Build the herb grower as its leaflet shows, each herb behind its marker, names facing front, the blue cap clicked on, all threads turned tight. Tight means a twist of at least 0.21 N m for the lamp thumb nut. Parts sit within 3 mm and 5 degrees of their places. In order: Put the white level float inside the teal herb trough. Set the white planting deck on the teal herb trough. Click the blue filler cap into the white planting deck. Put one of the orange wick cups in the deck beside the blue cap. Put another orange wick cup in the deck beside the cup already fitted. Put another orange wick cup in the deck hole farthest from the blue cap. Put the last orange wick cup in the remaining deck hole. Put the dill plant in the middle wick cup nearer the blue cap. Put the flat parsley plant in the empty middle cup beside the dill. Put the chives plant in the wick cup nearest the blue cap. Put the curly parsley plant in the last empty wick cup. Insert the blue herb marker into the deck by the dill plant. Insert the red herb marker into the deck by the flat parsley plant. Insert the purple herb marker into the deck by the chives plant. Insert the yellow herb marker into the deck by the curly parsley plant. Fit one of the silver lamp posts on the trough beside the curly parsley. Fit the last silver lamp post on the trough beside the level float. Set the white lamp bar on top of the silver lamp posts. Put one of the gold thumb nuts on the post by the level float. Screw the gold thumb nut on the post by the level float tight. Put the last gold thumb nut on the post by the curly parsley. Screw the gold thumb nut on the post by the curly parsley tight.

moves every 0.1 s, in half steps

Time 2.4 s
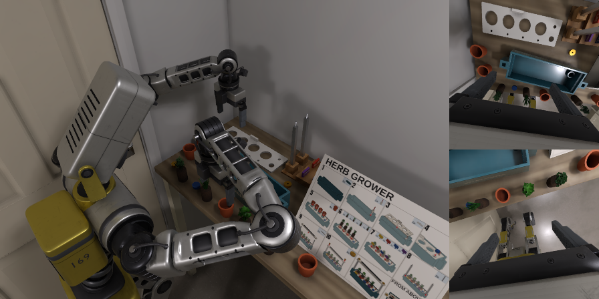C541 R480683418500600500564500423110e515643357 L491679501500600500564500424110e422642494

hold
R500496500 L500496500
R500482500e500482500 L500482500e500482500
R500466500e500464500 L500466500e500464500
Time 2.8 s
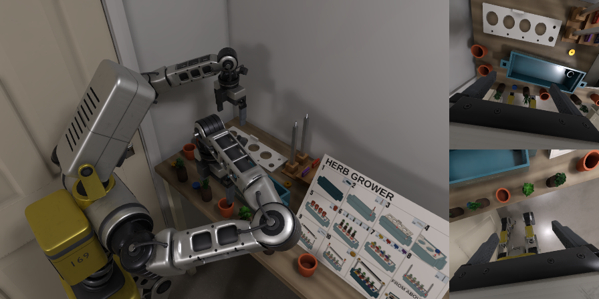C541 R480680418500600500564500423110e515642357 L492677501500600500564500424110e422641493

R500454500e500456500 L500452500e501454498
R500450500e499456502 L500448500e502454497
R500450500e499456502 L501452498e502456497
R500456500e500458500 L500458500e501458498
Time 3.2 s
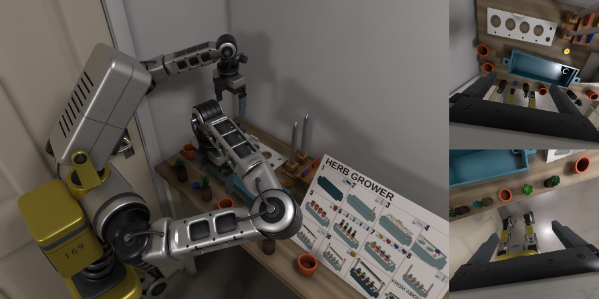C541 R480669418500600500564500423110e515632357 L492666500500600500564500423110e422631493

R500460500e500460500 L500460500e500460500
R500460500e500458500 L500460500e499460502
R500464500e501460498 L500464500e498460503
R500474500e501466498 L499474502e497466505
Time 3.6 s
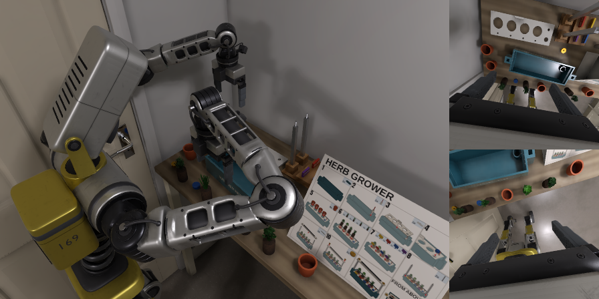C541 R480661418500600500564500423110e515623357 L492658501500600500564500424110e422622493

Re501482498 Le497482505
hold
hold
hold
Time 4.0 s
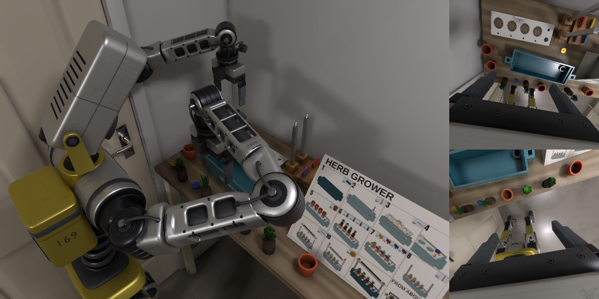C541 R480661418500600500564500423110e515621357 L491657501500600500564500424110e422620494

hold
L501482498
L501468498
L501464498
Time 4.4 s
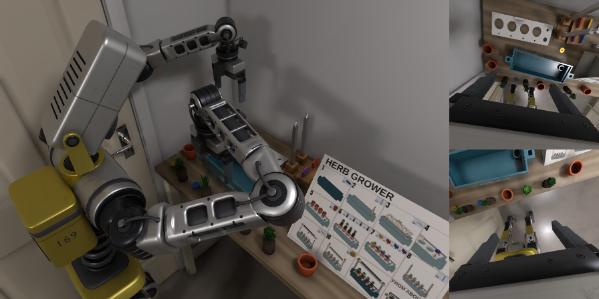C541 R480661418500600500564500423110e515621357 L492653500500600500564500424110e423618492

L499468502
L500480500
hold
L500500500
hold
B501500500
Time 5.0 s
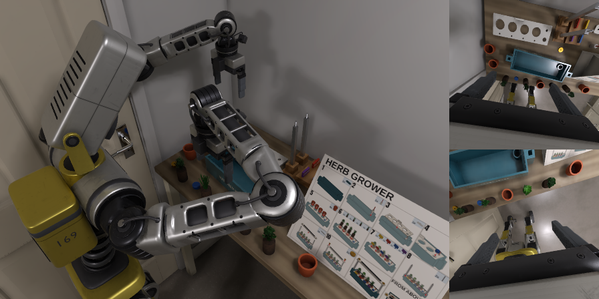C541 R480661418500600500564500423110e515621357 L492650500500600500564500423110e424616490

B509500500
B523500500
B538500500
B550500500
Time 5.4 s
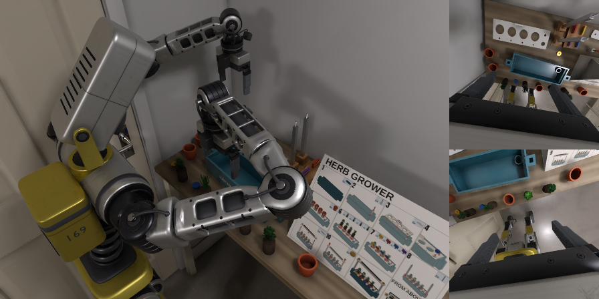C541 R487660424500600500564500423110e522621362 L498649506500600500564500424110e430616496

B556500500
B555500500
B549500500
B538500500
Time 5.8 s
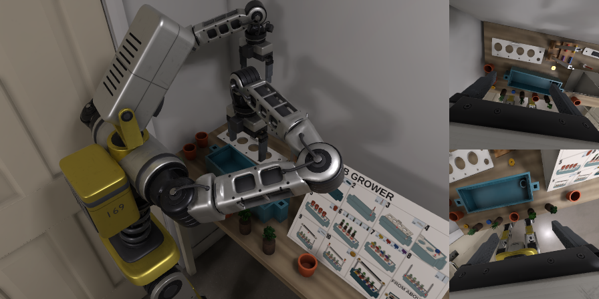C541 R505661439500600500564500423110e539621377 L516650521500600500564500424110e448616511

B522500500
hold
hold
hold
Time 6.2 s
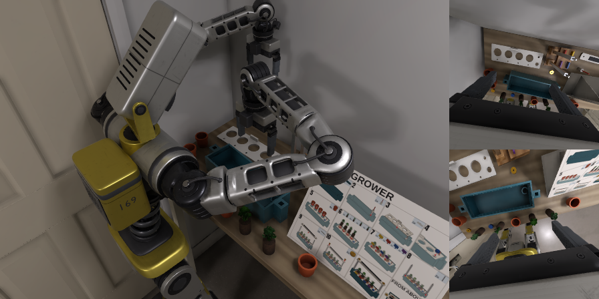C541 R509661442500600500564500423110e544621381 L520650525500600500564500424110e452616514

hold
hold
hold
hold
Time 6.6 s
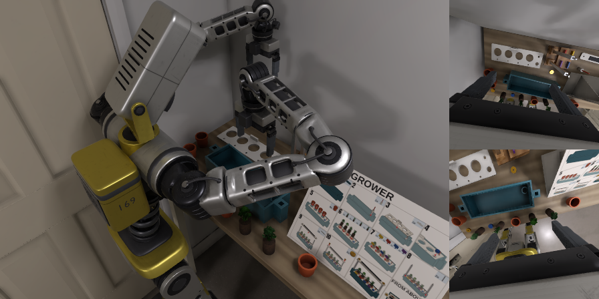C541 R509661442500600500564500423110e543621381 L520650525500600500564500424110e452616514

R509506505500508500460
R520512510501518498460
R528518515502528497460
R535522519502534497460
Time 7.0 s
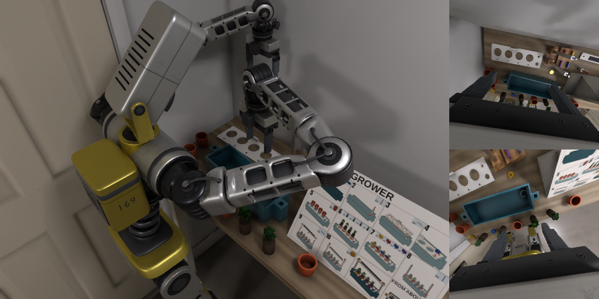C541 R512662444501600500557500418070e544622381 L520650525500600500564500424110e452616514

R539524521502538497460
R540524520502538497487
R539524517502538497500
R539524517500538496500
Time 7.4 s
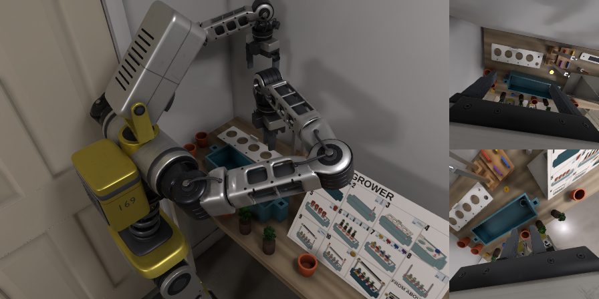C541 R521668448504600501529500404025e545624381 L520650525500600500564500424110e452616514

R539524517501538494500
R539524517501538494500e501500503
R540524515500538496500
R541524513500538496500
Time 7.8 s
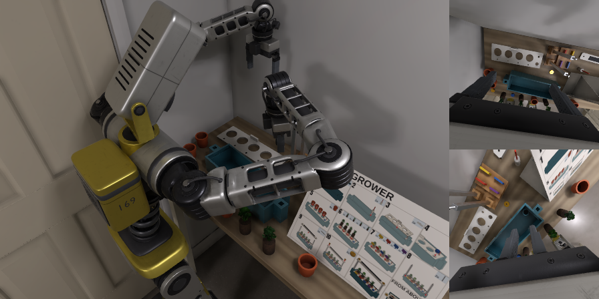C541 R530673452507600499500499400025e545625383 L520650525500600500564500424110e452616514

R539524512500538496500
R539524512500538496500
R538524511500536496500
R539524510499538494500
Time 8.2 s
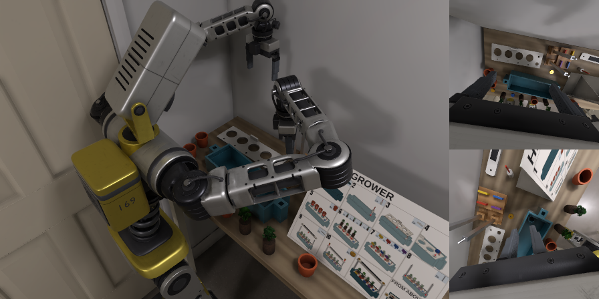C541 R538679455510599497472500404025e545627385 L520650525500600500564500424110e452616514

R540524508498538496500
R541524506498538496500
R539524505499538497500
R540522503500538496500
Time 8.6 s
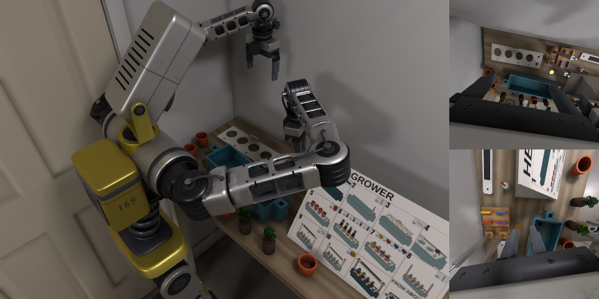C541 R547684456511599492446499416025e546629388 L520650525500600500564500424110e452616514

R541522502499536494500
R539524501498536496500
R538524500497538498500
R540524496497538498500
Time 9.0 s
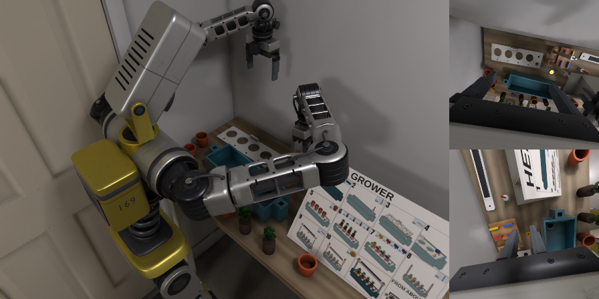C541 R555689456510599487425500434025e546632391 L520650525500600500564500424110e452616514

R540524492496538495500
R540522492496538495500e498502511
R540522489497538498500
R541522487497538498500
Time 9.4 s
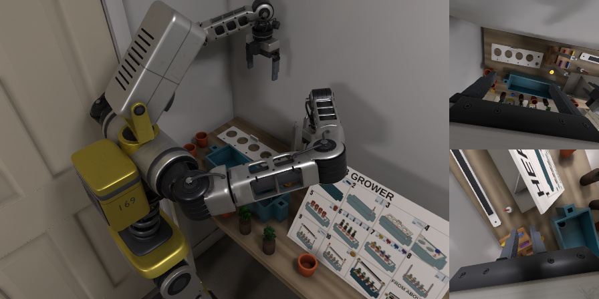C541 R564694454508598482409500459025e546633394 L520650525500600500564500424110e452616514

R540524485497538498500
R539524486497536498500
R539522486496536500500
R539524486496538500500
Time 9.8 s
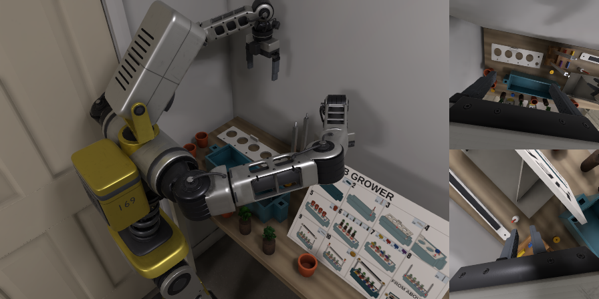C541 R573699451503597477401500486025e546637397 L520650525500600500564500424110e452616514

R538530488497538498500
R535538489497534498500
R526546492498524499500
R517548496500514500500
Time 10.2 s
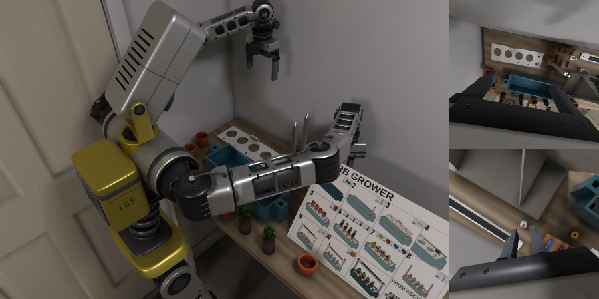C541 R580707449497597475401500510025e545642402 L520650525500600500564500424110e452616514

R508530498500506500500
R503510499
hold
hold
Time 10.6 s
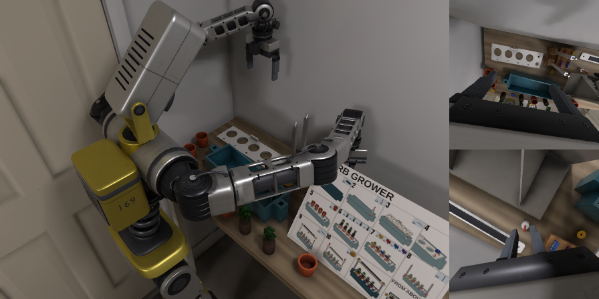C541 R581711449496597475401500513025e544644403 L520650525500600500564500424110e452616514

hold
hold
hold
R503520499
R503542499
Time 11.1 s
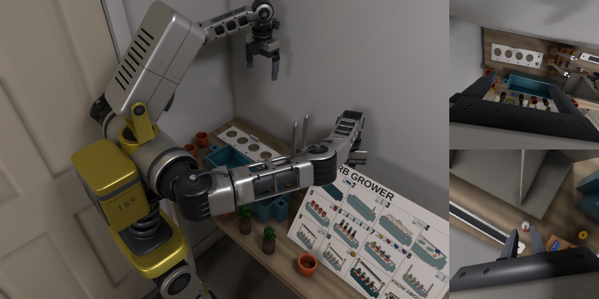C541 R581714449497597475401500513025e544645403 L520650525500600500564500424110e452616514

R500550500498500499500
R499542502
R500524500
hold
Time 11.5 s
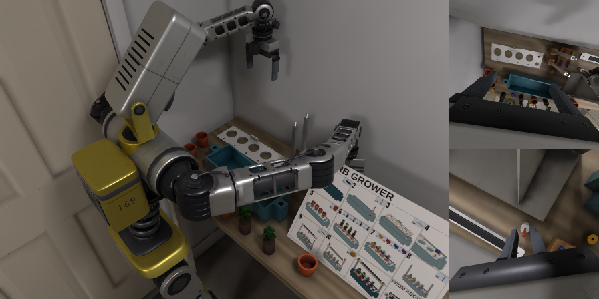C541 R581721449497597474401500513025e544650405 L520650525500600500564500424110e452616514

R500500500
R500500500500500500476
hold
hold
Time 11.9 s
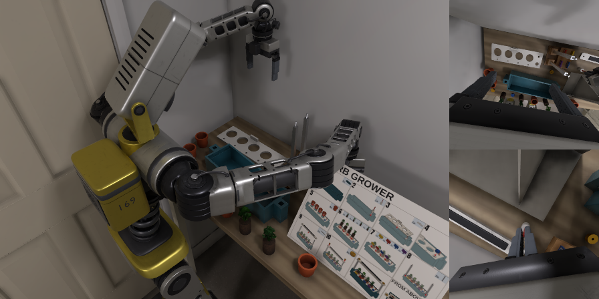C541 R581721449497597474401500513005e544650405 L520650525500600500564500424110e452616514

hold
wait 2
R499474502
R499446502
R496418500500498500500
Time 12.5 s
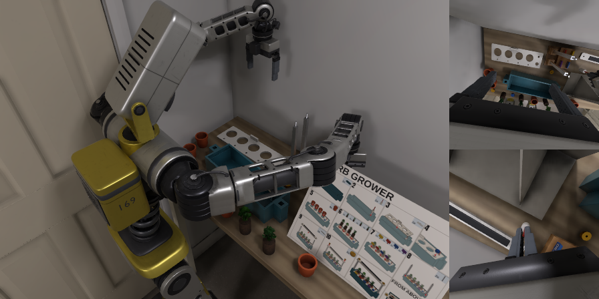C541 R581713449497597474401501513005e544647404 L520650525500600500564500424110e452616514

R487406499500494500500
R467404501500486500500
R445416502499478502500
R427442500499470502500
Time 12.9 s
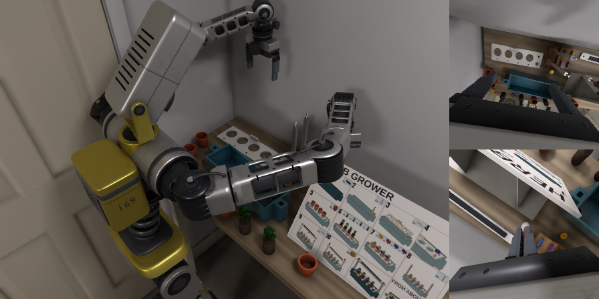C541 R574696449500597474400501503005e545636397 L520650525500600500564500424110e452616514

R416468500499466502500
R410486501499462502500e500478477
R409496503499462502500
R407502502499462502500
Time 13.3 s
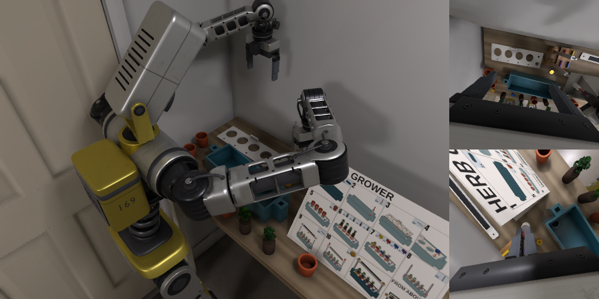C541 R556691449507596475403501476005e546631391 L520650525500600500564500424110e452617514

R407504502499462502500
R409508503500462500500
R414516503500464500500
R423542502499468502500
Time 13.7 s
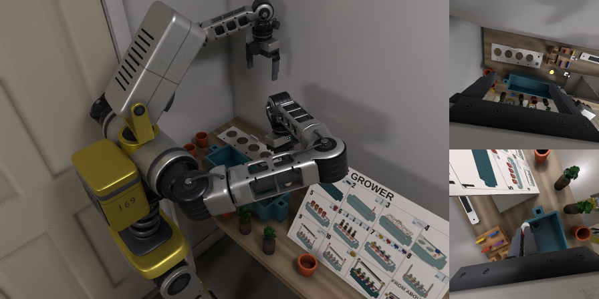C541 R534694450515596478415501447005e545631392 L520650525500600500564500424110e452616514

R438566502499474502500
R461570502501484503500
R485556502502494501500
R497532501
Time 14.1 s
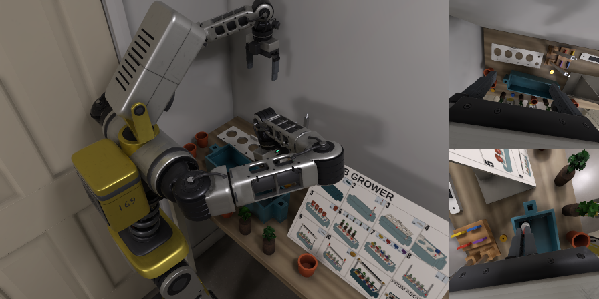C541 R527707450516596479421500439005e546637396 L520650525500600500564500424110e452616514

hold
hold
hold
R501510498
R500518500
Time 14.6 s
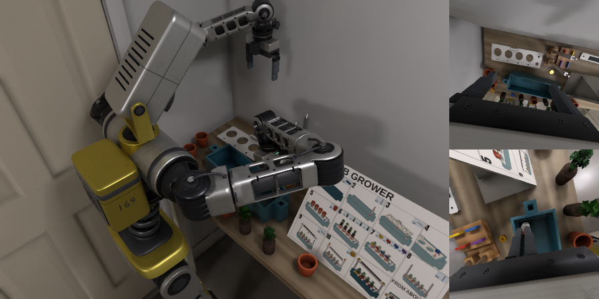C541 R528708450517597480421501439005e546638396 L520650525500600500564500424110e452616514

R500522500
R500520500
R500518500e499502506
R500514500
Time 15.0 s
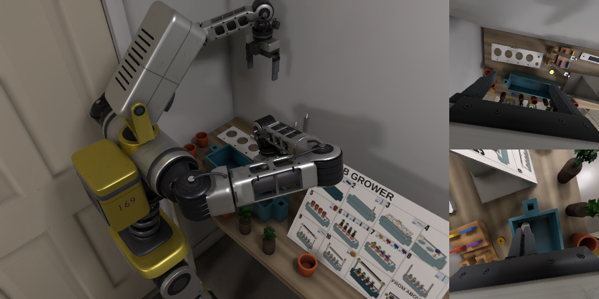C541 R528713450517596480421501439005e546640397 L520650525500600500564500424110e452616514

R500508500
hold
hold
hold
R500510500
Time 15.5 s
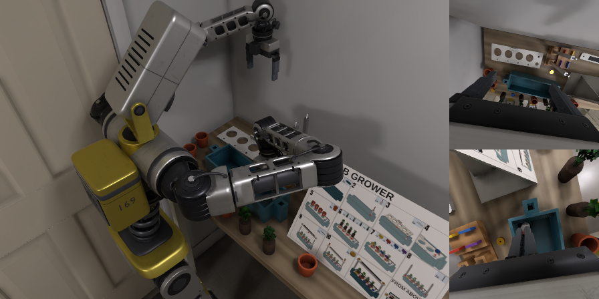C541 R528714450517597480421501439005e546640397 L520650525500600500564500424110e452616514

R500522500
R500526500
R500522500
R500512500
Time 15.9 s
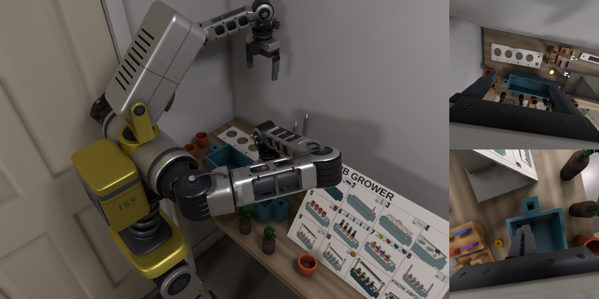C541 R527718450516597480421501439005e546642398 L520650525500600500564500424110e452616514

R500504500500500500510
R502502501500500500508
R500500500
hold
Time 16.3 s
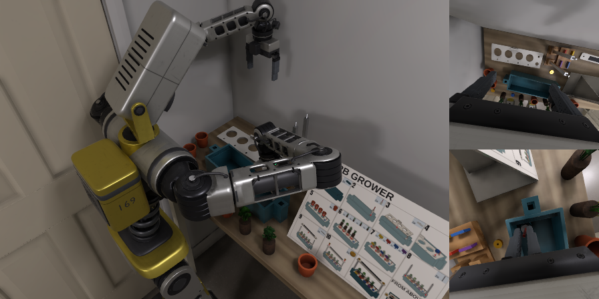C541 R528719450516596479421500439013e546643398 L520650525500600500564500424110e452616514

hold
hold
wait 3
Le496484495
Le495474490
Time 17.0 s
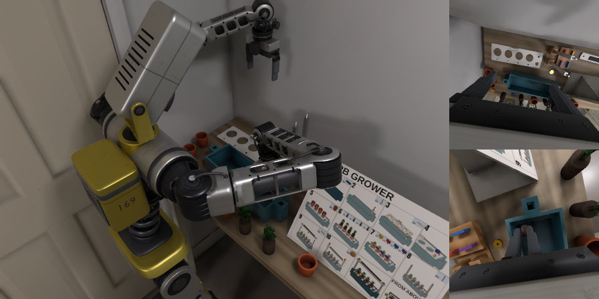C541 R527719450516596479421500439013e546642398 L520650525500600500564500424110e452615514

Le494472487
Le497476486
Le498476485
Le499478483
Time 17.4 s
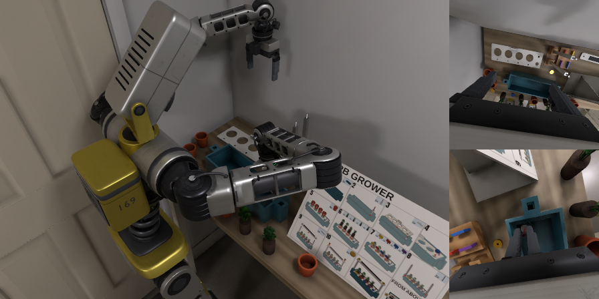C541 R527719450516596479421500439013e546643398 L520650525500600500564500423110e451610511

Le499478483
Le500480481
Le503480480
Le504482479
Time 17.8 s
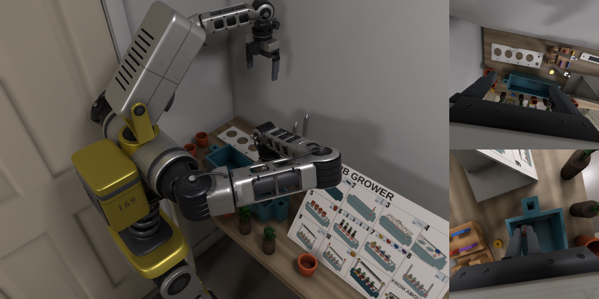C541 R527719450516596480421501439013e546643398 L520650525500600500564500424110e451605507

hold
Le502494489
hold
hold
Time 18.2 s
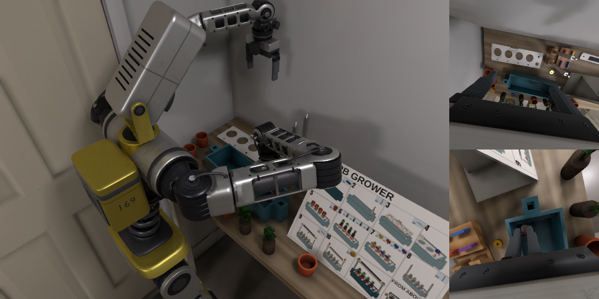C541 R527719450516596479421500439013e546643398 L520650525500600500564500424110e452604504

hold
R500484500 L498524499499500502460
R500464500 L498552499499498502460e492512525
R500450500 L498578496499498502460e489526540
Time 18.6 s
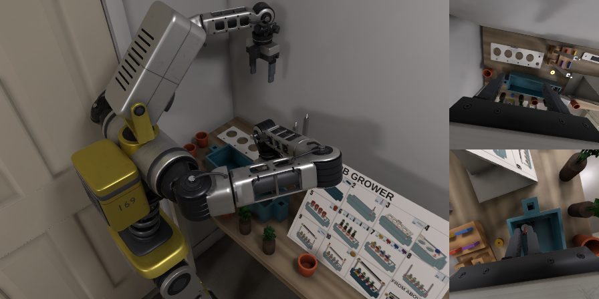C541 R527715450516597480421501439013e546641398 L520655524499600500565500424070e451605506

R502444497502496501500 L498594496496498502468e491540546
R503432483504484505500 L498604496e494552548
R509424470506474506500 L499606494498498503500e498558541
R510432461506468509500 L497604493498498503500e506556529
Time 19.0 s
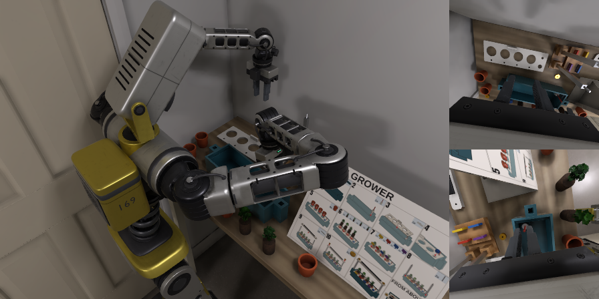C541 R528701446516597484428501431013e546634389 L519676524497600498566500425038e450615516

R510444457508466510500 L497604493
R508452456507466511500 L498606496496498502500
R508452456505466510500 L498606496e512564515
R510452457505464510500 L498606496498498503500
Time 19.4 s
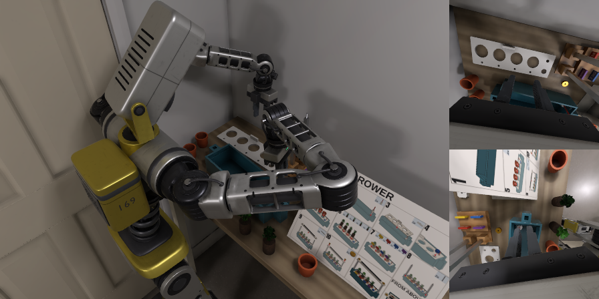C541 R530689437511599493448500415013e545631372 L519699522495600495567500426038e452627519

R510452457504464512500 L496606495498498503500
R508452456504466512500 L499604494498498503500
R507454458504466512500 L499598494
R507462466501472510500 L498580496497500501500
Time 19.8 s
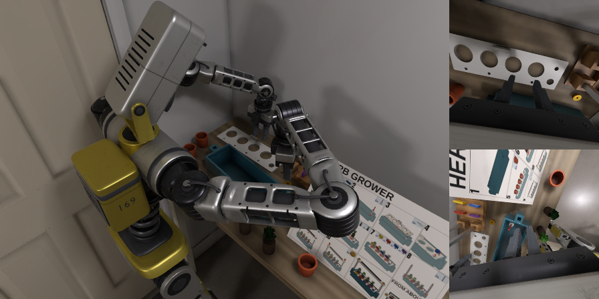C541 R532679428504600500472501404013e542632357 L518722521492600494568500427038e455641519

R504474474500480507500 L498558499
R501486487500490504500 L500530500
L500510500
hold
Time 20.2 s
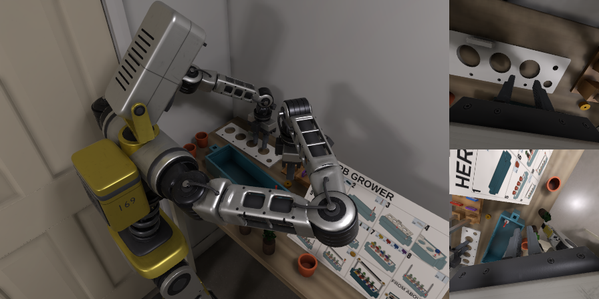C541 R533675424500600500481500402013e540632353 L518729521493599493568500426038e456647518

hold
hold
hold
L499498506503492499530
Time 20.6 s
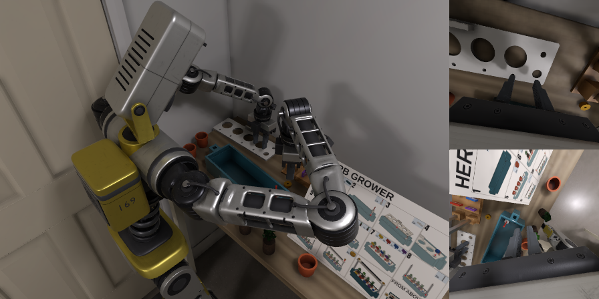C541 R533675424500600500480500402013e540632354 L518730521493599493568500426038e456647518

L497496512504482498500
L497494517505474496500
L494492522506468494500
L493490524506464494500
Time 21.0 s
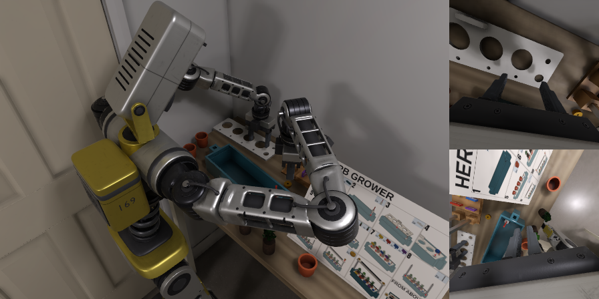C541 R533675424500600500480500402013e540632354 L517728524496600495580500440068e454644520

L493492524508464495500e482490517
L495492523508464495500
L493492524507464497500
L492490525508464498500
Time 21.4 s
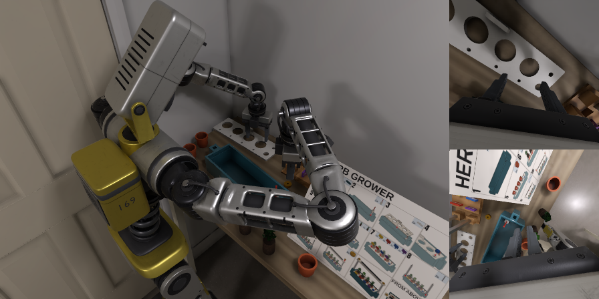C541 R533675424500600500480500402013e540632354 L516727530500600500593500464068e450642523

L492492525508464498500e487496510
L492492525508464498500e487498510
L492492525508464498500
L493490524510464499500
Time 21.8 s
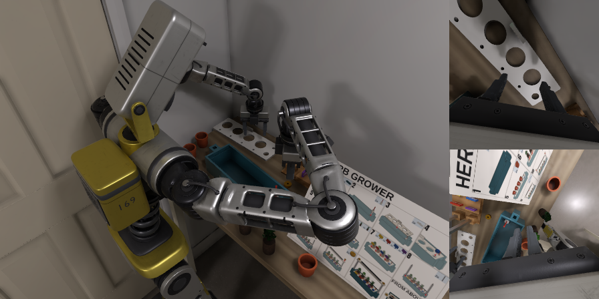C541 R533675424500600500480500402013e540632354 L514725535501600507599500490068e448640525

R501500498 L493492524509466501500
L490492524509466501500e494506506
L490492524509464501500e495504504
L490492524509464501500
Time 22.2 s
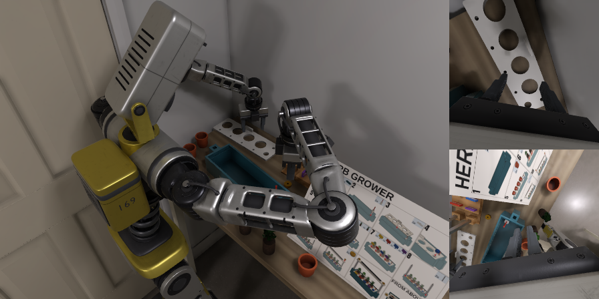C541 R533675424500600500480500402013e540632353 L512723540498599513599500517068e447640526

L492490525508464502500
L490492524508464502500
L488494523510464504500e501510498
L488492523510464504500e506514499
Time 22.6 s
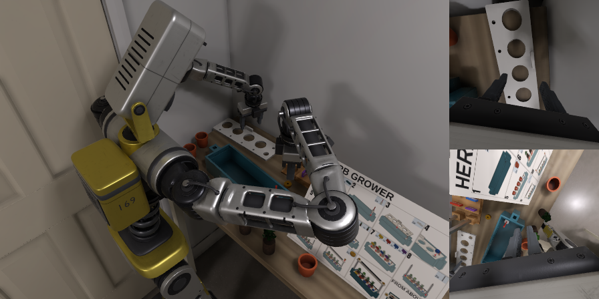C541 R533675424500600500480500402013e540632353 L510721546492598518591500542068e448640525

L488496523507464504500
L490500524507466504500
L489510522506468506500
L492524514504476505500
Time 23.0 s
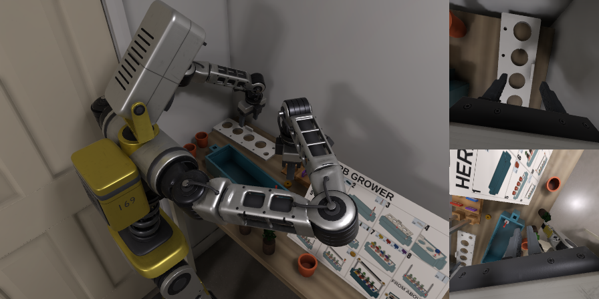C541 R533675424500600500480500402013e540632353 L507721550483597520577500564068e451643523

L495532509503484502500
L498524503
hold
hold
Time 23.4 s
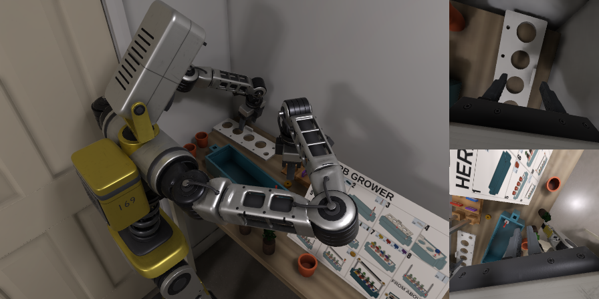C541 R533675424500600500480500402013e540632353 L507726551481596520572500570068e453647521

hold
L501520503
L501540503
L500548500
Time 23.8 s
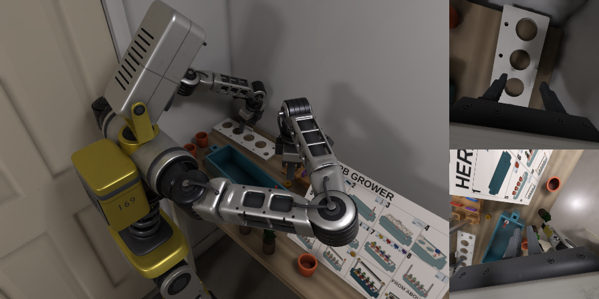C541 R533675424500600500480500402013e540632353 L507731552481596520572500570068e453650520

L500538500
L500522500
L500508500
hold
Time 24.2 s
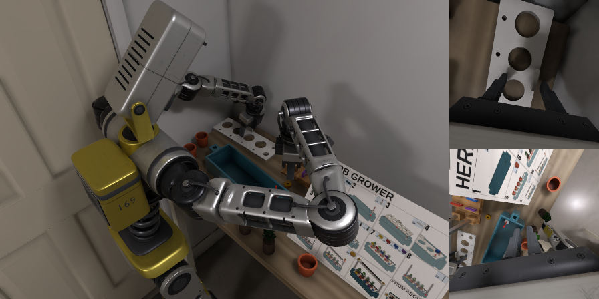C541 R533675424500600500480500402013e540632353 L507735552481596520572500569068e454655519

L500500500500500500460
L500500500500500500460
L500500500500500500460
L500500500500500500465
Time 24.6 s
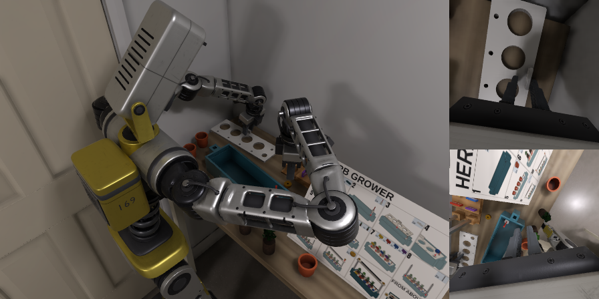C541 R533675424500600500480500402013e540632353 L507735552481596520572500569012e454655519

hold
hold
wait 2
R487500510500492496500 L500474500
R471498520500484493500 L500446500
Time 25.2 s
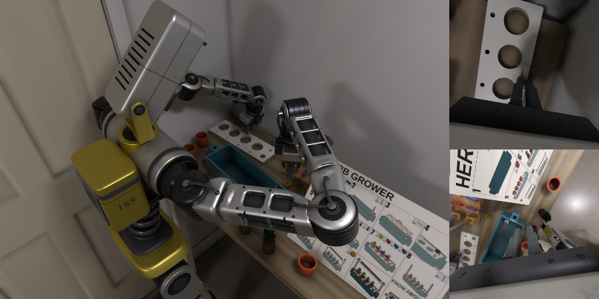C541 R532675425501600500482500402013e541631354 L507734552481596520572500569008e454653519

R458496530497476489500 L499416497
R448496539499472486500e511470558 L498400487499500502500
R443496543501468484500e509464566 L501396468
R442494542501468484500 L501408442499502502500
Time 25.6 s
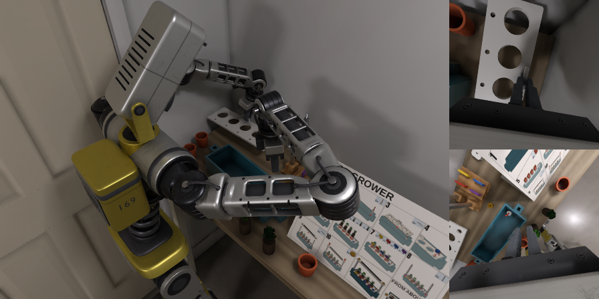C541 R521675433511599500503500400013e543626366 L507714549481596520572500569008e450639523

R441494543502468485500 L501434418500504500500
R440496545502468485500 L501458402500504500500e499448490
R440496545504468486500 L502478393499504502500
R440494545504466486500 L502486389499506502500
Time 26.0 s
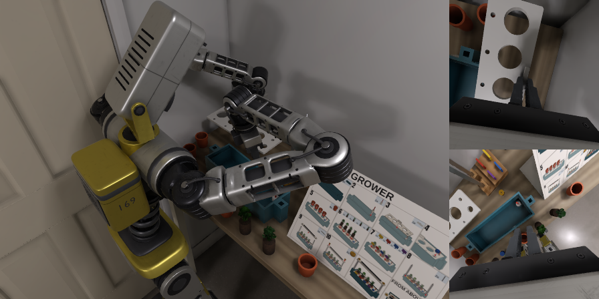C541 R508673442522597506526500404013e543619384 L507704529482596521574499567008e449628522

R441494546506466487500 L504492387497506501500
R441494546507468485500e476470577 L504492387498506499500
R441494546508468486500e469470573 L502492386
R443494543507470488500e468474567 L501492388499506502500
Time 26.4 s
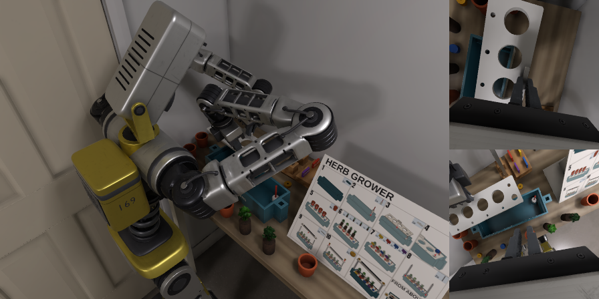C541 R496672452530594516549499413013e537613401 L508702505483596522577499564008e454624516

R453496535507476493500 L501498391499506502500
R465498526506482494500 L503506399500504500500
R483498513503490495500 L503524429
R495498504501496498500 L500538465497502501500
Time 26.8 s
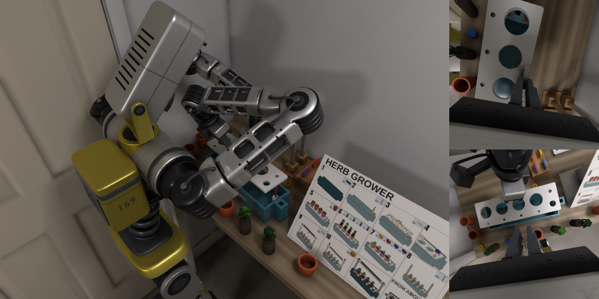C541 R488671458532592524561499420013e533610410 L508704484483596523579499562008e461624507

L499530490
hold
L500500500
hold
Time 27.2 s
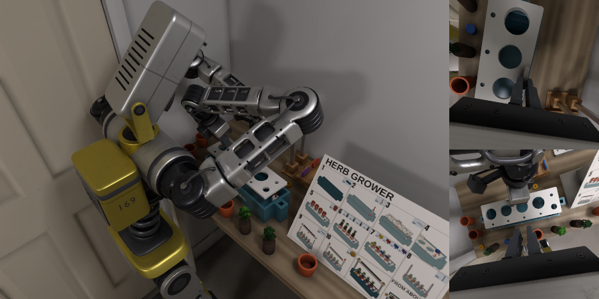C541 R488671458532592524561500421013e533610410 L508708483483596522579500561008e462626507

L500502500
L500510500
L500520500
L500524500500502500500
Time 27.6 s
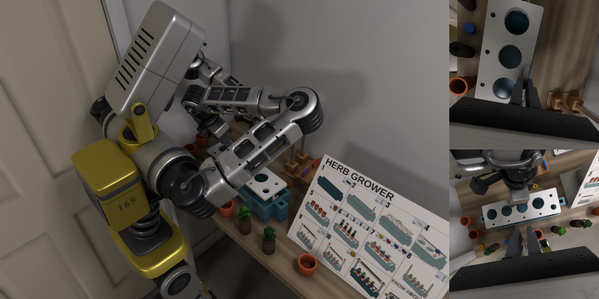C541 R488671458532592524561500421013e533610410 L508710483483596522579500561008e462627507

L500524500
L500522500
L500522500
L500522500
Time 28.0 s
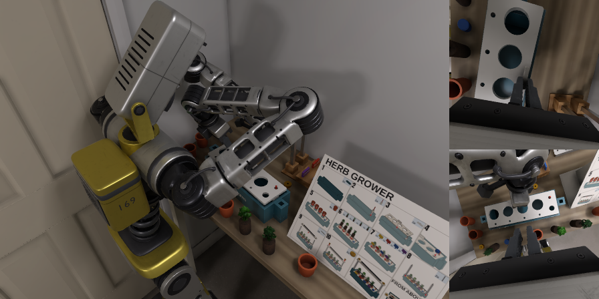C541 R488671458532592524561500421013e533610410 L508715483483596522580500561008e463630507

L498520499
hold
L500502500
hold
hold
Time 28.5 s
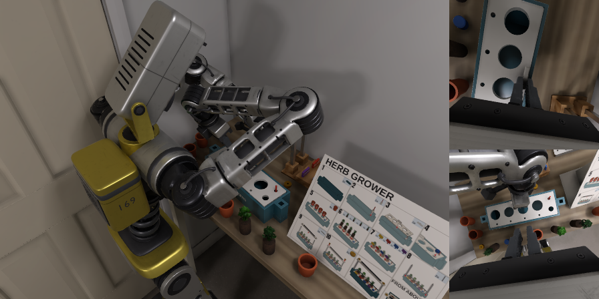C541 R488671458532592524561500421013e533610410 L508718483483596522580500561008e464632506

L500506500
L500512500
hold
L500502500500500500510
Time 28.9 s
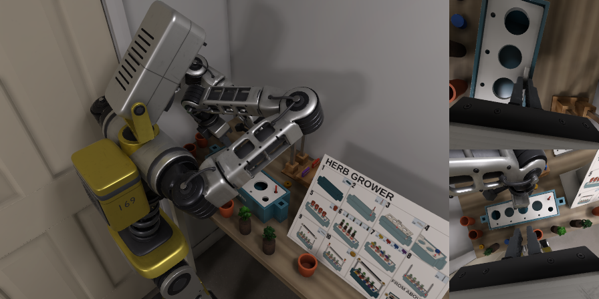C541 R488671458532592524561500421013e533610410 L508719483483596522580500561008e464633506

L500502500500500500508
hold
hold
hold
hold
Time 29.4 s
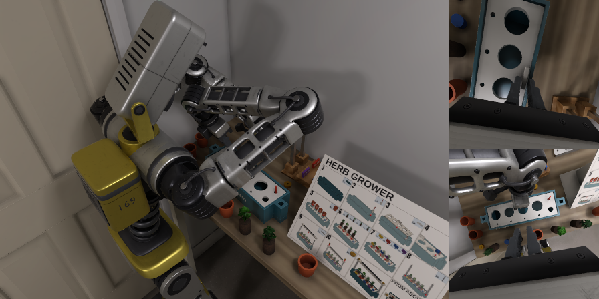C541 R488671458532592524561500421013e533610410 L508720483483596522580500561016e464633506

R494516513499492502535 L500482500e497480498
R489532526497482505500 L502462501e494470499
R481548538493472507500 L506442506500504500500
R477558545493466507500 L512430512498510499500
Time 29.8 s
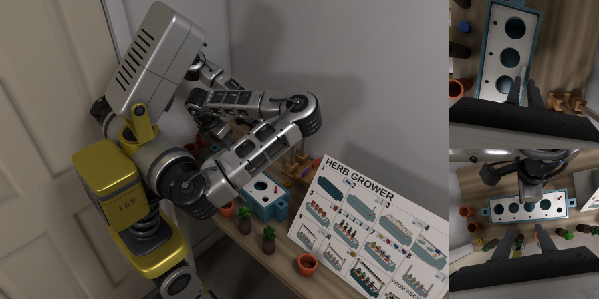C541 R485679464525594525572500431048e534615414 L509710484484596522581500559016e463628506

R475562545491464506500 L526422526495520497500
R471562543490464508500 L538424537493528496500
R470562541490464508500 L541428544490532496500
R469564535491464506500 L536432545490536496500
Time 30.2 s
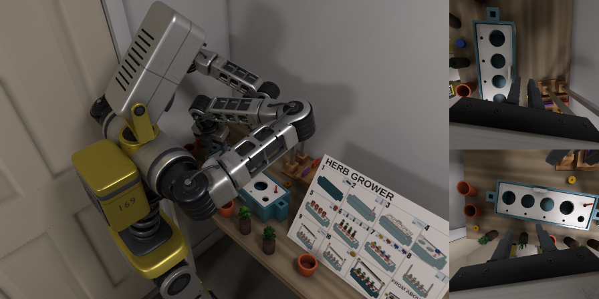C541 R479693473513596523588500453048e533626422 L517694492491598519591500541016e458622510

R465564530490464505500 L529432548492536498500
R462562524490462505500 L522432549492536498500
R457560516489462503500 L517434548490536496500
R454560507489464503500 L512432550490536496500
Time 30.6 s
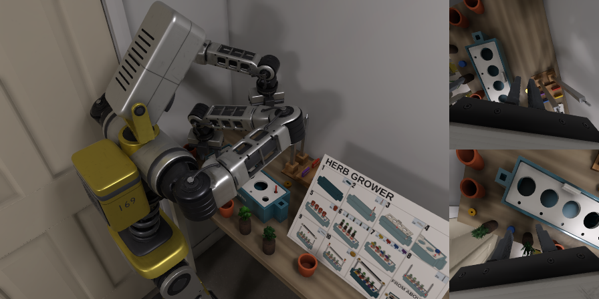C541 R470706478504598517598499479048e529635430 L521680502498599514599500515016e454619514

R449560499489464503500 L505430550491536499500
R444562492489464503500 L500430549492536502500
R444568489490464501500 L495430551492536502500
R450570490490468501500 L491428553490534501500
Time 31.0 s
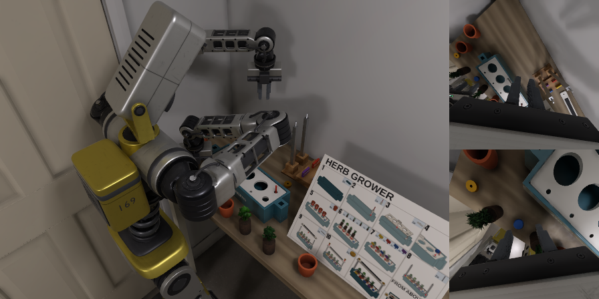C541 R460719476500599510600500503048e522644439 L521666512500600508600501491016e449616517

R466566493493478500500 L486430553490534501500
R483554497497490501500 L484434549492534502500
R495532497500496500500 L485444540494528501500
R498510499 L487460529496520502500
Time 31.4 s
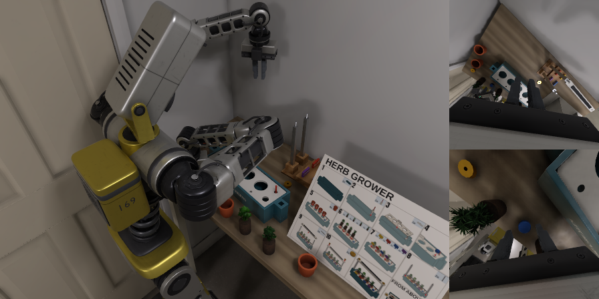C541 R455730475499600507599500514048e517651442 L517651523501600501594500466016e447614517

L492480516
L497494505499504502500
L500500500
hold
R500502500
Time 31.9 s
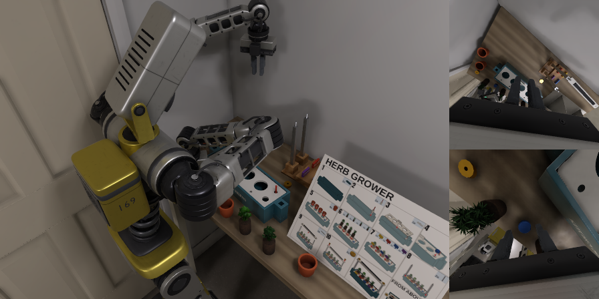C541 R455730475499600507599500514048e517651442 L517649524500600500593500463016e448613516

R502514501
R502528501
R500532500
R500526500
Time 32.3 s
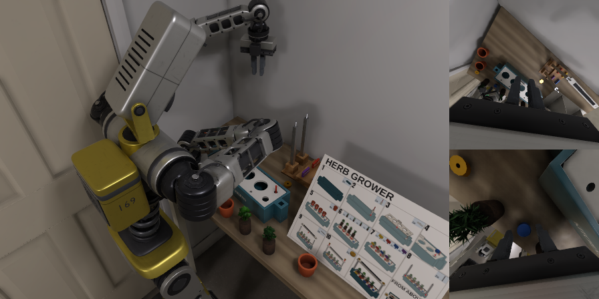C541 R456735475499600507599500514048e516653442 L517650524499600500593500463016e448613516

R500514500
R500504500
hold
R500500500498502499460
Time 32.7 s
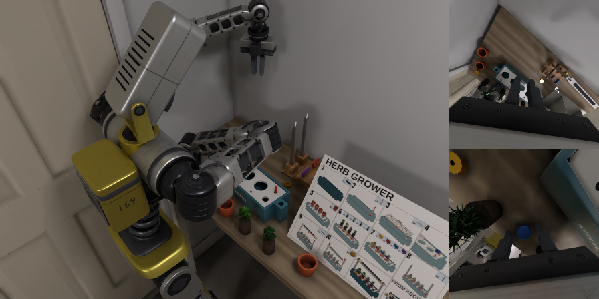C541 R456737475499600507599500513048e516654442 L517650524500600500593500463016e448613516

R500500500498502499460
R500500500500500500460
R500500500502500501490
R500500500500500500490
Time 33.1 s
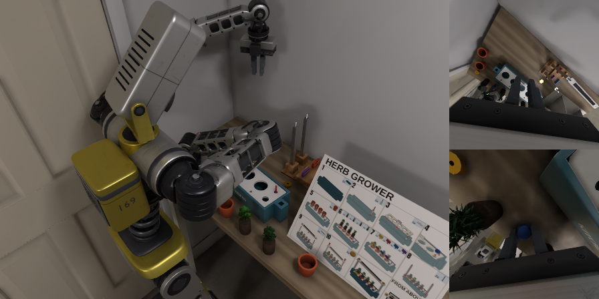C541 R456737475499600507599500513029e516654442 L517650524500600500593500463016e448613516

R500500500500500500490
hold
hold
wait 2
R500476500
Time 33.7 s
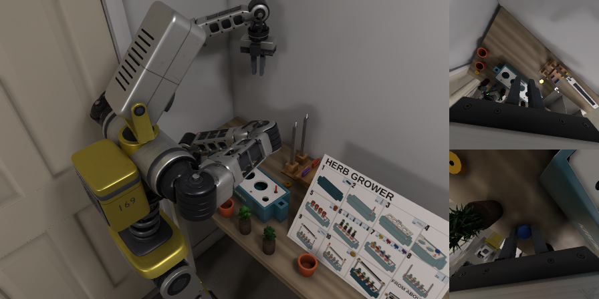C541 R456736475499600507599500513029e516654442 L517650524500600500593500463016e448613516

R503450499
R510426499500504500500
R520412498500512500500
R536416499500522500500
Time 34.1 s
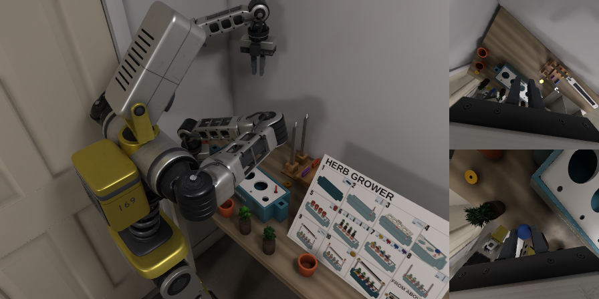C541 R459720475499600508600500507029e520646440 L517650524500600500593500463016e448613516

R551434496498532499500
R560456497498536499500
R561472495500536500500
R561484495500536500500e533482462
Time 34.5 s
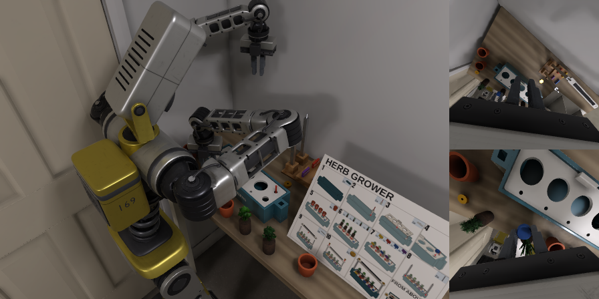C541 R471711474501600507598500481029e528639432 L517650524500600500593500463016e448613517

R561492495500536500500e530486462
R559496492500536500500
R558496489500536500500
R556496485498536499500
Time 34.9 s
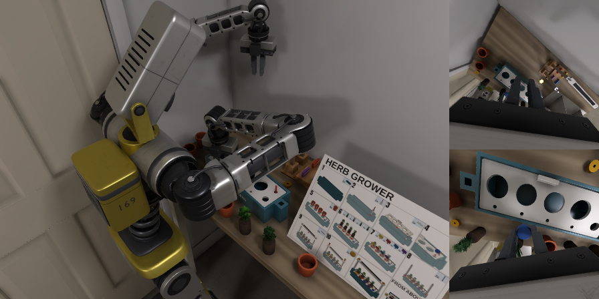C541 R484710472503600506589500455029e534637424 L517650524500600500593500463016e448613517

R553496483498536499500
R550498479500536500500
R551498475500536500500
R549496469500536500500
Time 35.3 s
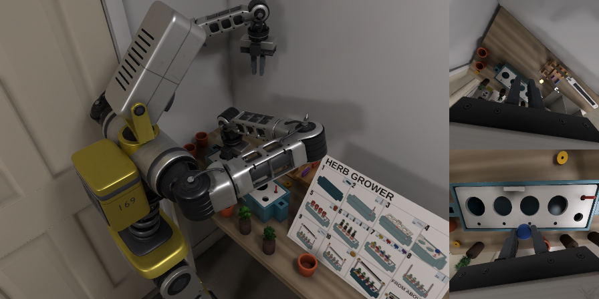C541 R495709467504600505574500433029e539636415 L517650524500600500593500463016e448613517

R547496465500536500500
R544496463498536499500
R543496461498536499500
R541496457500536500500
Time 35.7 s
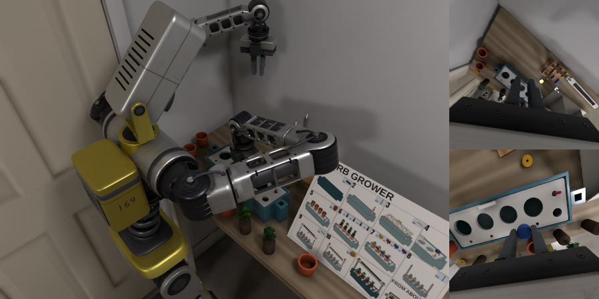C541 R505708459506600504553500415029e544636404 L517650524500600500593500463016e448613517

R540496454500536500500e513490440
R538496453500536500500 Le498494499
R538498453500536500500
R538504453498536499500
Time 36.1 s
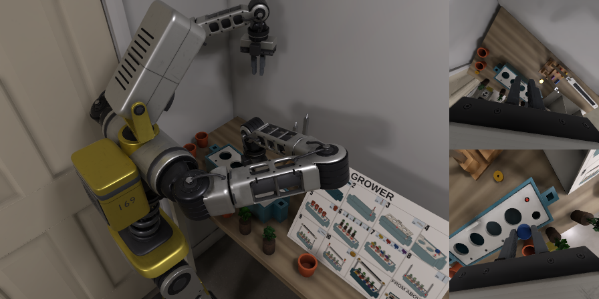C541 R513708449507600502528500404029e546634390 L517649524500600500593500463016e448612516

R534514455498534499500
R525528471500524500500
R513538482500512500500
R506526494
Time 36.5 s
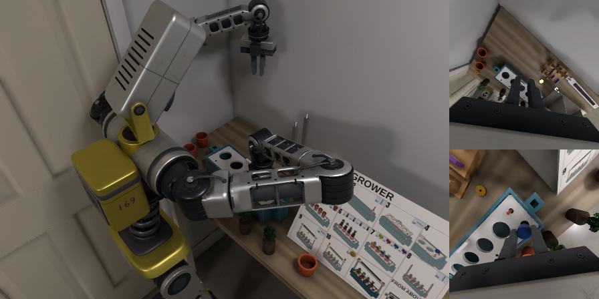C541 R517714443507600501513500401029e547637382 L517650524500600500593500463016e447612516

hold
R500500500
hold
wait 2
R500510500
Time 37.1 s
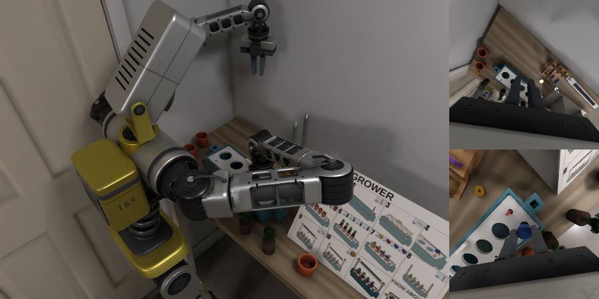C541 R518714443507600501514500401029e547638382 L517650524500600500593500463016e448612516

R500520500
R500524500
R500520500
R500518500
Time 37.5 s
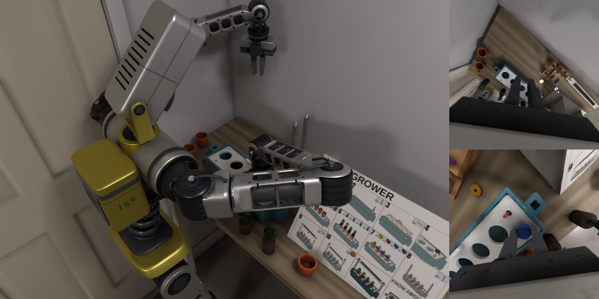C541 R518719443507600501514500401029e547640383 L517650524500600500593500463016e448612516

R500518500
R500518500
R500516500
R500516500
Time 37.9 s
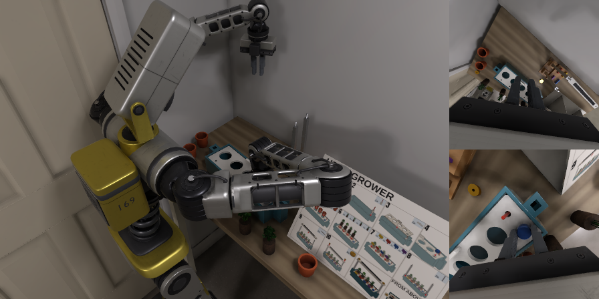C541 R518720443507600501514500401029e547642384 L516649524500600500593500463016e448612516

hold
hold
R500510500
R500506500
R500500500
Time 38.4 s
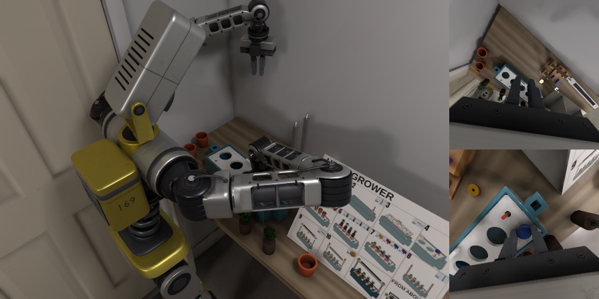C541 R518720443507600501514500401029e547642384 L517650524500600500593500463016e447613516

R500496500
R500494500
hold
hold
hold
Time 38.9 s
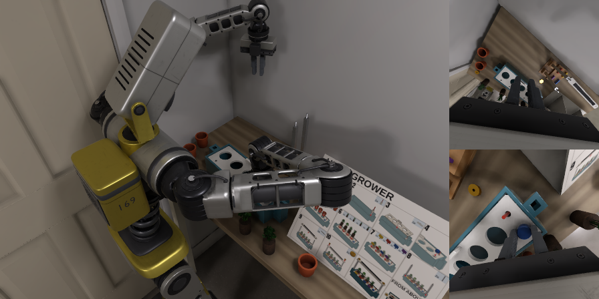C541 R518720443507600501514500401029e547641384 L517650524500600500593500463016e447612516

R500502500
R500504500
R500504500
R500502500500500500510
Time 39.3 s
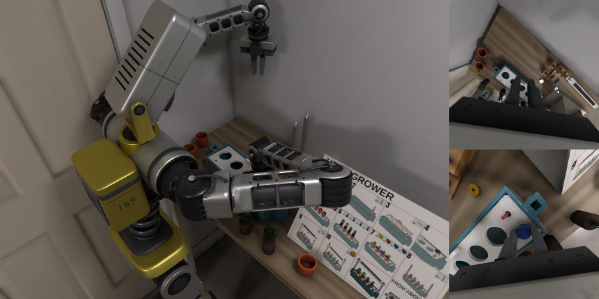C541 R518720443507600501514500401029e547642383 L517650524500600500593500463016e448612516

R500500500500500500508
hold
hold
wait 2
R500486500
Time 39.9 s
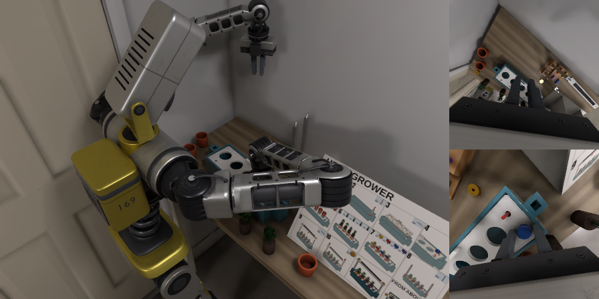C541 R518720443507600501514500401037e547642383 L517650524500600500593500463016e448612516

R500470500
R500454500
R500442500
R500432500e497462486
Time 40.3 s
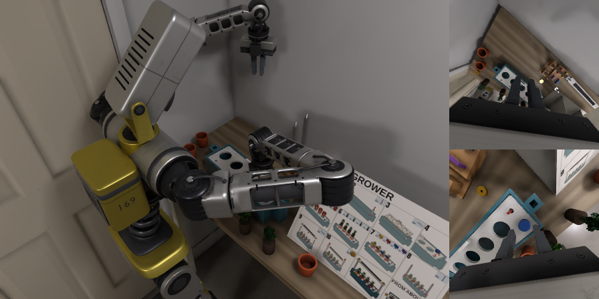C541 R518711443507600501514500401037e547637381 L517650524500600500593500463016e448612516

R500428500e494462491
R500440500e496466488
R500458500
R500478500
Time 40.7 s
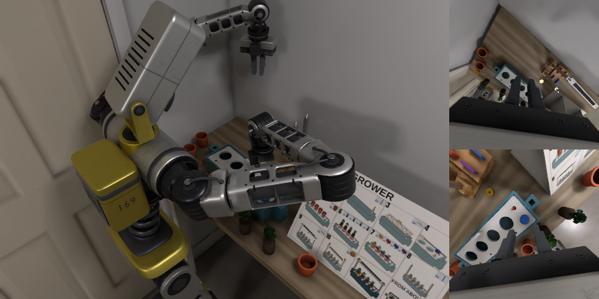C541 R518698443507600501514500401037e546630379 L517650524500600500593500463016e448613516

R500492500
hold
hold
B496500495
B485500481
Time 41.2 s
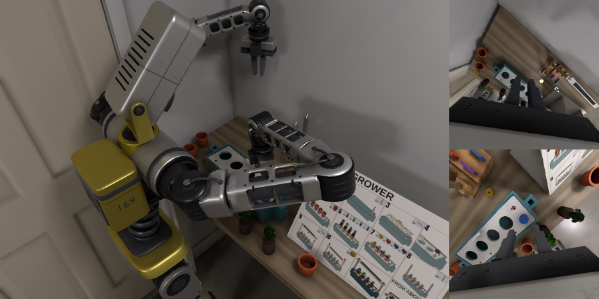C541 R517698442507600501513500401037e545630378 L517650523499600500593500462016e448613516

L499498497 B472501463
R497498494 L498496492501500498500 B463502450
B462502449
B469501459
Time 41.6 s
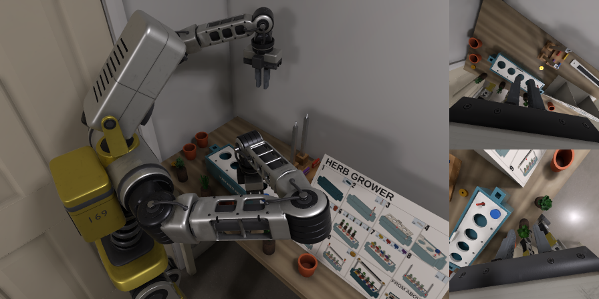C541 R507697419507600500499500400037e528630355 L519649499500600500587500450016e449613504

L502502505 B482500477
hold
R502502505 L502504507
L500502504
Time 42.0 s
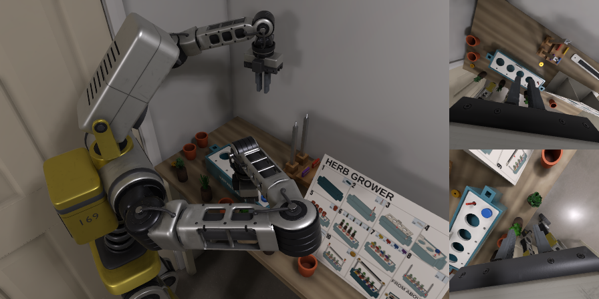C541 R505698416507600500496500400037e522630348 L519650497500600500585500448016e449613501

hold
hold
hold
hold
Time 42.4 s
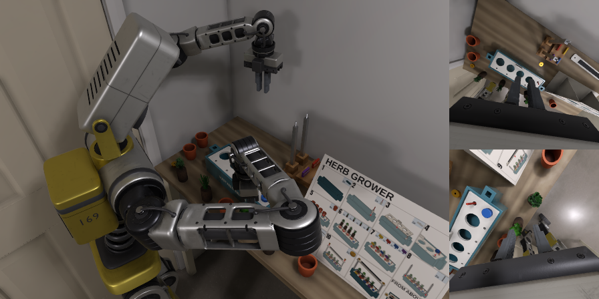C541 R505697416507600500496500400037e522630349 L519650496500600500585500448016e449612501

hold
R497500503500500500536
R487500516499498502500
R473498535501494503500
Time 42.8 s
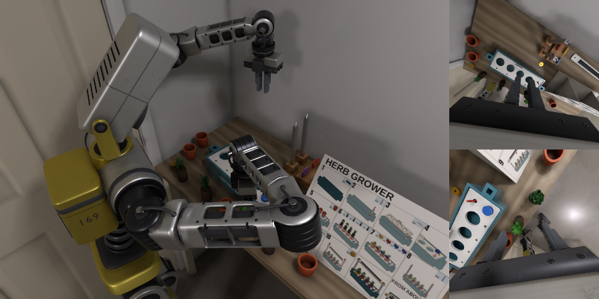C541 R503697419506600500497500400073e523630351 L519649496500600500585500448016e449612501

R457498554500490504500
R448498567500488504500
R443506574500486506500
R441518573500486506500e496506597
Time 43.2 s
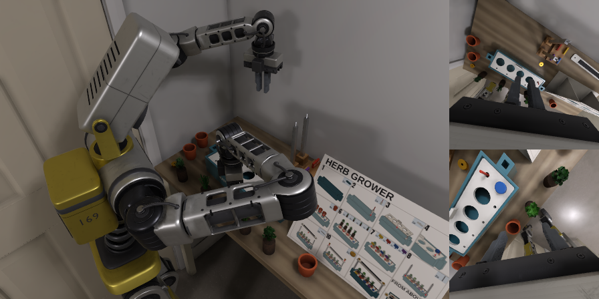C541 R492698433502600500507499400073e524630368 L519649496500600500585500448016e449612501

R448542566500488504500e493518590
R458564552500492504500e493536572
R474580533501494503500e496548548
R487584516e496546533
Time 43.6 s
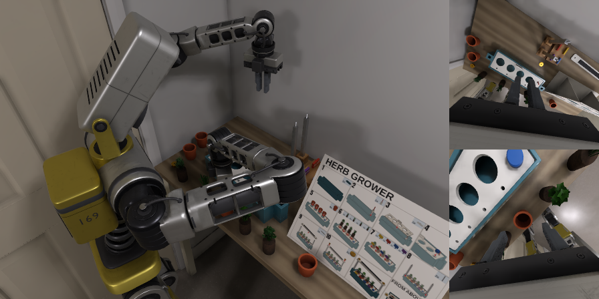C541 R484712443500600500513499401073e522636384 L519650496500600500585500448016e449612501

R496572505
R499552502
R500526500
hold
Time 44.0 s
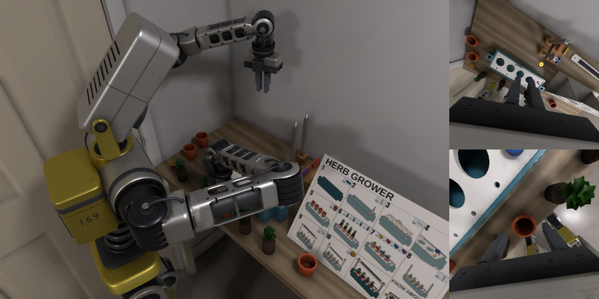C541 R484722443500600500513500401073e522643387 L519649496500600500585500448016e449612501

hold
hold
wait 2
R502514501499500502500
R502528501
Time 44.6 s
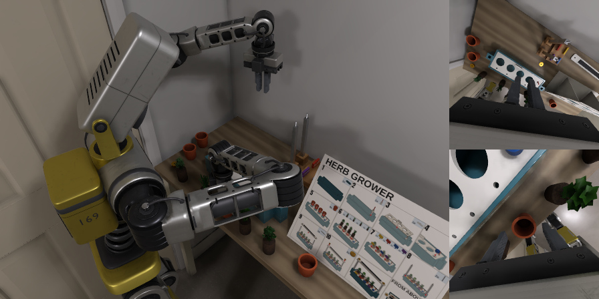C541 R484724443500600500513500401073e522643387 L519649496500600500585500448016e449612501

R500532500
R500526500
R501516498
hold
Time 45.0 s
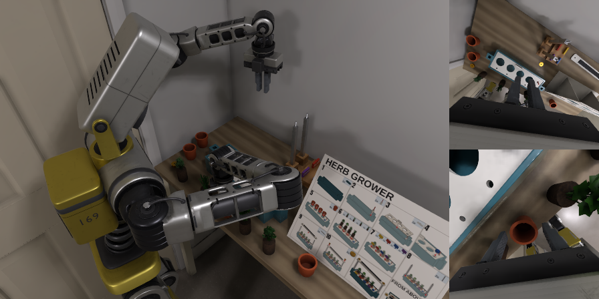C541 R484728443500600500513500401073e522647387 L519649496500600500585500448016e449612501

R500500500
R499500502500500500460
R499500502500500500460
R500500500500500500460
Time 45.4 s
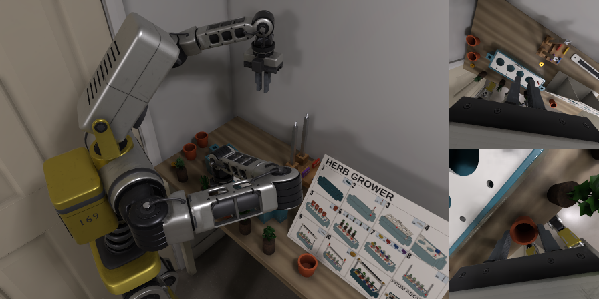C541 R484728443500600500513500401054e522647388 L519650496500600500585500448016e449612501

R500500500500500500490
R500500500500500500490
R500500500500500500490
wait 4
R500474500
R502448501
R507422503
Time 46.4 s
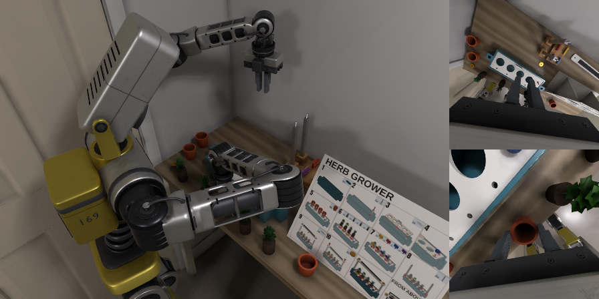C541 R484723443500600500513500401054e522644386 L519650496500600500585500448016e449612501

R518408509
R538408519
R559422530
R577446539
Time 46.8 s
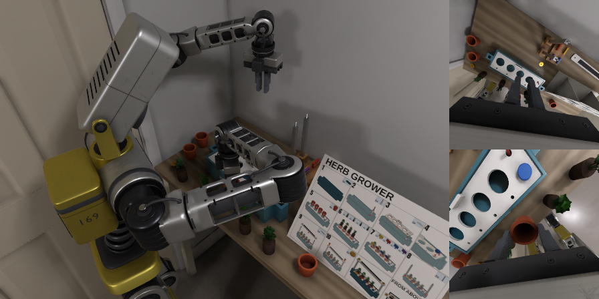C541 R492704447500600500513500401054e522634383 L519649496500600500585500448016e449612501

R590468544
R593486548e495500519
R586500545e494504521
R559522530
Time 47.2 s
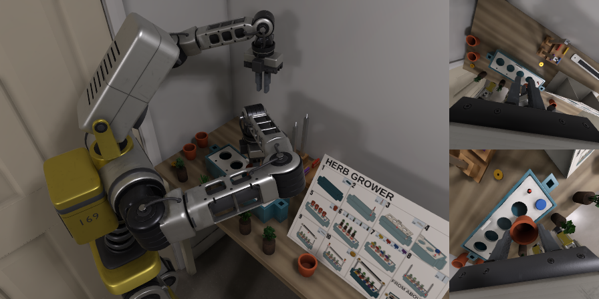C541 R511700457499600499513500401054e521634386 L519650496500600500585500448016e449612501

R529538514
R509530504
R502512501
hold
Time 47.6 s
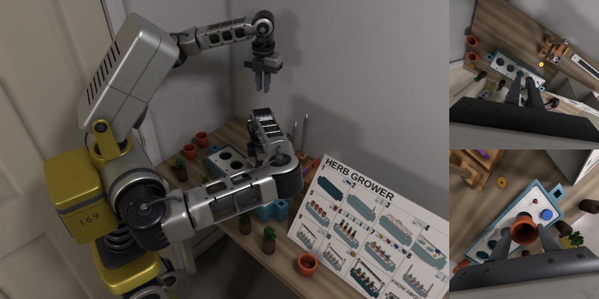C541 R515705459500600500513500401054e521637388 L519649496500600500585500448016e449612501

R500500500
R500502500
R500516500
R500530500
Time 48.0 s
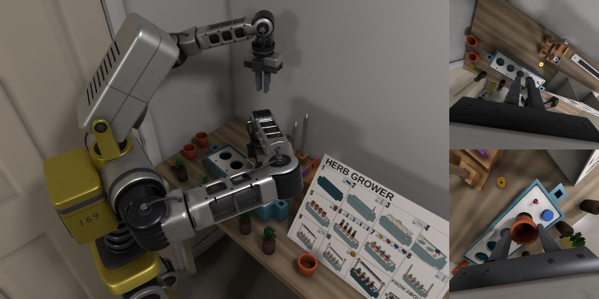C541 R515708459500600500513500401054e521638388 L519649496500600500585500448016e449612501

R500538500
R499540502
R499540502
R498540499
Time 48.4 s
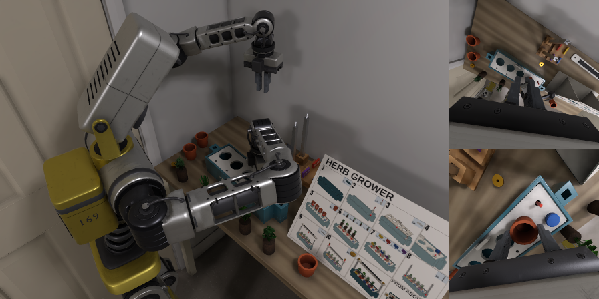C541 R515715459499600499513500401054e521643389 L519650496500600500585500448016e449613501

R500536500
R500530500
R500518500
R501506498500500500510
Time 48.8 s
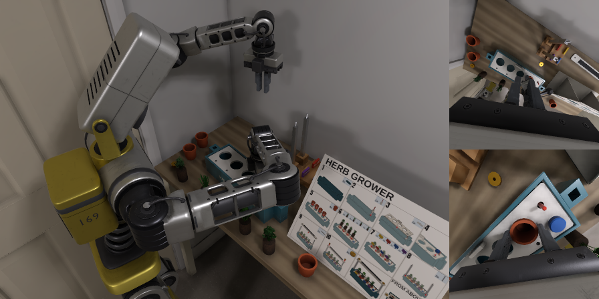C541 R515721459500600500513500401054e521646390 L519649496500600500585500448016e449613501

R501500498500500500508
hold
R500500500
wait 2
R500482500
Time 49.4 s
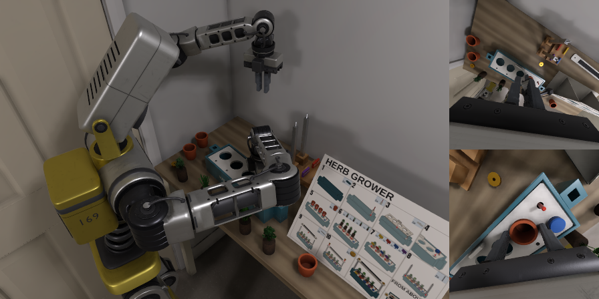C541 R515721459500600500513500401062e521646390 L519650496500600500585500448016e449613501

R501462496500500500511
R510448474
R520448450
R532470424
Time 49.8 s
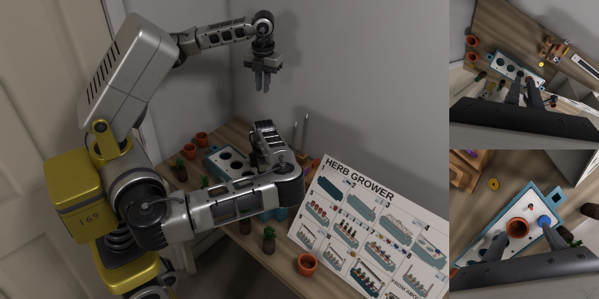C541 R517712453500600500513500401073e523641383 L519650496500600500585500448016e449613501

R537494407
R540506400e510492403
R540506400e503492405
R539506401
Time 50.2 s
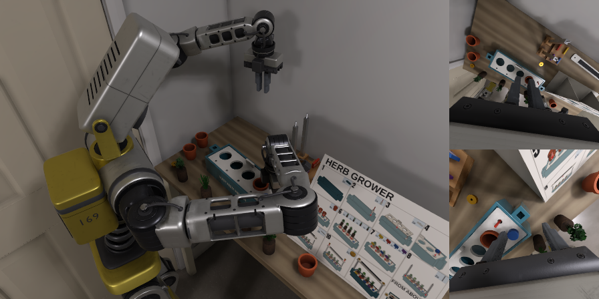C541 R524711435500600500513500401073e525639362 L519650496500600500585500448016e449613501

R539508401
R542508400
R542506400
R540506400
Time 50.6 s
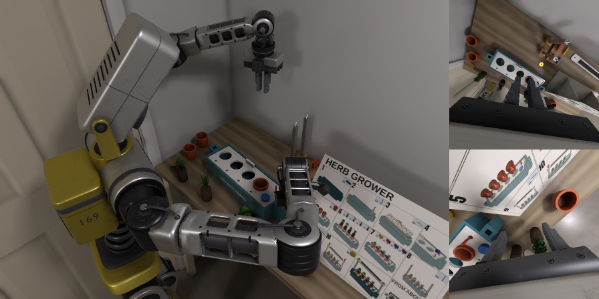C541 R533713414500600500513500401073e522640342 L519650496500600500585500448016e449613501

R539508401
R538514403500498500500e468506429
R535522413e471506443
R524534440e481508467
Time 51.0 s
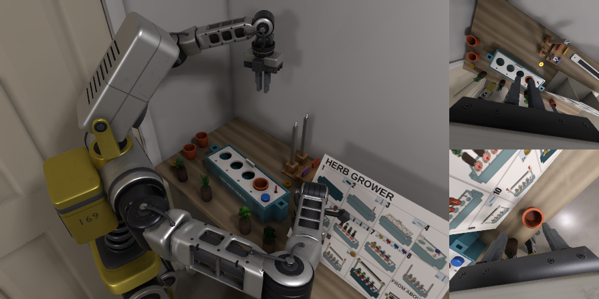C541 R542716391499600500514501401073e515642326 L519649496500600500585500448016e449612501

R513542473
R505528493
R501510498
hold
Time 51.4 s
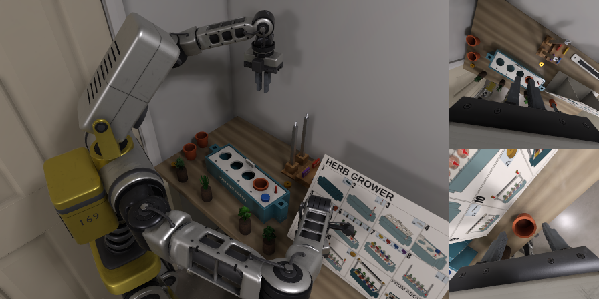C541 R543722387499600500514500401073e514643325 L519650496500600500585500448016e449613501

hold
R500514500
R498528499
R498532499
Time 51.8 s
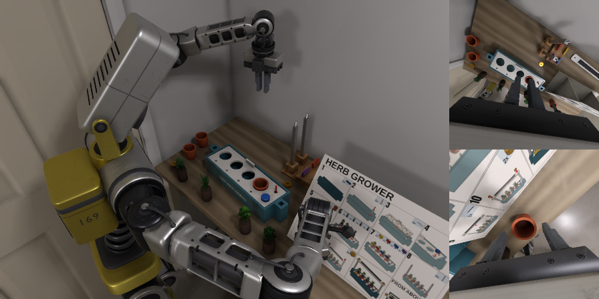C541 R543725387499600500514500401073e515644326 L519649496500600500585500448016e449613501

R499526502
R499514502
hold
hold
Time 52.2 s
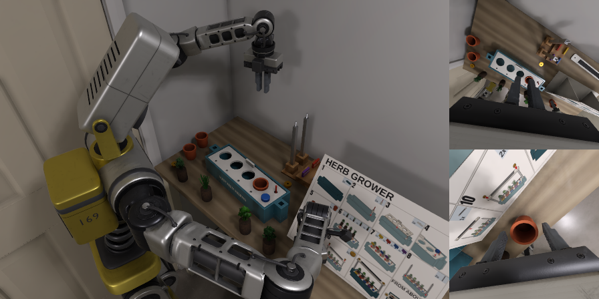C541 R543728387499600500514500401073e515645327 L519650496500600500585500448016e449613501

R500500500500500500460
R500500500500500500460
R500500500500500500460
R500500500500500500490
R500500500500500500490
R500500500500500500490
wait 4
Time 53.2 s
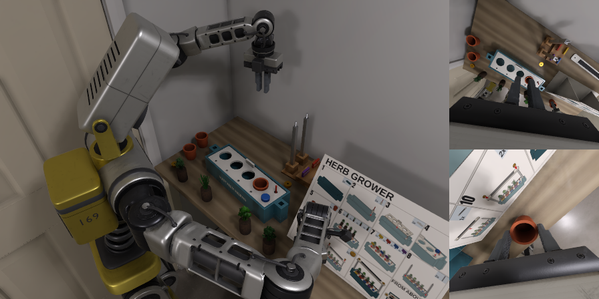C541 R543728387499600500514500401054e515645327 L519650496500600500585500448016e449613501

R500476500
R499448502
R496422509
R490410520
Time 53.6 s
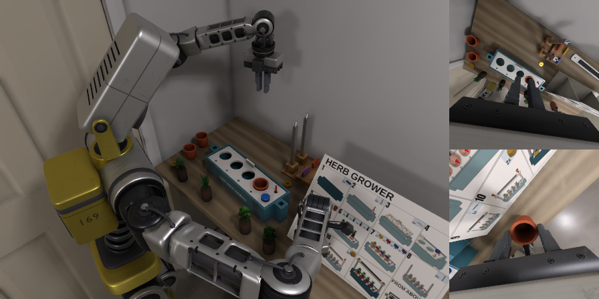C541 R543718388500600500514500401054e514643325 L519649496500600500585500448016e449613501

R481412544
R470428566e521470540
R462454584e528472559
R459474593e530478570
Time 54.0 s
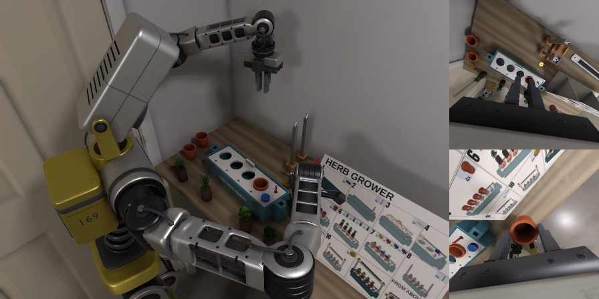C541 R537703400500600500514500401054e518637332 L519649496500600500585500448016e449612501

R455488596500502500500e530484583
R455492598e526486588
R455494598
R457494599
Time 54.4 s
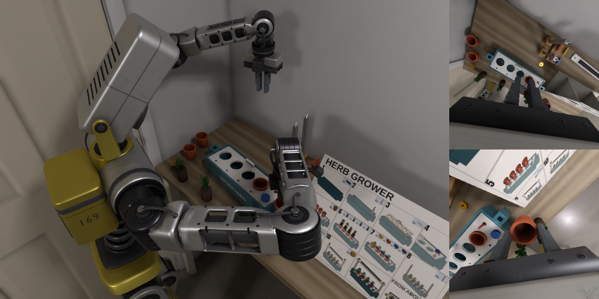C541 R527701421500600499513499401054e523634351 L519649496500600500585500448016e449613501

R457496599
R455496598
R455494598
R455494598e487492598
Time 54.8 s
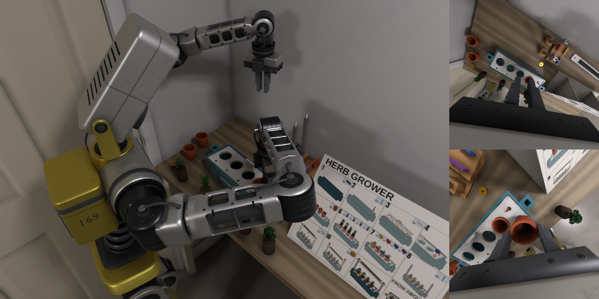C541 R518700443500600499513499401054e524633372 L519649496500600500585500448016e449613501

R457494599
R457496597
R456502595
R459510587
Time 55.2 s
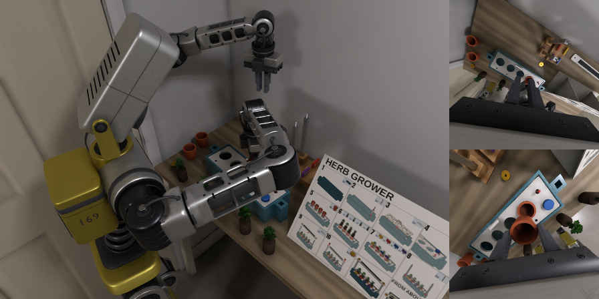C541 R508699464500600499513499401054e518634393 L519650496500600500585500448016e449613501

R472526560502500501500
R488538530
R499528508
hold
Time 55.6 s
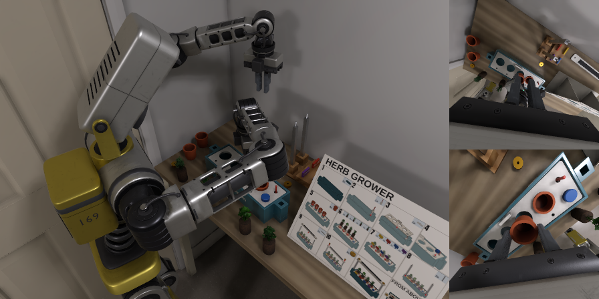C541 R504705472499600500513500401054e515638402 L519650496500600500585500448016e449613501

hold
R501500498
hold
hold
R500516500
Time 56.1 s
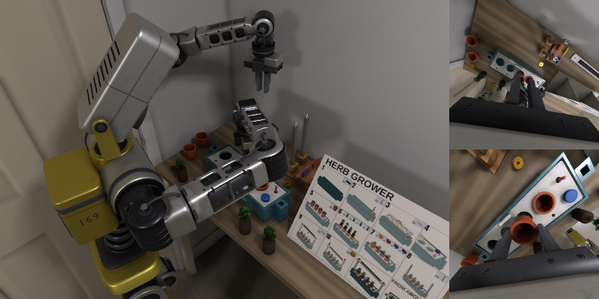C541 R505705472499600500513500401054e515638402 L519650496500600500585500448016e449613501

R500532500
R500540500
R500538500
R500540500
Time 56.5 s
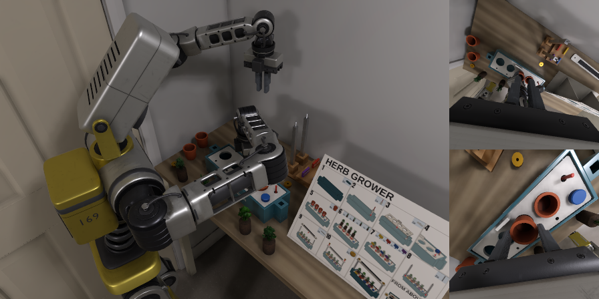C541 R505713472499600500513500401054e515642402 L519650496500600500585500448016e449613501

R500540500
R500536500
R500530500
R500518500
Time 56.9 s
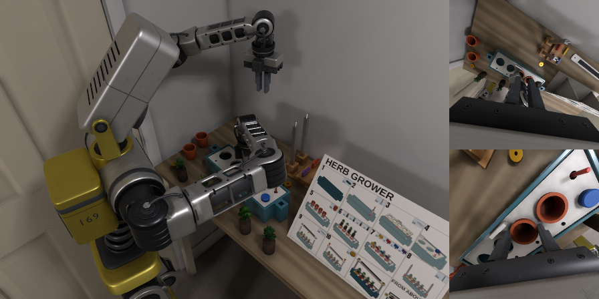C541 R505720472499600500513500401054e514646403 L519650496500600500585500448016e449613501

R500506500500500500510
R500502500501500498508
hold
R500500500500500500500
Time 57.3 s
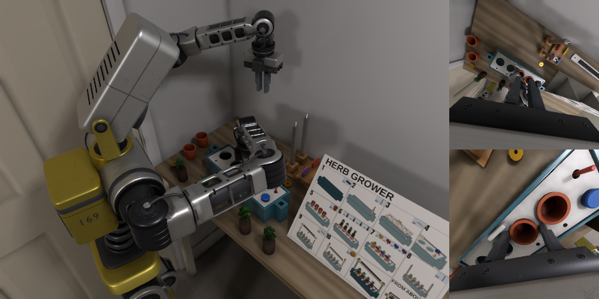C541 R504722472500600500513500401062e514647403 L519650496500600500585500448016e449613501

hold
hold
R500482500 L497486481
R496462499 L492468460
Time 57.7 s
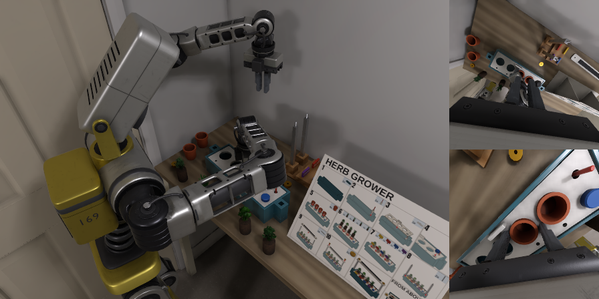C541 R504720472500600500513500401062e514646403 L518649495500600500585500448016e449612500

R487442490 L488450437
R474434483 L485442423
R460432476e506452485 L484436414
R449436471e504452484 L484436414
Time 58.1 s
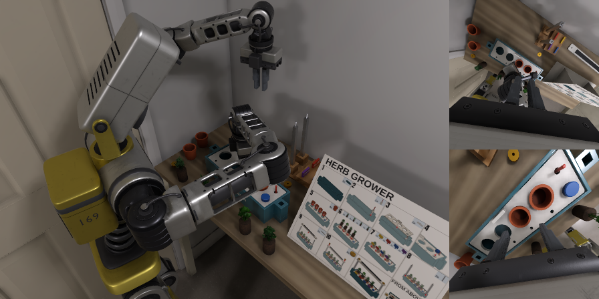C541 R499707469500600500513500401062e516638400 L516637480500600500585500448016e449605494

R453448473e501460486 L484436416
R465464480e499474491 L484436416
R483482489e500488496 L486436417
R495494496e500498500 L486438421e503468426
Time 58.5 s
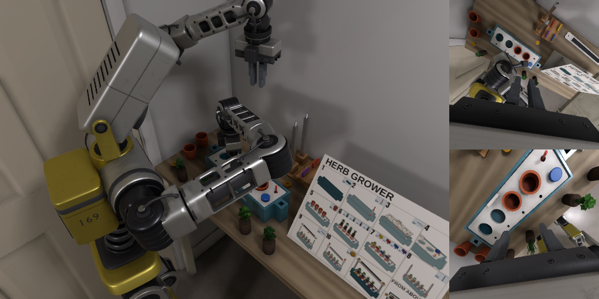C541 R492699465500600501513500401062e516631398 L512623461500600500585500448016e450599481

L489452435e496468429
L491466453e490472438
L494482476e494486461
L498492493e499496487
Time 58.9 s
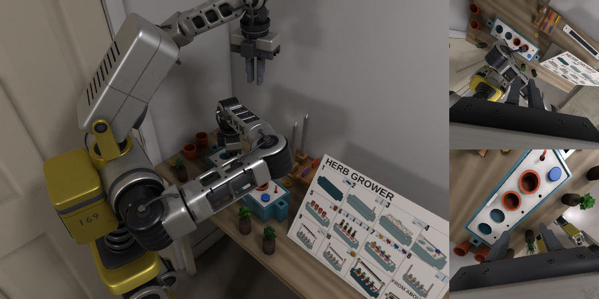C541 R492699464500600500513500401062e516632398 L510615451500600500585500448016e449594468

Le501500498
hold
hold
B501500499
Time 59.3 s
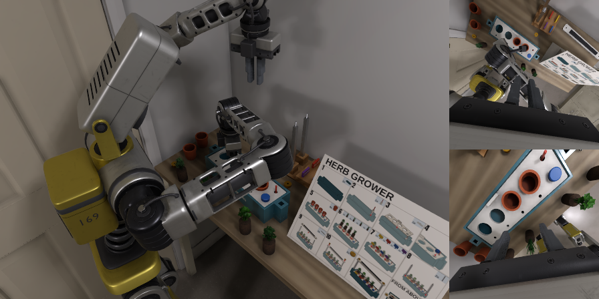C541 R492699465500600500513500401062e516632398 L510614451500600500585500448016e449594468

B505500491
B512500476
L504502500 B519499458
B526499445
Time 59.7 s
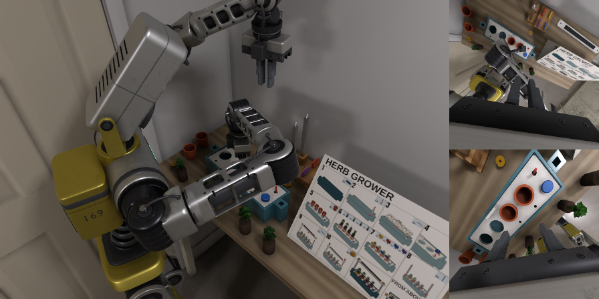C541 R502699460500600500504500400062e519631393 L519614445500600500580500441016e457594468

R503500497 L505502497 B530498436
B532498433
L500500498 B530498435
B527499443
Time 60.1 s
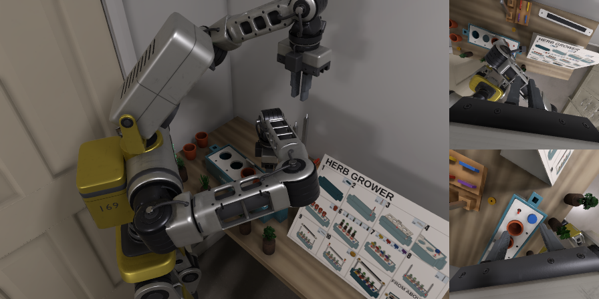C541 R523699447500600500484500401062e527631377 L537615428500600500567500426016e480594463

B521499455
R498500502 B514499470
L498500502
R496500502 L496500504 B500500503
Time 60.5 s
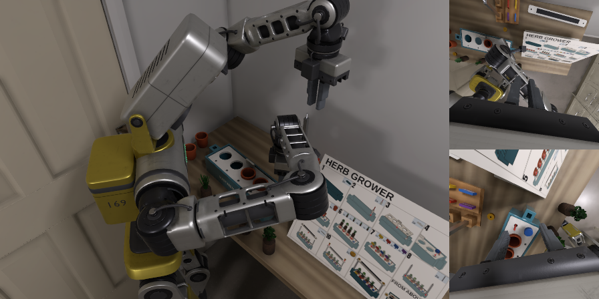C541 R530699441500600501477500403062e529632369 L543615421500600500562500421016e491594459

L496498504 B499500513
B500500522
R502500500 B500500530
R502500502 L502500502 B500500538
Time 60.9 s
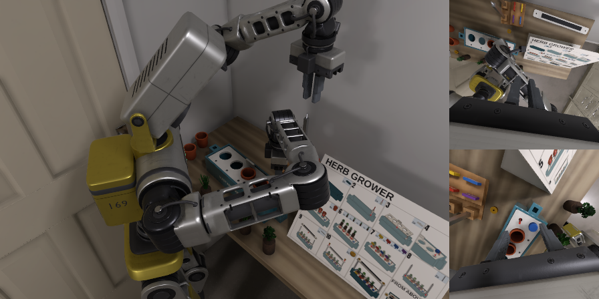C541 R527699448500600500484500401062e532632375 L542615429500600500567500426016e488594462

B500500545
B501500553
B501500560
L500502502 B500500566
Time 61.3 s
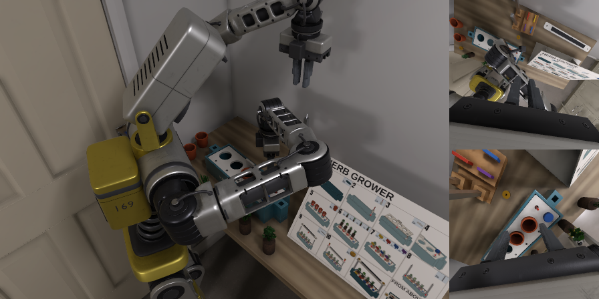C541 R521699463500600500501500400062e536632391 L538615447500600500579500438016e480594470

B500500570
B500500574
B500500578
R500500500 B500500581
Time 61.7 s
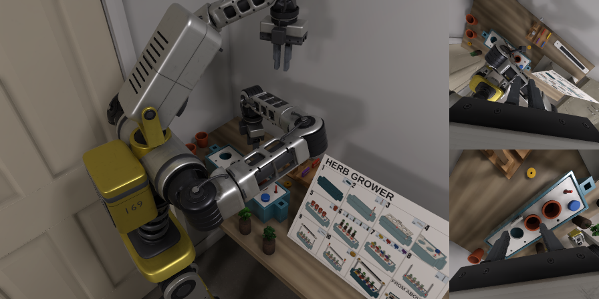C541 R507699481500600500524500403062e539632414 L527615470500600500591500458016e466593479

B500500583
B500500583
B500500582
B500500581
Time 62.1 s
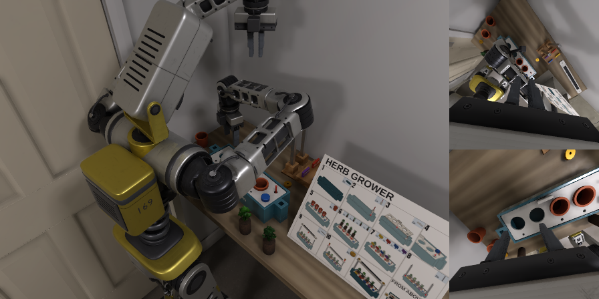C541 R488699497500600500547500412062e536632440 L511615491500600500598500481016e449593485

B500500579
B500500575
B500500571
R500500500 B500500566
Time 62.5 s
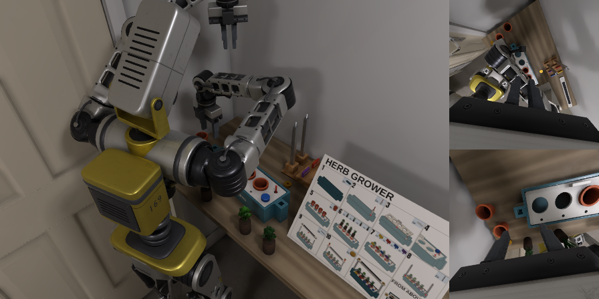C541 R469699507500600500565500424062e527632462 L492615506500600500600500503016e433593487

B500500560
B500500554
B500500547
R502500499 L502500499 B500500539
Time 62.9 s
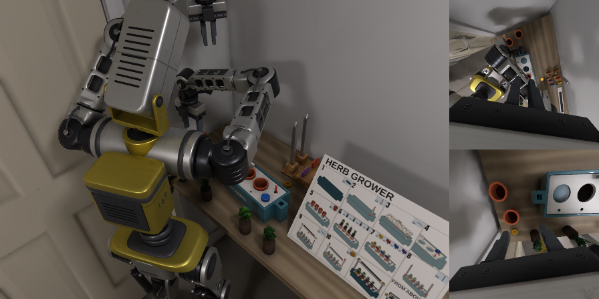C541 R454699511500600500576500435062e518632477 L477615513500600500598500519016e421593485

B500500531
L502500499 B500500522
B500500513
R502500499 L502500499
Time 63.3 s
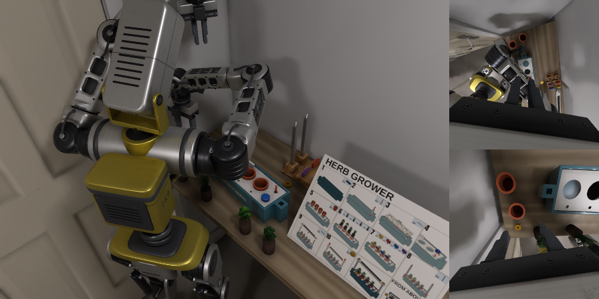C541 R448699512500600500580500440062e513632482 L471615516500600500597500525016e416594484

hold
hold
hold
R500502500500498500511
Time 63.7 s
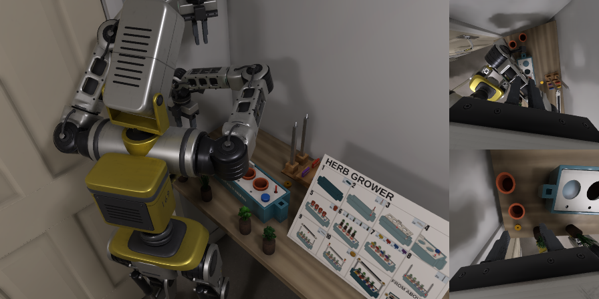C541 R448699512500600500580500440062e513632482 L471615515500600500597500524016e416594484

R499510503500492500500
R499522507500484500500
R497534512500474500500
R495542515500468500500
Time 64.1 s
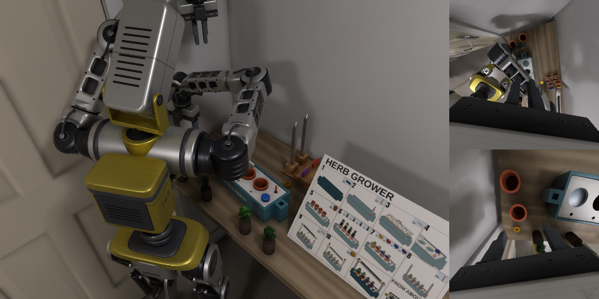C541 R448704514500600500588500452073e512634483 L471615515500600500597500524016e416594484

R494546516500466500500
R494548518502464499500
R496550517502464499500
R495550515500466500500
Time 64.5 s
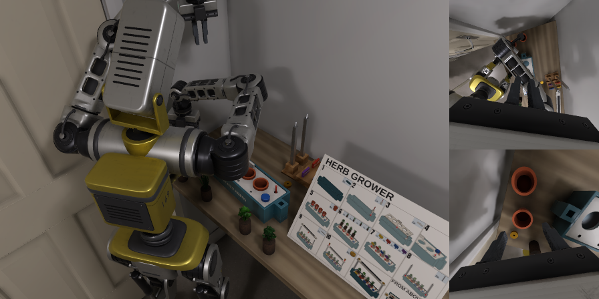C541 R447715517500600500597500477073e509641485 L471615515500600500597500524016e416594484

R496548510500474500500
R499540507500484500500
R499524503
hold
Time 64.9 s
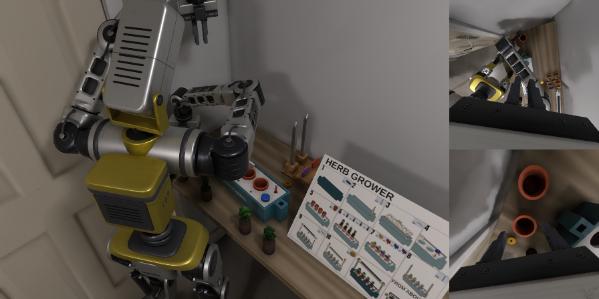C541 R446722518500600499599500487073e507646485 L471615515500600500597500524016e416594484

R500500500502500499500
hold
hold
R501514502
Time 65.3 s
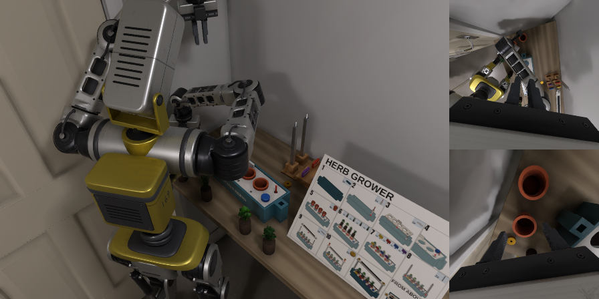C541 R446722518500600500599500487073e507646485 L471615515500600500597500524016e416594484

R503528501
R502532499
R500526500
R500516500
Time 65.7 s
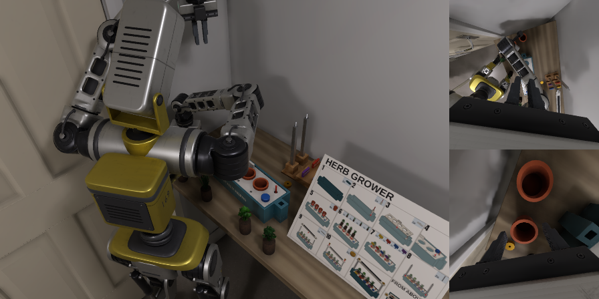C541 R447728518500600500599500487073e506650485 L471615515500600500597500524016e416594484

hold
hold
R500500500500500500460
R500500500500500500460
R500500500500500500460
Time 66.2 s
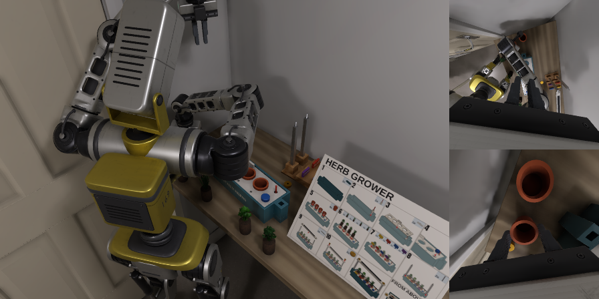C541 R447728519500600500599500487054e506650485 L471615515500600500597500524016e416594484

R500500500500500500490
R500500500500500500490
R500500500500500500490
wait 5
R500478500
R502452499
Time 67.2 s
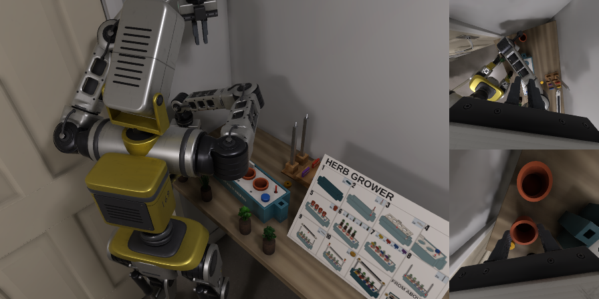C541 R447725519500600500599500487054e507649485 L471615516500600500597500524016e416594484

R507426497500498500500
R516414491498496501500
R533414482498494501500
R552424474500490500500
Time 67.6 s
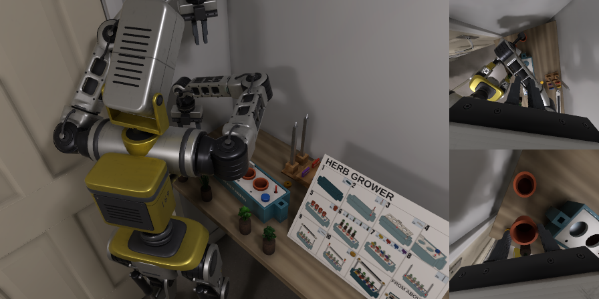C541 R452708516500600500600500491054e513639483 L471615516500600500597500524016e416594484

R570444464500486500500
R580462458499484498500e579468460
R587478454499482498500e582476452
R589486454497482499500
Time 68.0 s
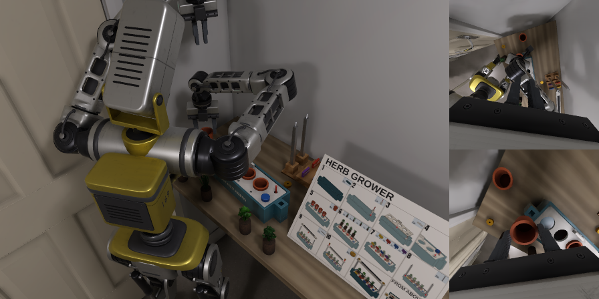C541 R469700507500600501600500503054e530633475 L471615515500600500597500524016e416594484

R587498454497484499500
R580508458499484498500
R553526471500488500500
R525536487
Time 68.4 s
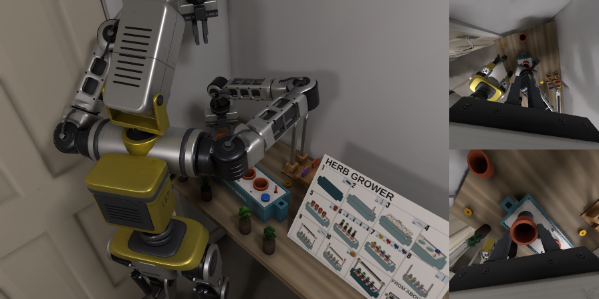C541 R483703499500600500599500513054e544634464 L471615515500600500597500524016e416593484

R507528497
R502510499499500498500
hold
hold
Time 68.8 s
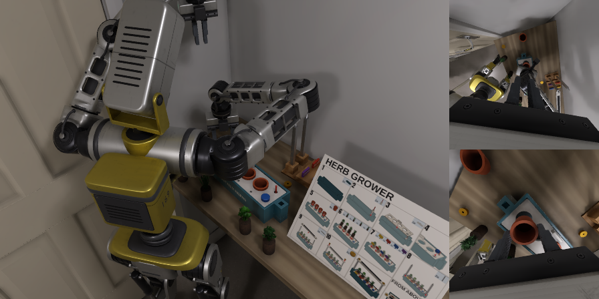C541 R484705499501600500599499513054e545636464 L471615515500600500597500524016e416594484

R501514502
R499530503
R498540501
R500540500
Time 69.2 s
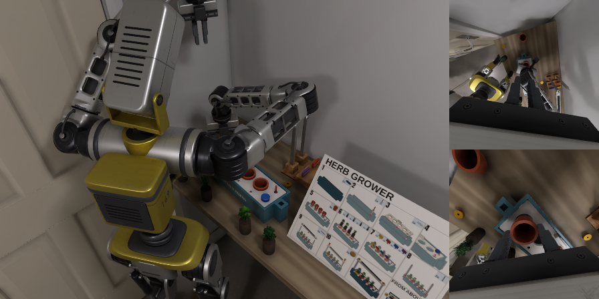C541 R484712499501600500599499513054e544638465 L471615515500600500597500524016e416594484

R500540500
R500538500
R500536500e497514503
R500530500e497510503 Le500500500
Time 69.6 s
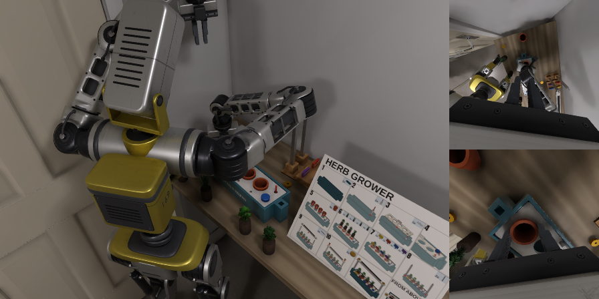C541 R484720499501600500599499513054e544642466 L471615515500600500597500524016e416594484

R500518500e497506503
R500506500500500500510
R500502500500500500508
hold
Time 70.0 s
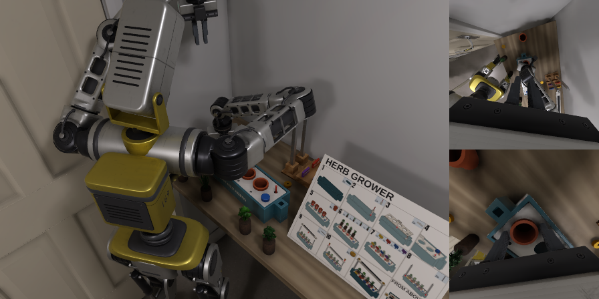C541 R484721499501600500599499513064e543643466 L471615515500600500597500524016e416593484

hold
hold
hold
R500478500
R496458506500500500511
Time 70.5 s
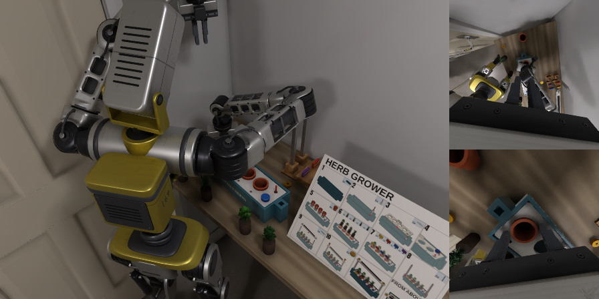C541 R484718499501600500599499513062e543642466 L471615516500600500597500524016e416593484

R481450527
R463454552
R449476574
R439500587
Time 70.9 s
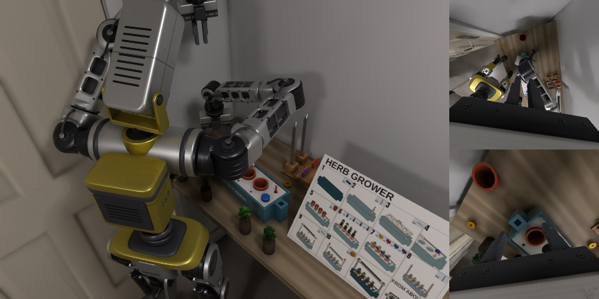C541 R475711512501600500599499513073e536639472 L471615515500600500597500524016e416593484

R435512593
R438514594
R439518591501500502500
R442524583
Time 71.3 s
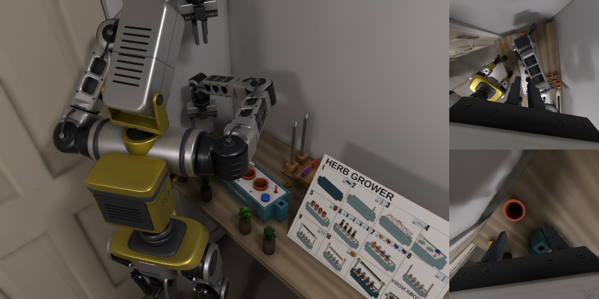C541 R462714531500600499599500513073e516644483 L471615515500600500597500524016e416593484

R461538558
R482546529
R496534510
hold
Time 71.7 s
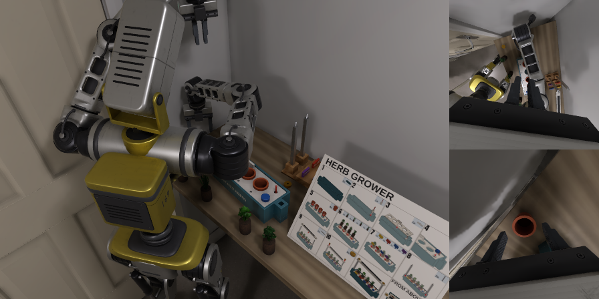C541 R458722537500600499599500513073e505650485 L471615515500600500597500524016e416593484

hold
hold
R501514502
R501528502
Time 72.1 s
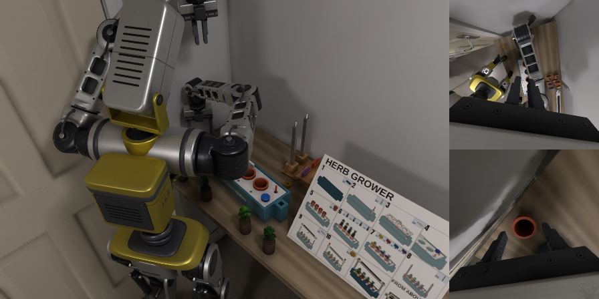C541 R458724537500600500599500513073e505651485 L471615515500600500597500524016e416593484

R500532500
R500526500
R502516499
hold
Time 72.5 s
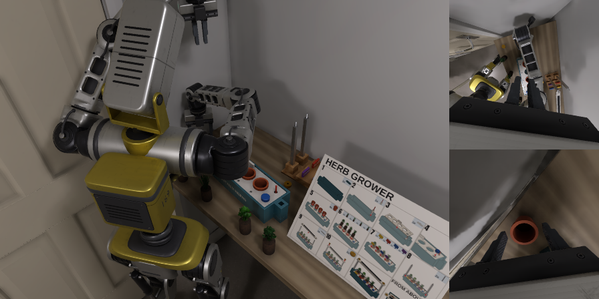C541 R458728537500600500599500513073e504654485 L471615515500600500597500524016e416593484

R500500500
R500500500500500500460
R500500500500500500460
R500500500500500500460
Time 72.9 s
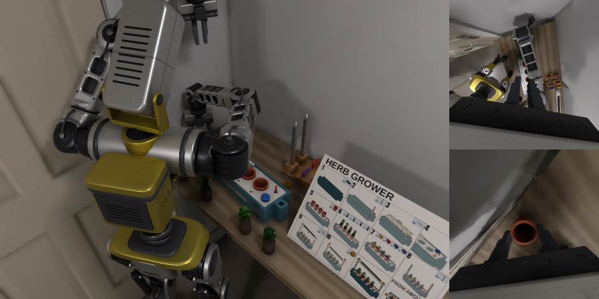C541 R458728537500600500599500513053e504654485 L471615515500600500597500524016e416593484

R500500500500500500490
R500500500500500500490
R500500500500500500490
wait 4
R500474500
R501444497
R507416491500502500500
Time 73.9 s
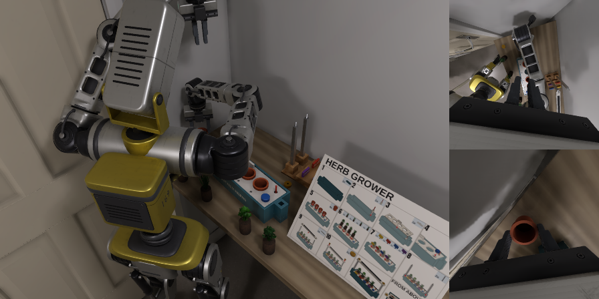C541 R458720537500600500599500513053e506651485 L471615516500600500597500524016e416593484

R515406479500506500500
R531412456500512500500e560434483
R544428436500518500500e579442471
R557452419498524501500
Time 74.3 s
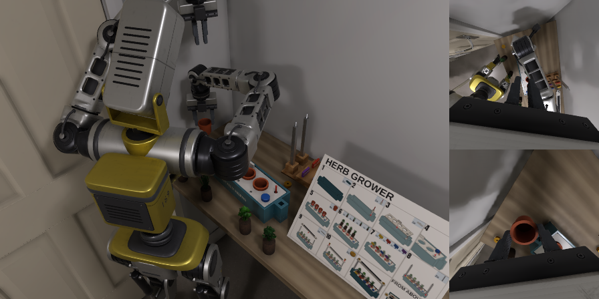C541 R466703526500600501600500502053e519638482 L471615515500600500597500524016e416594484

R562474411498526501500
R565488407497528499500
R565492407497528499500
R567492407498528501500
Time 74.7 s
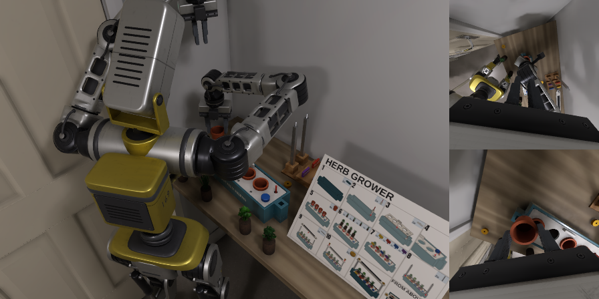C541 R480700507500600501598500482053e538633470 L471615516500600500597500524016e416594484

R567494407498528501500
R565500407498528501500e569494421
R559508414497526499500
R540526442497518499500
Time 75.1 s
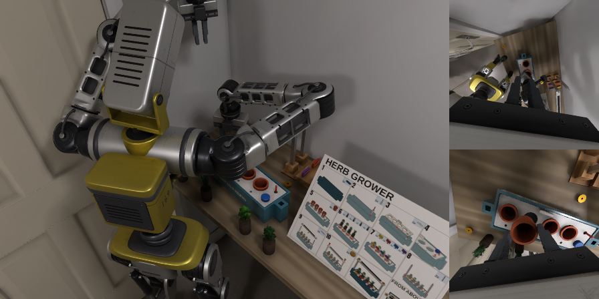C541 R493700488500600501593500464053e553632453 L471615515500600500597500524016e416593484

R522540469498508501500
R508530488498502501500
R503512497
hold
hold
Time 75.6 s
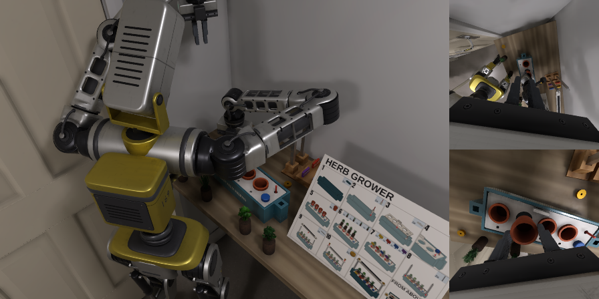C541 R494705486500600500592500462053e555636450 L471615515500600500597500524016e416593484

R498516501
R498532501
R500540500
R501540502
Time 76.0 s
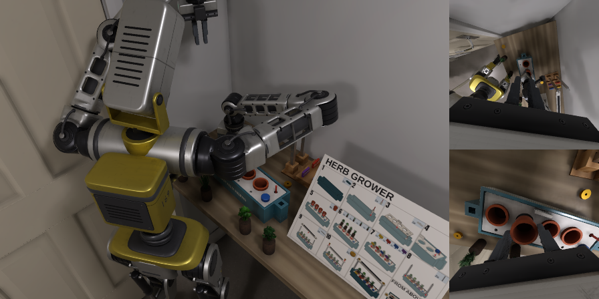C541 R494711486500600500592500462053e555638451 L471615516500600500597500524016e416593484

R500540500
R500538500
R500536500
R500530500
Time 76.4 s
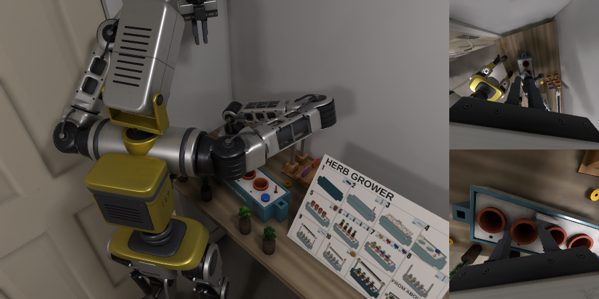C541 R494719486500600500592500462053e555643452 L471615515500600500597500524016e416593484

R500518500
R500506500500500500510
R500500500500500500509
R500500500
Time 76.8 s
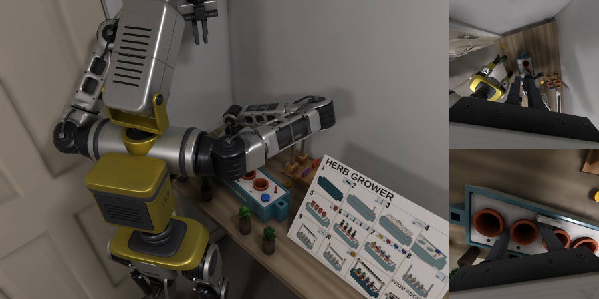C541 R494721486500600500592500462062e554644453 L471615515500600500597500524016e416593484

hold
hold
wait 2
R500480500e501484497
R496460500500500500497e501476497
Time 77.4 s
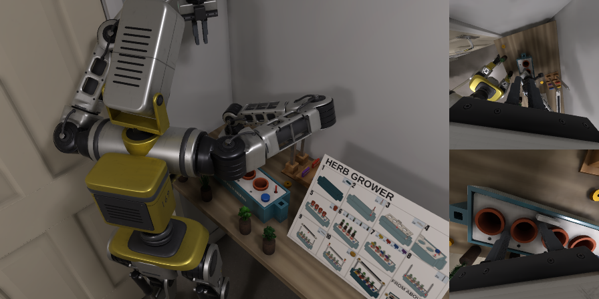C541 R494718486500600500592500462062e554643453 L471615516500600500597500524016e416594484

R476444499e491470510
R452438501e478468529
R425448501e454472556 Le498496501
R404466504e435480573
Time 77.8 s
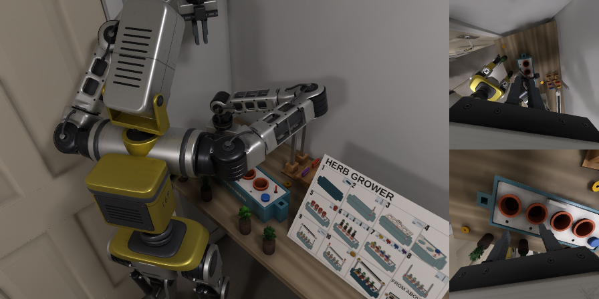C541 R485708486500600500592500462059e549636459 L471615515500600500597500524016e416594484

R395478503e424488578
R394478501e417490572
R395478503e412486563
R395480503
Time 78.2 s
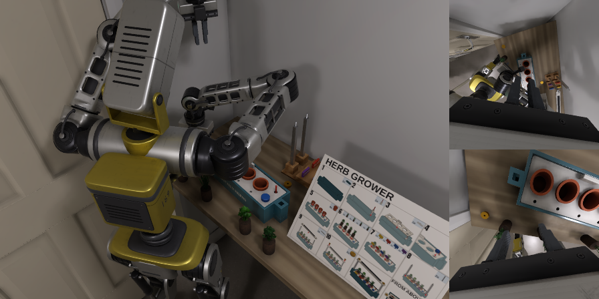C541 R459702487500600500592500462059e531633474 L471615515500600500597500524016e416593484

R397484502
R403494502
R433516500
R468534501
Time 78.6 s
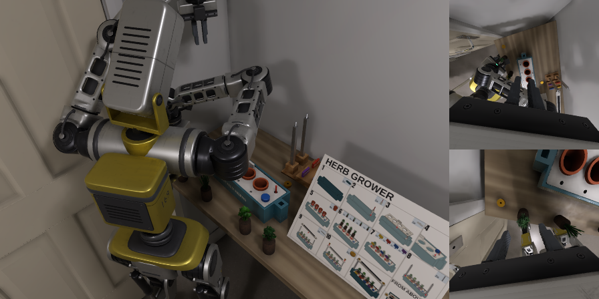C541 R442703487500600500592500462059e513633483 L471615515500600500597500524016e416594484

R492528501
hold
hold
hold
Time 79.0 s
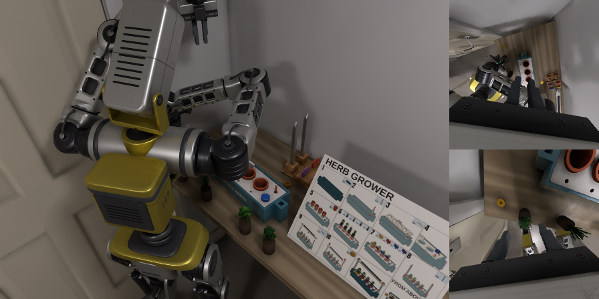C541 R441706487500600500592500462059e512636483 L471615515500600500597500524016e416594484

R502520499
R502540499
R500554500
R501560502
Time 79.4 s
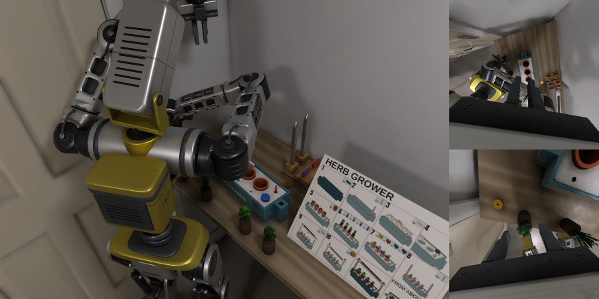C541 R441715487500600500592500462059e511640484 L471615515500600500597500524016e416593484

R501564502
R500562500
R499552498
R500538500
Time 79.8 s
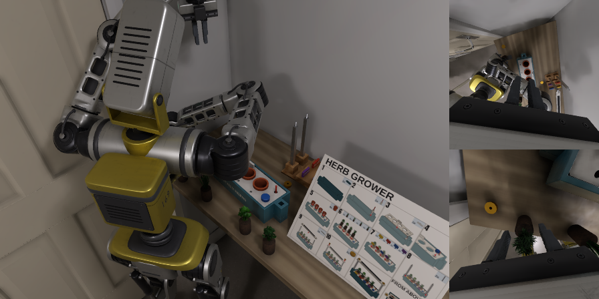C541 R441727487500600500592500462059e510647485 L471615515500600500597500524016e416593484

R500520500
hold
hold
R500500500500500500460
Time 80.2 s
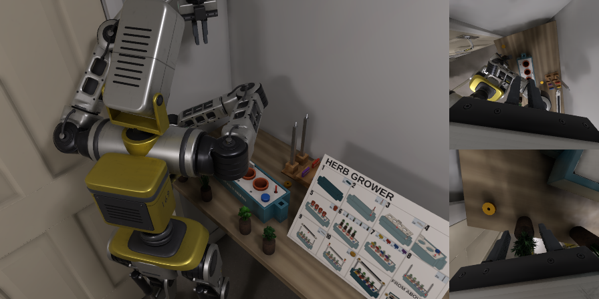C541 R441728487500600500592500462059e509649485 L471615515500600500597500524016e416593484

R500500500500500500460
R500500500500500500460
R500500500500500500490
R500500500500500500490
R500500500500500500490
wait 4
R500478500
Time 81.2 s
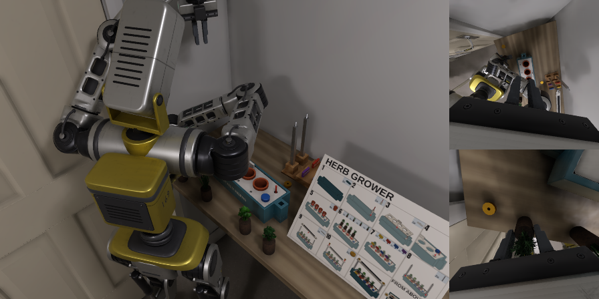C541 R442728487500600500592500462040e509649485 L471615515500600500597500524016e416594484

R502452499e504466500
R508426499
R516412497
R535412492
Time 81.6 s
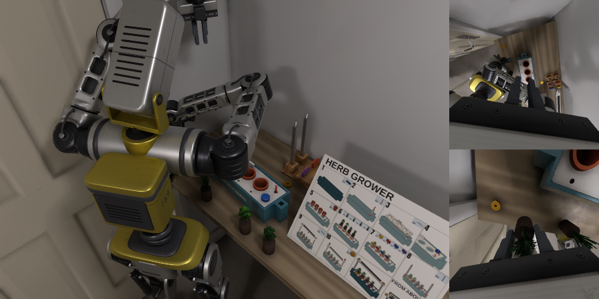C541 R444712487499600500592501462040e513640484 L471615515500600500597500524016e416593484

R557422485499500498500
R577444481
R591464479
R599480478
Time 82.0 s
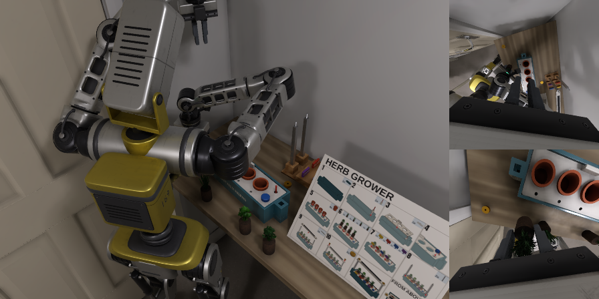C541 R461701483500600500592500462040e529632476 L471615515500600500597500524016e416593484

R601488477
R600494475e590496421
R600494475e584496410
R601492477
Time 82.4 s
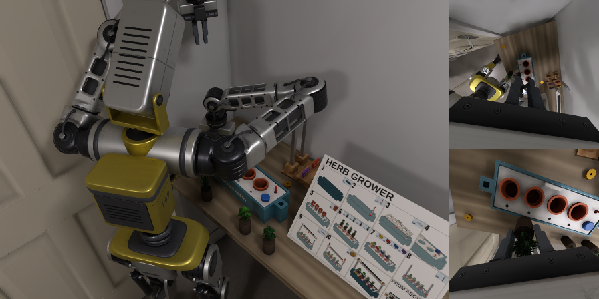C541 R483699477500600500592500462040e549631458 L471615516500600500597500524016e416594484

R601494477
R597500477
R589510480
R560526488
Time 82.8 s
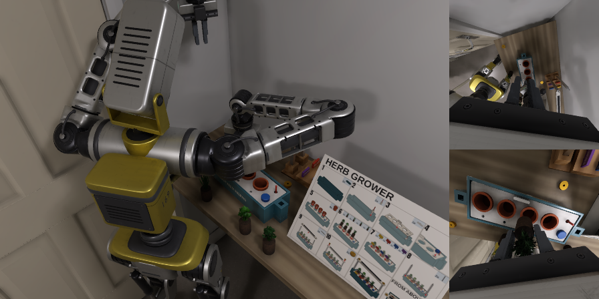C541 R503700473500600500592500462040e562635435 L471615515500600500597500524016e416594484

R528536495
R508526499
hold
R500502500
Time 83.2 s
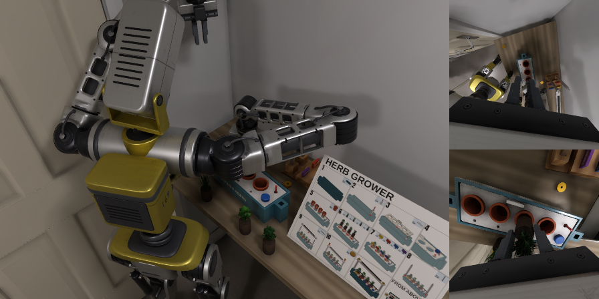C541 R505704472500600500592500462040e563638432 L471615516500600500597500524016e416594484

hold
R500502500
R498512501501500502500
R498526501
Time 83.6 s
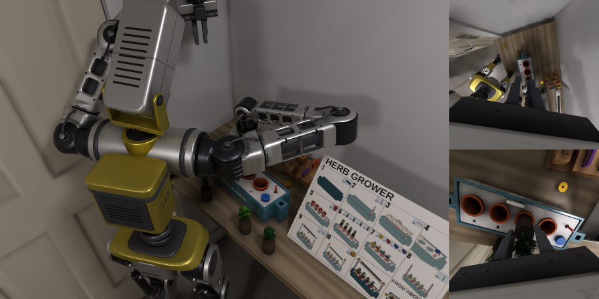C541 R504706472499600500592501462040e563639432 L471615515500600500597500524016e416594484

R500534500e502504504
R500536500
R501534502
R500536500
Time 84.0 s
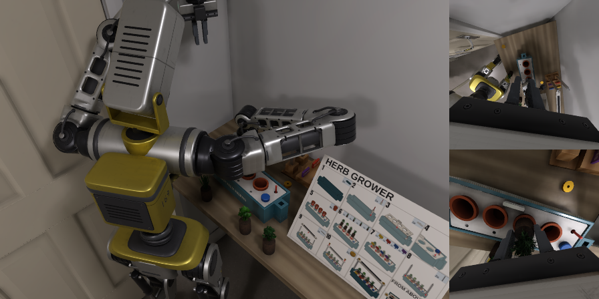C541 R504714472500600500592500462040e563641433 L471615515500600500597500524016e416593484

R500532500
R500526500
R500514500
R499506498500500500510
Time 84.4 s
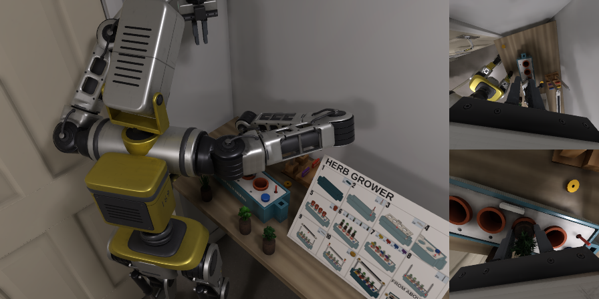C541 R504718472500600500592501462043e563643435 L471615515500600500597500524016e416593484

R500500500500500500508
R500500500
hold
hold
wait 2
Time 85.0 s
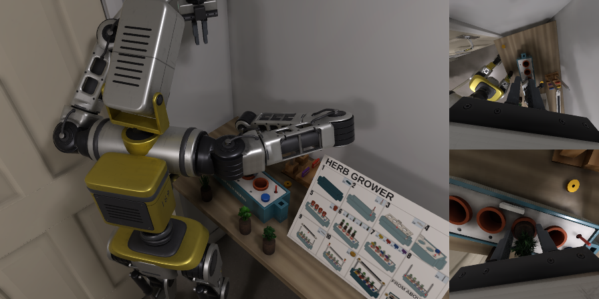C541 R504719472500600500592501462048e563643435 L471615515500600500597500524016e416593484

R500476500
R500450500
R500434500
R500428500
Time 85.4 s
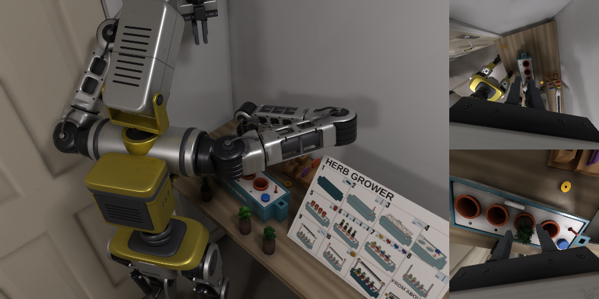C541 R504708472499600500592501462048e563640433 L471615515500600500597500524016e416593484

R496424502
R488426503
R457442512e483458542
R426462520
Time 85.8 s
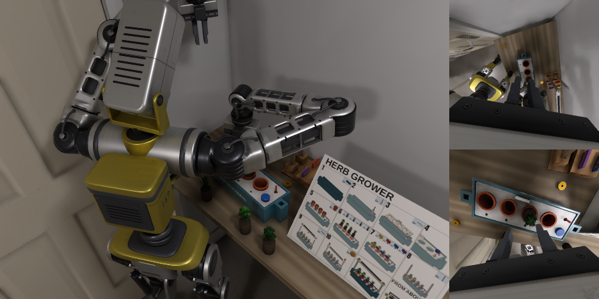C541 R498694474500600501592501462048e562633435 L471615515500600500597500524016e416593484

R422480520
R437492516
R466500508
hold
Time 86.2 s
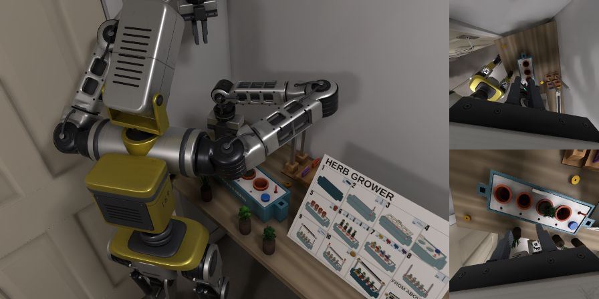C541 R487692477500600500592500462048e554629450 L471615516500600500597500524016e416594484

hold
hold
hold
B495500505
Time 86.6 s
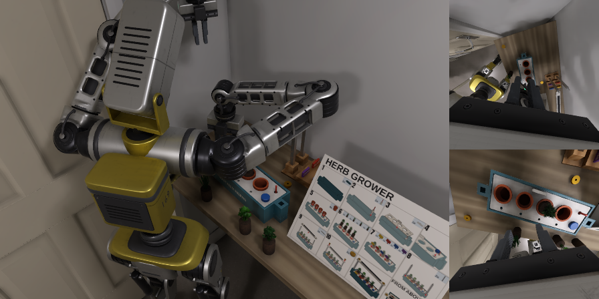C541 R487692477500600500592501462048e554629450 L471615515500600500597500524016e416594484

B486500513
B476500523
R497498497 B467499532
L497498497 B458498541
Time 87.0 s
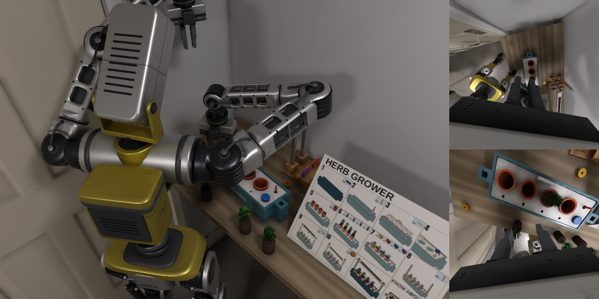C541 R481692471499600500595501468048e550629448 L463615509500600500595500530016e410594473

B451498548
B444497555
B439497560
B435496564
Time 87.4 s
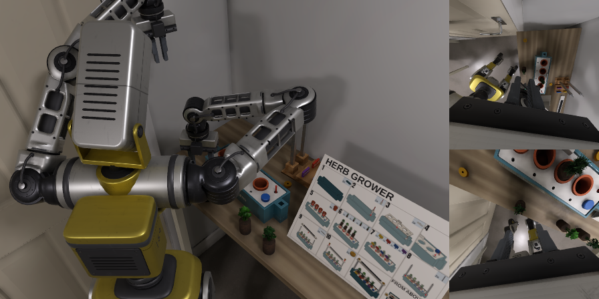C541 R466692452500600500599500486048e539629443 L440615486500600500588500547016e396594446

B432496566
R500500500 L500500500 B431495568
B431495568
B433496567
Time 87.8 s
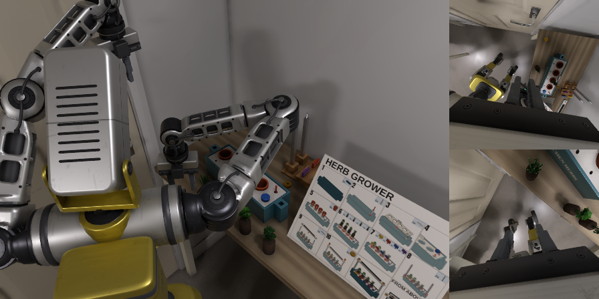C541 R453692428500600500600500506048e526629434 L421615456500600500577500564016e386593408

B436497563
B440497559
B446497553
B453497547
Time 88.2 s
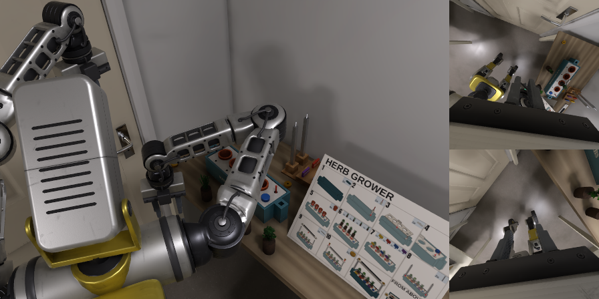C541 R446692406500600500597500523048e517629424 L410614428500600500565500576016e384593373

B461498539
B469499531
L501502502 B478500522
R501500502 B488500512
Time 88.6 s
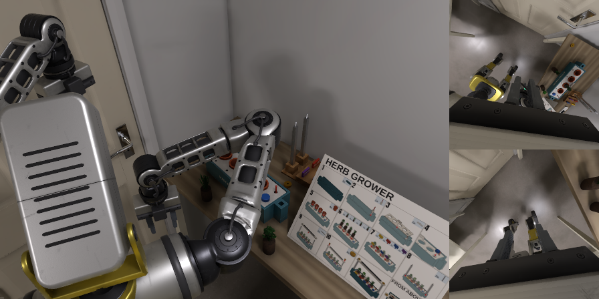C541 R444692395500600500595500531048e512629418 L407614414500600500558500582016e385593355

B496500502
R501502503 B500500493
B501500484
B500500476
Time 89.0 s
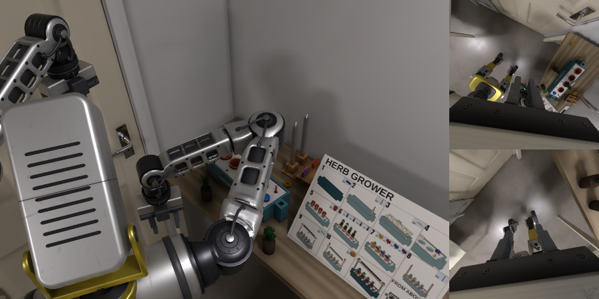C541 R447692395500600500596500528048e515629417 L410615415500600500560500580016e386593355

L504498501 B500500468
R502500501 B499500460
B499500453
B500500446
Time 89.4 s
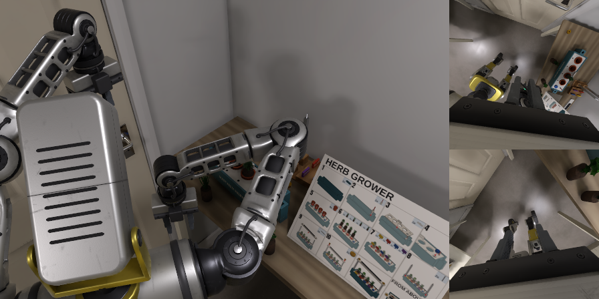C541 R457692394499600500599501516048e527629408 L423615419500600500570500572016e392594362

B500500439
B500500434
B500500429
L502500498 B500500425
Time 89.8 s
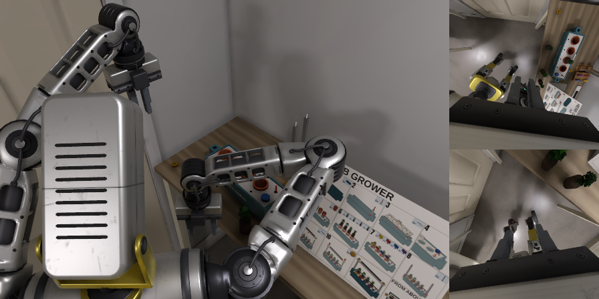C541 R474692390499600500600501496048e543629390 L445615421500600500583500556016e403594371

R502500500500502500500 B500500421
B500500419
B500500417
B500500417
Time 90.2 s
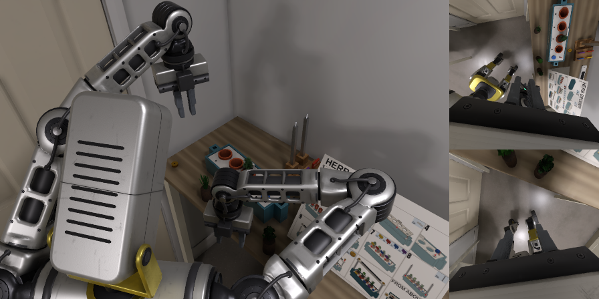C541 R490692382499600500596501474048e559629364 L468615419500600500593500537016e418594380

B500500417
B500500418
B500500420
B500500423
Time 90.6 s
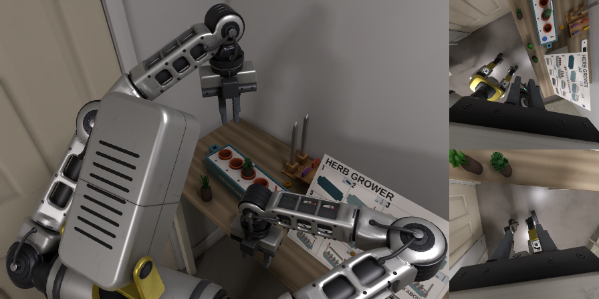C541 R507692367499600500586501448048e568629334 L496615408500600500599500510016e435594384

B500500426
B500500431
B500500436
R498500501 B500500442
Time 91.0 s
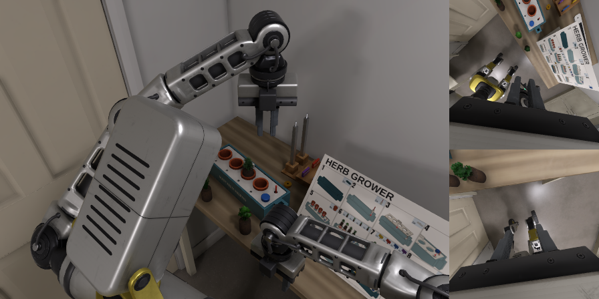C541 R516692354499600501573501432048e570629308 L514615396500600500599500490016e450594385

B500500449
L499500501 B500500456
B500500464
B500500472
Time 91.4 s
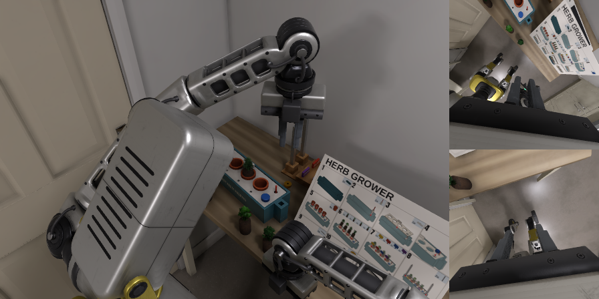C541 R521692345500600501564501424048e568629292 L524615387500600500597500478016e460594384

B500500480
R499500502500498500500 L499500502 B500500488
B501500498
B509500511
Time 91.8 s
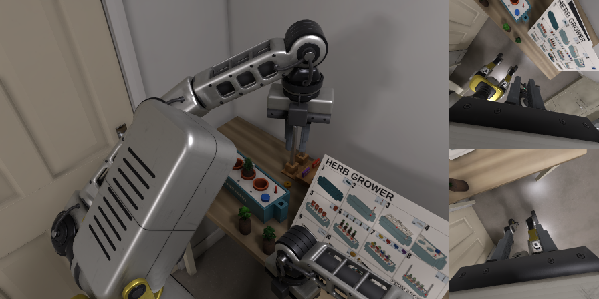C541 R522692343500600501563501422048e567629287 L526615385500600500597500475016e463594383

B521501525
L502502507 B534501539
R502502507 B545502552
L500502506 B553503562
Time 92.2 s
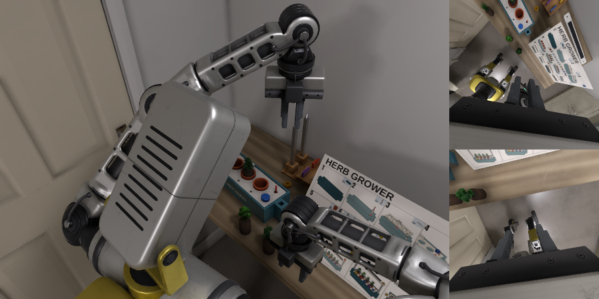C541 R526692361500600501571501430048e578629311 L526614403500600500599500486016e463594395

B559504569
B562504572
B562504573
L498500501 B560504571
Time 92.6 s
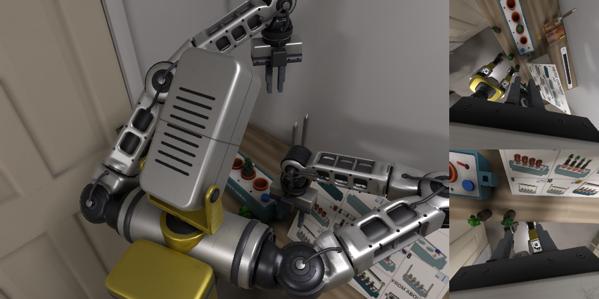C541 R530692403499600500586501448048e591629360 L520615444500600500600500510016e461594418

B555504566
B548503557
B539502546
B528501533
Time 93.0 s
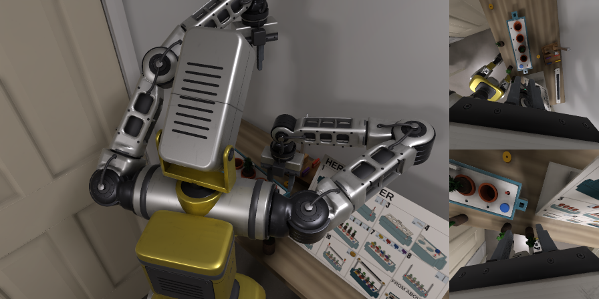C541 R527692431499600500593501463048e594629401 L510615470500600500597500525016e455594436

L502498495 B515500518
R500498496
hold
hold
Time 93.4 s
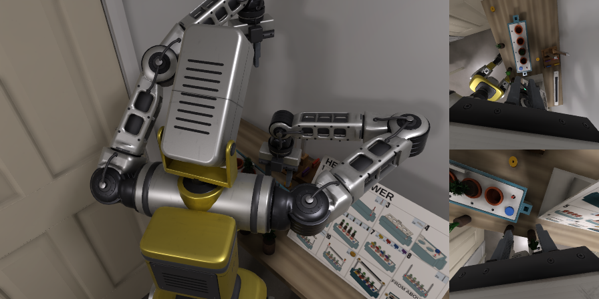C541 R526692433499600500594501465048e593629409 L509614472500600500596500527016e454594439

hold
hold
hold
L501500497
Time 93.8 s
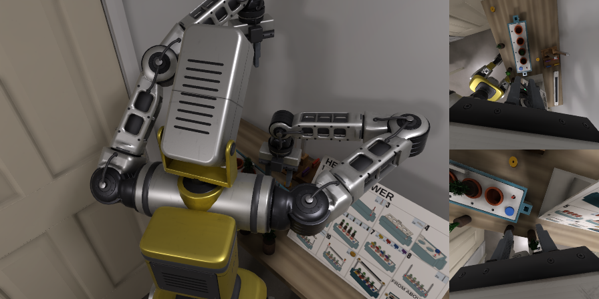C541 R526692434499600500594501465048e594629409 L509615472500600500596500527016e454594439

hold
hold
R477506492500500500511
R453512484500502500500
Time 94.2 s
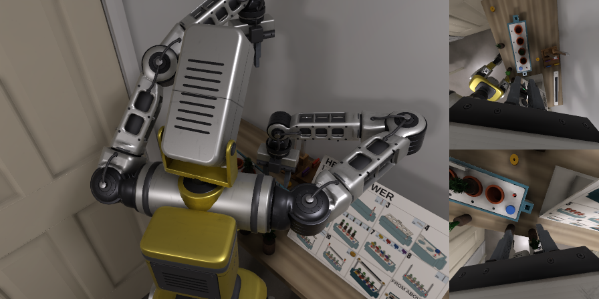C541 R523693432499600500593501464060e593629410 L509615472500600500596500527016e454594439

R429518476
R414522471500502500500
R410530468500504500500
R417536470e412506571
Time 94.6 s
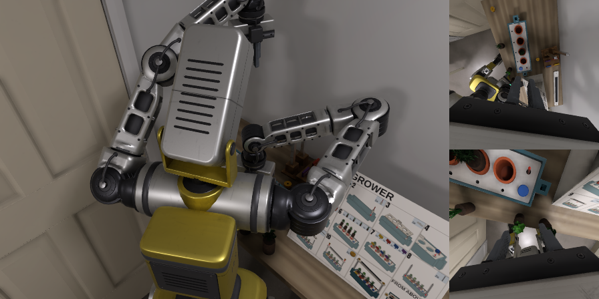C541 R505698427500600500593500462059e578628426 L509615472500600500596500527016e454594439

R445544481e437514548
R475544490e467524526
R493528498e487516510
R498510501500500500500
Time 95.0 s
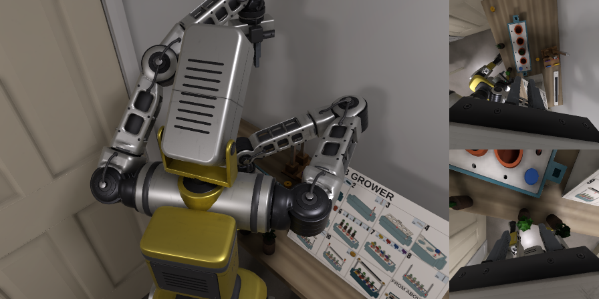C541 R500706425500600500593500462059e569632433 L509615472500600500596500527016e454594439

hold
hold
R502518499
R503540501
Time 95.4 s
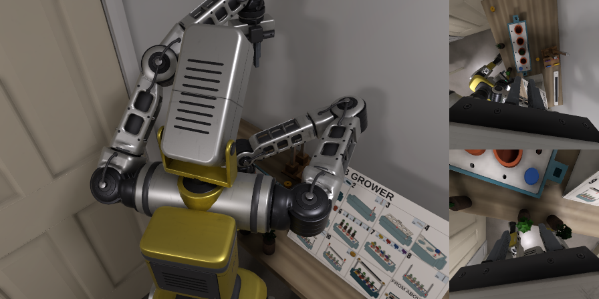C541 R500708425500600500592500462059e568632433 L509615472500600500596500527016e454594439

R500554500
R500560500
R500562500
R500560500
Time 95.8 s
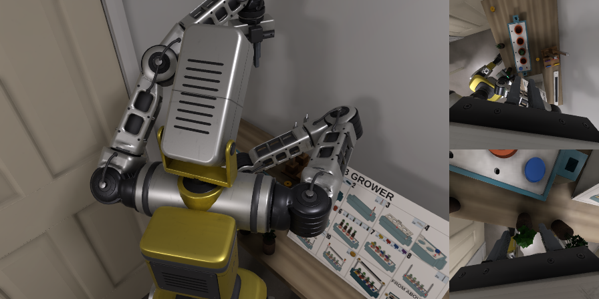C541 R500721425500600500593500462059e567641435 L509615472500600500596500527016e454594439

R502552499
R500540500
R500522500
R500506500
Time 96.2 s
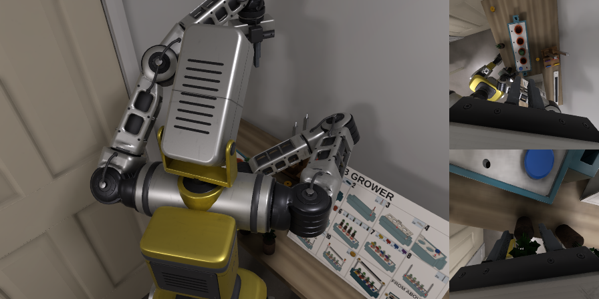C541 R500728425500600500593500462059e566647436 L509615472500600500596500527016e454594439

hold
R500498500500500500460
R500500500500500500460
R500500500500500500460
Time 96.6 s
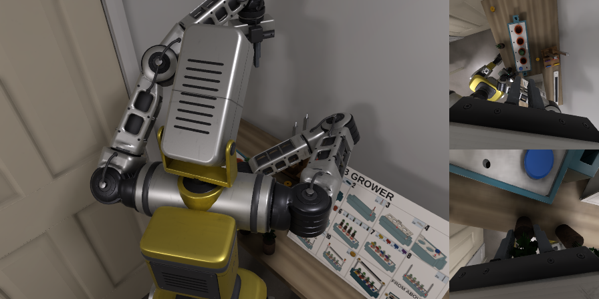C541 R500728425500600500593500462040e566647436 L509615472500600500596500527016e454594439

R500500500500500500490
R500500500498500501490
R500500500500500500490
hold
R500500500500500500500
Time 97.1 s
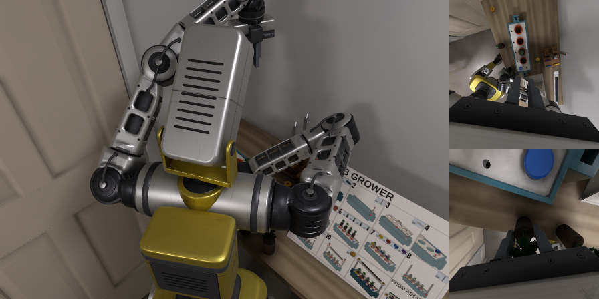C541 R500728425500600500592500462039e566647436 L509615472500600500596500527016e454594439

hold
R500500500
hold
hold
R500474500
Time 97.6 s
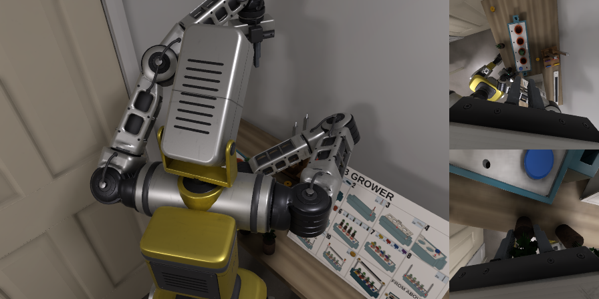C541 R500728425500600500592500462039e566647436 L509615472500600500596500527016e454594439

R500444500
R499416503
R496400506e506430489
R488394520
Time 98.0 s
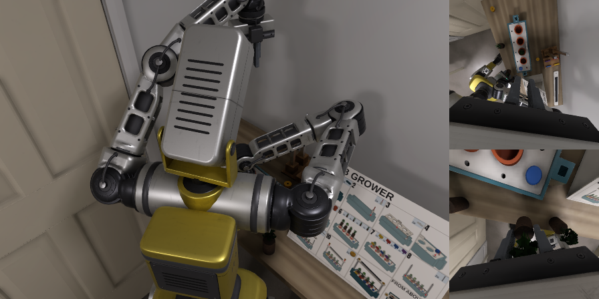C541 R499709426500600500593500462039e568636434 L509615472500600500596500527016e455594439

R478402537
R464424561
R452450581
R450474597
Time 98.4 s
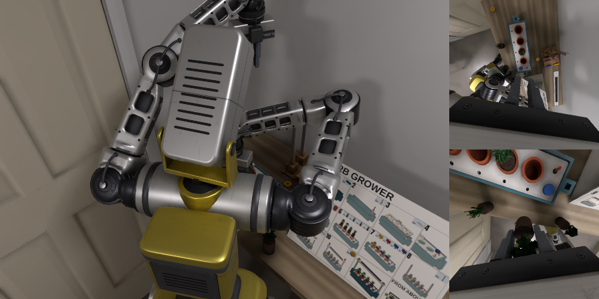C541 R491694440500600500593500462039e563627435 L509615472500600500596500527016e455594439

R457488605
R474498609
R492502612
R514506613e482512509
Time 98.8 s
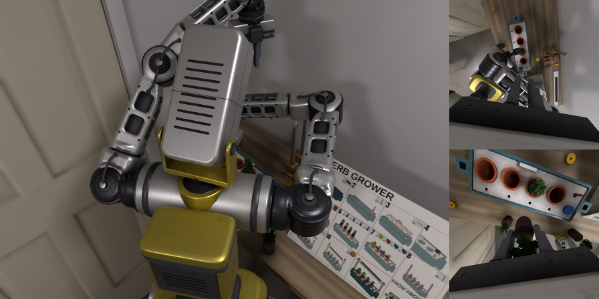C541 R486694463500600499593500462039e555630439 L509615472500600500596500527016e455594439

R530510611e488514507
R537518606e488520507
R536530593502502499500
R526544561
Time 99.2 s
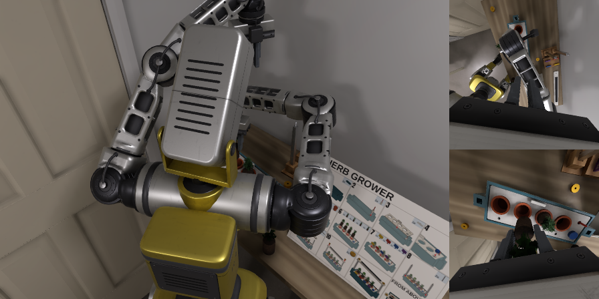C541 R493698484500600499592500461039e551634441 L509615472500600500596500527016e455594439

R513550529
R504534509
hold
R500502500
hold
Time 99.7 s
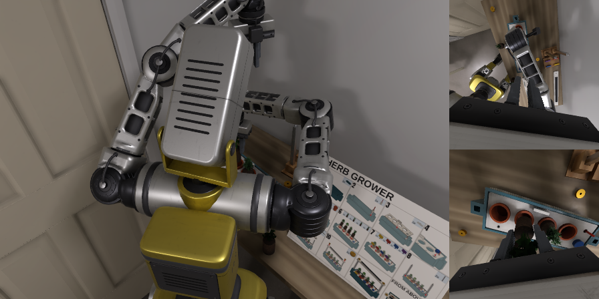C541 R494704486500600500592500461039e550638442 L509615472500600500596500527016e455594439

R502504499
R502514499
R500526500
R500534500
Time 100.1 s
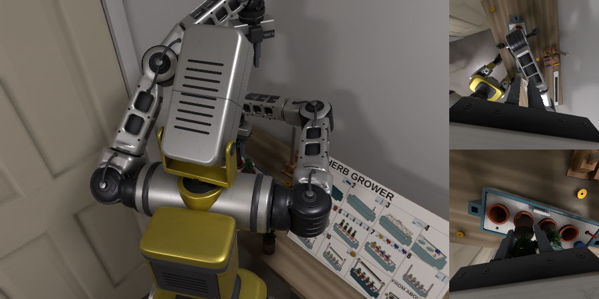C541 R494707486500600500592500461039e550640442 L509615472500600500596500527016e455594439

R500536500
R500536500
R500534500
R500530500
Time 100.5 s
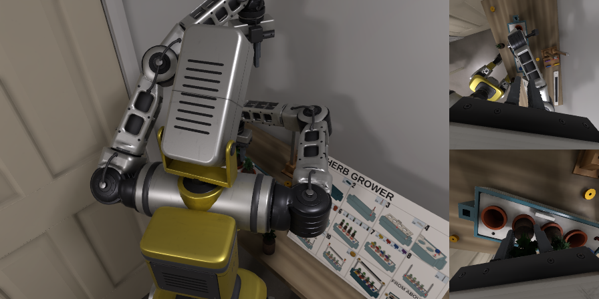C541 R494715486500600500592500461039e549644442 L509615472500600500596500527016e455594439

R500526500
R500516500
R500506500500500500510
R500500500500500500509
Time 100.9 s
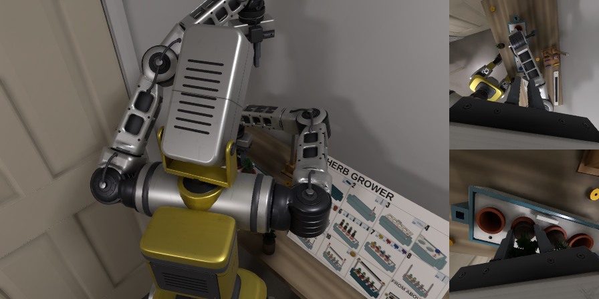C541 R494718486500600500592500461050e549646442 L509615472500600500596500527016e455594439

hold
hold
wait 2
R500480500
R500458500
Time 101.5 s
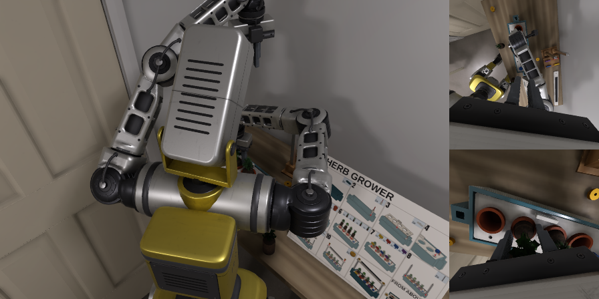C541 R494717486500600500592500461048e549645442 L509615472500600500596500527016e455594439

R500442500
R500436500
R500434500
R497434497500500500511
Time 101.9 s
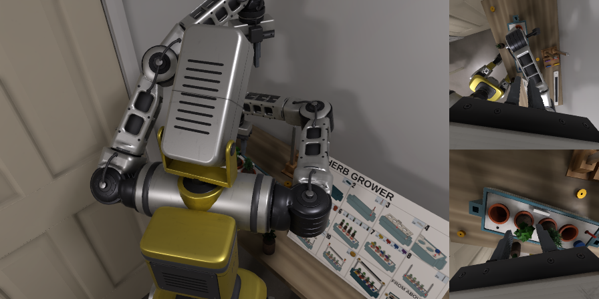C541 R494704486500600500592500461048e550638441 L509615472500600500596500527016e455594439

R483436485
R465444471
R445474453
R432502441e468490506
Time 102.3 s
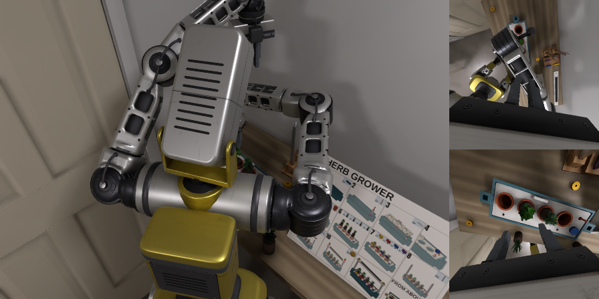C541 R487693480500600500592500461059e548632441 L509615472500600500596500527016e455594439

R425518435e460494507
R426522437
R429530440
R438538447
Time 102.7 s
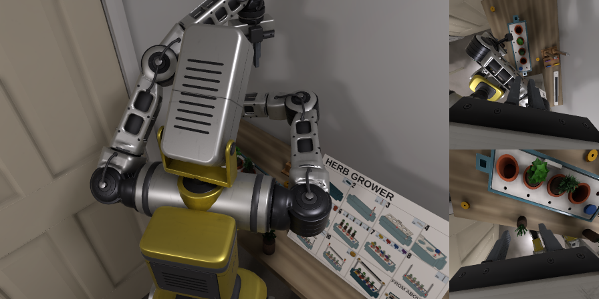C541 R472698466500600500592500461059e539632443 L509615472500600500596500527016e454594439

R460542464498498501500
R483542483
R496526495
R500510500
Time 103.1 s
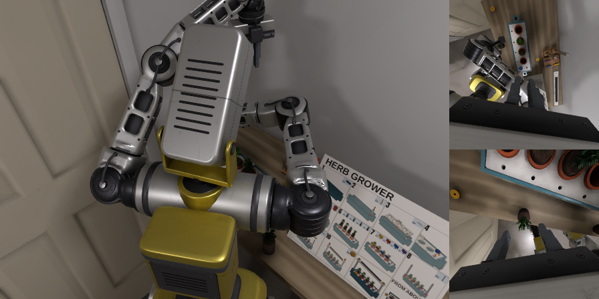C541 R466706461500600500592500462059e535636444 L509615472500600500596500527016e454594439

hold
hold
R501518502
R501540502
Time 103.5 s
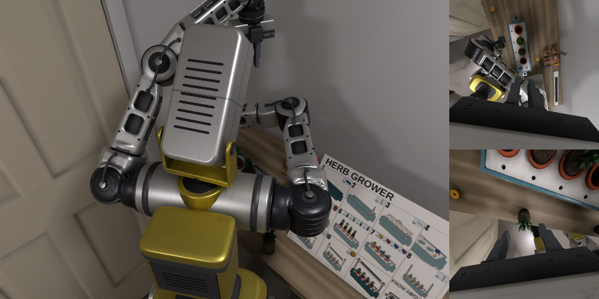C541 R466707461500600500592500462059e535637444 L509615472500600500596500527016e454594439

R500554500
R500560500
R500562500
R500562500
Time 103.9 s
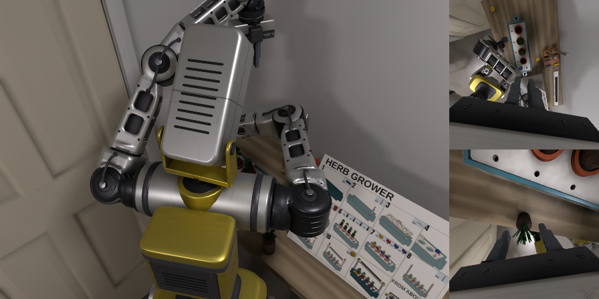C541 R466718461500600499592500462059e533644444 L509615472500600500596500527016e454594439

R500552500
R500538500503500501500
R500520500
R500508500
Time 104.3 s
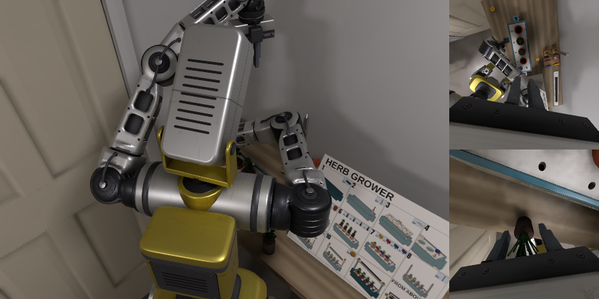C541 R466728461500600500592500462059e532649444 L509615472500600500596500527016e454594439

hold
hold
R500498500500500500460
R500498500500500500460
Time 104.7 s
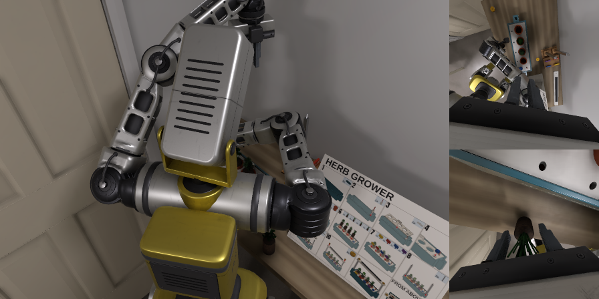C541 R466728462500600500592500462045e532649444 L509615472500600500596500527016e454594439

R500500500500500500460
R500500500500500500490
R500500500500500500490
R500500500500500500490
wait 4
R500476500
R502450499
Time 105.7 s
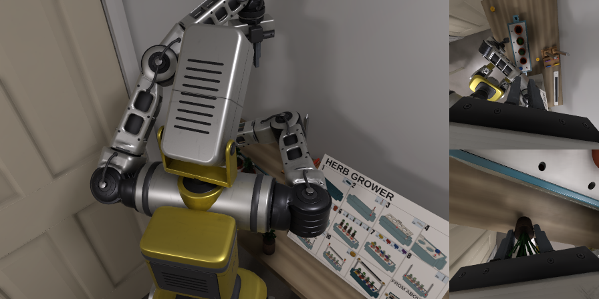C541 R466727461500600500592500462040e532648444 L509615472500600500596500527016e454594439

R505424496
R512408491
R527406481
R546418469
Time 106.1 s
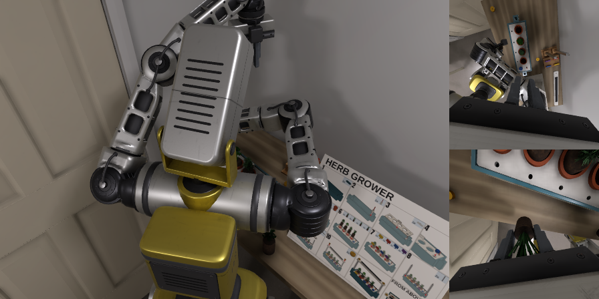C541 R469708459500600501593501462040e538638443 L509615472500600500596500527016e454594439

R567446457
R582470451e586470477
R594484461e594478470
R602488480e597486462
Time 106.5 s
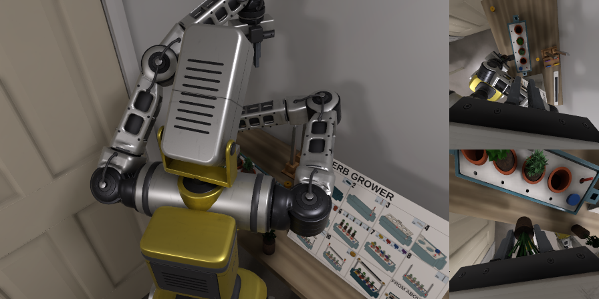C541 R486700450499600501593501462040e556630439 L509615472500600500596500527016e454593439

R603492505e591494458
R600494525e580498456
R595500540
R584508545500502500500
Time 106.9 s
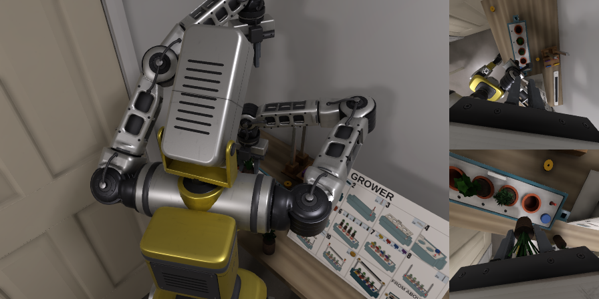C541 R507698455499600500593501462040e574630429 L509615472500600500596500527016e455594439

R557526531
R527538515
R508528503
hold
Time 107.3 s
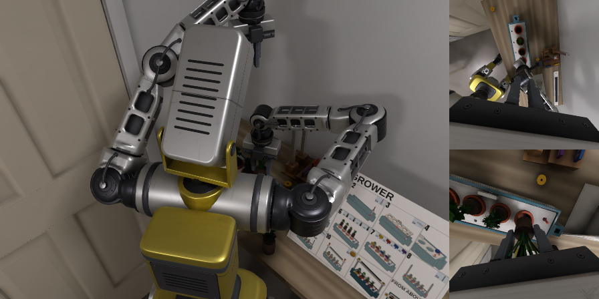C541 R515704459499600500592501461040e578634427 L509615472500600500596500527016e455594439

hold
hold
R499514503
R499528503
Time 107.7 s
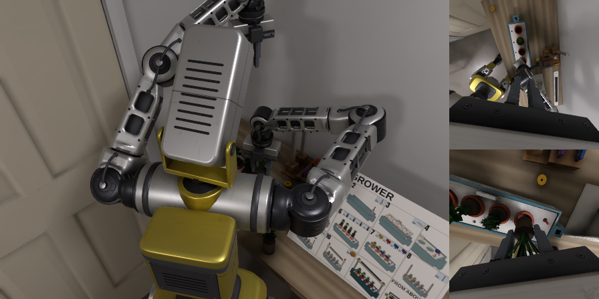C541 R515706459499600500592501461040e578635427 L509615472500600500596500527016e455594439

R498534501
R500534500
R500536500501500497500
R500536500
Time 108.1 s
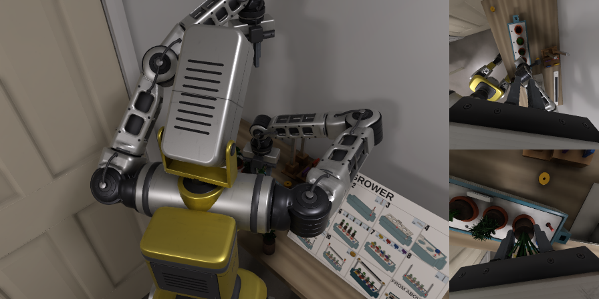C541 R515714459500600501592500461040e578639428 L509615472500600500596500527016e455594439

R500532500500500500500
R500526500
R499516498
R500504500500500500510
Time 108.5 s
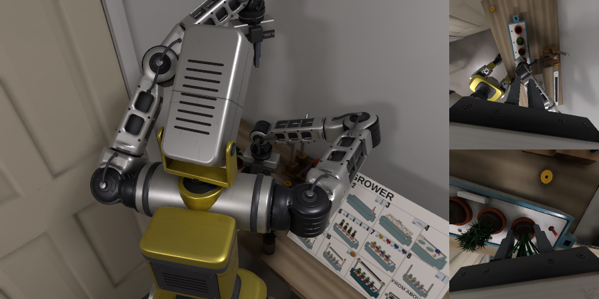C541 R515718459500600501592500461040e577642429 L509615472500600500596500527016e455594439

R500502500500500500508
hold
hold
R500498500
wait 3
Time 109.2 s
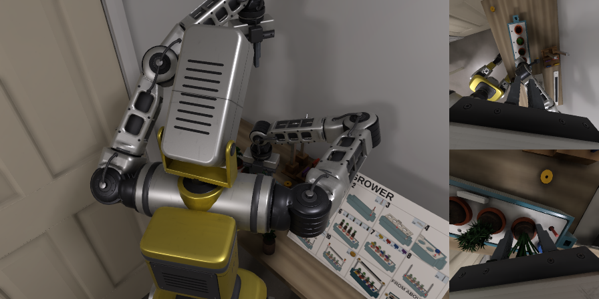C541 R515719459500600500592500461048e577642429 L509615472500600500596500527016e455594439

R500478500 L478506504
R500454500 L454512509
R498436501e507460491 L426516514
R499432498 L412520517
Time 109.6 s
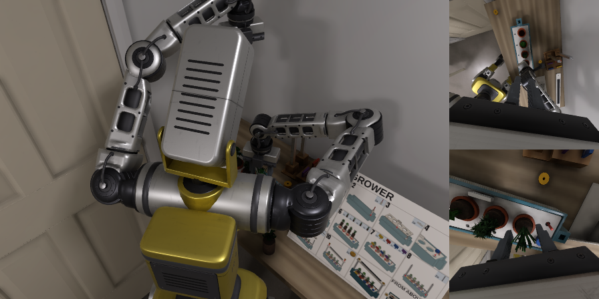C541 R515710459500600501592500461048e578637428 L500617474500600500596500527016e442591442

R500428500 L404522518
R501432497500504500511 L402522519e397498510
R501440487502516499500 L400522519e401502504
R501454476503528497500 L400522519e406510502
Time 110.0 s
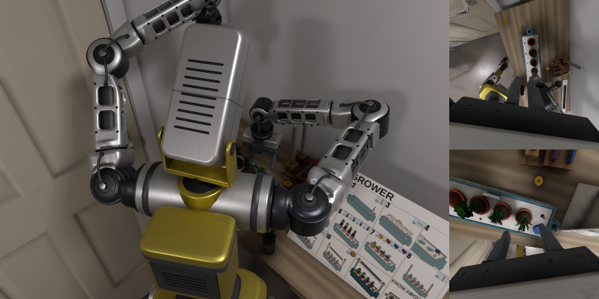C541 R515697459500600501591501459059e579629425 L482621477500600500596500527016e419591445

R500472472505534496500 L400522519e412518500
R501488470505536496500 L402522519e417520496
R503498469505536496500 L402522519e421524494
R503502469505536496500 L402522519e425526490
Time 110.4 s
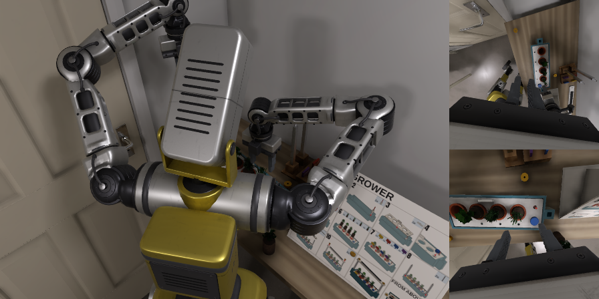C541 R515692451504600505576500435059e580625423 L458627482500600500596500527016e400595444

R501506470505538496500 L402522519e431528488
R504506471504538494500 L408522518e437528486
R503504469504536494500 L426518514
R503504469502536495500 L448512510
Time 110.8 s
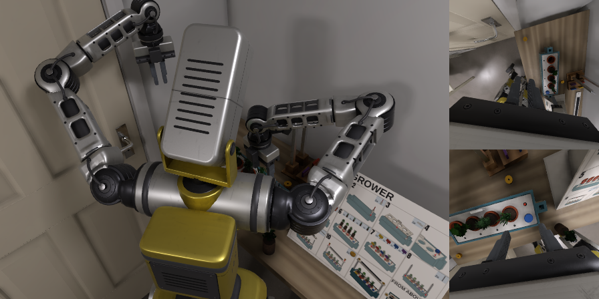C541 R516693445509599507555501416059e579623423 L439631486501600500596499527016e387601442

R503504469502536495500 L472506506
R503504469502536495500
R502504467502536493500
R502504467502536493500
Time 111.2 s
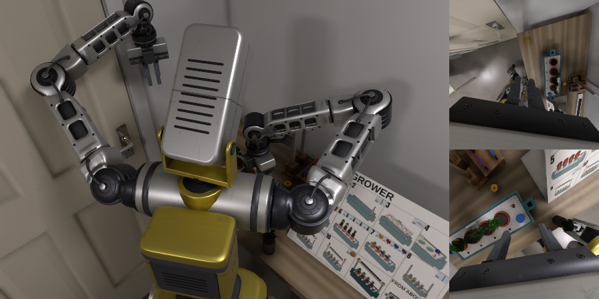C541 R517694438515599505531500405059e577621424 L435632486500600500596500527016e385602441

R502504467502536493500
R502504467500536494500e487488505 L500500500
R502504467500538494500e487486505
R502504467500538494500e487490505
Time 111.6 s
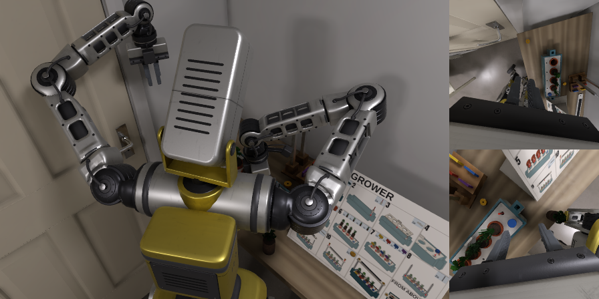C541 R517695431521598501504500400059e574619425 L435632486500600500596500527016e385602441

R502506467500536494500
R502506467500536494500
R501504465498536494500
R501504465498536494500
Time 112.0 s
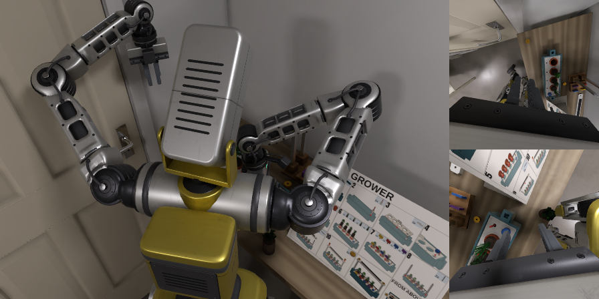C541 R517696424525597494476500403059e571618427 L435632486500600500596500527016e385602441

R502504467498536494500
R502504467498536494500
R501504465495536493500
R499504464495536493500
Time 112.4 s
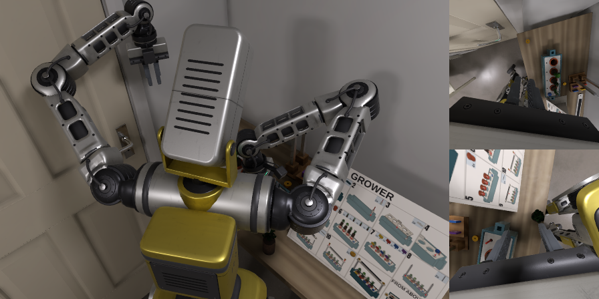C541 R518696416527595485451500413059e570618428 L435632486500600500596500527016e385602441

R500504466496536495500
R500508466496536495500e500496500
R500514466496536495500
R498520468496534495500
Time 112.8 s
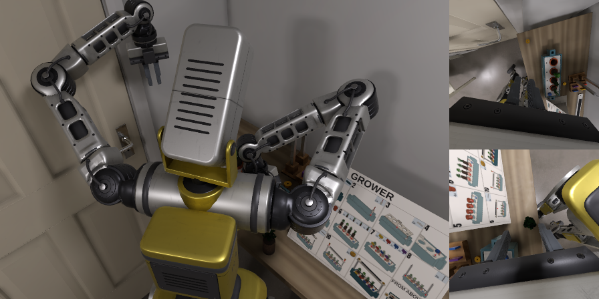C541 R518698410526594477432500427059e569618428 L435632486500600500596500527016e385602441

R499532477497526497500
R501538485497514499500
R500526494498506501500
R499508498
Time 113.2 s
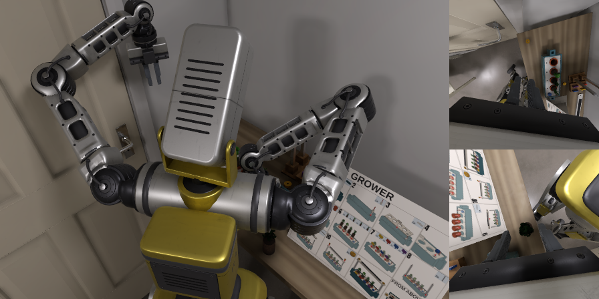C541 R518705405523593470421500439059e569622430 L435632486500600500596500527016e385602441

hold
hold
R500520500
R501540502
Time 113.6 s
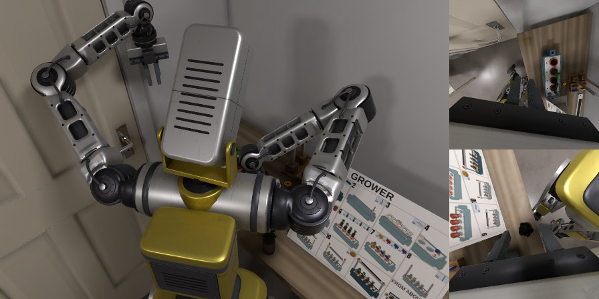C541 R518706405523593470421500439059e569623430 L435632486500600500596500527016e385602441

R501554502
R500560500
R500562500
R500560500
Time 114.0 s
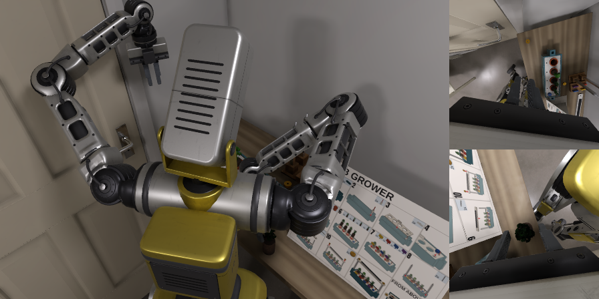C541 R518719405523593470421500439059e566632434 L435632486500600500596500527016e385602441

R498552501e482534514
R498540501e485524510
R500520500
hold
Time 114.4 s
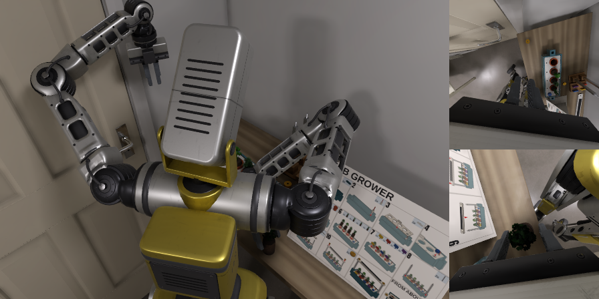C541 R518728405523593470421500439059e564637437 L435632486500600500596500527016e385602441

R500500500
hold
R500500500500500500460
R500500500500500500460
R500500500500500500460
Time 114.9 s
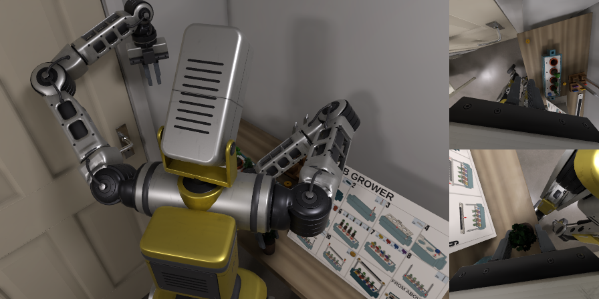C541 R518728405523593470421500439039e564637437 L435632486500600500596500527016e385602441

R500500500500500500490
R500500500500500500490
R500500500500500500490
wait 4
R500474500
R500446500
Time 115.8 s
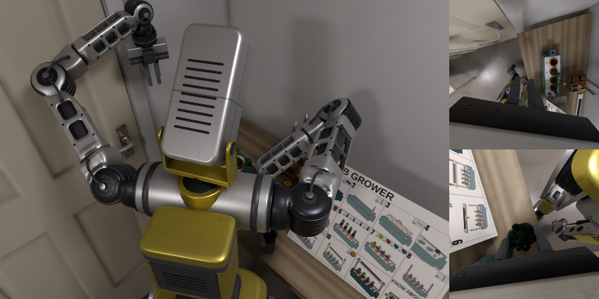C541 R518724405523593471421500439039e564636436 L435632486500600500596500527016e385602441

R500418500
R500400500
R500390500
R500388500
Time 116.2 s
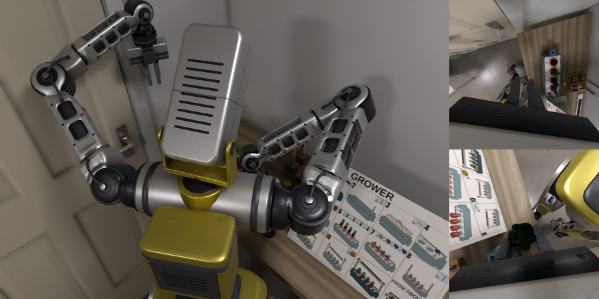C541 R517702405522593471421500439039e569622430 L435632486500600500596500527016e385602441

R497390510499494498500e516434459
R493396522499486498500e504442466
R486414542497476499500e490460485
R480434559498468501500
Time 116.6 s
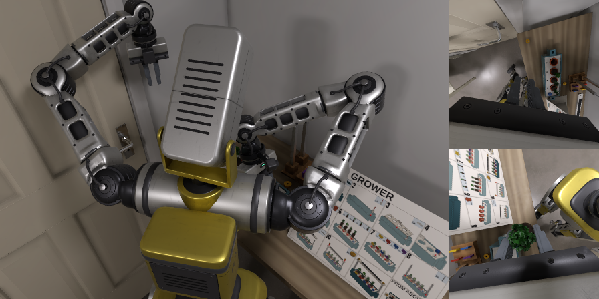C541 R515682412526593474429500429039e571610423 L435632486500600500596500527016e385602441

R477458569500462500500
R478478571499460498500
R477492569499460498500
R477498569500462500500
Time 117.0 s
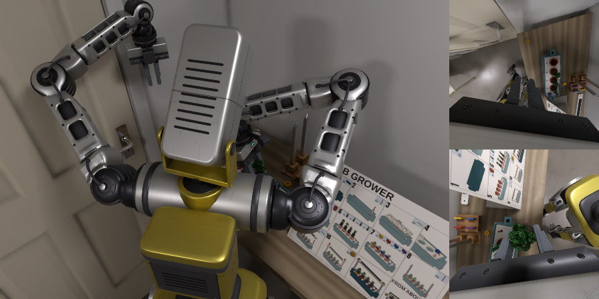C541 R511677425533593481450500414039e563610428 L435632486500600500596500527016e385602441

R477500569501462502500
R478500571503462501500
R476500571502462499500
R476500570502460499500
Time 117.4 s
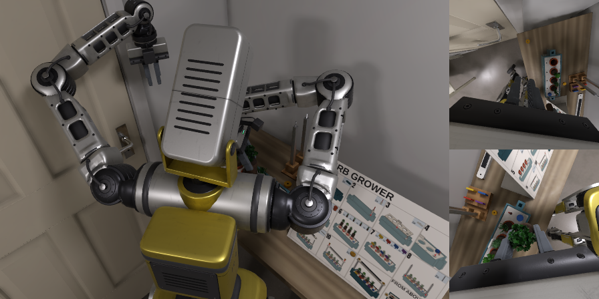C541 R506677442537593492479500402039e556613433 L435632486500600500596500527016e385602441

R476500570500460500500
R476500570500462500500e470504512
R476500570501462502500
R476500570503460501500
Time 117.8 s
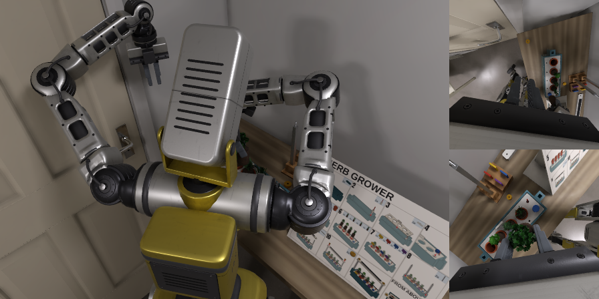C541 R500677457537593503508500400039e549615436 L435632486500600500596500527016e385602441

R476500570502460499500
R476500570500462500500
R474500570500462500500
R474500570503460501500
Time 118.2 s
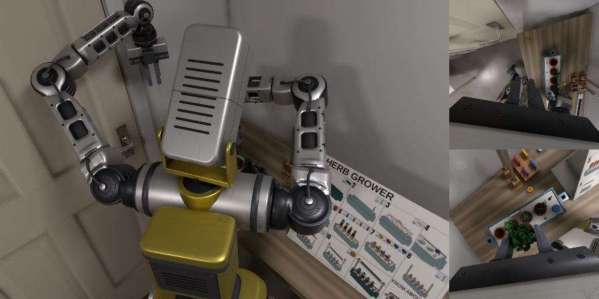C541 R495677472535593513536499407039e543618438 L435632486500600500596500527016e385602441

R473502568503460501500
R475502568500462500500
R474506570500462500500
R474516570502460499500
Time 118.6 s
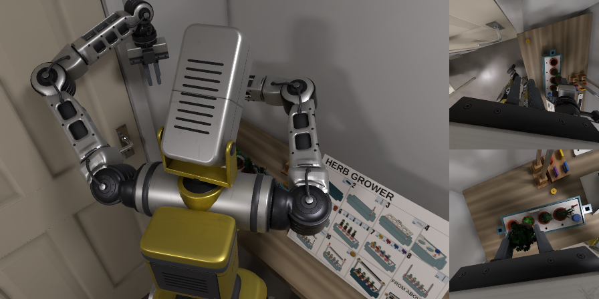C541 R489678487530593522561499421039e537621440 L435632486500600500596500527016e385602441

R473536568503460501500
R473556564501464502500
R480580548500474500500
R487594528500482500500
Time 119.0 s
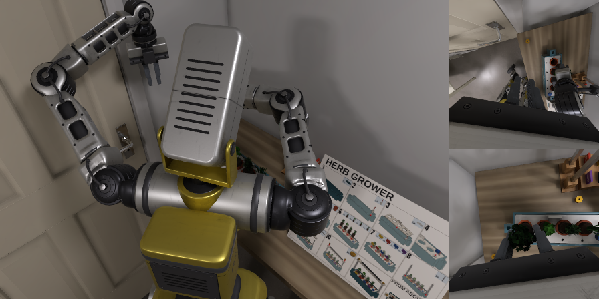C541 R485689498524593528577499436039e531630442 L435632486500600500596500527016e385602441

R494584511
R499564503
R500534500
R500512500
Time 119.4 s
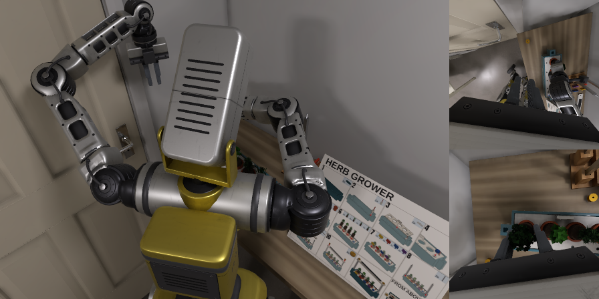C541 R484703500523593529579500439039e530637444 L435632486500600500596500527016e385602441

hold
R499500498
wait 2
R500514500
R500528500501500502500
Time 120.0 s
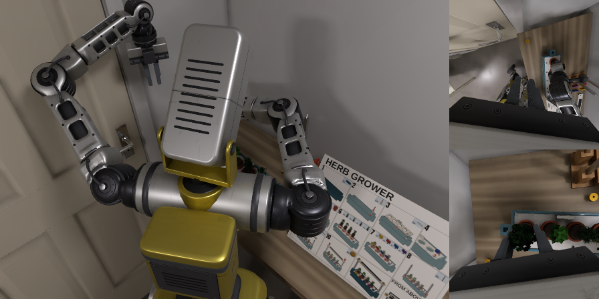C541 R484704500523593529579500439039e530638444 L435632486500600500596500527016e385602441

R500534500
R500534500
R500536500
R500534500
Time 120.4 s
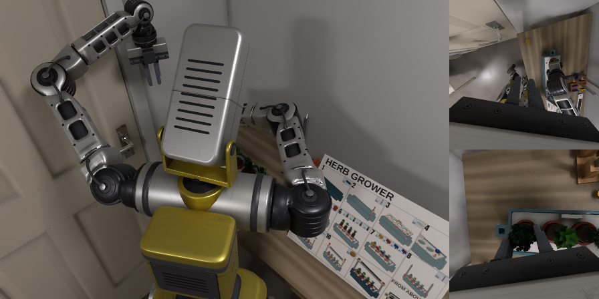C541 R484712500522593530579501439039e529642444 L435632486500600500596500527016e385602441

R500532500
R500526500
R500516500
R500504500500500500510
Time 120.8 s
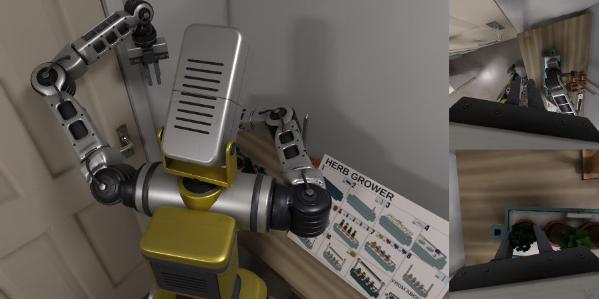C541 R484718500522593530579501439039e529645444 L435632486500600500596500527016e385602441

R500500500500500500509
hold
hold
hold
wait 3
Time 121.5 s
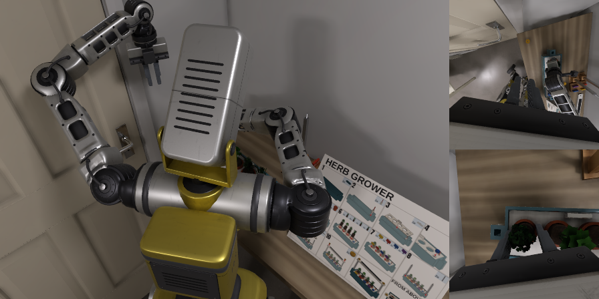C541 R484718500522593530579501439048e528645444 L435632486500600500596500527016e385602441

R500476500
R500452500
R501436502
R500432500
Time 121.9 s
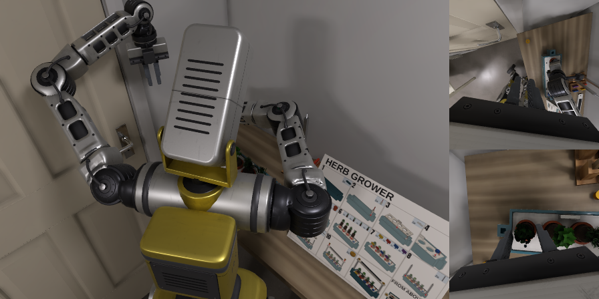C541 R484707500522593530579501439048e530640444 L435632486500600500596500527016e385602441

R500428500
R507428497500500500478
R534434489496502501500
R563446480493502505500
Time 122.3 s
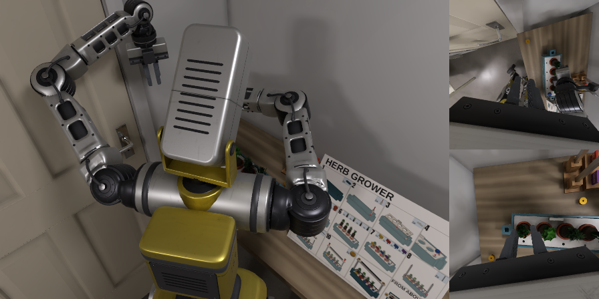C541 R489692498522594528579500438026e534632443 L435632486500600500596500527016e385602441

R588470472490504508500
R599492468488506509500
R604504464488506507500
R604506464488504509500
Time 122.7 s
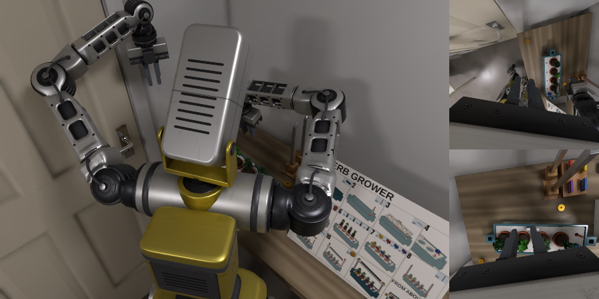C541 R507690492517596521577501436026e556629438 L435632486500600500596500527016e385602441

R603504466488504509500
R603504466488504509500e585500454
R602504465488504509500
R603502466490506508500
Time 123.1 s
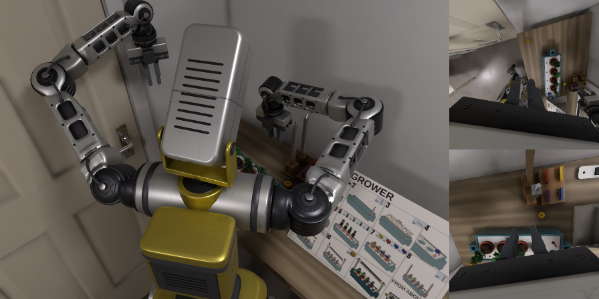C541 R532691484510599512575501433026e576629428 L435632486500600500596500527016e385602441

R603502466488506509500
R603504466488504509500
R600514465488504509500
R597528467490504508500
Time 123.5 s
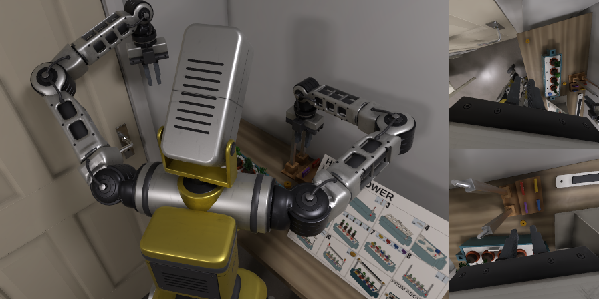C541 R554693476503600504572501431026e590633415 L435632486500600500596500527016e385602441

R582554473491504505500
R563576480493504505500
R536594488e512532487
R518598495498500501500
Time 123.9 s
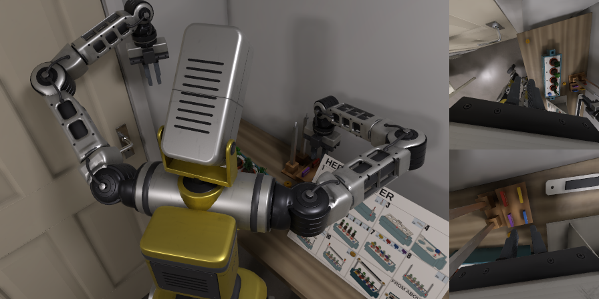C541 R565710472500600500571500429026e596640408 L435632486500600500596500527016e385602441

R506584500
R502562499
R500530500
hold
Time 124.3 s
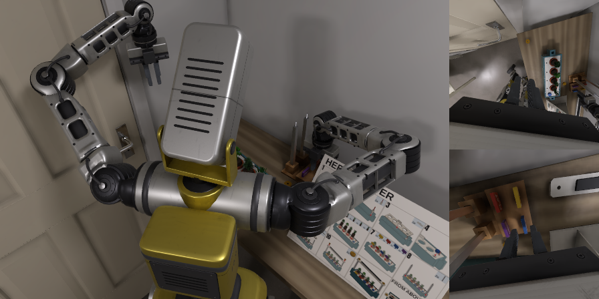C541 R566721472500600500571500430026e595645410 L435632486500600500596500527016e384602441

R498500501
hold
R500502500
R500518500500502500500
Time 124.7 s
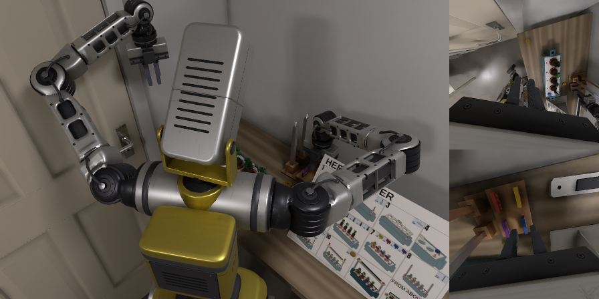C541 R566721472500600500571500430026e595645410 L435632486500600500596500527016e384602441

R500534500
R500538500
R502532499
R502520499
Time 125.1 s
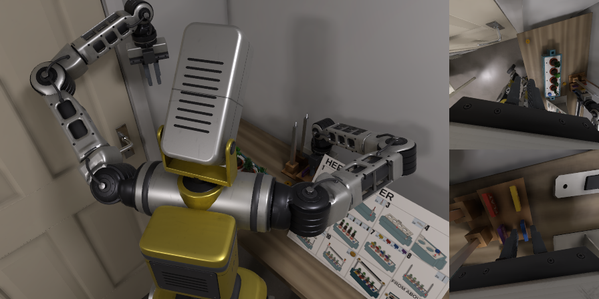C541 R566729472500600500570500429026e594648411 L435632486500600500596500527016e384602441

R500506500
hold
R500500500500500500474
R500500500
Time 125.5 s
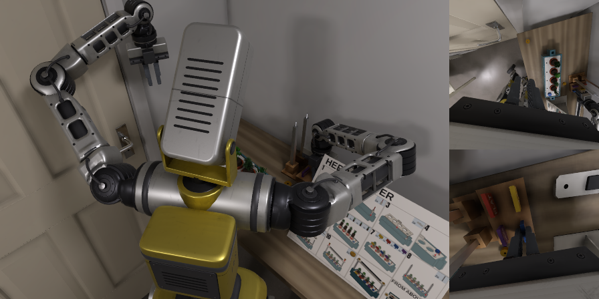C541 R566729472500600500570500429007e594649411 L435632486500600500596500527016e384602441

hold
hold
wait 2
R500482500
R500462500
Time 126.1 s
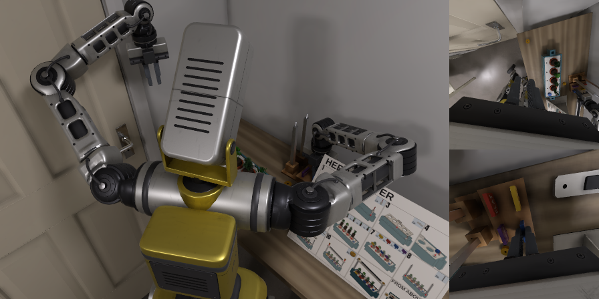C541 R566727472500600500570500429007e594648411 L435632486500600500596500527016e384602441

R500444500
R500430500
R500410500e508458486
R500396500e503450490
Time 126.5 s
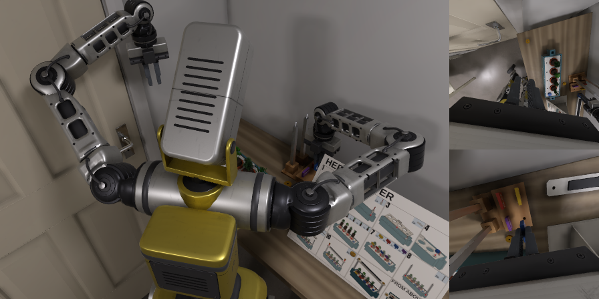C541 R566710472500600501570500429007e596642408 L435632486500600500596500527016e384602441

R500390500e502452489
R497390499e499460492
R489388498500494500500
R475396497500484500500
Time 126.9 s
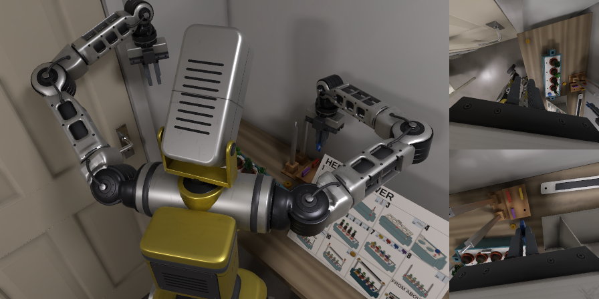C541 R564686472500600501573501431007e596632406 L435632486500600500596500527016e385602441

R455416496500474500500
R442440495497466499500
R436464495497462499500
R433480494500462500500
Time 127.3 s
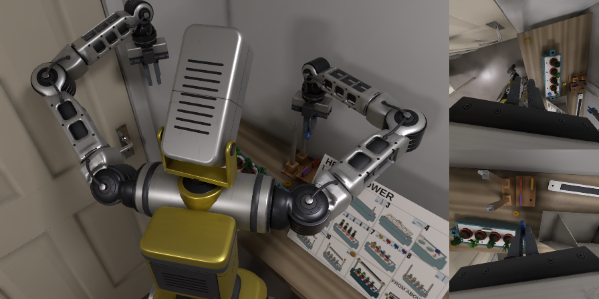C541 R552674471501600500588500452007e592627410 L435632486500600500596500527016e385602441

R433492494501462502500
R433498494500462500500
R433502494500460500500e476490527
R433500494500460500500
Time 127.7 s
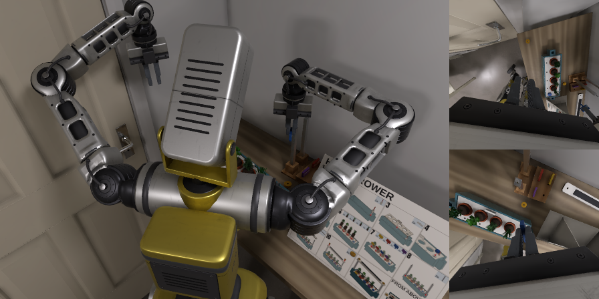C541 R539674470500600500597500476007e587625416 L435632486500600500596500527016e385602441

R435500493501462502500
R435500493501462502500
R436500495500462500500
R433500494500462500500
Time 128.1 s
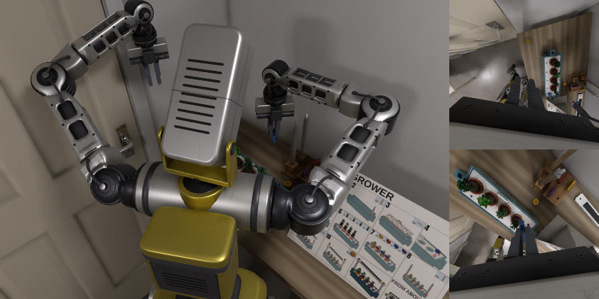C541 R524674468500600501600500508007e581624422 L435632486500600500596500527016e385602441

R433500494500462500500
R435502493500462500500
R436506495500462500500e458496529
R433514494500462500500e457498527
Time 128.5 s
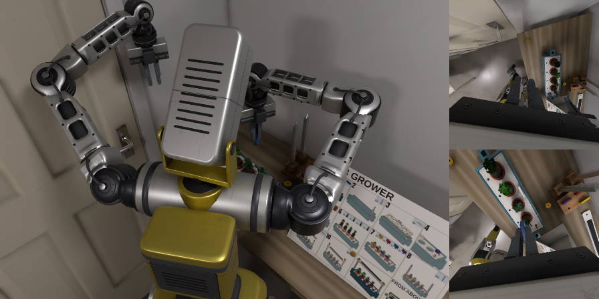C541 R509675467500600500593500536007e572624429 L435632486500600500596500527016e385602441

R433526494500462500500
R438544494500462500500
R449572496501470502500
R464596497501478502500
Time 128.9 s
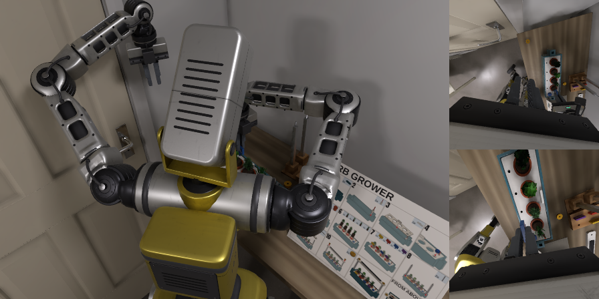C541 R497687466500600500582500558007e563628435 L435632486500600500596500527016e385602441

R480606499
R494604500500496500500
R500586500
R500562500
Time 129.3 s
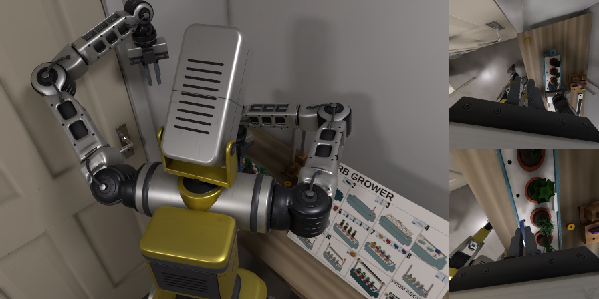C541 R495707466500600500579500561007e561639438 L435632486500600500596500527016e385602441

R500534500
hold
hold
hold
hold
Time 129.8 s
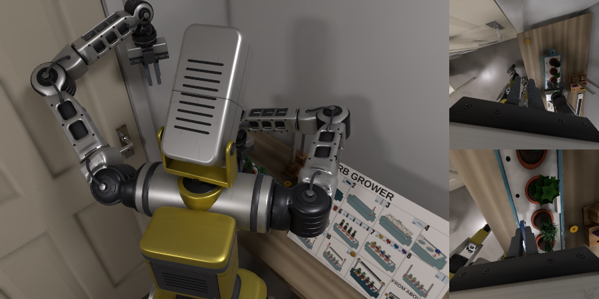C541 R495710466500600500579500561007e561642438 L435632486500600500596500527016e385602441

R500510500e498498501
R502522499
R500526500
R500522500
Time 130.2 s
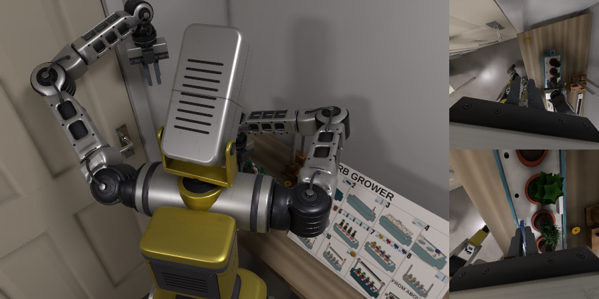C541 R495713466500600500580500561007e561643438 L435632486500600500596500527016e385602441

R500512500
hold
hold
R500508500
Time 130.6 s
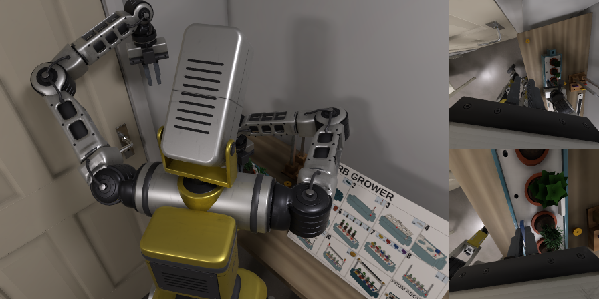C541 R496715466500600500580500561007e560644438 L435632486500600500596500527016e385602441

R500514500
R500516500
R500512500
R500508500
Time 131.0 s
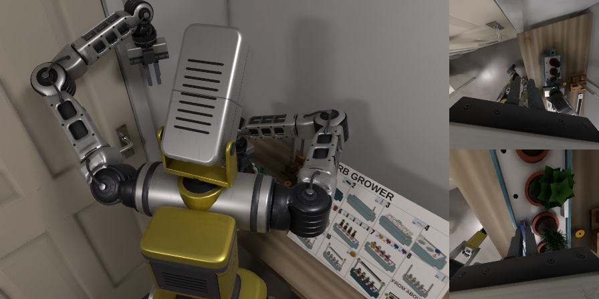C541 R496718466500600500580500561007e560645439 L435632486500600500596500527016e385602441

R500504500500500500510
R500500500500500500508
hold
hold
R500500500
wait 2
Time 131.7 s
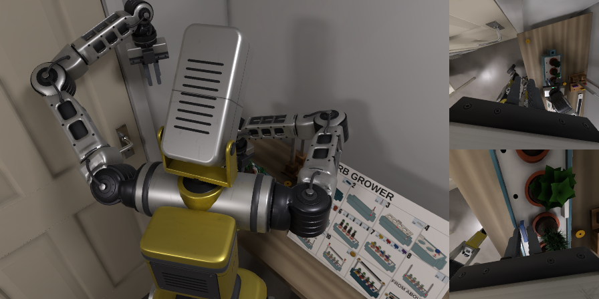C541 R496718466500600500580500561015e560646439 L435632486500600500596500527016e385602441

R500482500
R500462500
R500440500
R504424499
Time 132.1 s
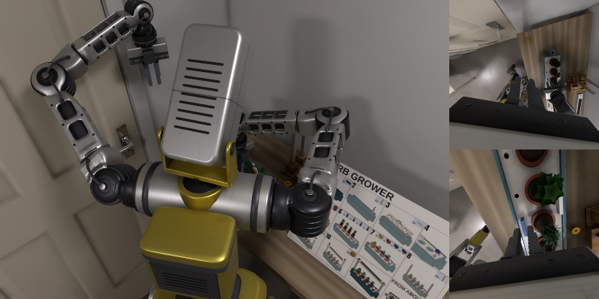C541 R496711466500600500580500561015e561642438 L435632486500600500596500527016e385602441

R519410499501504502500
R539406500501510502533
R566420498503518501500
R587442498505524502500
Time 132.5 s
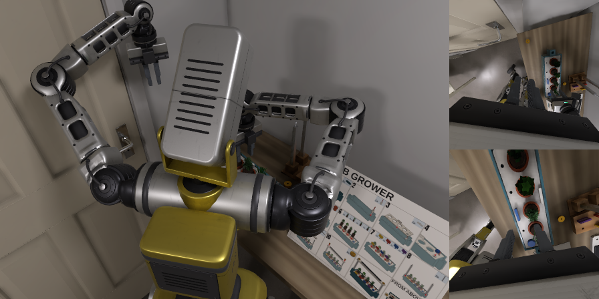C541 R504692465499600502584500555048e569633433 L435632486500600500596500527016e385602441

R603466499505528502500e581480438
R610484502505530502500
R611494510505530502500
R609496520505532502500
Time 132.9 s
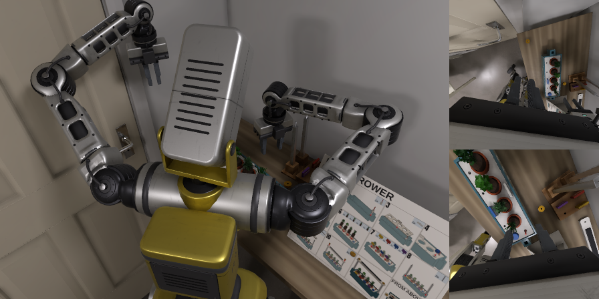C541 R527687466497600507594500535048e586631419 L435632486500600500596500527016e385602441

R606500534505532502500
R604502546507532502500
R599504556506532500500
R592508565506530500500
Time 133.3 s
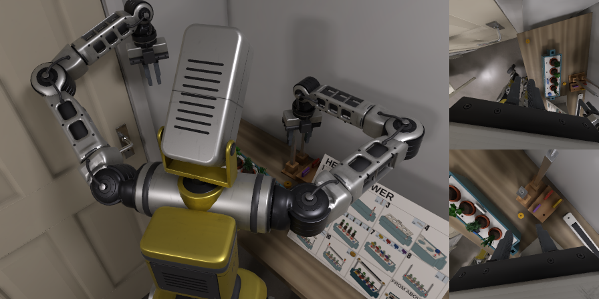C541 R546687474498599511599501515048e593634411 L435632486500600500596500527016e385602441

R585522570506530500500e498508505
R580538568508528499500
R564564554506522498500
R546588540504516499500
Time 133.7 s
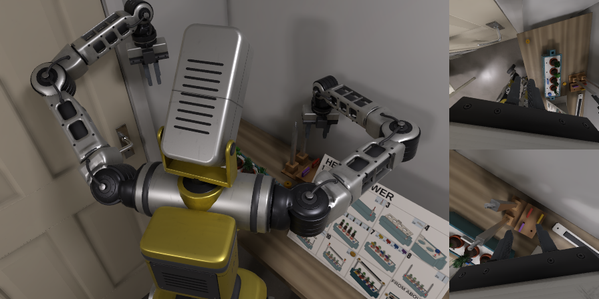C541 R566695489501599516600501492048e592638413 L435632486500600500596500527016e385602441

R524602523
R508604510502502499500
R499588503
R498566501502500499500
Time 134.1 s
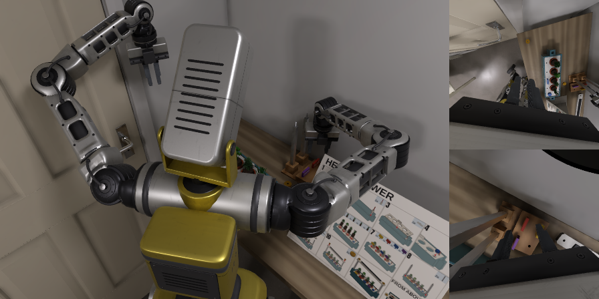C541 R569716492502599517599500488048e591647416 L435632486500600500596500527016e385602441

R498534501
hold
R498500501
R500500500
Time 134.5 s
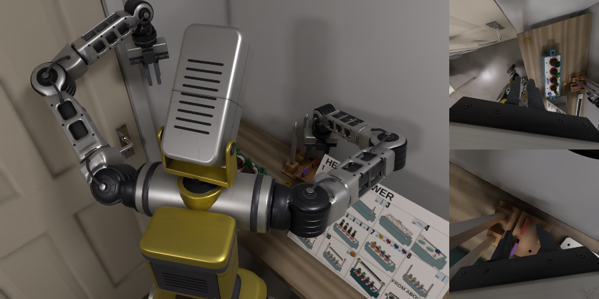C541 R569721492502598517599500488048e590649416 L435632486500600500596500527016e385602441

R500504500
R502518499
R502534499
R502538499
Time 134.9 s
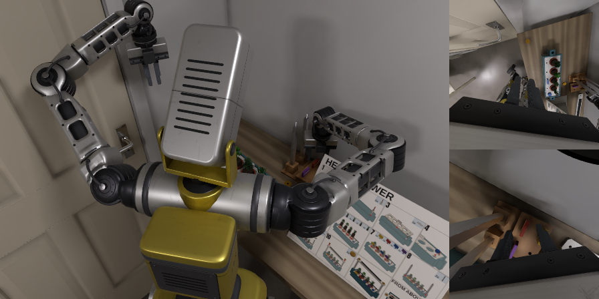C541 R569723492502598517599500488048e590650416 L435632486500600500596500527016e385602441

R500532500
R500520500
hold
R500500500
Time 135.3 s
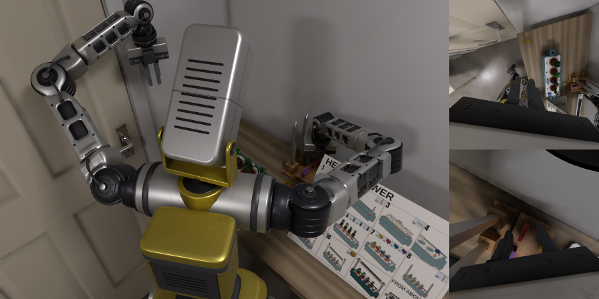C541 R569729492502598517599500488048e589653417 L435632486500600500596500527016e385602441

R500500500500500500460
R500500500500500500460
R500500500500500500466
hold
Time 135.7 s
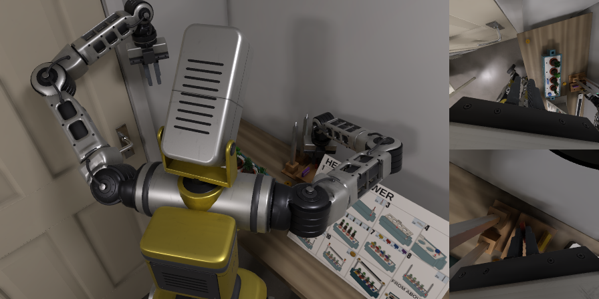C541 R569729492502598517599500488008e589653417 L435632486500600500596500527016e385602441

hold
hold
hold
hold
R500482500
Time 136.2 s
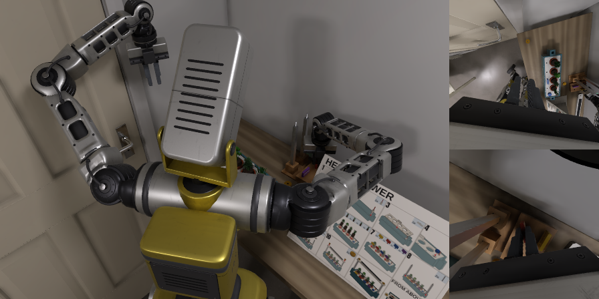C541 R569729492502598517599500488007e589653417 L435632486500600500596500527016e385602441

R500462500
R500446500e506470498
R499438498
R500418500
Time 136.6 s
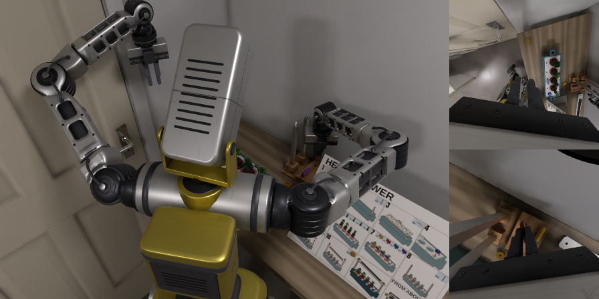C541 R569717492502598518599500488007e591647416 L435632486500600500596500527016e385602441

R498402501
R497394497
R489396489500498500500
R477406475500494500500
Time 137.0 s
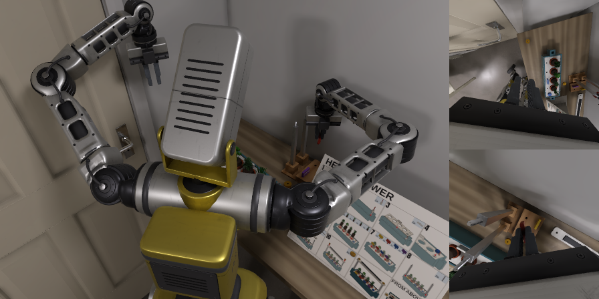C541 R568694490502598518599500489007e592639413 L435632486500600500596500527016e385602441

R461418460498488501500
R444440445498484501500
R433462432500480500500e513478473
R425482428500478500500e509482479
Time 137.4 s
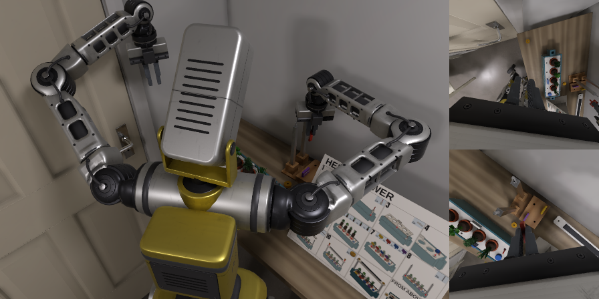C541 R555682477500598518600500502007e595633408 L435632486500600500596500527016e385602441

R420492428498476501500
R413498435498474501500
R407498444498474501500
R400500457498472501500
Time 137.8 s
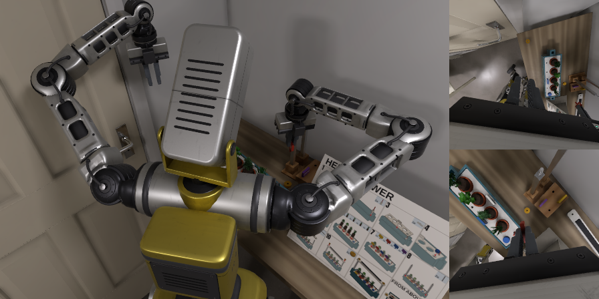C541 R536682464497598517598500521007e594631408 L435632486500600500596500527016e385602441

R396502474498472501500
R393502495500472500500e447486563
R394502513501474502500e434486568
R398504531501476502500e429490566
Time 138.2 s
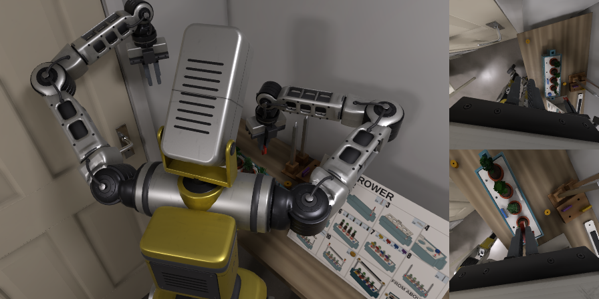C541 R514682464493599516592500540007e584628421 L435632486500600500596500527016e385602441

R401506543501476502500
R405512548501476502500
R409522548500478500500
R420544544500482500500
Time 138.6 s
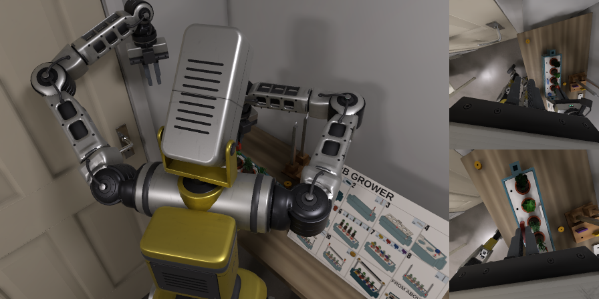C541 R494686474491599514584500555007e566629434 L435632486500600500596500527016e385602441

R434566539503484501500
R457586527503490501500
R478594515503494501500
R491582505
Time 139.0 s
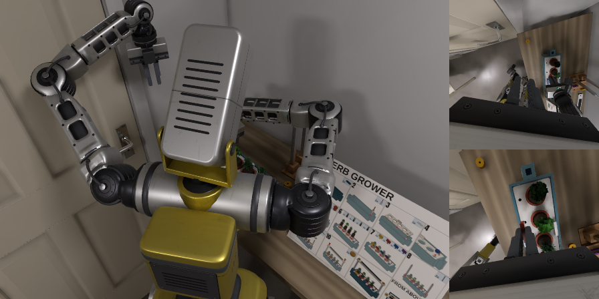C541 R485704479489598514579500561007e556639440 L435632486500600500596500527016e385602441

R499560503
R501532502
R502510499
hold
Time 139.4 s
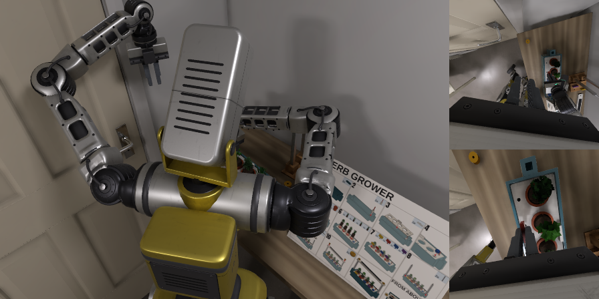C541 R485710479489598514580500561007e555643440 L435632486500600500596500527016e385602441

hold
R500512500
R500522500498500501500
R500526500
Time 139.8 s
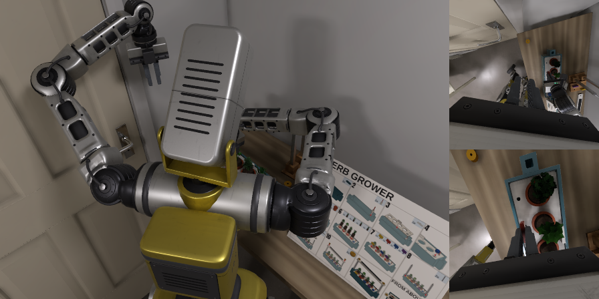C541 R485713479489598514580501561007e555644440 L435632486500600500596500527016e385602441

R500522500
R500514500
hold
hold
hold
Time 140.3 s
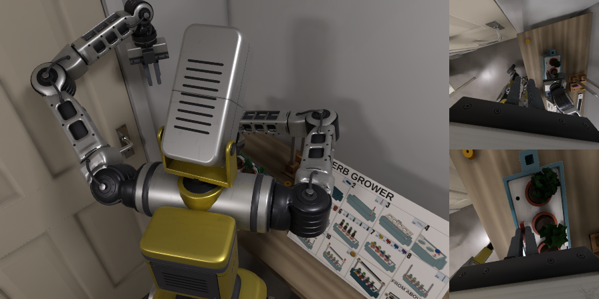C541 R485715479489598514580501561007e555646441 L435632486500600500596500527016e385602441

R500506500
R500514500
R500516500
R500512500
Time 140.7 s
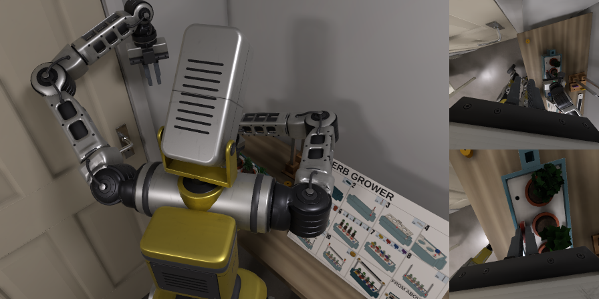C541 R485717479489598514580501561007e554647441 L435632486500600500596500527016e385602441

R500508500
R500504500500500500510
R500500500500500500508
hold
hold
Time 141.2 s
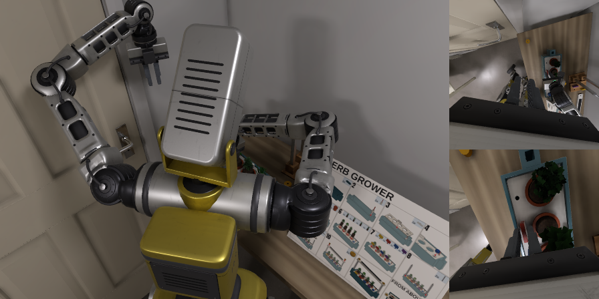C541 R485718479489598514580501561015e554648441 L435632486500600500596500527016e385602441

hold
hold
R500482500
R500462500
R502440499
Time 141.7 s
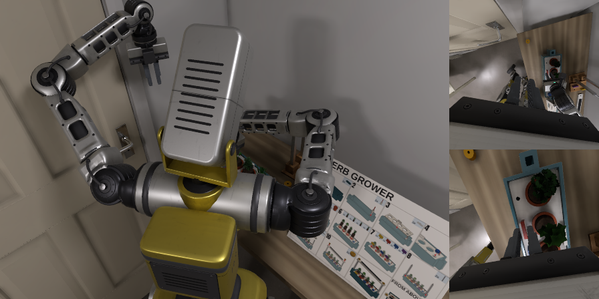C541 R485713479489598514580501561015e555646441 L435632486500600500596500527016e385602441

R504424499499504498500
R513416495497516497500e507448495
R524418491495526498534e512446491
R532434488495534498500
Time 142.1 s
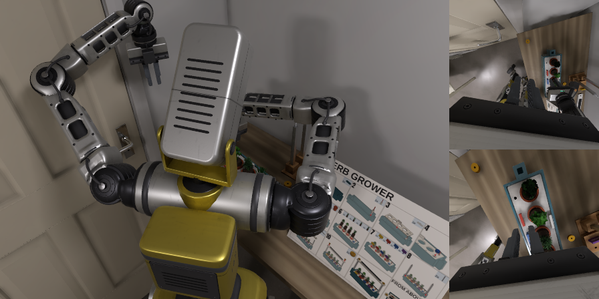C541 R489695478492599513587501549035e557635439 L435632486500600500596500527016e385602441

R535456486494538496500
R534470487494538496500
R534480487493538498500
R533486485493538498500
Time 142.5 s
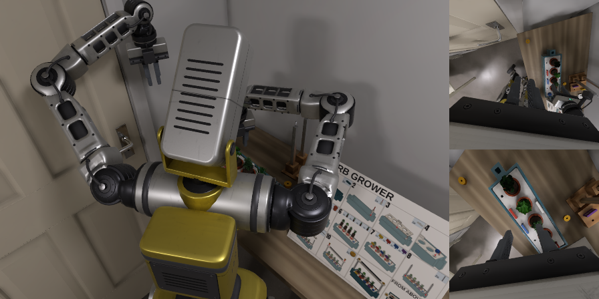C541 R496689475497599510598501522049e561630437 L435632486500600500596500527016e385602441

R535488486493538498500
R534492487493538498500
R534494487494538500500
R533496485494538500500
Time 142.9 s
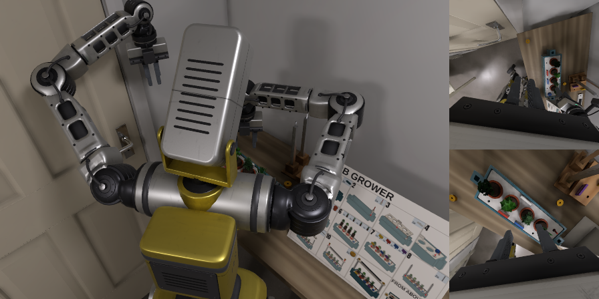C541 R503687472500600506600501494049e566629434 L435632486500600500596500527016e385602441

R533498485492538501500
R532498488492538501500
R532498490494538500500
R532498490494538502500
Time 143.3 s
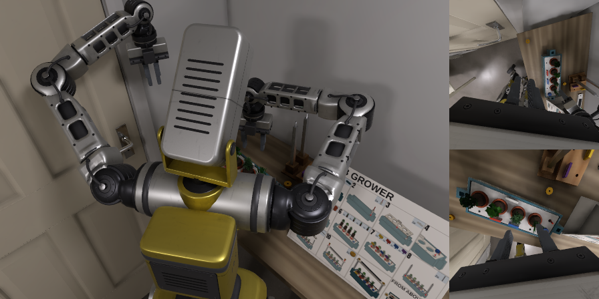C541 R510687469500600501594500465049e571629431 L435632486500600500596500527016e385602441

R532500490493538503500e523494482
R531500492493538503500
R530498495494538502500
R531498497495538504500
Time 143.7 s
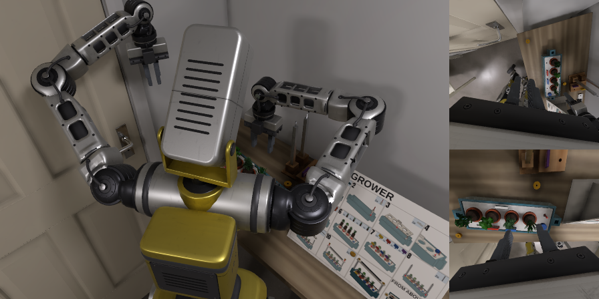C541 R517687467497600496580500440049e576628427 L435632486500600500596500527016e385603441

R531500497495538504500
R532502498495538504500
R528500500495534504500
R517500500497522503500
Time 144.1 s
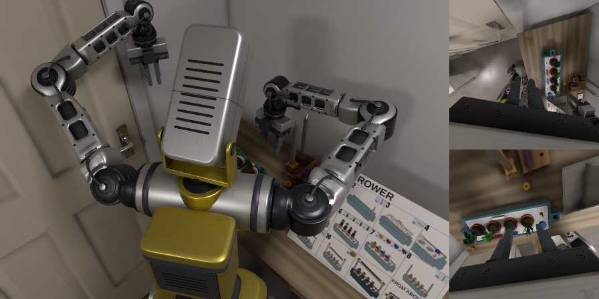C541 R523687467492600494562500421049e581629423 L435632486500600500596500527016e385602441

R506500500
hold
hold
R513500501499516503500
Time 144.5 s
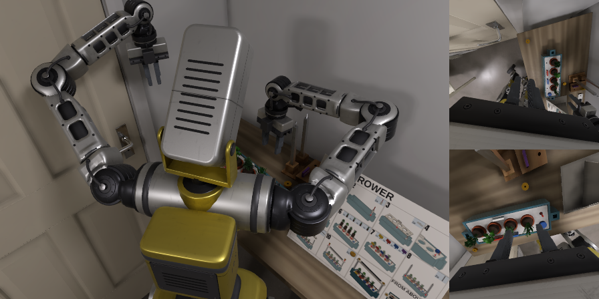C541 R524687467492600494560500420049e582629423 L435632486500600500596500527016e385602441

R525500503498532505500
R532502505496538506500
R530502505496538506500
R530500505496538506500
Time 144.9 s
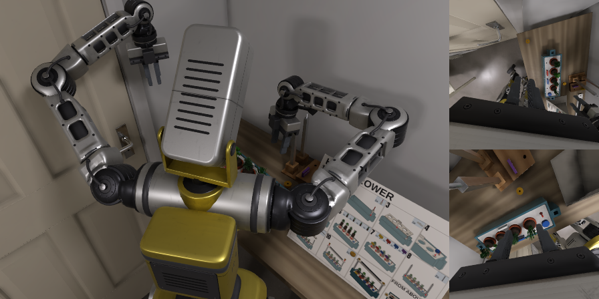C541 R530687468486599495535500406049e586630418 L435632486500600500596500527016e385602441

R529500508498538505500e519498478
R530502512498538507500
R530500512500538506500
R531502514500538506500
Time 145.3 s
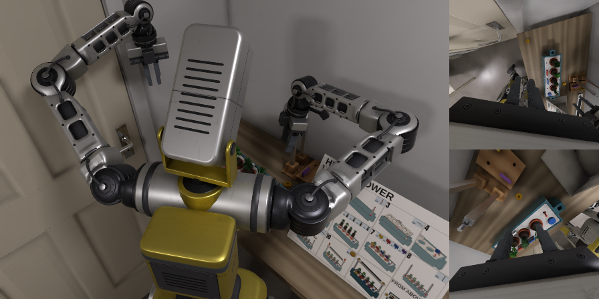C541 R537687470480598499507500400049e590631414 L435632486500600500596500527016e385602441

R531502514500538506500
R532504516500538506500
R530504516500538506500
R530506516500538506500
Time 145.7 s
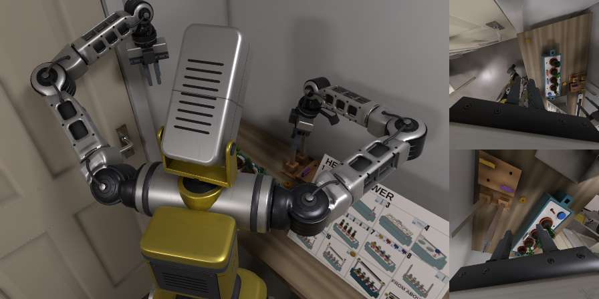C541 R543688474476597505478500402049e594633410 L435632486500600500596500527016e385602441

R531508518502538506500
R533512517502538506500
R533518517503538507500
R532524516505538507500e512504480
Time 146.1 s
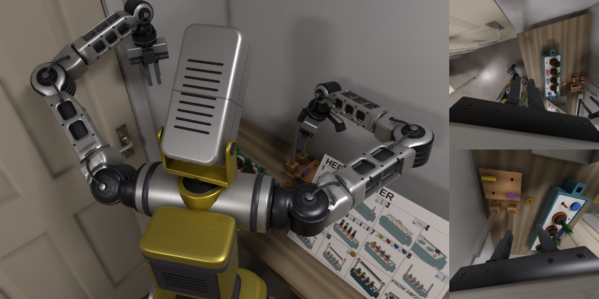C541 R550691477474595514451500413049e596635406 L435632486500600500596500527016e385602441

R532534516504538505500
R530552516504536505500
R529574514504532505500
R519594510503522503500
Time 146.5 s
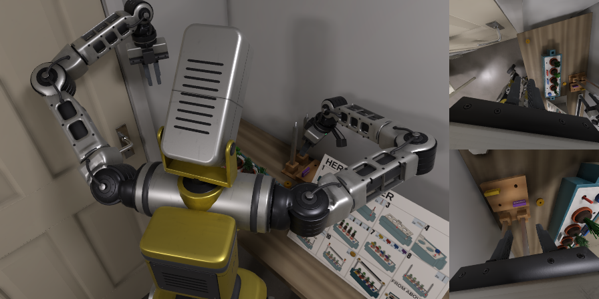C541 R557704481475594523431500428049e598638403 L435632486500600500596500527016e385602441

R508602505
R501586502500502500500
R500562500
R502534499
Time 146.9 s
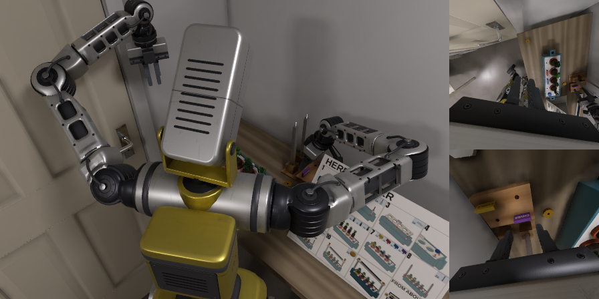C541 R557720481476594524429499429049e598646405 L435632486500600500596500527016e385602441

hold
hold
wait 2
R500518500
R500534500500502500500
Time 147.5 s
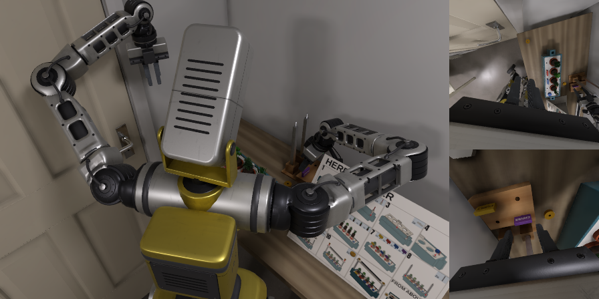C541 R557723481476594524429500429049e597647405 L435632486500600500596500527016e385602441

R499540498
R500532500
R502520499
hold
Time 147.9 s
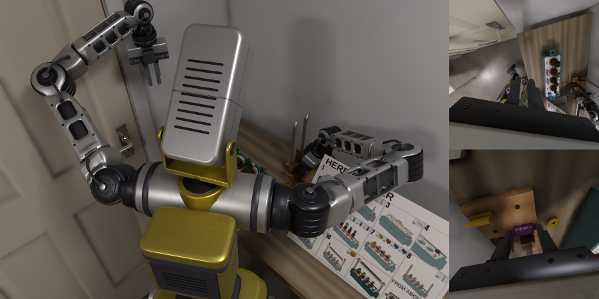C541 R557729481476594524429500430049e597650406 L435632486500600500596500527016e385602441

hold
R500500500500500500460
R500500500500500500460
R500500500500500500461
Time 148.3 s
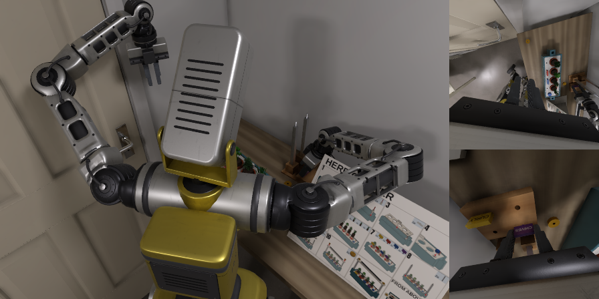C541 R557730481476594524429500430039e597650406 L435632486500600500596500527016e385602441

hold
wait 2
R500482500e502482499
R500462500e504478494
R500442500e507474491
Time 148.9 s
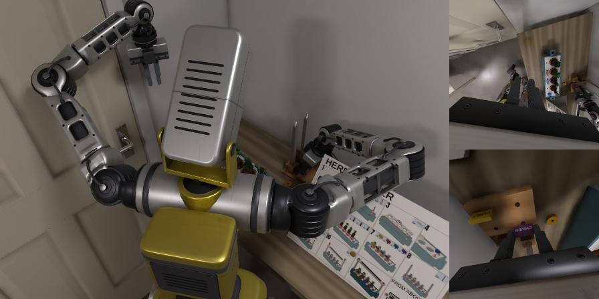C541 R557726481476594524429500430039e597647406 L435632486500600500596500527016e385603441

R500430500
R498412501
R498394501
R496388495500504500500
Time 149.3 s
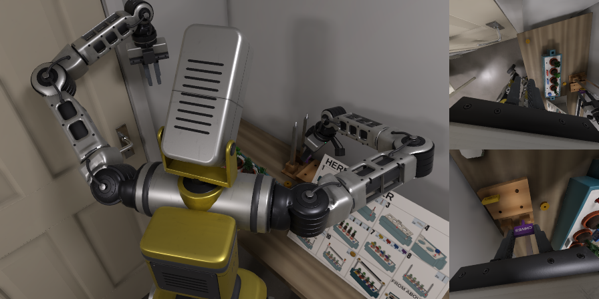C541 R557707481476594524429500430039e599640403 L435632486500600500596500527016e385602441

R490392487500512500500
R482408475500524500500
R474428465500532500500
R471452460498538501500e504468477
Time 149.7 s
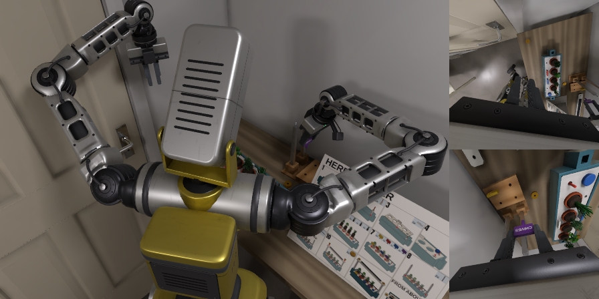C541 R554687476480594528419501442039e600633398 L435632486500600500596500527016e385602441

R471472458498538501500
R471486458500538500500
R470492460500540500500
R468496463498540501500
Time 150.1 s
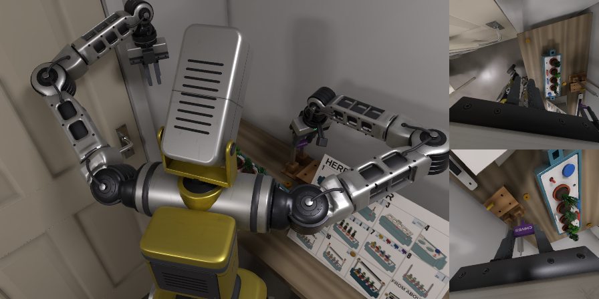C541 R548683468488594532407501464039e601629394 L435632486500600500596500527016e385602441

R467498464498538501500
R465498466500538500500
R464498469500540500500
R462500474501540502500
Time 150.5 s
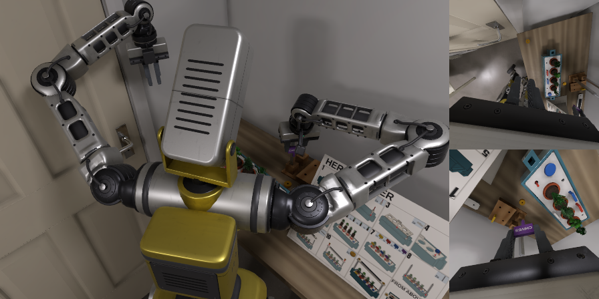C541 R540682460499594534400501496039e598626398 L435632486500600500596500527016e385602441

R459500477498540501500
R458500480498538501500e464468546
R457502483500538500500
R456502485500540500500
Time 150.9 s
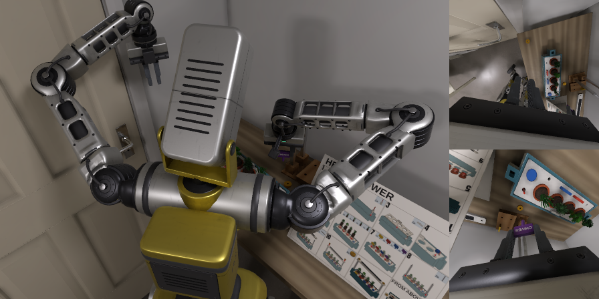C541 R531682455509594533403500525039e591620407 L435632486500600500596500527016e385602441

R451502491500540500500
R450504494501538502500
R449508496499538503500
R449512496498540501500
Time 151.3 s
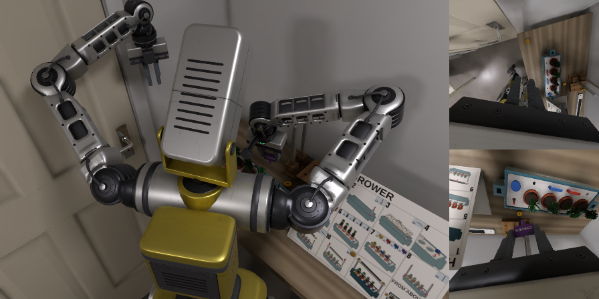C541 R522683453517594530413500548039e579615419 L435632486500600500596500527016e385602441

R447520497500540500500
R447538497500538500500
R452558497500536500500e427516550
R463582497501528502500
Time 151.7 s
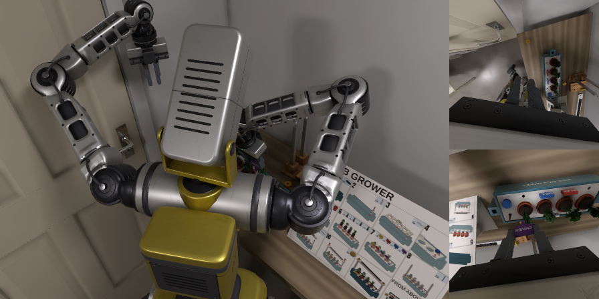C541 R510691453526594523433501574039e563617431 L435632486500600500596500527016e385602441

R476594499501518502500
R489586498501510502500
R497564499
R499534498
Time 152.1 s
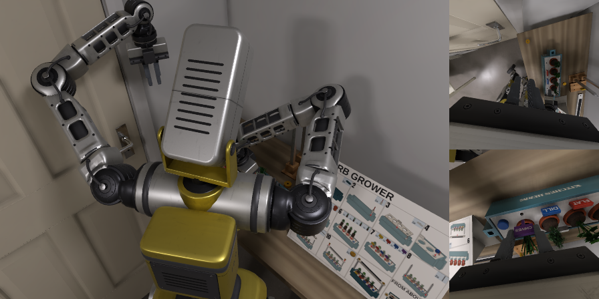C541 R506709453527594521440500580039e557626437 L435632486500600500596500527016e385602441

R500510500500498500500
hold
hold
hold
hold
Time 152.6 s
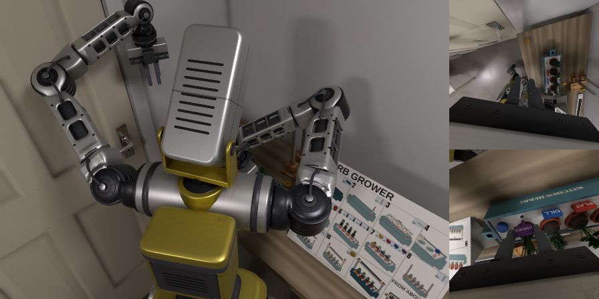C541 R506710453527594521439500579039e557627438 L435632486500600500596500527016e385602441

R500510500
R500522500499502498500
R500526500
R500522500
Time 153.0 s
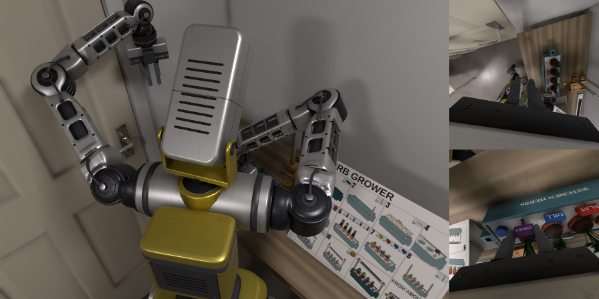C541 R506714453528594520440501580039e555629439 L435632486500600500596500527016e385602441

R500514500
hold
hold
hold
R500506500
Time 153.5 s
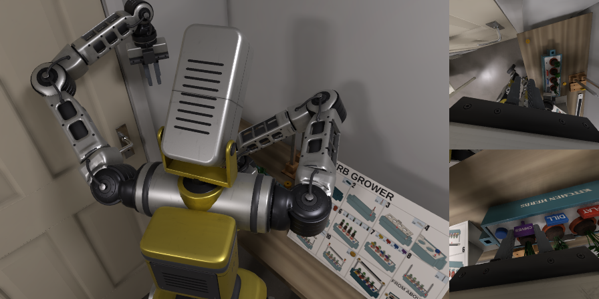C541 R506716453528594520440501580039e555631439 L435632486500600500596500527016e385602441

R500514500
R500516500
R500512500
R500508500
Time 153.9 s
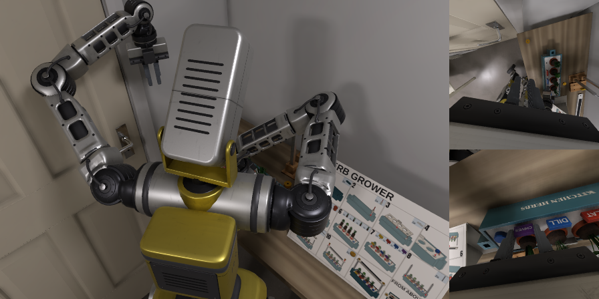C541 R506718453528594520440500580039e555632439 L435632486500600500596500527016e385602441

R500504500502500499510
R500502500500500500508
hold
hold
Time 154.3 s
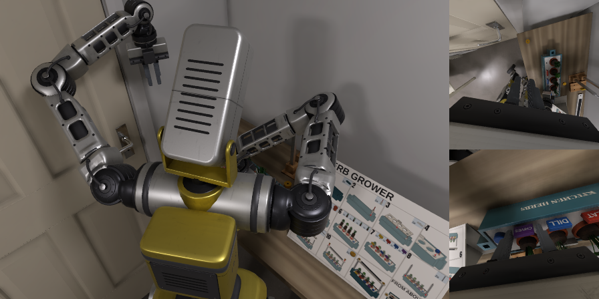C541 R506719453528594520440500580047e554633440 L435632486500600500596500527016e385602441

hold
hold
R500486500e501484497
R500472500
R500468500
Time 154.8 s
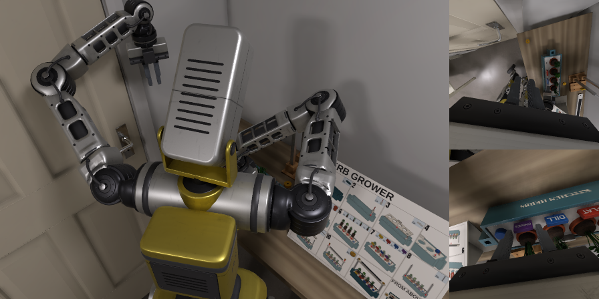C541 R506715453527594521440500580047e555630439 L435632486500600500596500527016e385602441

R502474499
R500484500
R500494500
hold
hold
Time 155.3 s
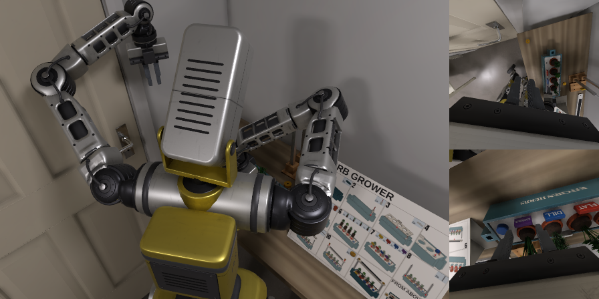C541 R506712452528594520440500580047e556628438 L435632486500600500596500527016e385602441

Re496492500
Re480466497
R498500501e458438493
Re450426487
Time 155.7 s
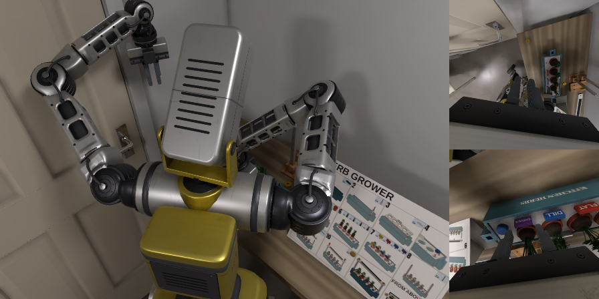C541 R506712453528594521440500580047e551621438 L435632486500600500596500527016e385602441

Re444428483
Re440432478
Re437438475
Re433444472
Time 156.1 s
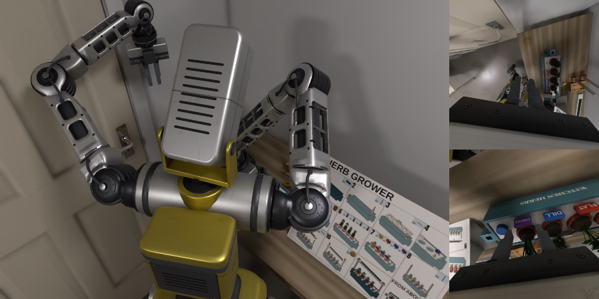C541 R506712453528594521440500580047e538607433 L435632486500600500596500527016e385602441

Re430450469
Re447468475
hold
hold
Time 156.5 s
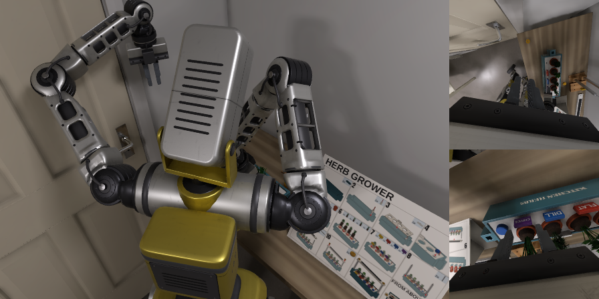C541 R506712453528594521440500580047e528600428 L435632486500600500596500527016e385603441

hold
R500474500500500500493e532494498
R503446501500498500500e553482488
R510424505499488503500
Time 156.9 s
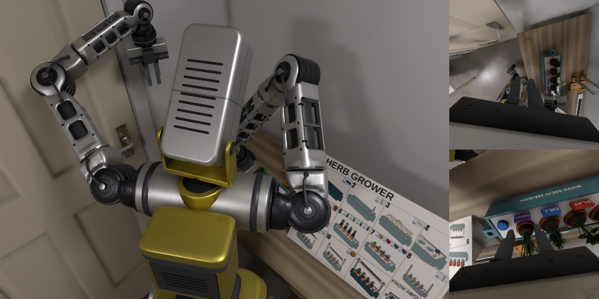C541 R506708453527594521440500580040e534598427 L435632486500600500596500527016e385602441

R516416509496478506500
R521430511494470507500
R527452513492464507500
R528470513490462506500
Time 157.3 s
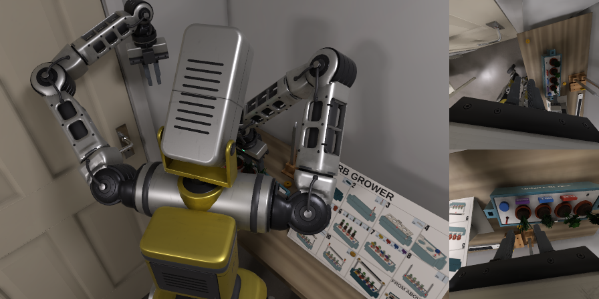C541 R511692455518596522424500565040e551593419 L435632486500600500596500527016e385602441

R527480513490462506500
R527486513490464506500
R528488513490464506500
R528492513489462504500
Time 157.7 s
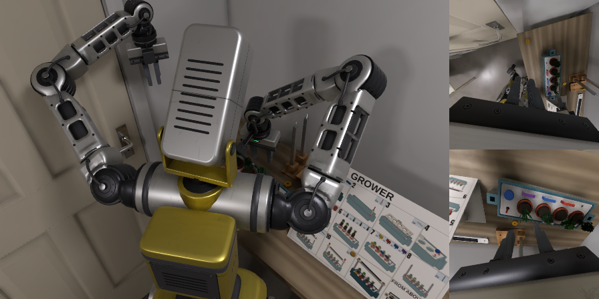C541 R517688458508598517409500542040e565597416 L435632486500600500596500527016e385602441

R528496513490462502500
R528498513490462502500
R528500511488462502500
R528500513488462502500
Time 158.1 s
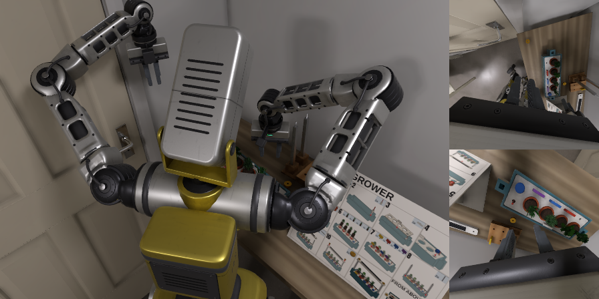C541 R523687460502599511401500515040e574603415 L435632486500600500596500527016e385602441

R530500512489464500500
R532500511489464500500
R530500510489462500500
R530500510489462498500
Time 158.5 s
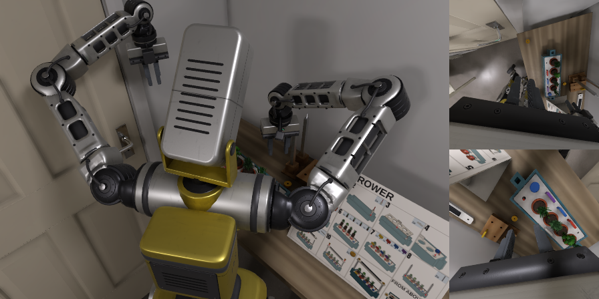C541 R529687462499600502401500487040e579609414 L435632486500600500596500527016e385602441

R532500511488462496500e502510506
R532500511490462495500
R532500511490462495500
R532500511490464495500
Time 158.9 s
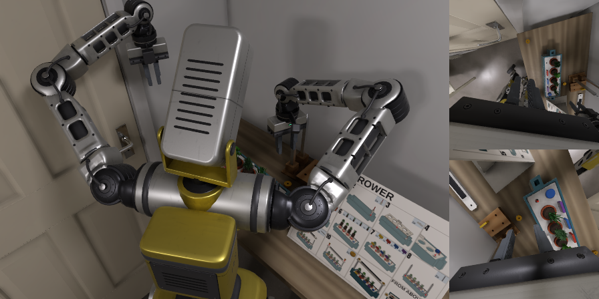C541 R536687465503600494408500460040e580611416 L435632486500600500596500527016e385602441

R533500513489464494500
R533500513491462493500
R533500513491462493500
R533500513493464492500
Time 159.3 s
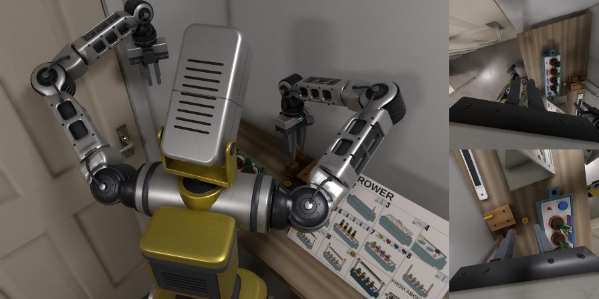C541 R544687467510599488423500436040e579614418 L435632486500600500596500527016e385602441

R533500513493464492500
R535500512492462490500
R536500514492462490500
R536498514494464490500
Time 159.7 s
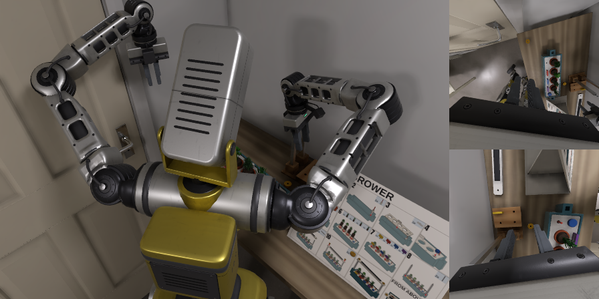C541 R551687470520597486443500418040e579615420 L435632486500600500596500527016e385602441

R534498515494464490500e493494503
R534500515496462489500
R534500517498462488500
R534500517498464488500
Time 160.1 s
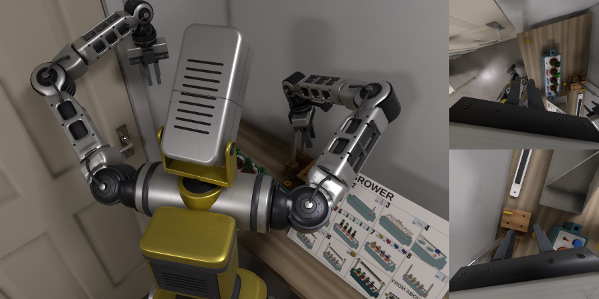C541 R557687473529595489465500406040e578615420 L435632486500600500596500527016e385602441

R534502517498464488500
R534506517498462488500e512514498
R534508517498462488500e518520495
R534510517499464487500
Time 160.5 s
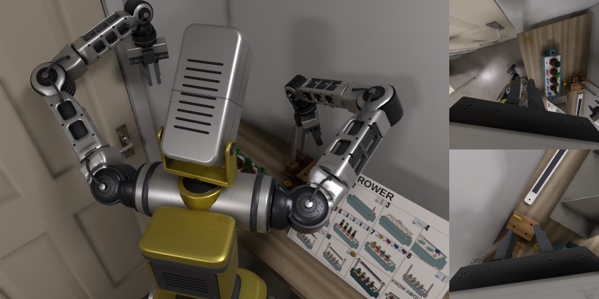C541 R565688477540592497492500400040e580617420 L435632486500600500596500527016e385602441

R533514517502464489500
R533522517502462489500
R533530519502462489500e524530491
R533550517502464489500e525540492
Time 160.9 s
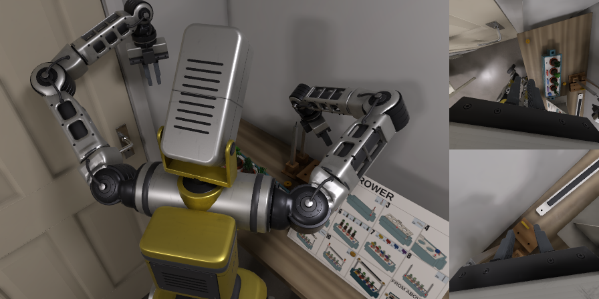C541 R573693481547587511524500403040e584621418 L435632486500600500596500527016e385602441

R528572517503468490500e523552498
R518590512504480494500e514560508
R508600505503492497500e505560513
R503588501e496548517
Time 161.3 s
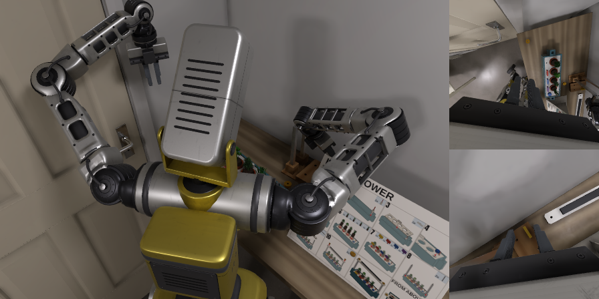C541 R577708484549585520538500408040e587632419 L435632486500600500596500527016e385602441

R498564501e494534513
R497532499e498516505
R499510498e500502500
hold
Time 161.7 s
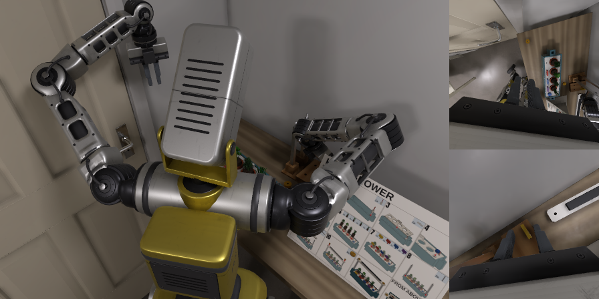C541 R577720484549584521539500408040e586637421 L435632486500600500596500527016e385602441

R500500500
R500502500
R502518499e501518502
R502534499500502500500e503534501
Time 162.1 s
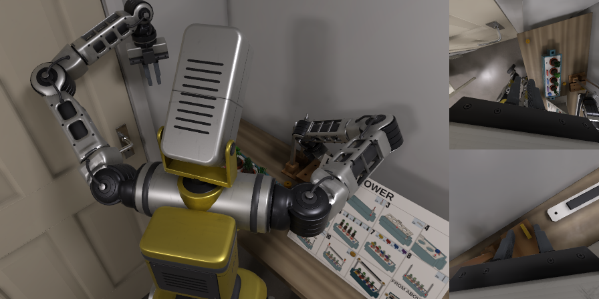C541 R577722483549585521539500408040e586638421 L435632486500600500596500527016e385602441

R502540499e501534502
R500534500
R500520500
hold
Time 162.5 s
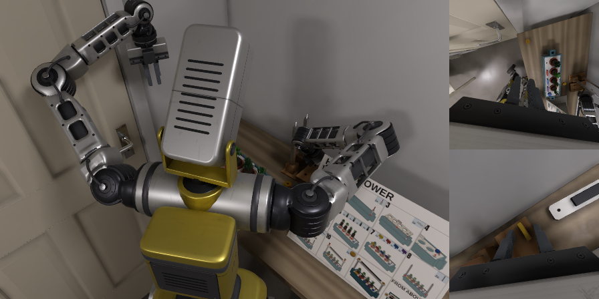C541 R578728484549584520538500407040e585644422 L435632486500600500596500527016e385602441

hold
R500500500498500501460
hold
hold
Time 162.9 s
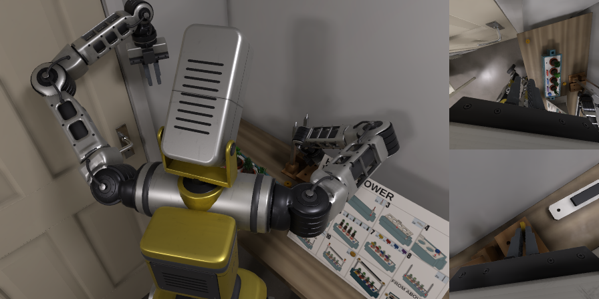C541 R578728484549585520538499407007e585644422 L435632486500600500596500527016e385602441

hold
hold
hold
R500482500 L496492484
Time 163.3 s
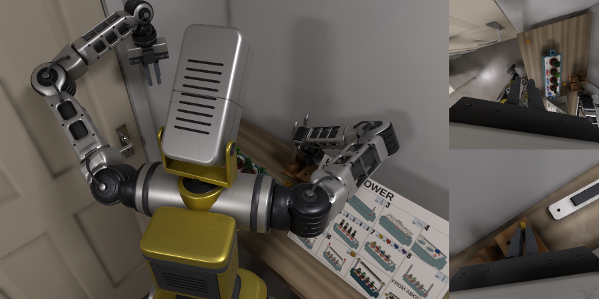C541 R578728483549585520538499407007e585644422 L435632486500600500596500527016e385602441

R499462498 L491484467
R496444495 L489474449
R493434488 L488470442
R482428466 L489474451e481492473
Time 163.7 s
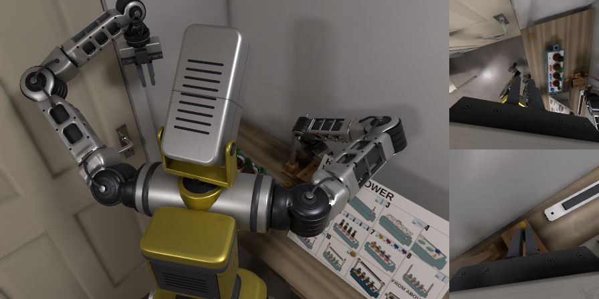C541 R576715481549585520538500408007e587638419 L433627476500600500596500527016e380602437

R468424446 L492480462
R454426436500502500500 L494488479
R446430437
R438430447 L500502500
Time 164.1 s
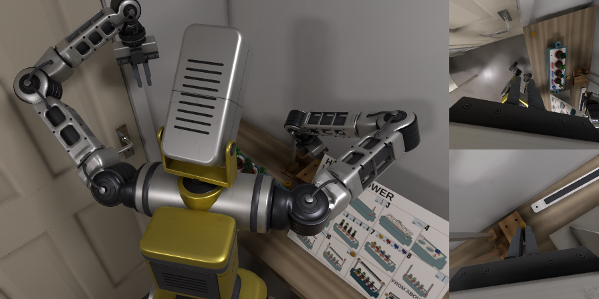C541 R566699468549585520538500407007e591630413 L432625472500600500596500527016e379601434

R429428457
R423428468 L500500500
R420428477e459454527
R418428487e450454532
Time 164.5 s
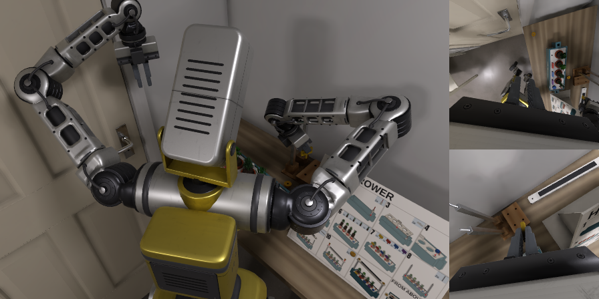C541 R550684462549585520538500407007e585621416 L432625472500600500596500527016e379601434

R421432494e448456531
R434446500e452464525
R451460502e461466515
R475478501e476476505
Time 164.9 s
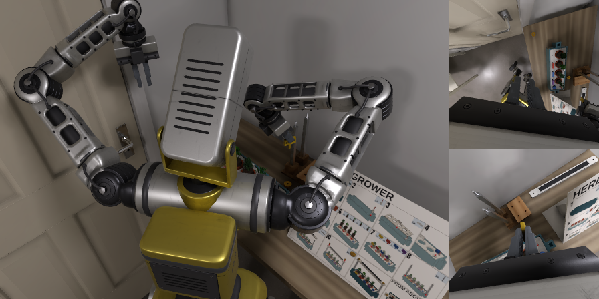C541 R537673462549585520537500407007e575613421 L432625472500600500596500527016e379601434

R492494501
hold
hold
R500500500 B499500499
B494500492
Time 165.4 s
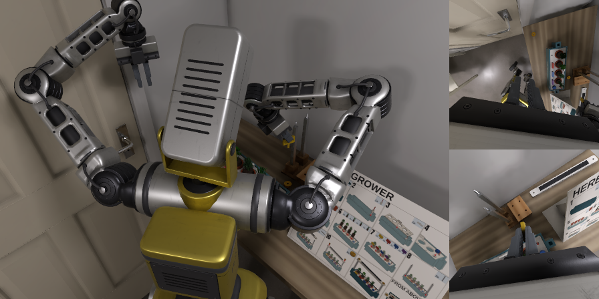C541 R537673462549585520537500407007e574612421 L432625472500600500596500527016e379601434

B485500478
B475501461
R502498495 L502498495 B466502447
B459502438
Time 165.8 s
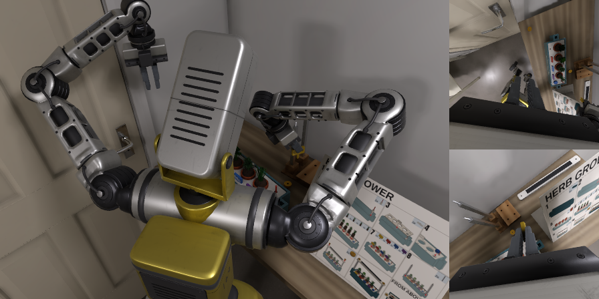C541 R544673446551585514527500404007e576612401 L440625467500600500599500517016e383601435

L502500499 B454503432
B453503429
B455503431
R500500500 B459502438
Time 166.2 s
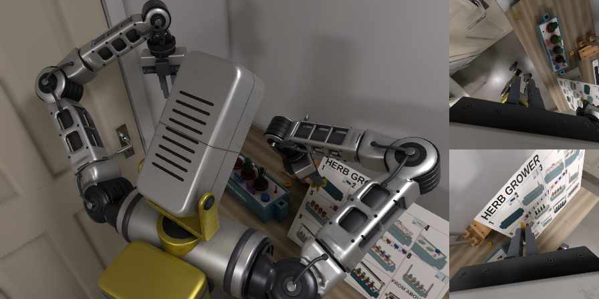C541 R552673411553585504507500400007e574612361 L455625453500600500600500496016e393601433

B466502448
B475501461
R499500504 B485501476
L499502504 B494500493
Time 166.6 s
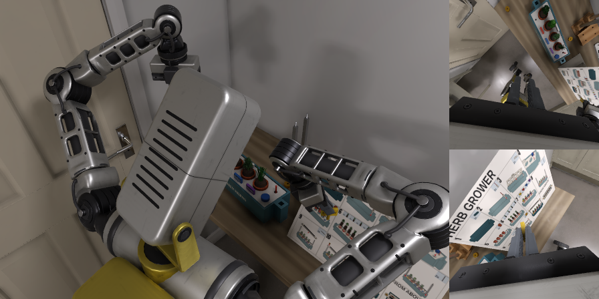C541 R553673390553585497495500400007e569612338 L462624443500600500599500484016e398601432

B500500510
B501500527
R497500503 L497500500 B501500542
B500500554
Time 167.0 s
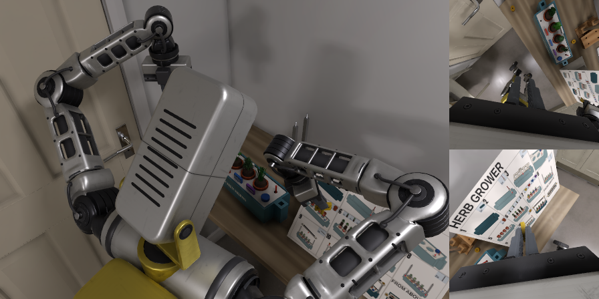C541 R548673397553585501502500400007e568612346 L454625444500600500600500491016e391601428

B499500563
R501500502500498500500 L498500501 B499500569
R500500500 B500500570
B500500567
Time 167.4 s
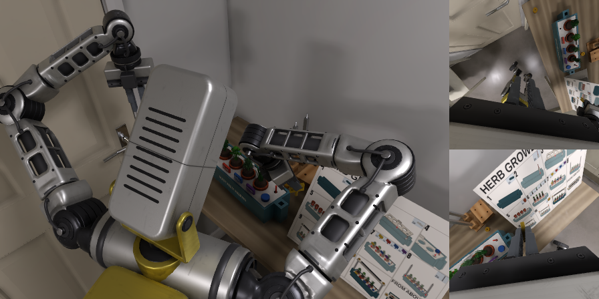C541 R533673414552585511522500403007e564612367 L431625440500600500599500511016e373601412

B500500559
B500500549
B500500535
L503500501 B500500519
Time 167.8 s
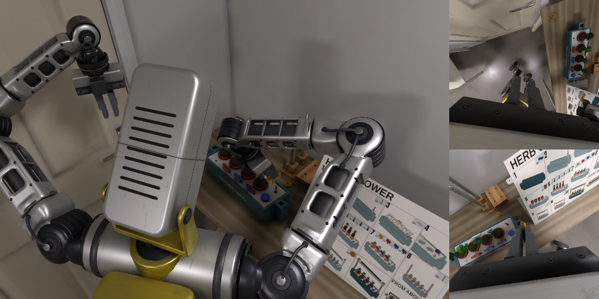C541 R520673424549585519537500407007e557612383 L415625435500600500597500526016e362601398

R502500499 B503500508
R504500499 L504500500 B514500512
B529500524
R498502507 L498502507 B543501537
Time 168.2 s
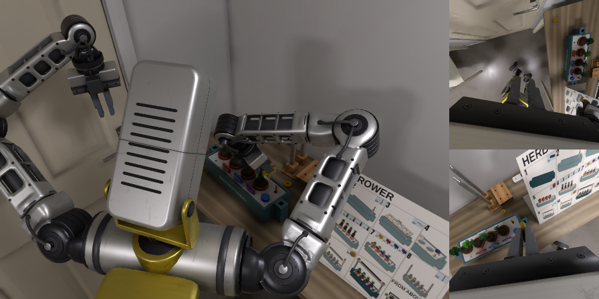C541 R518672431548585522541500409007e556612393 L413624438500600501595500530016e361601400

B553502546
B559503551
B559503552
B554503548
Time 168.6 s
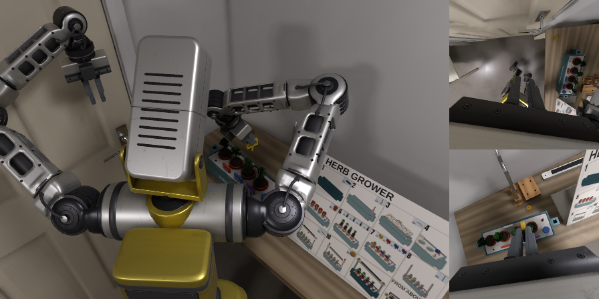C541 R508673460545585527552500415007e550612431 L403625453500600500591500542016e355601409

B545502541
B534501530
B519500517
R504500496 L504498496
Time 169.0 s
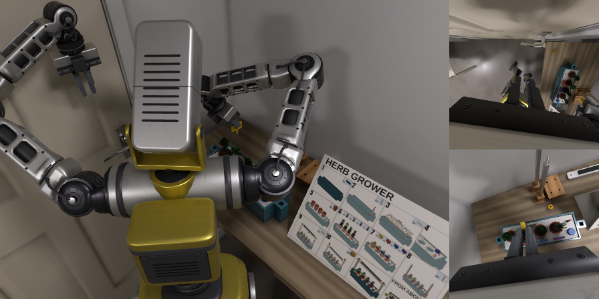C541 R496673483542585532561499421007e543612454 L392625465500600500586500552016e351601414

hold
R502498496 L502498496
hold
R498500504500502500500
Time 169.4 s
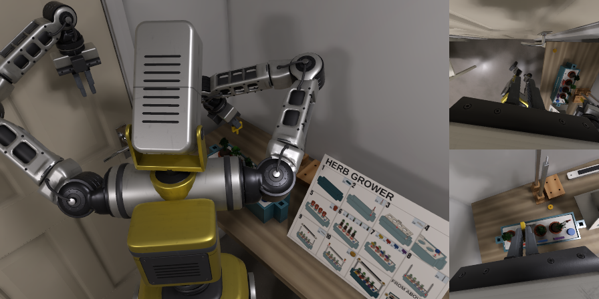C541 R497673482542585533561500421007e543612453 L393624464500600500586500552016e352601414

R500500500
hold
hold
hold
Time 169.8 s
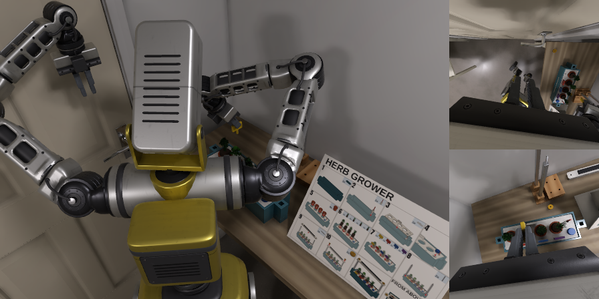C541 R497673483542585532561500421007e543612454 L393625464500600500586500552016e352601414

R496500502500508500500e488488499
R492500505500518500500e474478499
R489498507500528500500e464484504
R487498507500534500500e463492508
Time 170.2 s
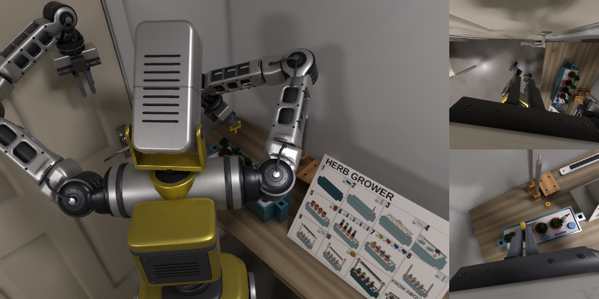C541 R495672484547585525548500412007e539609454 L393625464500600500585500552016e352601414

R485500508500536500500e456486504
R485500508500536500500e456484502
R485498508500536500500
R485498508500538500500
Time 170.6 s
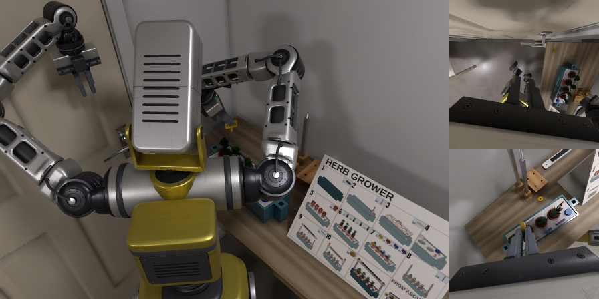C541 R492672485552585511522499402007e530607455 L393625464500600500586500552016e352601414

R485500508500538500500
R483500508500538500500
R483500508500536500500e460496502
R483500508500536500500e460492498
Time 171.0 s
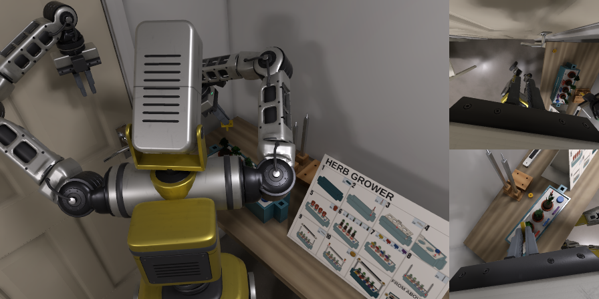C541 R488672487553585496494499400007e522608457 L393625464500600500586500552016e352601414

R481498508502538500500e466502503
R483500508500538500500e471514509
R483502508500536500500
R481506508500536500500
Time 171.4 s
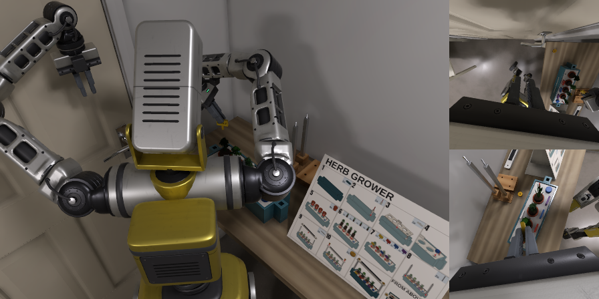C541 R484672489550585482466500406007e515610458 L393625464500600500585500552016e352601414

R481506508500538500500
R481510508500538500500
R481514510500538500500
R479522508500536500500
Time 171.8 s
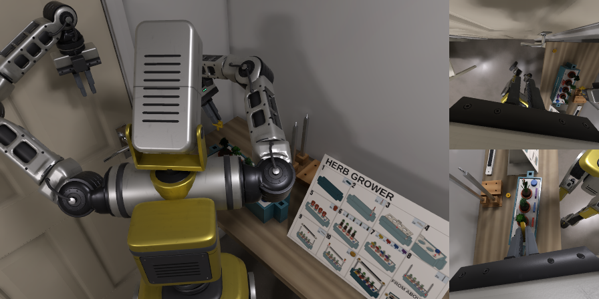C541 R480675491543585468441499419007e510616461 L393625464500600500586500552016e352601414

R479530508500536500500
R481542508500536502500
R483566508500532502500
R487588507500526500500
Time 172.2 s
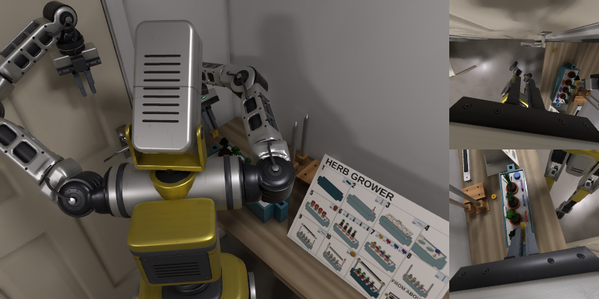C541 R476684492534585459424499435007e506624463 L393625464500600500586500552016e352601414

R492600505
R496600502502504500500
R500584500
R500562500
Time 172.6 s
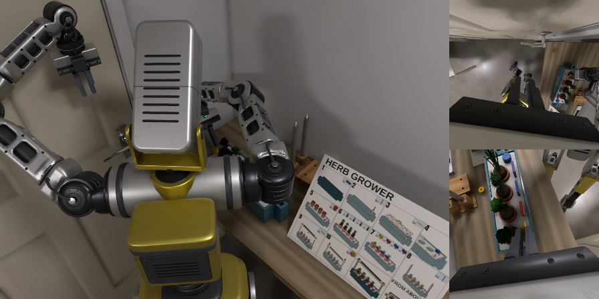C541 R475706493532585457420499440007e504637465 L393625464500600500586500552016e352601414

R500532500
R500510500
R500500500
hold
R500500500
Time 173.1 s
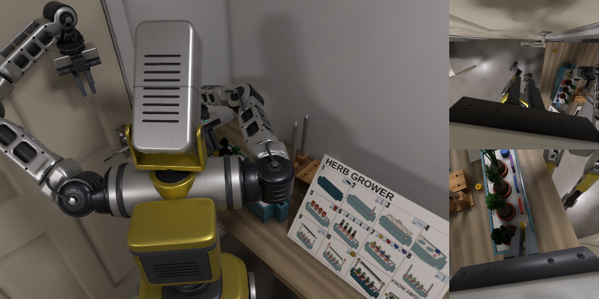C541 R475709493532585458420500440007e504639466 L393625464500600500586500552016e352601414

R500510498
R502522498
R502526498
R500522500500498500500
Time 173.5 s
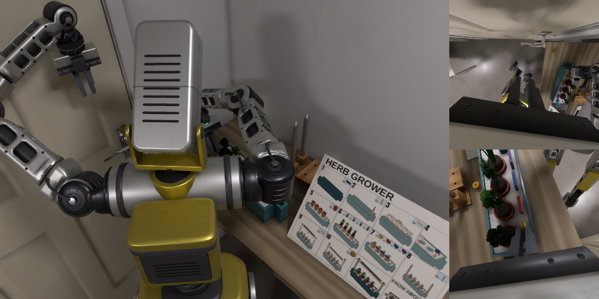C541 R475713492532585457420499439007e504641466 L393625464500600500586500552016e352601414

hold
R500504500
hold
hold
R500506500
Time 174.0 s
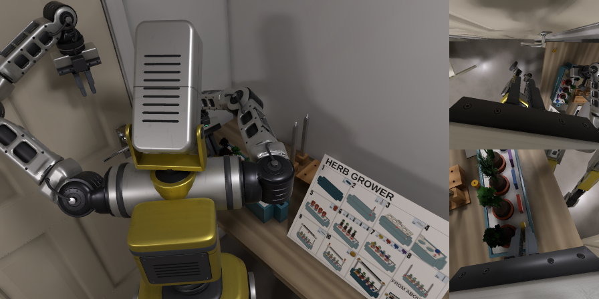C541 R475714492532585458421500439007e503642466 L393625464500600500586500552016e352601414

R500514500
R500516500
R500514500
hold
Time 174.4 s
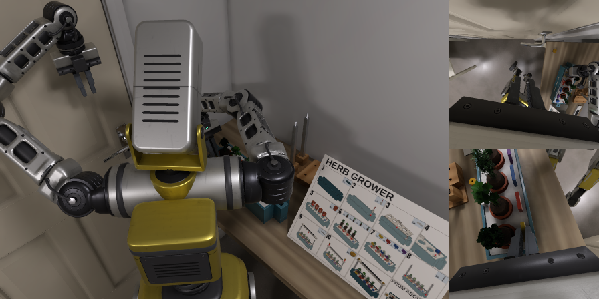C541 R475717492532585458421500439007e503644466 L393625464500600500586500552016e352601414

R500502500500500500510
R500500500500500500508
hold
hold
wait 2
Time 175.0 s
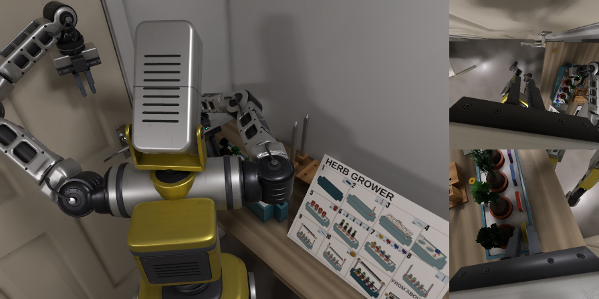C541 R475717492532585458421500439015e503644466 L393625464500600500586500552016e352601414

R500482500
R500462500
R500440500
R500426500
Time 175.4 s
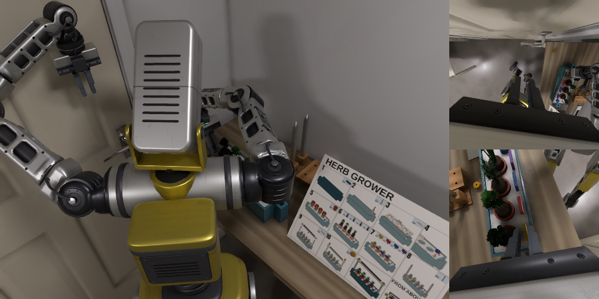C541 R475710492532585458421500439015e504639466 L393625464500600500586500552016e352601414

R500408500
R500396500500500500517
R508390501500496500500
R518394502502490502500
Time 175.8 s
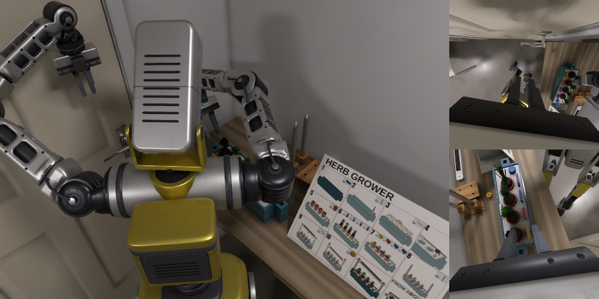C541 R476688492533585459422500438032e507627464 L393625464500600500586500552016e352601414

R537408506505480506500e535434484
R555428508507470507500e553438483
R563452510507466507500e560452482
R565472511507464507500e565464483
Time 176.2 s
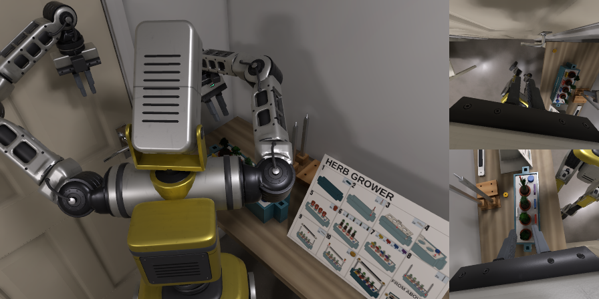C541 R484673494535588468433500426032e518615461 L393625464500600500586500552016e352601414

R563486512505464510500e567474483
R563492510505464510500
R563496510505464510500
R561496510505464512500
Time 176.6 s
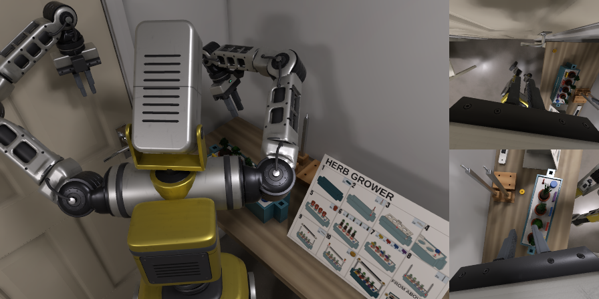C541 R500670496535592483458499409032e533610457 L393625464500600500586500552016e352601414

R561498510505464512500
R561498510503464512500
R561498510503464512500
R561498510501464512500
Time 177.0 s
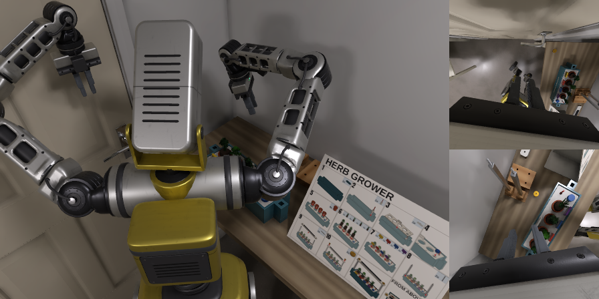C541 R513670498530595495484500401032e548611451 L393625464500600500586500552016e352601414

R561496508501464510500
R561496508501464510500
R559496508499464512500
R559498508497464512500e549516467
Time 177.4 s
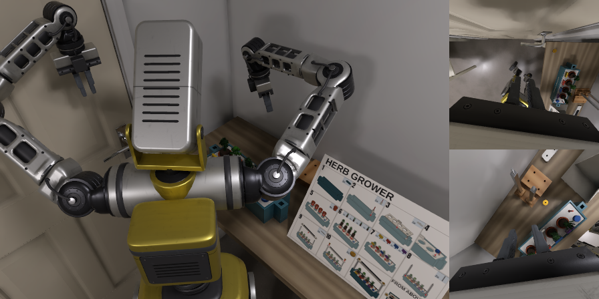C541 R526669500521598502512500401032e561614444 L393625464500600500586500552016e352601414

R561498506497464510500e543514468
R561498506497464510500e541516468
R559496506497464510500
R559496506495464511500
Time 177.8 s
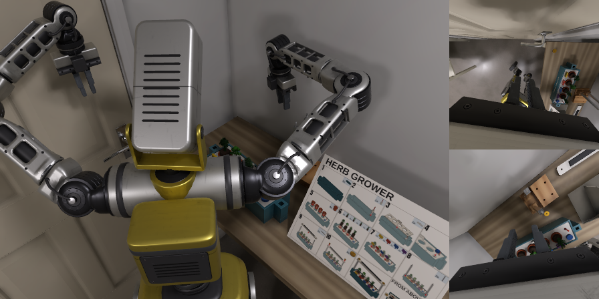C541 R539668501512599505538500407032e570618437 L393624464500600500586500552016e352601414

R561498504495464511500
R561498504493464511500
R561504504493464509500
R555512505493466509500
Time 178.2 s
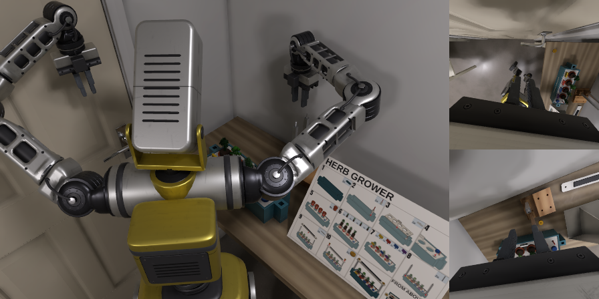C541 R552668502503600502561500421032e574622434 L393625464500600500586500552016e352601414

R540528502495474507500
R524538502498486502500
R510528501500494500500
hold
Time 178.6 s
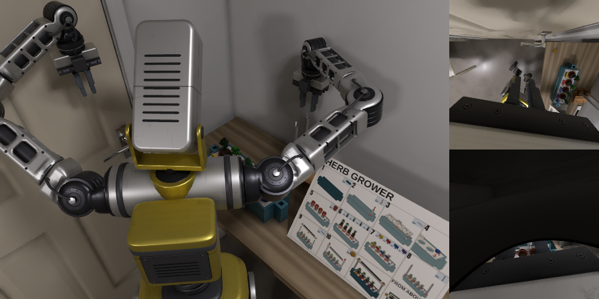C541 R558674503500600500571500429032e576625433 L393625464500600500586500552016e352601414

hold
hold
R500518500500502500500
R502540498
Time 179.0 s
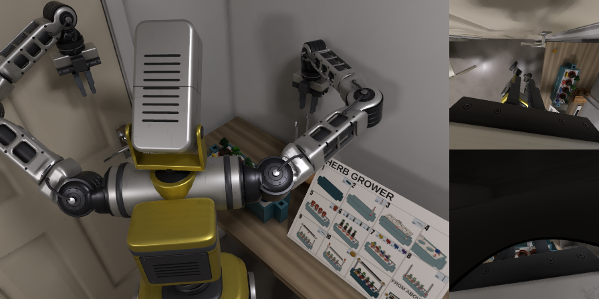C541 R558675503500600500571500429032e576626433 L393625464500600500586500552016e352601414

R502554498
R500558500500502500500e502512502
R500560500
R500558500
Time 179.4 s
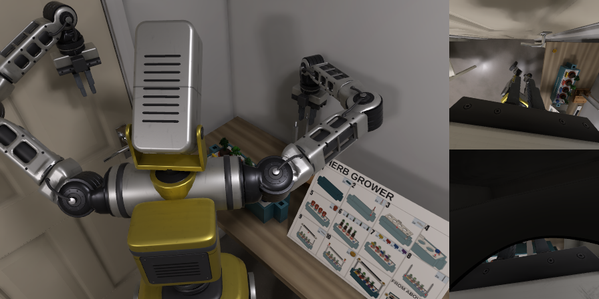C541 R558688503500600500570500428032e577629433 L393625464500600500585500552016e352601414

R502550500
R500538500
R500520500
hold
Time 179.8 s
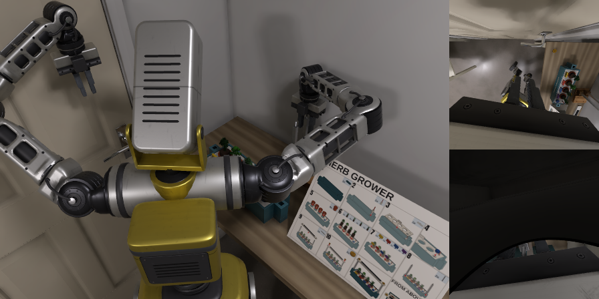C541 R558696502500600500570500428032e578632434 L393625464500600500586500552016e352601414

hold
R500500500500500500468
hold
hold
hold
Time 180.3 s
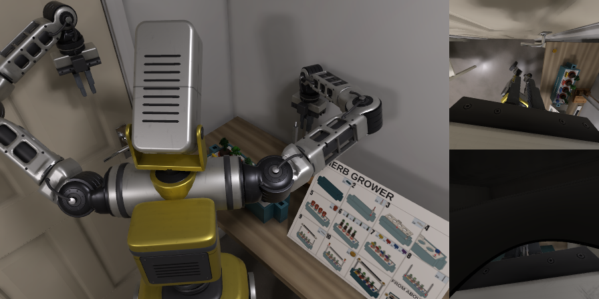C541 R559696502500600500570500428014e578632434 L393625464500600500586500552016e352601414

hold
hold
R498478500
R498454500
R498436500
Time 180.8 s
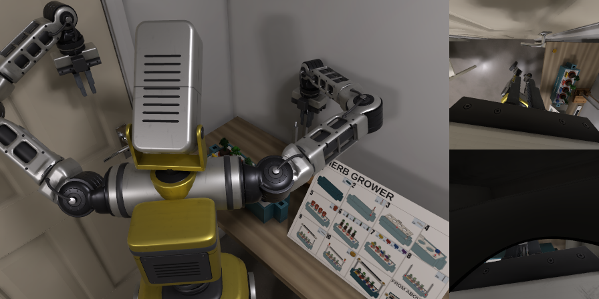C541 R558690502500600500570500428014e578631433 L393625464500600500586500552016e352601414

R492430503
R467436515
R441450528500502498500e462466538
R417472537500504498500
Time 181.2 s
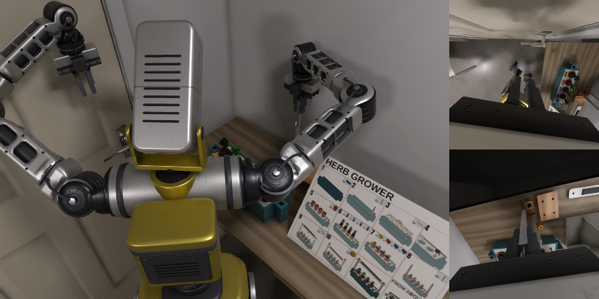C541 R552678506500600500569500428014e573625437 L393624464500600500586500552016e352601414

R408490540500504500500
R403498538500504502500
R401498534500504502500
R398496528502504500500
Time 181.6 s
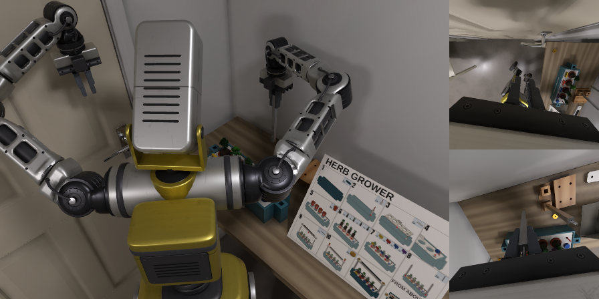C541 R528677514500600499567500426014e561623448 L393625464500600500586500552016e352601414

R398494522502504500500
R397492516500504500500e433486535
R397490510500504500500e433484529
R398486500500504500500e438486522
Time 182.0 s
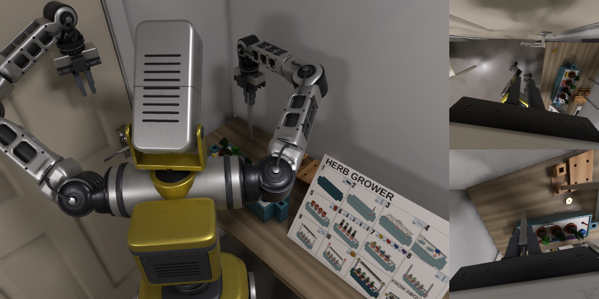C541 R506675517500600500564500424014e547620456 L393625464500600500586500552016e352601414

R398482490500504502500e442486518
R400480482500504502500
R401480478500504500500
R403486476500504500500
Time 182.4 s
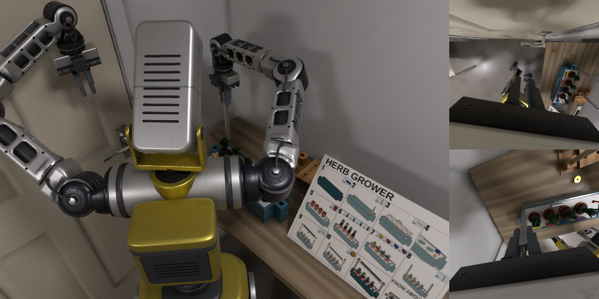C541 R484671513500600499562499422014e534617460 L393625464500600500586500552016e352601414

R409496477500504500500
R438518484
R471534493
R494526499
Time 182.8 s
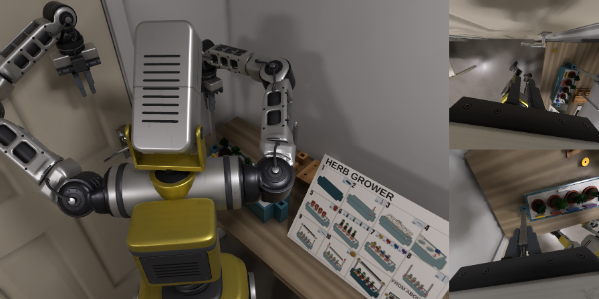C541 R473675511500600499561499421014e526618461 L393625464500600500586500552016e352601414

R500510500
hold
hold
R502510500
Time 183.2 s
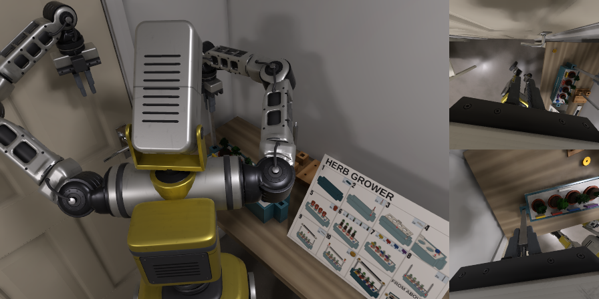C541 R473676511500600500561500421014e526619462 L393625464500600500586500552016e352601414

R502520500
R500524500
R500518500
R500510500
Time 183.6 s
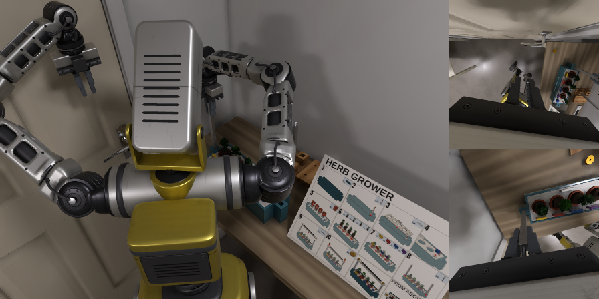C541 R473680511500600499561500421014e526620462 L393625464500600500586500552016e352601414

hold
hold
hold
R500516500
R500532500
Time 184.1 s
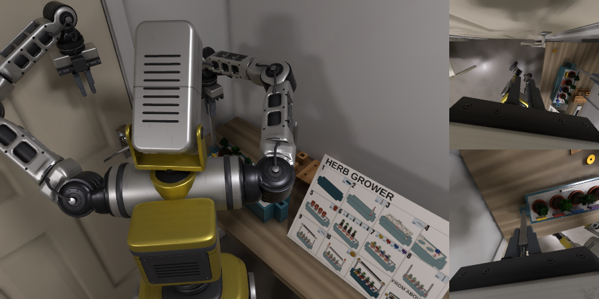C541 R473682511500600500561500421014e526621462 L393625464500600500586500552016e352601414

R500542500
R500540500
R500536500
R500532500
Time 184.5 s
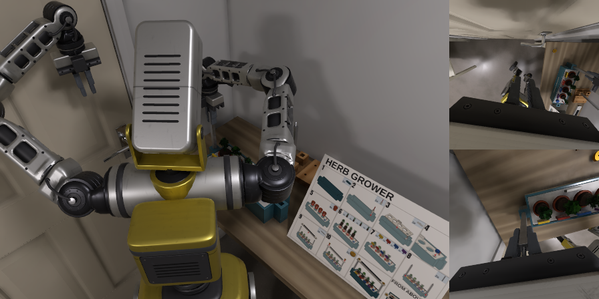C541 R473690511500600499561500421014e527625464 L393625464500600500586500552016e352601414

R500518500
R500506500500500500510
R500502500500500500508
hold
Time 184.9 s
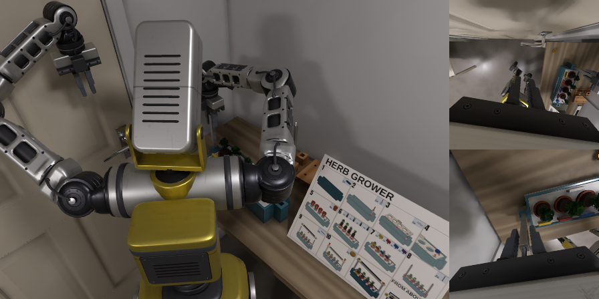C541 R473693511500600499561499421021e527626464 L393625464500600500586500552016e352601414

hold
hold
hold
hold
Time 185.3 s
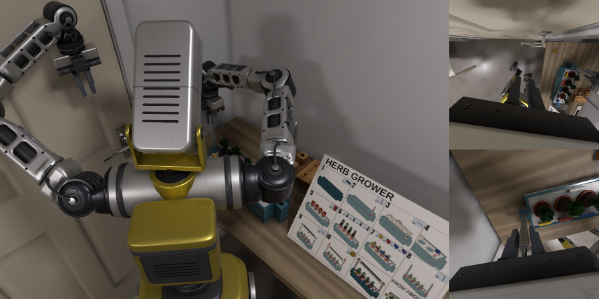C541 R473693511500600499561499421022e527626464 L393625464500600500586500552016e352601414

R500478500e501484494 L518492500
R500456500e501472490 L540484502
R502440500 L561474502
R500436500 L569470503
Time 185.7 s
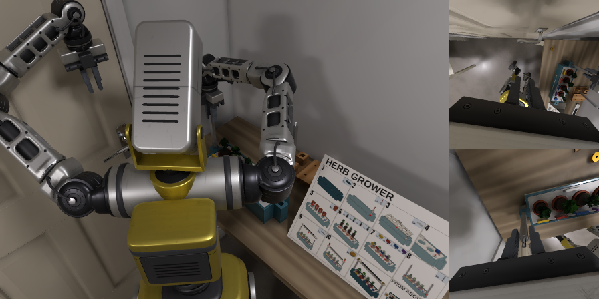C541 R473685511500600499561500421022e527622463 L400621465500600500585500552016e356597416

R500432500 L561474504
R500434500 L545482504
R500438500 L524490500
R498450500 L508496499
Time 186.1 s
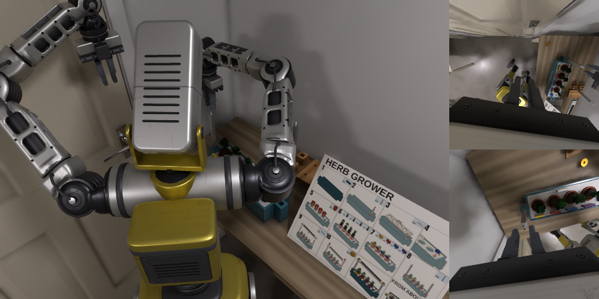C541 R474671511500600500561500421022e525617461 L410617465500600500586500552016e363593420

R498472500
hold
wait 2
R500500500
B500500499
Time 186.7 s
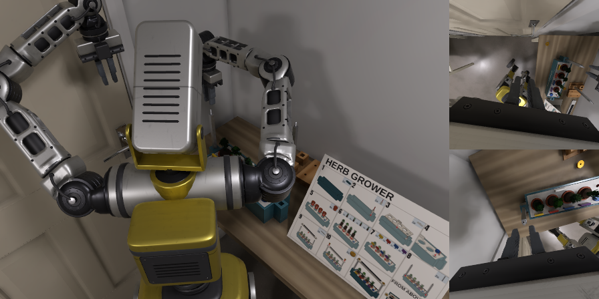C541 R473667511500600499561499421022e525615460 L410617465500600500586500552016e363593420

B501500492
B503500480
L502500502 B506500465
R504502501500502502500 B508500451
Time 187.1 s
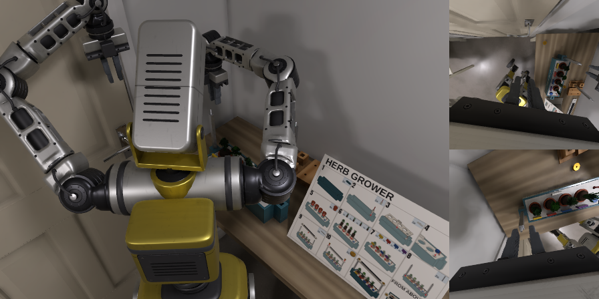C541 R481667511500600499556499417022e529615458 L415617469500600500588500547016e366593427

B510499440
R504500499 L502500502 B512499432
B513499428
B512499427
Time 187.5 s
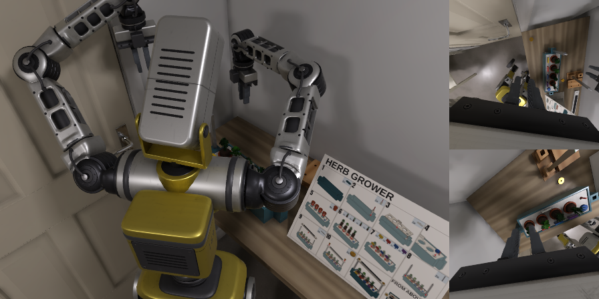C541 R507667509499600500538500408022e545615448 L435617482500600500596500529016e378593449

B511499429
L501500497 B511500434
B510500442
R498500501 B508500453
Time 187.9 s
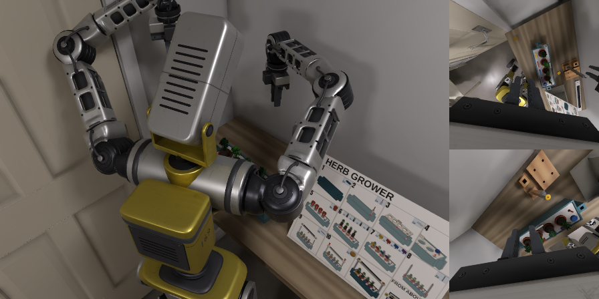C541 R533667503499600500519500402022e557615435 L456617490500600500600500509016e394593469

B505499467
R497498499 B503500482
L496500498
R497500502
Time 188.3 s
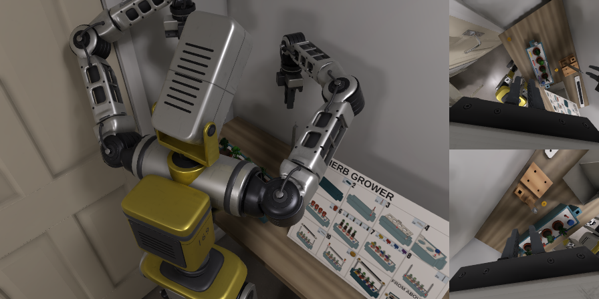C541 R541667499499600500513500401022e561615430 L463617491500600500600500503016e400593475

L496500501
hold
hold
hold
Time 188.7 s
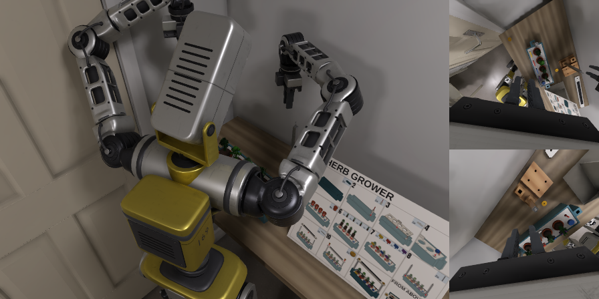C541 R540667500499600500513500401022e560615430 L463617491500600500600500503016e399593475

hold
R502502496500492500511
R507502493500482500500
R509504489500474500500
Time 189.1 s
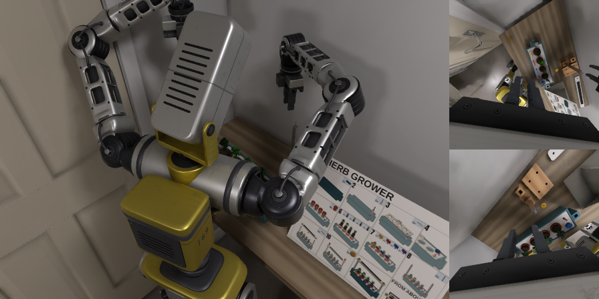C541 R541668499499600500522500402033e561616430 L463617491500600500600500503016e399593475

R510504486500468500500
R511504485500464500500
R513504484500464500500
R513506484500464500500
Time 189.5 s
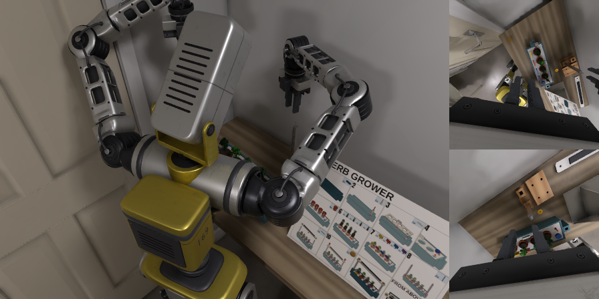C541 R544669495499600500546500411033e565616427 L463617491500600500600500503016e400593475

R513508484500464500500
R512510486499464498500
R511514487499468498500
R507522490500476500500
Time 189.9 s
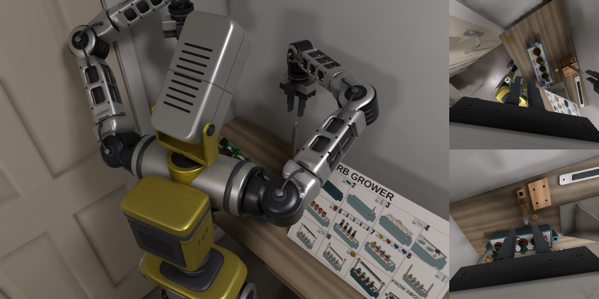C541 R546671492500600500567500426033e569618424 L463617491500600500600500503016e400593475

R506526491500484500500
R504516495500492500500
hold
hold
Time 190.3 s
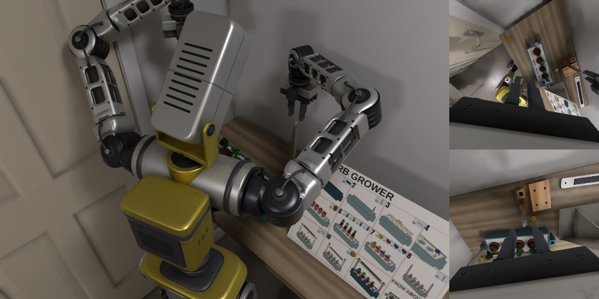C541 R547674491500600500571500429033e571620423 L463617491500600500600500503016e400593475

R500520500
R502540499500502500500
R503554500e506516501
R501556502
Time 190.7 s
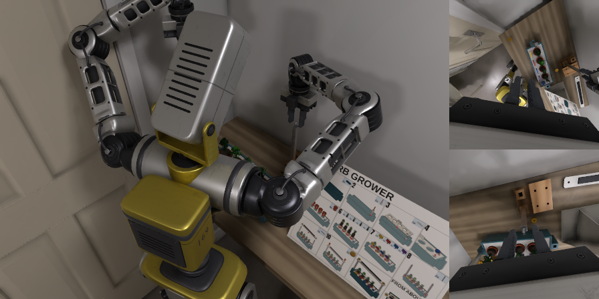C541 R547683491500600500570500429033e572622424 L463617491500600500600500503016e400593475

R497560500
R499560498
R502550499
R501536502
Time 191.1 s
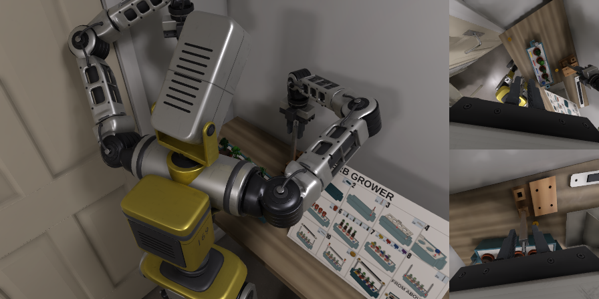C541 R547694491500600500570500429033e573628425 L463617491500600500600500503016e400593475

R500520500
hold
R500500500
hold
R500500500500500500468
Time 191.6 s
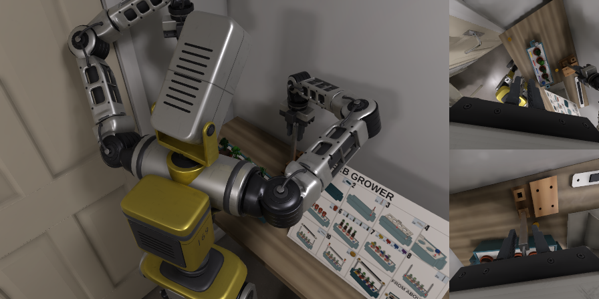C541 R547696491500600500570500429033e573629425 L463617491500600500600500503016e400593475

hold
hold
hold
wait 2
R500476500
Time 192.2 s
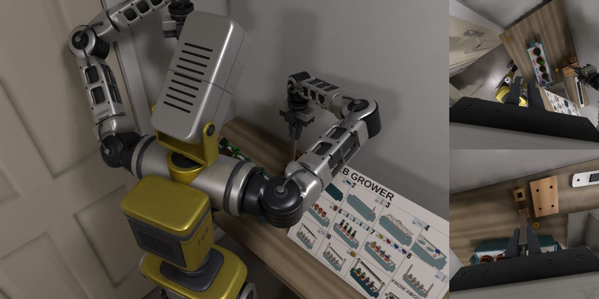C541 R547696491500600500570500429014e573629425 L463617491500600500600500503016e400593475

R500452500
R499432498
R496426491
R489430464500504500500e510458469
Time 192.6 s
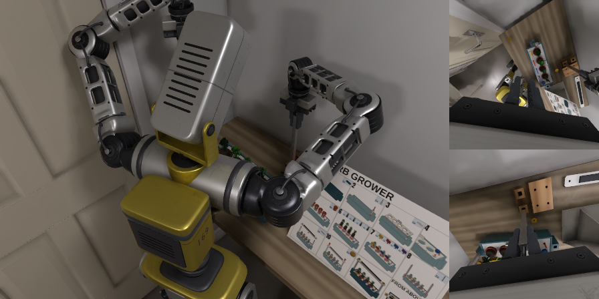C541 R546681490500600500570500428014e572623423 L463617491500600500600500503016e400593475

R480442433500506500500e521458451
R473460411500506500500e530466439
R468476400500506500500e531476436
R466484397498506501500e529482438
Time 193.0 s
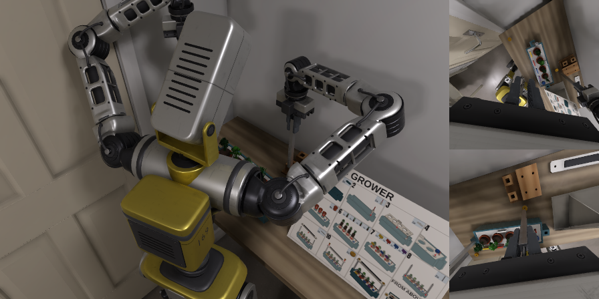C541 R540674471500600501567500425014e578616411 L463617491500600500600500503016e400593475

R467486396498506501500e525486438
R467484396498506501500e522486441
R467486396498508501500e517488441
R467490398498508501500e515492445
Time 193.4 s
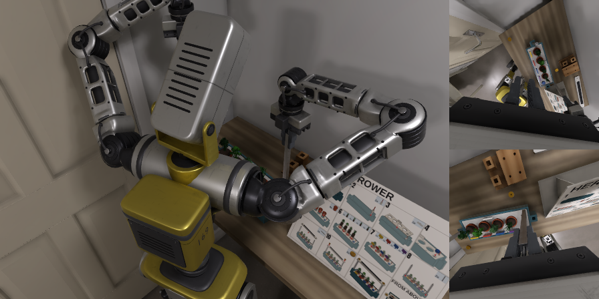C541 R534670448500600501563501422014e583613398 L463617491500600500600500503016e399593475

R470500406498506501500e512498452
R479520436e509504471
R488536466498502501500
R496530488
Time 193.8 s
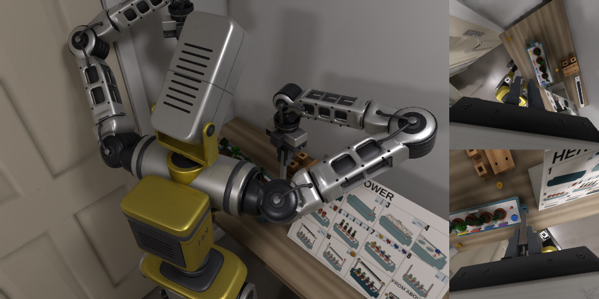C541 R530675437500600500561500421014e585613391 L463617491500600500600500503016e400593475

hold
hold
hold
R500510500
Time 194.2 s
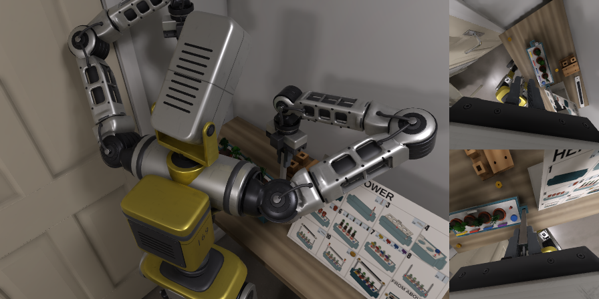C541 R530676437500600500561500421014e586614391 L463617491500600500600500503016e400593475

R501520502
R501524502
R500520500
R500510500
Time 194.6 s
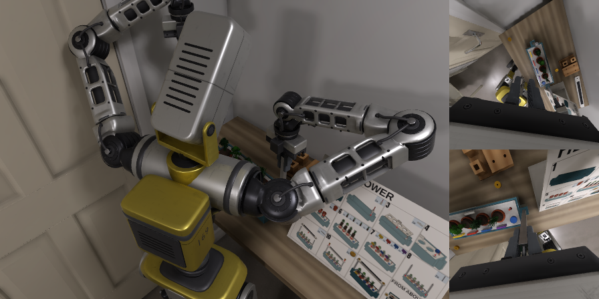C541 R530680437500600500561500421014e586616392 L463617491500600500600500503016e400593475

hold
R500500500
hold
R500502500
R500516500
R500530500
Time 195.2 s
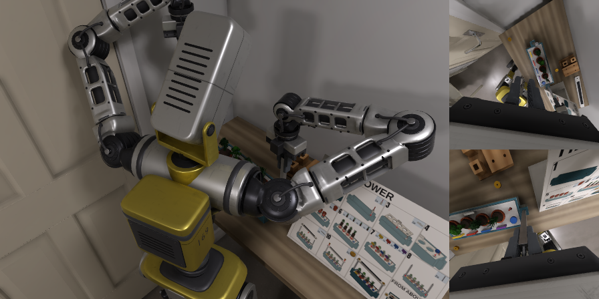C541 R530681437500600500561500421014e586617393 L463617491500600500600500503016e400593475

R500538500
R500540500
R500538500e500506510
R498532501e498506511
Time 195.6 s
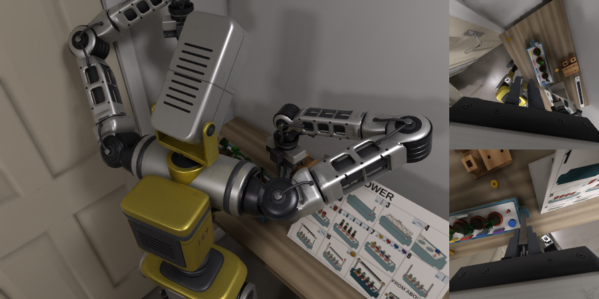C541 R530689437500600500561500421014e587620395 L463617491500600500600500503016e400593475

R498518501
R500506500500500500510
R502502499500500500508
hold
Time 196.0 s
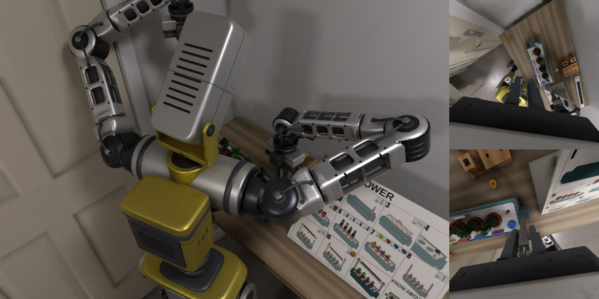C541 R530693437500600500561500421022e587620396 L463617491500600500600500503016e400593475

R500500500
hold
hold
R500476500 L486494508
R500450500 L467490516
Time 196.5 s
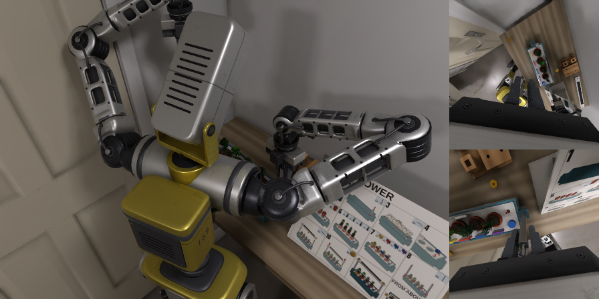C541 R530689437500600500561500421022e587620395 L461616492500600500600500503016e399594475

R500434500 L447484525e470498485
R500430500 L436478531e464484467
R503426500500502500500 L433476533e466478456
R510426500502506499540 L436478534e476478456
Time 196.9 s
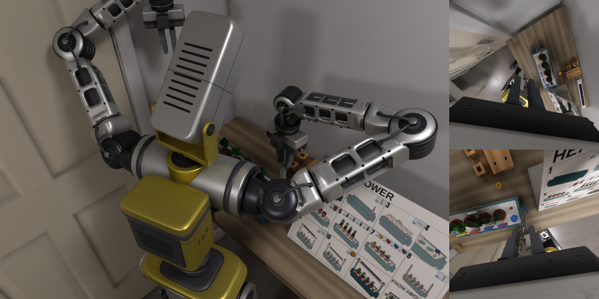C541 R530674437500600500560500420022e586614391 L447612499500600500600500503016e392592469

R533438501500520497540 L446482528e485482464
R558458503502532496540 L462486519e491486474
R571480503502536496524 L481494508e498492487
R573494502502538496500 L495498503
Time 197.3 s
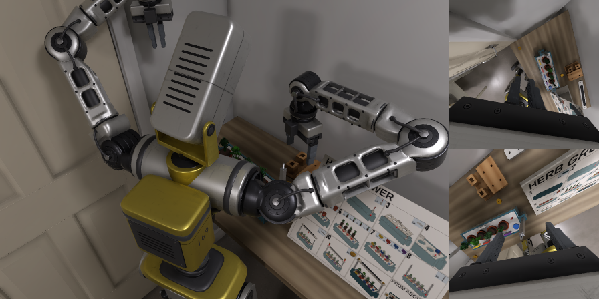C541 R543666437502600502540501409086e587614382 L440610502500600500600500503016e390589464

R573500502501538494500
R573502502501538494500 L500500500
R570502502501538494500
R570502502500538493500e504508475
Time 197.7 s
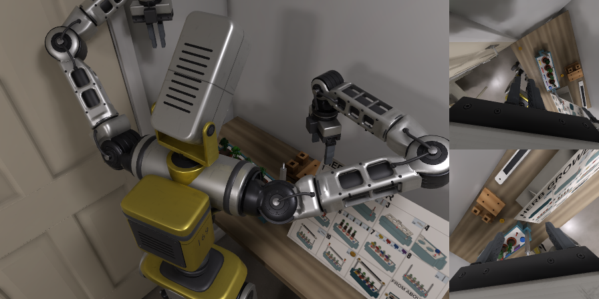C541 R558666438506600501513500401086e589619375 L440610502500600500600500503016e390589464

R572502501500538493500
R571500503500538493500
R572502501501538494500
R570502502501538494500
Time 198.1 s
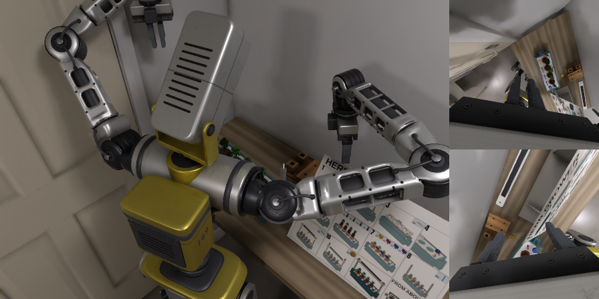C541 R573667438510599499484500401086e590621371 L440610502500600500600500503016e390589464

R570500499498538494500
R570500502498536494500
R570500502498536494500
R570502502498538494500e500496503
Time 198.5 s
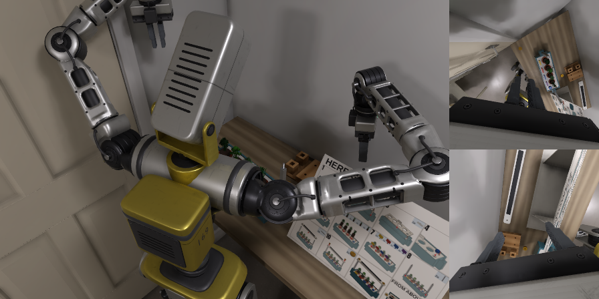C541 R589667438513599494457500410086e591623371 L440610502500600500600500503016e390589464

R570504499497538495500
R569508500497538495500
R569520500497538495500
R569536500498536494500
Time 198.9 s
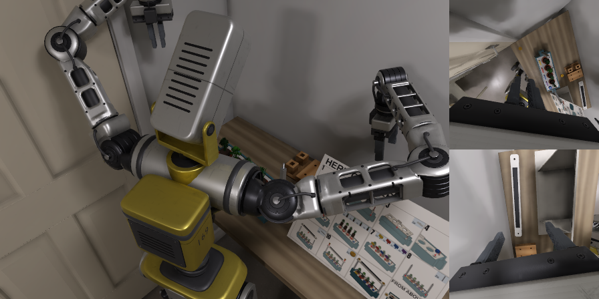C541 R604670438513598487433500426086e591623373 L440610502500600500600500503016e390589464

R560564499497532495500
R547586501498526497500
R528602502499514498500e505524511
R511608502e507534507
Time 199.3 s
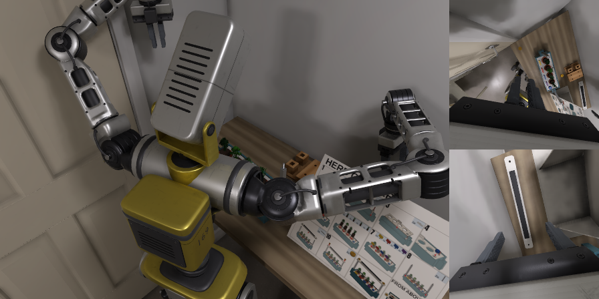C541 R612686438513598483423499437086e592628376 L440610502500600500600500503016e390589464

R500610500502500499500e508540504
R499612498e507540510
R500610500
R500604503
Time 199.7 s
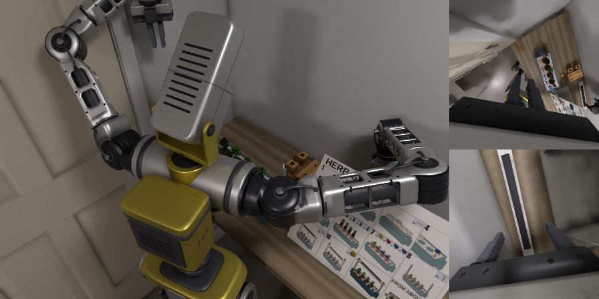C541 R612713438513598484422500437086e594636379 L440610502500600500600500503016e390589464

R498586501
R500562500e501528509
R500532500e501522502
hold
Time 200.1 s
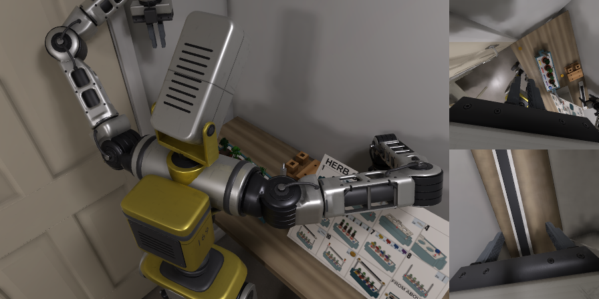C541 R612724438513598484423500437086e594642382 L440610502500600500600500503016e390589464

R500500500
hold
R500502500
R503516498
R505534494
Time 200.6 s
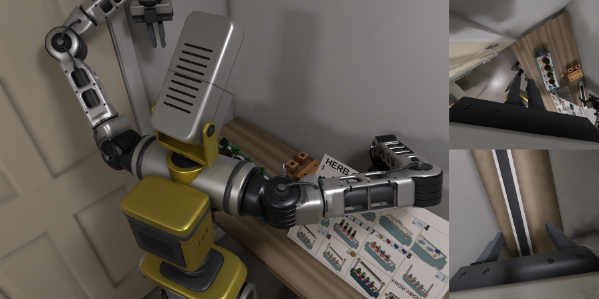C541 R612726438513598484423500437086e594642382 L440610502500600500600500503016e390589464

R504548495
R502552499
R500546500
R500536500
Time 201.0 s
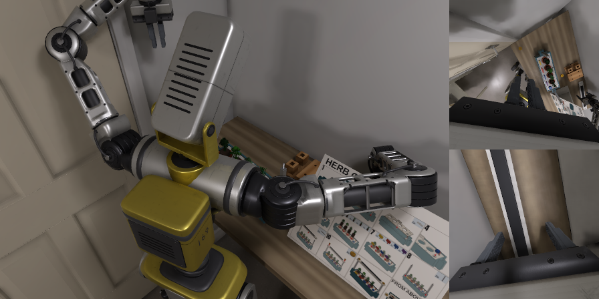C541 R613736437513598484423500437086e594646385 L440610502500600500600500503016e390589464

R500518500
R500506500
R500500500500502500500
R500500500500502500460
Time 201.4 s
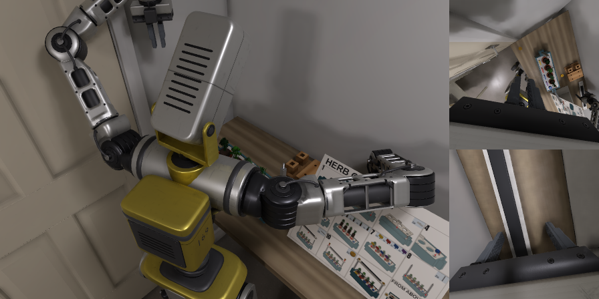C541 R613738437513598484422500437086e593648386 L440610502500600500600500503016e390589464

R500500500500500500460
R500500500500500500460
R499500498500500500460
R500500500500500500460
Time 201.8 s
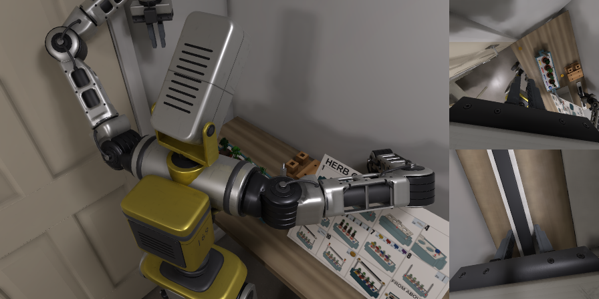C541 R613738437513598484422500437040e593648386 L440610502500600500600500503016e390589464

R500500500500500500490
R500500500500500500490
R500500500500500500490
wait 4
R500474500
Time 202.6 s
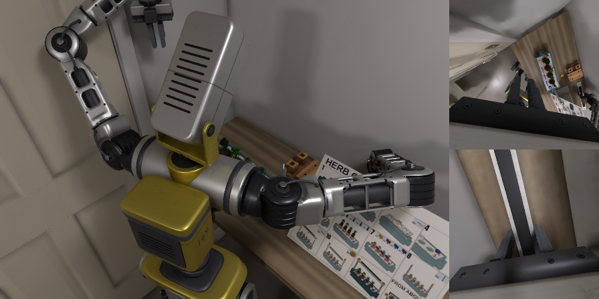C541 R613738437513598484422500437040e593648386 L440610502500600500600500503016e390589464

R500444500
R501414502
R500396500
R500388500e500460476
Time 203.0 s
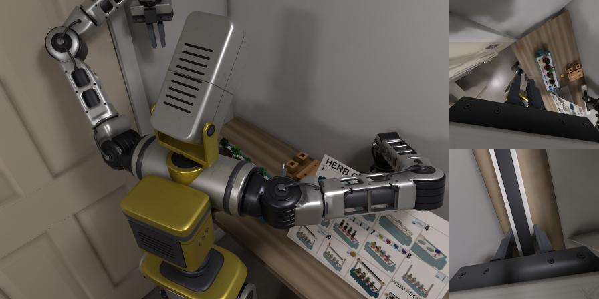C541 R613719437513598484422500437040e594642380 L440610502500600500600500503016e390589464

R500386500e498460480
R500386500
R497388500
R497388500
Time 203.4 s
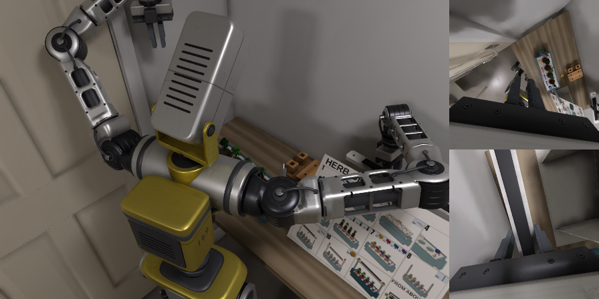C541 R613695437513598484422500437040e593635376 L440610502500600500600500503016e390589464

R496388501
R481392508
R460400516e492460516
R435422526e490460524
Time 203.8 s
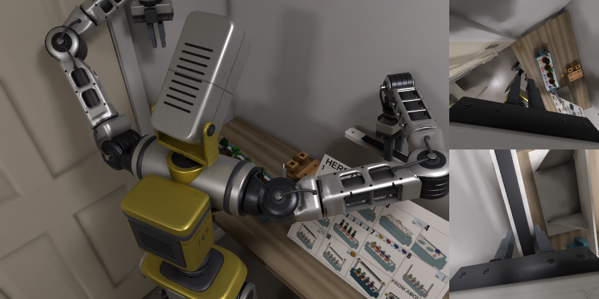C541 R609675439513598484422500437040e592628376 L441610502500600500600500503016e390589464

R414446534e489464533
R402470538
R399486540500502500500
R396496540
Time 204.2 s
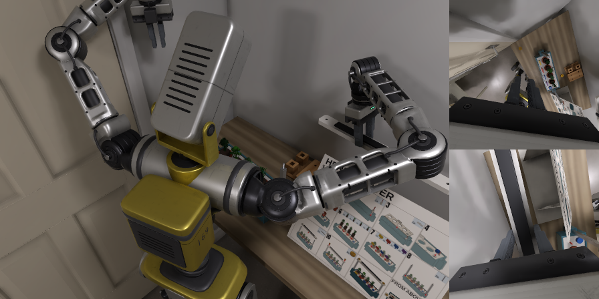C541 R586666448513598484422501438040e590621384 L440610502500600500600500503016e390589464

R394498541
R392496542
R394496544e470472565
R395496543e464472567
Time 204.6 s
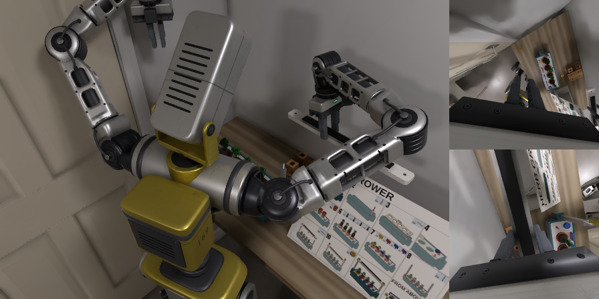C541 R563666457513598484422500438040e585617398 L440610502500600500600500503016e390589464

R396496540e458474569
R394496541
R394494541500502500500
R394494541
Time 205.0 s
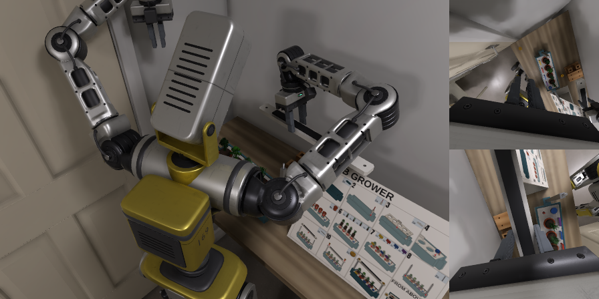C541 R540665466513598484421500439040e575612413 L440610502500600500600500503016e390589464

R396496540
R397496541
R397494541e424490562
R394494541e416490557
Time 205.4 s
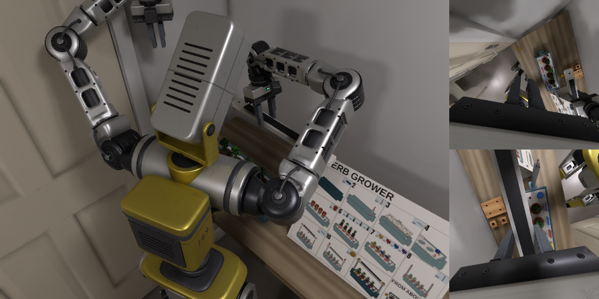C541 R521664473513598484421500439040e560610427 L440610502500600500600500503016e390589464

R396496540e412496553
R397502539500502500500e410506549
R406510537e415514543
R435526526e443518531
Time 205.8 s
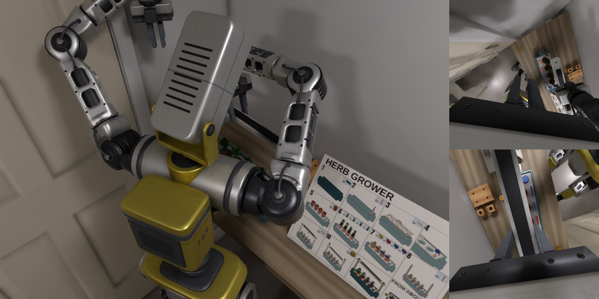C541 R497665483513598483420500440040e541611438 L440610502500600500600500503016e390589464

R468538513e476520517
R491530504501500502500e496514508
Re501504502
hold
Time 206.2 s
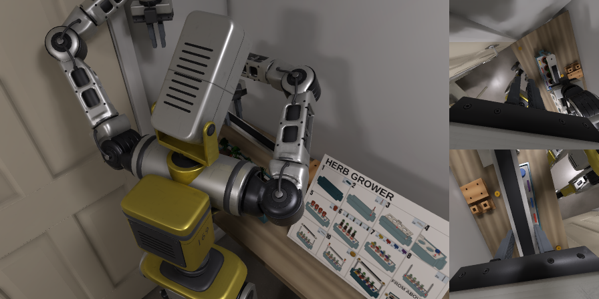C541 R494670484512598484420500440040e538614441 L440610502500600500600500503016e390589464

hold
R500510500499502498500
R498520501
R498524501499502498500
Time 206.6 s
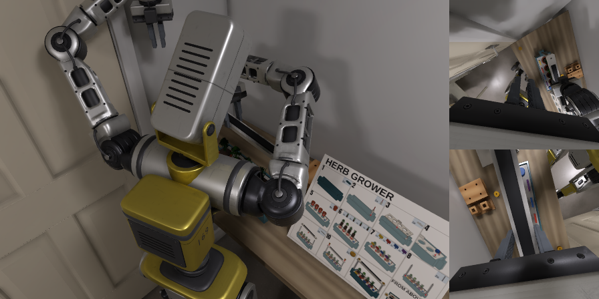C541 R494673484513598483420500440040e537615441 L440610502500600500600500503016e390589464

R500520500
hold
R500502500
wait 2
R500508500
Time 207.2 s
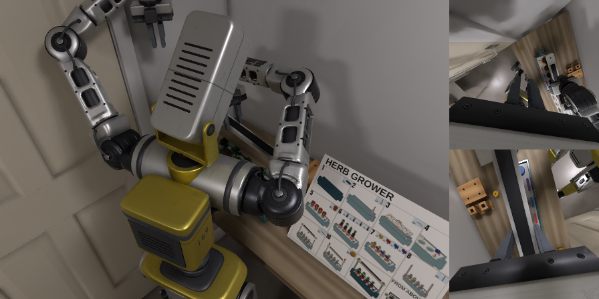C541 R494675484513598483419500441040e538616442 L440610502500600500600500503016e390589464

R499516498
R499518498
R500516500
hold
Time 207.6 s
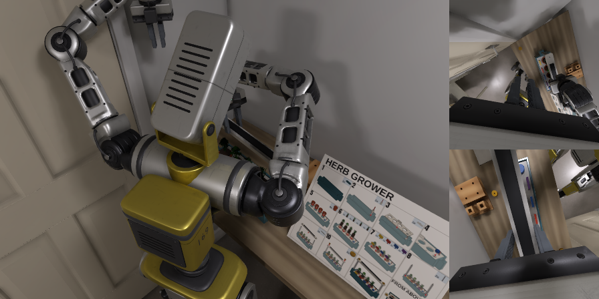C541 R494679484513598483419501441040e538617442 L440610502500600500600500503016e390589464

R500502500500500500510
R500502500500500500507
hold
R500500500
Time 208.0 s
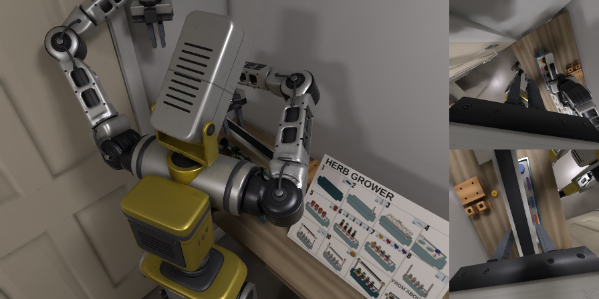C541 R494679484513598483420500441047e538618442 L440610502500600500600500503016e390589464

hold
hold
R500486500
R500472500
R500462500
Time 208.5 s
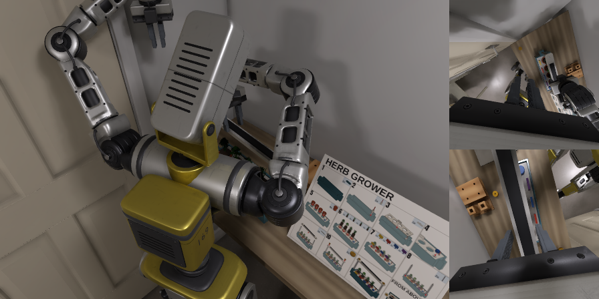C541 R494675484513598483419500441047e537616442 L440610502500600500600500503016e390589464

R500458500
R500458500
R500462500
R500478500
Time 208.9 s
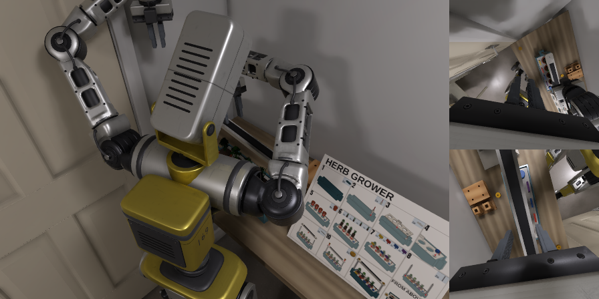C541 R494667484513598483419500441047e537613441 L440610502500600500600500503016e390589464

hold
R500500500
hold
B499500501
B492500510
B478499525
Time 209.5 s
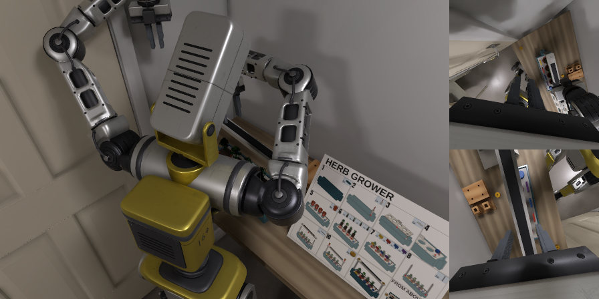C541 R492667483513598483421500439047e535613440 L438610501500600500600500505016e388589462

L495498496 B463499542
R493496493 L492496491 B451498555
B444497564
L498500496 B441496567
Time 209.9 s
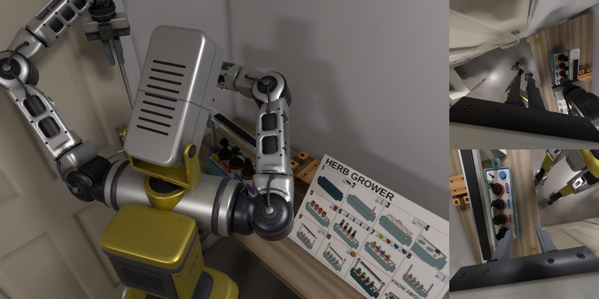C541 R466667466516598486432500427047e519613433 L410610474500600500598500522016e371589432

B444497564
B451497555
B463498542
L504502507 B478499526
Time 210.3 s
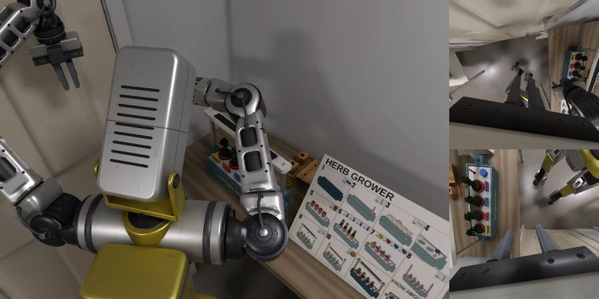C541 R448666446518598489444501417047e503613421 L391609446500600501593500536016e357589395

hold
R504504507 L505502509
hold
hold
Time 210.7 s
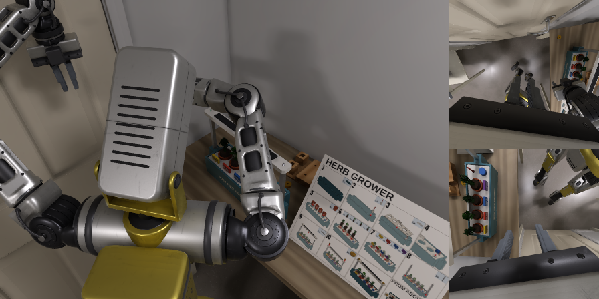C541 R448667447518598488444500417047e502613421 L391610447500600500593500537016e356589393

hold
hold
hold
hold
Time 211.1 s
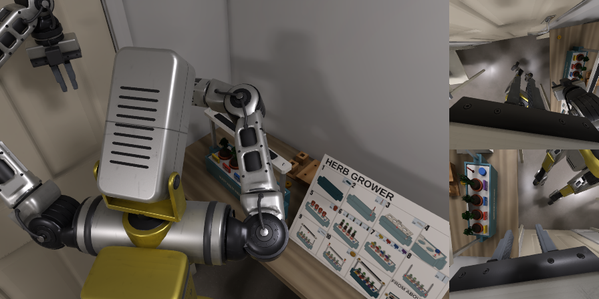C541 R448667447518598488444500417047e502613421 L391610446500600500593500537016e356589392

L500500500
hold
L500500500
Re492474486
Re482454474
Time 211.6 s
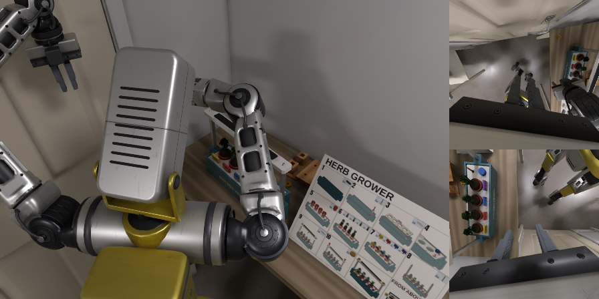C541 R447667447518598488445500417047e501611419 L391610446500600500593500537016e356589392

Re476450467
Re474454466
Re470458465
Re468462465
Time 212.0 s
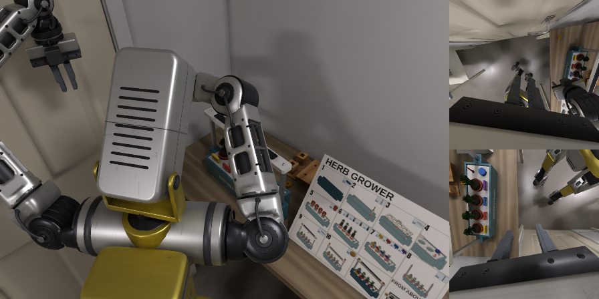C541 R447667447518598488445500417047e496601412 L391610446500600500593500537016e356589392

Re465468464
Re463472465
hold
hold
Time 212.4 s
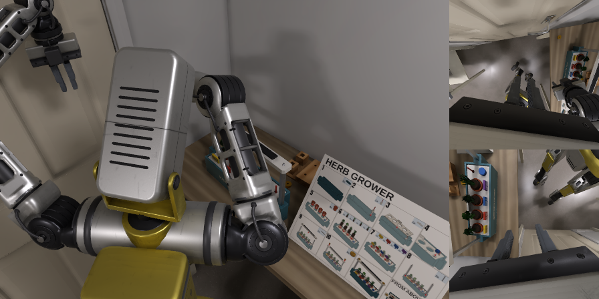C541 R447667447518598489444501417047e489595406 L391610446500600500593500537016e356589392

hold
hold
hold
R524500506501496502500e529498507
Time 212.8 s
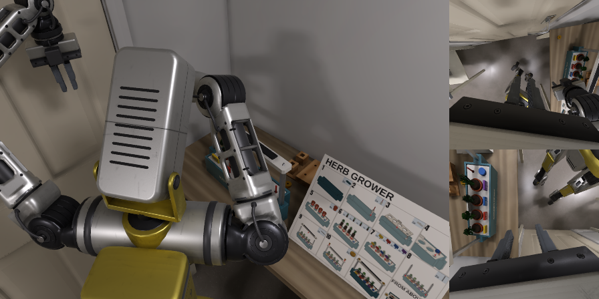C541 R447667447518598489445500417047e489595406 L391610446500600500593500537016e356589392

R552500515501492504500e563498516
R579500524503490503500e586498518
R597500527504488505500e591494508
R604498529504486505500e593496499
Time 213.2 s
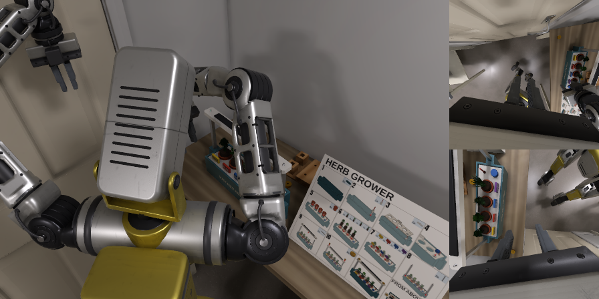C541 R460667450516598491449500414047e506594408 L391610446500600500593500537016e356589392

R606498529504484505500e599508499
R606498529502484506500
R608498530502486506500
R606498531504486505500e591526491
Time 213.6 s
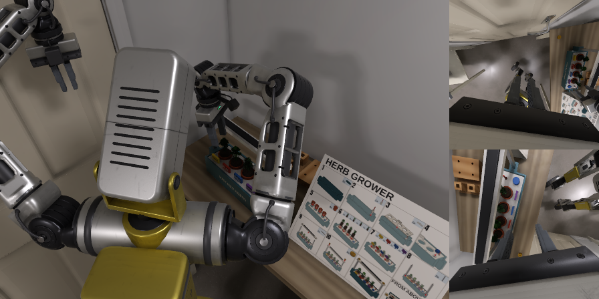C541 R486666457512599495461500408047e526596407 L391610446500600500593500537016e356589392

R606500529504484505500
R606500529502484506500
R606498529502486506500e569534487
R606498531502486506500e567540486
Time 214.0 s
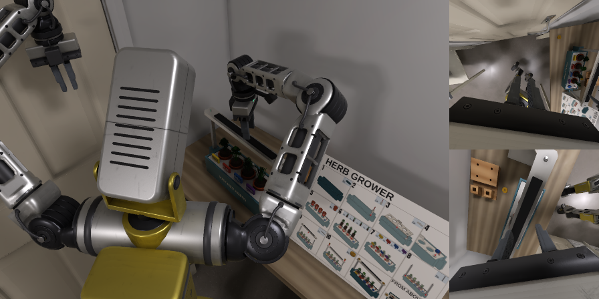C541 R506666463508600498471500404047e544603405 L391610446500600500593500537016e356589392

R606502531502486506500
R604510529502486506500
R599522527502486506500
R585550522502488506500
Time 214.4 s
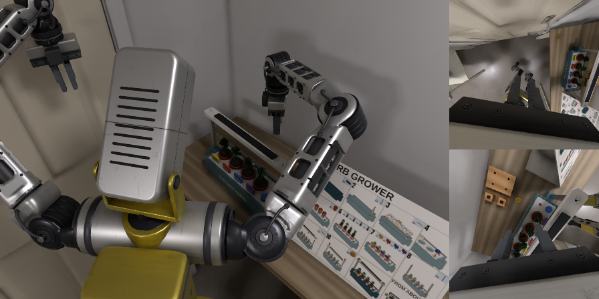C541 R531668470502600499482500402047e554611402 L391610446500600500593500537016e356589392

R566576519501490504500
R541596512501494502500
R518606505e517554510
R504610501
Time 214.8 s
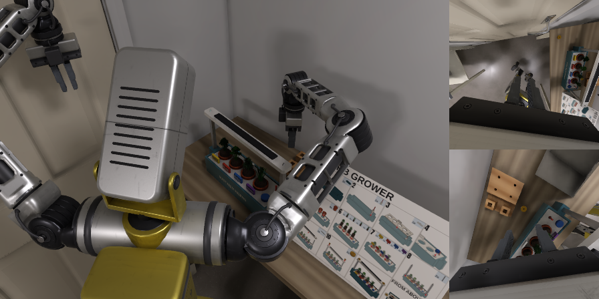C541 R541688472500600500487500401047e559622404 L391610446500600500593500537016e356589392

R500610500
R500610500
R500610500
R500608500
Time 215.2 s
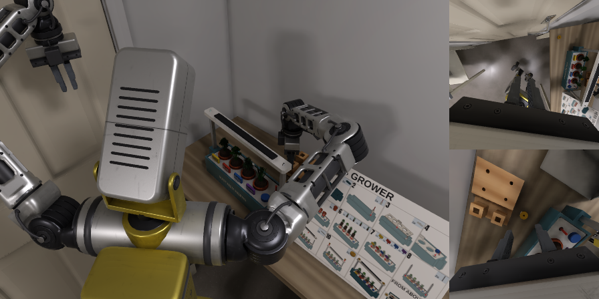C541 R541712472500600500487500401047e559633407 L391610446500600500593500537016e356589392

R498604501
R500586500
R500562500e489528511
R500530500
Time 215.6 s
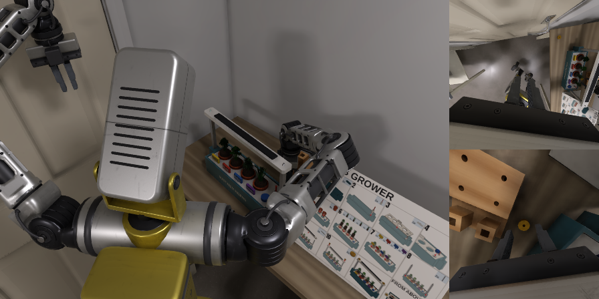C541 R541730472500600500487500401047e557643410 L391610446500600500593500537016e356589392

R500508500
R500500500
R500500500
R500502500
R500514500
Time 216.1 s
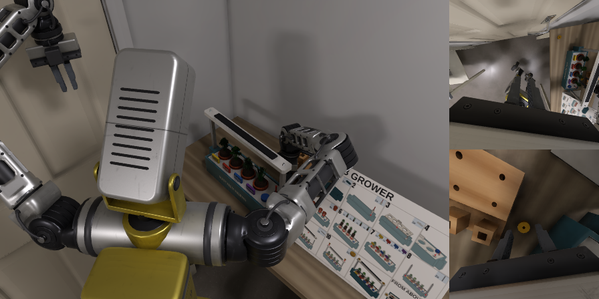C541 R541732472500600500487500401047e556643411 L391610446500600500593500537016e357589392

R500528500e500528500 Le498500501
R500532500
R502528499
R501516502
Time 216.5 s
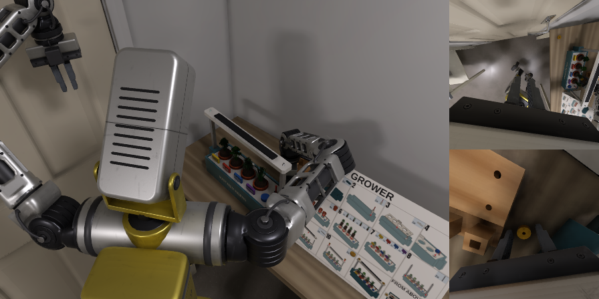C541 R541738472500600500487500401047e556648411 L391610446500600500593500537016e356589393

hold
hold
R500500500500500500460
R500500500500500500460
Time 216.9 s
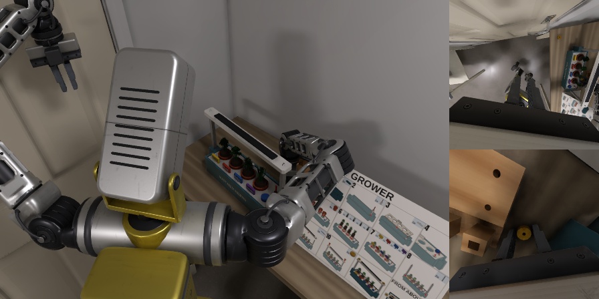C541 R541738473500600500487500401026e556649411 L391610446500600500593500537016e356589393

R500500500500500500465
hold
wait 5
R500476500
R500448500
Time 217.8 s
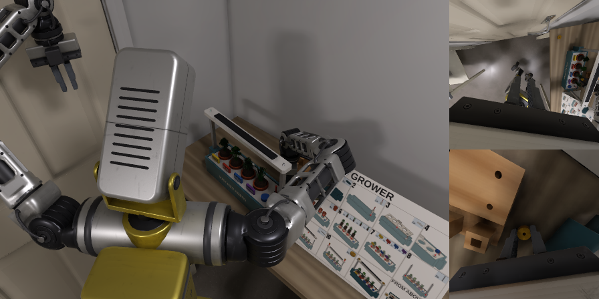C541 R541735473500600500487500401025e556648411 L391610446500600500593500537016e356589392

R500420500
R499404498
R500394500
R500394500
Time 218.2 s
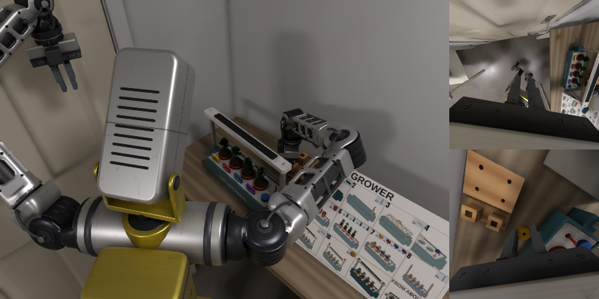C541 R541714473500600500487500401025e560638407 L391610446500600500593500537016e356589393

R500394500
R500394500e501450487
R498392501
R498394501
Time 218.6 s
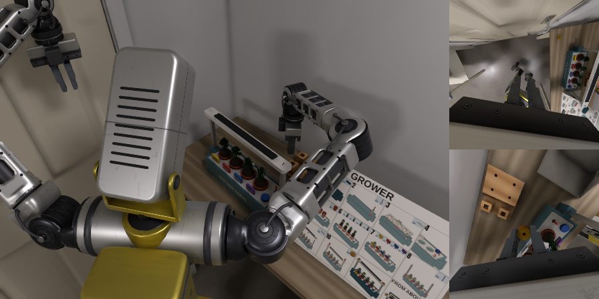C541 R541694472500600500487500401025e561627404 L391610446500600500593500537016e356589393

R499394498500498500500
R497394490500496500500
R493400473500488500500
R486410456500482500500
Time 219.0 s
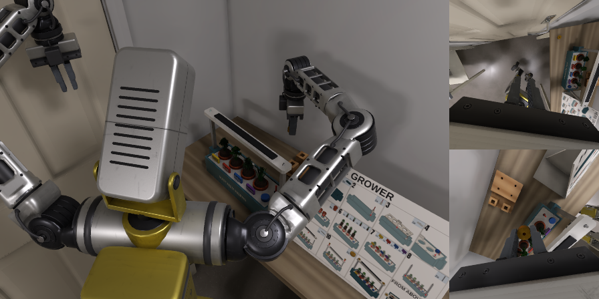C541 R540669469500600501493501400025e561619400 L391610446500600500593500537016e356589392

R480430435498474501500e519466455
R476450420498466501500
R474470414498462499500
R472484412498464501500
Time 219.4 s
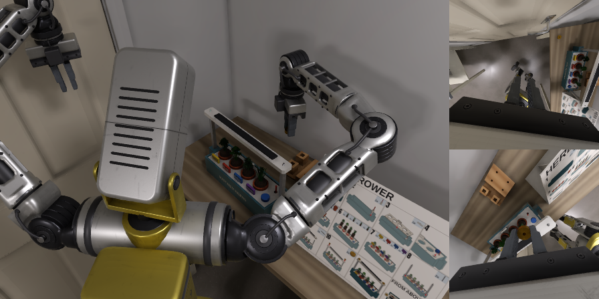C541 R534659452501600500518500402025e566614390 L391610446500600500593500537016e356589393

R472496414498464501500
R476506420498466501500
R483524445498476501500
R490536472500488500500e514514484
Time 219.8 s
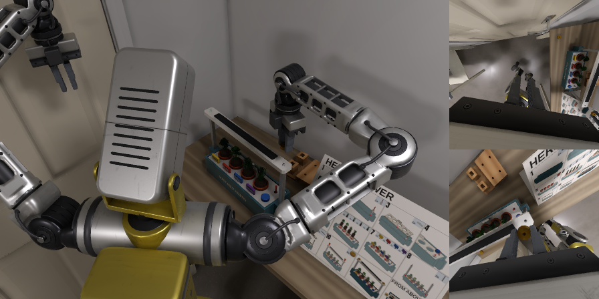C541 R530662437500600500537500407025e572617381 L391609446500600500593500537016e356589393

R495528491e506506492
Re501500498
R500502500
hold
hold
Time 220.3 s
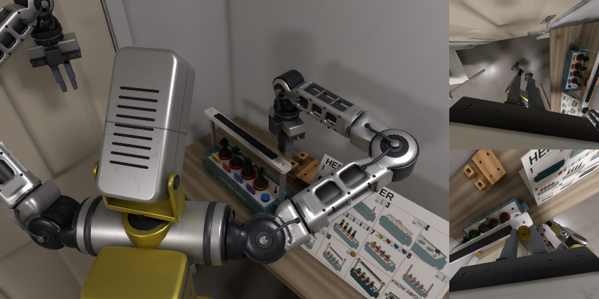C541 R530665437500600500538500408025e573618380 L391610446500600500593500537016e356589392

hold
R500510500
R502522499
R502528499498500501500
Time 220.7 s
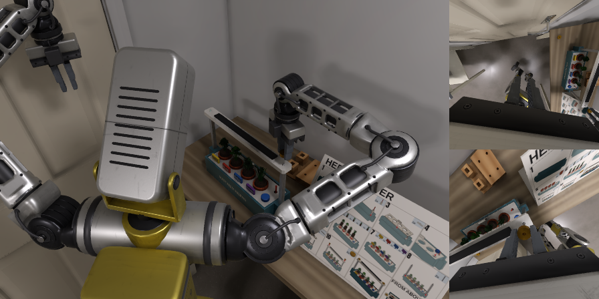C541 R530668437500600500538500408025e573619380 L391610446500600500593500537016e356589392

R500526500
R500524500
R500524500
R500522500
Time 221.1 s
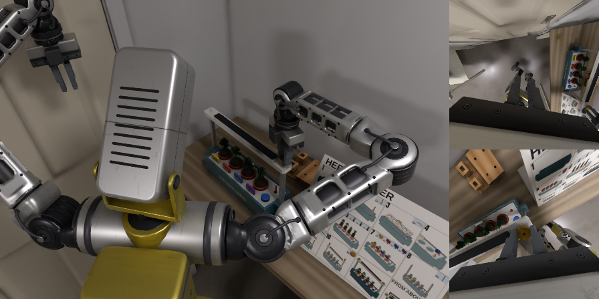C541 R530673437500600499538499408025e574621380 L391610446500600500593500537016e356589392

R500520500
R500512500
hold
hold
R500504500500546500500
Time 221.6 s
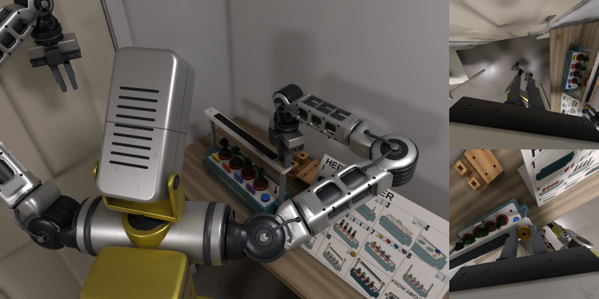C541 R530675437500600499538499408025e574622380 L391610446500600500593500537016e356589392

R500504500500592500500e499492496
R500504500500610500500
R500504500500612500500e497488497
R500504500500614500500
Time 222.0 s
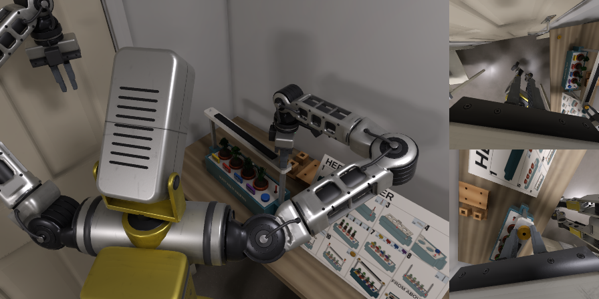C541 R530675437500600499466499406025e574620380 L391610446500600500593500537016e356589392

R500502500500614500500
R500502500500614500500e495488497
R501502502499614498500
R500502500499614498500
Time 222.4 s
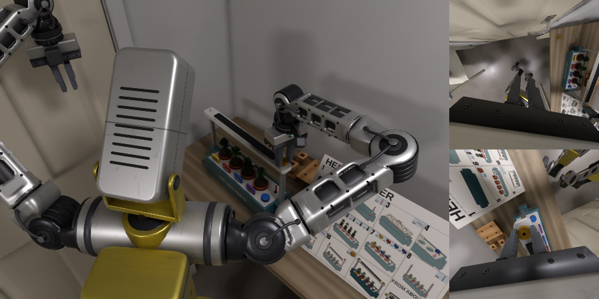C541 R530675437500600500412499453025e573618379 L391610446500600500593500537016e356589392

R502502499500614500500
R502502499500612500500
R500502500499612498500
R500502500498612499500
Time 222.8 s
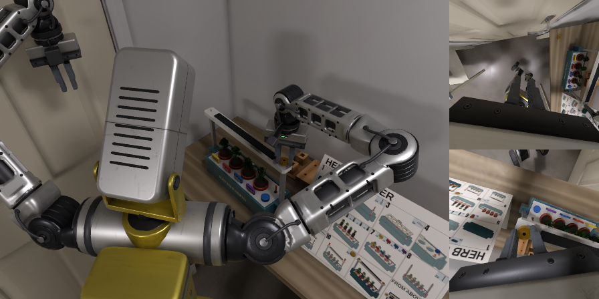C541 R530675437500600500410500543025e573617379 L391610446500600500593500537016e356589392

R502502499498612501500e501504502
R502502499498612501500
R500502500498612499500
R500502500498614499500
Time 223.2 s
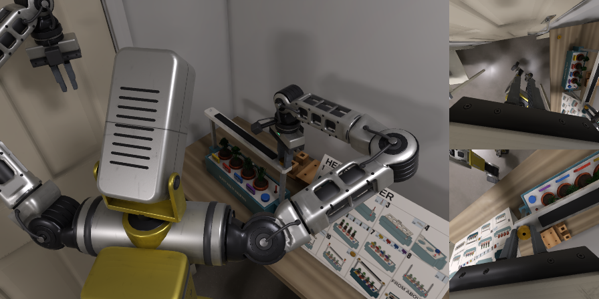C541 R530675437500600500471500596025e573617379 L391610446500600500593500537016e356589392

R500502500498614501500
R500502500498612501500
R499502498498604501500
R499502498498566501500
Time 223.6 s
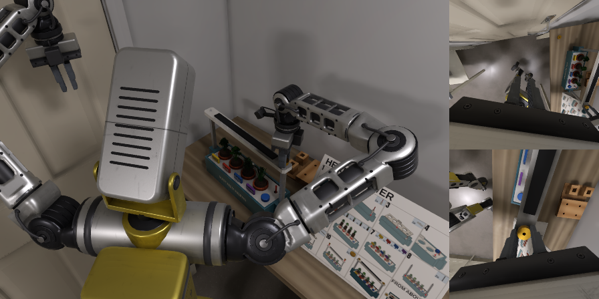C541 R530675437500600500550500587025e572615379 L391610446500600500593500537016e356589392

R500502500498524501510
hold
hold
R499500498500500500500
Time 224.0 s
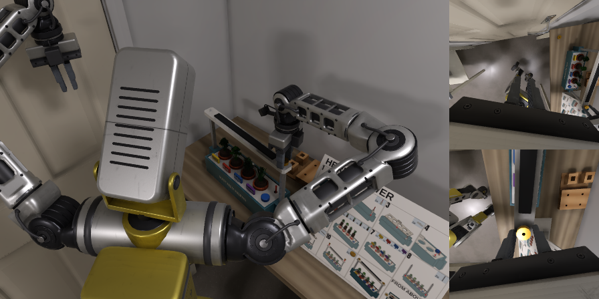C541 R530675437500600499559501581035e572615379 L391610446500600500593500537016e356589392

hold
hold
hold
R501500502500456500500
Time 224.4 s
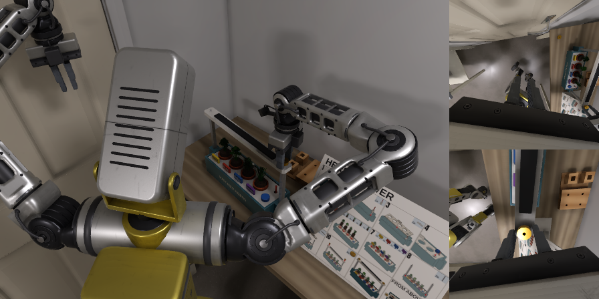C541 R530675437500600500559500581035e572615379 L391610446500600500593500537016e356589392

R501500502500414500500e502506501
R500500500500396500500
R500500500500394500500
R500500500500394500500
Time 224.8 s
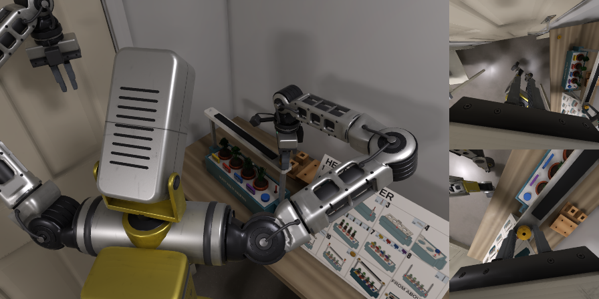C541 R530675437500600500493500600035e573617379 L391610446500600500593500537016e356589392

R500500500500396500500e504508501
R500500500501396502500
R500500500501394502500
R500500500500394500500e502508501
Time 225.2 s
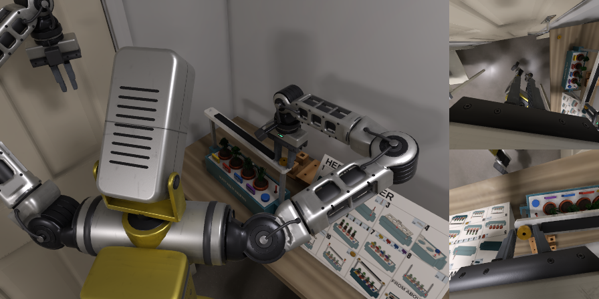C541 R530675437500600500432500573035e574620380 L391610446500600500593500537016e356589392

R500500500500394500500
R500500500500394500500
R500500500500396500500e502504499
R500500500500396500500
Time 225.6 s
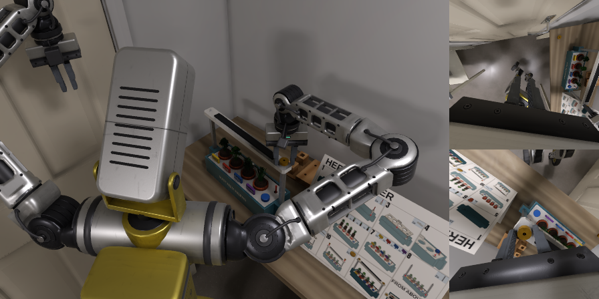C541 R530675437500600499400500494035e574621380 L391610446500600500593500537016e356589392

R500498500500394500500
R500500500501394502500
R500500500501396502500e502506499
R500500500500396500500
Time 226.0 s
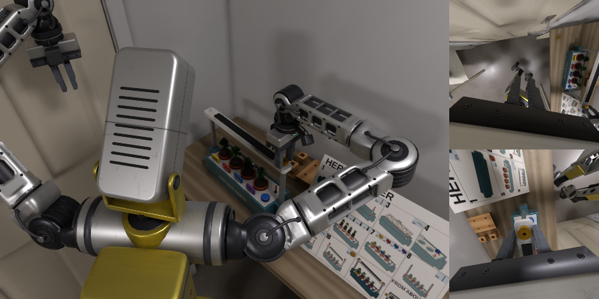C541 R530675437500600499433499425035e574623380 L391610446500600500593500537016e356589392

R500498500502394499500
R500500500500394500500
R500502500500394500500e501504502
R500500500500396500500
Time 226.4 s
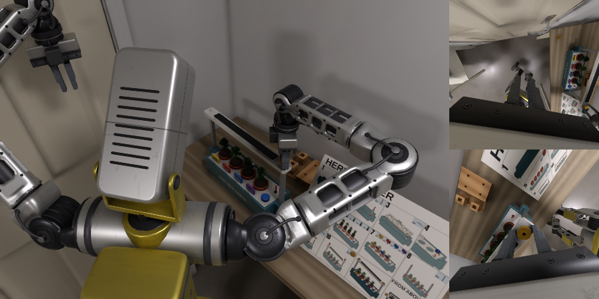C541 R530675437500600500506500400035e575625381 L391610446500600500593500537016e356589392

R500498500500396500500
R500500500500394500500
R500500500500394500500e501504502
R500500500500394500500
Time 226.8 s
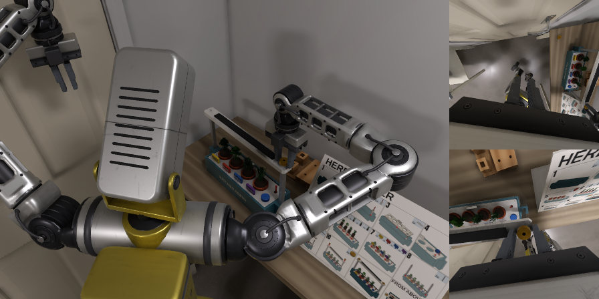C541 R530675437500600500574500433035e575626381 L391610446500600500593500537016e356589392

R500500500500394500500
R500500500500396500500e501506502
R500500500500396500500
R500500500500394500500
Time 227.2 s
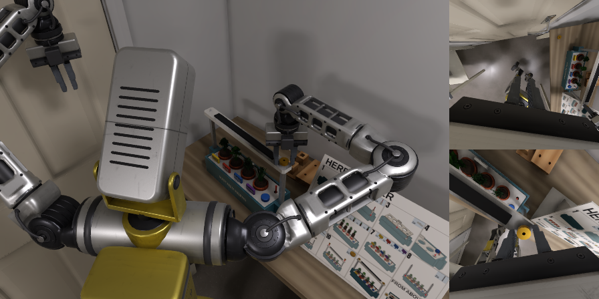C541 R530675437500600500600500505035e575628381 L391610446500600500593500537016e356589392

R500500500500402500500e499502502
R500500500500438500500
hold
hold
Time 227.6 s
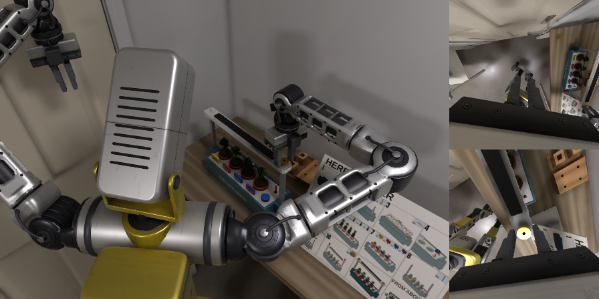C541 R530675437500600500587500550035e575628382 L391610446500600500593500537016e356589392

hold
R500500500500500500465
hold
hold
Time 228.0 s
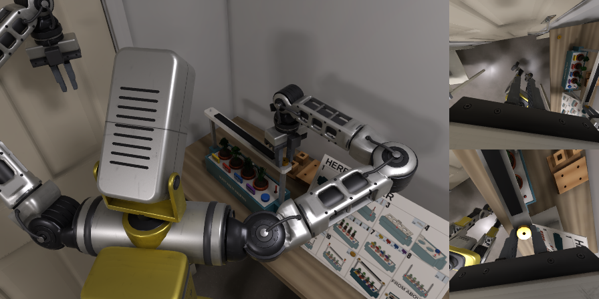C541 R530675437500600500587500550027e575628382 L391610446500600500593500537016e356589392

hold
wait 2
R500500500500544500500
R500500500500586500500
R500500500500604500500e499494498
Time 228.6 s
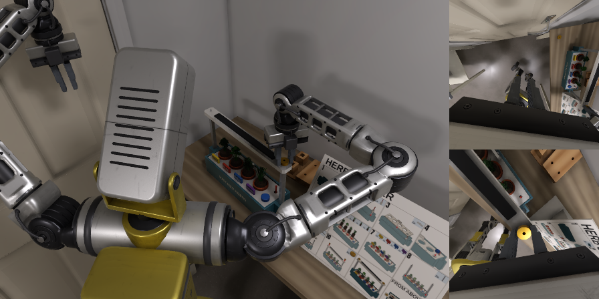C541 R530675437500600500599500512027e575628382 L391610446500600500593500537016e356589392

R500500500500606500500
R500500500500606500500
R500500500500604500500e498490499
R500500500500604500500
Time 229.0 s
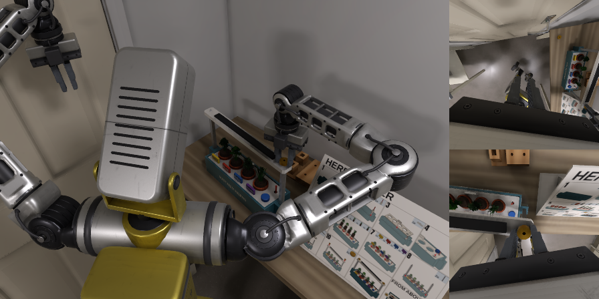C541 R530675437500600500579500438027e575626381 L391610446500600500593500537016e356589392

R500500500500606500500
R500500500500606500500e498490499
R500500500500606500500
R500500500500606500500
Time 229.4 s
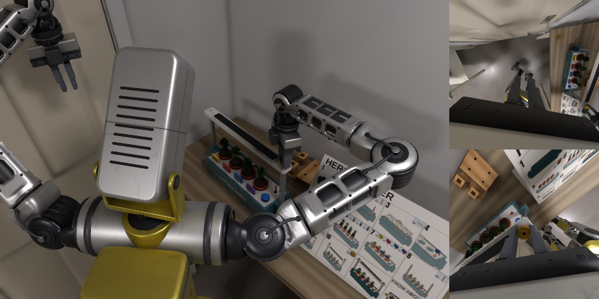C541 R530675437500600500512500401027e575625381 L391610446500600500593500537016e356589392

R500500500500606500500
R500500500500606500500e499490496
R500500500500604500500
R500500500500604500500
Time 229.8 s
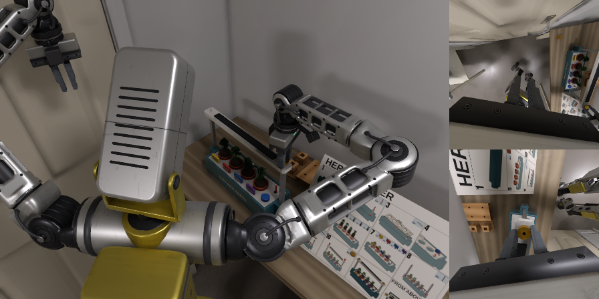C541 R530675437500600500439500421027e575623380 L391610446500600500593500537016e356589392

R500500500500606500500e498492499
R500500500500606500500
R500502500500606500500
R500502500500606500500e497488497
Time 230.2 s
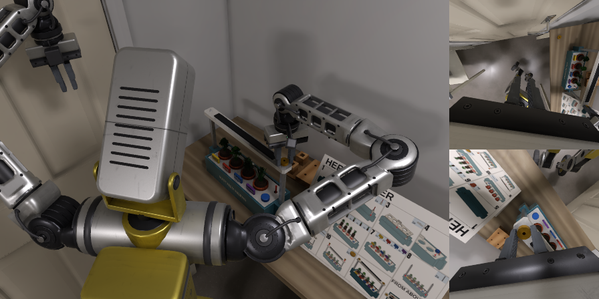C541 R530675437500600500401500487027e574622380 L391610446500600500593500537016e356589392

R500502500500606500500
R500502500500604500500
R500502500500604500500
R500502500500606500500e497488497
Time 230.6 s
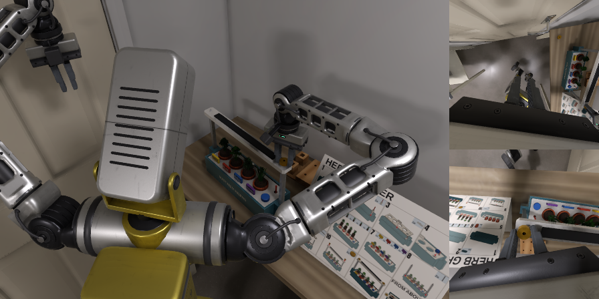C541 R530675437500600500420500561027e574620380 L391610446500600500593500537016e356589392

R500502500500606500500
R500502500500606500500
R500502500500606500500
R500502500500604500500e495486497
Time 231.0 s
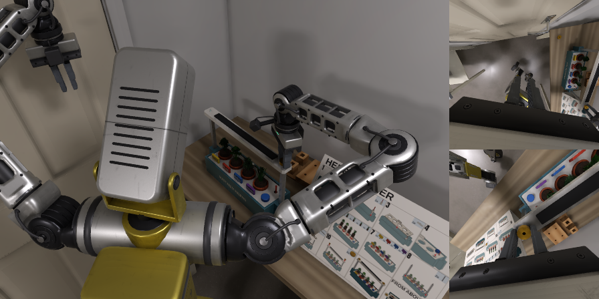C541 R530675437500600500477500597027e573618379 L391610446500600500593500537016e356589392

R500502500500604500500
R500502500500606500500
R500502500500598500500
R500502500500562500500
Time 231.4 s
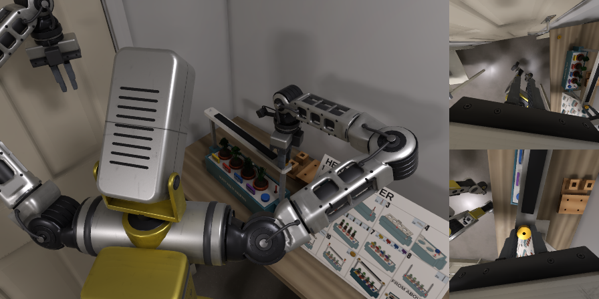C541 R530675437500600500555500583027e572615379 L391610446500600500593500537016e356589392

R500502500500524500510
R500502500500504500508
hold
hold
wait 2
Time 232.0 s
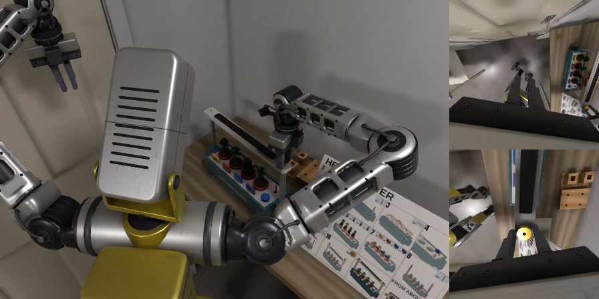C541 R530675437500600500559500581035e572615379 L391610446500600500593500537016e356589392

R501498502500454500500e500498500
R500498500500410500500
R500500500500392500500
R500502500500390500500
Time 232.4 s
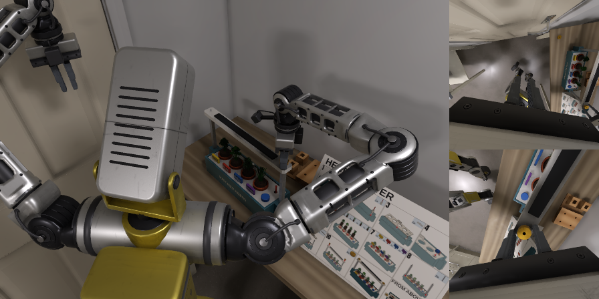C541 R530675437500600500511500599035e573617379 L391610446500600500593500537016e356589392

R500500500500390500500e502508501
R500500500500390500500
R500500500500390500500
R500500500500390500500
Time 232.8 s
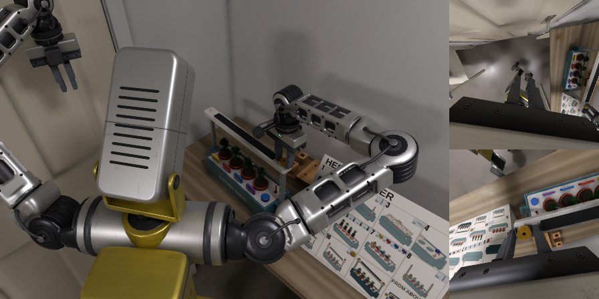C541 R530675437500600500435500576035e573619380 L391610446500600500593500537016e356589392

R502500499500390500500e502508501
R500500500500390500500
R500500500500390500500
R500502500500390500500e502508501
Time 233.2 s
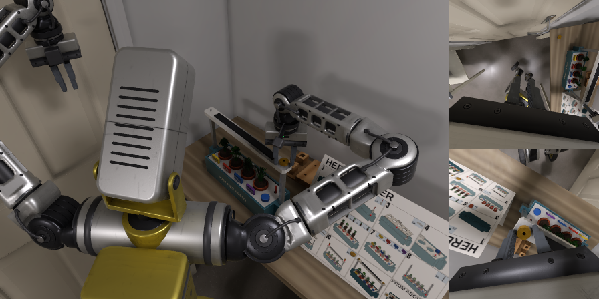C541 R530675437500600500401500514035e574621380 L391610446500600500593500537016e356589392

R500500500500390500500
R500500500500390500500
R500500500501392502500e502506499
R500500500501392502500
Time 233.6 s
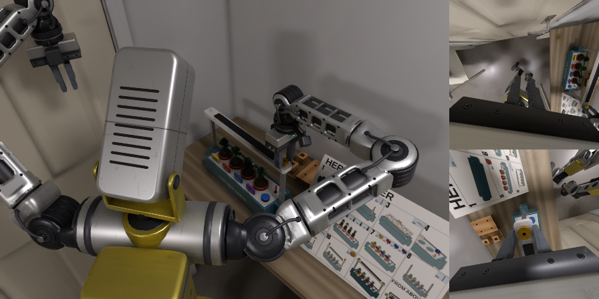C541 R530675437500600500428500430035e575623380 L391610446500600500593500537016e356589392

R500500500500390500500
R500500500500390500500
R500500500500390500500e501504502
R500500500500390500500
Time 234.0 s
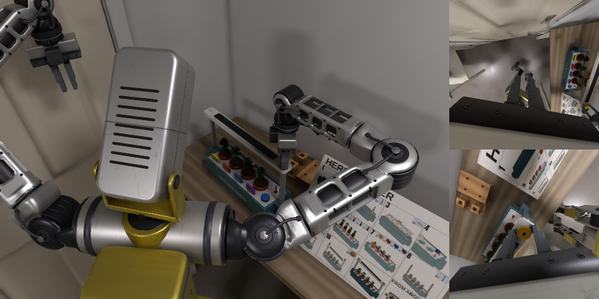C541 R530675437500600500501500400035e575625381 L391610446500600500593500537016e356589392

R500500500500390500500
R500500500500390500500
R500500500500390500500e501506502
R500500500500390500500
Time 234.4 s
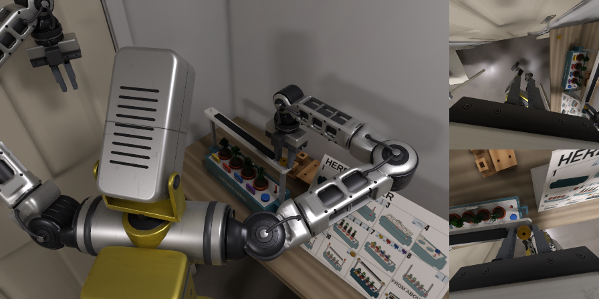C541 R530675437500600500574500433035e575626381 L391610446500600500593500537016e356589392

R500500500500390500500e500502500
R500500500500390500500
R500500500500390500500
R500502500500398500500
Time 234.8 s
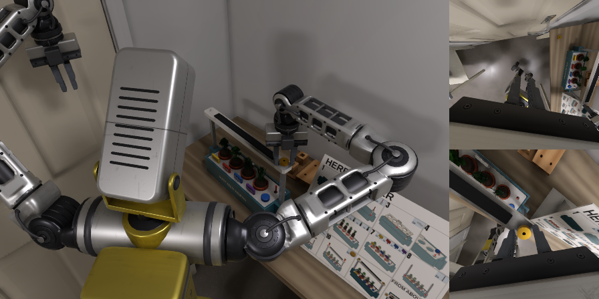C541 R530675437500600500600500508035e575628381 L391610446500600500593500537016e356589392

R500500500500436500500
R500500500500476500500
hold
hold
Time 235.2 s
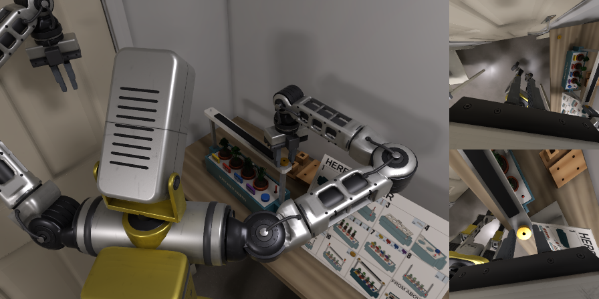C541 R530675437500600500593500536035e576629382 L391610446500600500593500537016e356589393

R500500500500502500465
hold
R500500500500500500500
hold
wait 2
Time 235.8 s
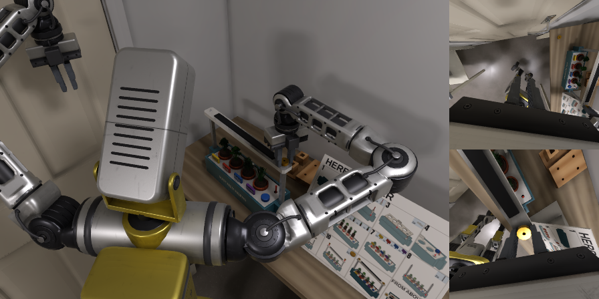C541 R530675437500600500593500536027e576629382 L391610446500600500593500537016e356589392

R500500500500546500500e498488499
R500500500500590500500
R500500500500608500500
R500500500500610500500
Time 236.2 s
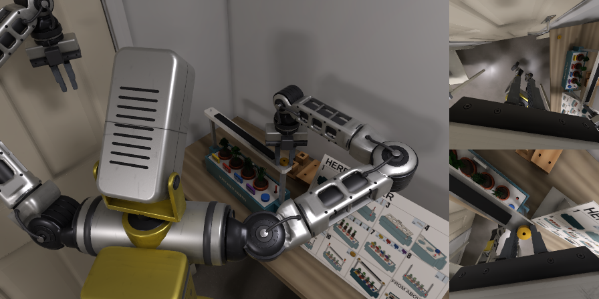C541 R530675437500600500599500484027e575627381 L391610446500600500593500537016e356589392

R500500500500610500500e498490499
R500500500500610500500
R500500500500610500500
R500500500500610500500
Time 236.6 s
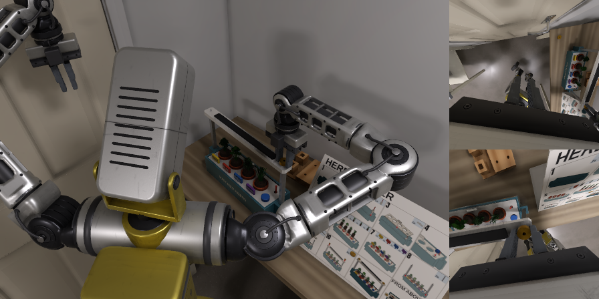C541 R530675437500600500556500417027e575626381 L391610446500600500593500537016e356589392

R500500500500610500500e498490499
R500500500500610500500
R500500500500610500500
R500500500498610501500e498490499
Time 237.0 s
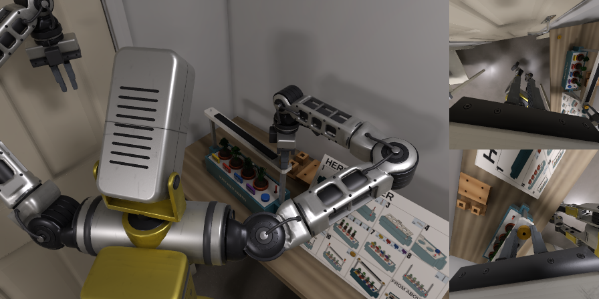C541 R530675437500600500478500402027e575625381 L391610446500600500593500537016e356589392

R500500500498610501500
R500500500500610500500
R500500500500610500500e497490497
R500500500500610500500
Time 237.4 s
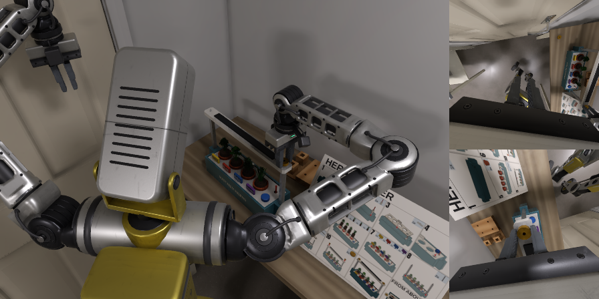C541 R530675437500600500414500449027e574622380 L391610446500600500593500537016e356589392

R500500500500610500500
R500500500500610500500
R500500500500610500500e497486497
R500500500500610500500
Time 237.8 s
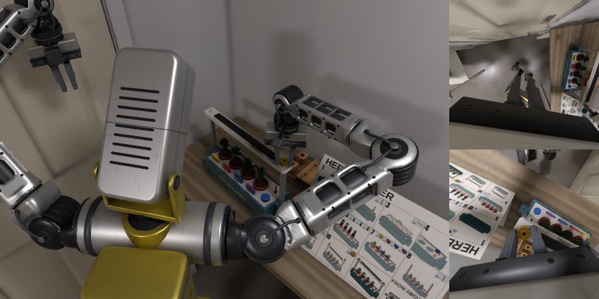C541 R530675437500600500404500528027e574621380 L391610446500600500593500537016e356589393

R500500500500610500500
R500500500500610500500
R500500500500610500500e497488497
R500500500500610500500
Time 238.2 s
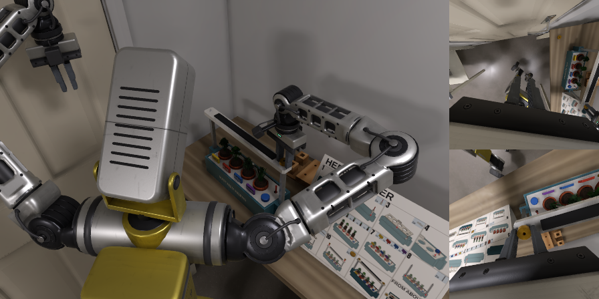C541 R530675437500600500454500589027e573619379 L391610446500600500593500537016e356589392

R500500500500610500500
R500500500500610500500e495486497
R500500500500610500500
R500500500500602500500
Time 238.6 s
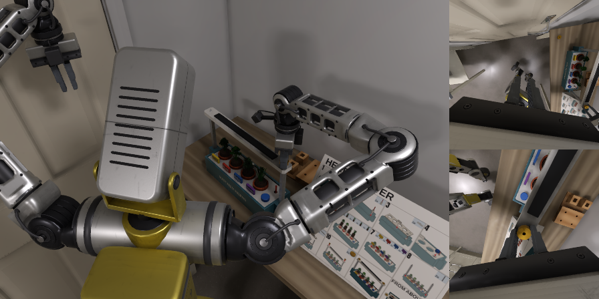C541 R530675437500600500534500594027e572616379 L391610446500600500593500537016e356589392

R500500500500564500500
R500500500500524500510
R500500500500504500508
hold
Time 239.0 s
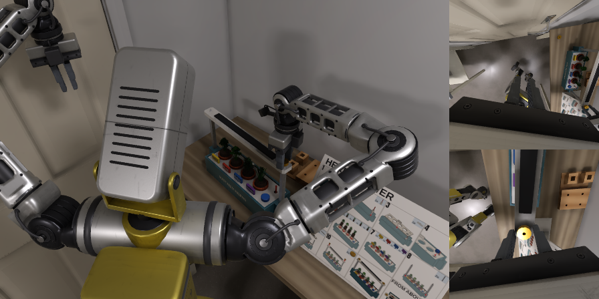C541 R530675437500600500559500581037e572615379 L391610446500600500593500537016e356589392

hold
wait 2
R500500500500456500500
R500500500500414500500e502506501
R500502500500396500500
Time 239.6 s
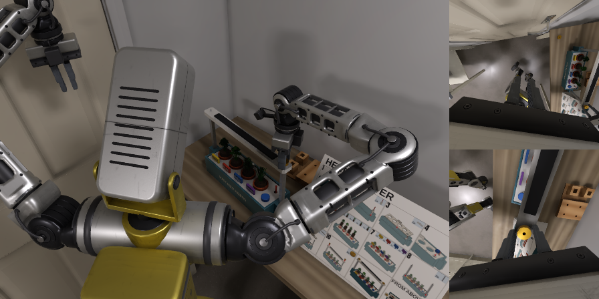C541 R530675437500600500531500595035e573616379 L391610446500600500593500537016e356589392

R500500500500394500500
R500500500500394500500
R500500500500396500500e502508501
R500500500500396500500
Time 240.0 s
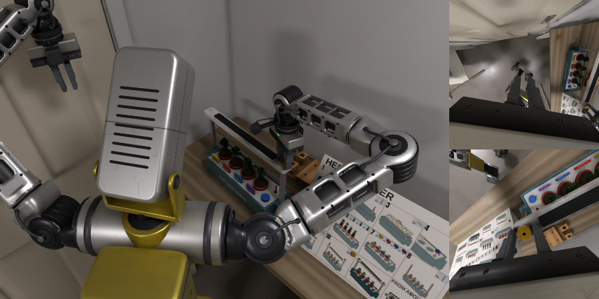C541 R530675437500600500456500590035e573619379 L391610446500600500593500537016e356589392

R500500500500394500500
R500500500500394500500e502508501
R500500500500396500500
R500500500500396500500
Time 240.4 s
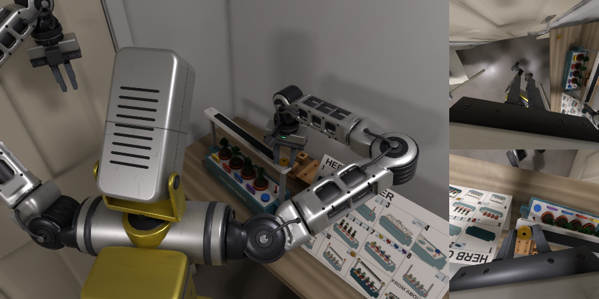C541 R530675437500600500405500532035e574621380 L391610446500600500593500537016e356589392

R500500500500394500500e502504499
R500500500500394500500
R500500500500394500500
R500502500500394500500
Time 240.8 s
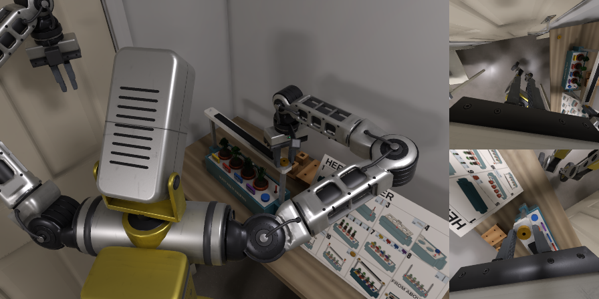C541 R530675437500600500410500456035e574622380 L391610446500600500593500537016e356589392

R500500500501396502500
R500500500501396502500e500504500
R500500500500394500500
R500500500500394500500
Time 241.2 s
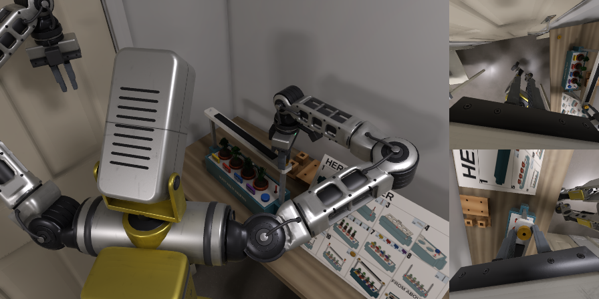C541 R530675437500600500467500405035e575624380 L391610446500600500593500537016e356589392

R500500500500396500500
R500500500500396500500e501504502
R500500500500394500500
R500500500500394500500
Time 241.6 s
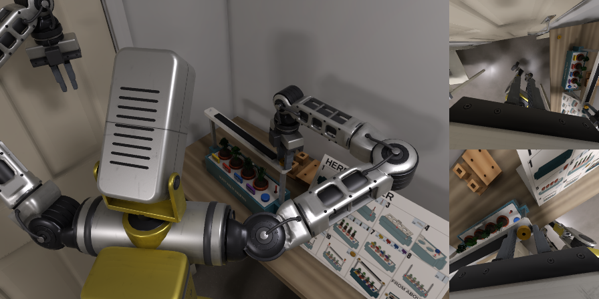C541 R530675437500600500543500410035e575626381 L391610446500600500593500537016e356589392

R500500500500394500500e501504502
R500500500500394500500
R500500500500396500500
R500500500500396500500
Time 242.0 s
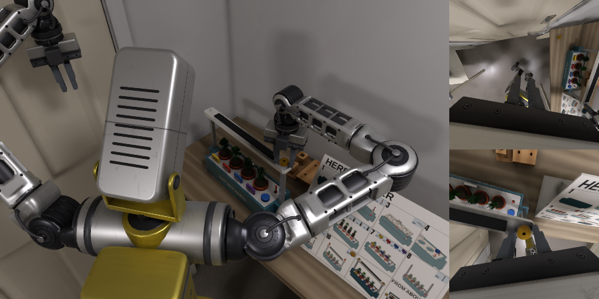C541 R530675437500600500594500466035e575627381 L391610446500600500593500537016e356589392

R501500502500394500500e501504502
R500500500500394500500
R500500500500402500500
R500500500500438500500
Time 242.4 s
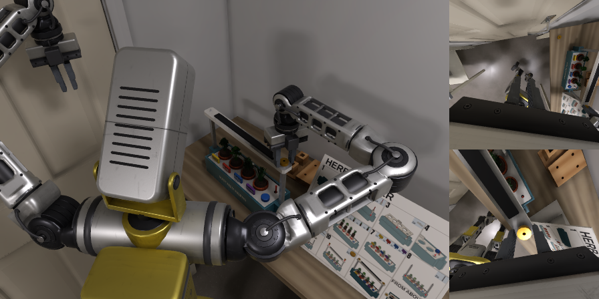C541 R530675437500600499591500541035e576629382 L391610446500600500593500537016e356589392

hold
hold
R500500500500500500500
R500500500500500500465
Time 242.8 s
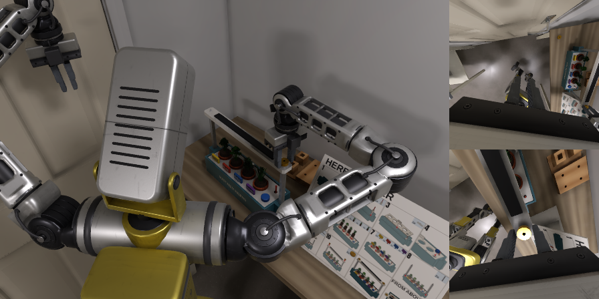C541 R530675437500600500587500550034e576629382 L391610446500600500593500537016e356589392

hold
hold
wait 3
R500500500500544500500e501494496
R500502500500588500500
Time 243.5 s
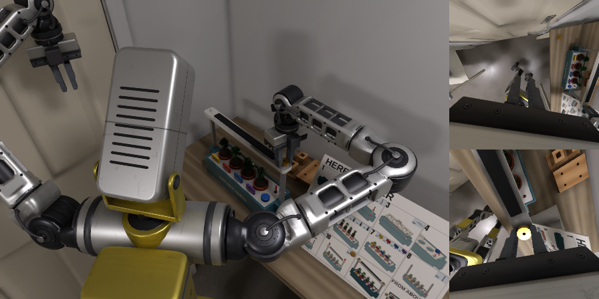C541 R530675437500600500592500539026e576628382 L391610446500600500593500537016e356589392

R500502500500604500500e499490496
R500502500500604500500
R500502500500604500500
R500502500500606500500
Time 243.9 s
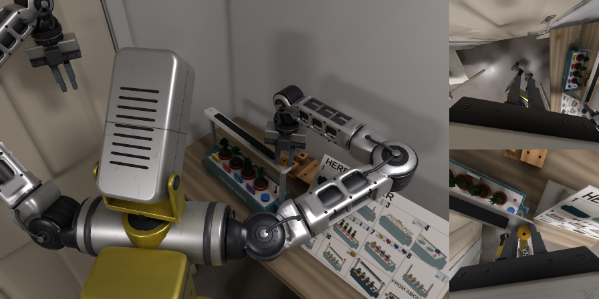C541 R530675437500600500593500464025e575627381 L391610446500600500593500537016e356589392

R500502500500606500500e498490499
R500502500500606500500
R500502500500604500500
R500502500498604501500
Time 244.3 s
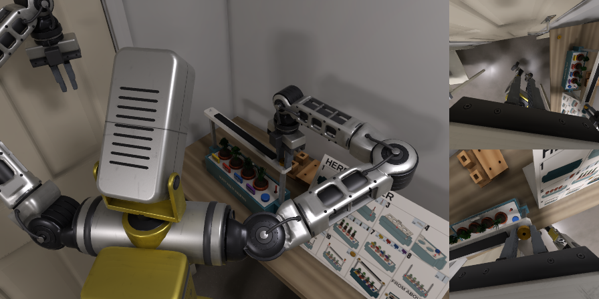C541 R530675437500600500540500409025e575626381 L391610446500600500593500537016e356589392

R500502500498606501500e498490499
R500502500500606500500
R500502500500606500500
R500502500500606500500
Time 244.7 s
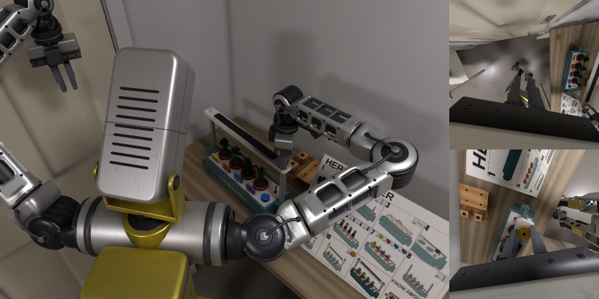C541 R530675437500600500474500404025e575624381 L391610446500600500593500537016e356589392

R500502500498606501500e498490499
R500502500500606500500
R500502500500606500500
R500502500500604500500e498490499
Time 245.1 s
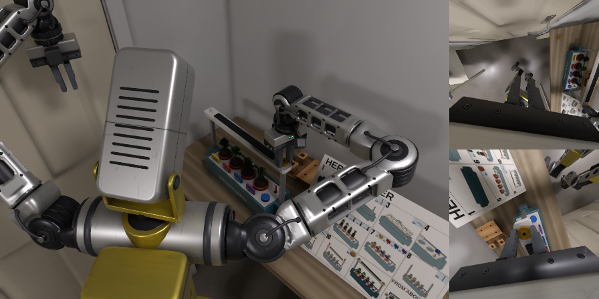C541 R530675437500600500409500459025e574623380 L391610446500600500593500537016e356589392

R500502500500604500500
R500502500500606500500
R500502500500606500500
R500502500500606500500e497488497
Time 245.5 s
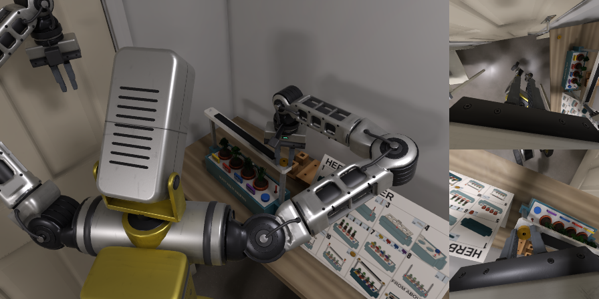C541 R530676437500600500406500535025e574621380 L391610446500600500593500537016e356589392

R500502500500606500500
R500502500500606500500
R501502502500604500500e497490497
R501502502500604500500
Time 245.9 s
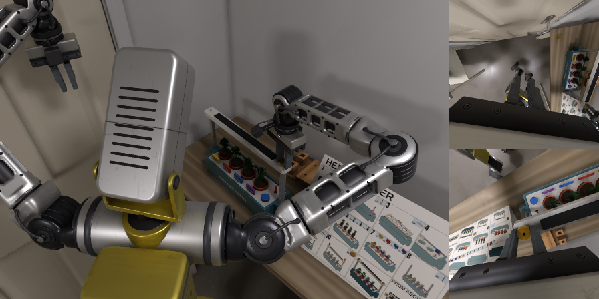C541 R530676437500600500458500591025e573618379 L391610446500600500593500537016e356589392

R500502500500606500500
R500502500500606500500e497488497
R500502500500606500500
R500502500500598500500
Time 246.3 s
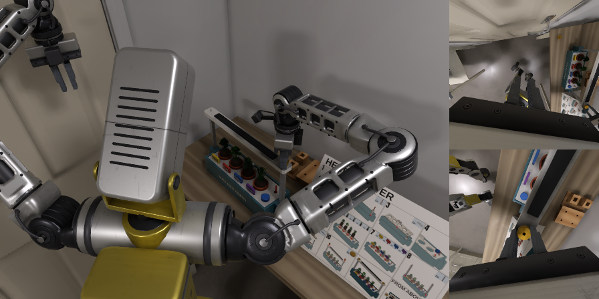C541 R530676437500600500535500594025e572616379 L391610446500600500593500537016e356589392

R500502500500562500500
R502502501500524500510
hold
hold
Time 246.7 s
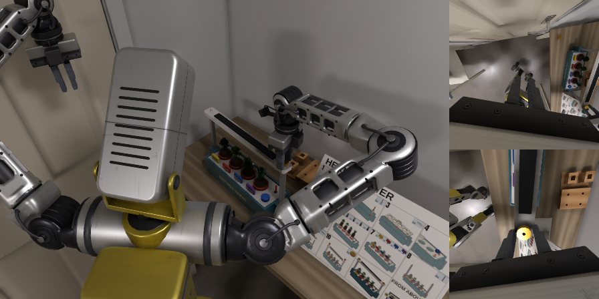C541 R530676437500600500560500580035e572616379 L391610446500600500593500537016e356589392

R500500500
hold
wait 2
R500500500500454500500e500500500
R500500500500408500500
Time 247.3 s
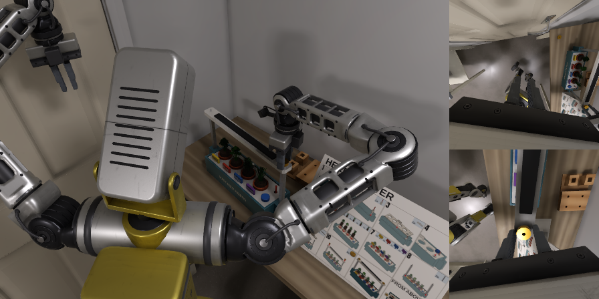C541 R530676437500600500556500583035e572616379 L391610446500600500593500537016e356589392

R500500500500390500500
R500500500500390500500
R500500500500390500500e502508501
R500500500500390500500
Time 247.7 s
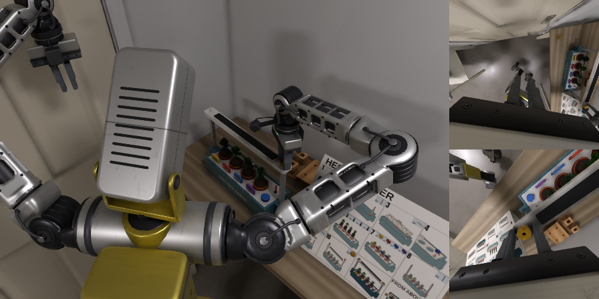C541 R530676437500600500470500595035e573618379 L391610446500600500593500537016e356589392

R500500500500390500500
R500500500500390500500e502508501
R500500500500390500500
R498500501500390500500
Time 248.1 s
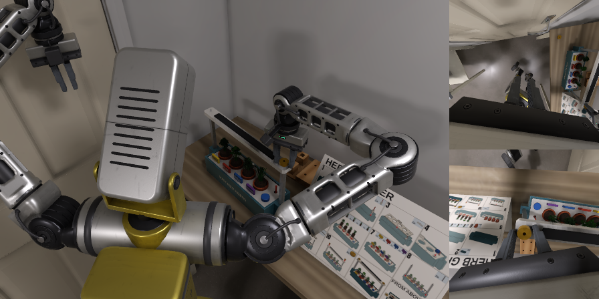C541 R530676437500600500410500543035e574620380 L391610446500600500593500537016e356589392

R500500500500390500500
R500500500500390500500e502506501
R500500500500390500500
R500500500500390500500
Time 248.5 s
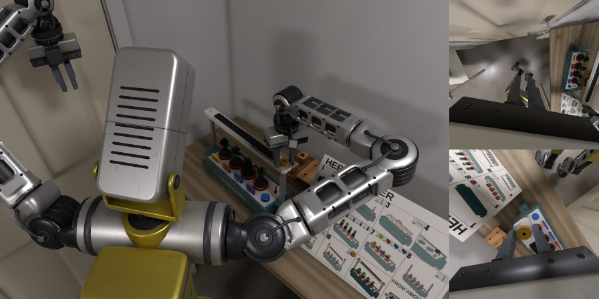C541 R530676437500600500407500464035e574622380 L391610446500600500593500537016e356589392

R500500500500390500500e502506499
R500500500500390500500
R500500500500388500500
R500500500498388501500
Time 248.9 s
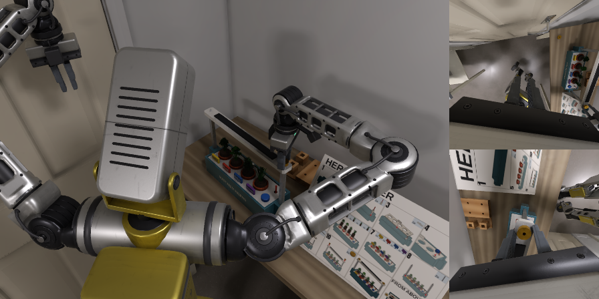C541 R530676437500600500454500411035e575624381 L391610446500600500593500537016e356589392

R500500500498390501500e501504502
R500500500500390500500
R500500500501390502500
R500500500501390502500e502506499
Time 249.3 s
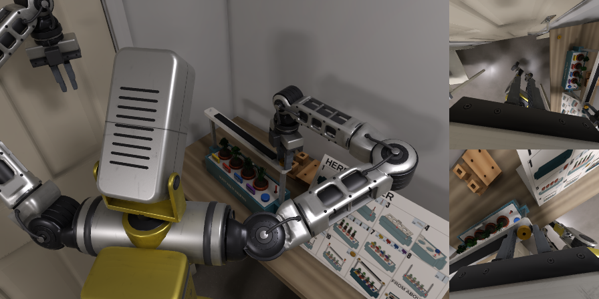C541 R530676437500600500543500410035e575626381 L391610446500600500593500537016e356589392

R500500500500390500500
R500500500500390500500
R500502500500390500500e501504502
R500500500500398500500
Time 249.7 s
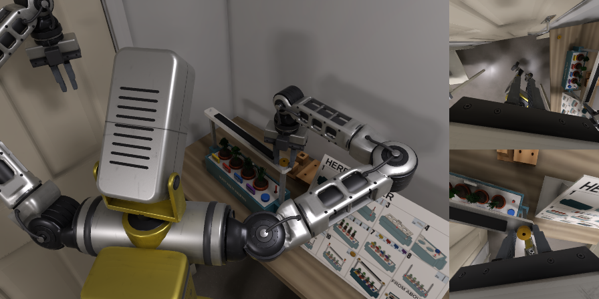C541 R530676437500600499595500469035e575627381 L391610446500600500593500537016e356589392

R500500500500434500500
R500500500
hold
hold
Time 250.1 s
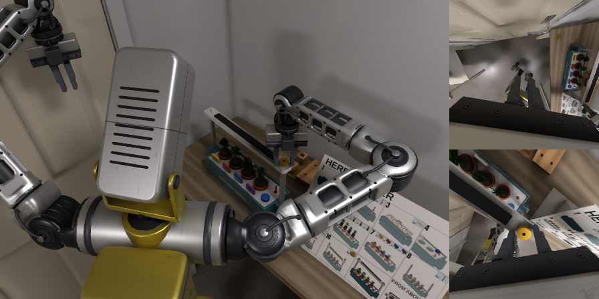C541 R530676437500600499600500498035e575628382 L391610446500600500593500537016e356589392

R500500500500500500465
hold
hold
hold
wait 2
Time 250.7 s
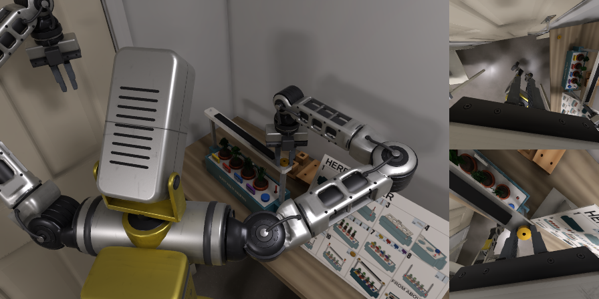C541 R530676437500600499600500498027e575628382 L391610446500600500593500537016e356589392

R500500500500546500500
R500500500500592500500
R500500500500610500500e499490496
R500500500500610500500
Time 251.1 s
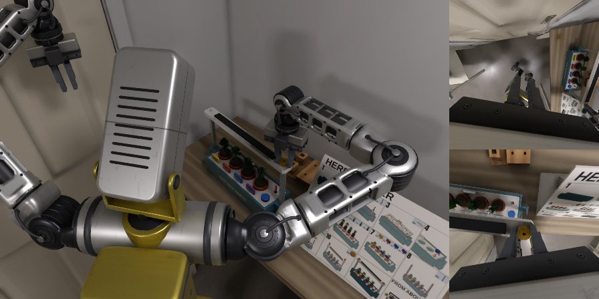C541 R530676437500600499579500439027e575627381 L391610446500600500593500537016e356589392

R500500500500610500500
R500500500500612500500
R500500500500612500500e497486497
R500500500499612498500
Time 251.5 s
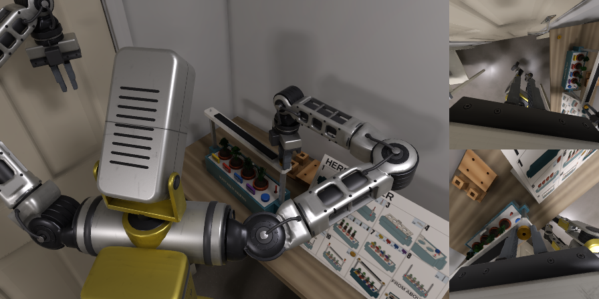C541 R530676437500600500509500400027e575625381 L391610446500600500593500537016e356589392

R500500500499612498500
R500500500500612500500
R500500500500610500500
R500500500500610500500e499490496
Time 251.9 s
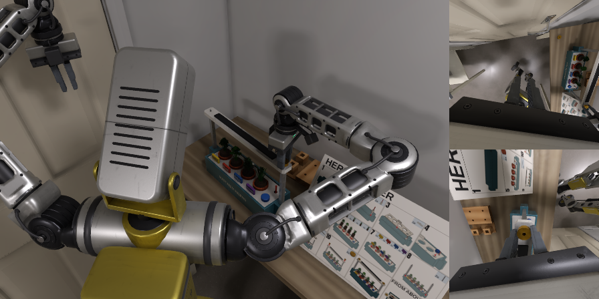C541 R530676437500600500433500426027e575624381 L391610446500600500593500537016e356589392

R500500500500612500500
R500500500500612500500
R500500500500612500500e497488497
R500500500500612500500
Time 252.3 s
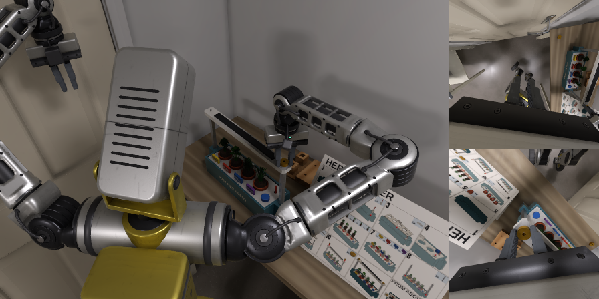C541 R530676437500600500400500499027e574622380 L391610446500600500593500537016e356589392

R500500500500610500500
R500500500500610500500
R500500500500612500500e496488499
R500500500500604500500
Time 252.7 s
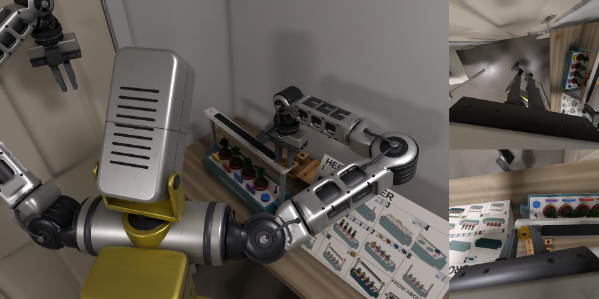C541 R530676437500600500431500572027e574620380 L391610446500600500593500537016e356589392

R500500500500566500500
R500500500500526500500
hold
hold
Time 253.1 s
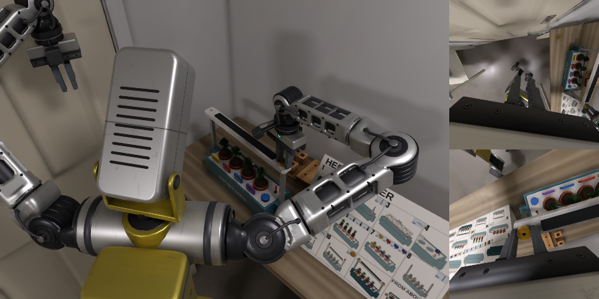C541 R530676437500600500446500584027e574619379 L391610446500600500593500537016e356589392

R500500500500524500500
R500500500500544500500
R500500500500534500500
R500500500500514500500
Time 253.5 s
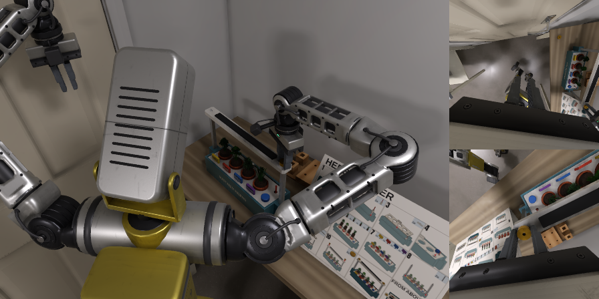C541 R530676437500600500464500593027e574619379 L391610446500600500593500537016e356589392

hold
hold
R500500500500514500500
R500500500500524500500e498492499
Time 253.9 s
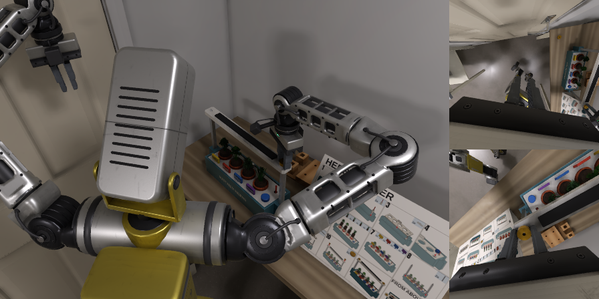C541 R530676437500600500470500595027e573619379 L391610446500600500593500537016e356589392

R500500500500518500500
hold
hold
R502498499500502500510
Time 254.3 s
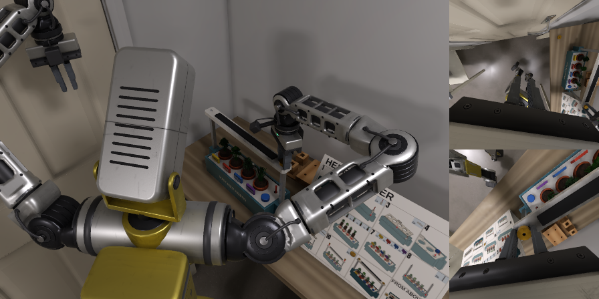C541 R530676437500600500474500597027e573618379 L391610446500600500593500537016e356589392

R502498499500502500508
R500500500
hold
hold
hold
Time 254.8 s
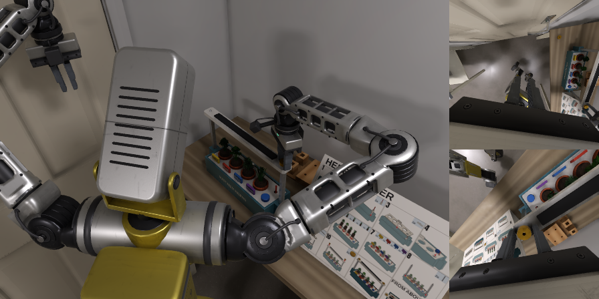C541 R530676437500600500475500597035e573618379 L391610446500600500593500537016e356589392

R500480500 L518492497
R500460500 L540484495
R500450500 L560474494
R500452500 L568470491e551470505
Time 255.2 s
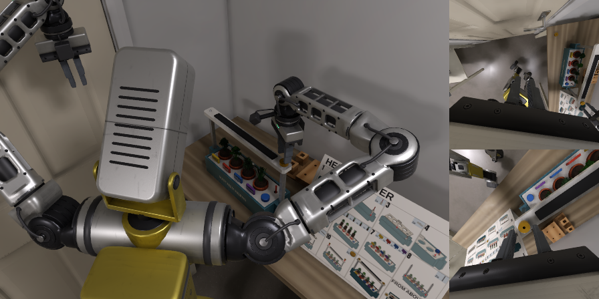C541 R530668437500600500475500597035e573616379 L400605445500600500593500537016e361586394

R500470500 L560474494e549472499
R500490500 L544482494e537480498
L524490497
hold
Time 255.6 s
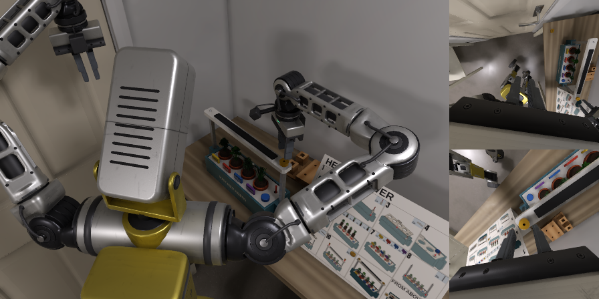C541 R530665437500600500475500597035e572615379 L408602444500600500593500537016e369581394

hold
R500500500
B501500501
B509500506
B523500515
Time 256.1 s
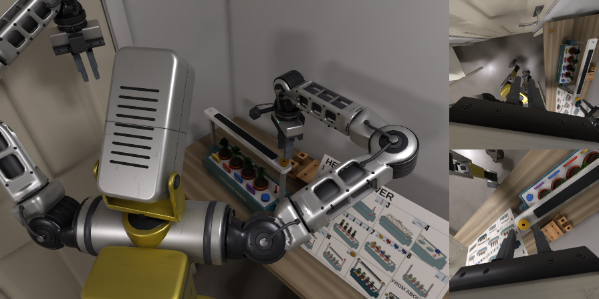C541 R530665438500600500475500597035e572615381 L408602444500600500593500537016e369581394

B538501525
L498504509 B550502533
R497502507 B556502537
B555501537
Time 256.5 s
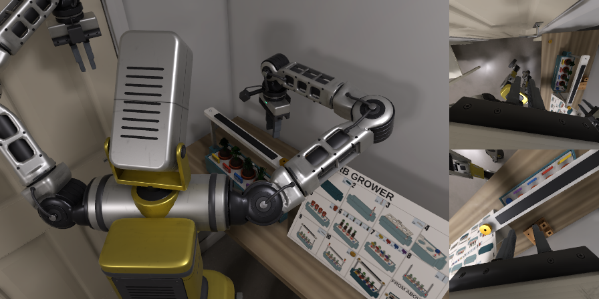C541 R522665465500600500466500594035e570615411 L400602460500600500589500546016e366582406

B548501533
B537501525
B522501515
R501498494 L502498496
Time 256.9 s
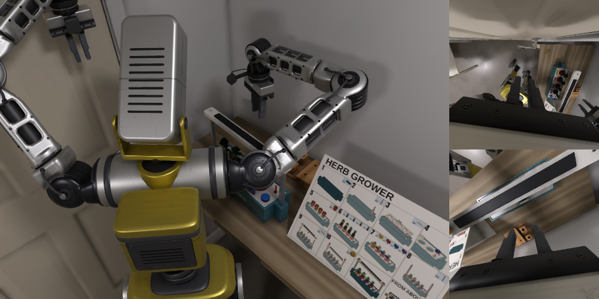C541 R514665488500600500459501591035e566615437 L393602473500600500585500552016e363582416

hold
hold
L500500500
hold
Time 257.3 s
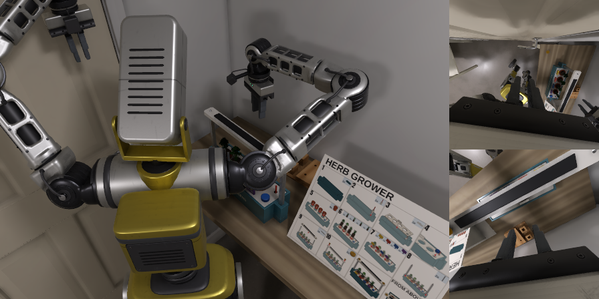C541 R515665486500600500459500591035e566615436 L394602472500600500585500552016e364581416

hold
hold
hold
hold
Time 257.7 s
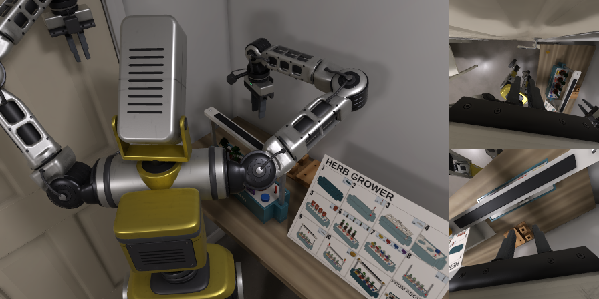C541 R514665486500600500459500591035e566615436 L393602472500600500585500552016e364581416

R475500506500504500511
R447500513500510500500
R420498520500516500500
R402498523500520500500
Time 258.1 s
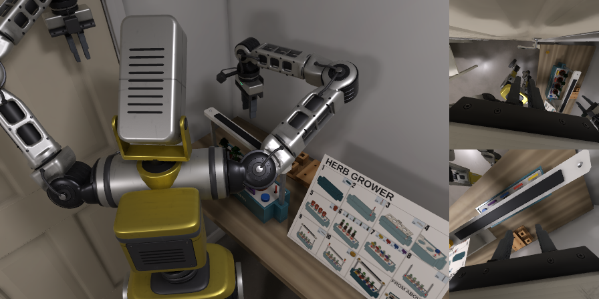C541 R504665489500600500465500594046e560611443 L393602472500600500585500552016e364581416

R392498524500520500500
R390498527500520500500e411468553
R390498527500522502500e406472547
R390500527500522502500
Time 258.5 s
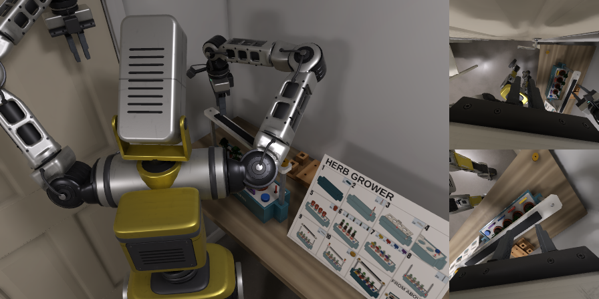C541 R484665494501600500478501598046e540604454 L393602472500600500585500552016e364581416

R390500527500520502500
R392498526502520500500
R392498524502520500500
R390500527502520502500
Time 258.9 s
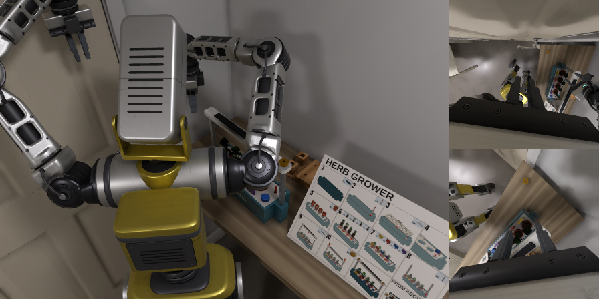C541 R457664500501600500495500600046e518604462 L393602472500600500585500552016e364581416

R392512526500522502500
R400526526500520500500
R418554522500516500500
R437582516502512502500
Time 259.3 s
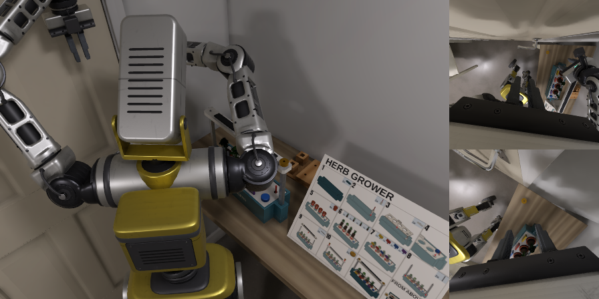C541 R436670505501600499510501600046e496610466 L393602472500600500585500552016e364581416

R465600511502508502500
R487608507
R500612504
R502614500
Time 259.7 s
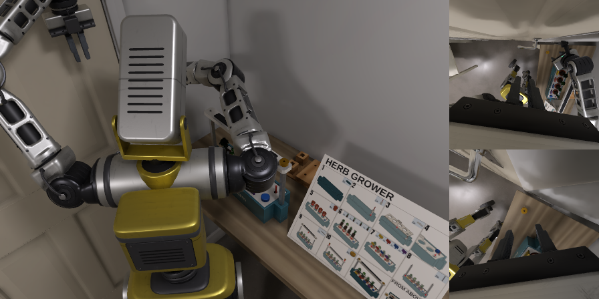C541 R431693506500600500513500599046e491622469 L393602472500600500585500552016e364581416

R502612500
R500612500
R500610502
R500606500
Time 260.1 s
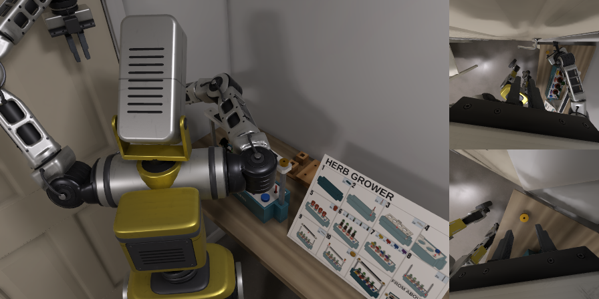C541 R431717506500600500513500599046e488635472 L393602472500600500585500552016e363581416

R500586500
R502562500
R502532500
R500512500
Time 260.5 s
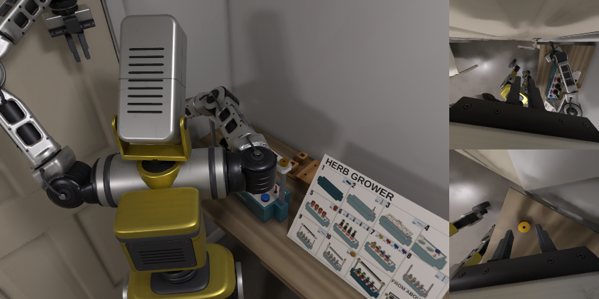C541 R431732506500600500513500599046e486644472 L393602472500600500585500552016e363581416

hold
hold
R500514500
R500528500e498530500
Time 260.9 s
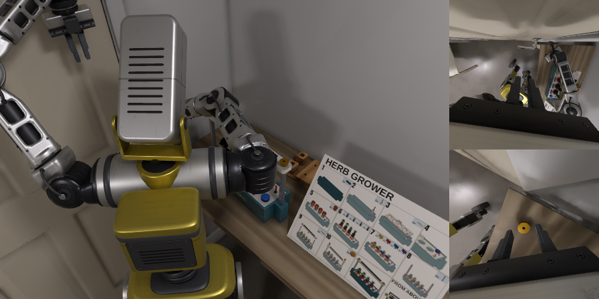C541 R431733506500600500513500599046e486645472 L393602472500600500585500552016e363581416

R502532498e500538502
R502526500
R500516500
hold
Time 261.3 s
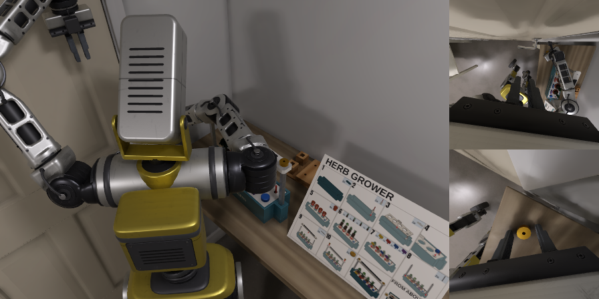C541 R431738506500600500513500599046e486651471 L393602472500600500585500552016e363581416

hold
R500500502500500500460
R500500502500500500460
R500500500500500500462
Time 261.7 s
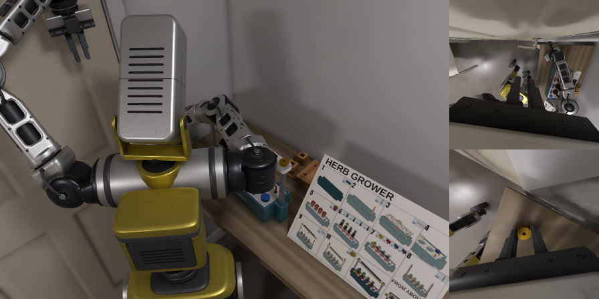C541 R431738506500600500513500599027e486651471 L393602472500600500585500552016e363581416

hold
hold
hold
R500476500
R500448500
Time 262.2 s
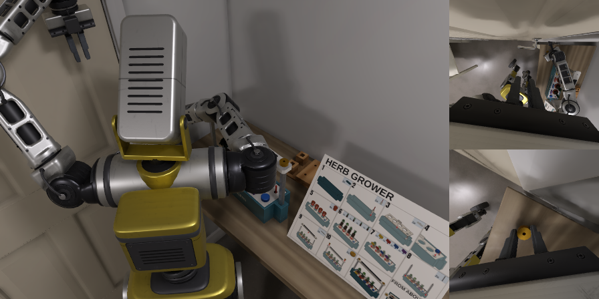C541 R431735507500600500513500599027e486650472 L393602472500600500585500552016e363581416

R500420500
R500404498
R500394500
R500392500
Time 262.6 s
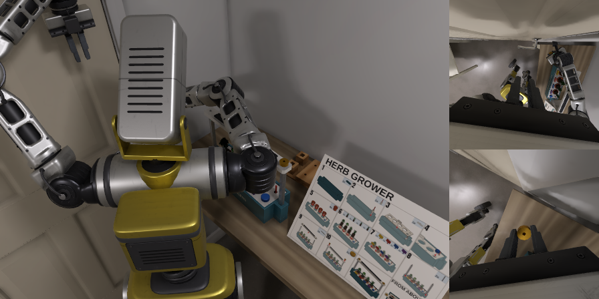C541 R431714506500600500513500599027e490636473 L393602472500600500585500552016e363581416

R500392500
R500394498
R500394500
R500392500
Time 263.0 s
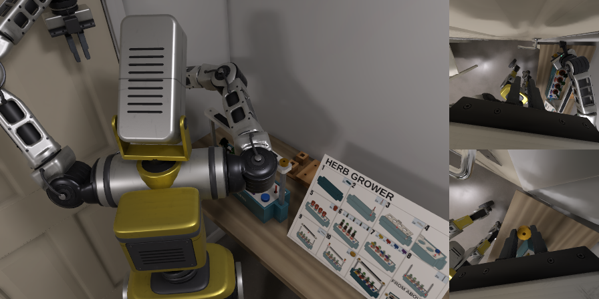C541 R431691506500600500513500599027e493624471 L393602472500600500585500552016e363581416

R504392502
R510396501
R528402503
R551412505
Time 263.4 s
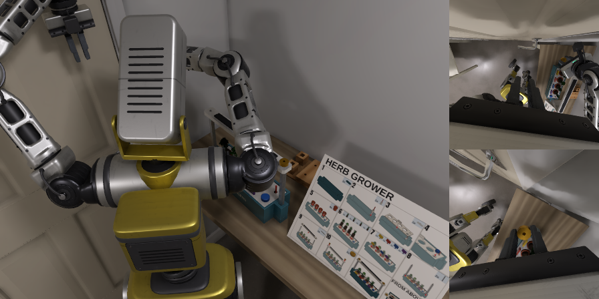C541 R436669507500600500513500599027e495614467 L393602472500600500585500552016e363581416

R575432509
R591452511
R601470510
R603484510
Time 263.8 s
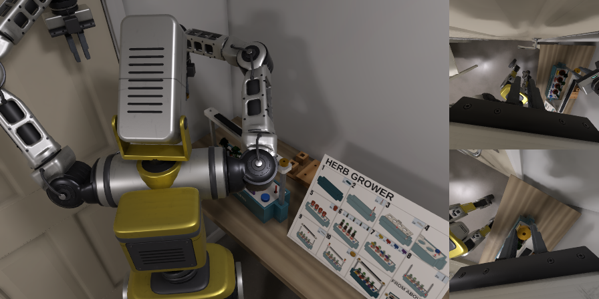C541 R455660509499600500513500599027e511608465 L393602472500600500585500552016e363581416

R604494512
R597504511
R567522508
R532536503
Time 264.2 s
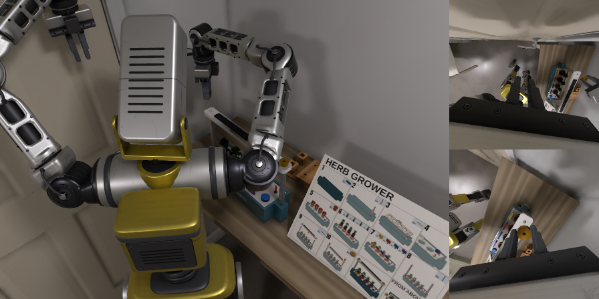C541 R473662511499600500513500599027e526608463 L394602472500600500585500552016e363581416

R508528501
hold
hold
hold
R500512498
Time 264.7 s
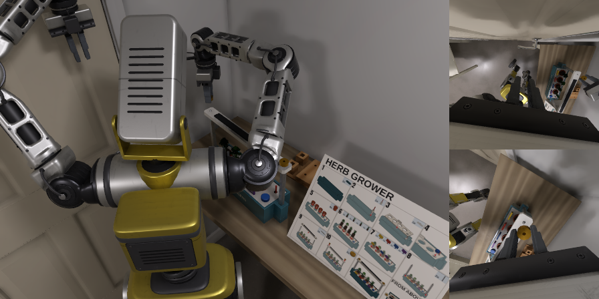C541 R473665511500600500513500599027e528610463 L393602472500600500585500552016e363581416

R498522498
R500526498
R500524500
R500524500
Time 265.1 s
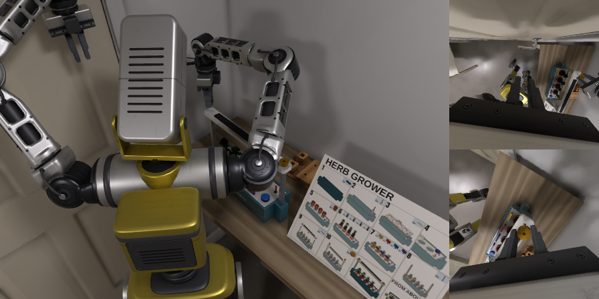C541 R473669511500600500513500599027e528612464 L393602472500600500585500552016e363581416

R500522500
R500522500
R500520500
R500512500
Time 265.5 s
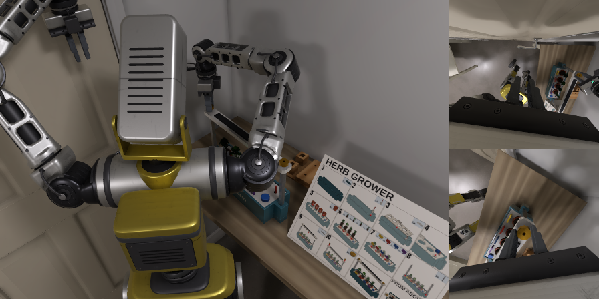C541 R473675511500600500513500599027e529613465 L393602472500600500585500552016e363581416

hold
hold
R500502500500530500500
R500502500500556500500
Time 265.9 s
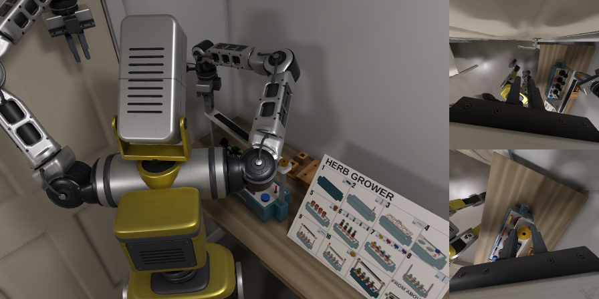C541 R473675511500600500527500596027e529613465 L393602472500600500585500552016e363581416

R500502500500544500500
R500502500500518500510
R500502500500502500508
hold
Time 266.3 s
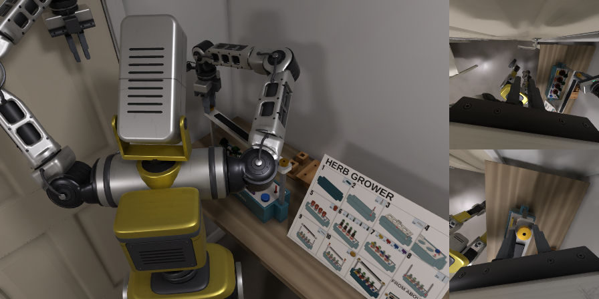C541 R473675510500600500540500592035e528612465 L393602472500600500585500552016e363581416

R500500500500500500500
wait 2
R500500500500456500500
R500500500500412500500
R500500502500396500500e502512504
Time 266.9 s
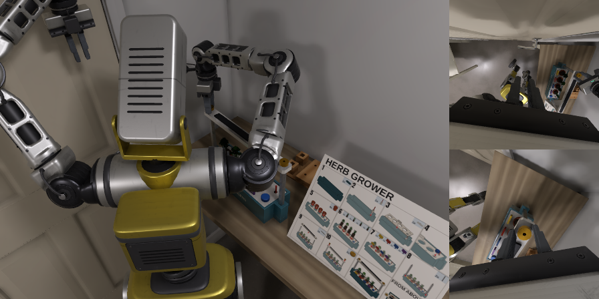C541 R473675510500600500510500600035e529614465 L393602472500600500585500552016e363581416

R500500502500396500500
R500498500500396500500
R500498500500394500500
R500500500500394500500
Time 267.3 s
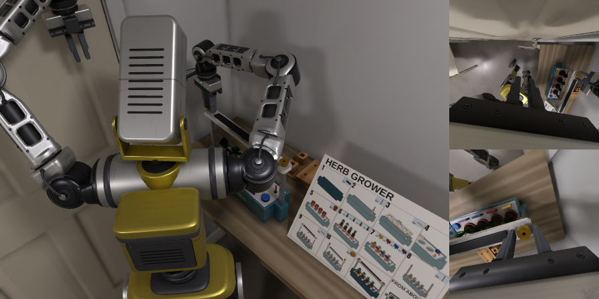C541 R473675511500600500445500584035e530617466 L393602472500600500585500552016e364582416

R500502500502394500500
R500500500502396500500
R500500500500396500500
R500500500500394500500e500508504
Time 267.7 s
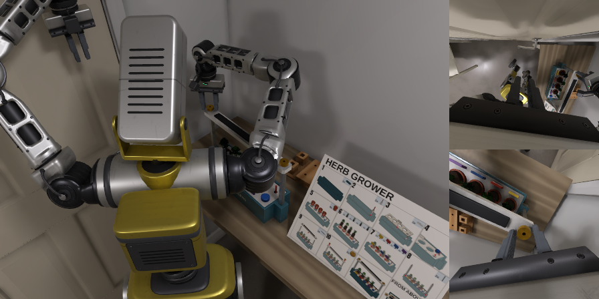C541 R473675511500600500401500511035e531621467 L393602472500600500585500552016e364582416

R500500500500394500500
R500500500500396500500
R500500500500396500500
R500500500500394500500
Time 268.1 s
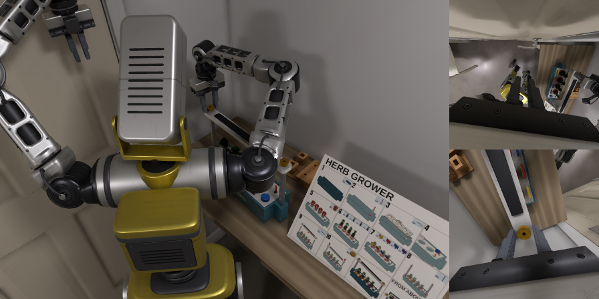C541 R473675511500600500416500446035e531623468 L393602472500600500585500552016e364581416

R500500500502394500500
R500500500500394500500
R500500500500394500500e498504502
R498500500500396500500
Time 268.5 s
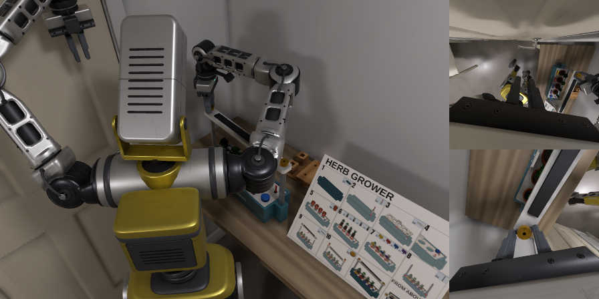C541 R473675511500600500479500402035e531625469 L393602472500600500585500552016e364581416

R500498500500396500500
R500500500500394500500
R500502500500394500500
R500500500500394500500
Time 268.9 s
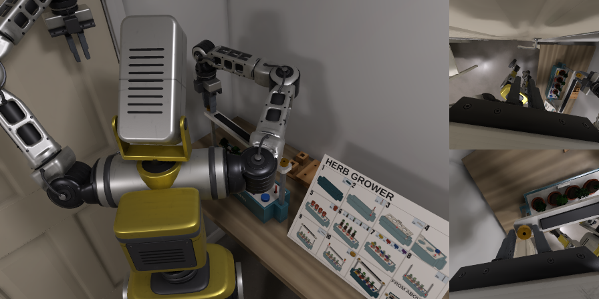C541 R473675511500600500562500422035e531627469 L393602472500600500585500552016e364582416

R500500500500396500500
R500500500500396500500
R500500500500394500500e500502500
R500498500500394500500
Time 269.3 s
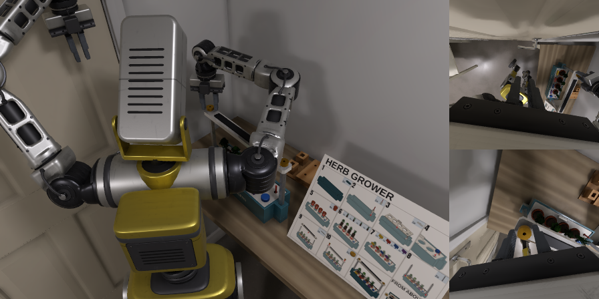C541 R473675511500600500599500488035e532629469 L393602472500600500585500552016e364582416

R500498500502396500500
R500500500502396500500
R500502500500402498500
R500500500500438500500
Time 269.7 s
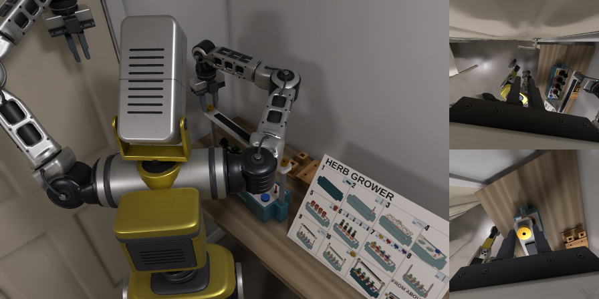C541 R473675511500600500580500560035e532630470 L393602472500600500585500552016e364582416

R500500500500476500500
hold
hold
R500500500500502500465
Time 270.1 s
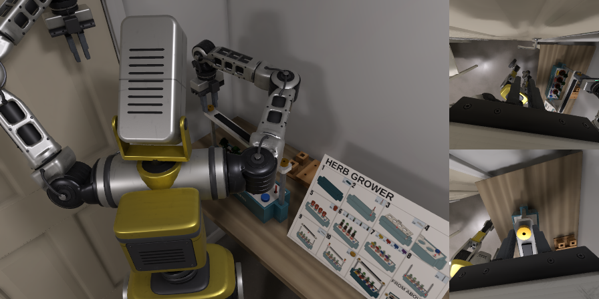C541 R473675511500600500573500568035e532631470 L393602472500600500585500552016e364582416

hold
R500500500500500500500
hold
hold
hold
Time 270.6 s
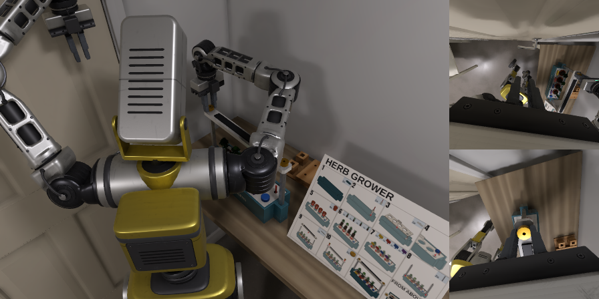C541 R473675511500600500574500568025e532631470 L393602472500600500585500552016e364582416

R500500500500544500500
R500500500500586500500
R498500500500604500500e498486498
R498500500500606500500
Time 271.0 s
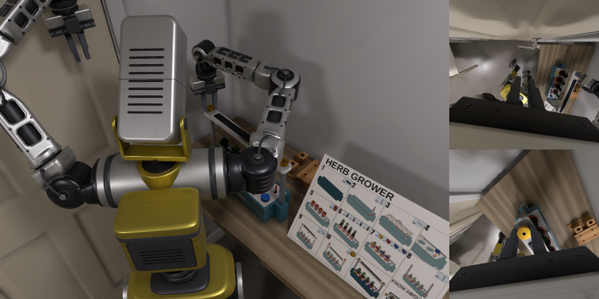C541 R473675511500600500597500523025e531629470 L393602472500600500585500552016e364582416

R500500500500606500500
R500500500500604502500
R500500500500604502500
R500500500500606502500
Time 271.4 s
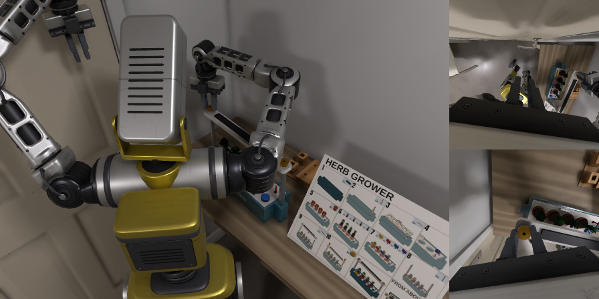C541 R473675511500600500586500448025e532628469 L393602472500600500585500552016e364581416

R498500500500606502500
R498500500500606502500e500486496
R498500500500606502500
R498500500500606502500
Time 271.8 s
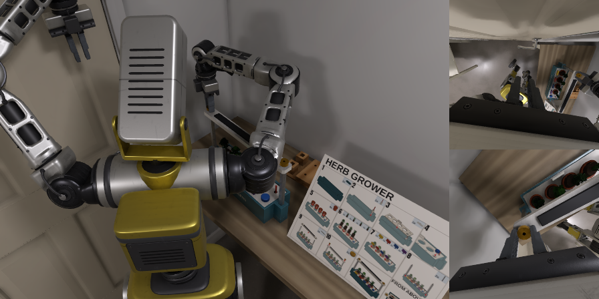C541 R473675511500600500524500403025e531626469 L393602472500600500585500552016e364582416

R498500500500604502500
R498500500500604502500
R500500500500606500500
R500500500500606500500
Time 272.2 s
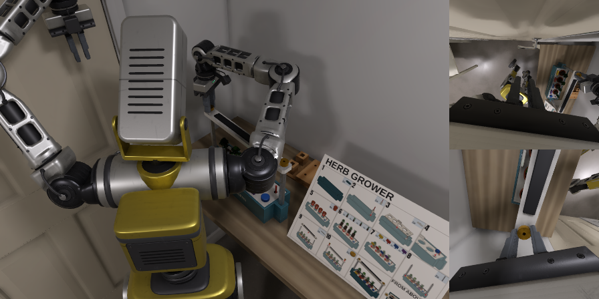C541 R473675511501600500449500414025e531624468 L393602472500600500585500552016e364582416

R500500500500606502500e500484496
R500500500500606502500
R498500500500604500500
R498500500500604500500
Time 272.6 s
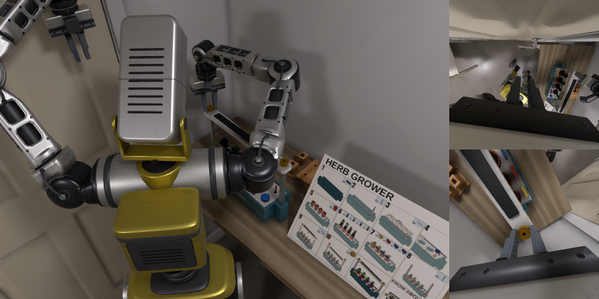C541 R473675511500600500403500475025e531621468 L393602472500600500585500552016e364581416

R500500500500606502500
R500500500500606502500
R500500500500606502500
R498500500500606500500e495482494
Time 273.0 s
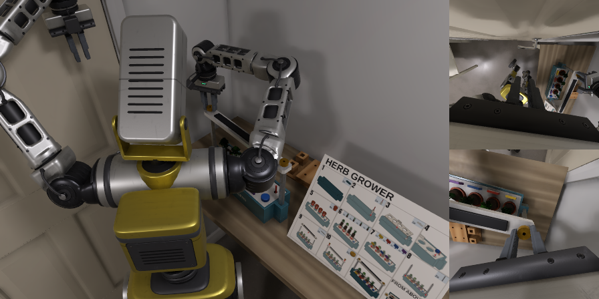C541 R473675511500600500414500551025e530619467 L393602472500600500585500552016e364582416

R498500500500606500500
R498500500500604502500
R500500500500604502500
R500500500500606500500
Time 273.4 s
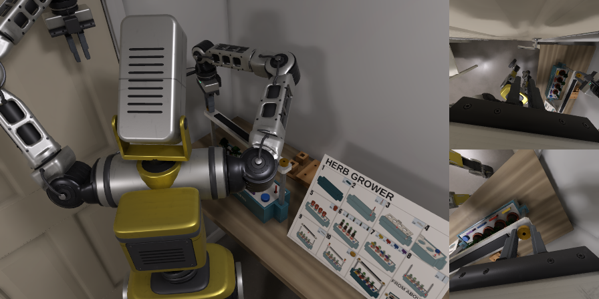C541 R473675511500600500474500597025e529615466 L393602472500600500585500552016e363581416

R500500500500606500500
R500500500500598500500
R500500500500562500500e493486495
R500500500500524500510
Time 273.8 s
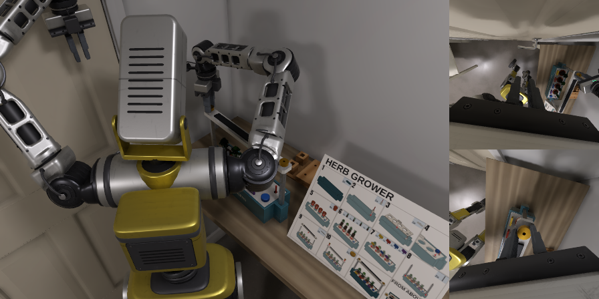C541 R473675511500600500538500592025e528612465 L393602472500600500585500552016e364581416

hold
hold
hold
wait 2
R500500500500454500500
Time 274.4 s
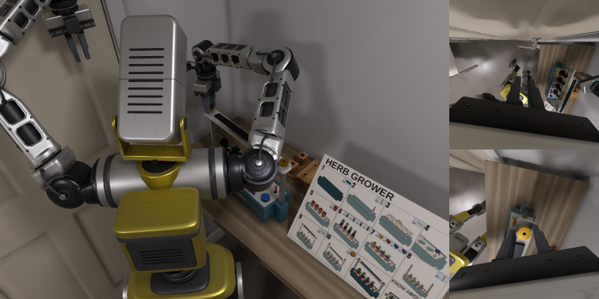C541 R473675511500600500540500592035e528612465 L393602472500600500585500552016e364581416

R500500500500408500500
R500502500500392500500
R500500500500392500500
R500500500500390500500
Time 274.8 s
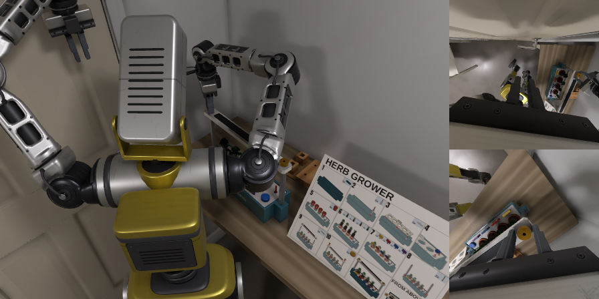C541 R473675511500600500469500595035e529616466 L393602472500600500585500552016e364581416

R500500500500390500500
R500500500500390500500
R500500500500390500500e502508502
R500500500500390500500
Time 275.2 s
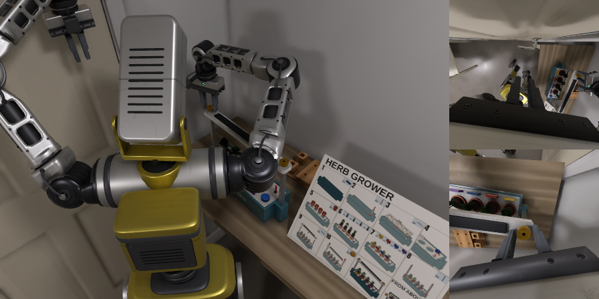C541 R473675511500600500409500542035e530619467 L393602472500600500585500552016e364582416

R500500500500390500500
R500500500500390500500
R500500500500390500500
R500500500500390500500
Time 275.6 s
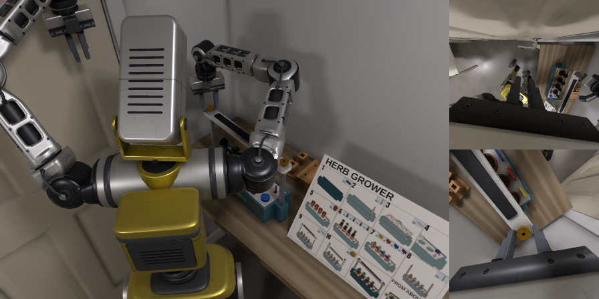C541 R473675510500600500404500472035e531622468 L393602472500600500585500552016e364582416

R500502500500390500500
R500500500500390500500
R500500500500390500500e502506502
R500500500500390500500
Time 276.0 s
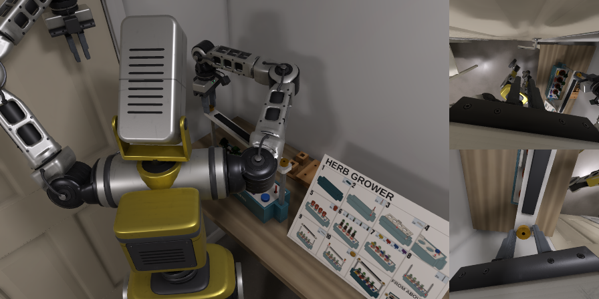C541 R473675510500600500454500411035e531625469 L393602472500600500585500552016e364581416

R500500500500392500500
R500500500500392500500
R500500500500390500500
R500500500500390500500
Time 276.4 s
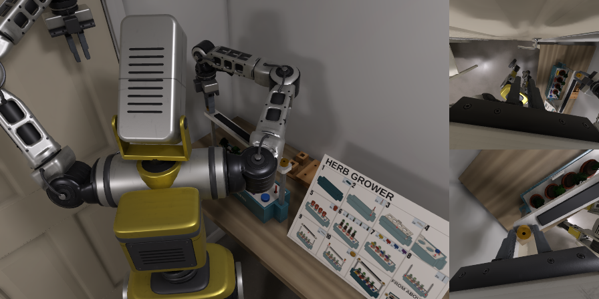C541 R473675511500600500542500409035e532627469 L393602472500600500585500552016e363581416

R500500500500390500500
R500500500500390500500e500502500
R500500500500390500500
R500500500500390500500
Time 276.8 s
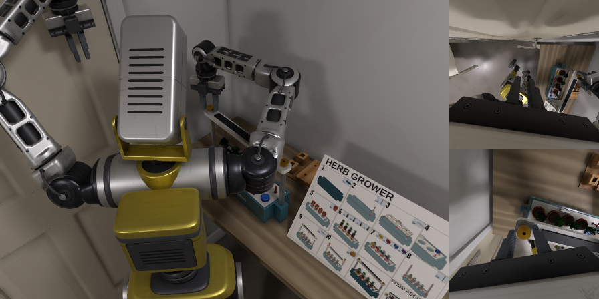C541 R473675510500600500595500469035e532628469 L393602472500600500585500552016e364582416

R500502500500390500500
R500500500500390500500
R500500500500398498500
R500500500500436500500
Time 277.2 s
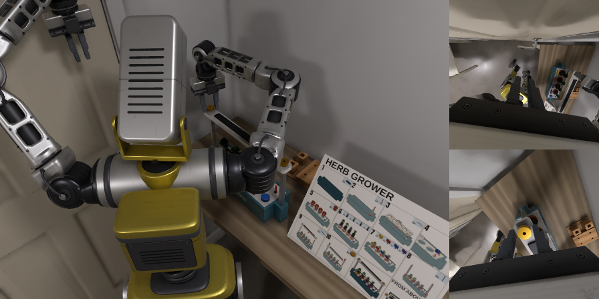C541 R473675510500600500589500546035e532631470 L393602472500600500585500552016e364582416

R498500500500476500500
R500500500
hold
R500500500500500500465
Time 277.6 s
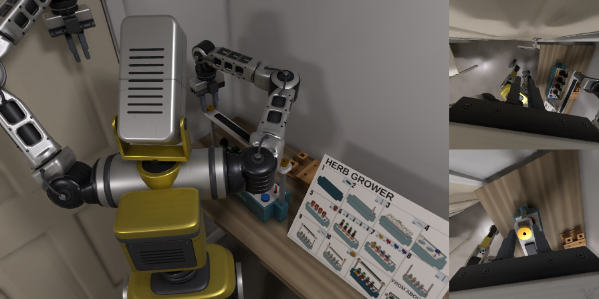C541 R473675511500600500583500555035e532631470 L393602472500600500585500552016e364582416

hold
hold
hold
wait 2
R500500500500546500500
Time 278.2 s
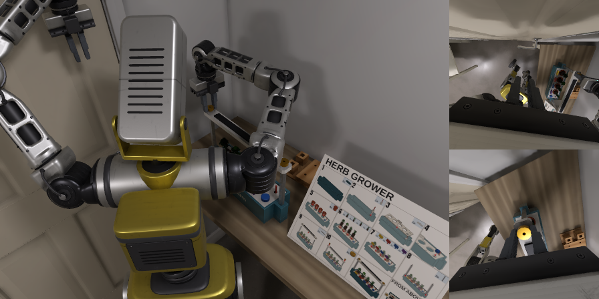C541 R473675511500600500585500553027e531631470 L393602472500600500585500552016e364582416

R500500500500592500500e500488498
R500500500500608500500
R500500500500608500500
R500500500500610500500
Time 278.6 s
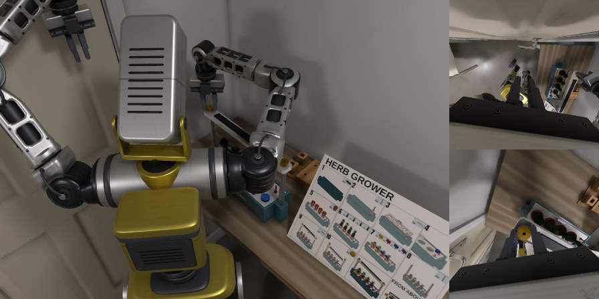C541 R473675511500600500597500476027e532629470 L393602472500600500585500552016e364581416

R500500500500610500500
R500500500500610500500
R500500500500610500500e502488496
R500500500500610500500
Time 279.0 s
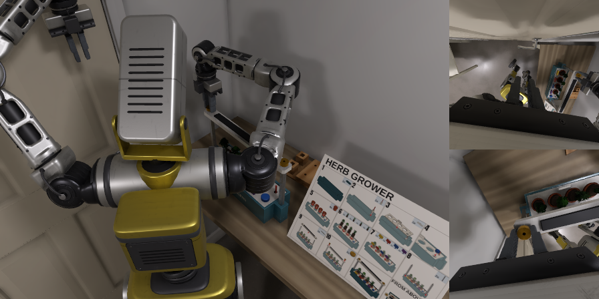C541 R473675511500600500549500413027e532627469 L393602472500600500585500552016e364581416

R500500500500610500500
R500500500500610500500
R500500500500610500500
R500500500500610500500e498486496
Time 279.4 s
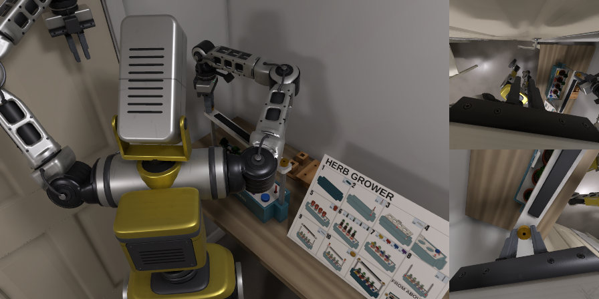C541 R473675511500600500470500405027e531625469 L393602472500600500585500552016e364581416

R500500500500610500500
R500500500500610500500
R500500500500610500500
R500500500500610500500
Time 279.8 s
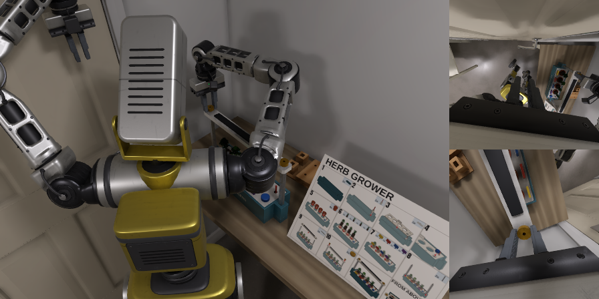C541 R473675511500600500415500447027e531623468 L393602472500600500585500552016e364582416

R500500500500610502500e498484496
R500502500500610502500
R500502500500610500500
R498500500500610500500
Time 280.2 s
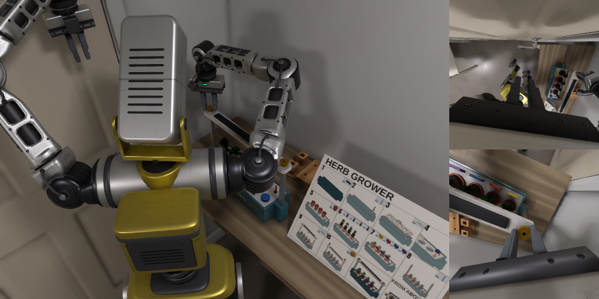C541 R473675511500600500407500536025e531620467 L393602472500600500585500552016e364582416

R500502500500610500500
R500502500500610500500
R500502500500610502500e495482494
R500502500500610502500
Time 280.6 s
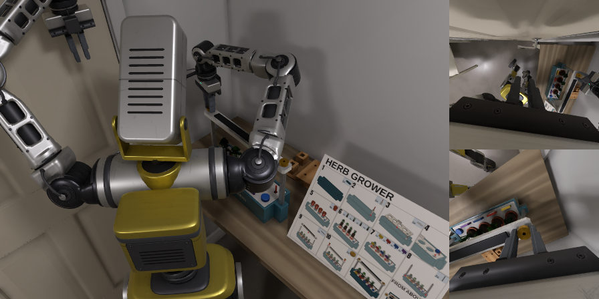C541 R473675511500600500462500593025e530617466 L393602472500600500585500552016e364582416

R498502500498610502500
R498502500498610500500
R500502500500602500500
R500502500500564502500
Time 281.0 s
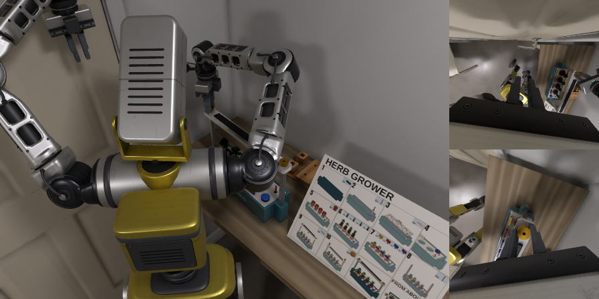C541 R473675511500600500536500593025e528613465 L393602472500600500585500552016e364582416

R500502500500524500510
hold
hold
R500498500
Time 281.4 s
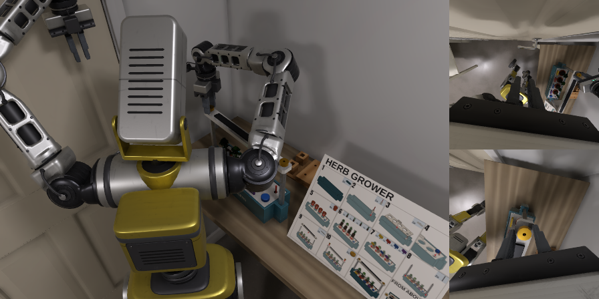C541 R473675511501600500540500592035e528613465 L393602472500600500585500552016e364582416

R500498500500500502500
hold
hold
R500500500500456500500
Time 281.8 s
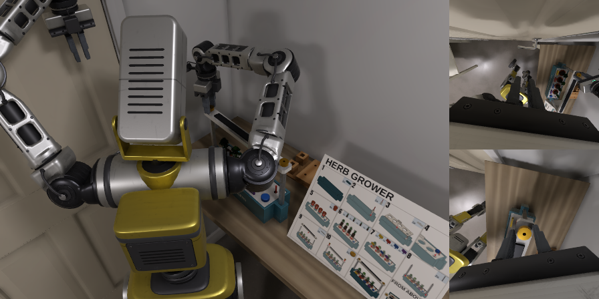C541 R473675511500600500537500593035e528613465 L393602472500600500585500552016e364582416

R500500500500412500500
R500500500500396500500
R500500500500396500500
R500500500500396498500e500508504
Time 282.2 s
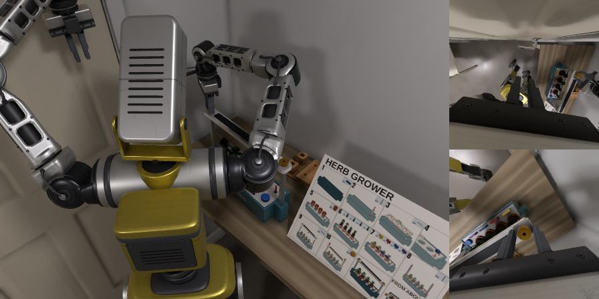C541 R473675511500600500471500596035e530617466 L393602472500600500585500552016e364582416

R500500500500394498500
R500500500500394500500
R500502500500394500500
R500502500500394500500
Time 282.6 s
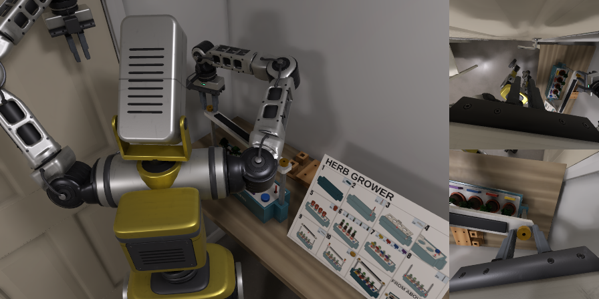C541 R473675511500600500408500539035e530619467 L393602472500600500585500552016e364581416

R500500500500396500500
R500500500500396500500
R500500500500394500500
R500500500500394500500e504506500
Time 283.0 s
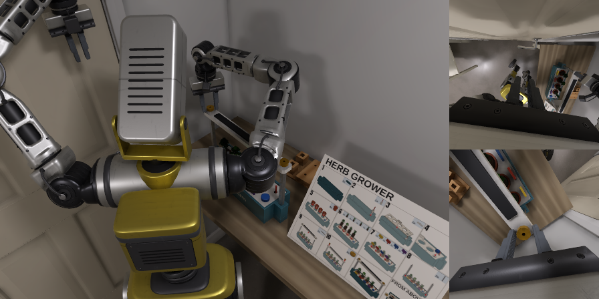C541 R473675510500600500407500462035e531623468 L393602472500600500585500552016e364581416

R500500500500396502500
R500498500500396502500
R500500500500394500500
R500502500500394498500
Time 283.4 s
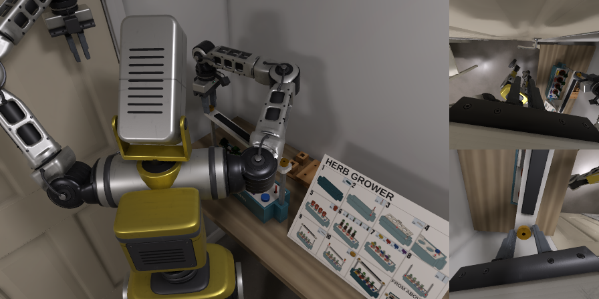C541 R473675511500600500460500408035e531625468 L393602472500600500585500552016e364581416

R500500500500394500500
R500500500500396500500
R500500500500396500500
R498500500500394500500e500502500
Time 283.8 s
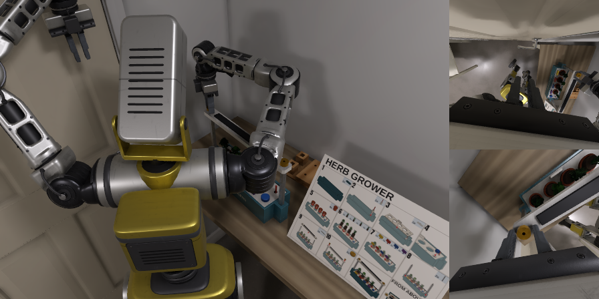C541 R473675511500600500536500407035e531627469 L393602472500600500585500552016e364581416

R500500500500394500500
R500500500500394500500
R500500500500396500500
R500500500500396500500
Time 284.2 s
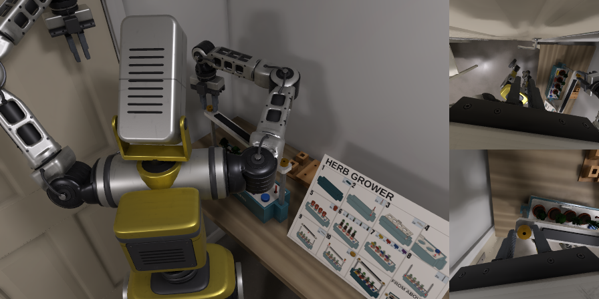C541 R473675511500600500591500459035e532628469 L393602472500600500585500552016e364581416

R500500500500394500500
R500500500500394500500
R500500500500394500500
R500500500500396500500
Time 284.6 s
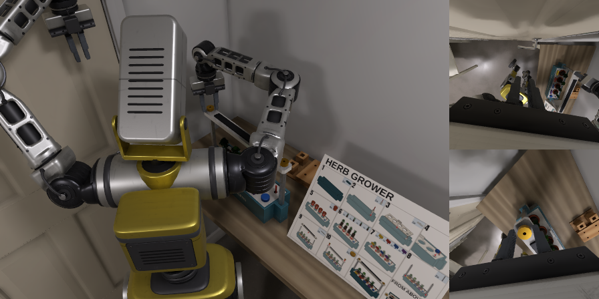C541 R473675511500600500593500536035e532631470 L393602472500600500585500552016e364581416

R500500500500402500500e500500500
R500502500500438500500
R500500500
R500500500500496500500
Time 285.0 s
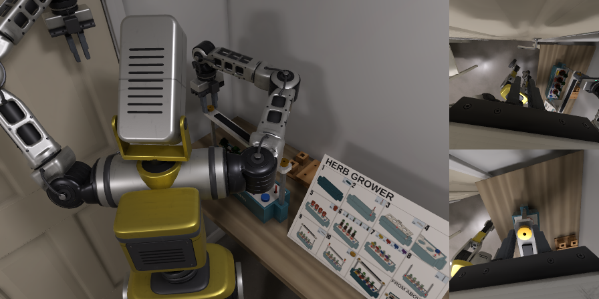C541 R473675511500600500574500567035e532631470 L393602472500600500585500552016e364581416

hold
R500500500500500500465
hold
hold
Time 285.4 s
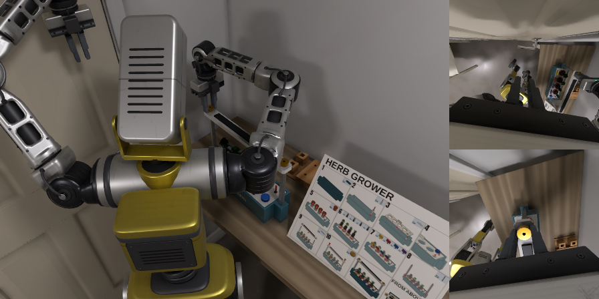C541 R473675511500600500574500568027e532631470 L393602472500600500585500552016e364581416

hold
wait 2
R500500500500544500500
R500500500500588500500
R500500500500604500500
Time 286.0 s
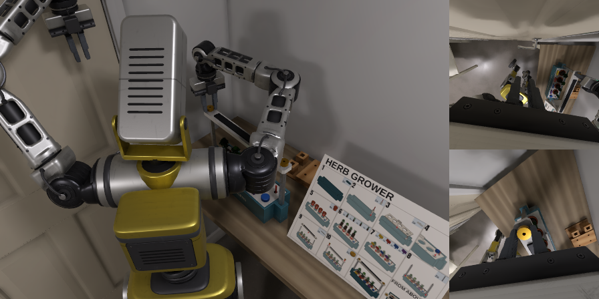C541 R473675511500600500591500542027e532630470 L393602472500600500585500552016e364581416

R500500500500604500500
R500500500500606500500
R500500500500606500500e500490498
R500500500498606500500
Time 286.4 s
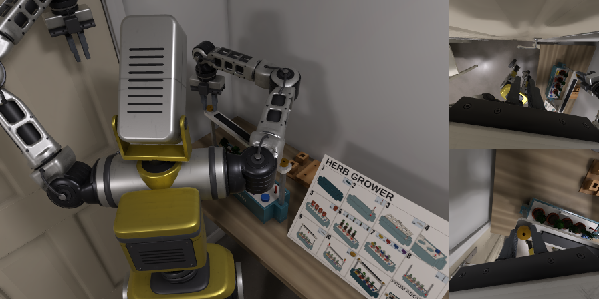C541 R473675511500600500590500457027e532629469 L393602472500600500585500552016e364581416

R500500500498606500500
R500500500500604500500
R500500500500604500500e500486496
R500500500500606500500
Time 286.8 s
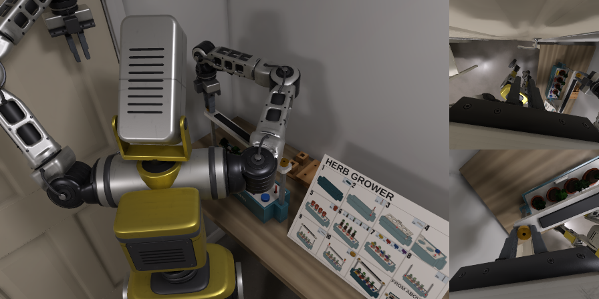C541 R473675511500600500534500406027e532627469 L393602472500600500585500552016e364581416

R500500500500606500500
R500500500500606500500
R500500500500606500500
R498500498500606500500
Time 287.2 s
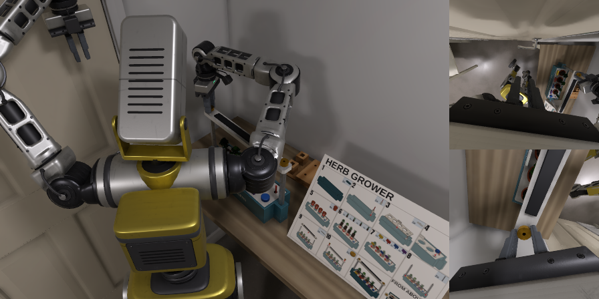C541 R473675511500600500466500406027e532625469 L393602472500600500585500552016e364582416

R498500500498604500500
R500500500498604502500e500486496
R500500500500606502500
R500500500500606500500
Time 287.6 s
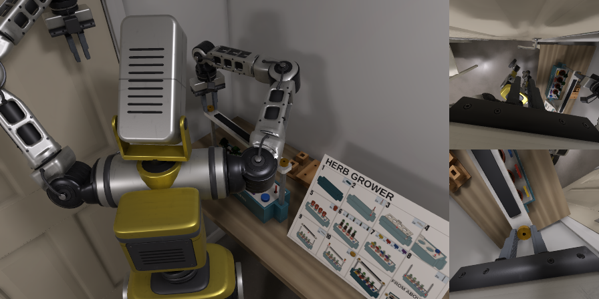C541 R473675511500600500406500466027e531623468 L393602472500600500585500552016e364581416

R498500500500606500500
R500502500500606500500
R500502500500604502500
R500502500500604502500e499484494
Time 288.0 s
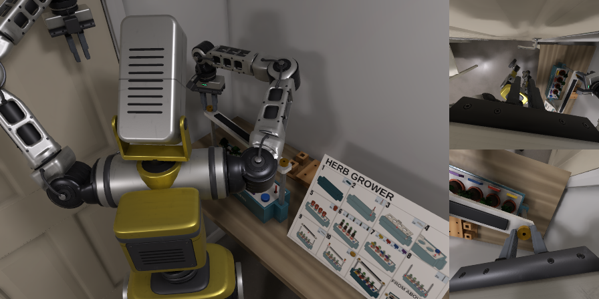C541 R473675511500600500409500542027e531620467 L393602472500600500585500552016e364581416

R500502500500606502500
R500502500500606500500
R498502500500606500500
R500502500500606502500
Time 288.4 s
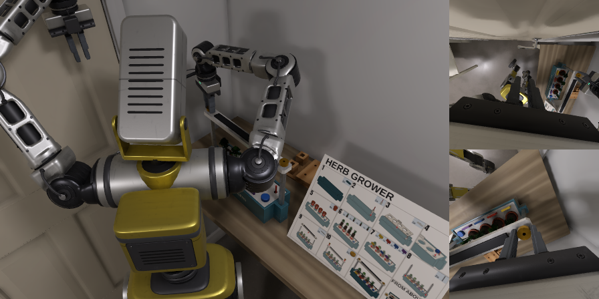C541 R473675511501600500465500594027e530617466 L393602472500600500585500552016e364582416

R500502500500606502500
R498502500500604502500
R498502500500598500500e491482495
R500502500498562500500
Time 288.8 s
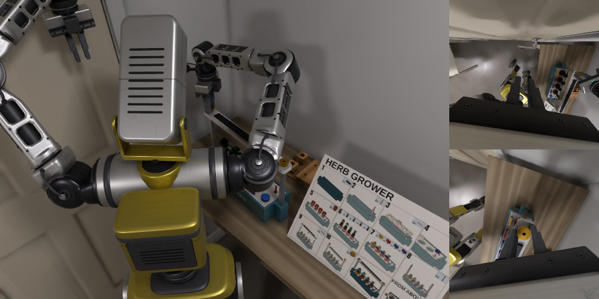C541 R473676511500600500536499593027e529614465 L394602472500600500585500552016e364581416

R500502500498522500510
R500502500500504500508
hold
hold
R500498500
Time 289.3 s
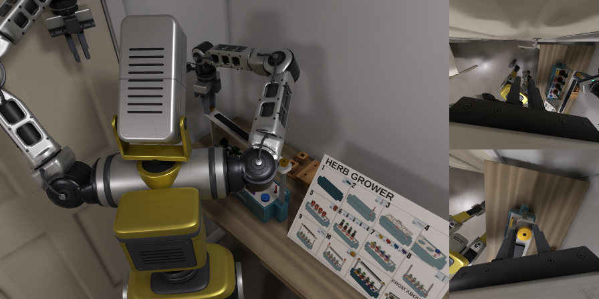C541 R473676511500600500540500592035e528613465 L393602472500600500585500552016e364581416

hold
hold
R500500500500456500500
R500500500500412500500
R500500500500396500500
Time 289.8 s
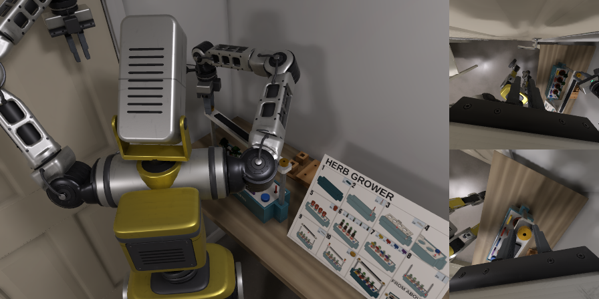C541 R473676510500600500510500600035e529615466 L393602472500600500585500552016e364581416

R500500500500396500500
R500500500500394500500
R500500500500394500500
R500500500500396500500
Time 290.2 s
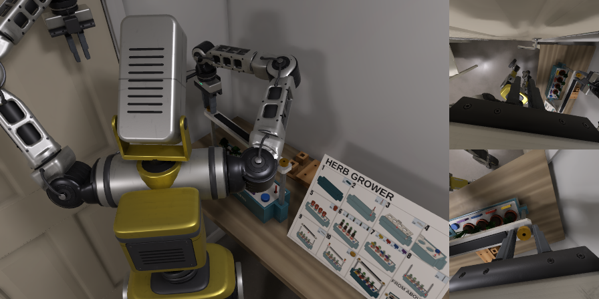C541 R473676510500600500437500578035e530619467 L393602472500600500585500552016e364581416

R500500500500396500500e502508502
R500500500500394500500
R500500500502394500500
R500502500502394500500
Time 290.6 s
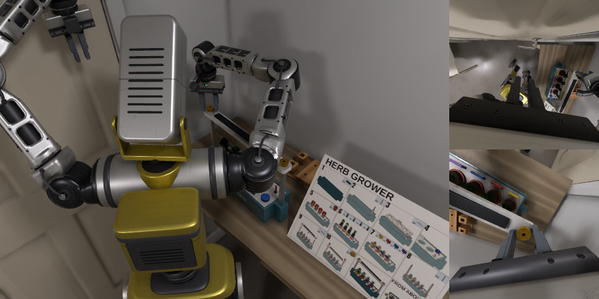C541 R473676510500600500401500511035e531621467 L393602472500600500585500552016e364581416

R500500500500396500500
R500500500500396498500
R500500500500394500500
R500500500500394500500e500506502
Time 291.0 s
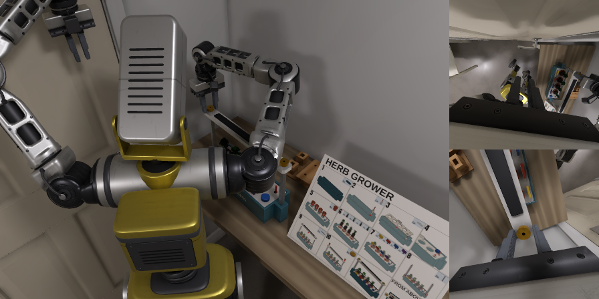C541 R473676510500600500422500437035e531624468 L393602472500600500585500552016e364581416

R500500500500394500500
R500500500500394500500
R500500500500396500500
R500500500500396500500
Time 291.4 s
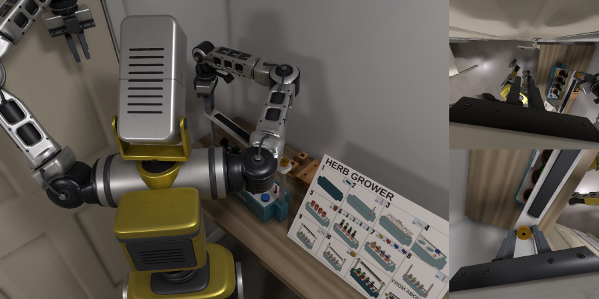C541 R473676511500600500489500401035e531626469 L393602472500600500585500552016e364581416

R500500500500394500500
R500500500500394500500
R500500500500396500500e502504500
R500502500500396500500
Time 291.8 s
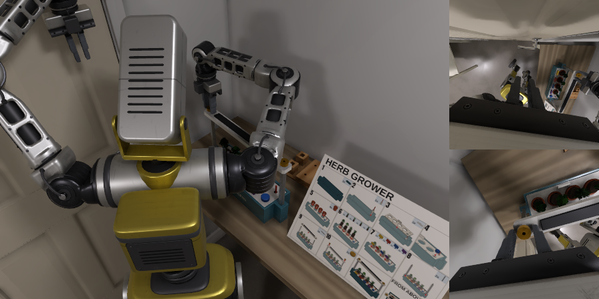C541 R473676510500600500562500421035e532628469 L393602472500600500585500552016e364581416

R500500500500394500500
R500500500500394500500
R500500502500394500500
R500500500500394500500
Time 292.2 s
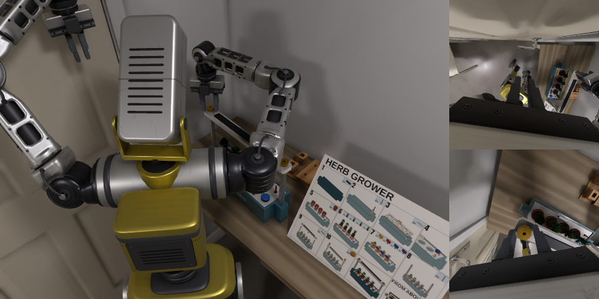C541 R473676511500600500599500488035e532630470 L393602472500600500585500552016e364581416

R500500500500396500500
R500500500500396500500e500500500
R500500500500402500500
R500500500502438500500
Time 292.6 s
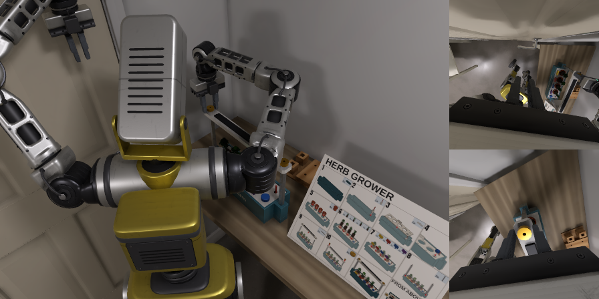C541 R473676511500600500580500560035e532631470 L393602472500600500585500552016e364581416

hold
R500500500500496500500
hold
R500500500500500500465
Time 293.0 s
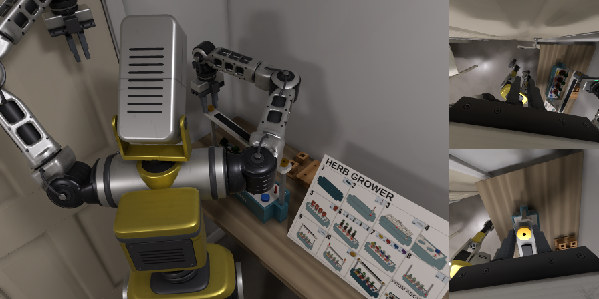C541 R473676511500600500574500568035e532631470 L393602472500600500585500552016e364581416

hold
hold
hold
hold
hold
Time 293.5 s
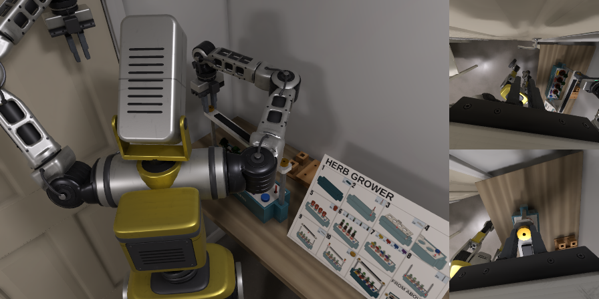C541 R473676511500600500574500568026e532631470 L393602472500600500585500552016e363581416

R500500500500544500500
R500500500500588500500
R500502498498604500500
R500502498498604500500
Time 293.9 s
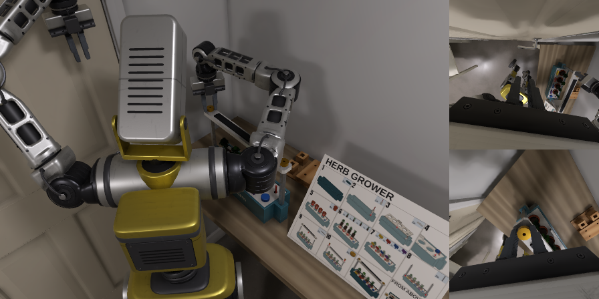C541 R473676511500600500599500514026e532630470 L393602472500600500585500552016e364581416

R500502498498604500500
R498502500500606500500e498488498
R498502500500606500500
R500502500500606500500
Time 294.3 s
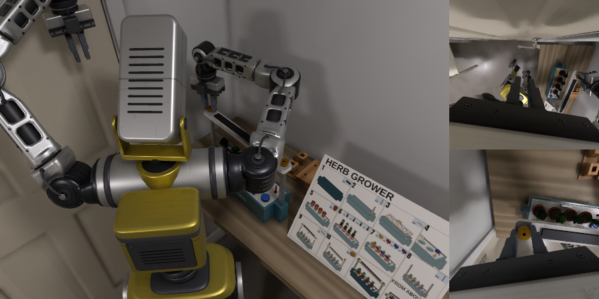C541 R473676511500600500580500440025e532628469 L393602472500600500585500552016e364581416

R500502500500606500500
R500502500500604500500
R498502500500604500500
R498502500500606500500e500488496
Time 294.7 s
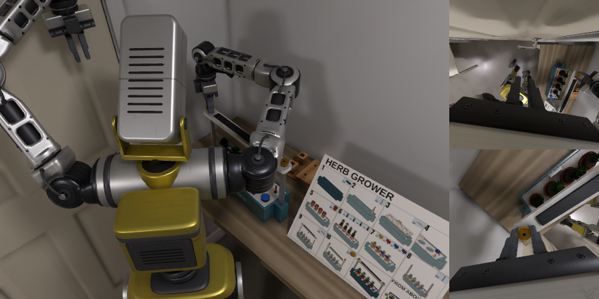C541 R473676511501600500515500401025e532627469 L393602472500600500585500552016e363581416

R498502500498606502500
R500502500500606502500
R500502500500606502500
R500502500500606500500
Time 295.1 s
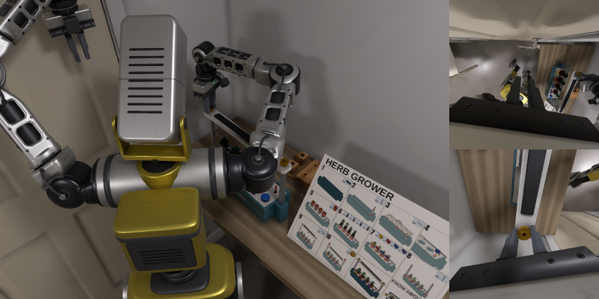C541 R473676510500600500440501420025e532625468 L393602472500600500585500552016e364581416

R498502500500604500500
R498502500500604502500e498484496
R500502500500606502500
R500502500500606502500
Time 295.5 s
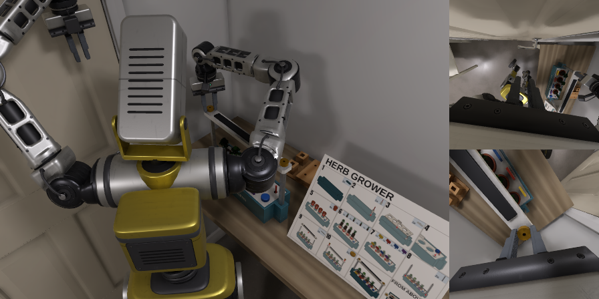C541 R473676510500600500401501485025e531622468 L393602472500600500585500552016e364581416

R500502502498606502500
R498502502498606502500
R498502500500606500500
R500502500500604500500
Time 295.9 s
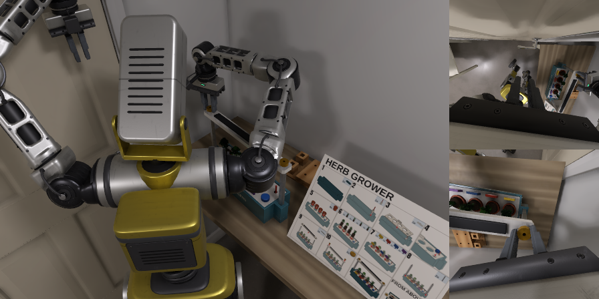C541 R473676510500600500419500559025e530620467 L393602472500600500585500552016e364581416

R500502502500604500500e495482494
R500502500500606500500
R500502500500606500500
R500502500500606500500
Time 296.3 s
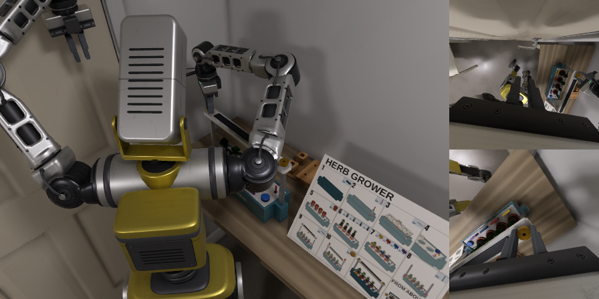C541 R473676511500600500475500597025e530617466 L393602472500600500585500552016e364581416

R500502500500606500500
R500502500500598500500
R500502500500562500500
R500502500500522500510
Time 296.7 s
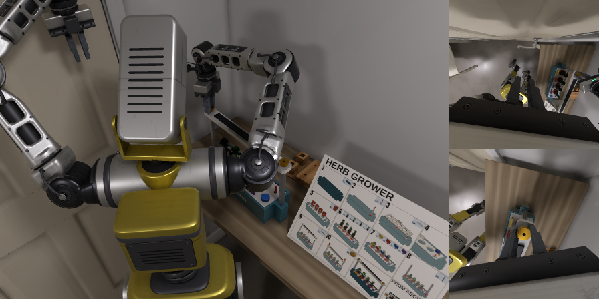C541 R473676511500600500540500592025e529614465 L393602472500600500585500552016e364581416

hold
hold
hold
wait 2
R500500500500458500500
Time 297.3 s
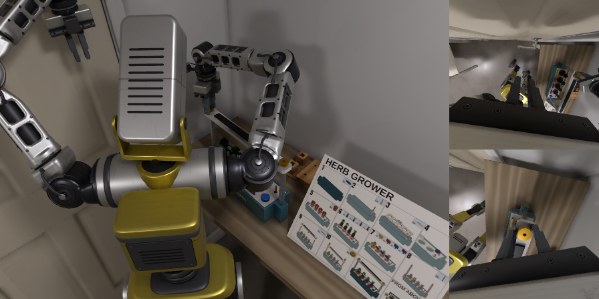C541 R473676511500600500540500592035e529614465 L393602472500600500585500552016e364581416

R500500500500416500500
R500500500500398500500
R500498500500398500500
R500500500500398500500
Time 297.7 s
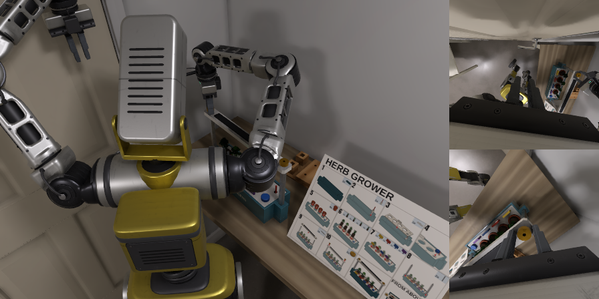C541 R473676510500600500473500596035e530617466 L393602472500600500585500552016e364581416

R500500500500398500500e502508502
R500500500500396500500
R500498500500396500500
R500500500500398500500
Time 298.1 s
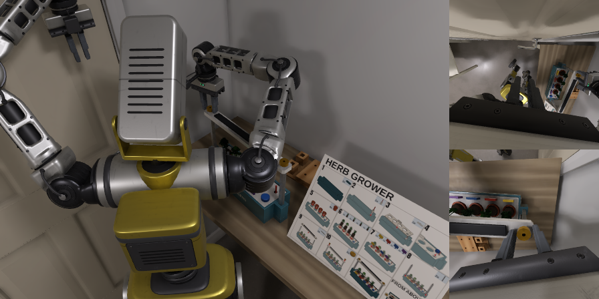C541 R473676510500600500414500551035e530620467 L393602472500600500585500552016e364582416

R500500502500398500500
R500500500500398500500
R500500500500398500500
R500500500500396500500
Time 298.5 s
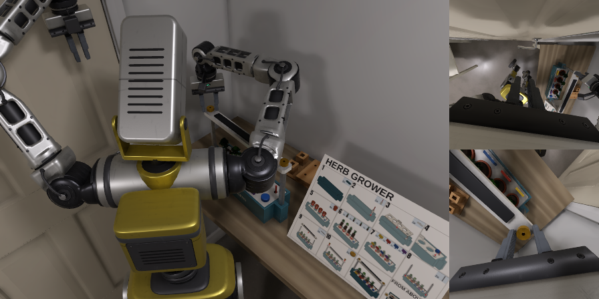C541 R473676510500600500403500477035e531623468 L393602472500600500585500552016e364582416

R500500500500396500500e502506502
R500500500500398500500
R500500500500404500500
R500500500500440500500
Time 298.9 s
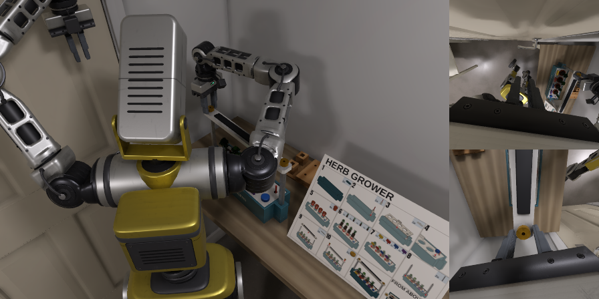C541 R473676510500600500437500422035e531625469 L393602472500600500585500552016e363581416

R500500500500478500500
hold
hold
R500500500500500500465
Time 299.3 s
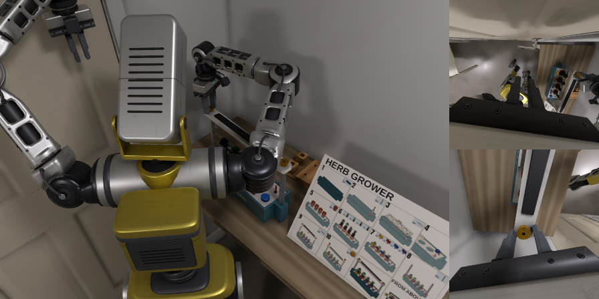C541 R473676510500600500453500412035e531625469 L393602472500600500585500552016e363581416

hold
hold
hold
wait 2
R500500500500540500500
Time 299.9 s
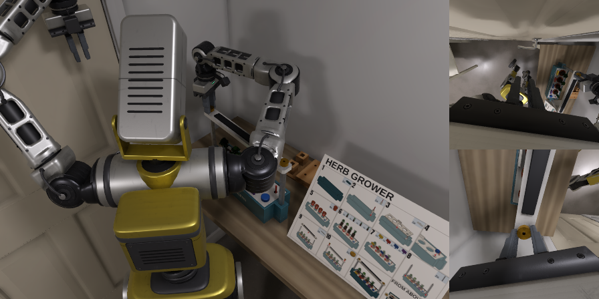C541 R473676511500600500453500412026e531625469 L393602472500600500585500552016e363581416

R500500500500580500500
R500500500500596500500
R500500500500596500500e498486496
R500502500500596500500
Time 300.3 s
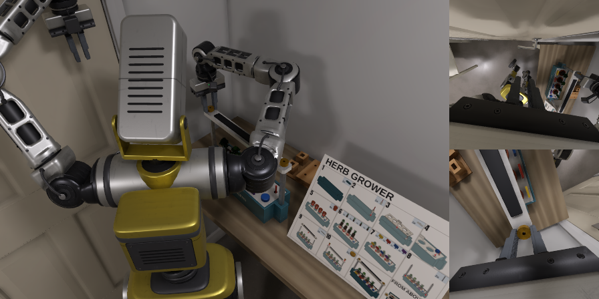C541 R473676511500600500409500458026e531623468 L393602472500600500585500552016e363581416

R500502500500596500500
R500502500500596500500
R500502500500596500500
R498502500500596500500
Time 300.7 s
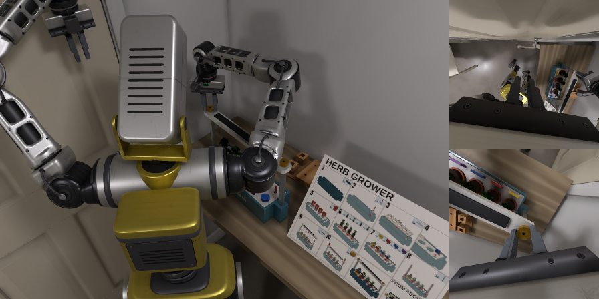C541 R473676511500600500404500528026e531621467 L393602472500600500585500552016e364581416

R498502500500596500500e492482497
R498502500500598500500
R498502500500592500500
R498502500500558500500
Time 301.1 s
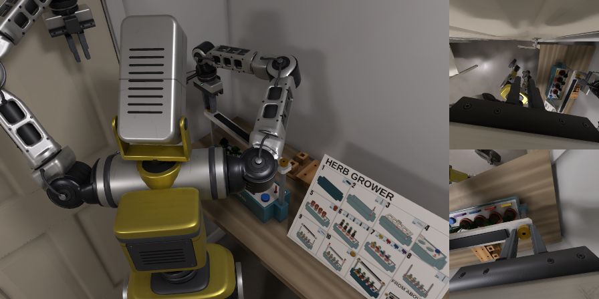C541 R473676511500600500444500583026e530618466 L394602472500600500585500552016e364581416

hold
hold
hold
R498502500498502500510
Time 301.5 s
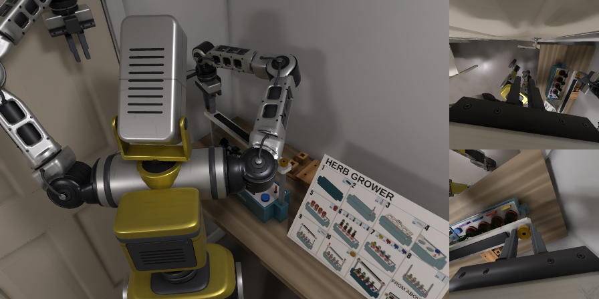C541 R473676511500600501451500587026e530618466 L394602472500600500585500552016e364581416

R498502500498502500509
hold
hold
hold
hold
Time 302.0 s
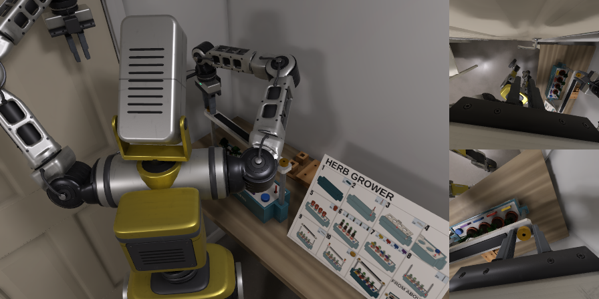C541 R473676511500600500452500588035e530618467 L393602472500600500585500552016e364581416

R500500500500500500465
hold
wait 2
R500500502502504500500
R500500502502524500500
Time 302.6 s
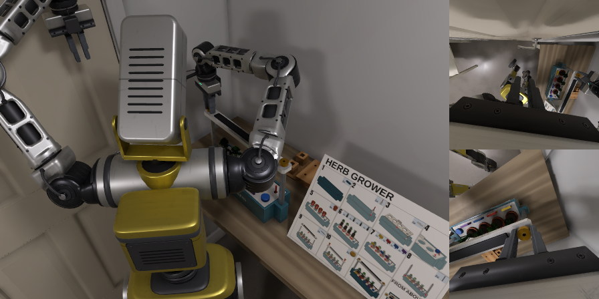C541 R473676510500600500452501588026e530618467 L393602472500600500585500552016e364581416

R500500502500542500500
R498500500500534502500
hold
R500498500500504500500
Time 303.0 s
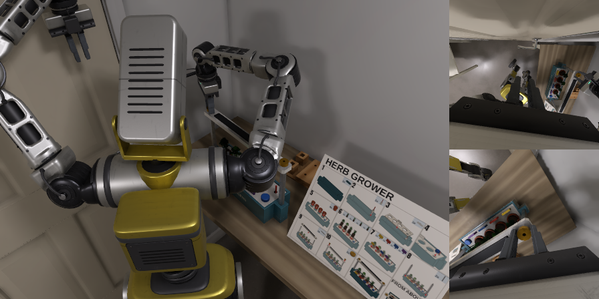C541 R473676510500600500471500596027e530617466 L393602472500600500585500552016e364581416

hold
hold
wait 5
R500498500500514500500
R500498500500526500500
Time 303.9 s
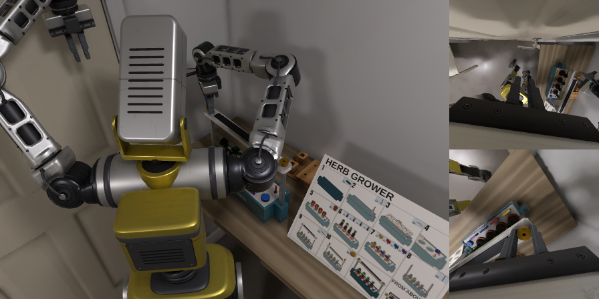C541 R473676511500600500477500597027e530617466 L393602472500600500585500552016e364581416

R500498500500522500500
hold
hold
R500498500500500500510
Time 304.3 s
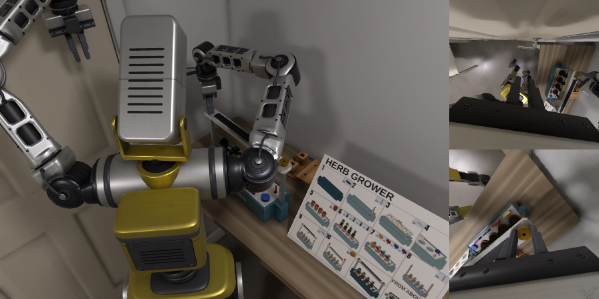C541 R473676511500600500483500599028e530617466 L393602472500600500585500552016e364581416

R500498500500500500508
hold
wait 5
R500502500
hold
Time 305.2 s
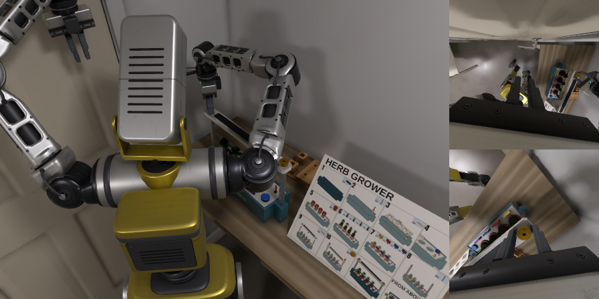C541 R473676511500600500483500599035e530617466 L393602472500600500585500552016e364581416

hold
hold
R500484498
R500468496500500500515
R499450488
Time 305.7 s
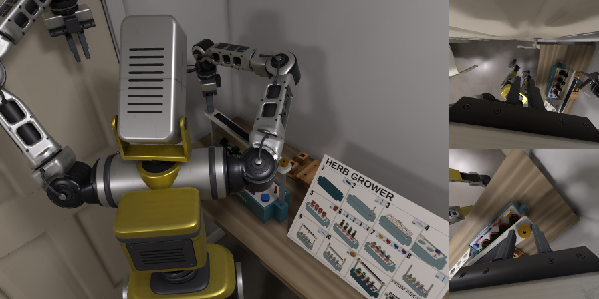C541 R473673510500600500483500599037e530615466 L393602472500600500585500552016e364581416

R502444474
R503452445
R504470419
R505482409
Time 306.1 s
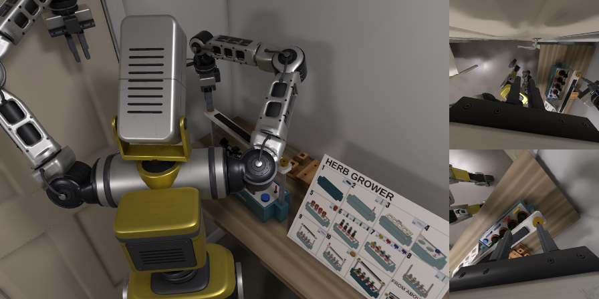C541 R473663499500600500483500599050e535610461 L393602472500600500585500552016e364581416

R506488413
R503492429
R503496449e516486480
R502498474
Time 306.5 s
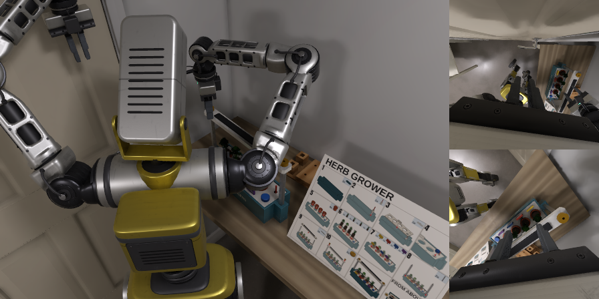C541 R474661484500600501483499599050e541606455 L393602472500600500585500552016e364582416

hold
hold
R500500500
hold
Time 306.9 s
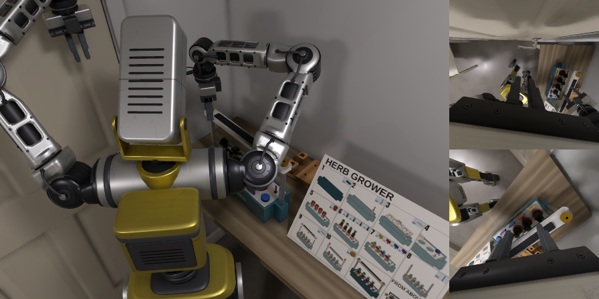C541 R474661483500600500483500599050e541606455 L393602472500600500585500552016e364582416

hold
hold
hold
hold
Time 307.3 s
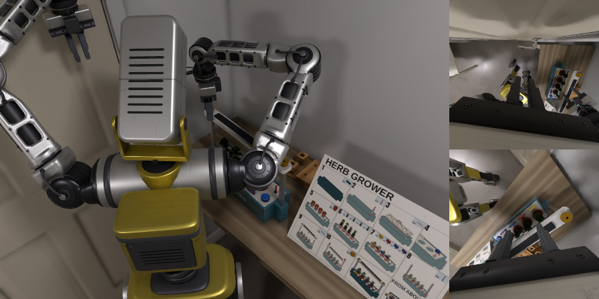C541 R474661483500600500483500599050e541606455 L393602472500600500585500552016e364582416

hold
hold
hold
hold
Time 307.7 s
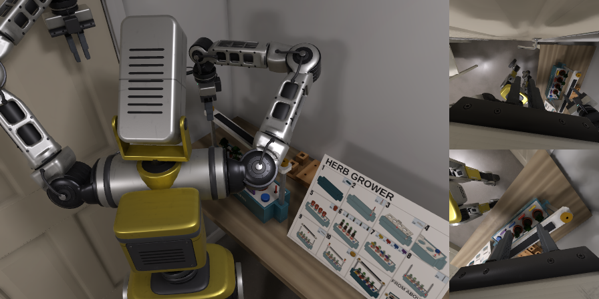C541 R474661483500600500483500599050e541606455 L393602472500600500585500552016e364582416

done
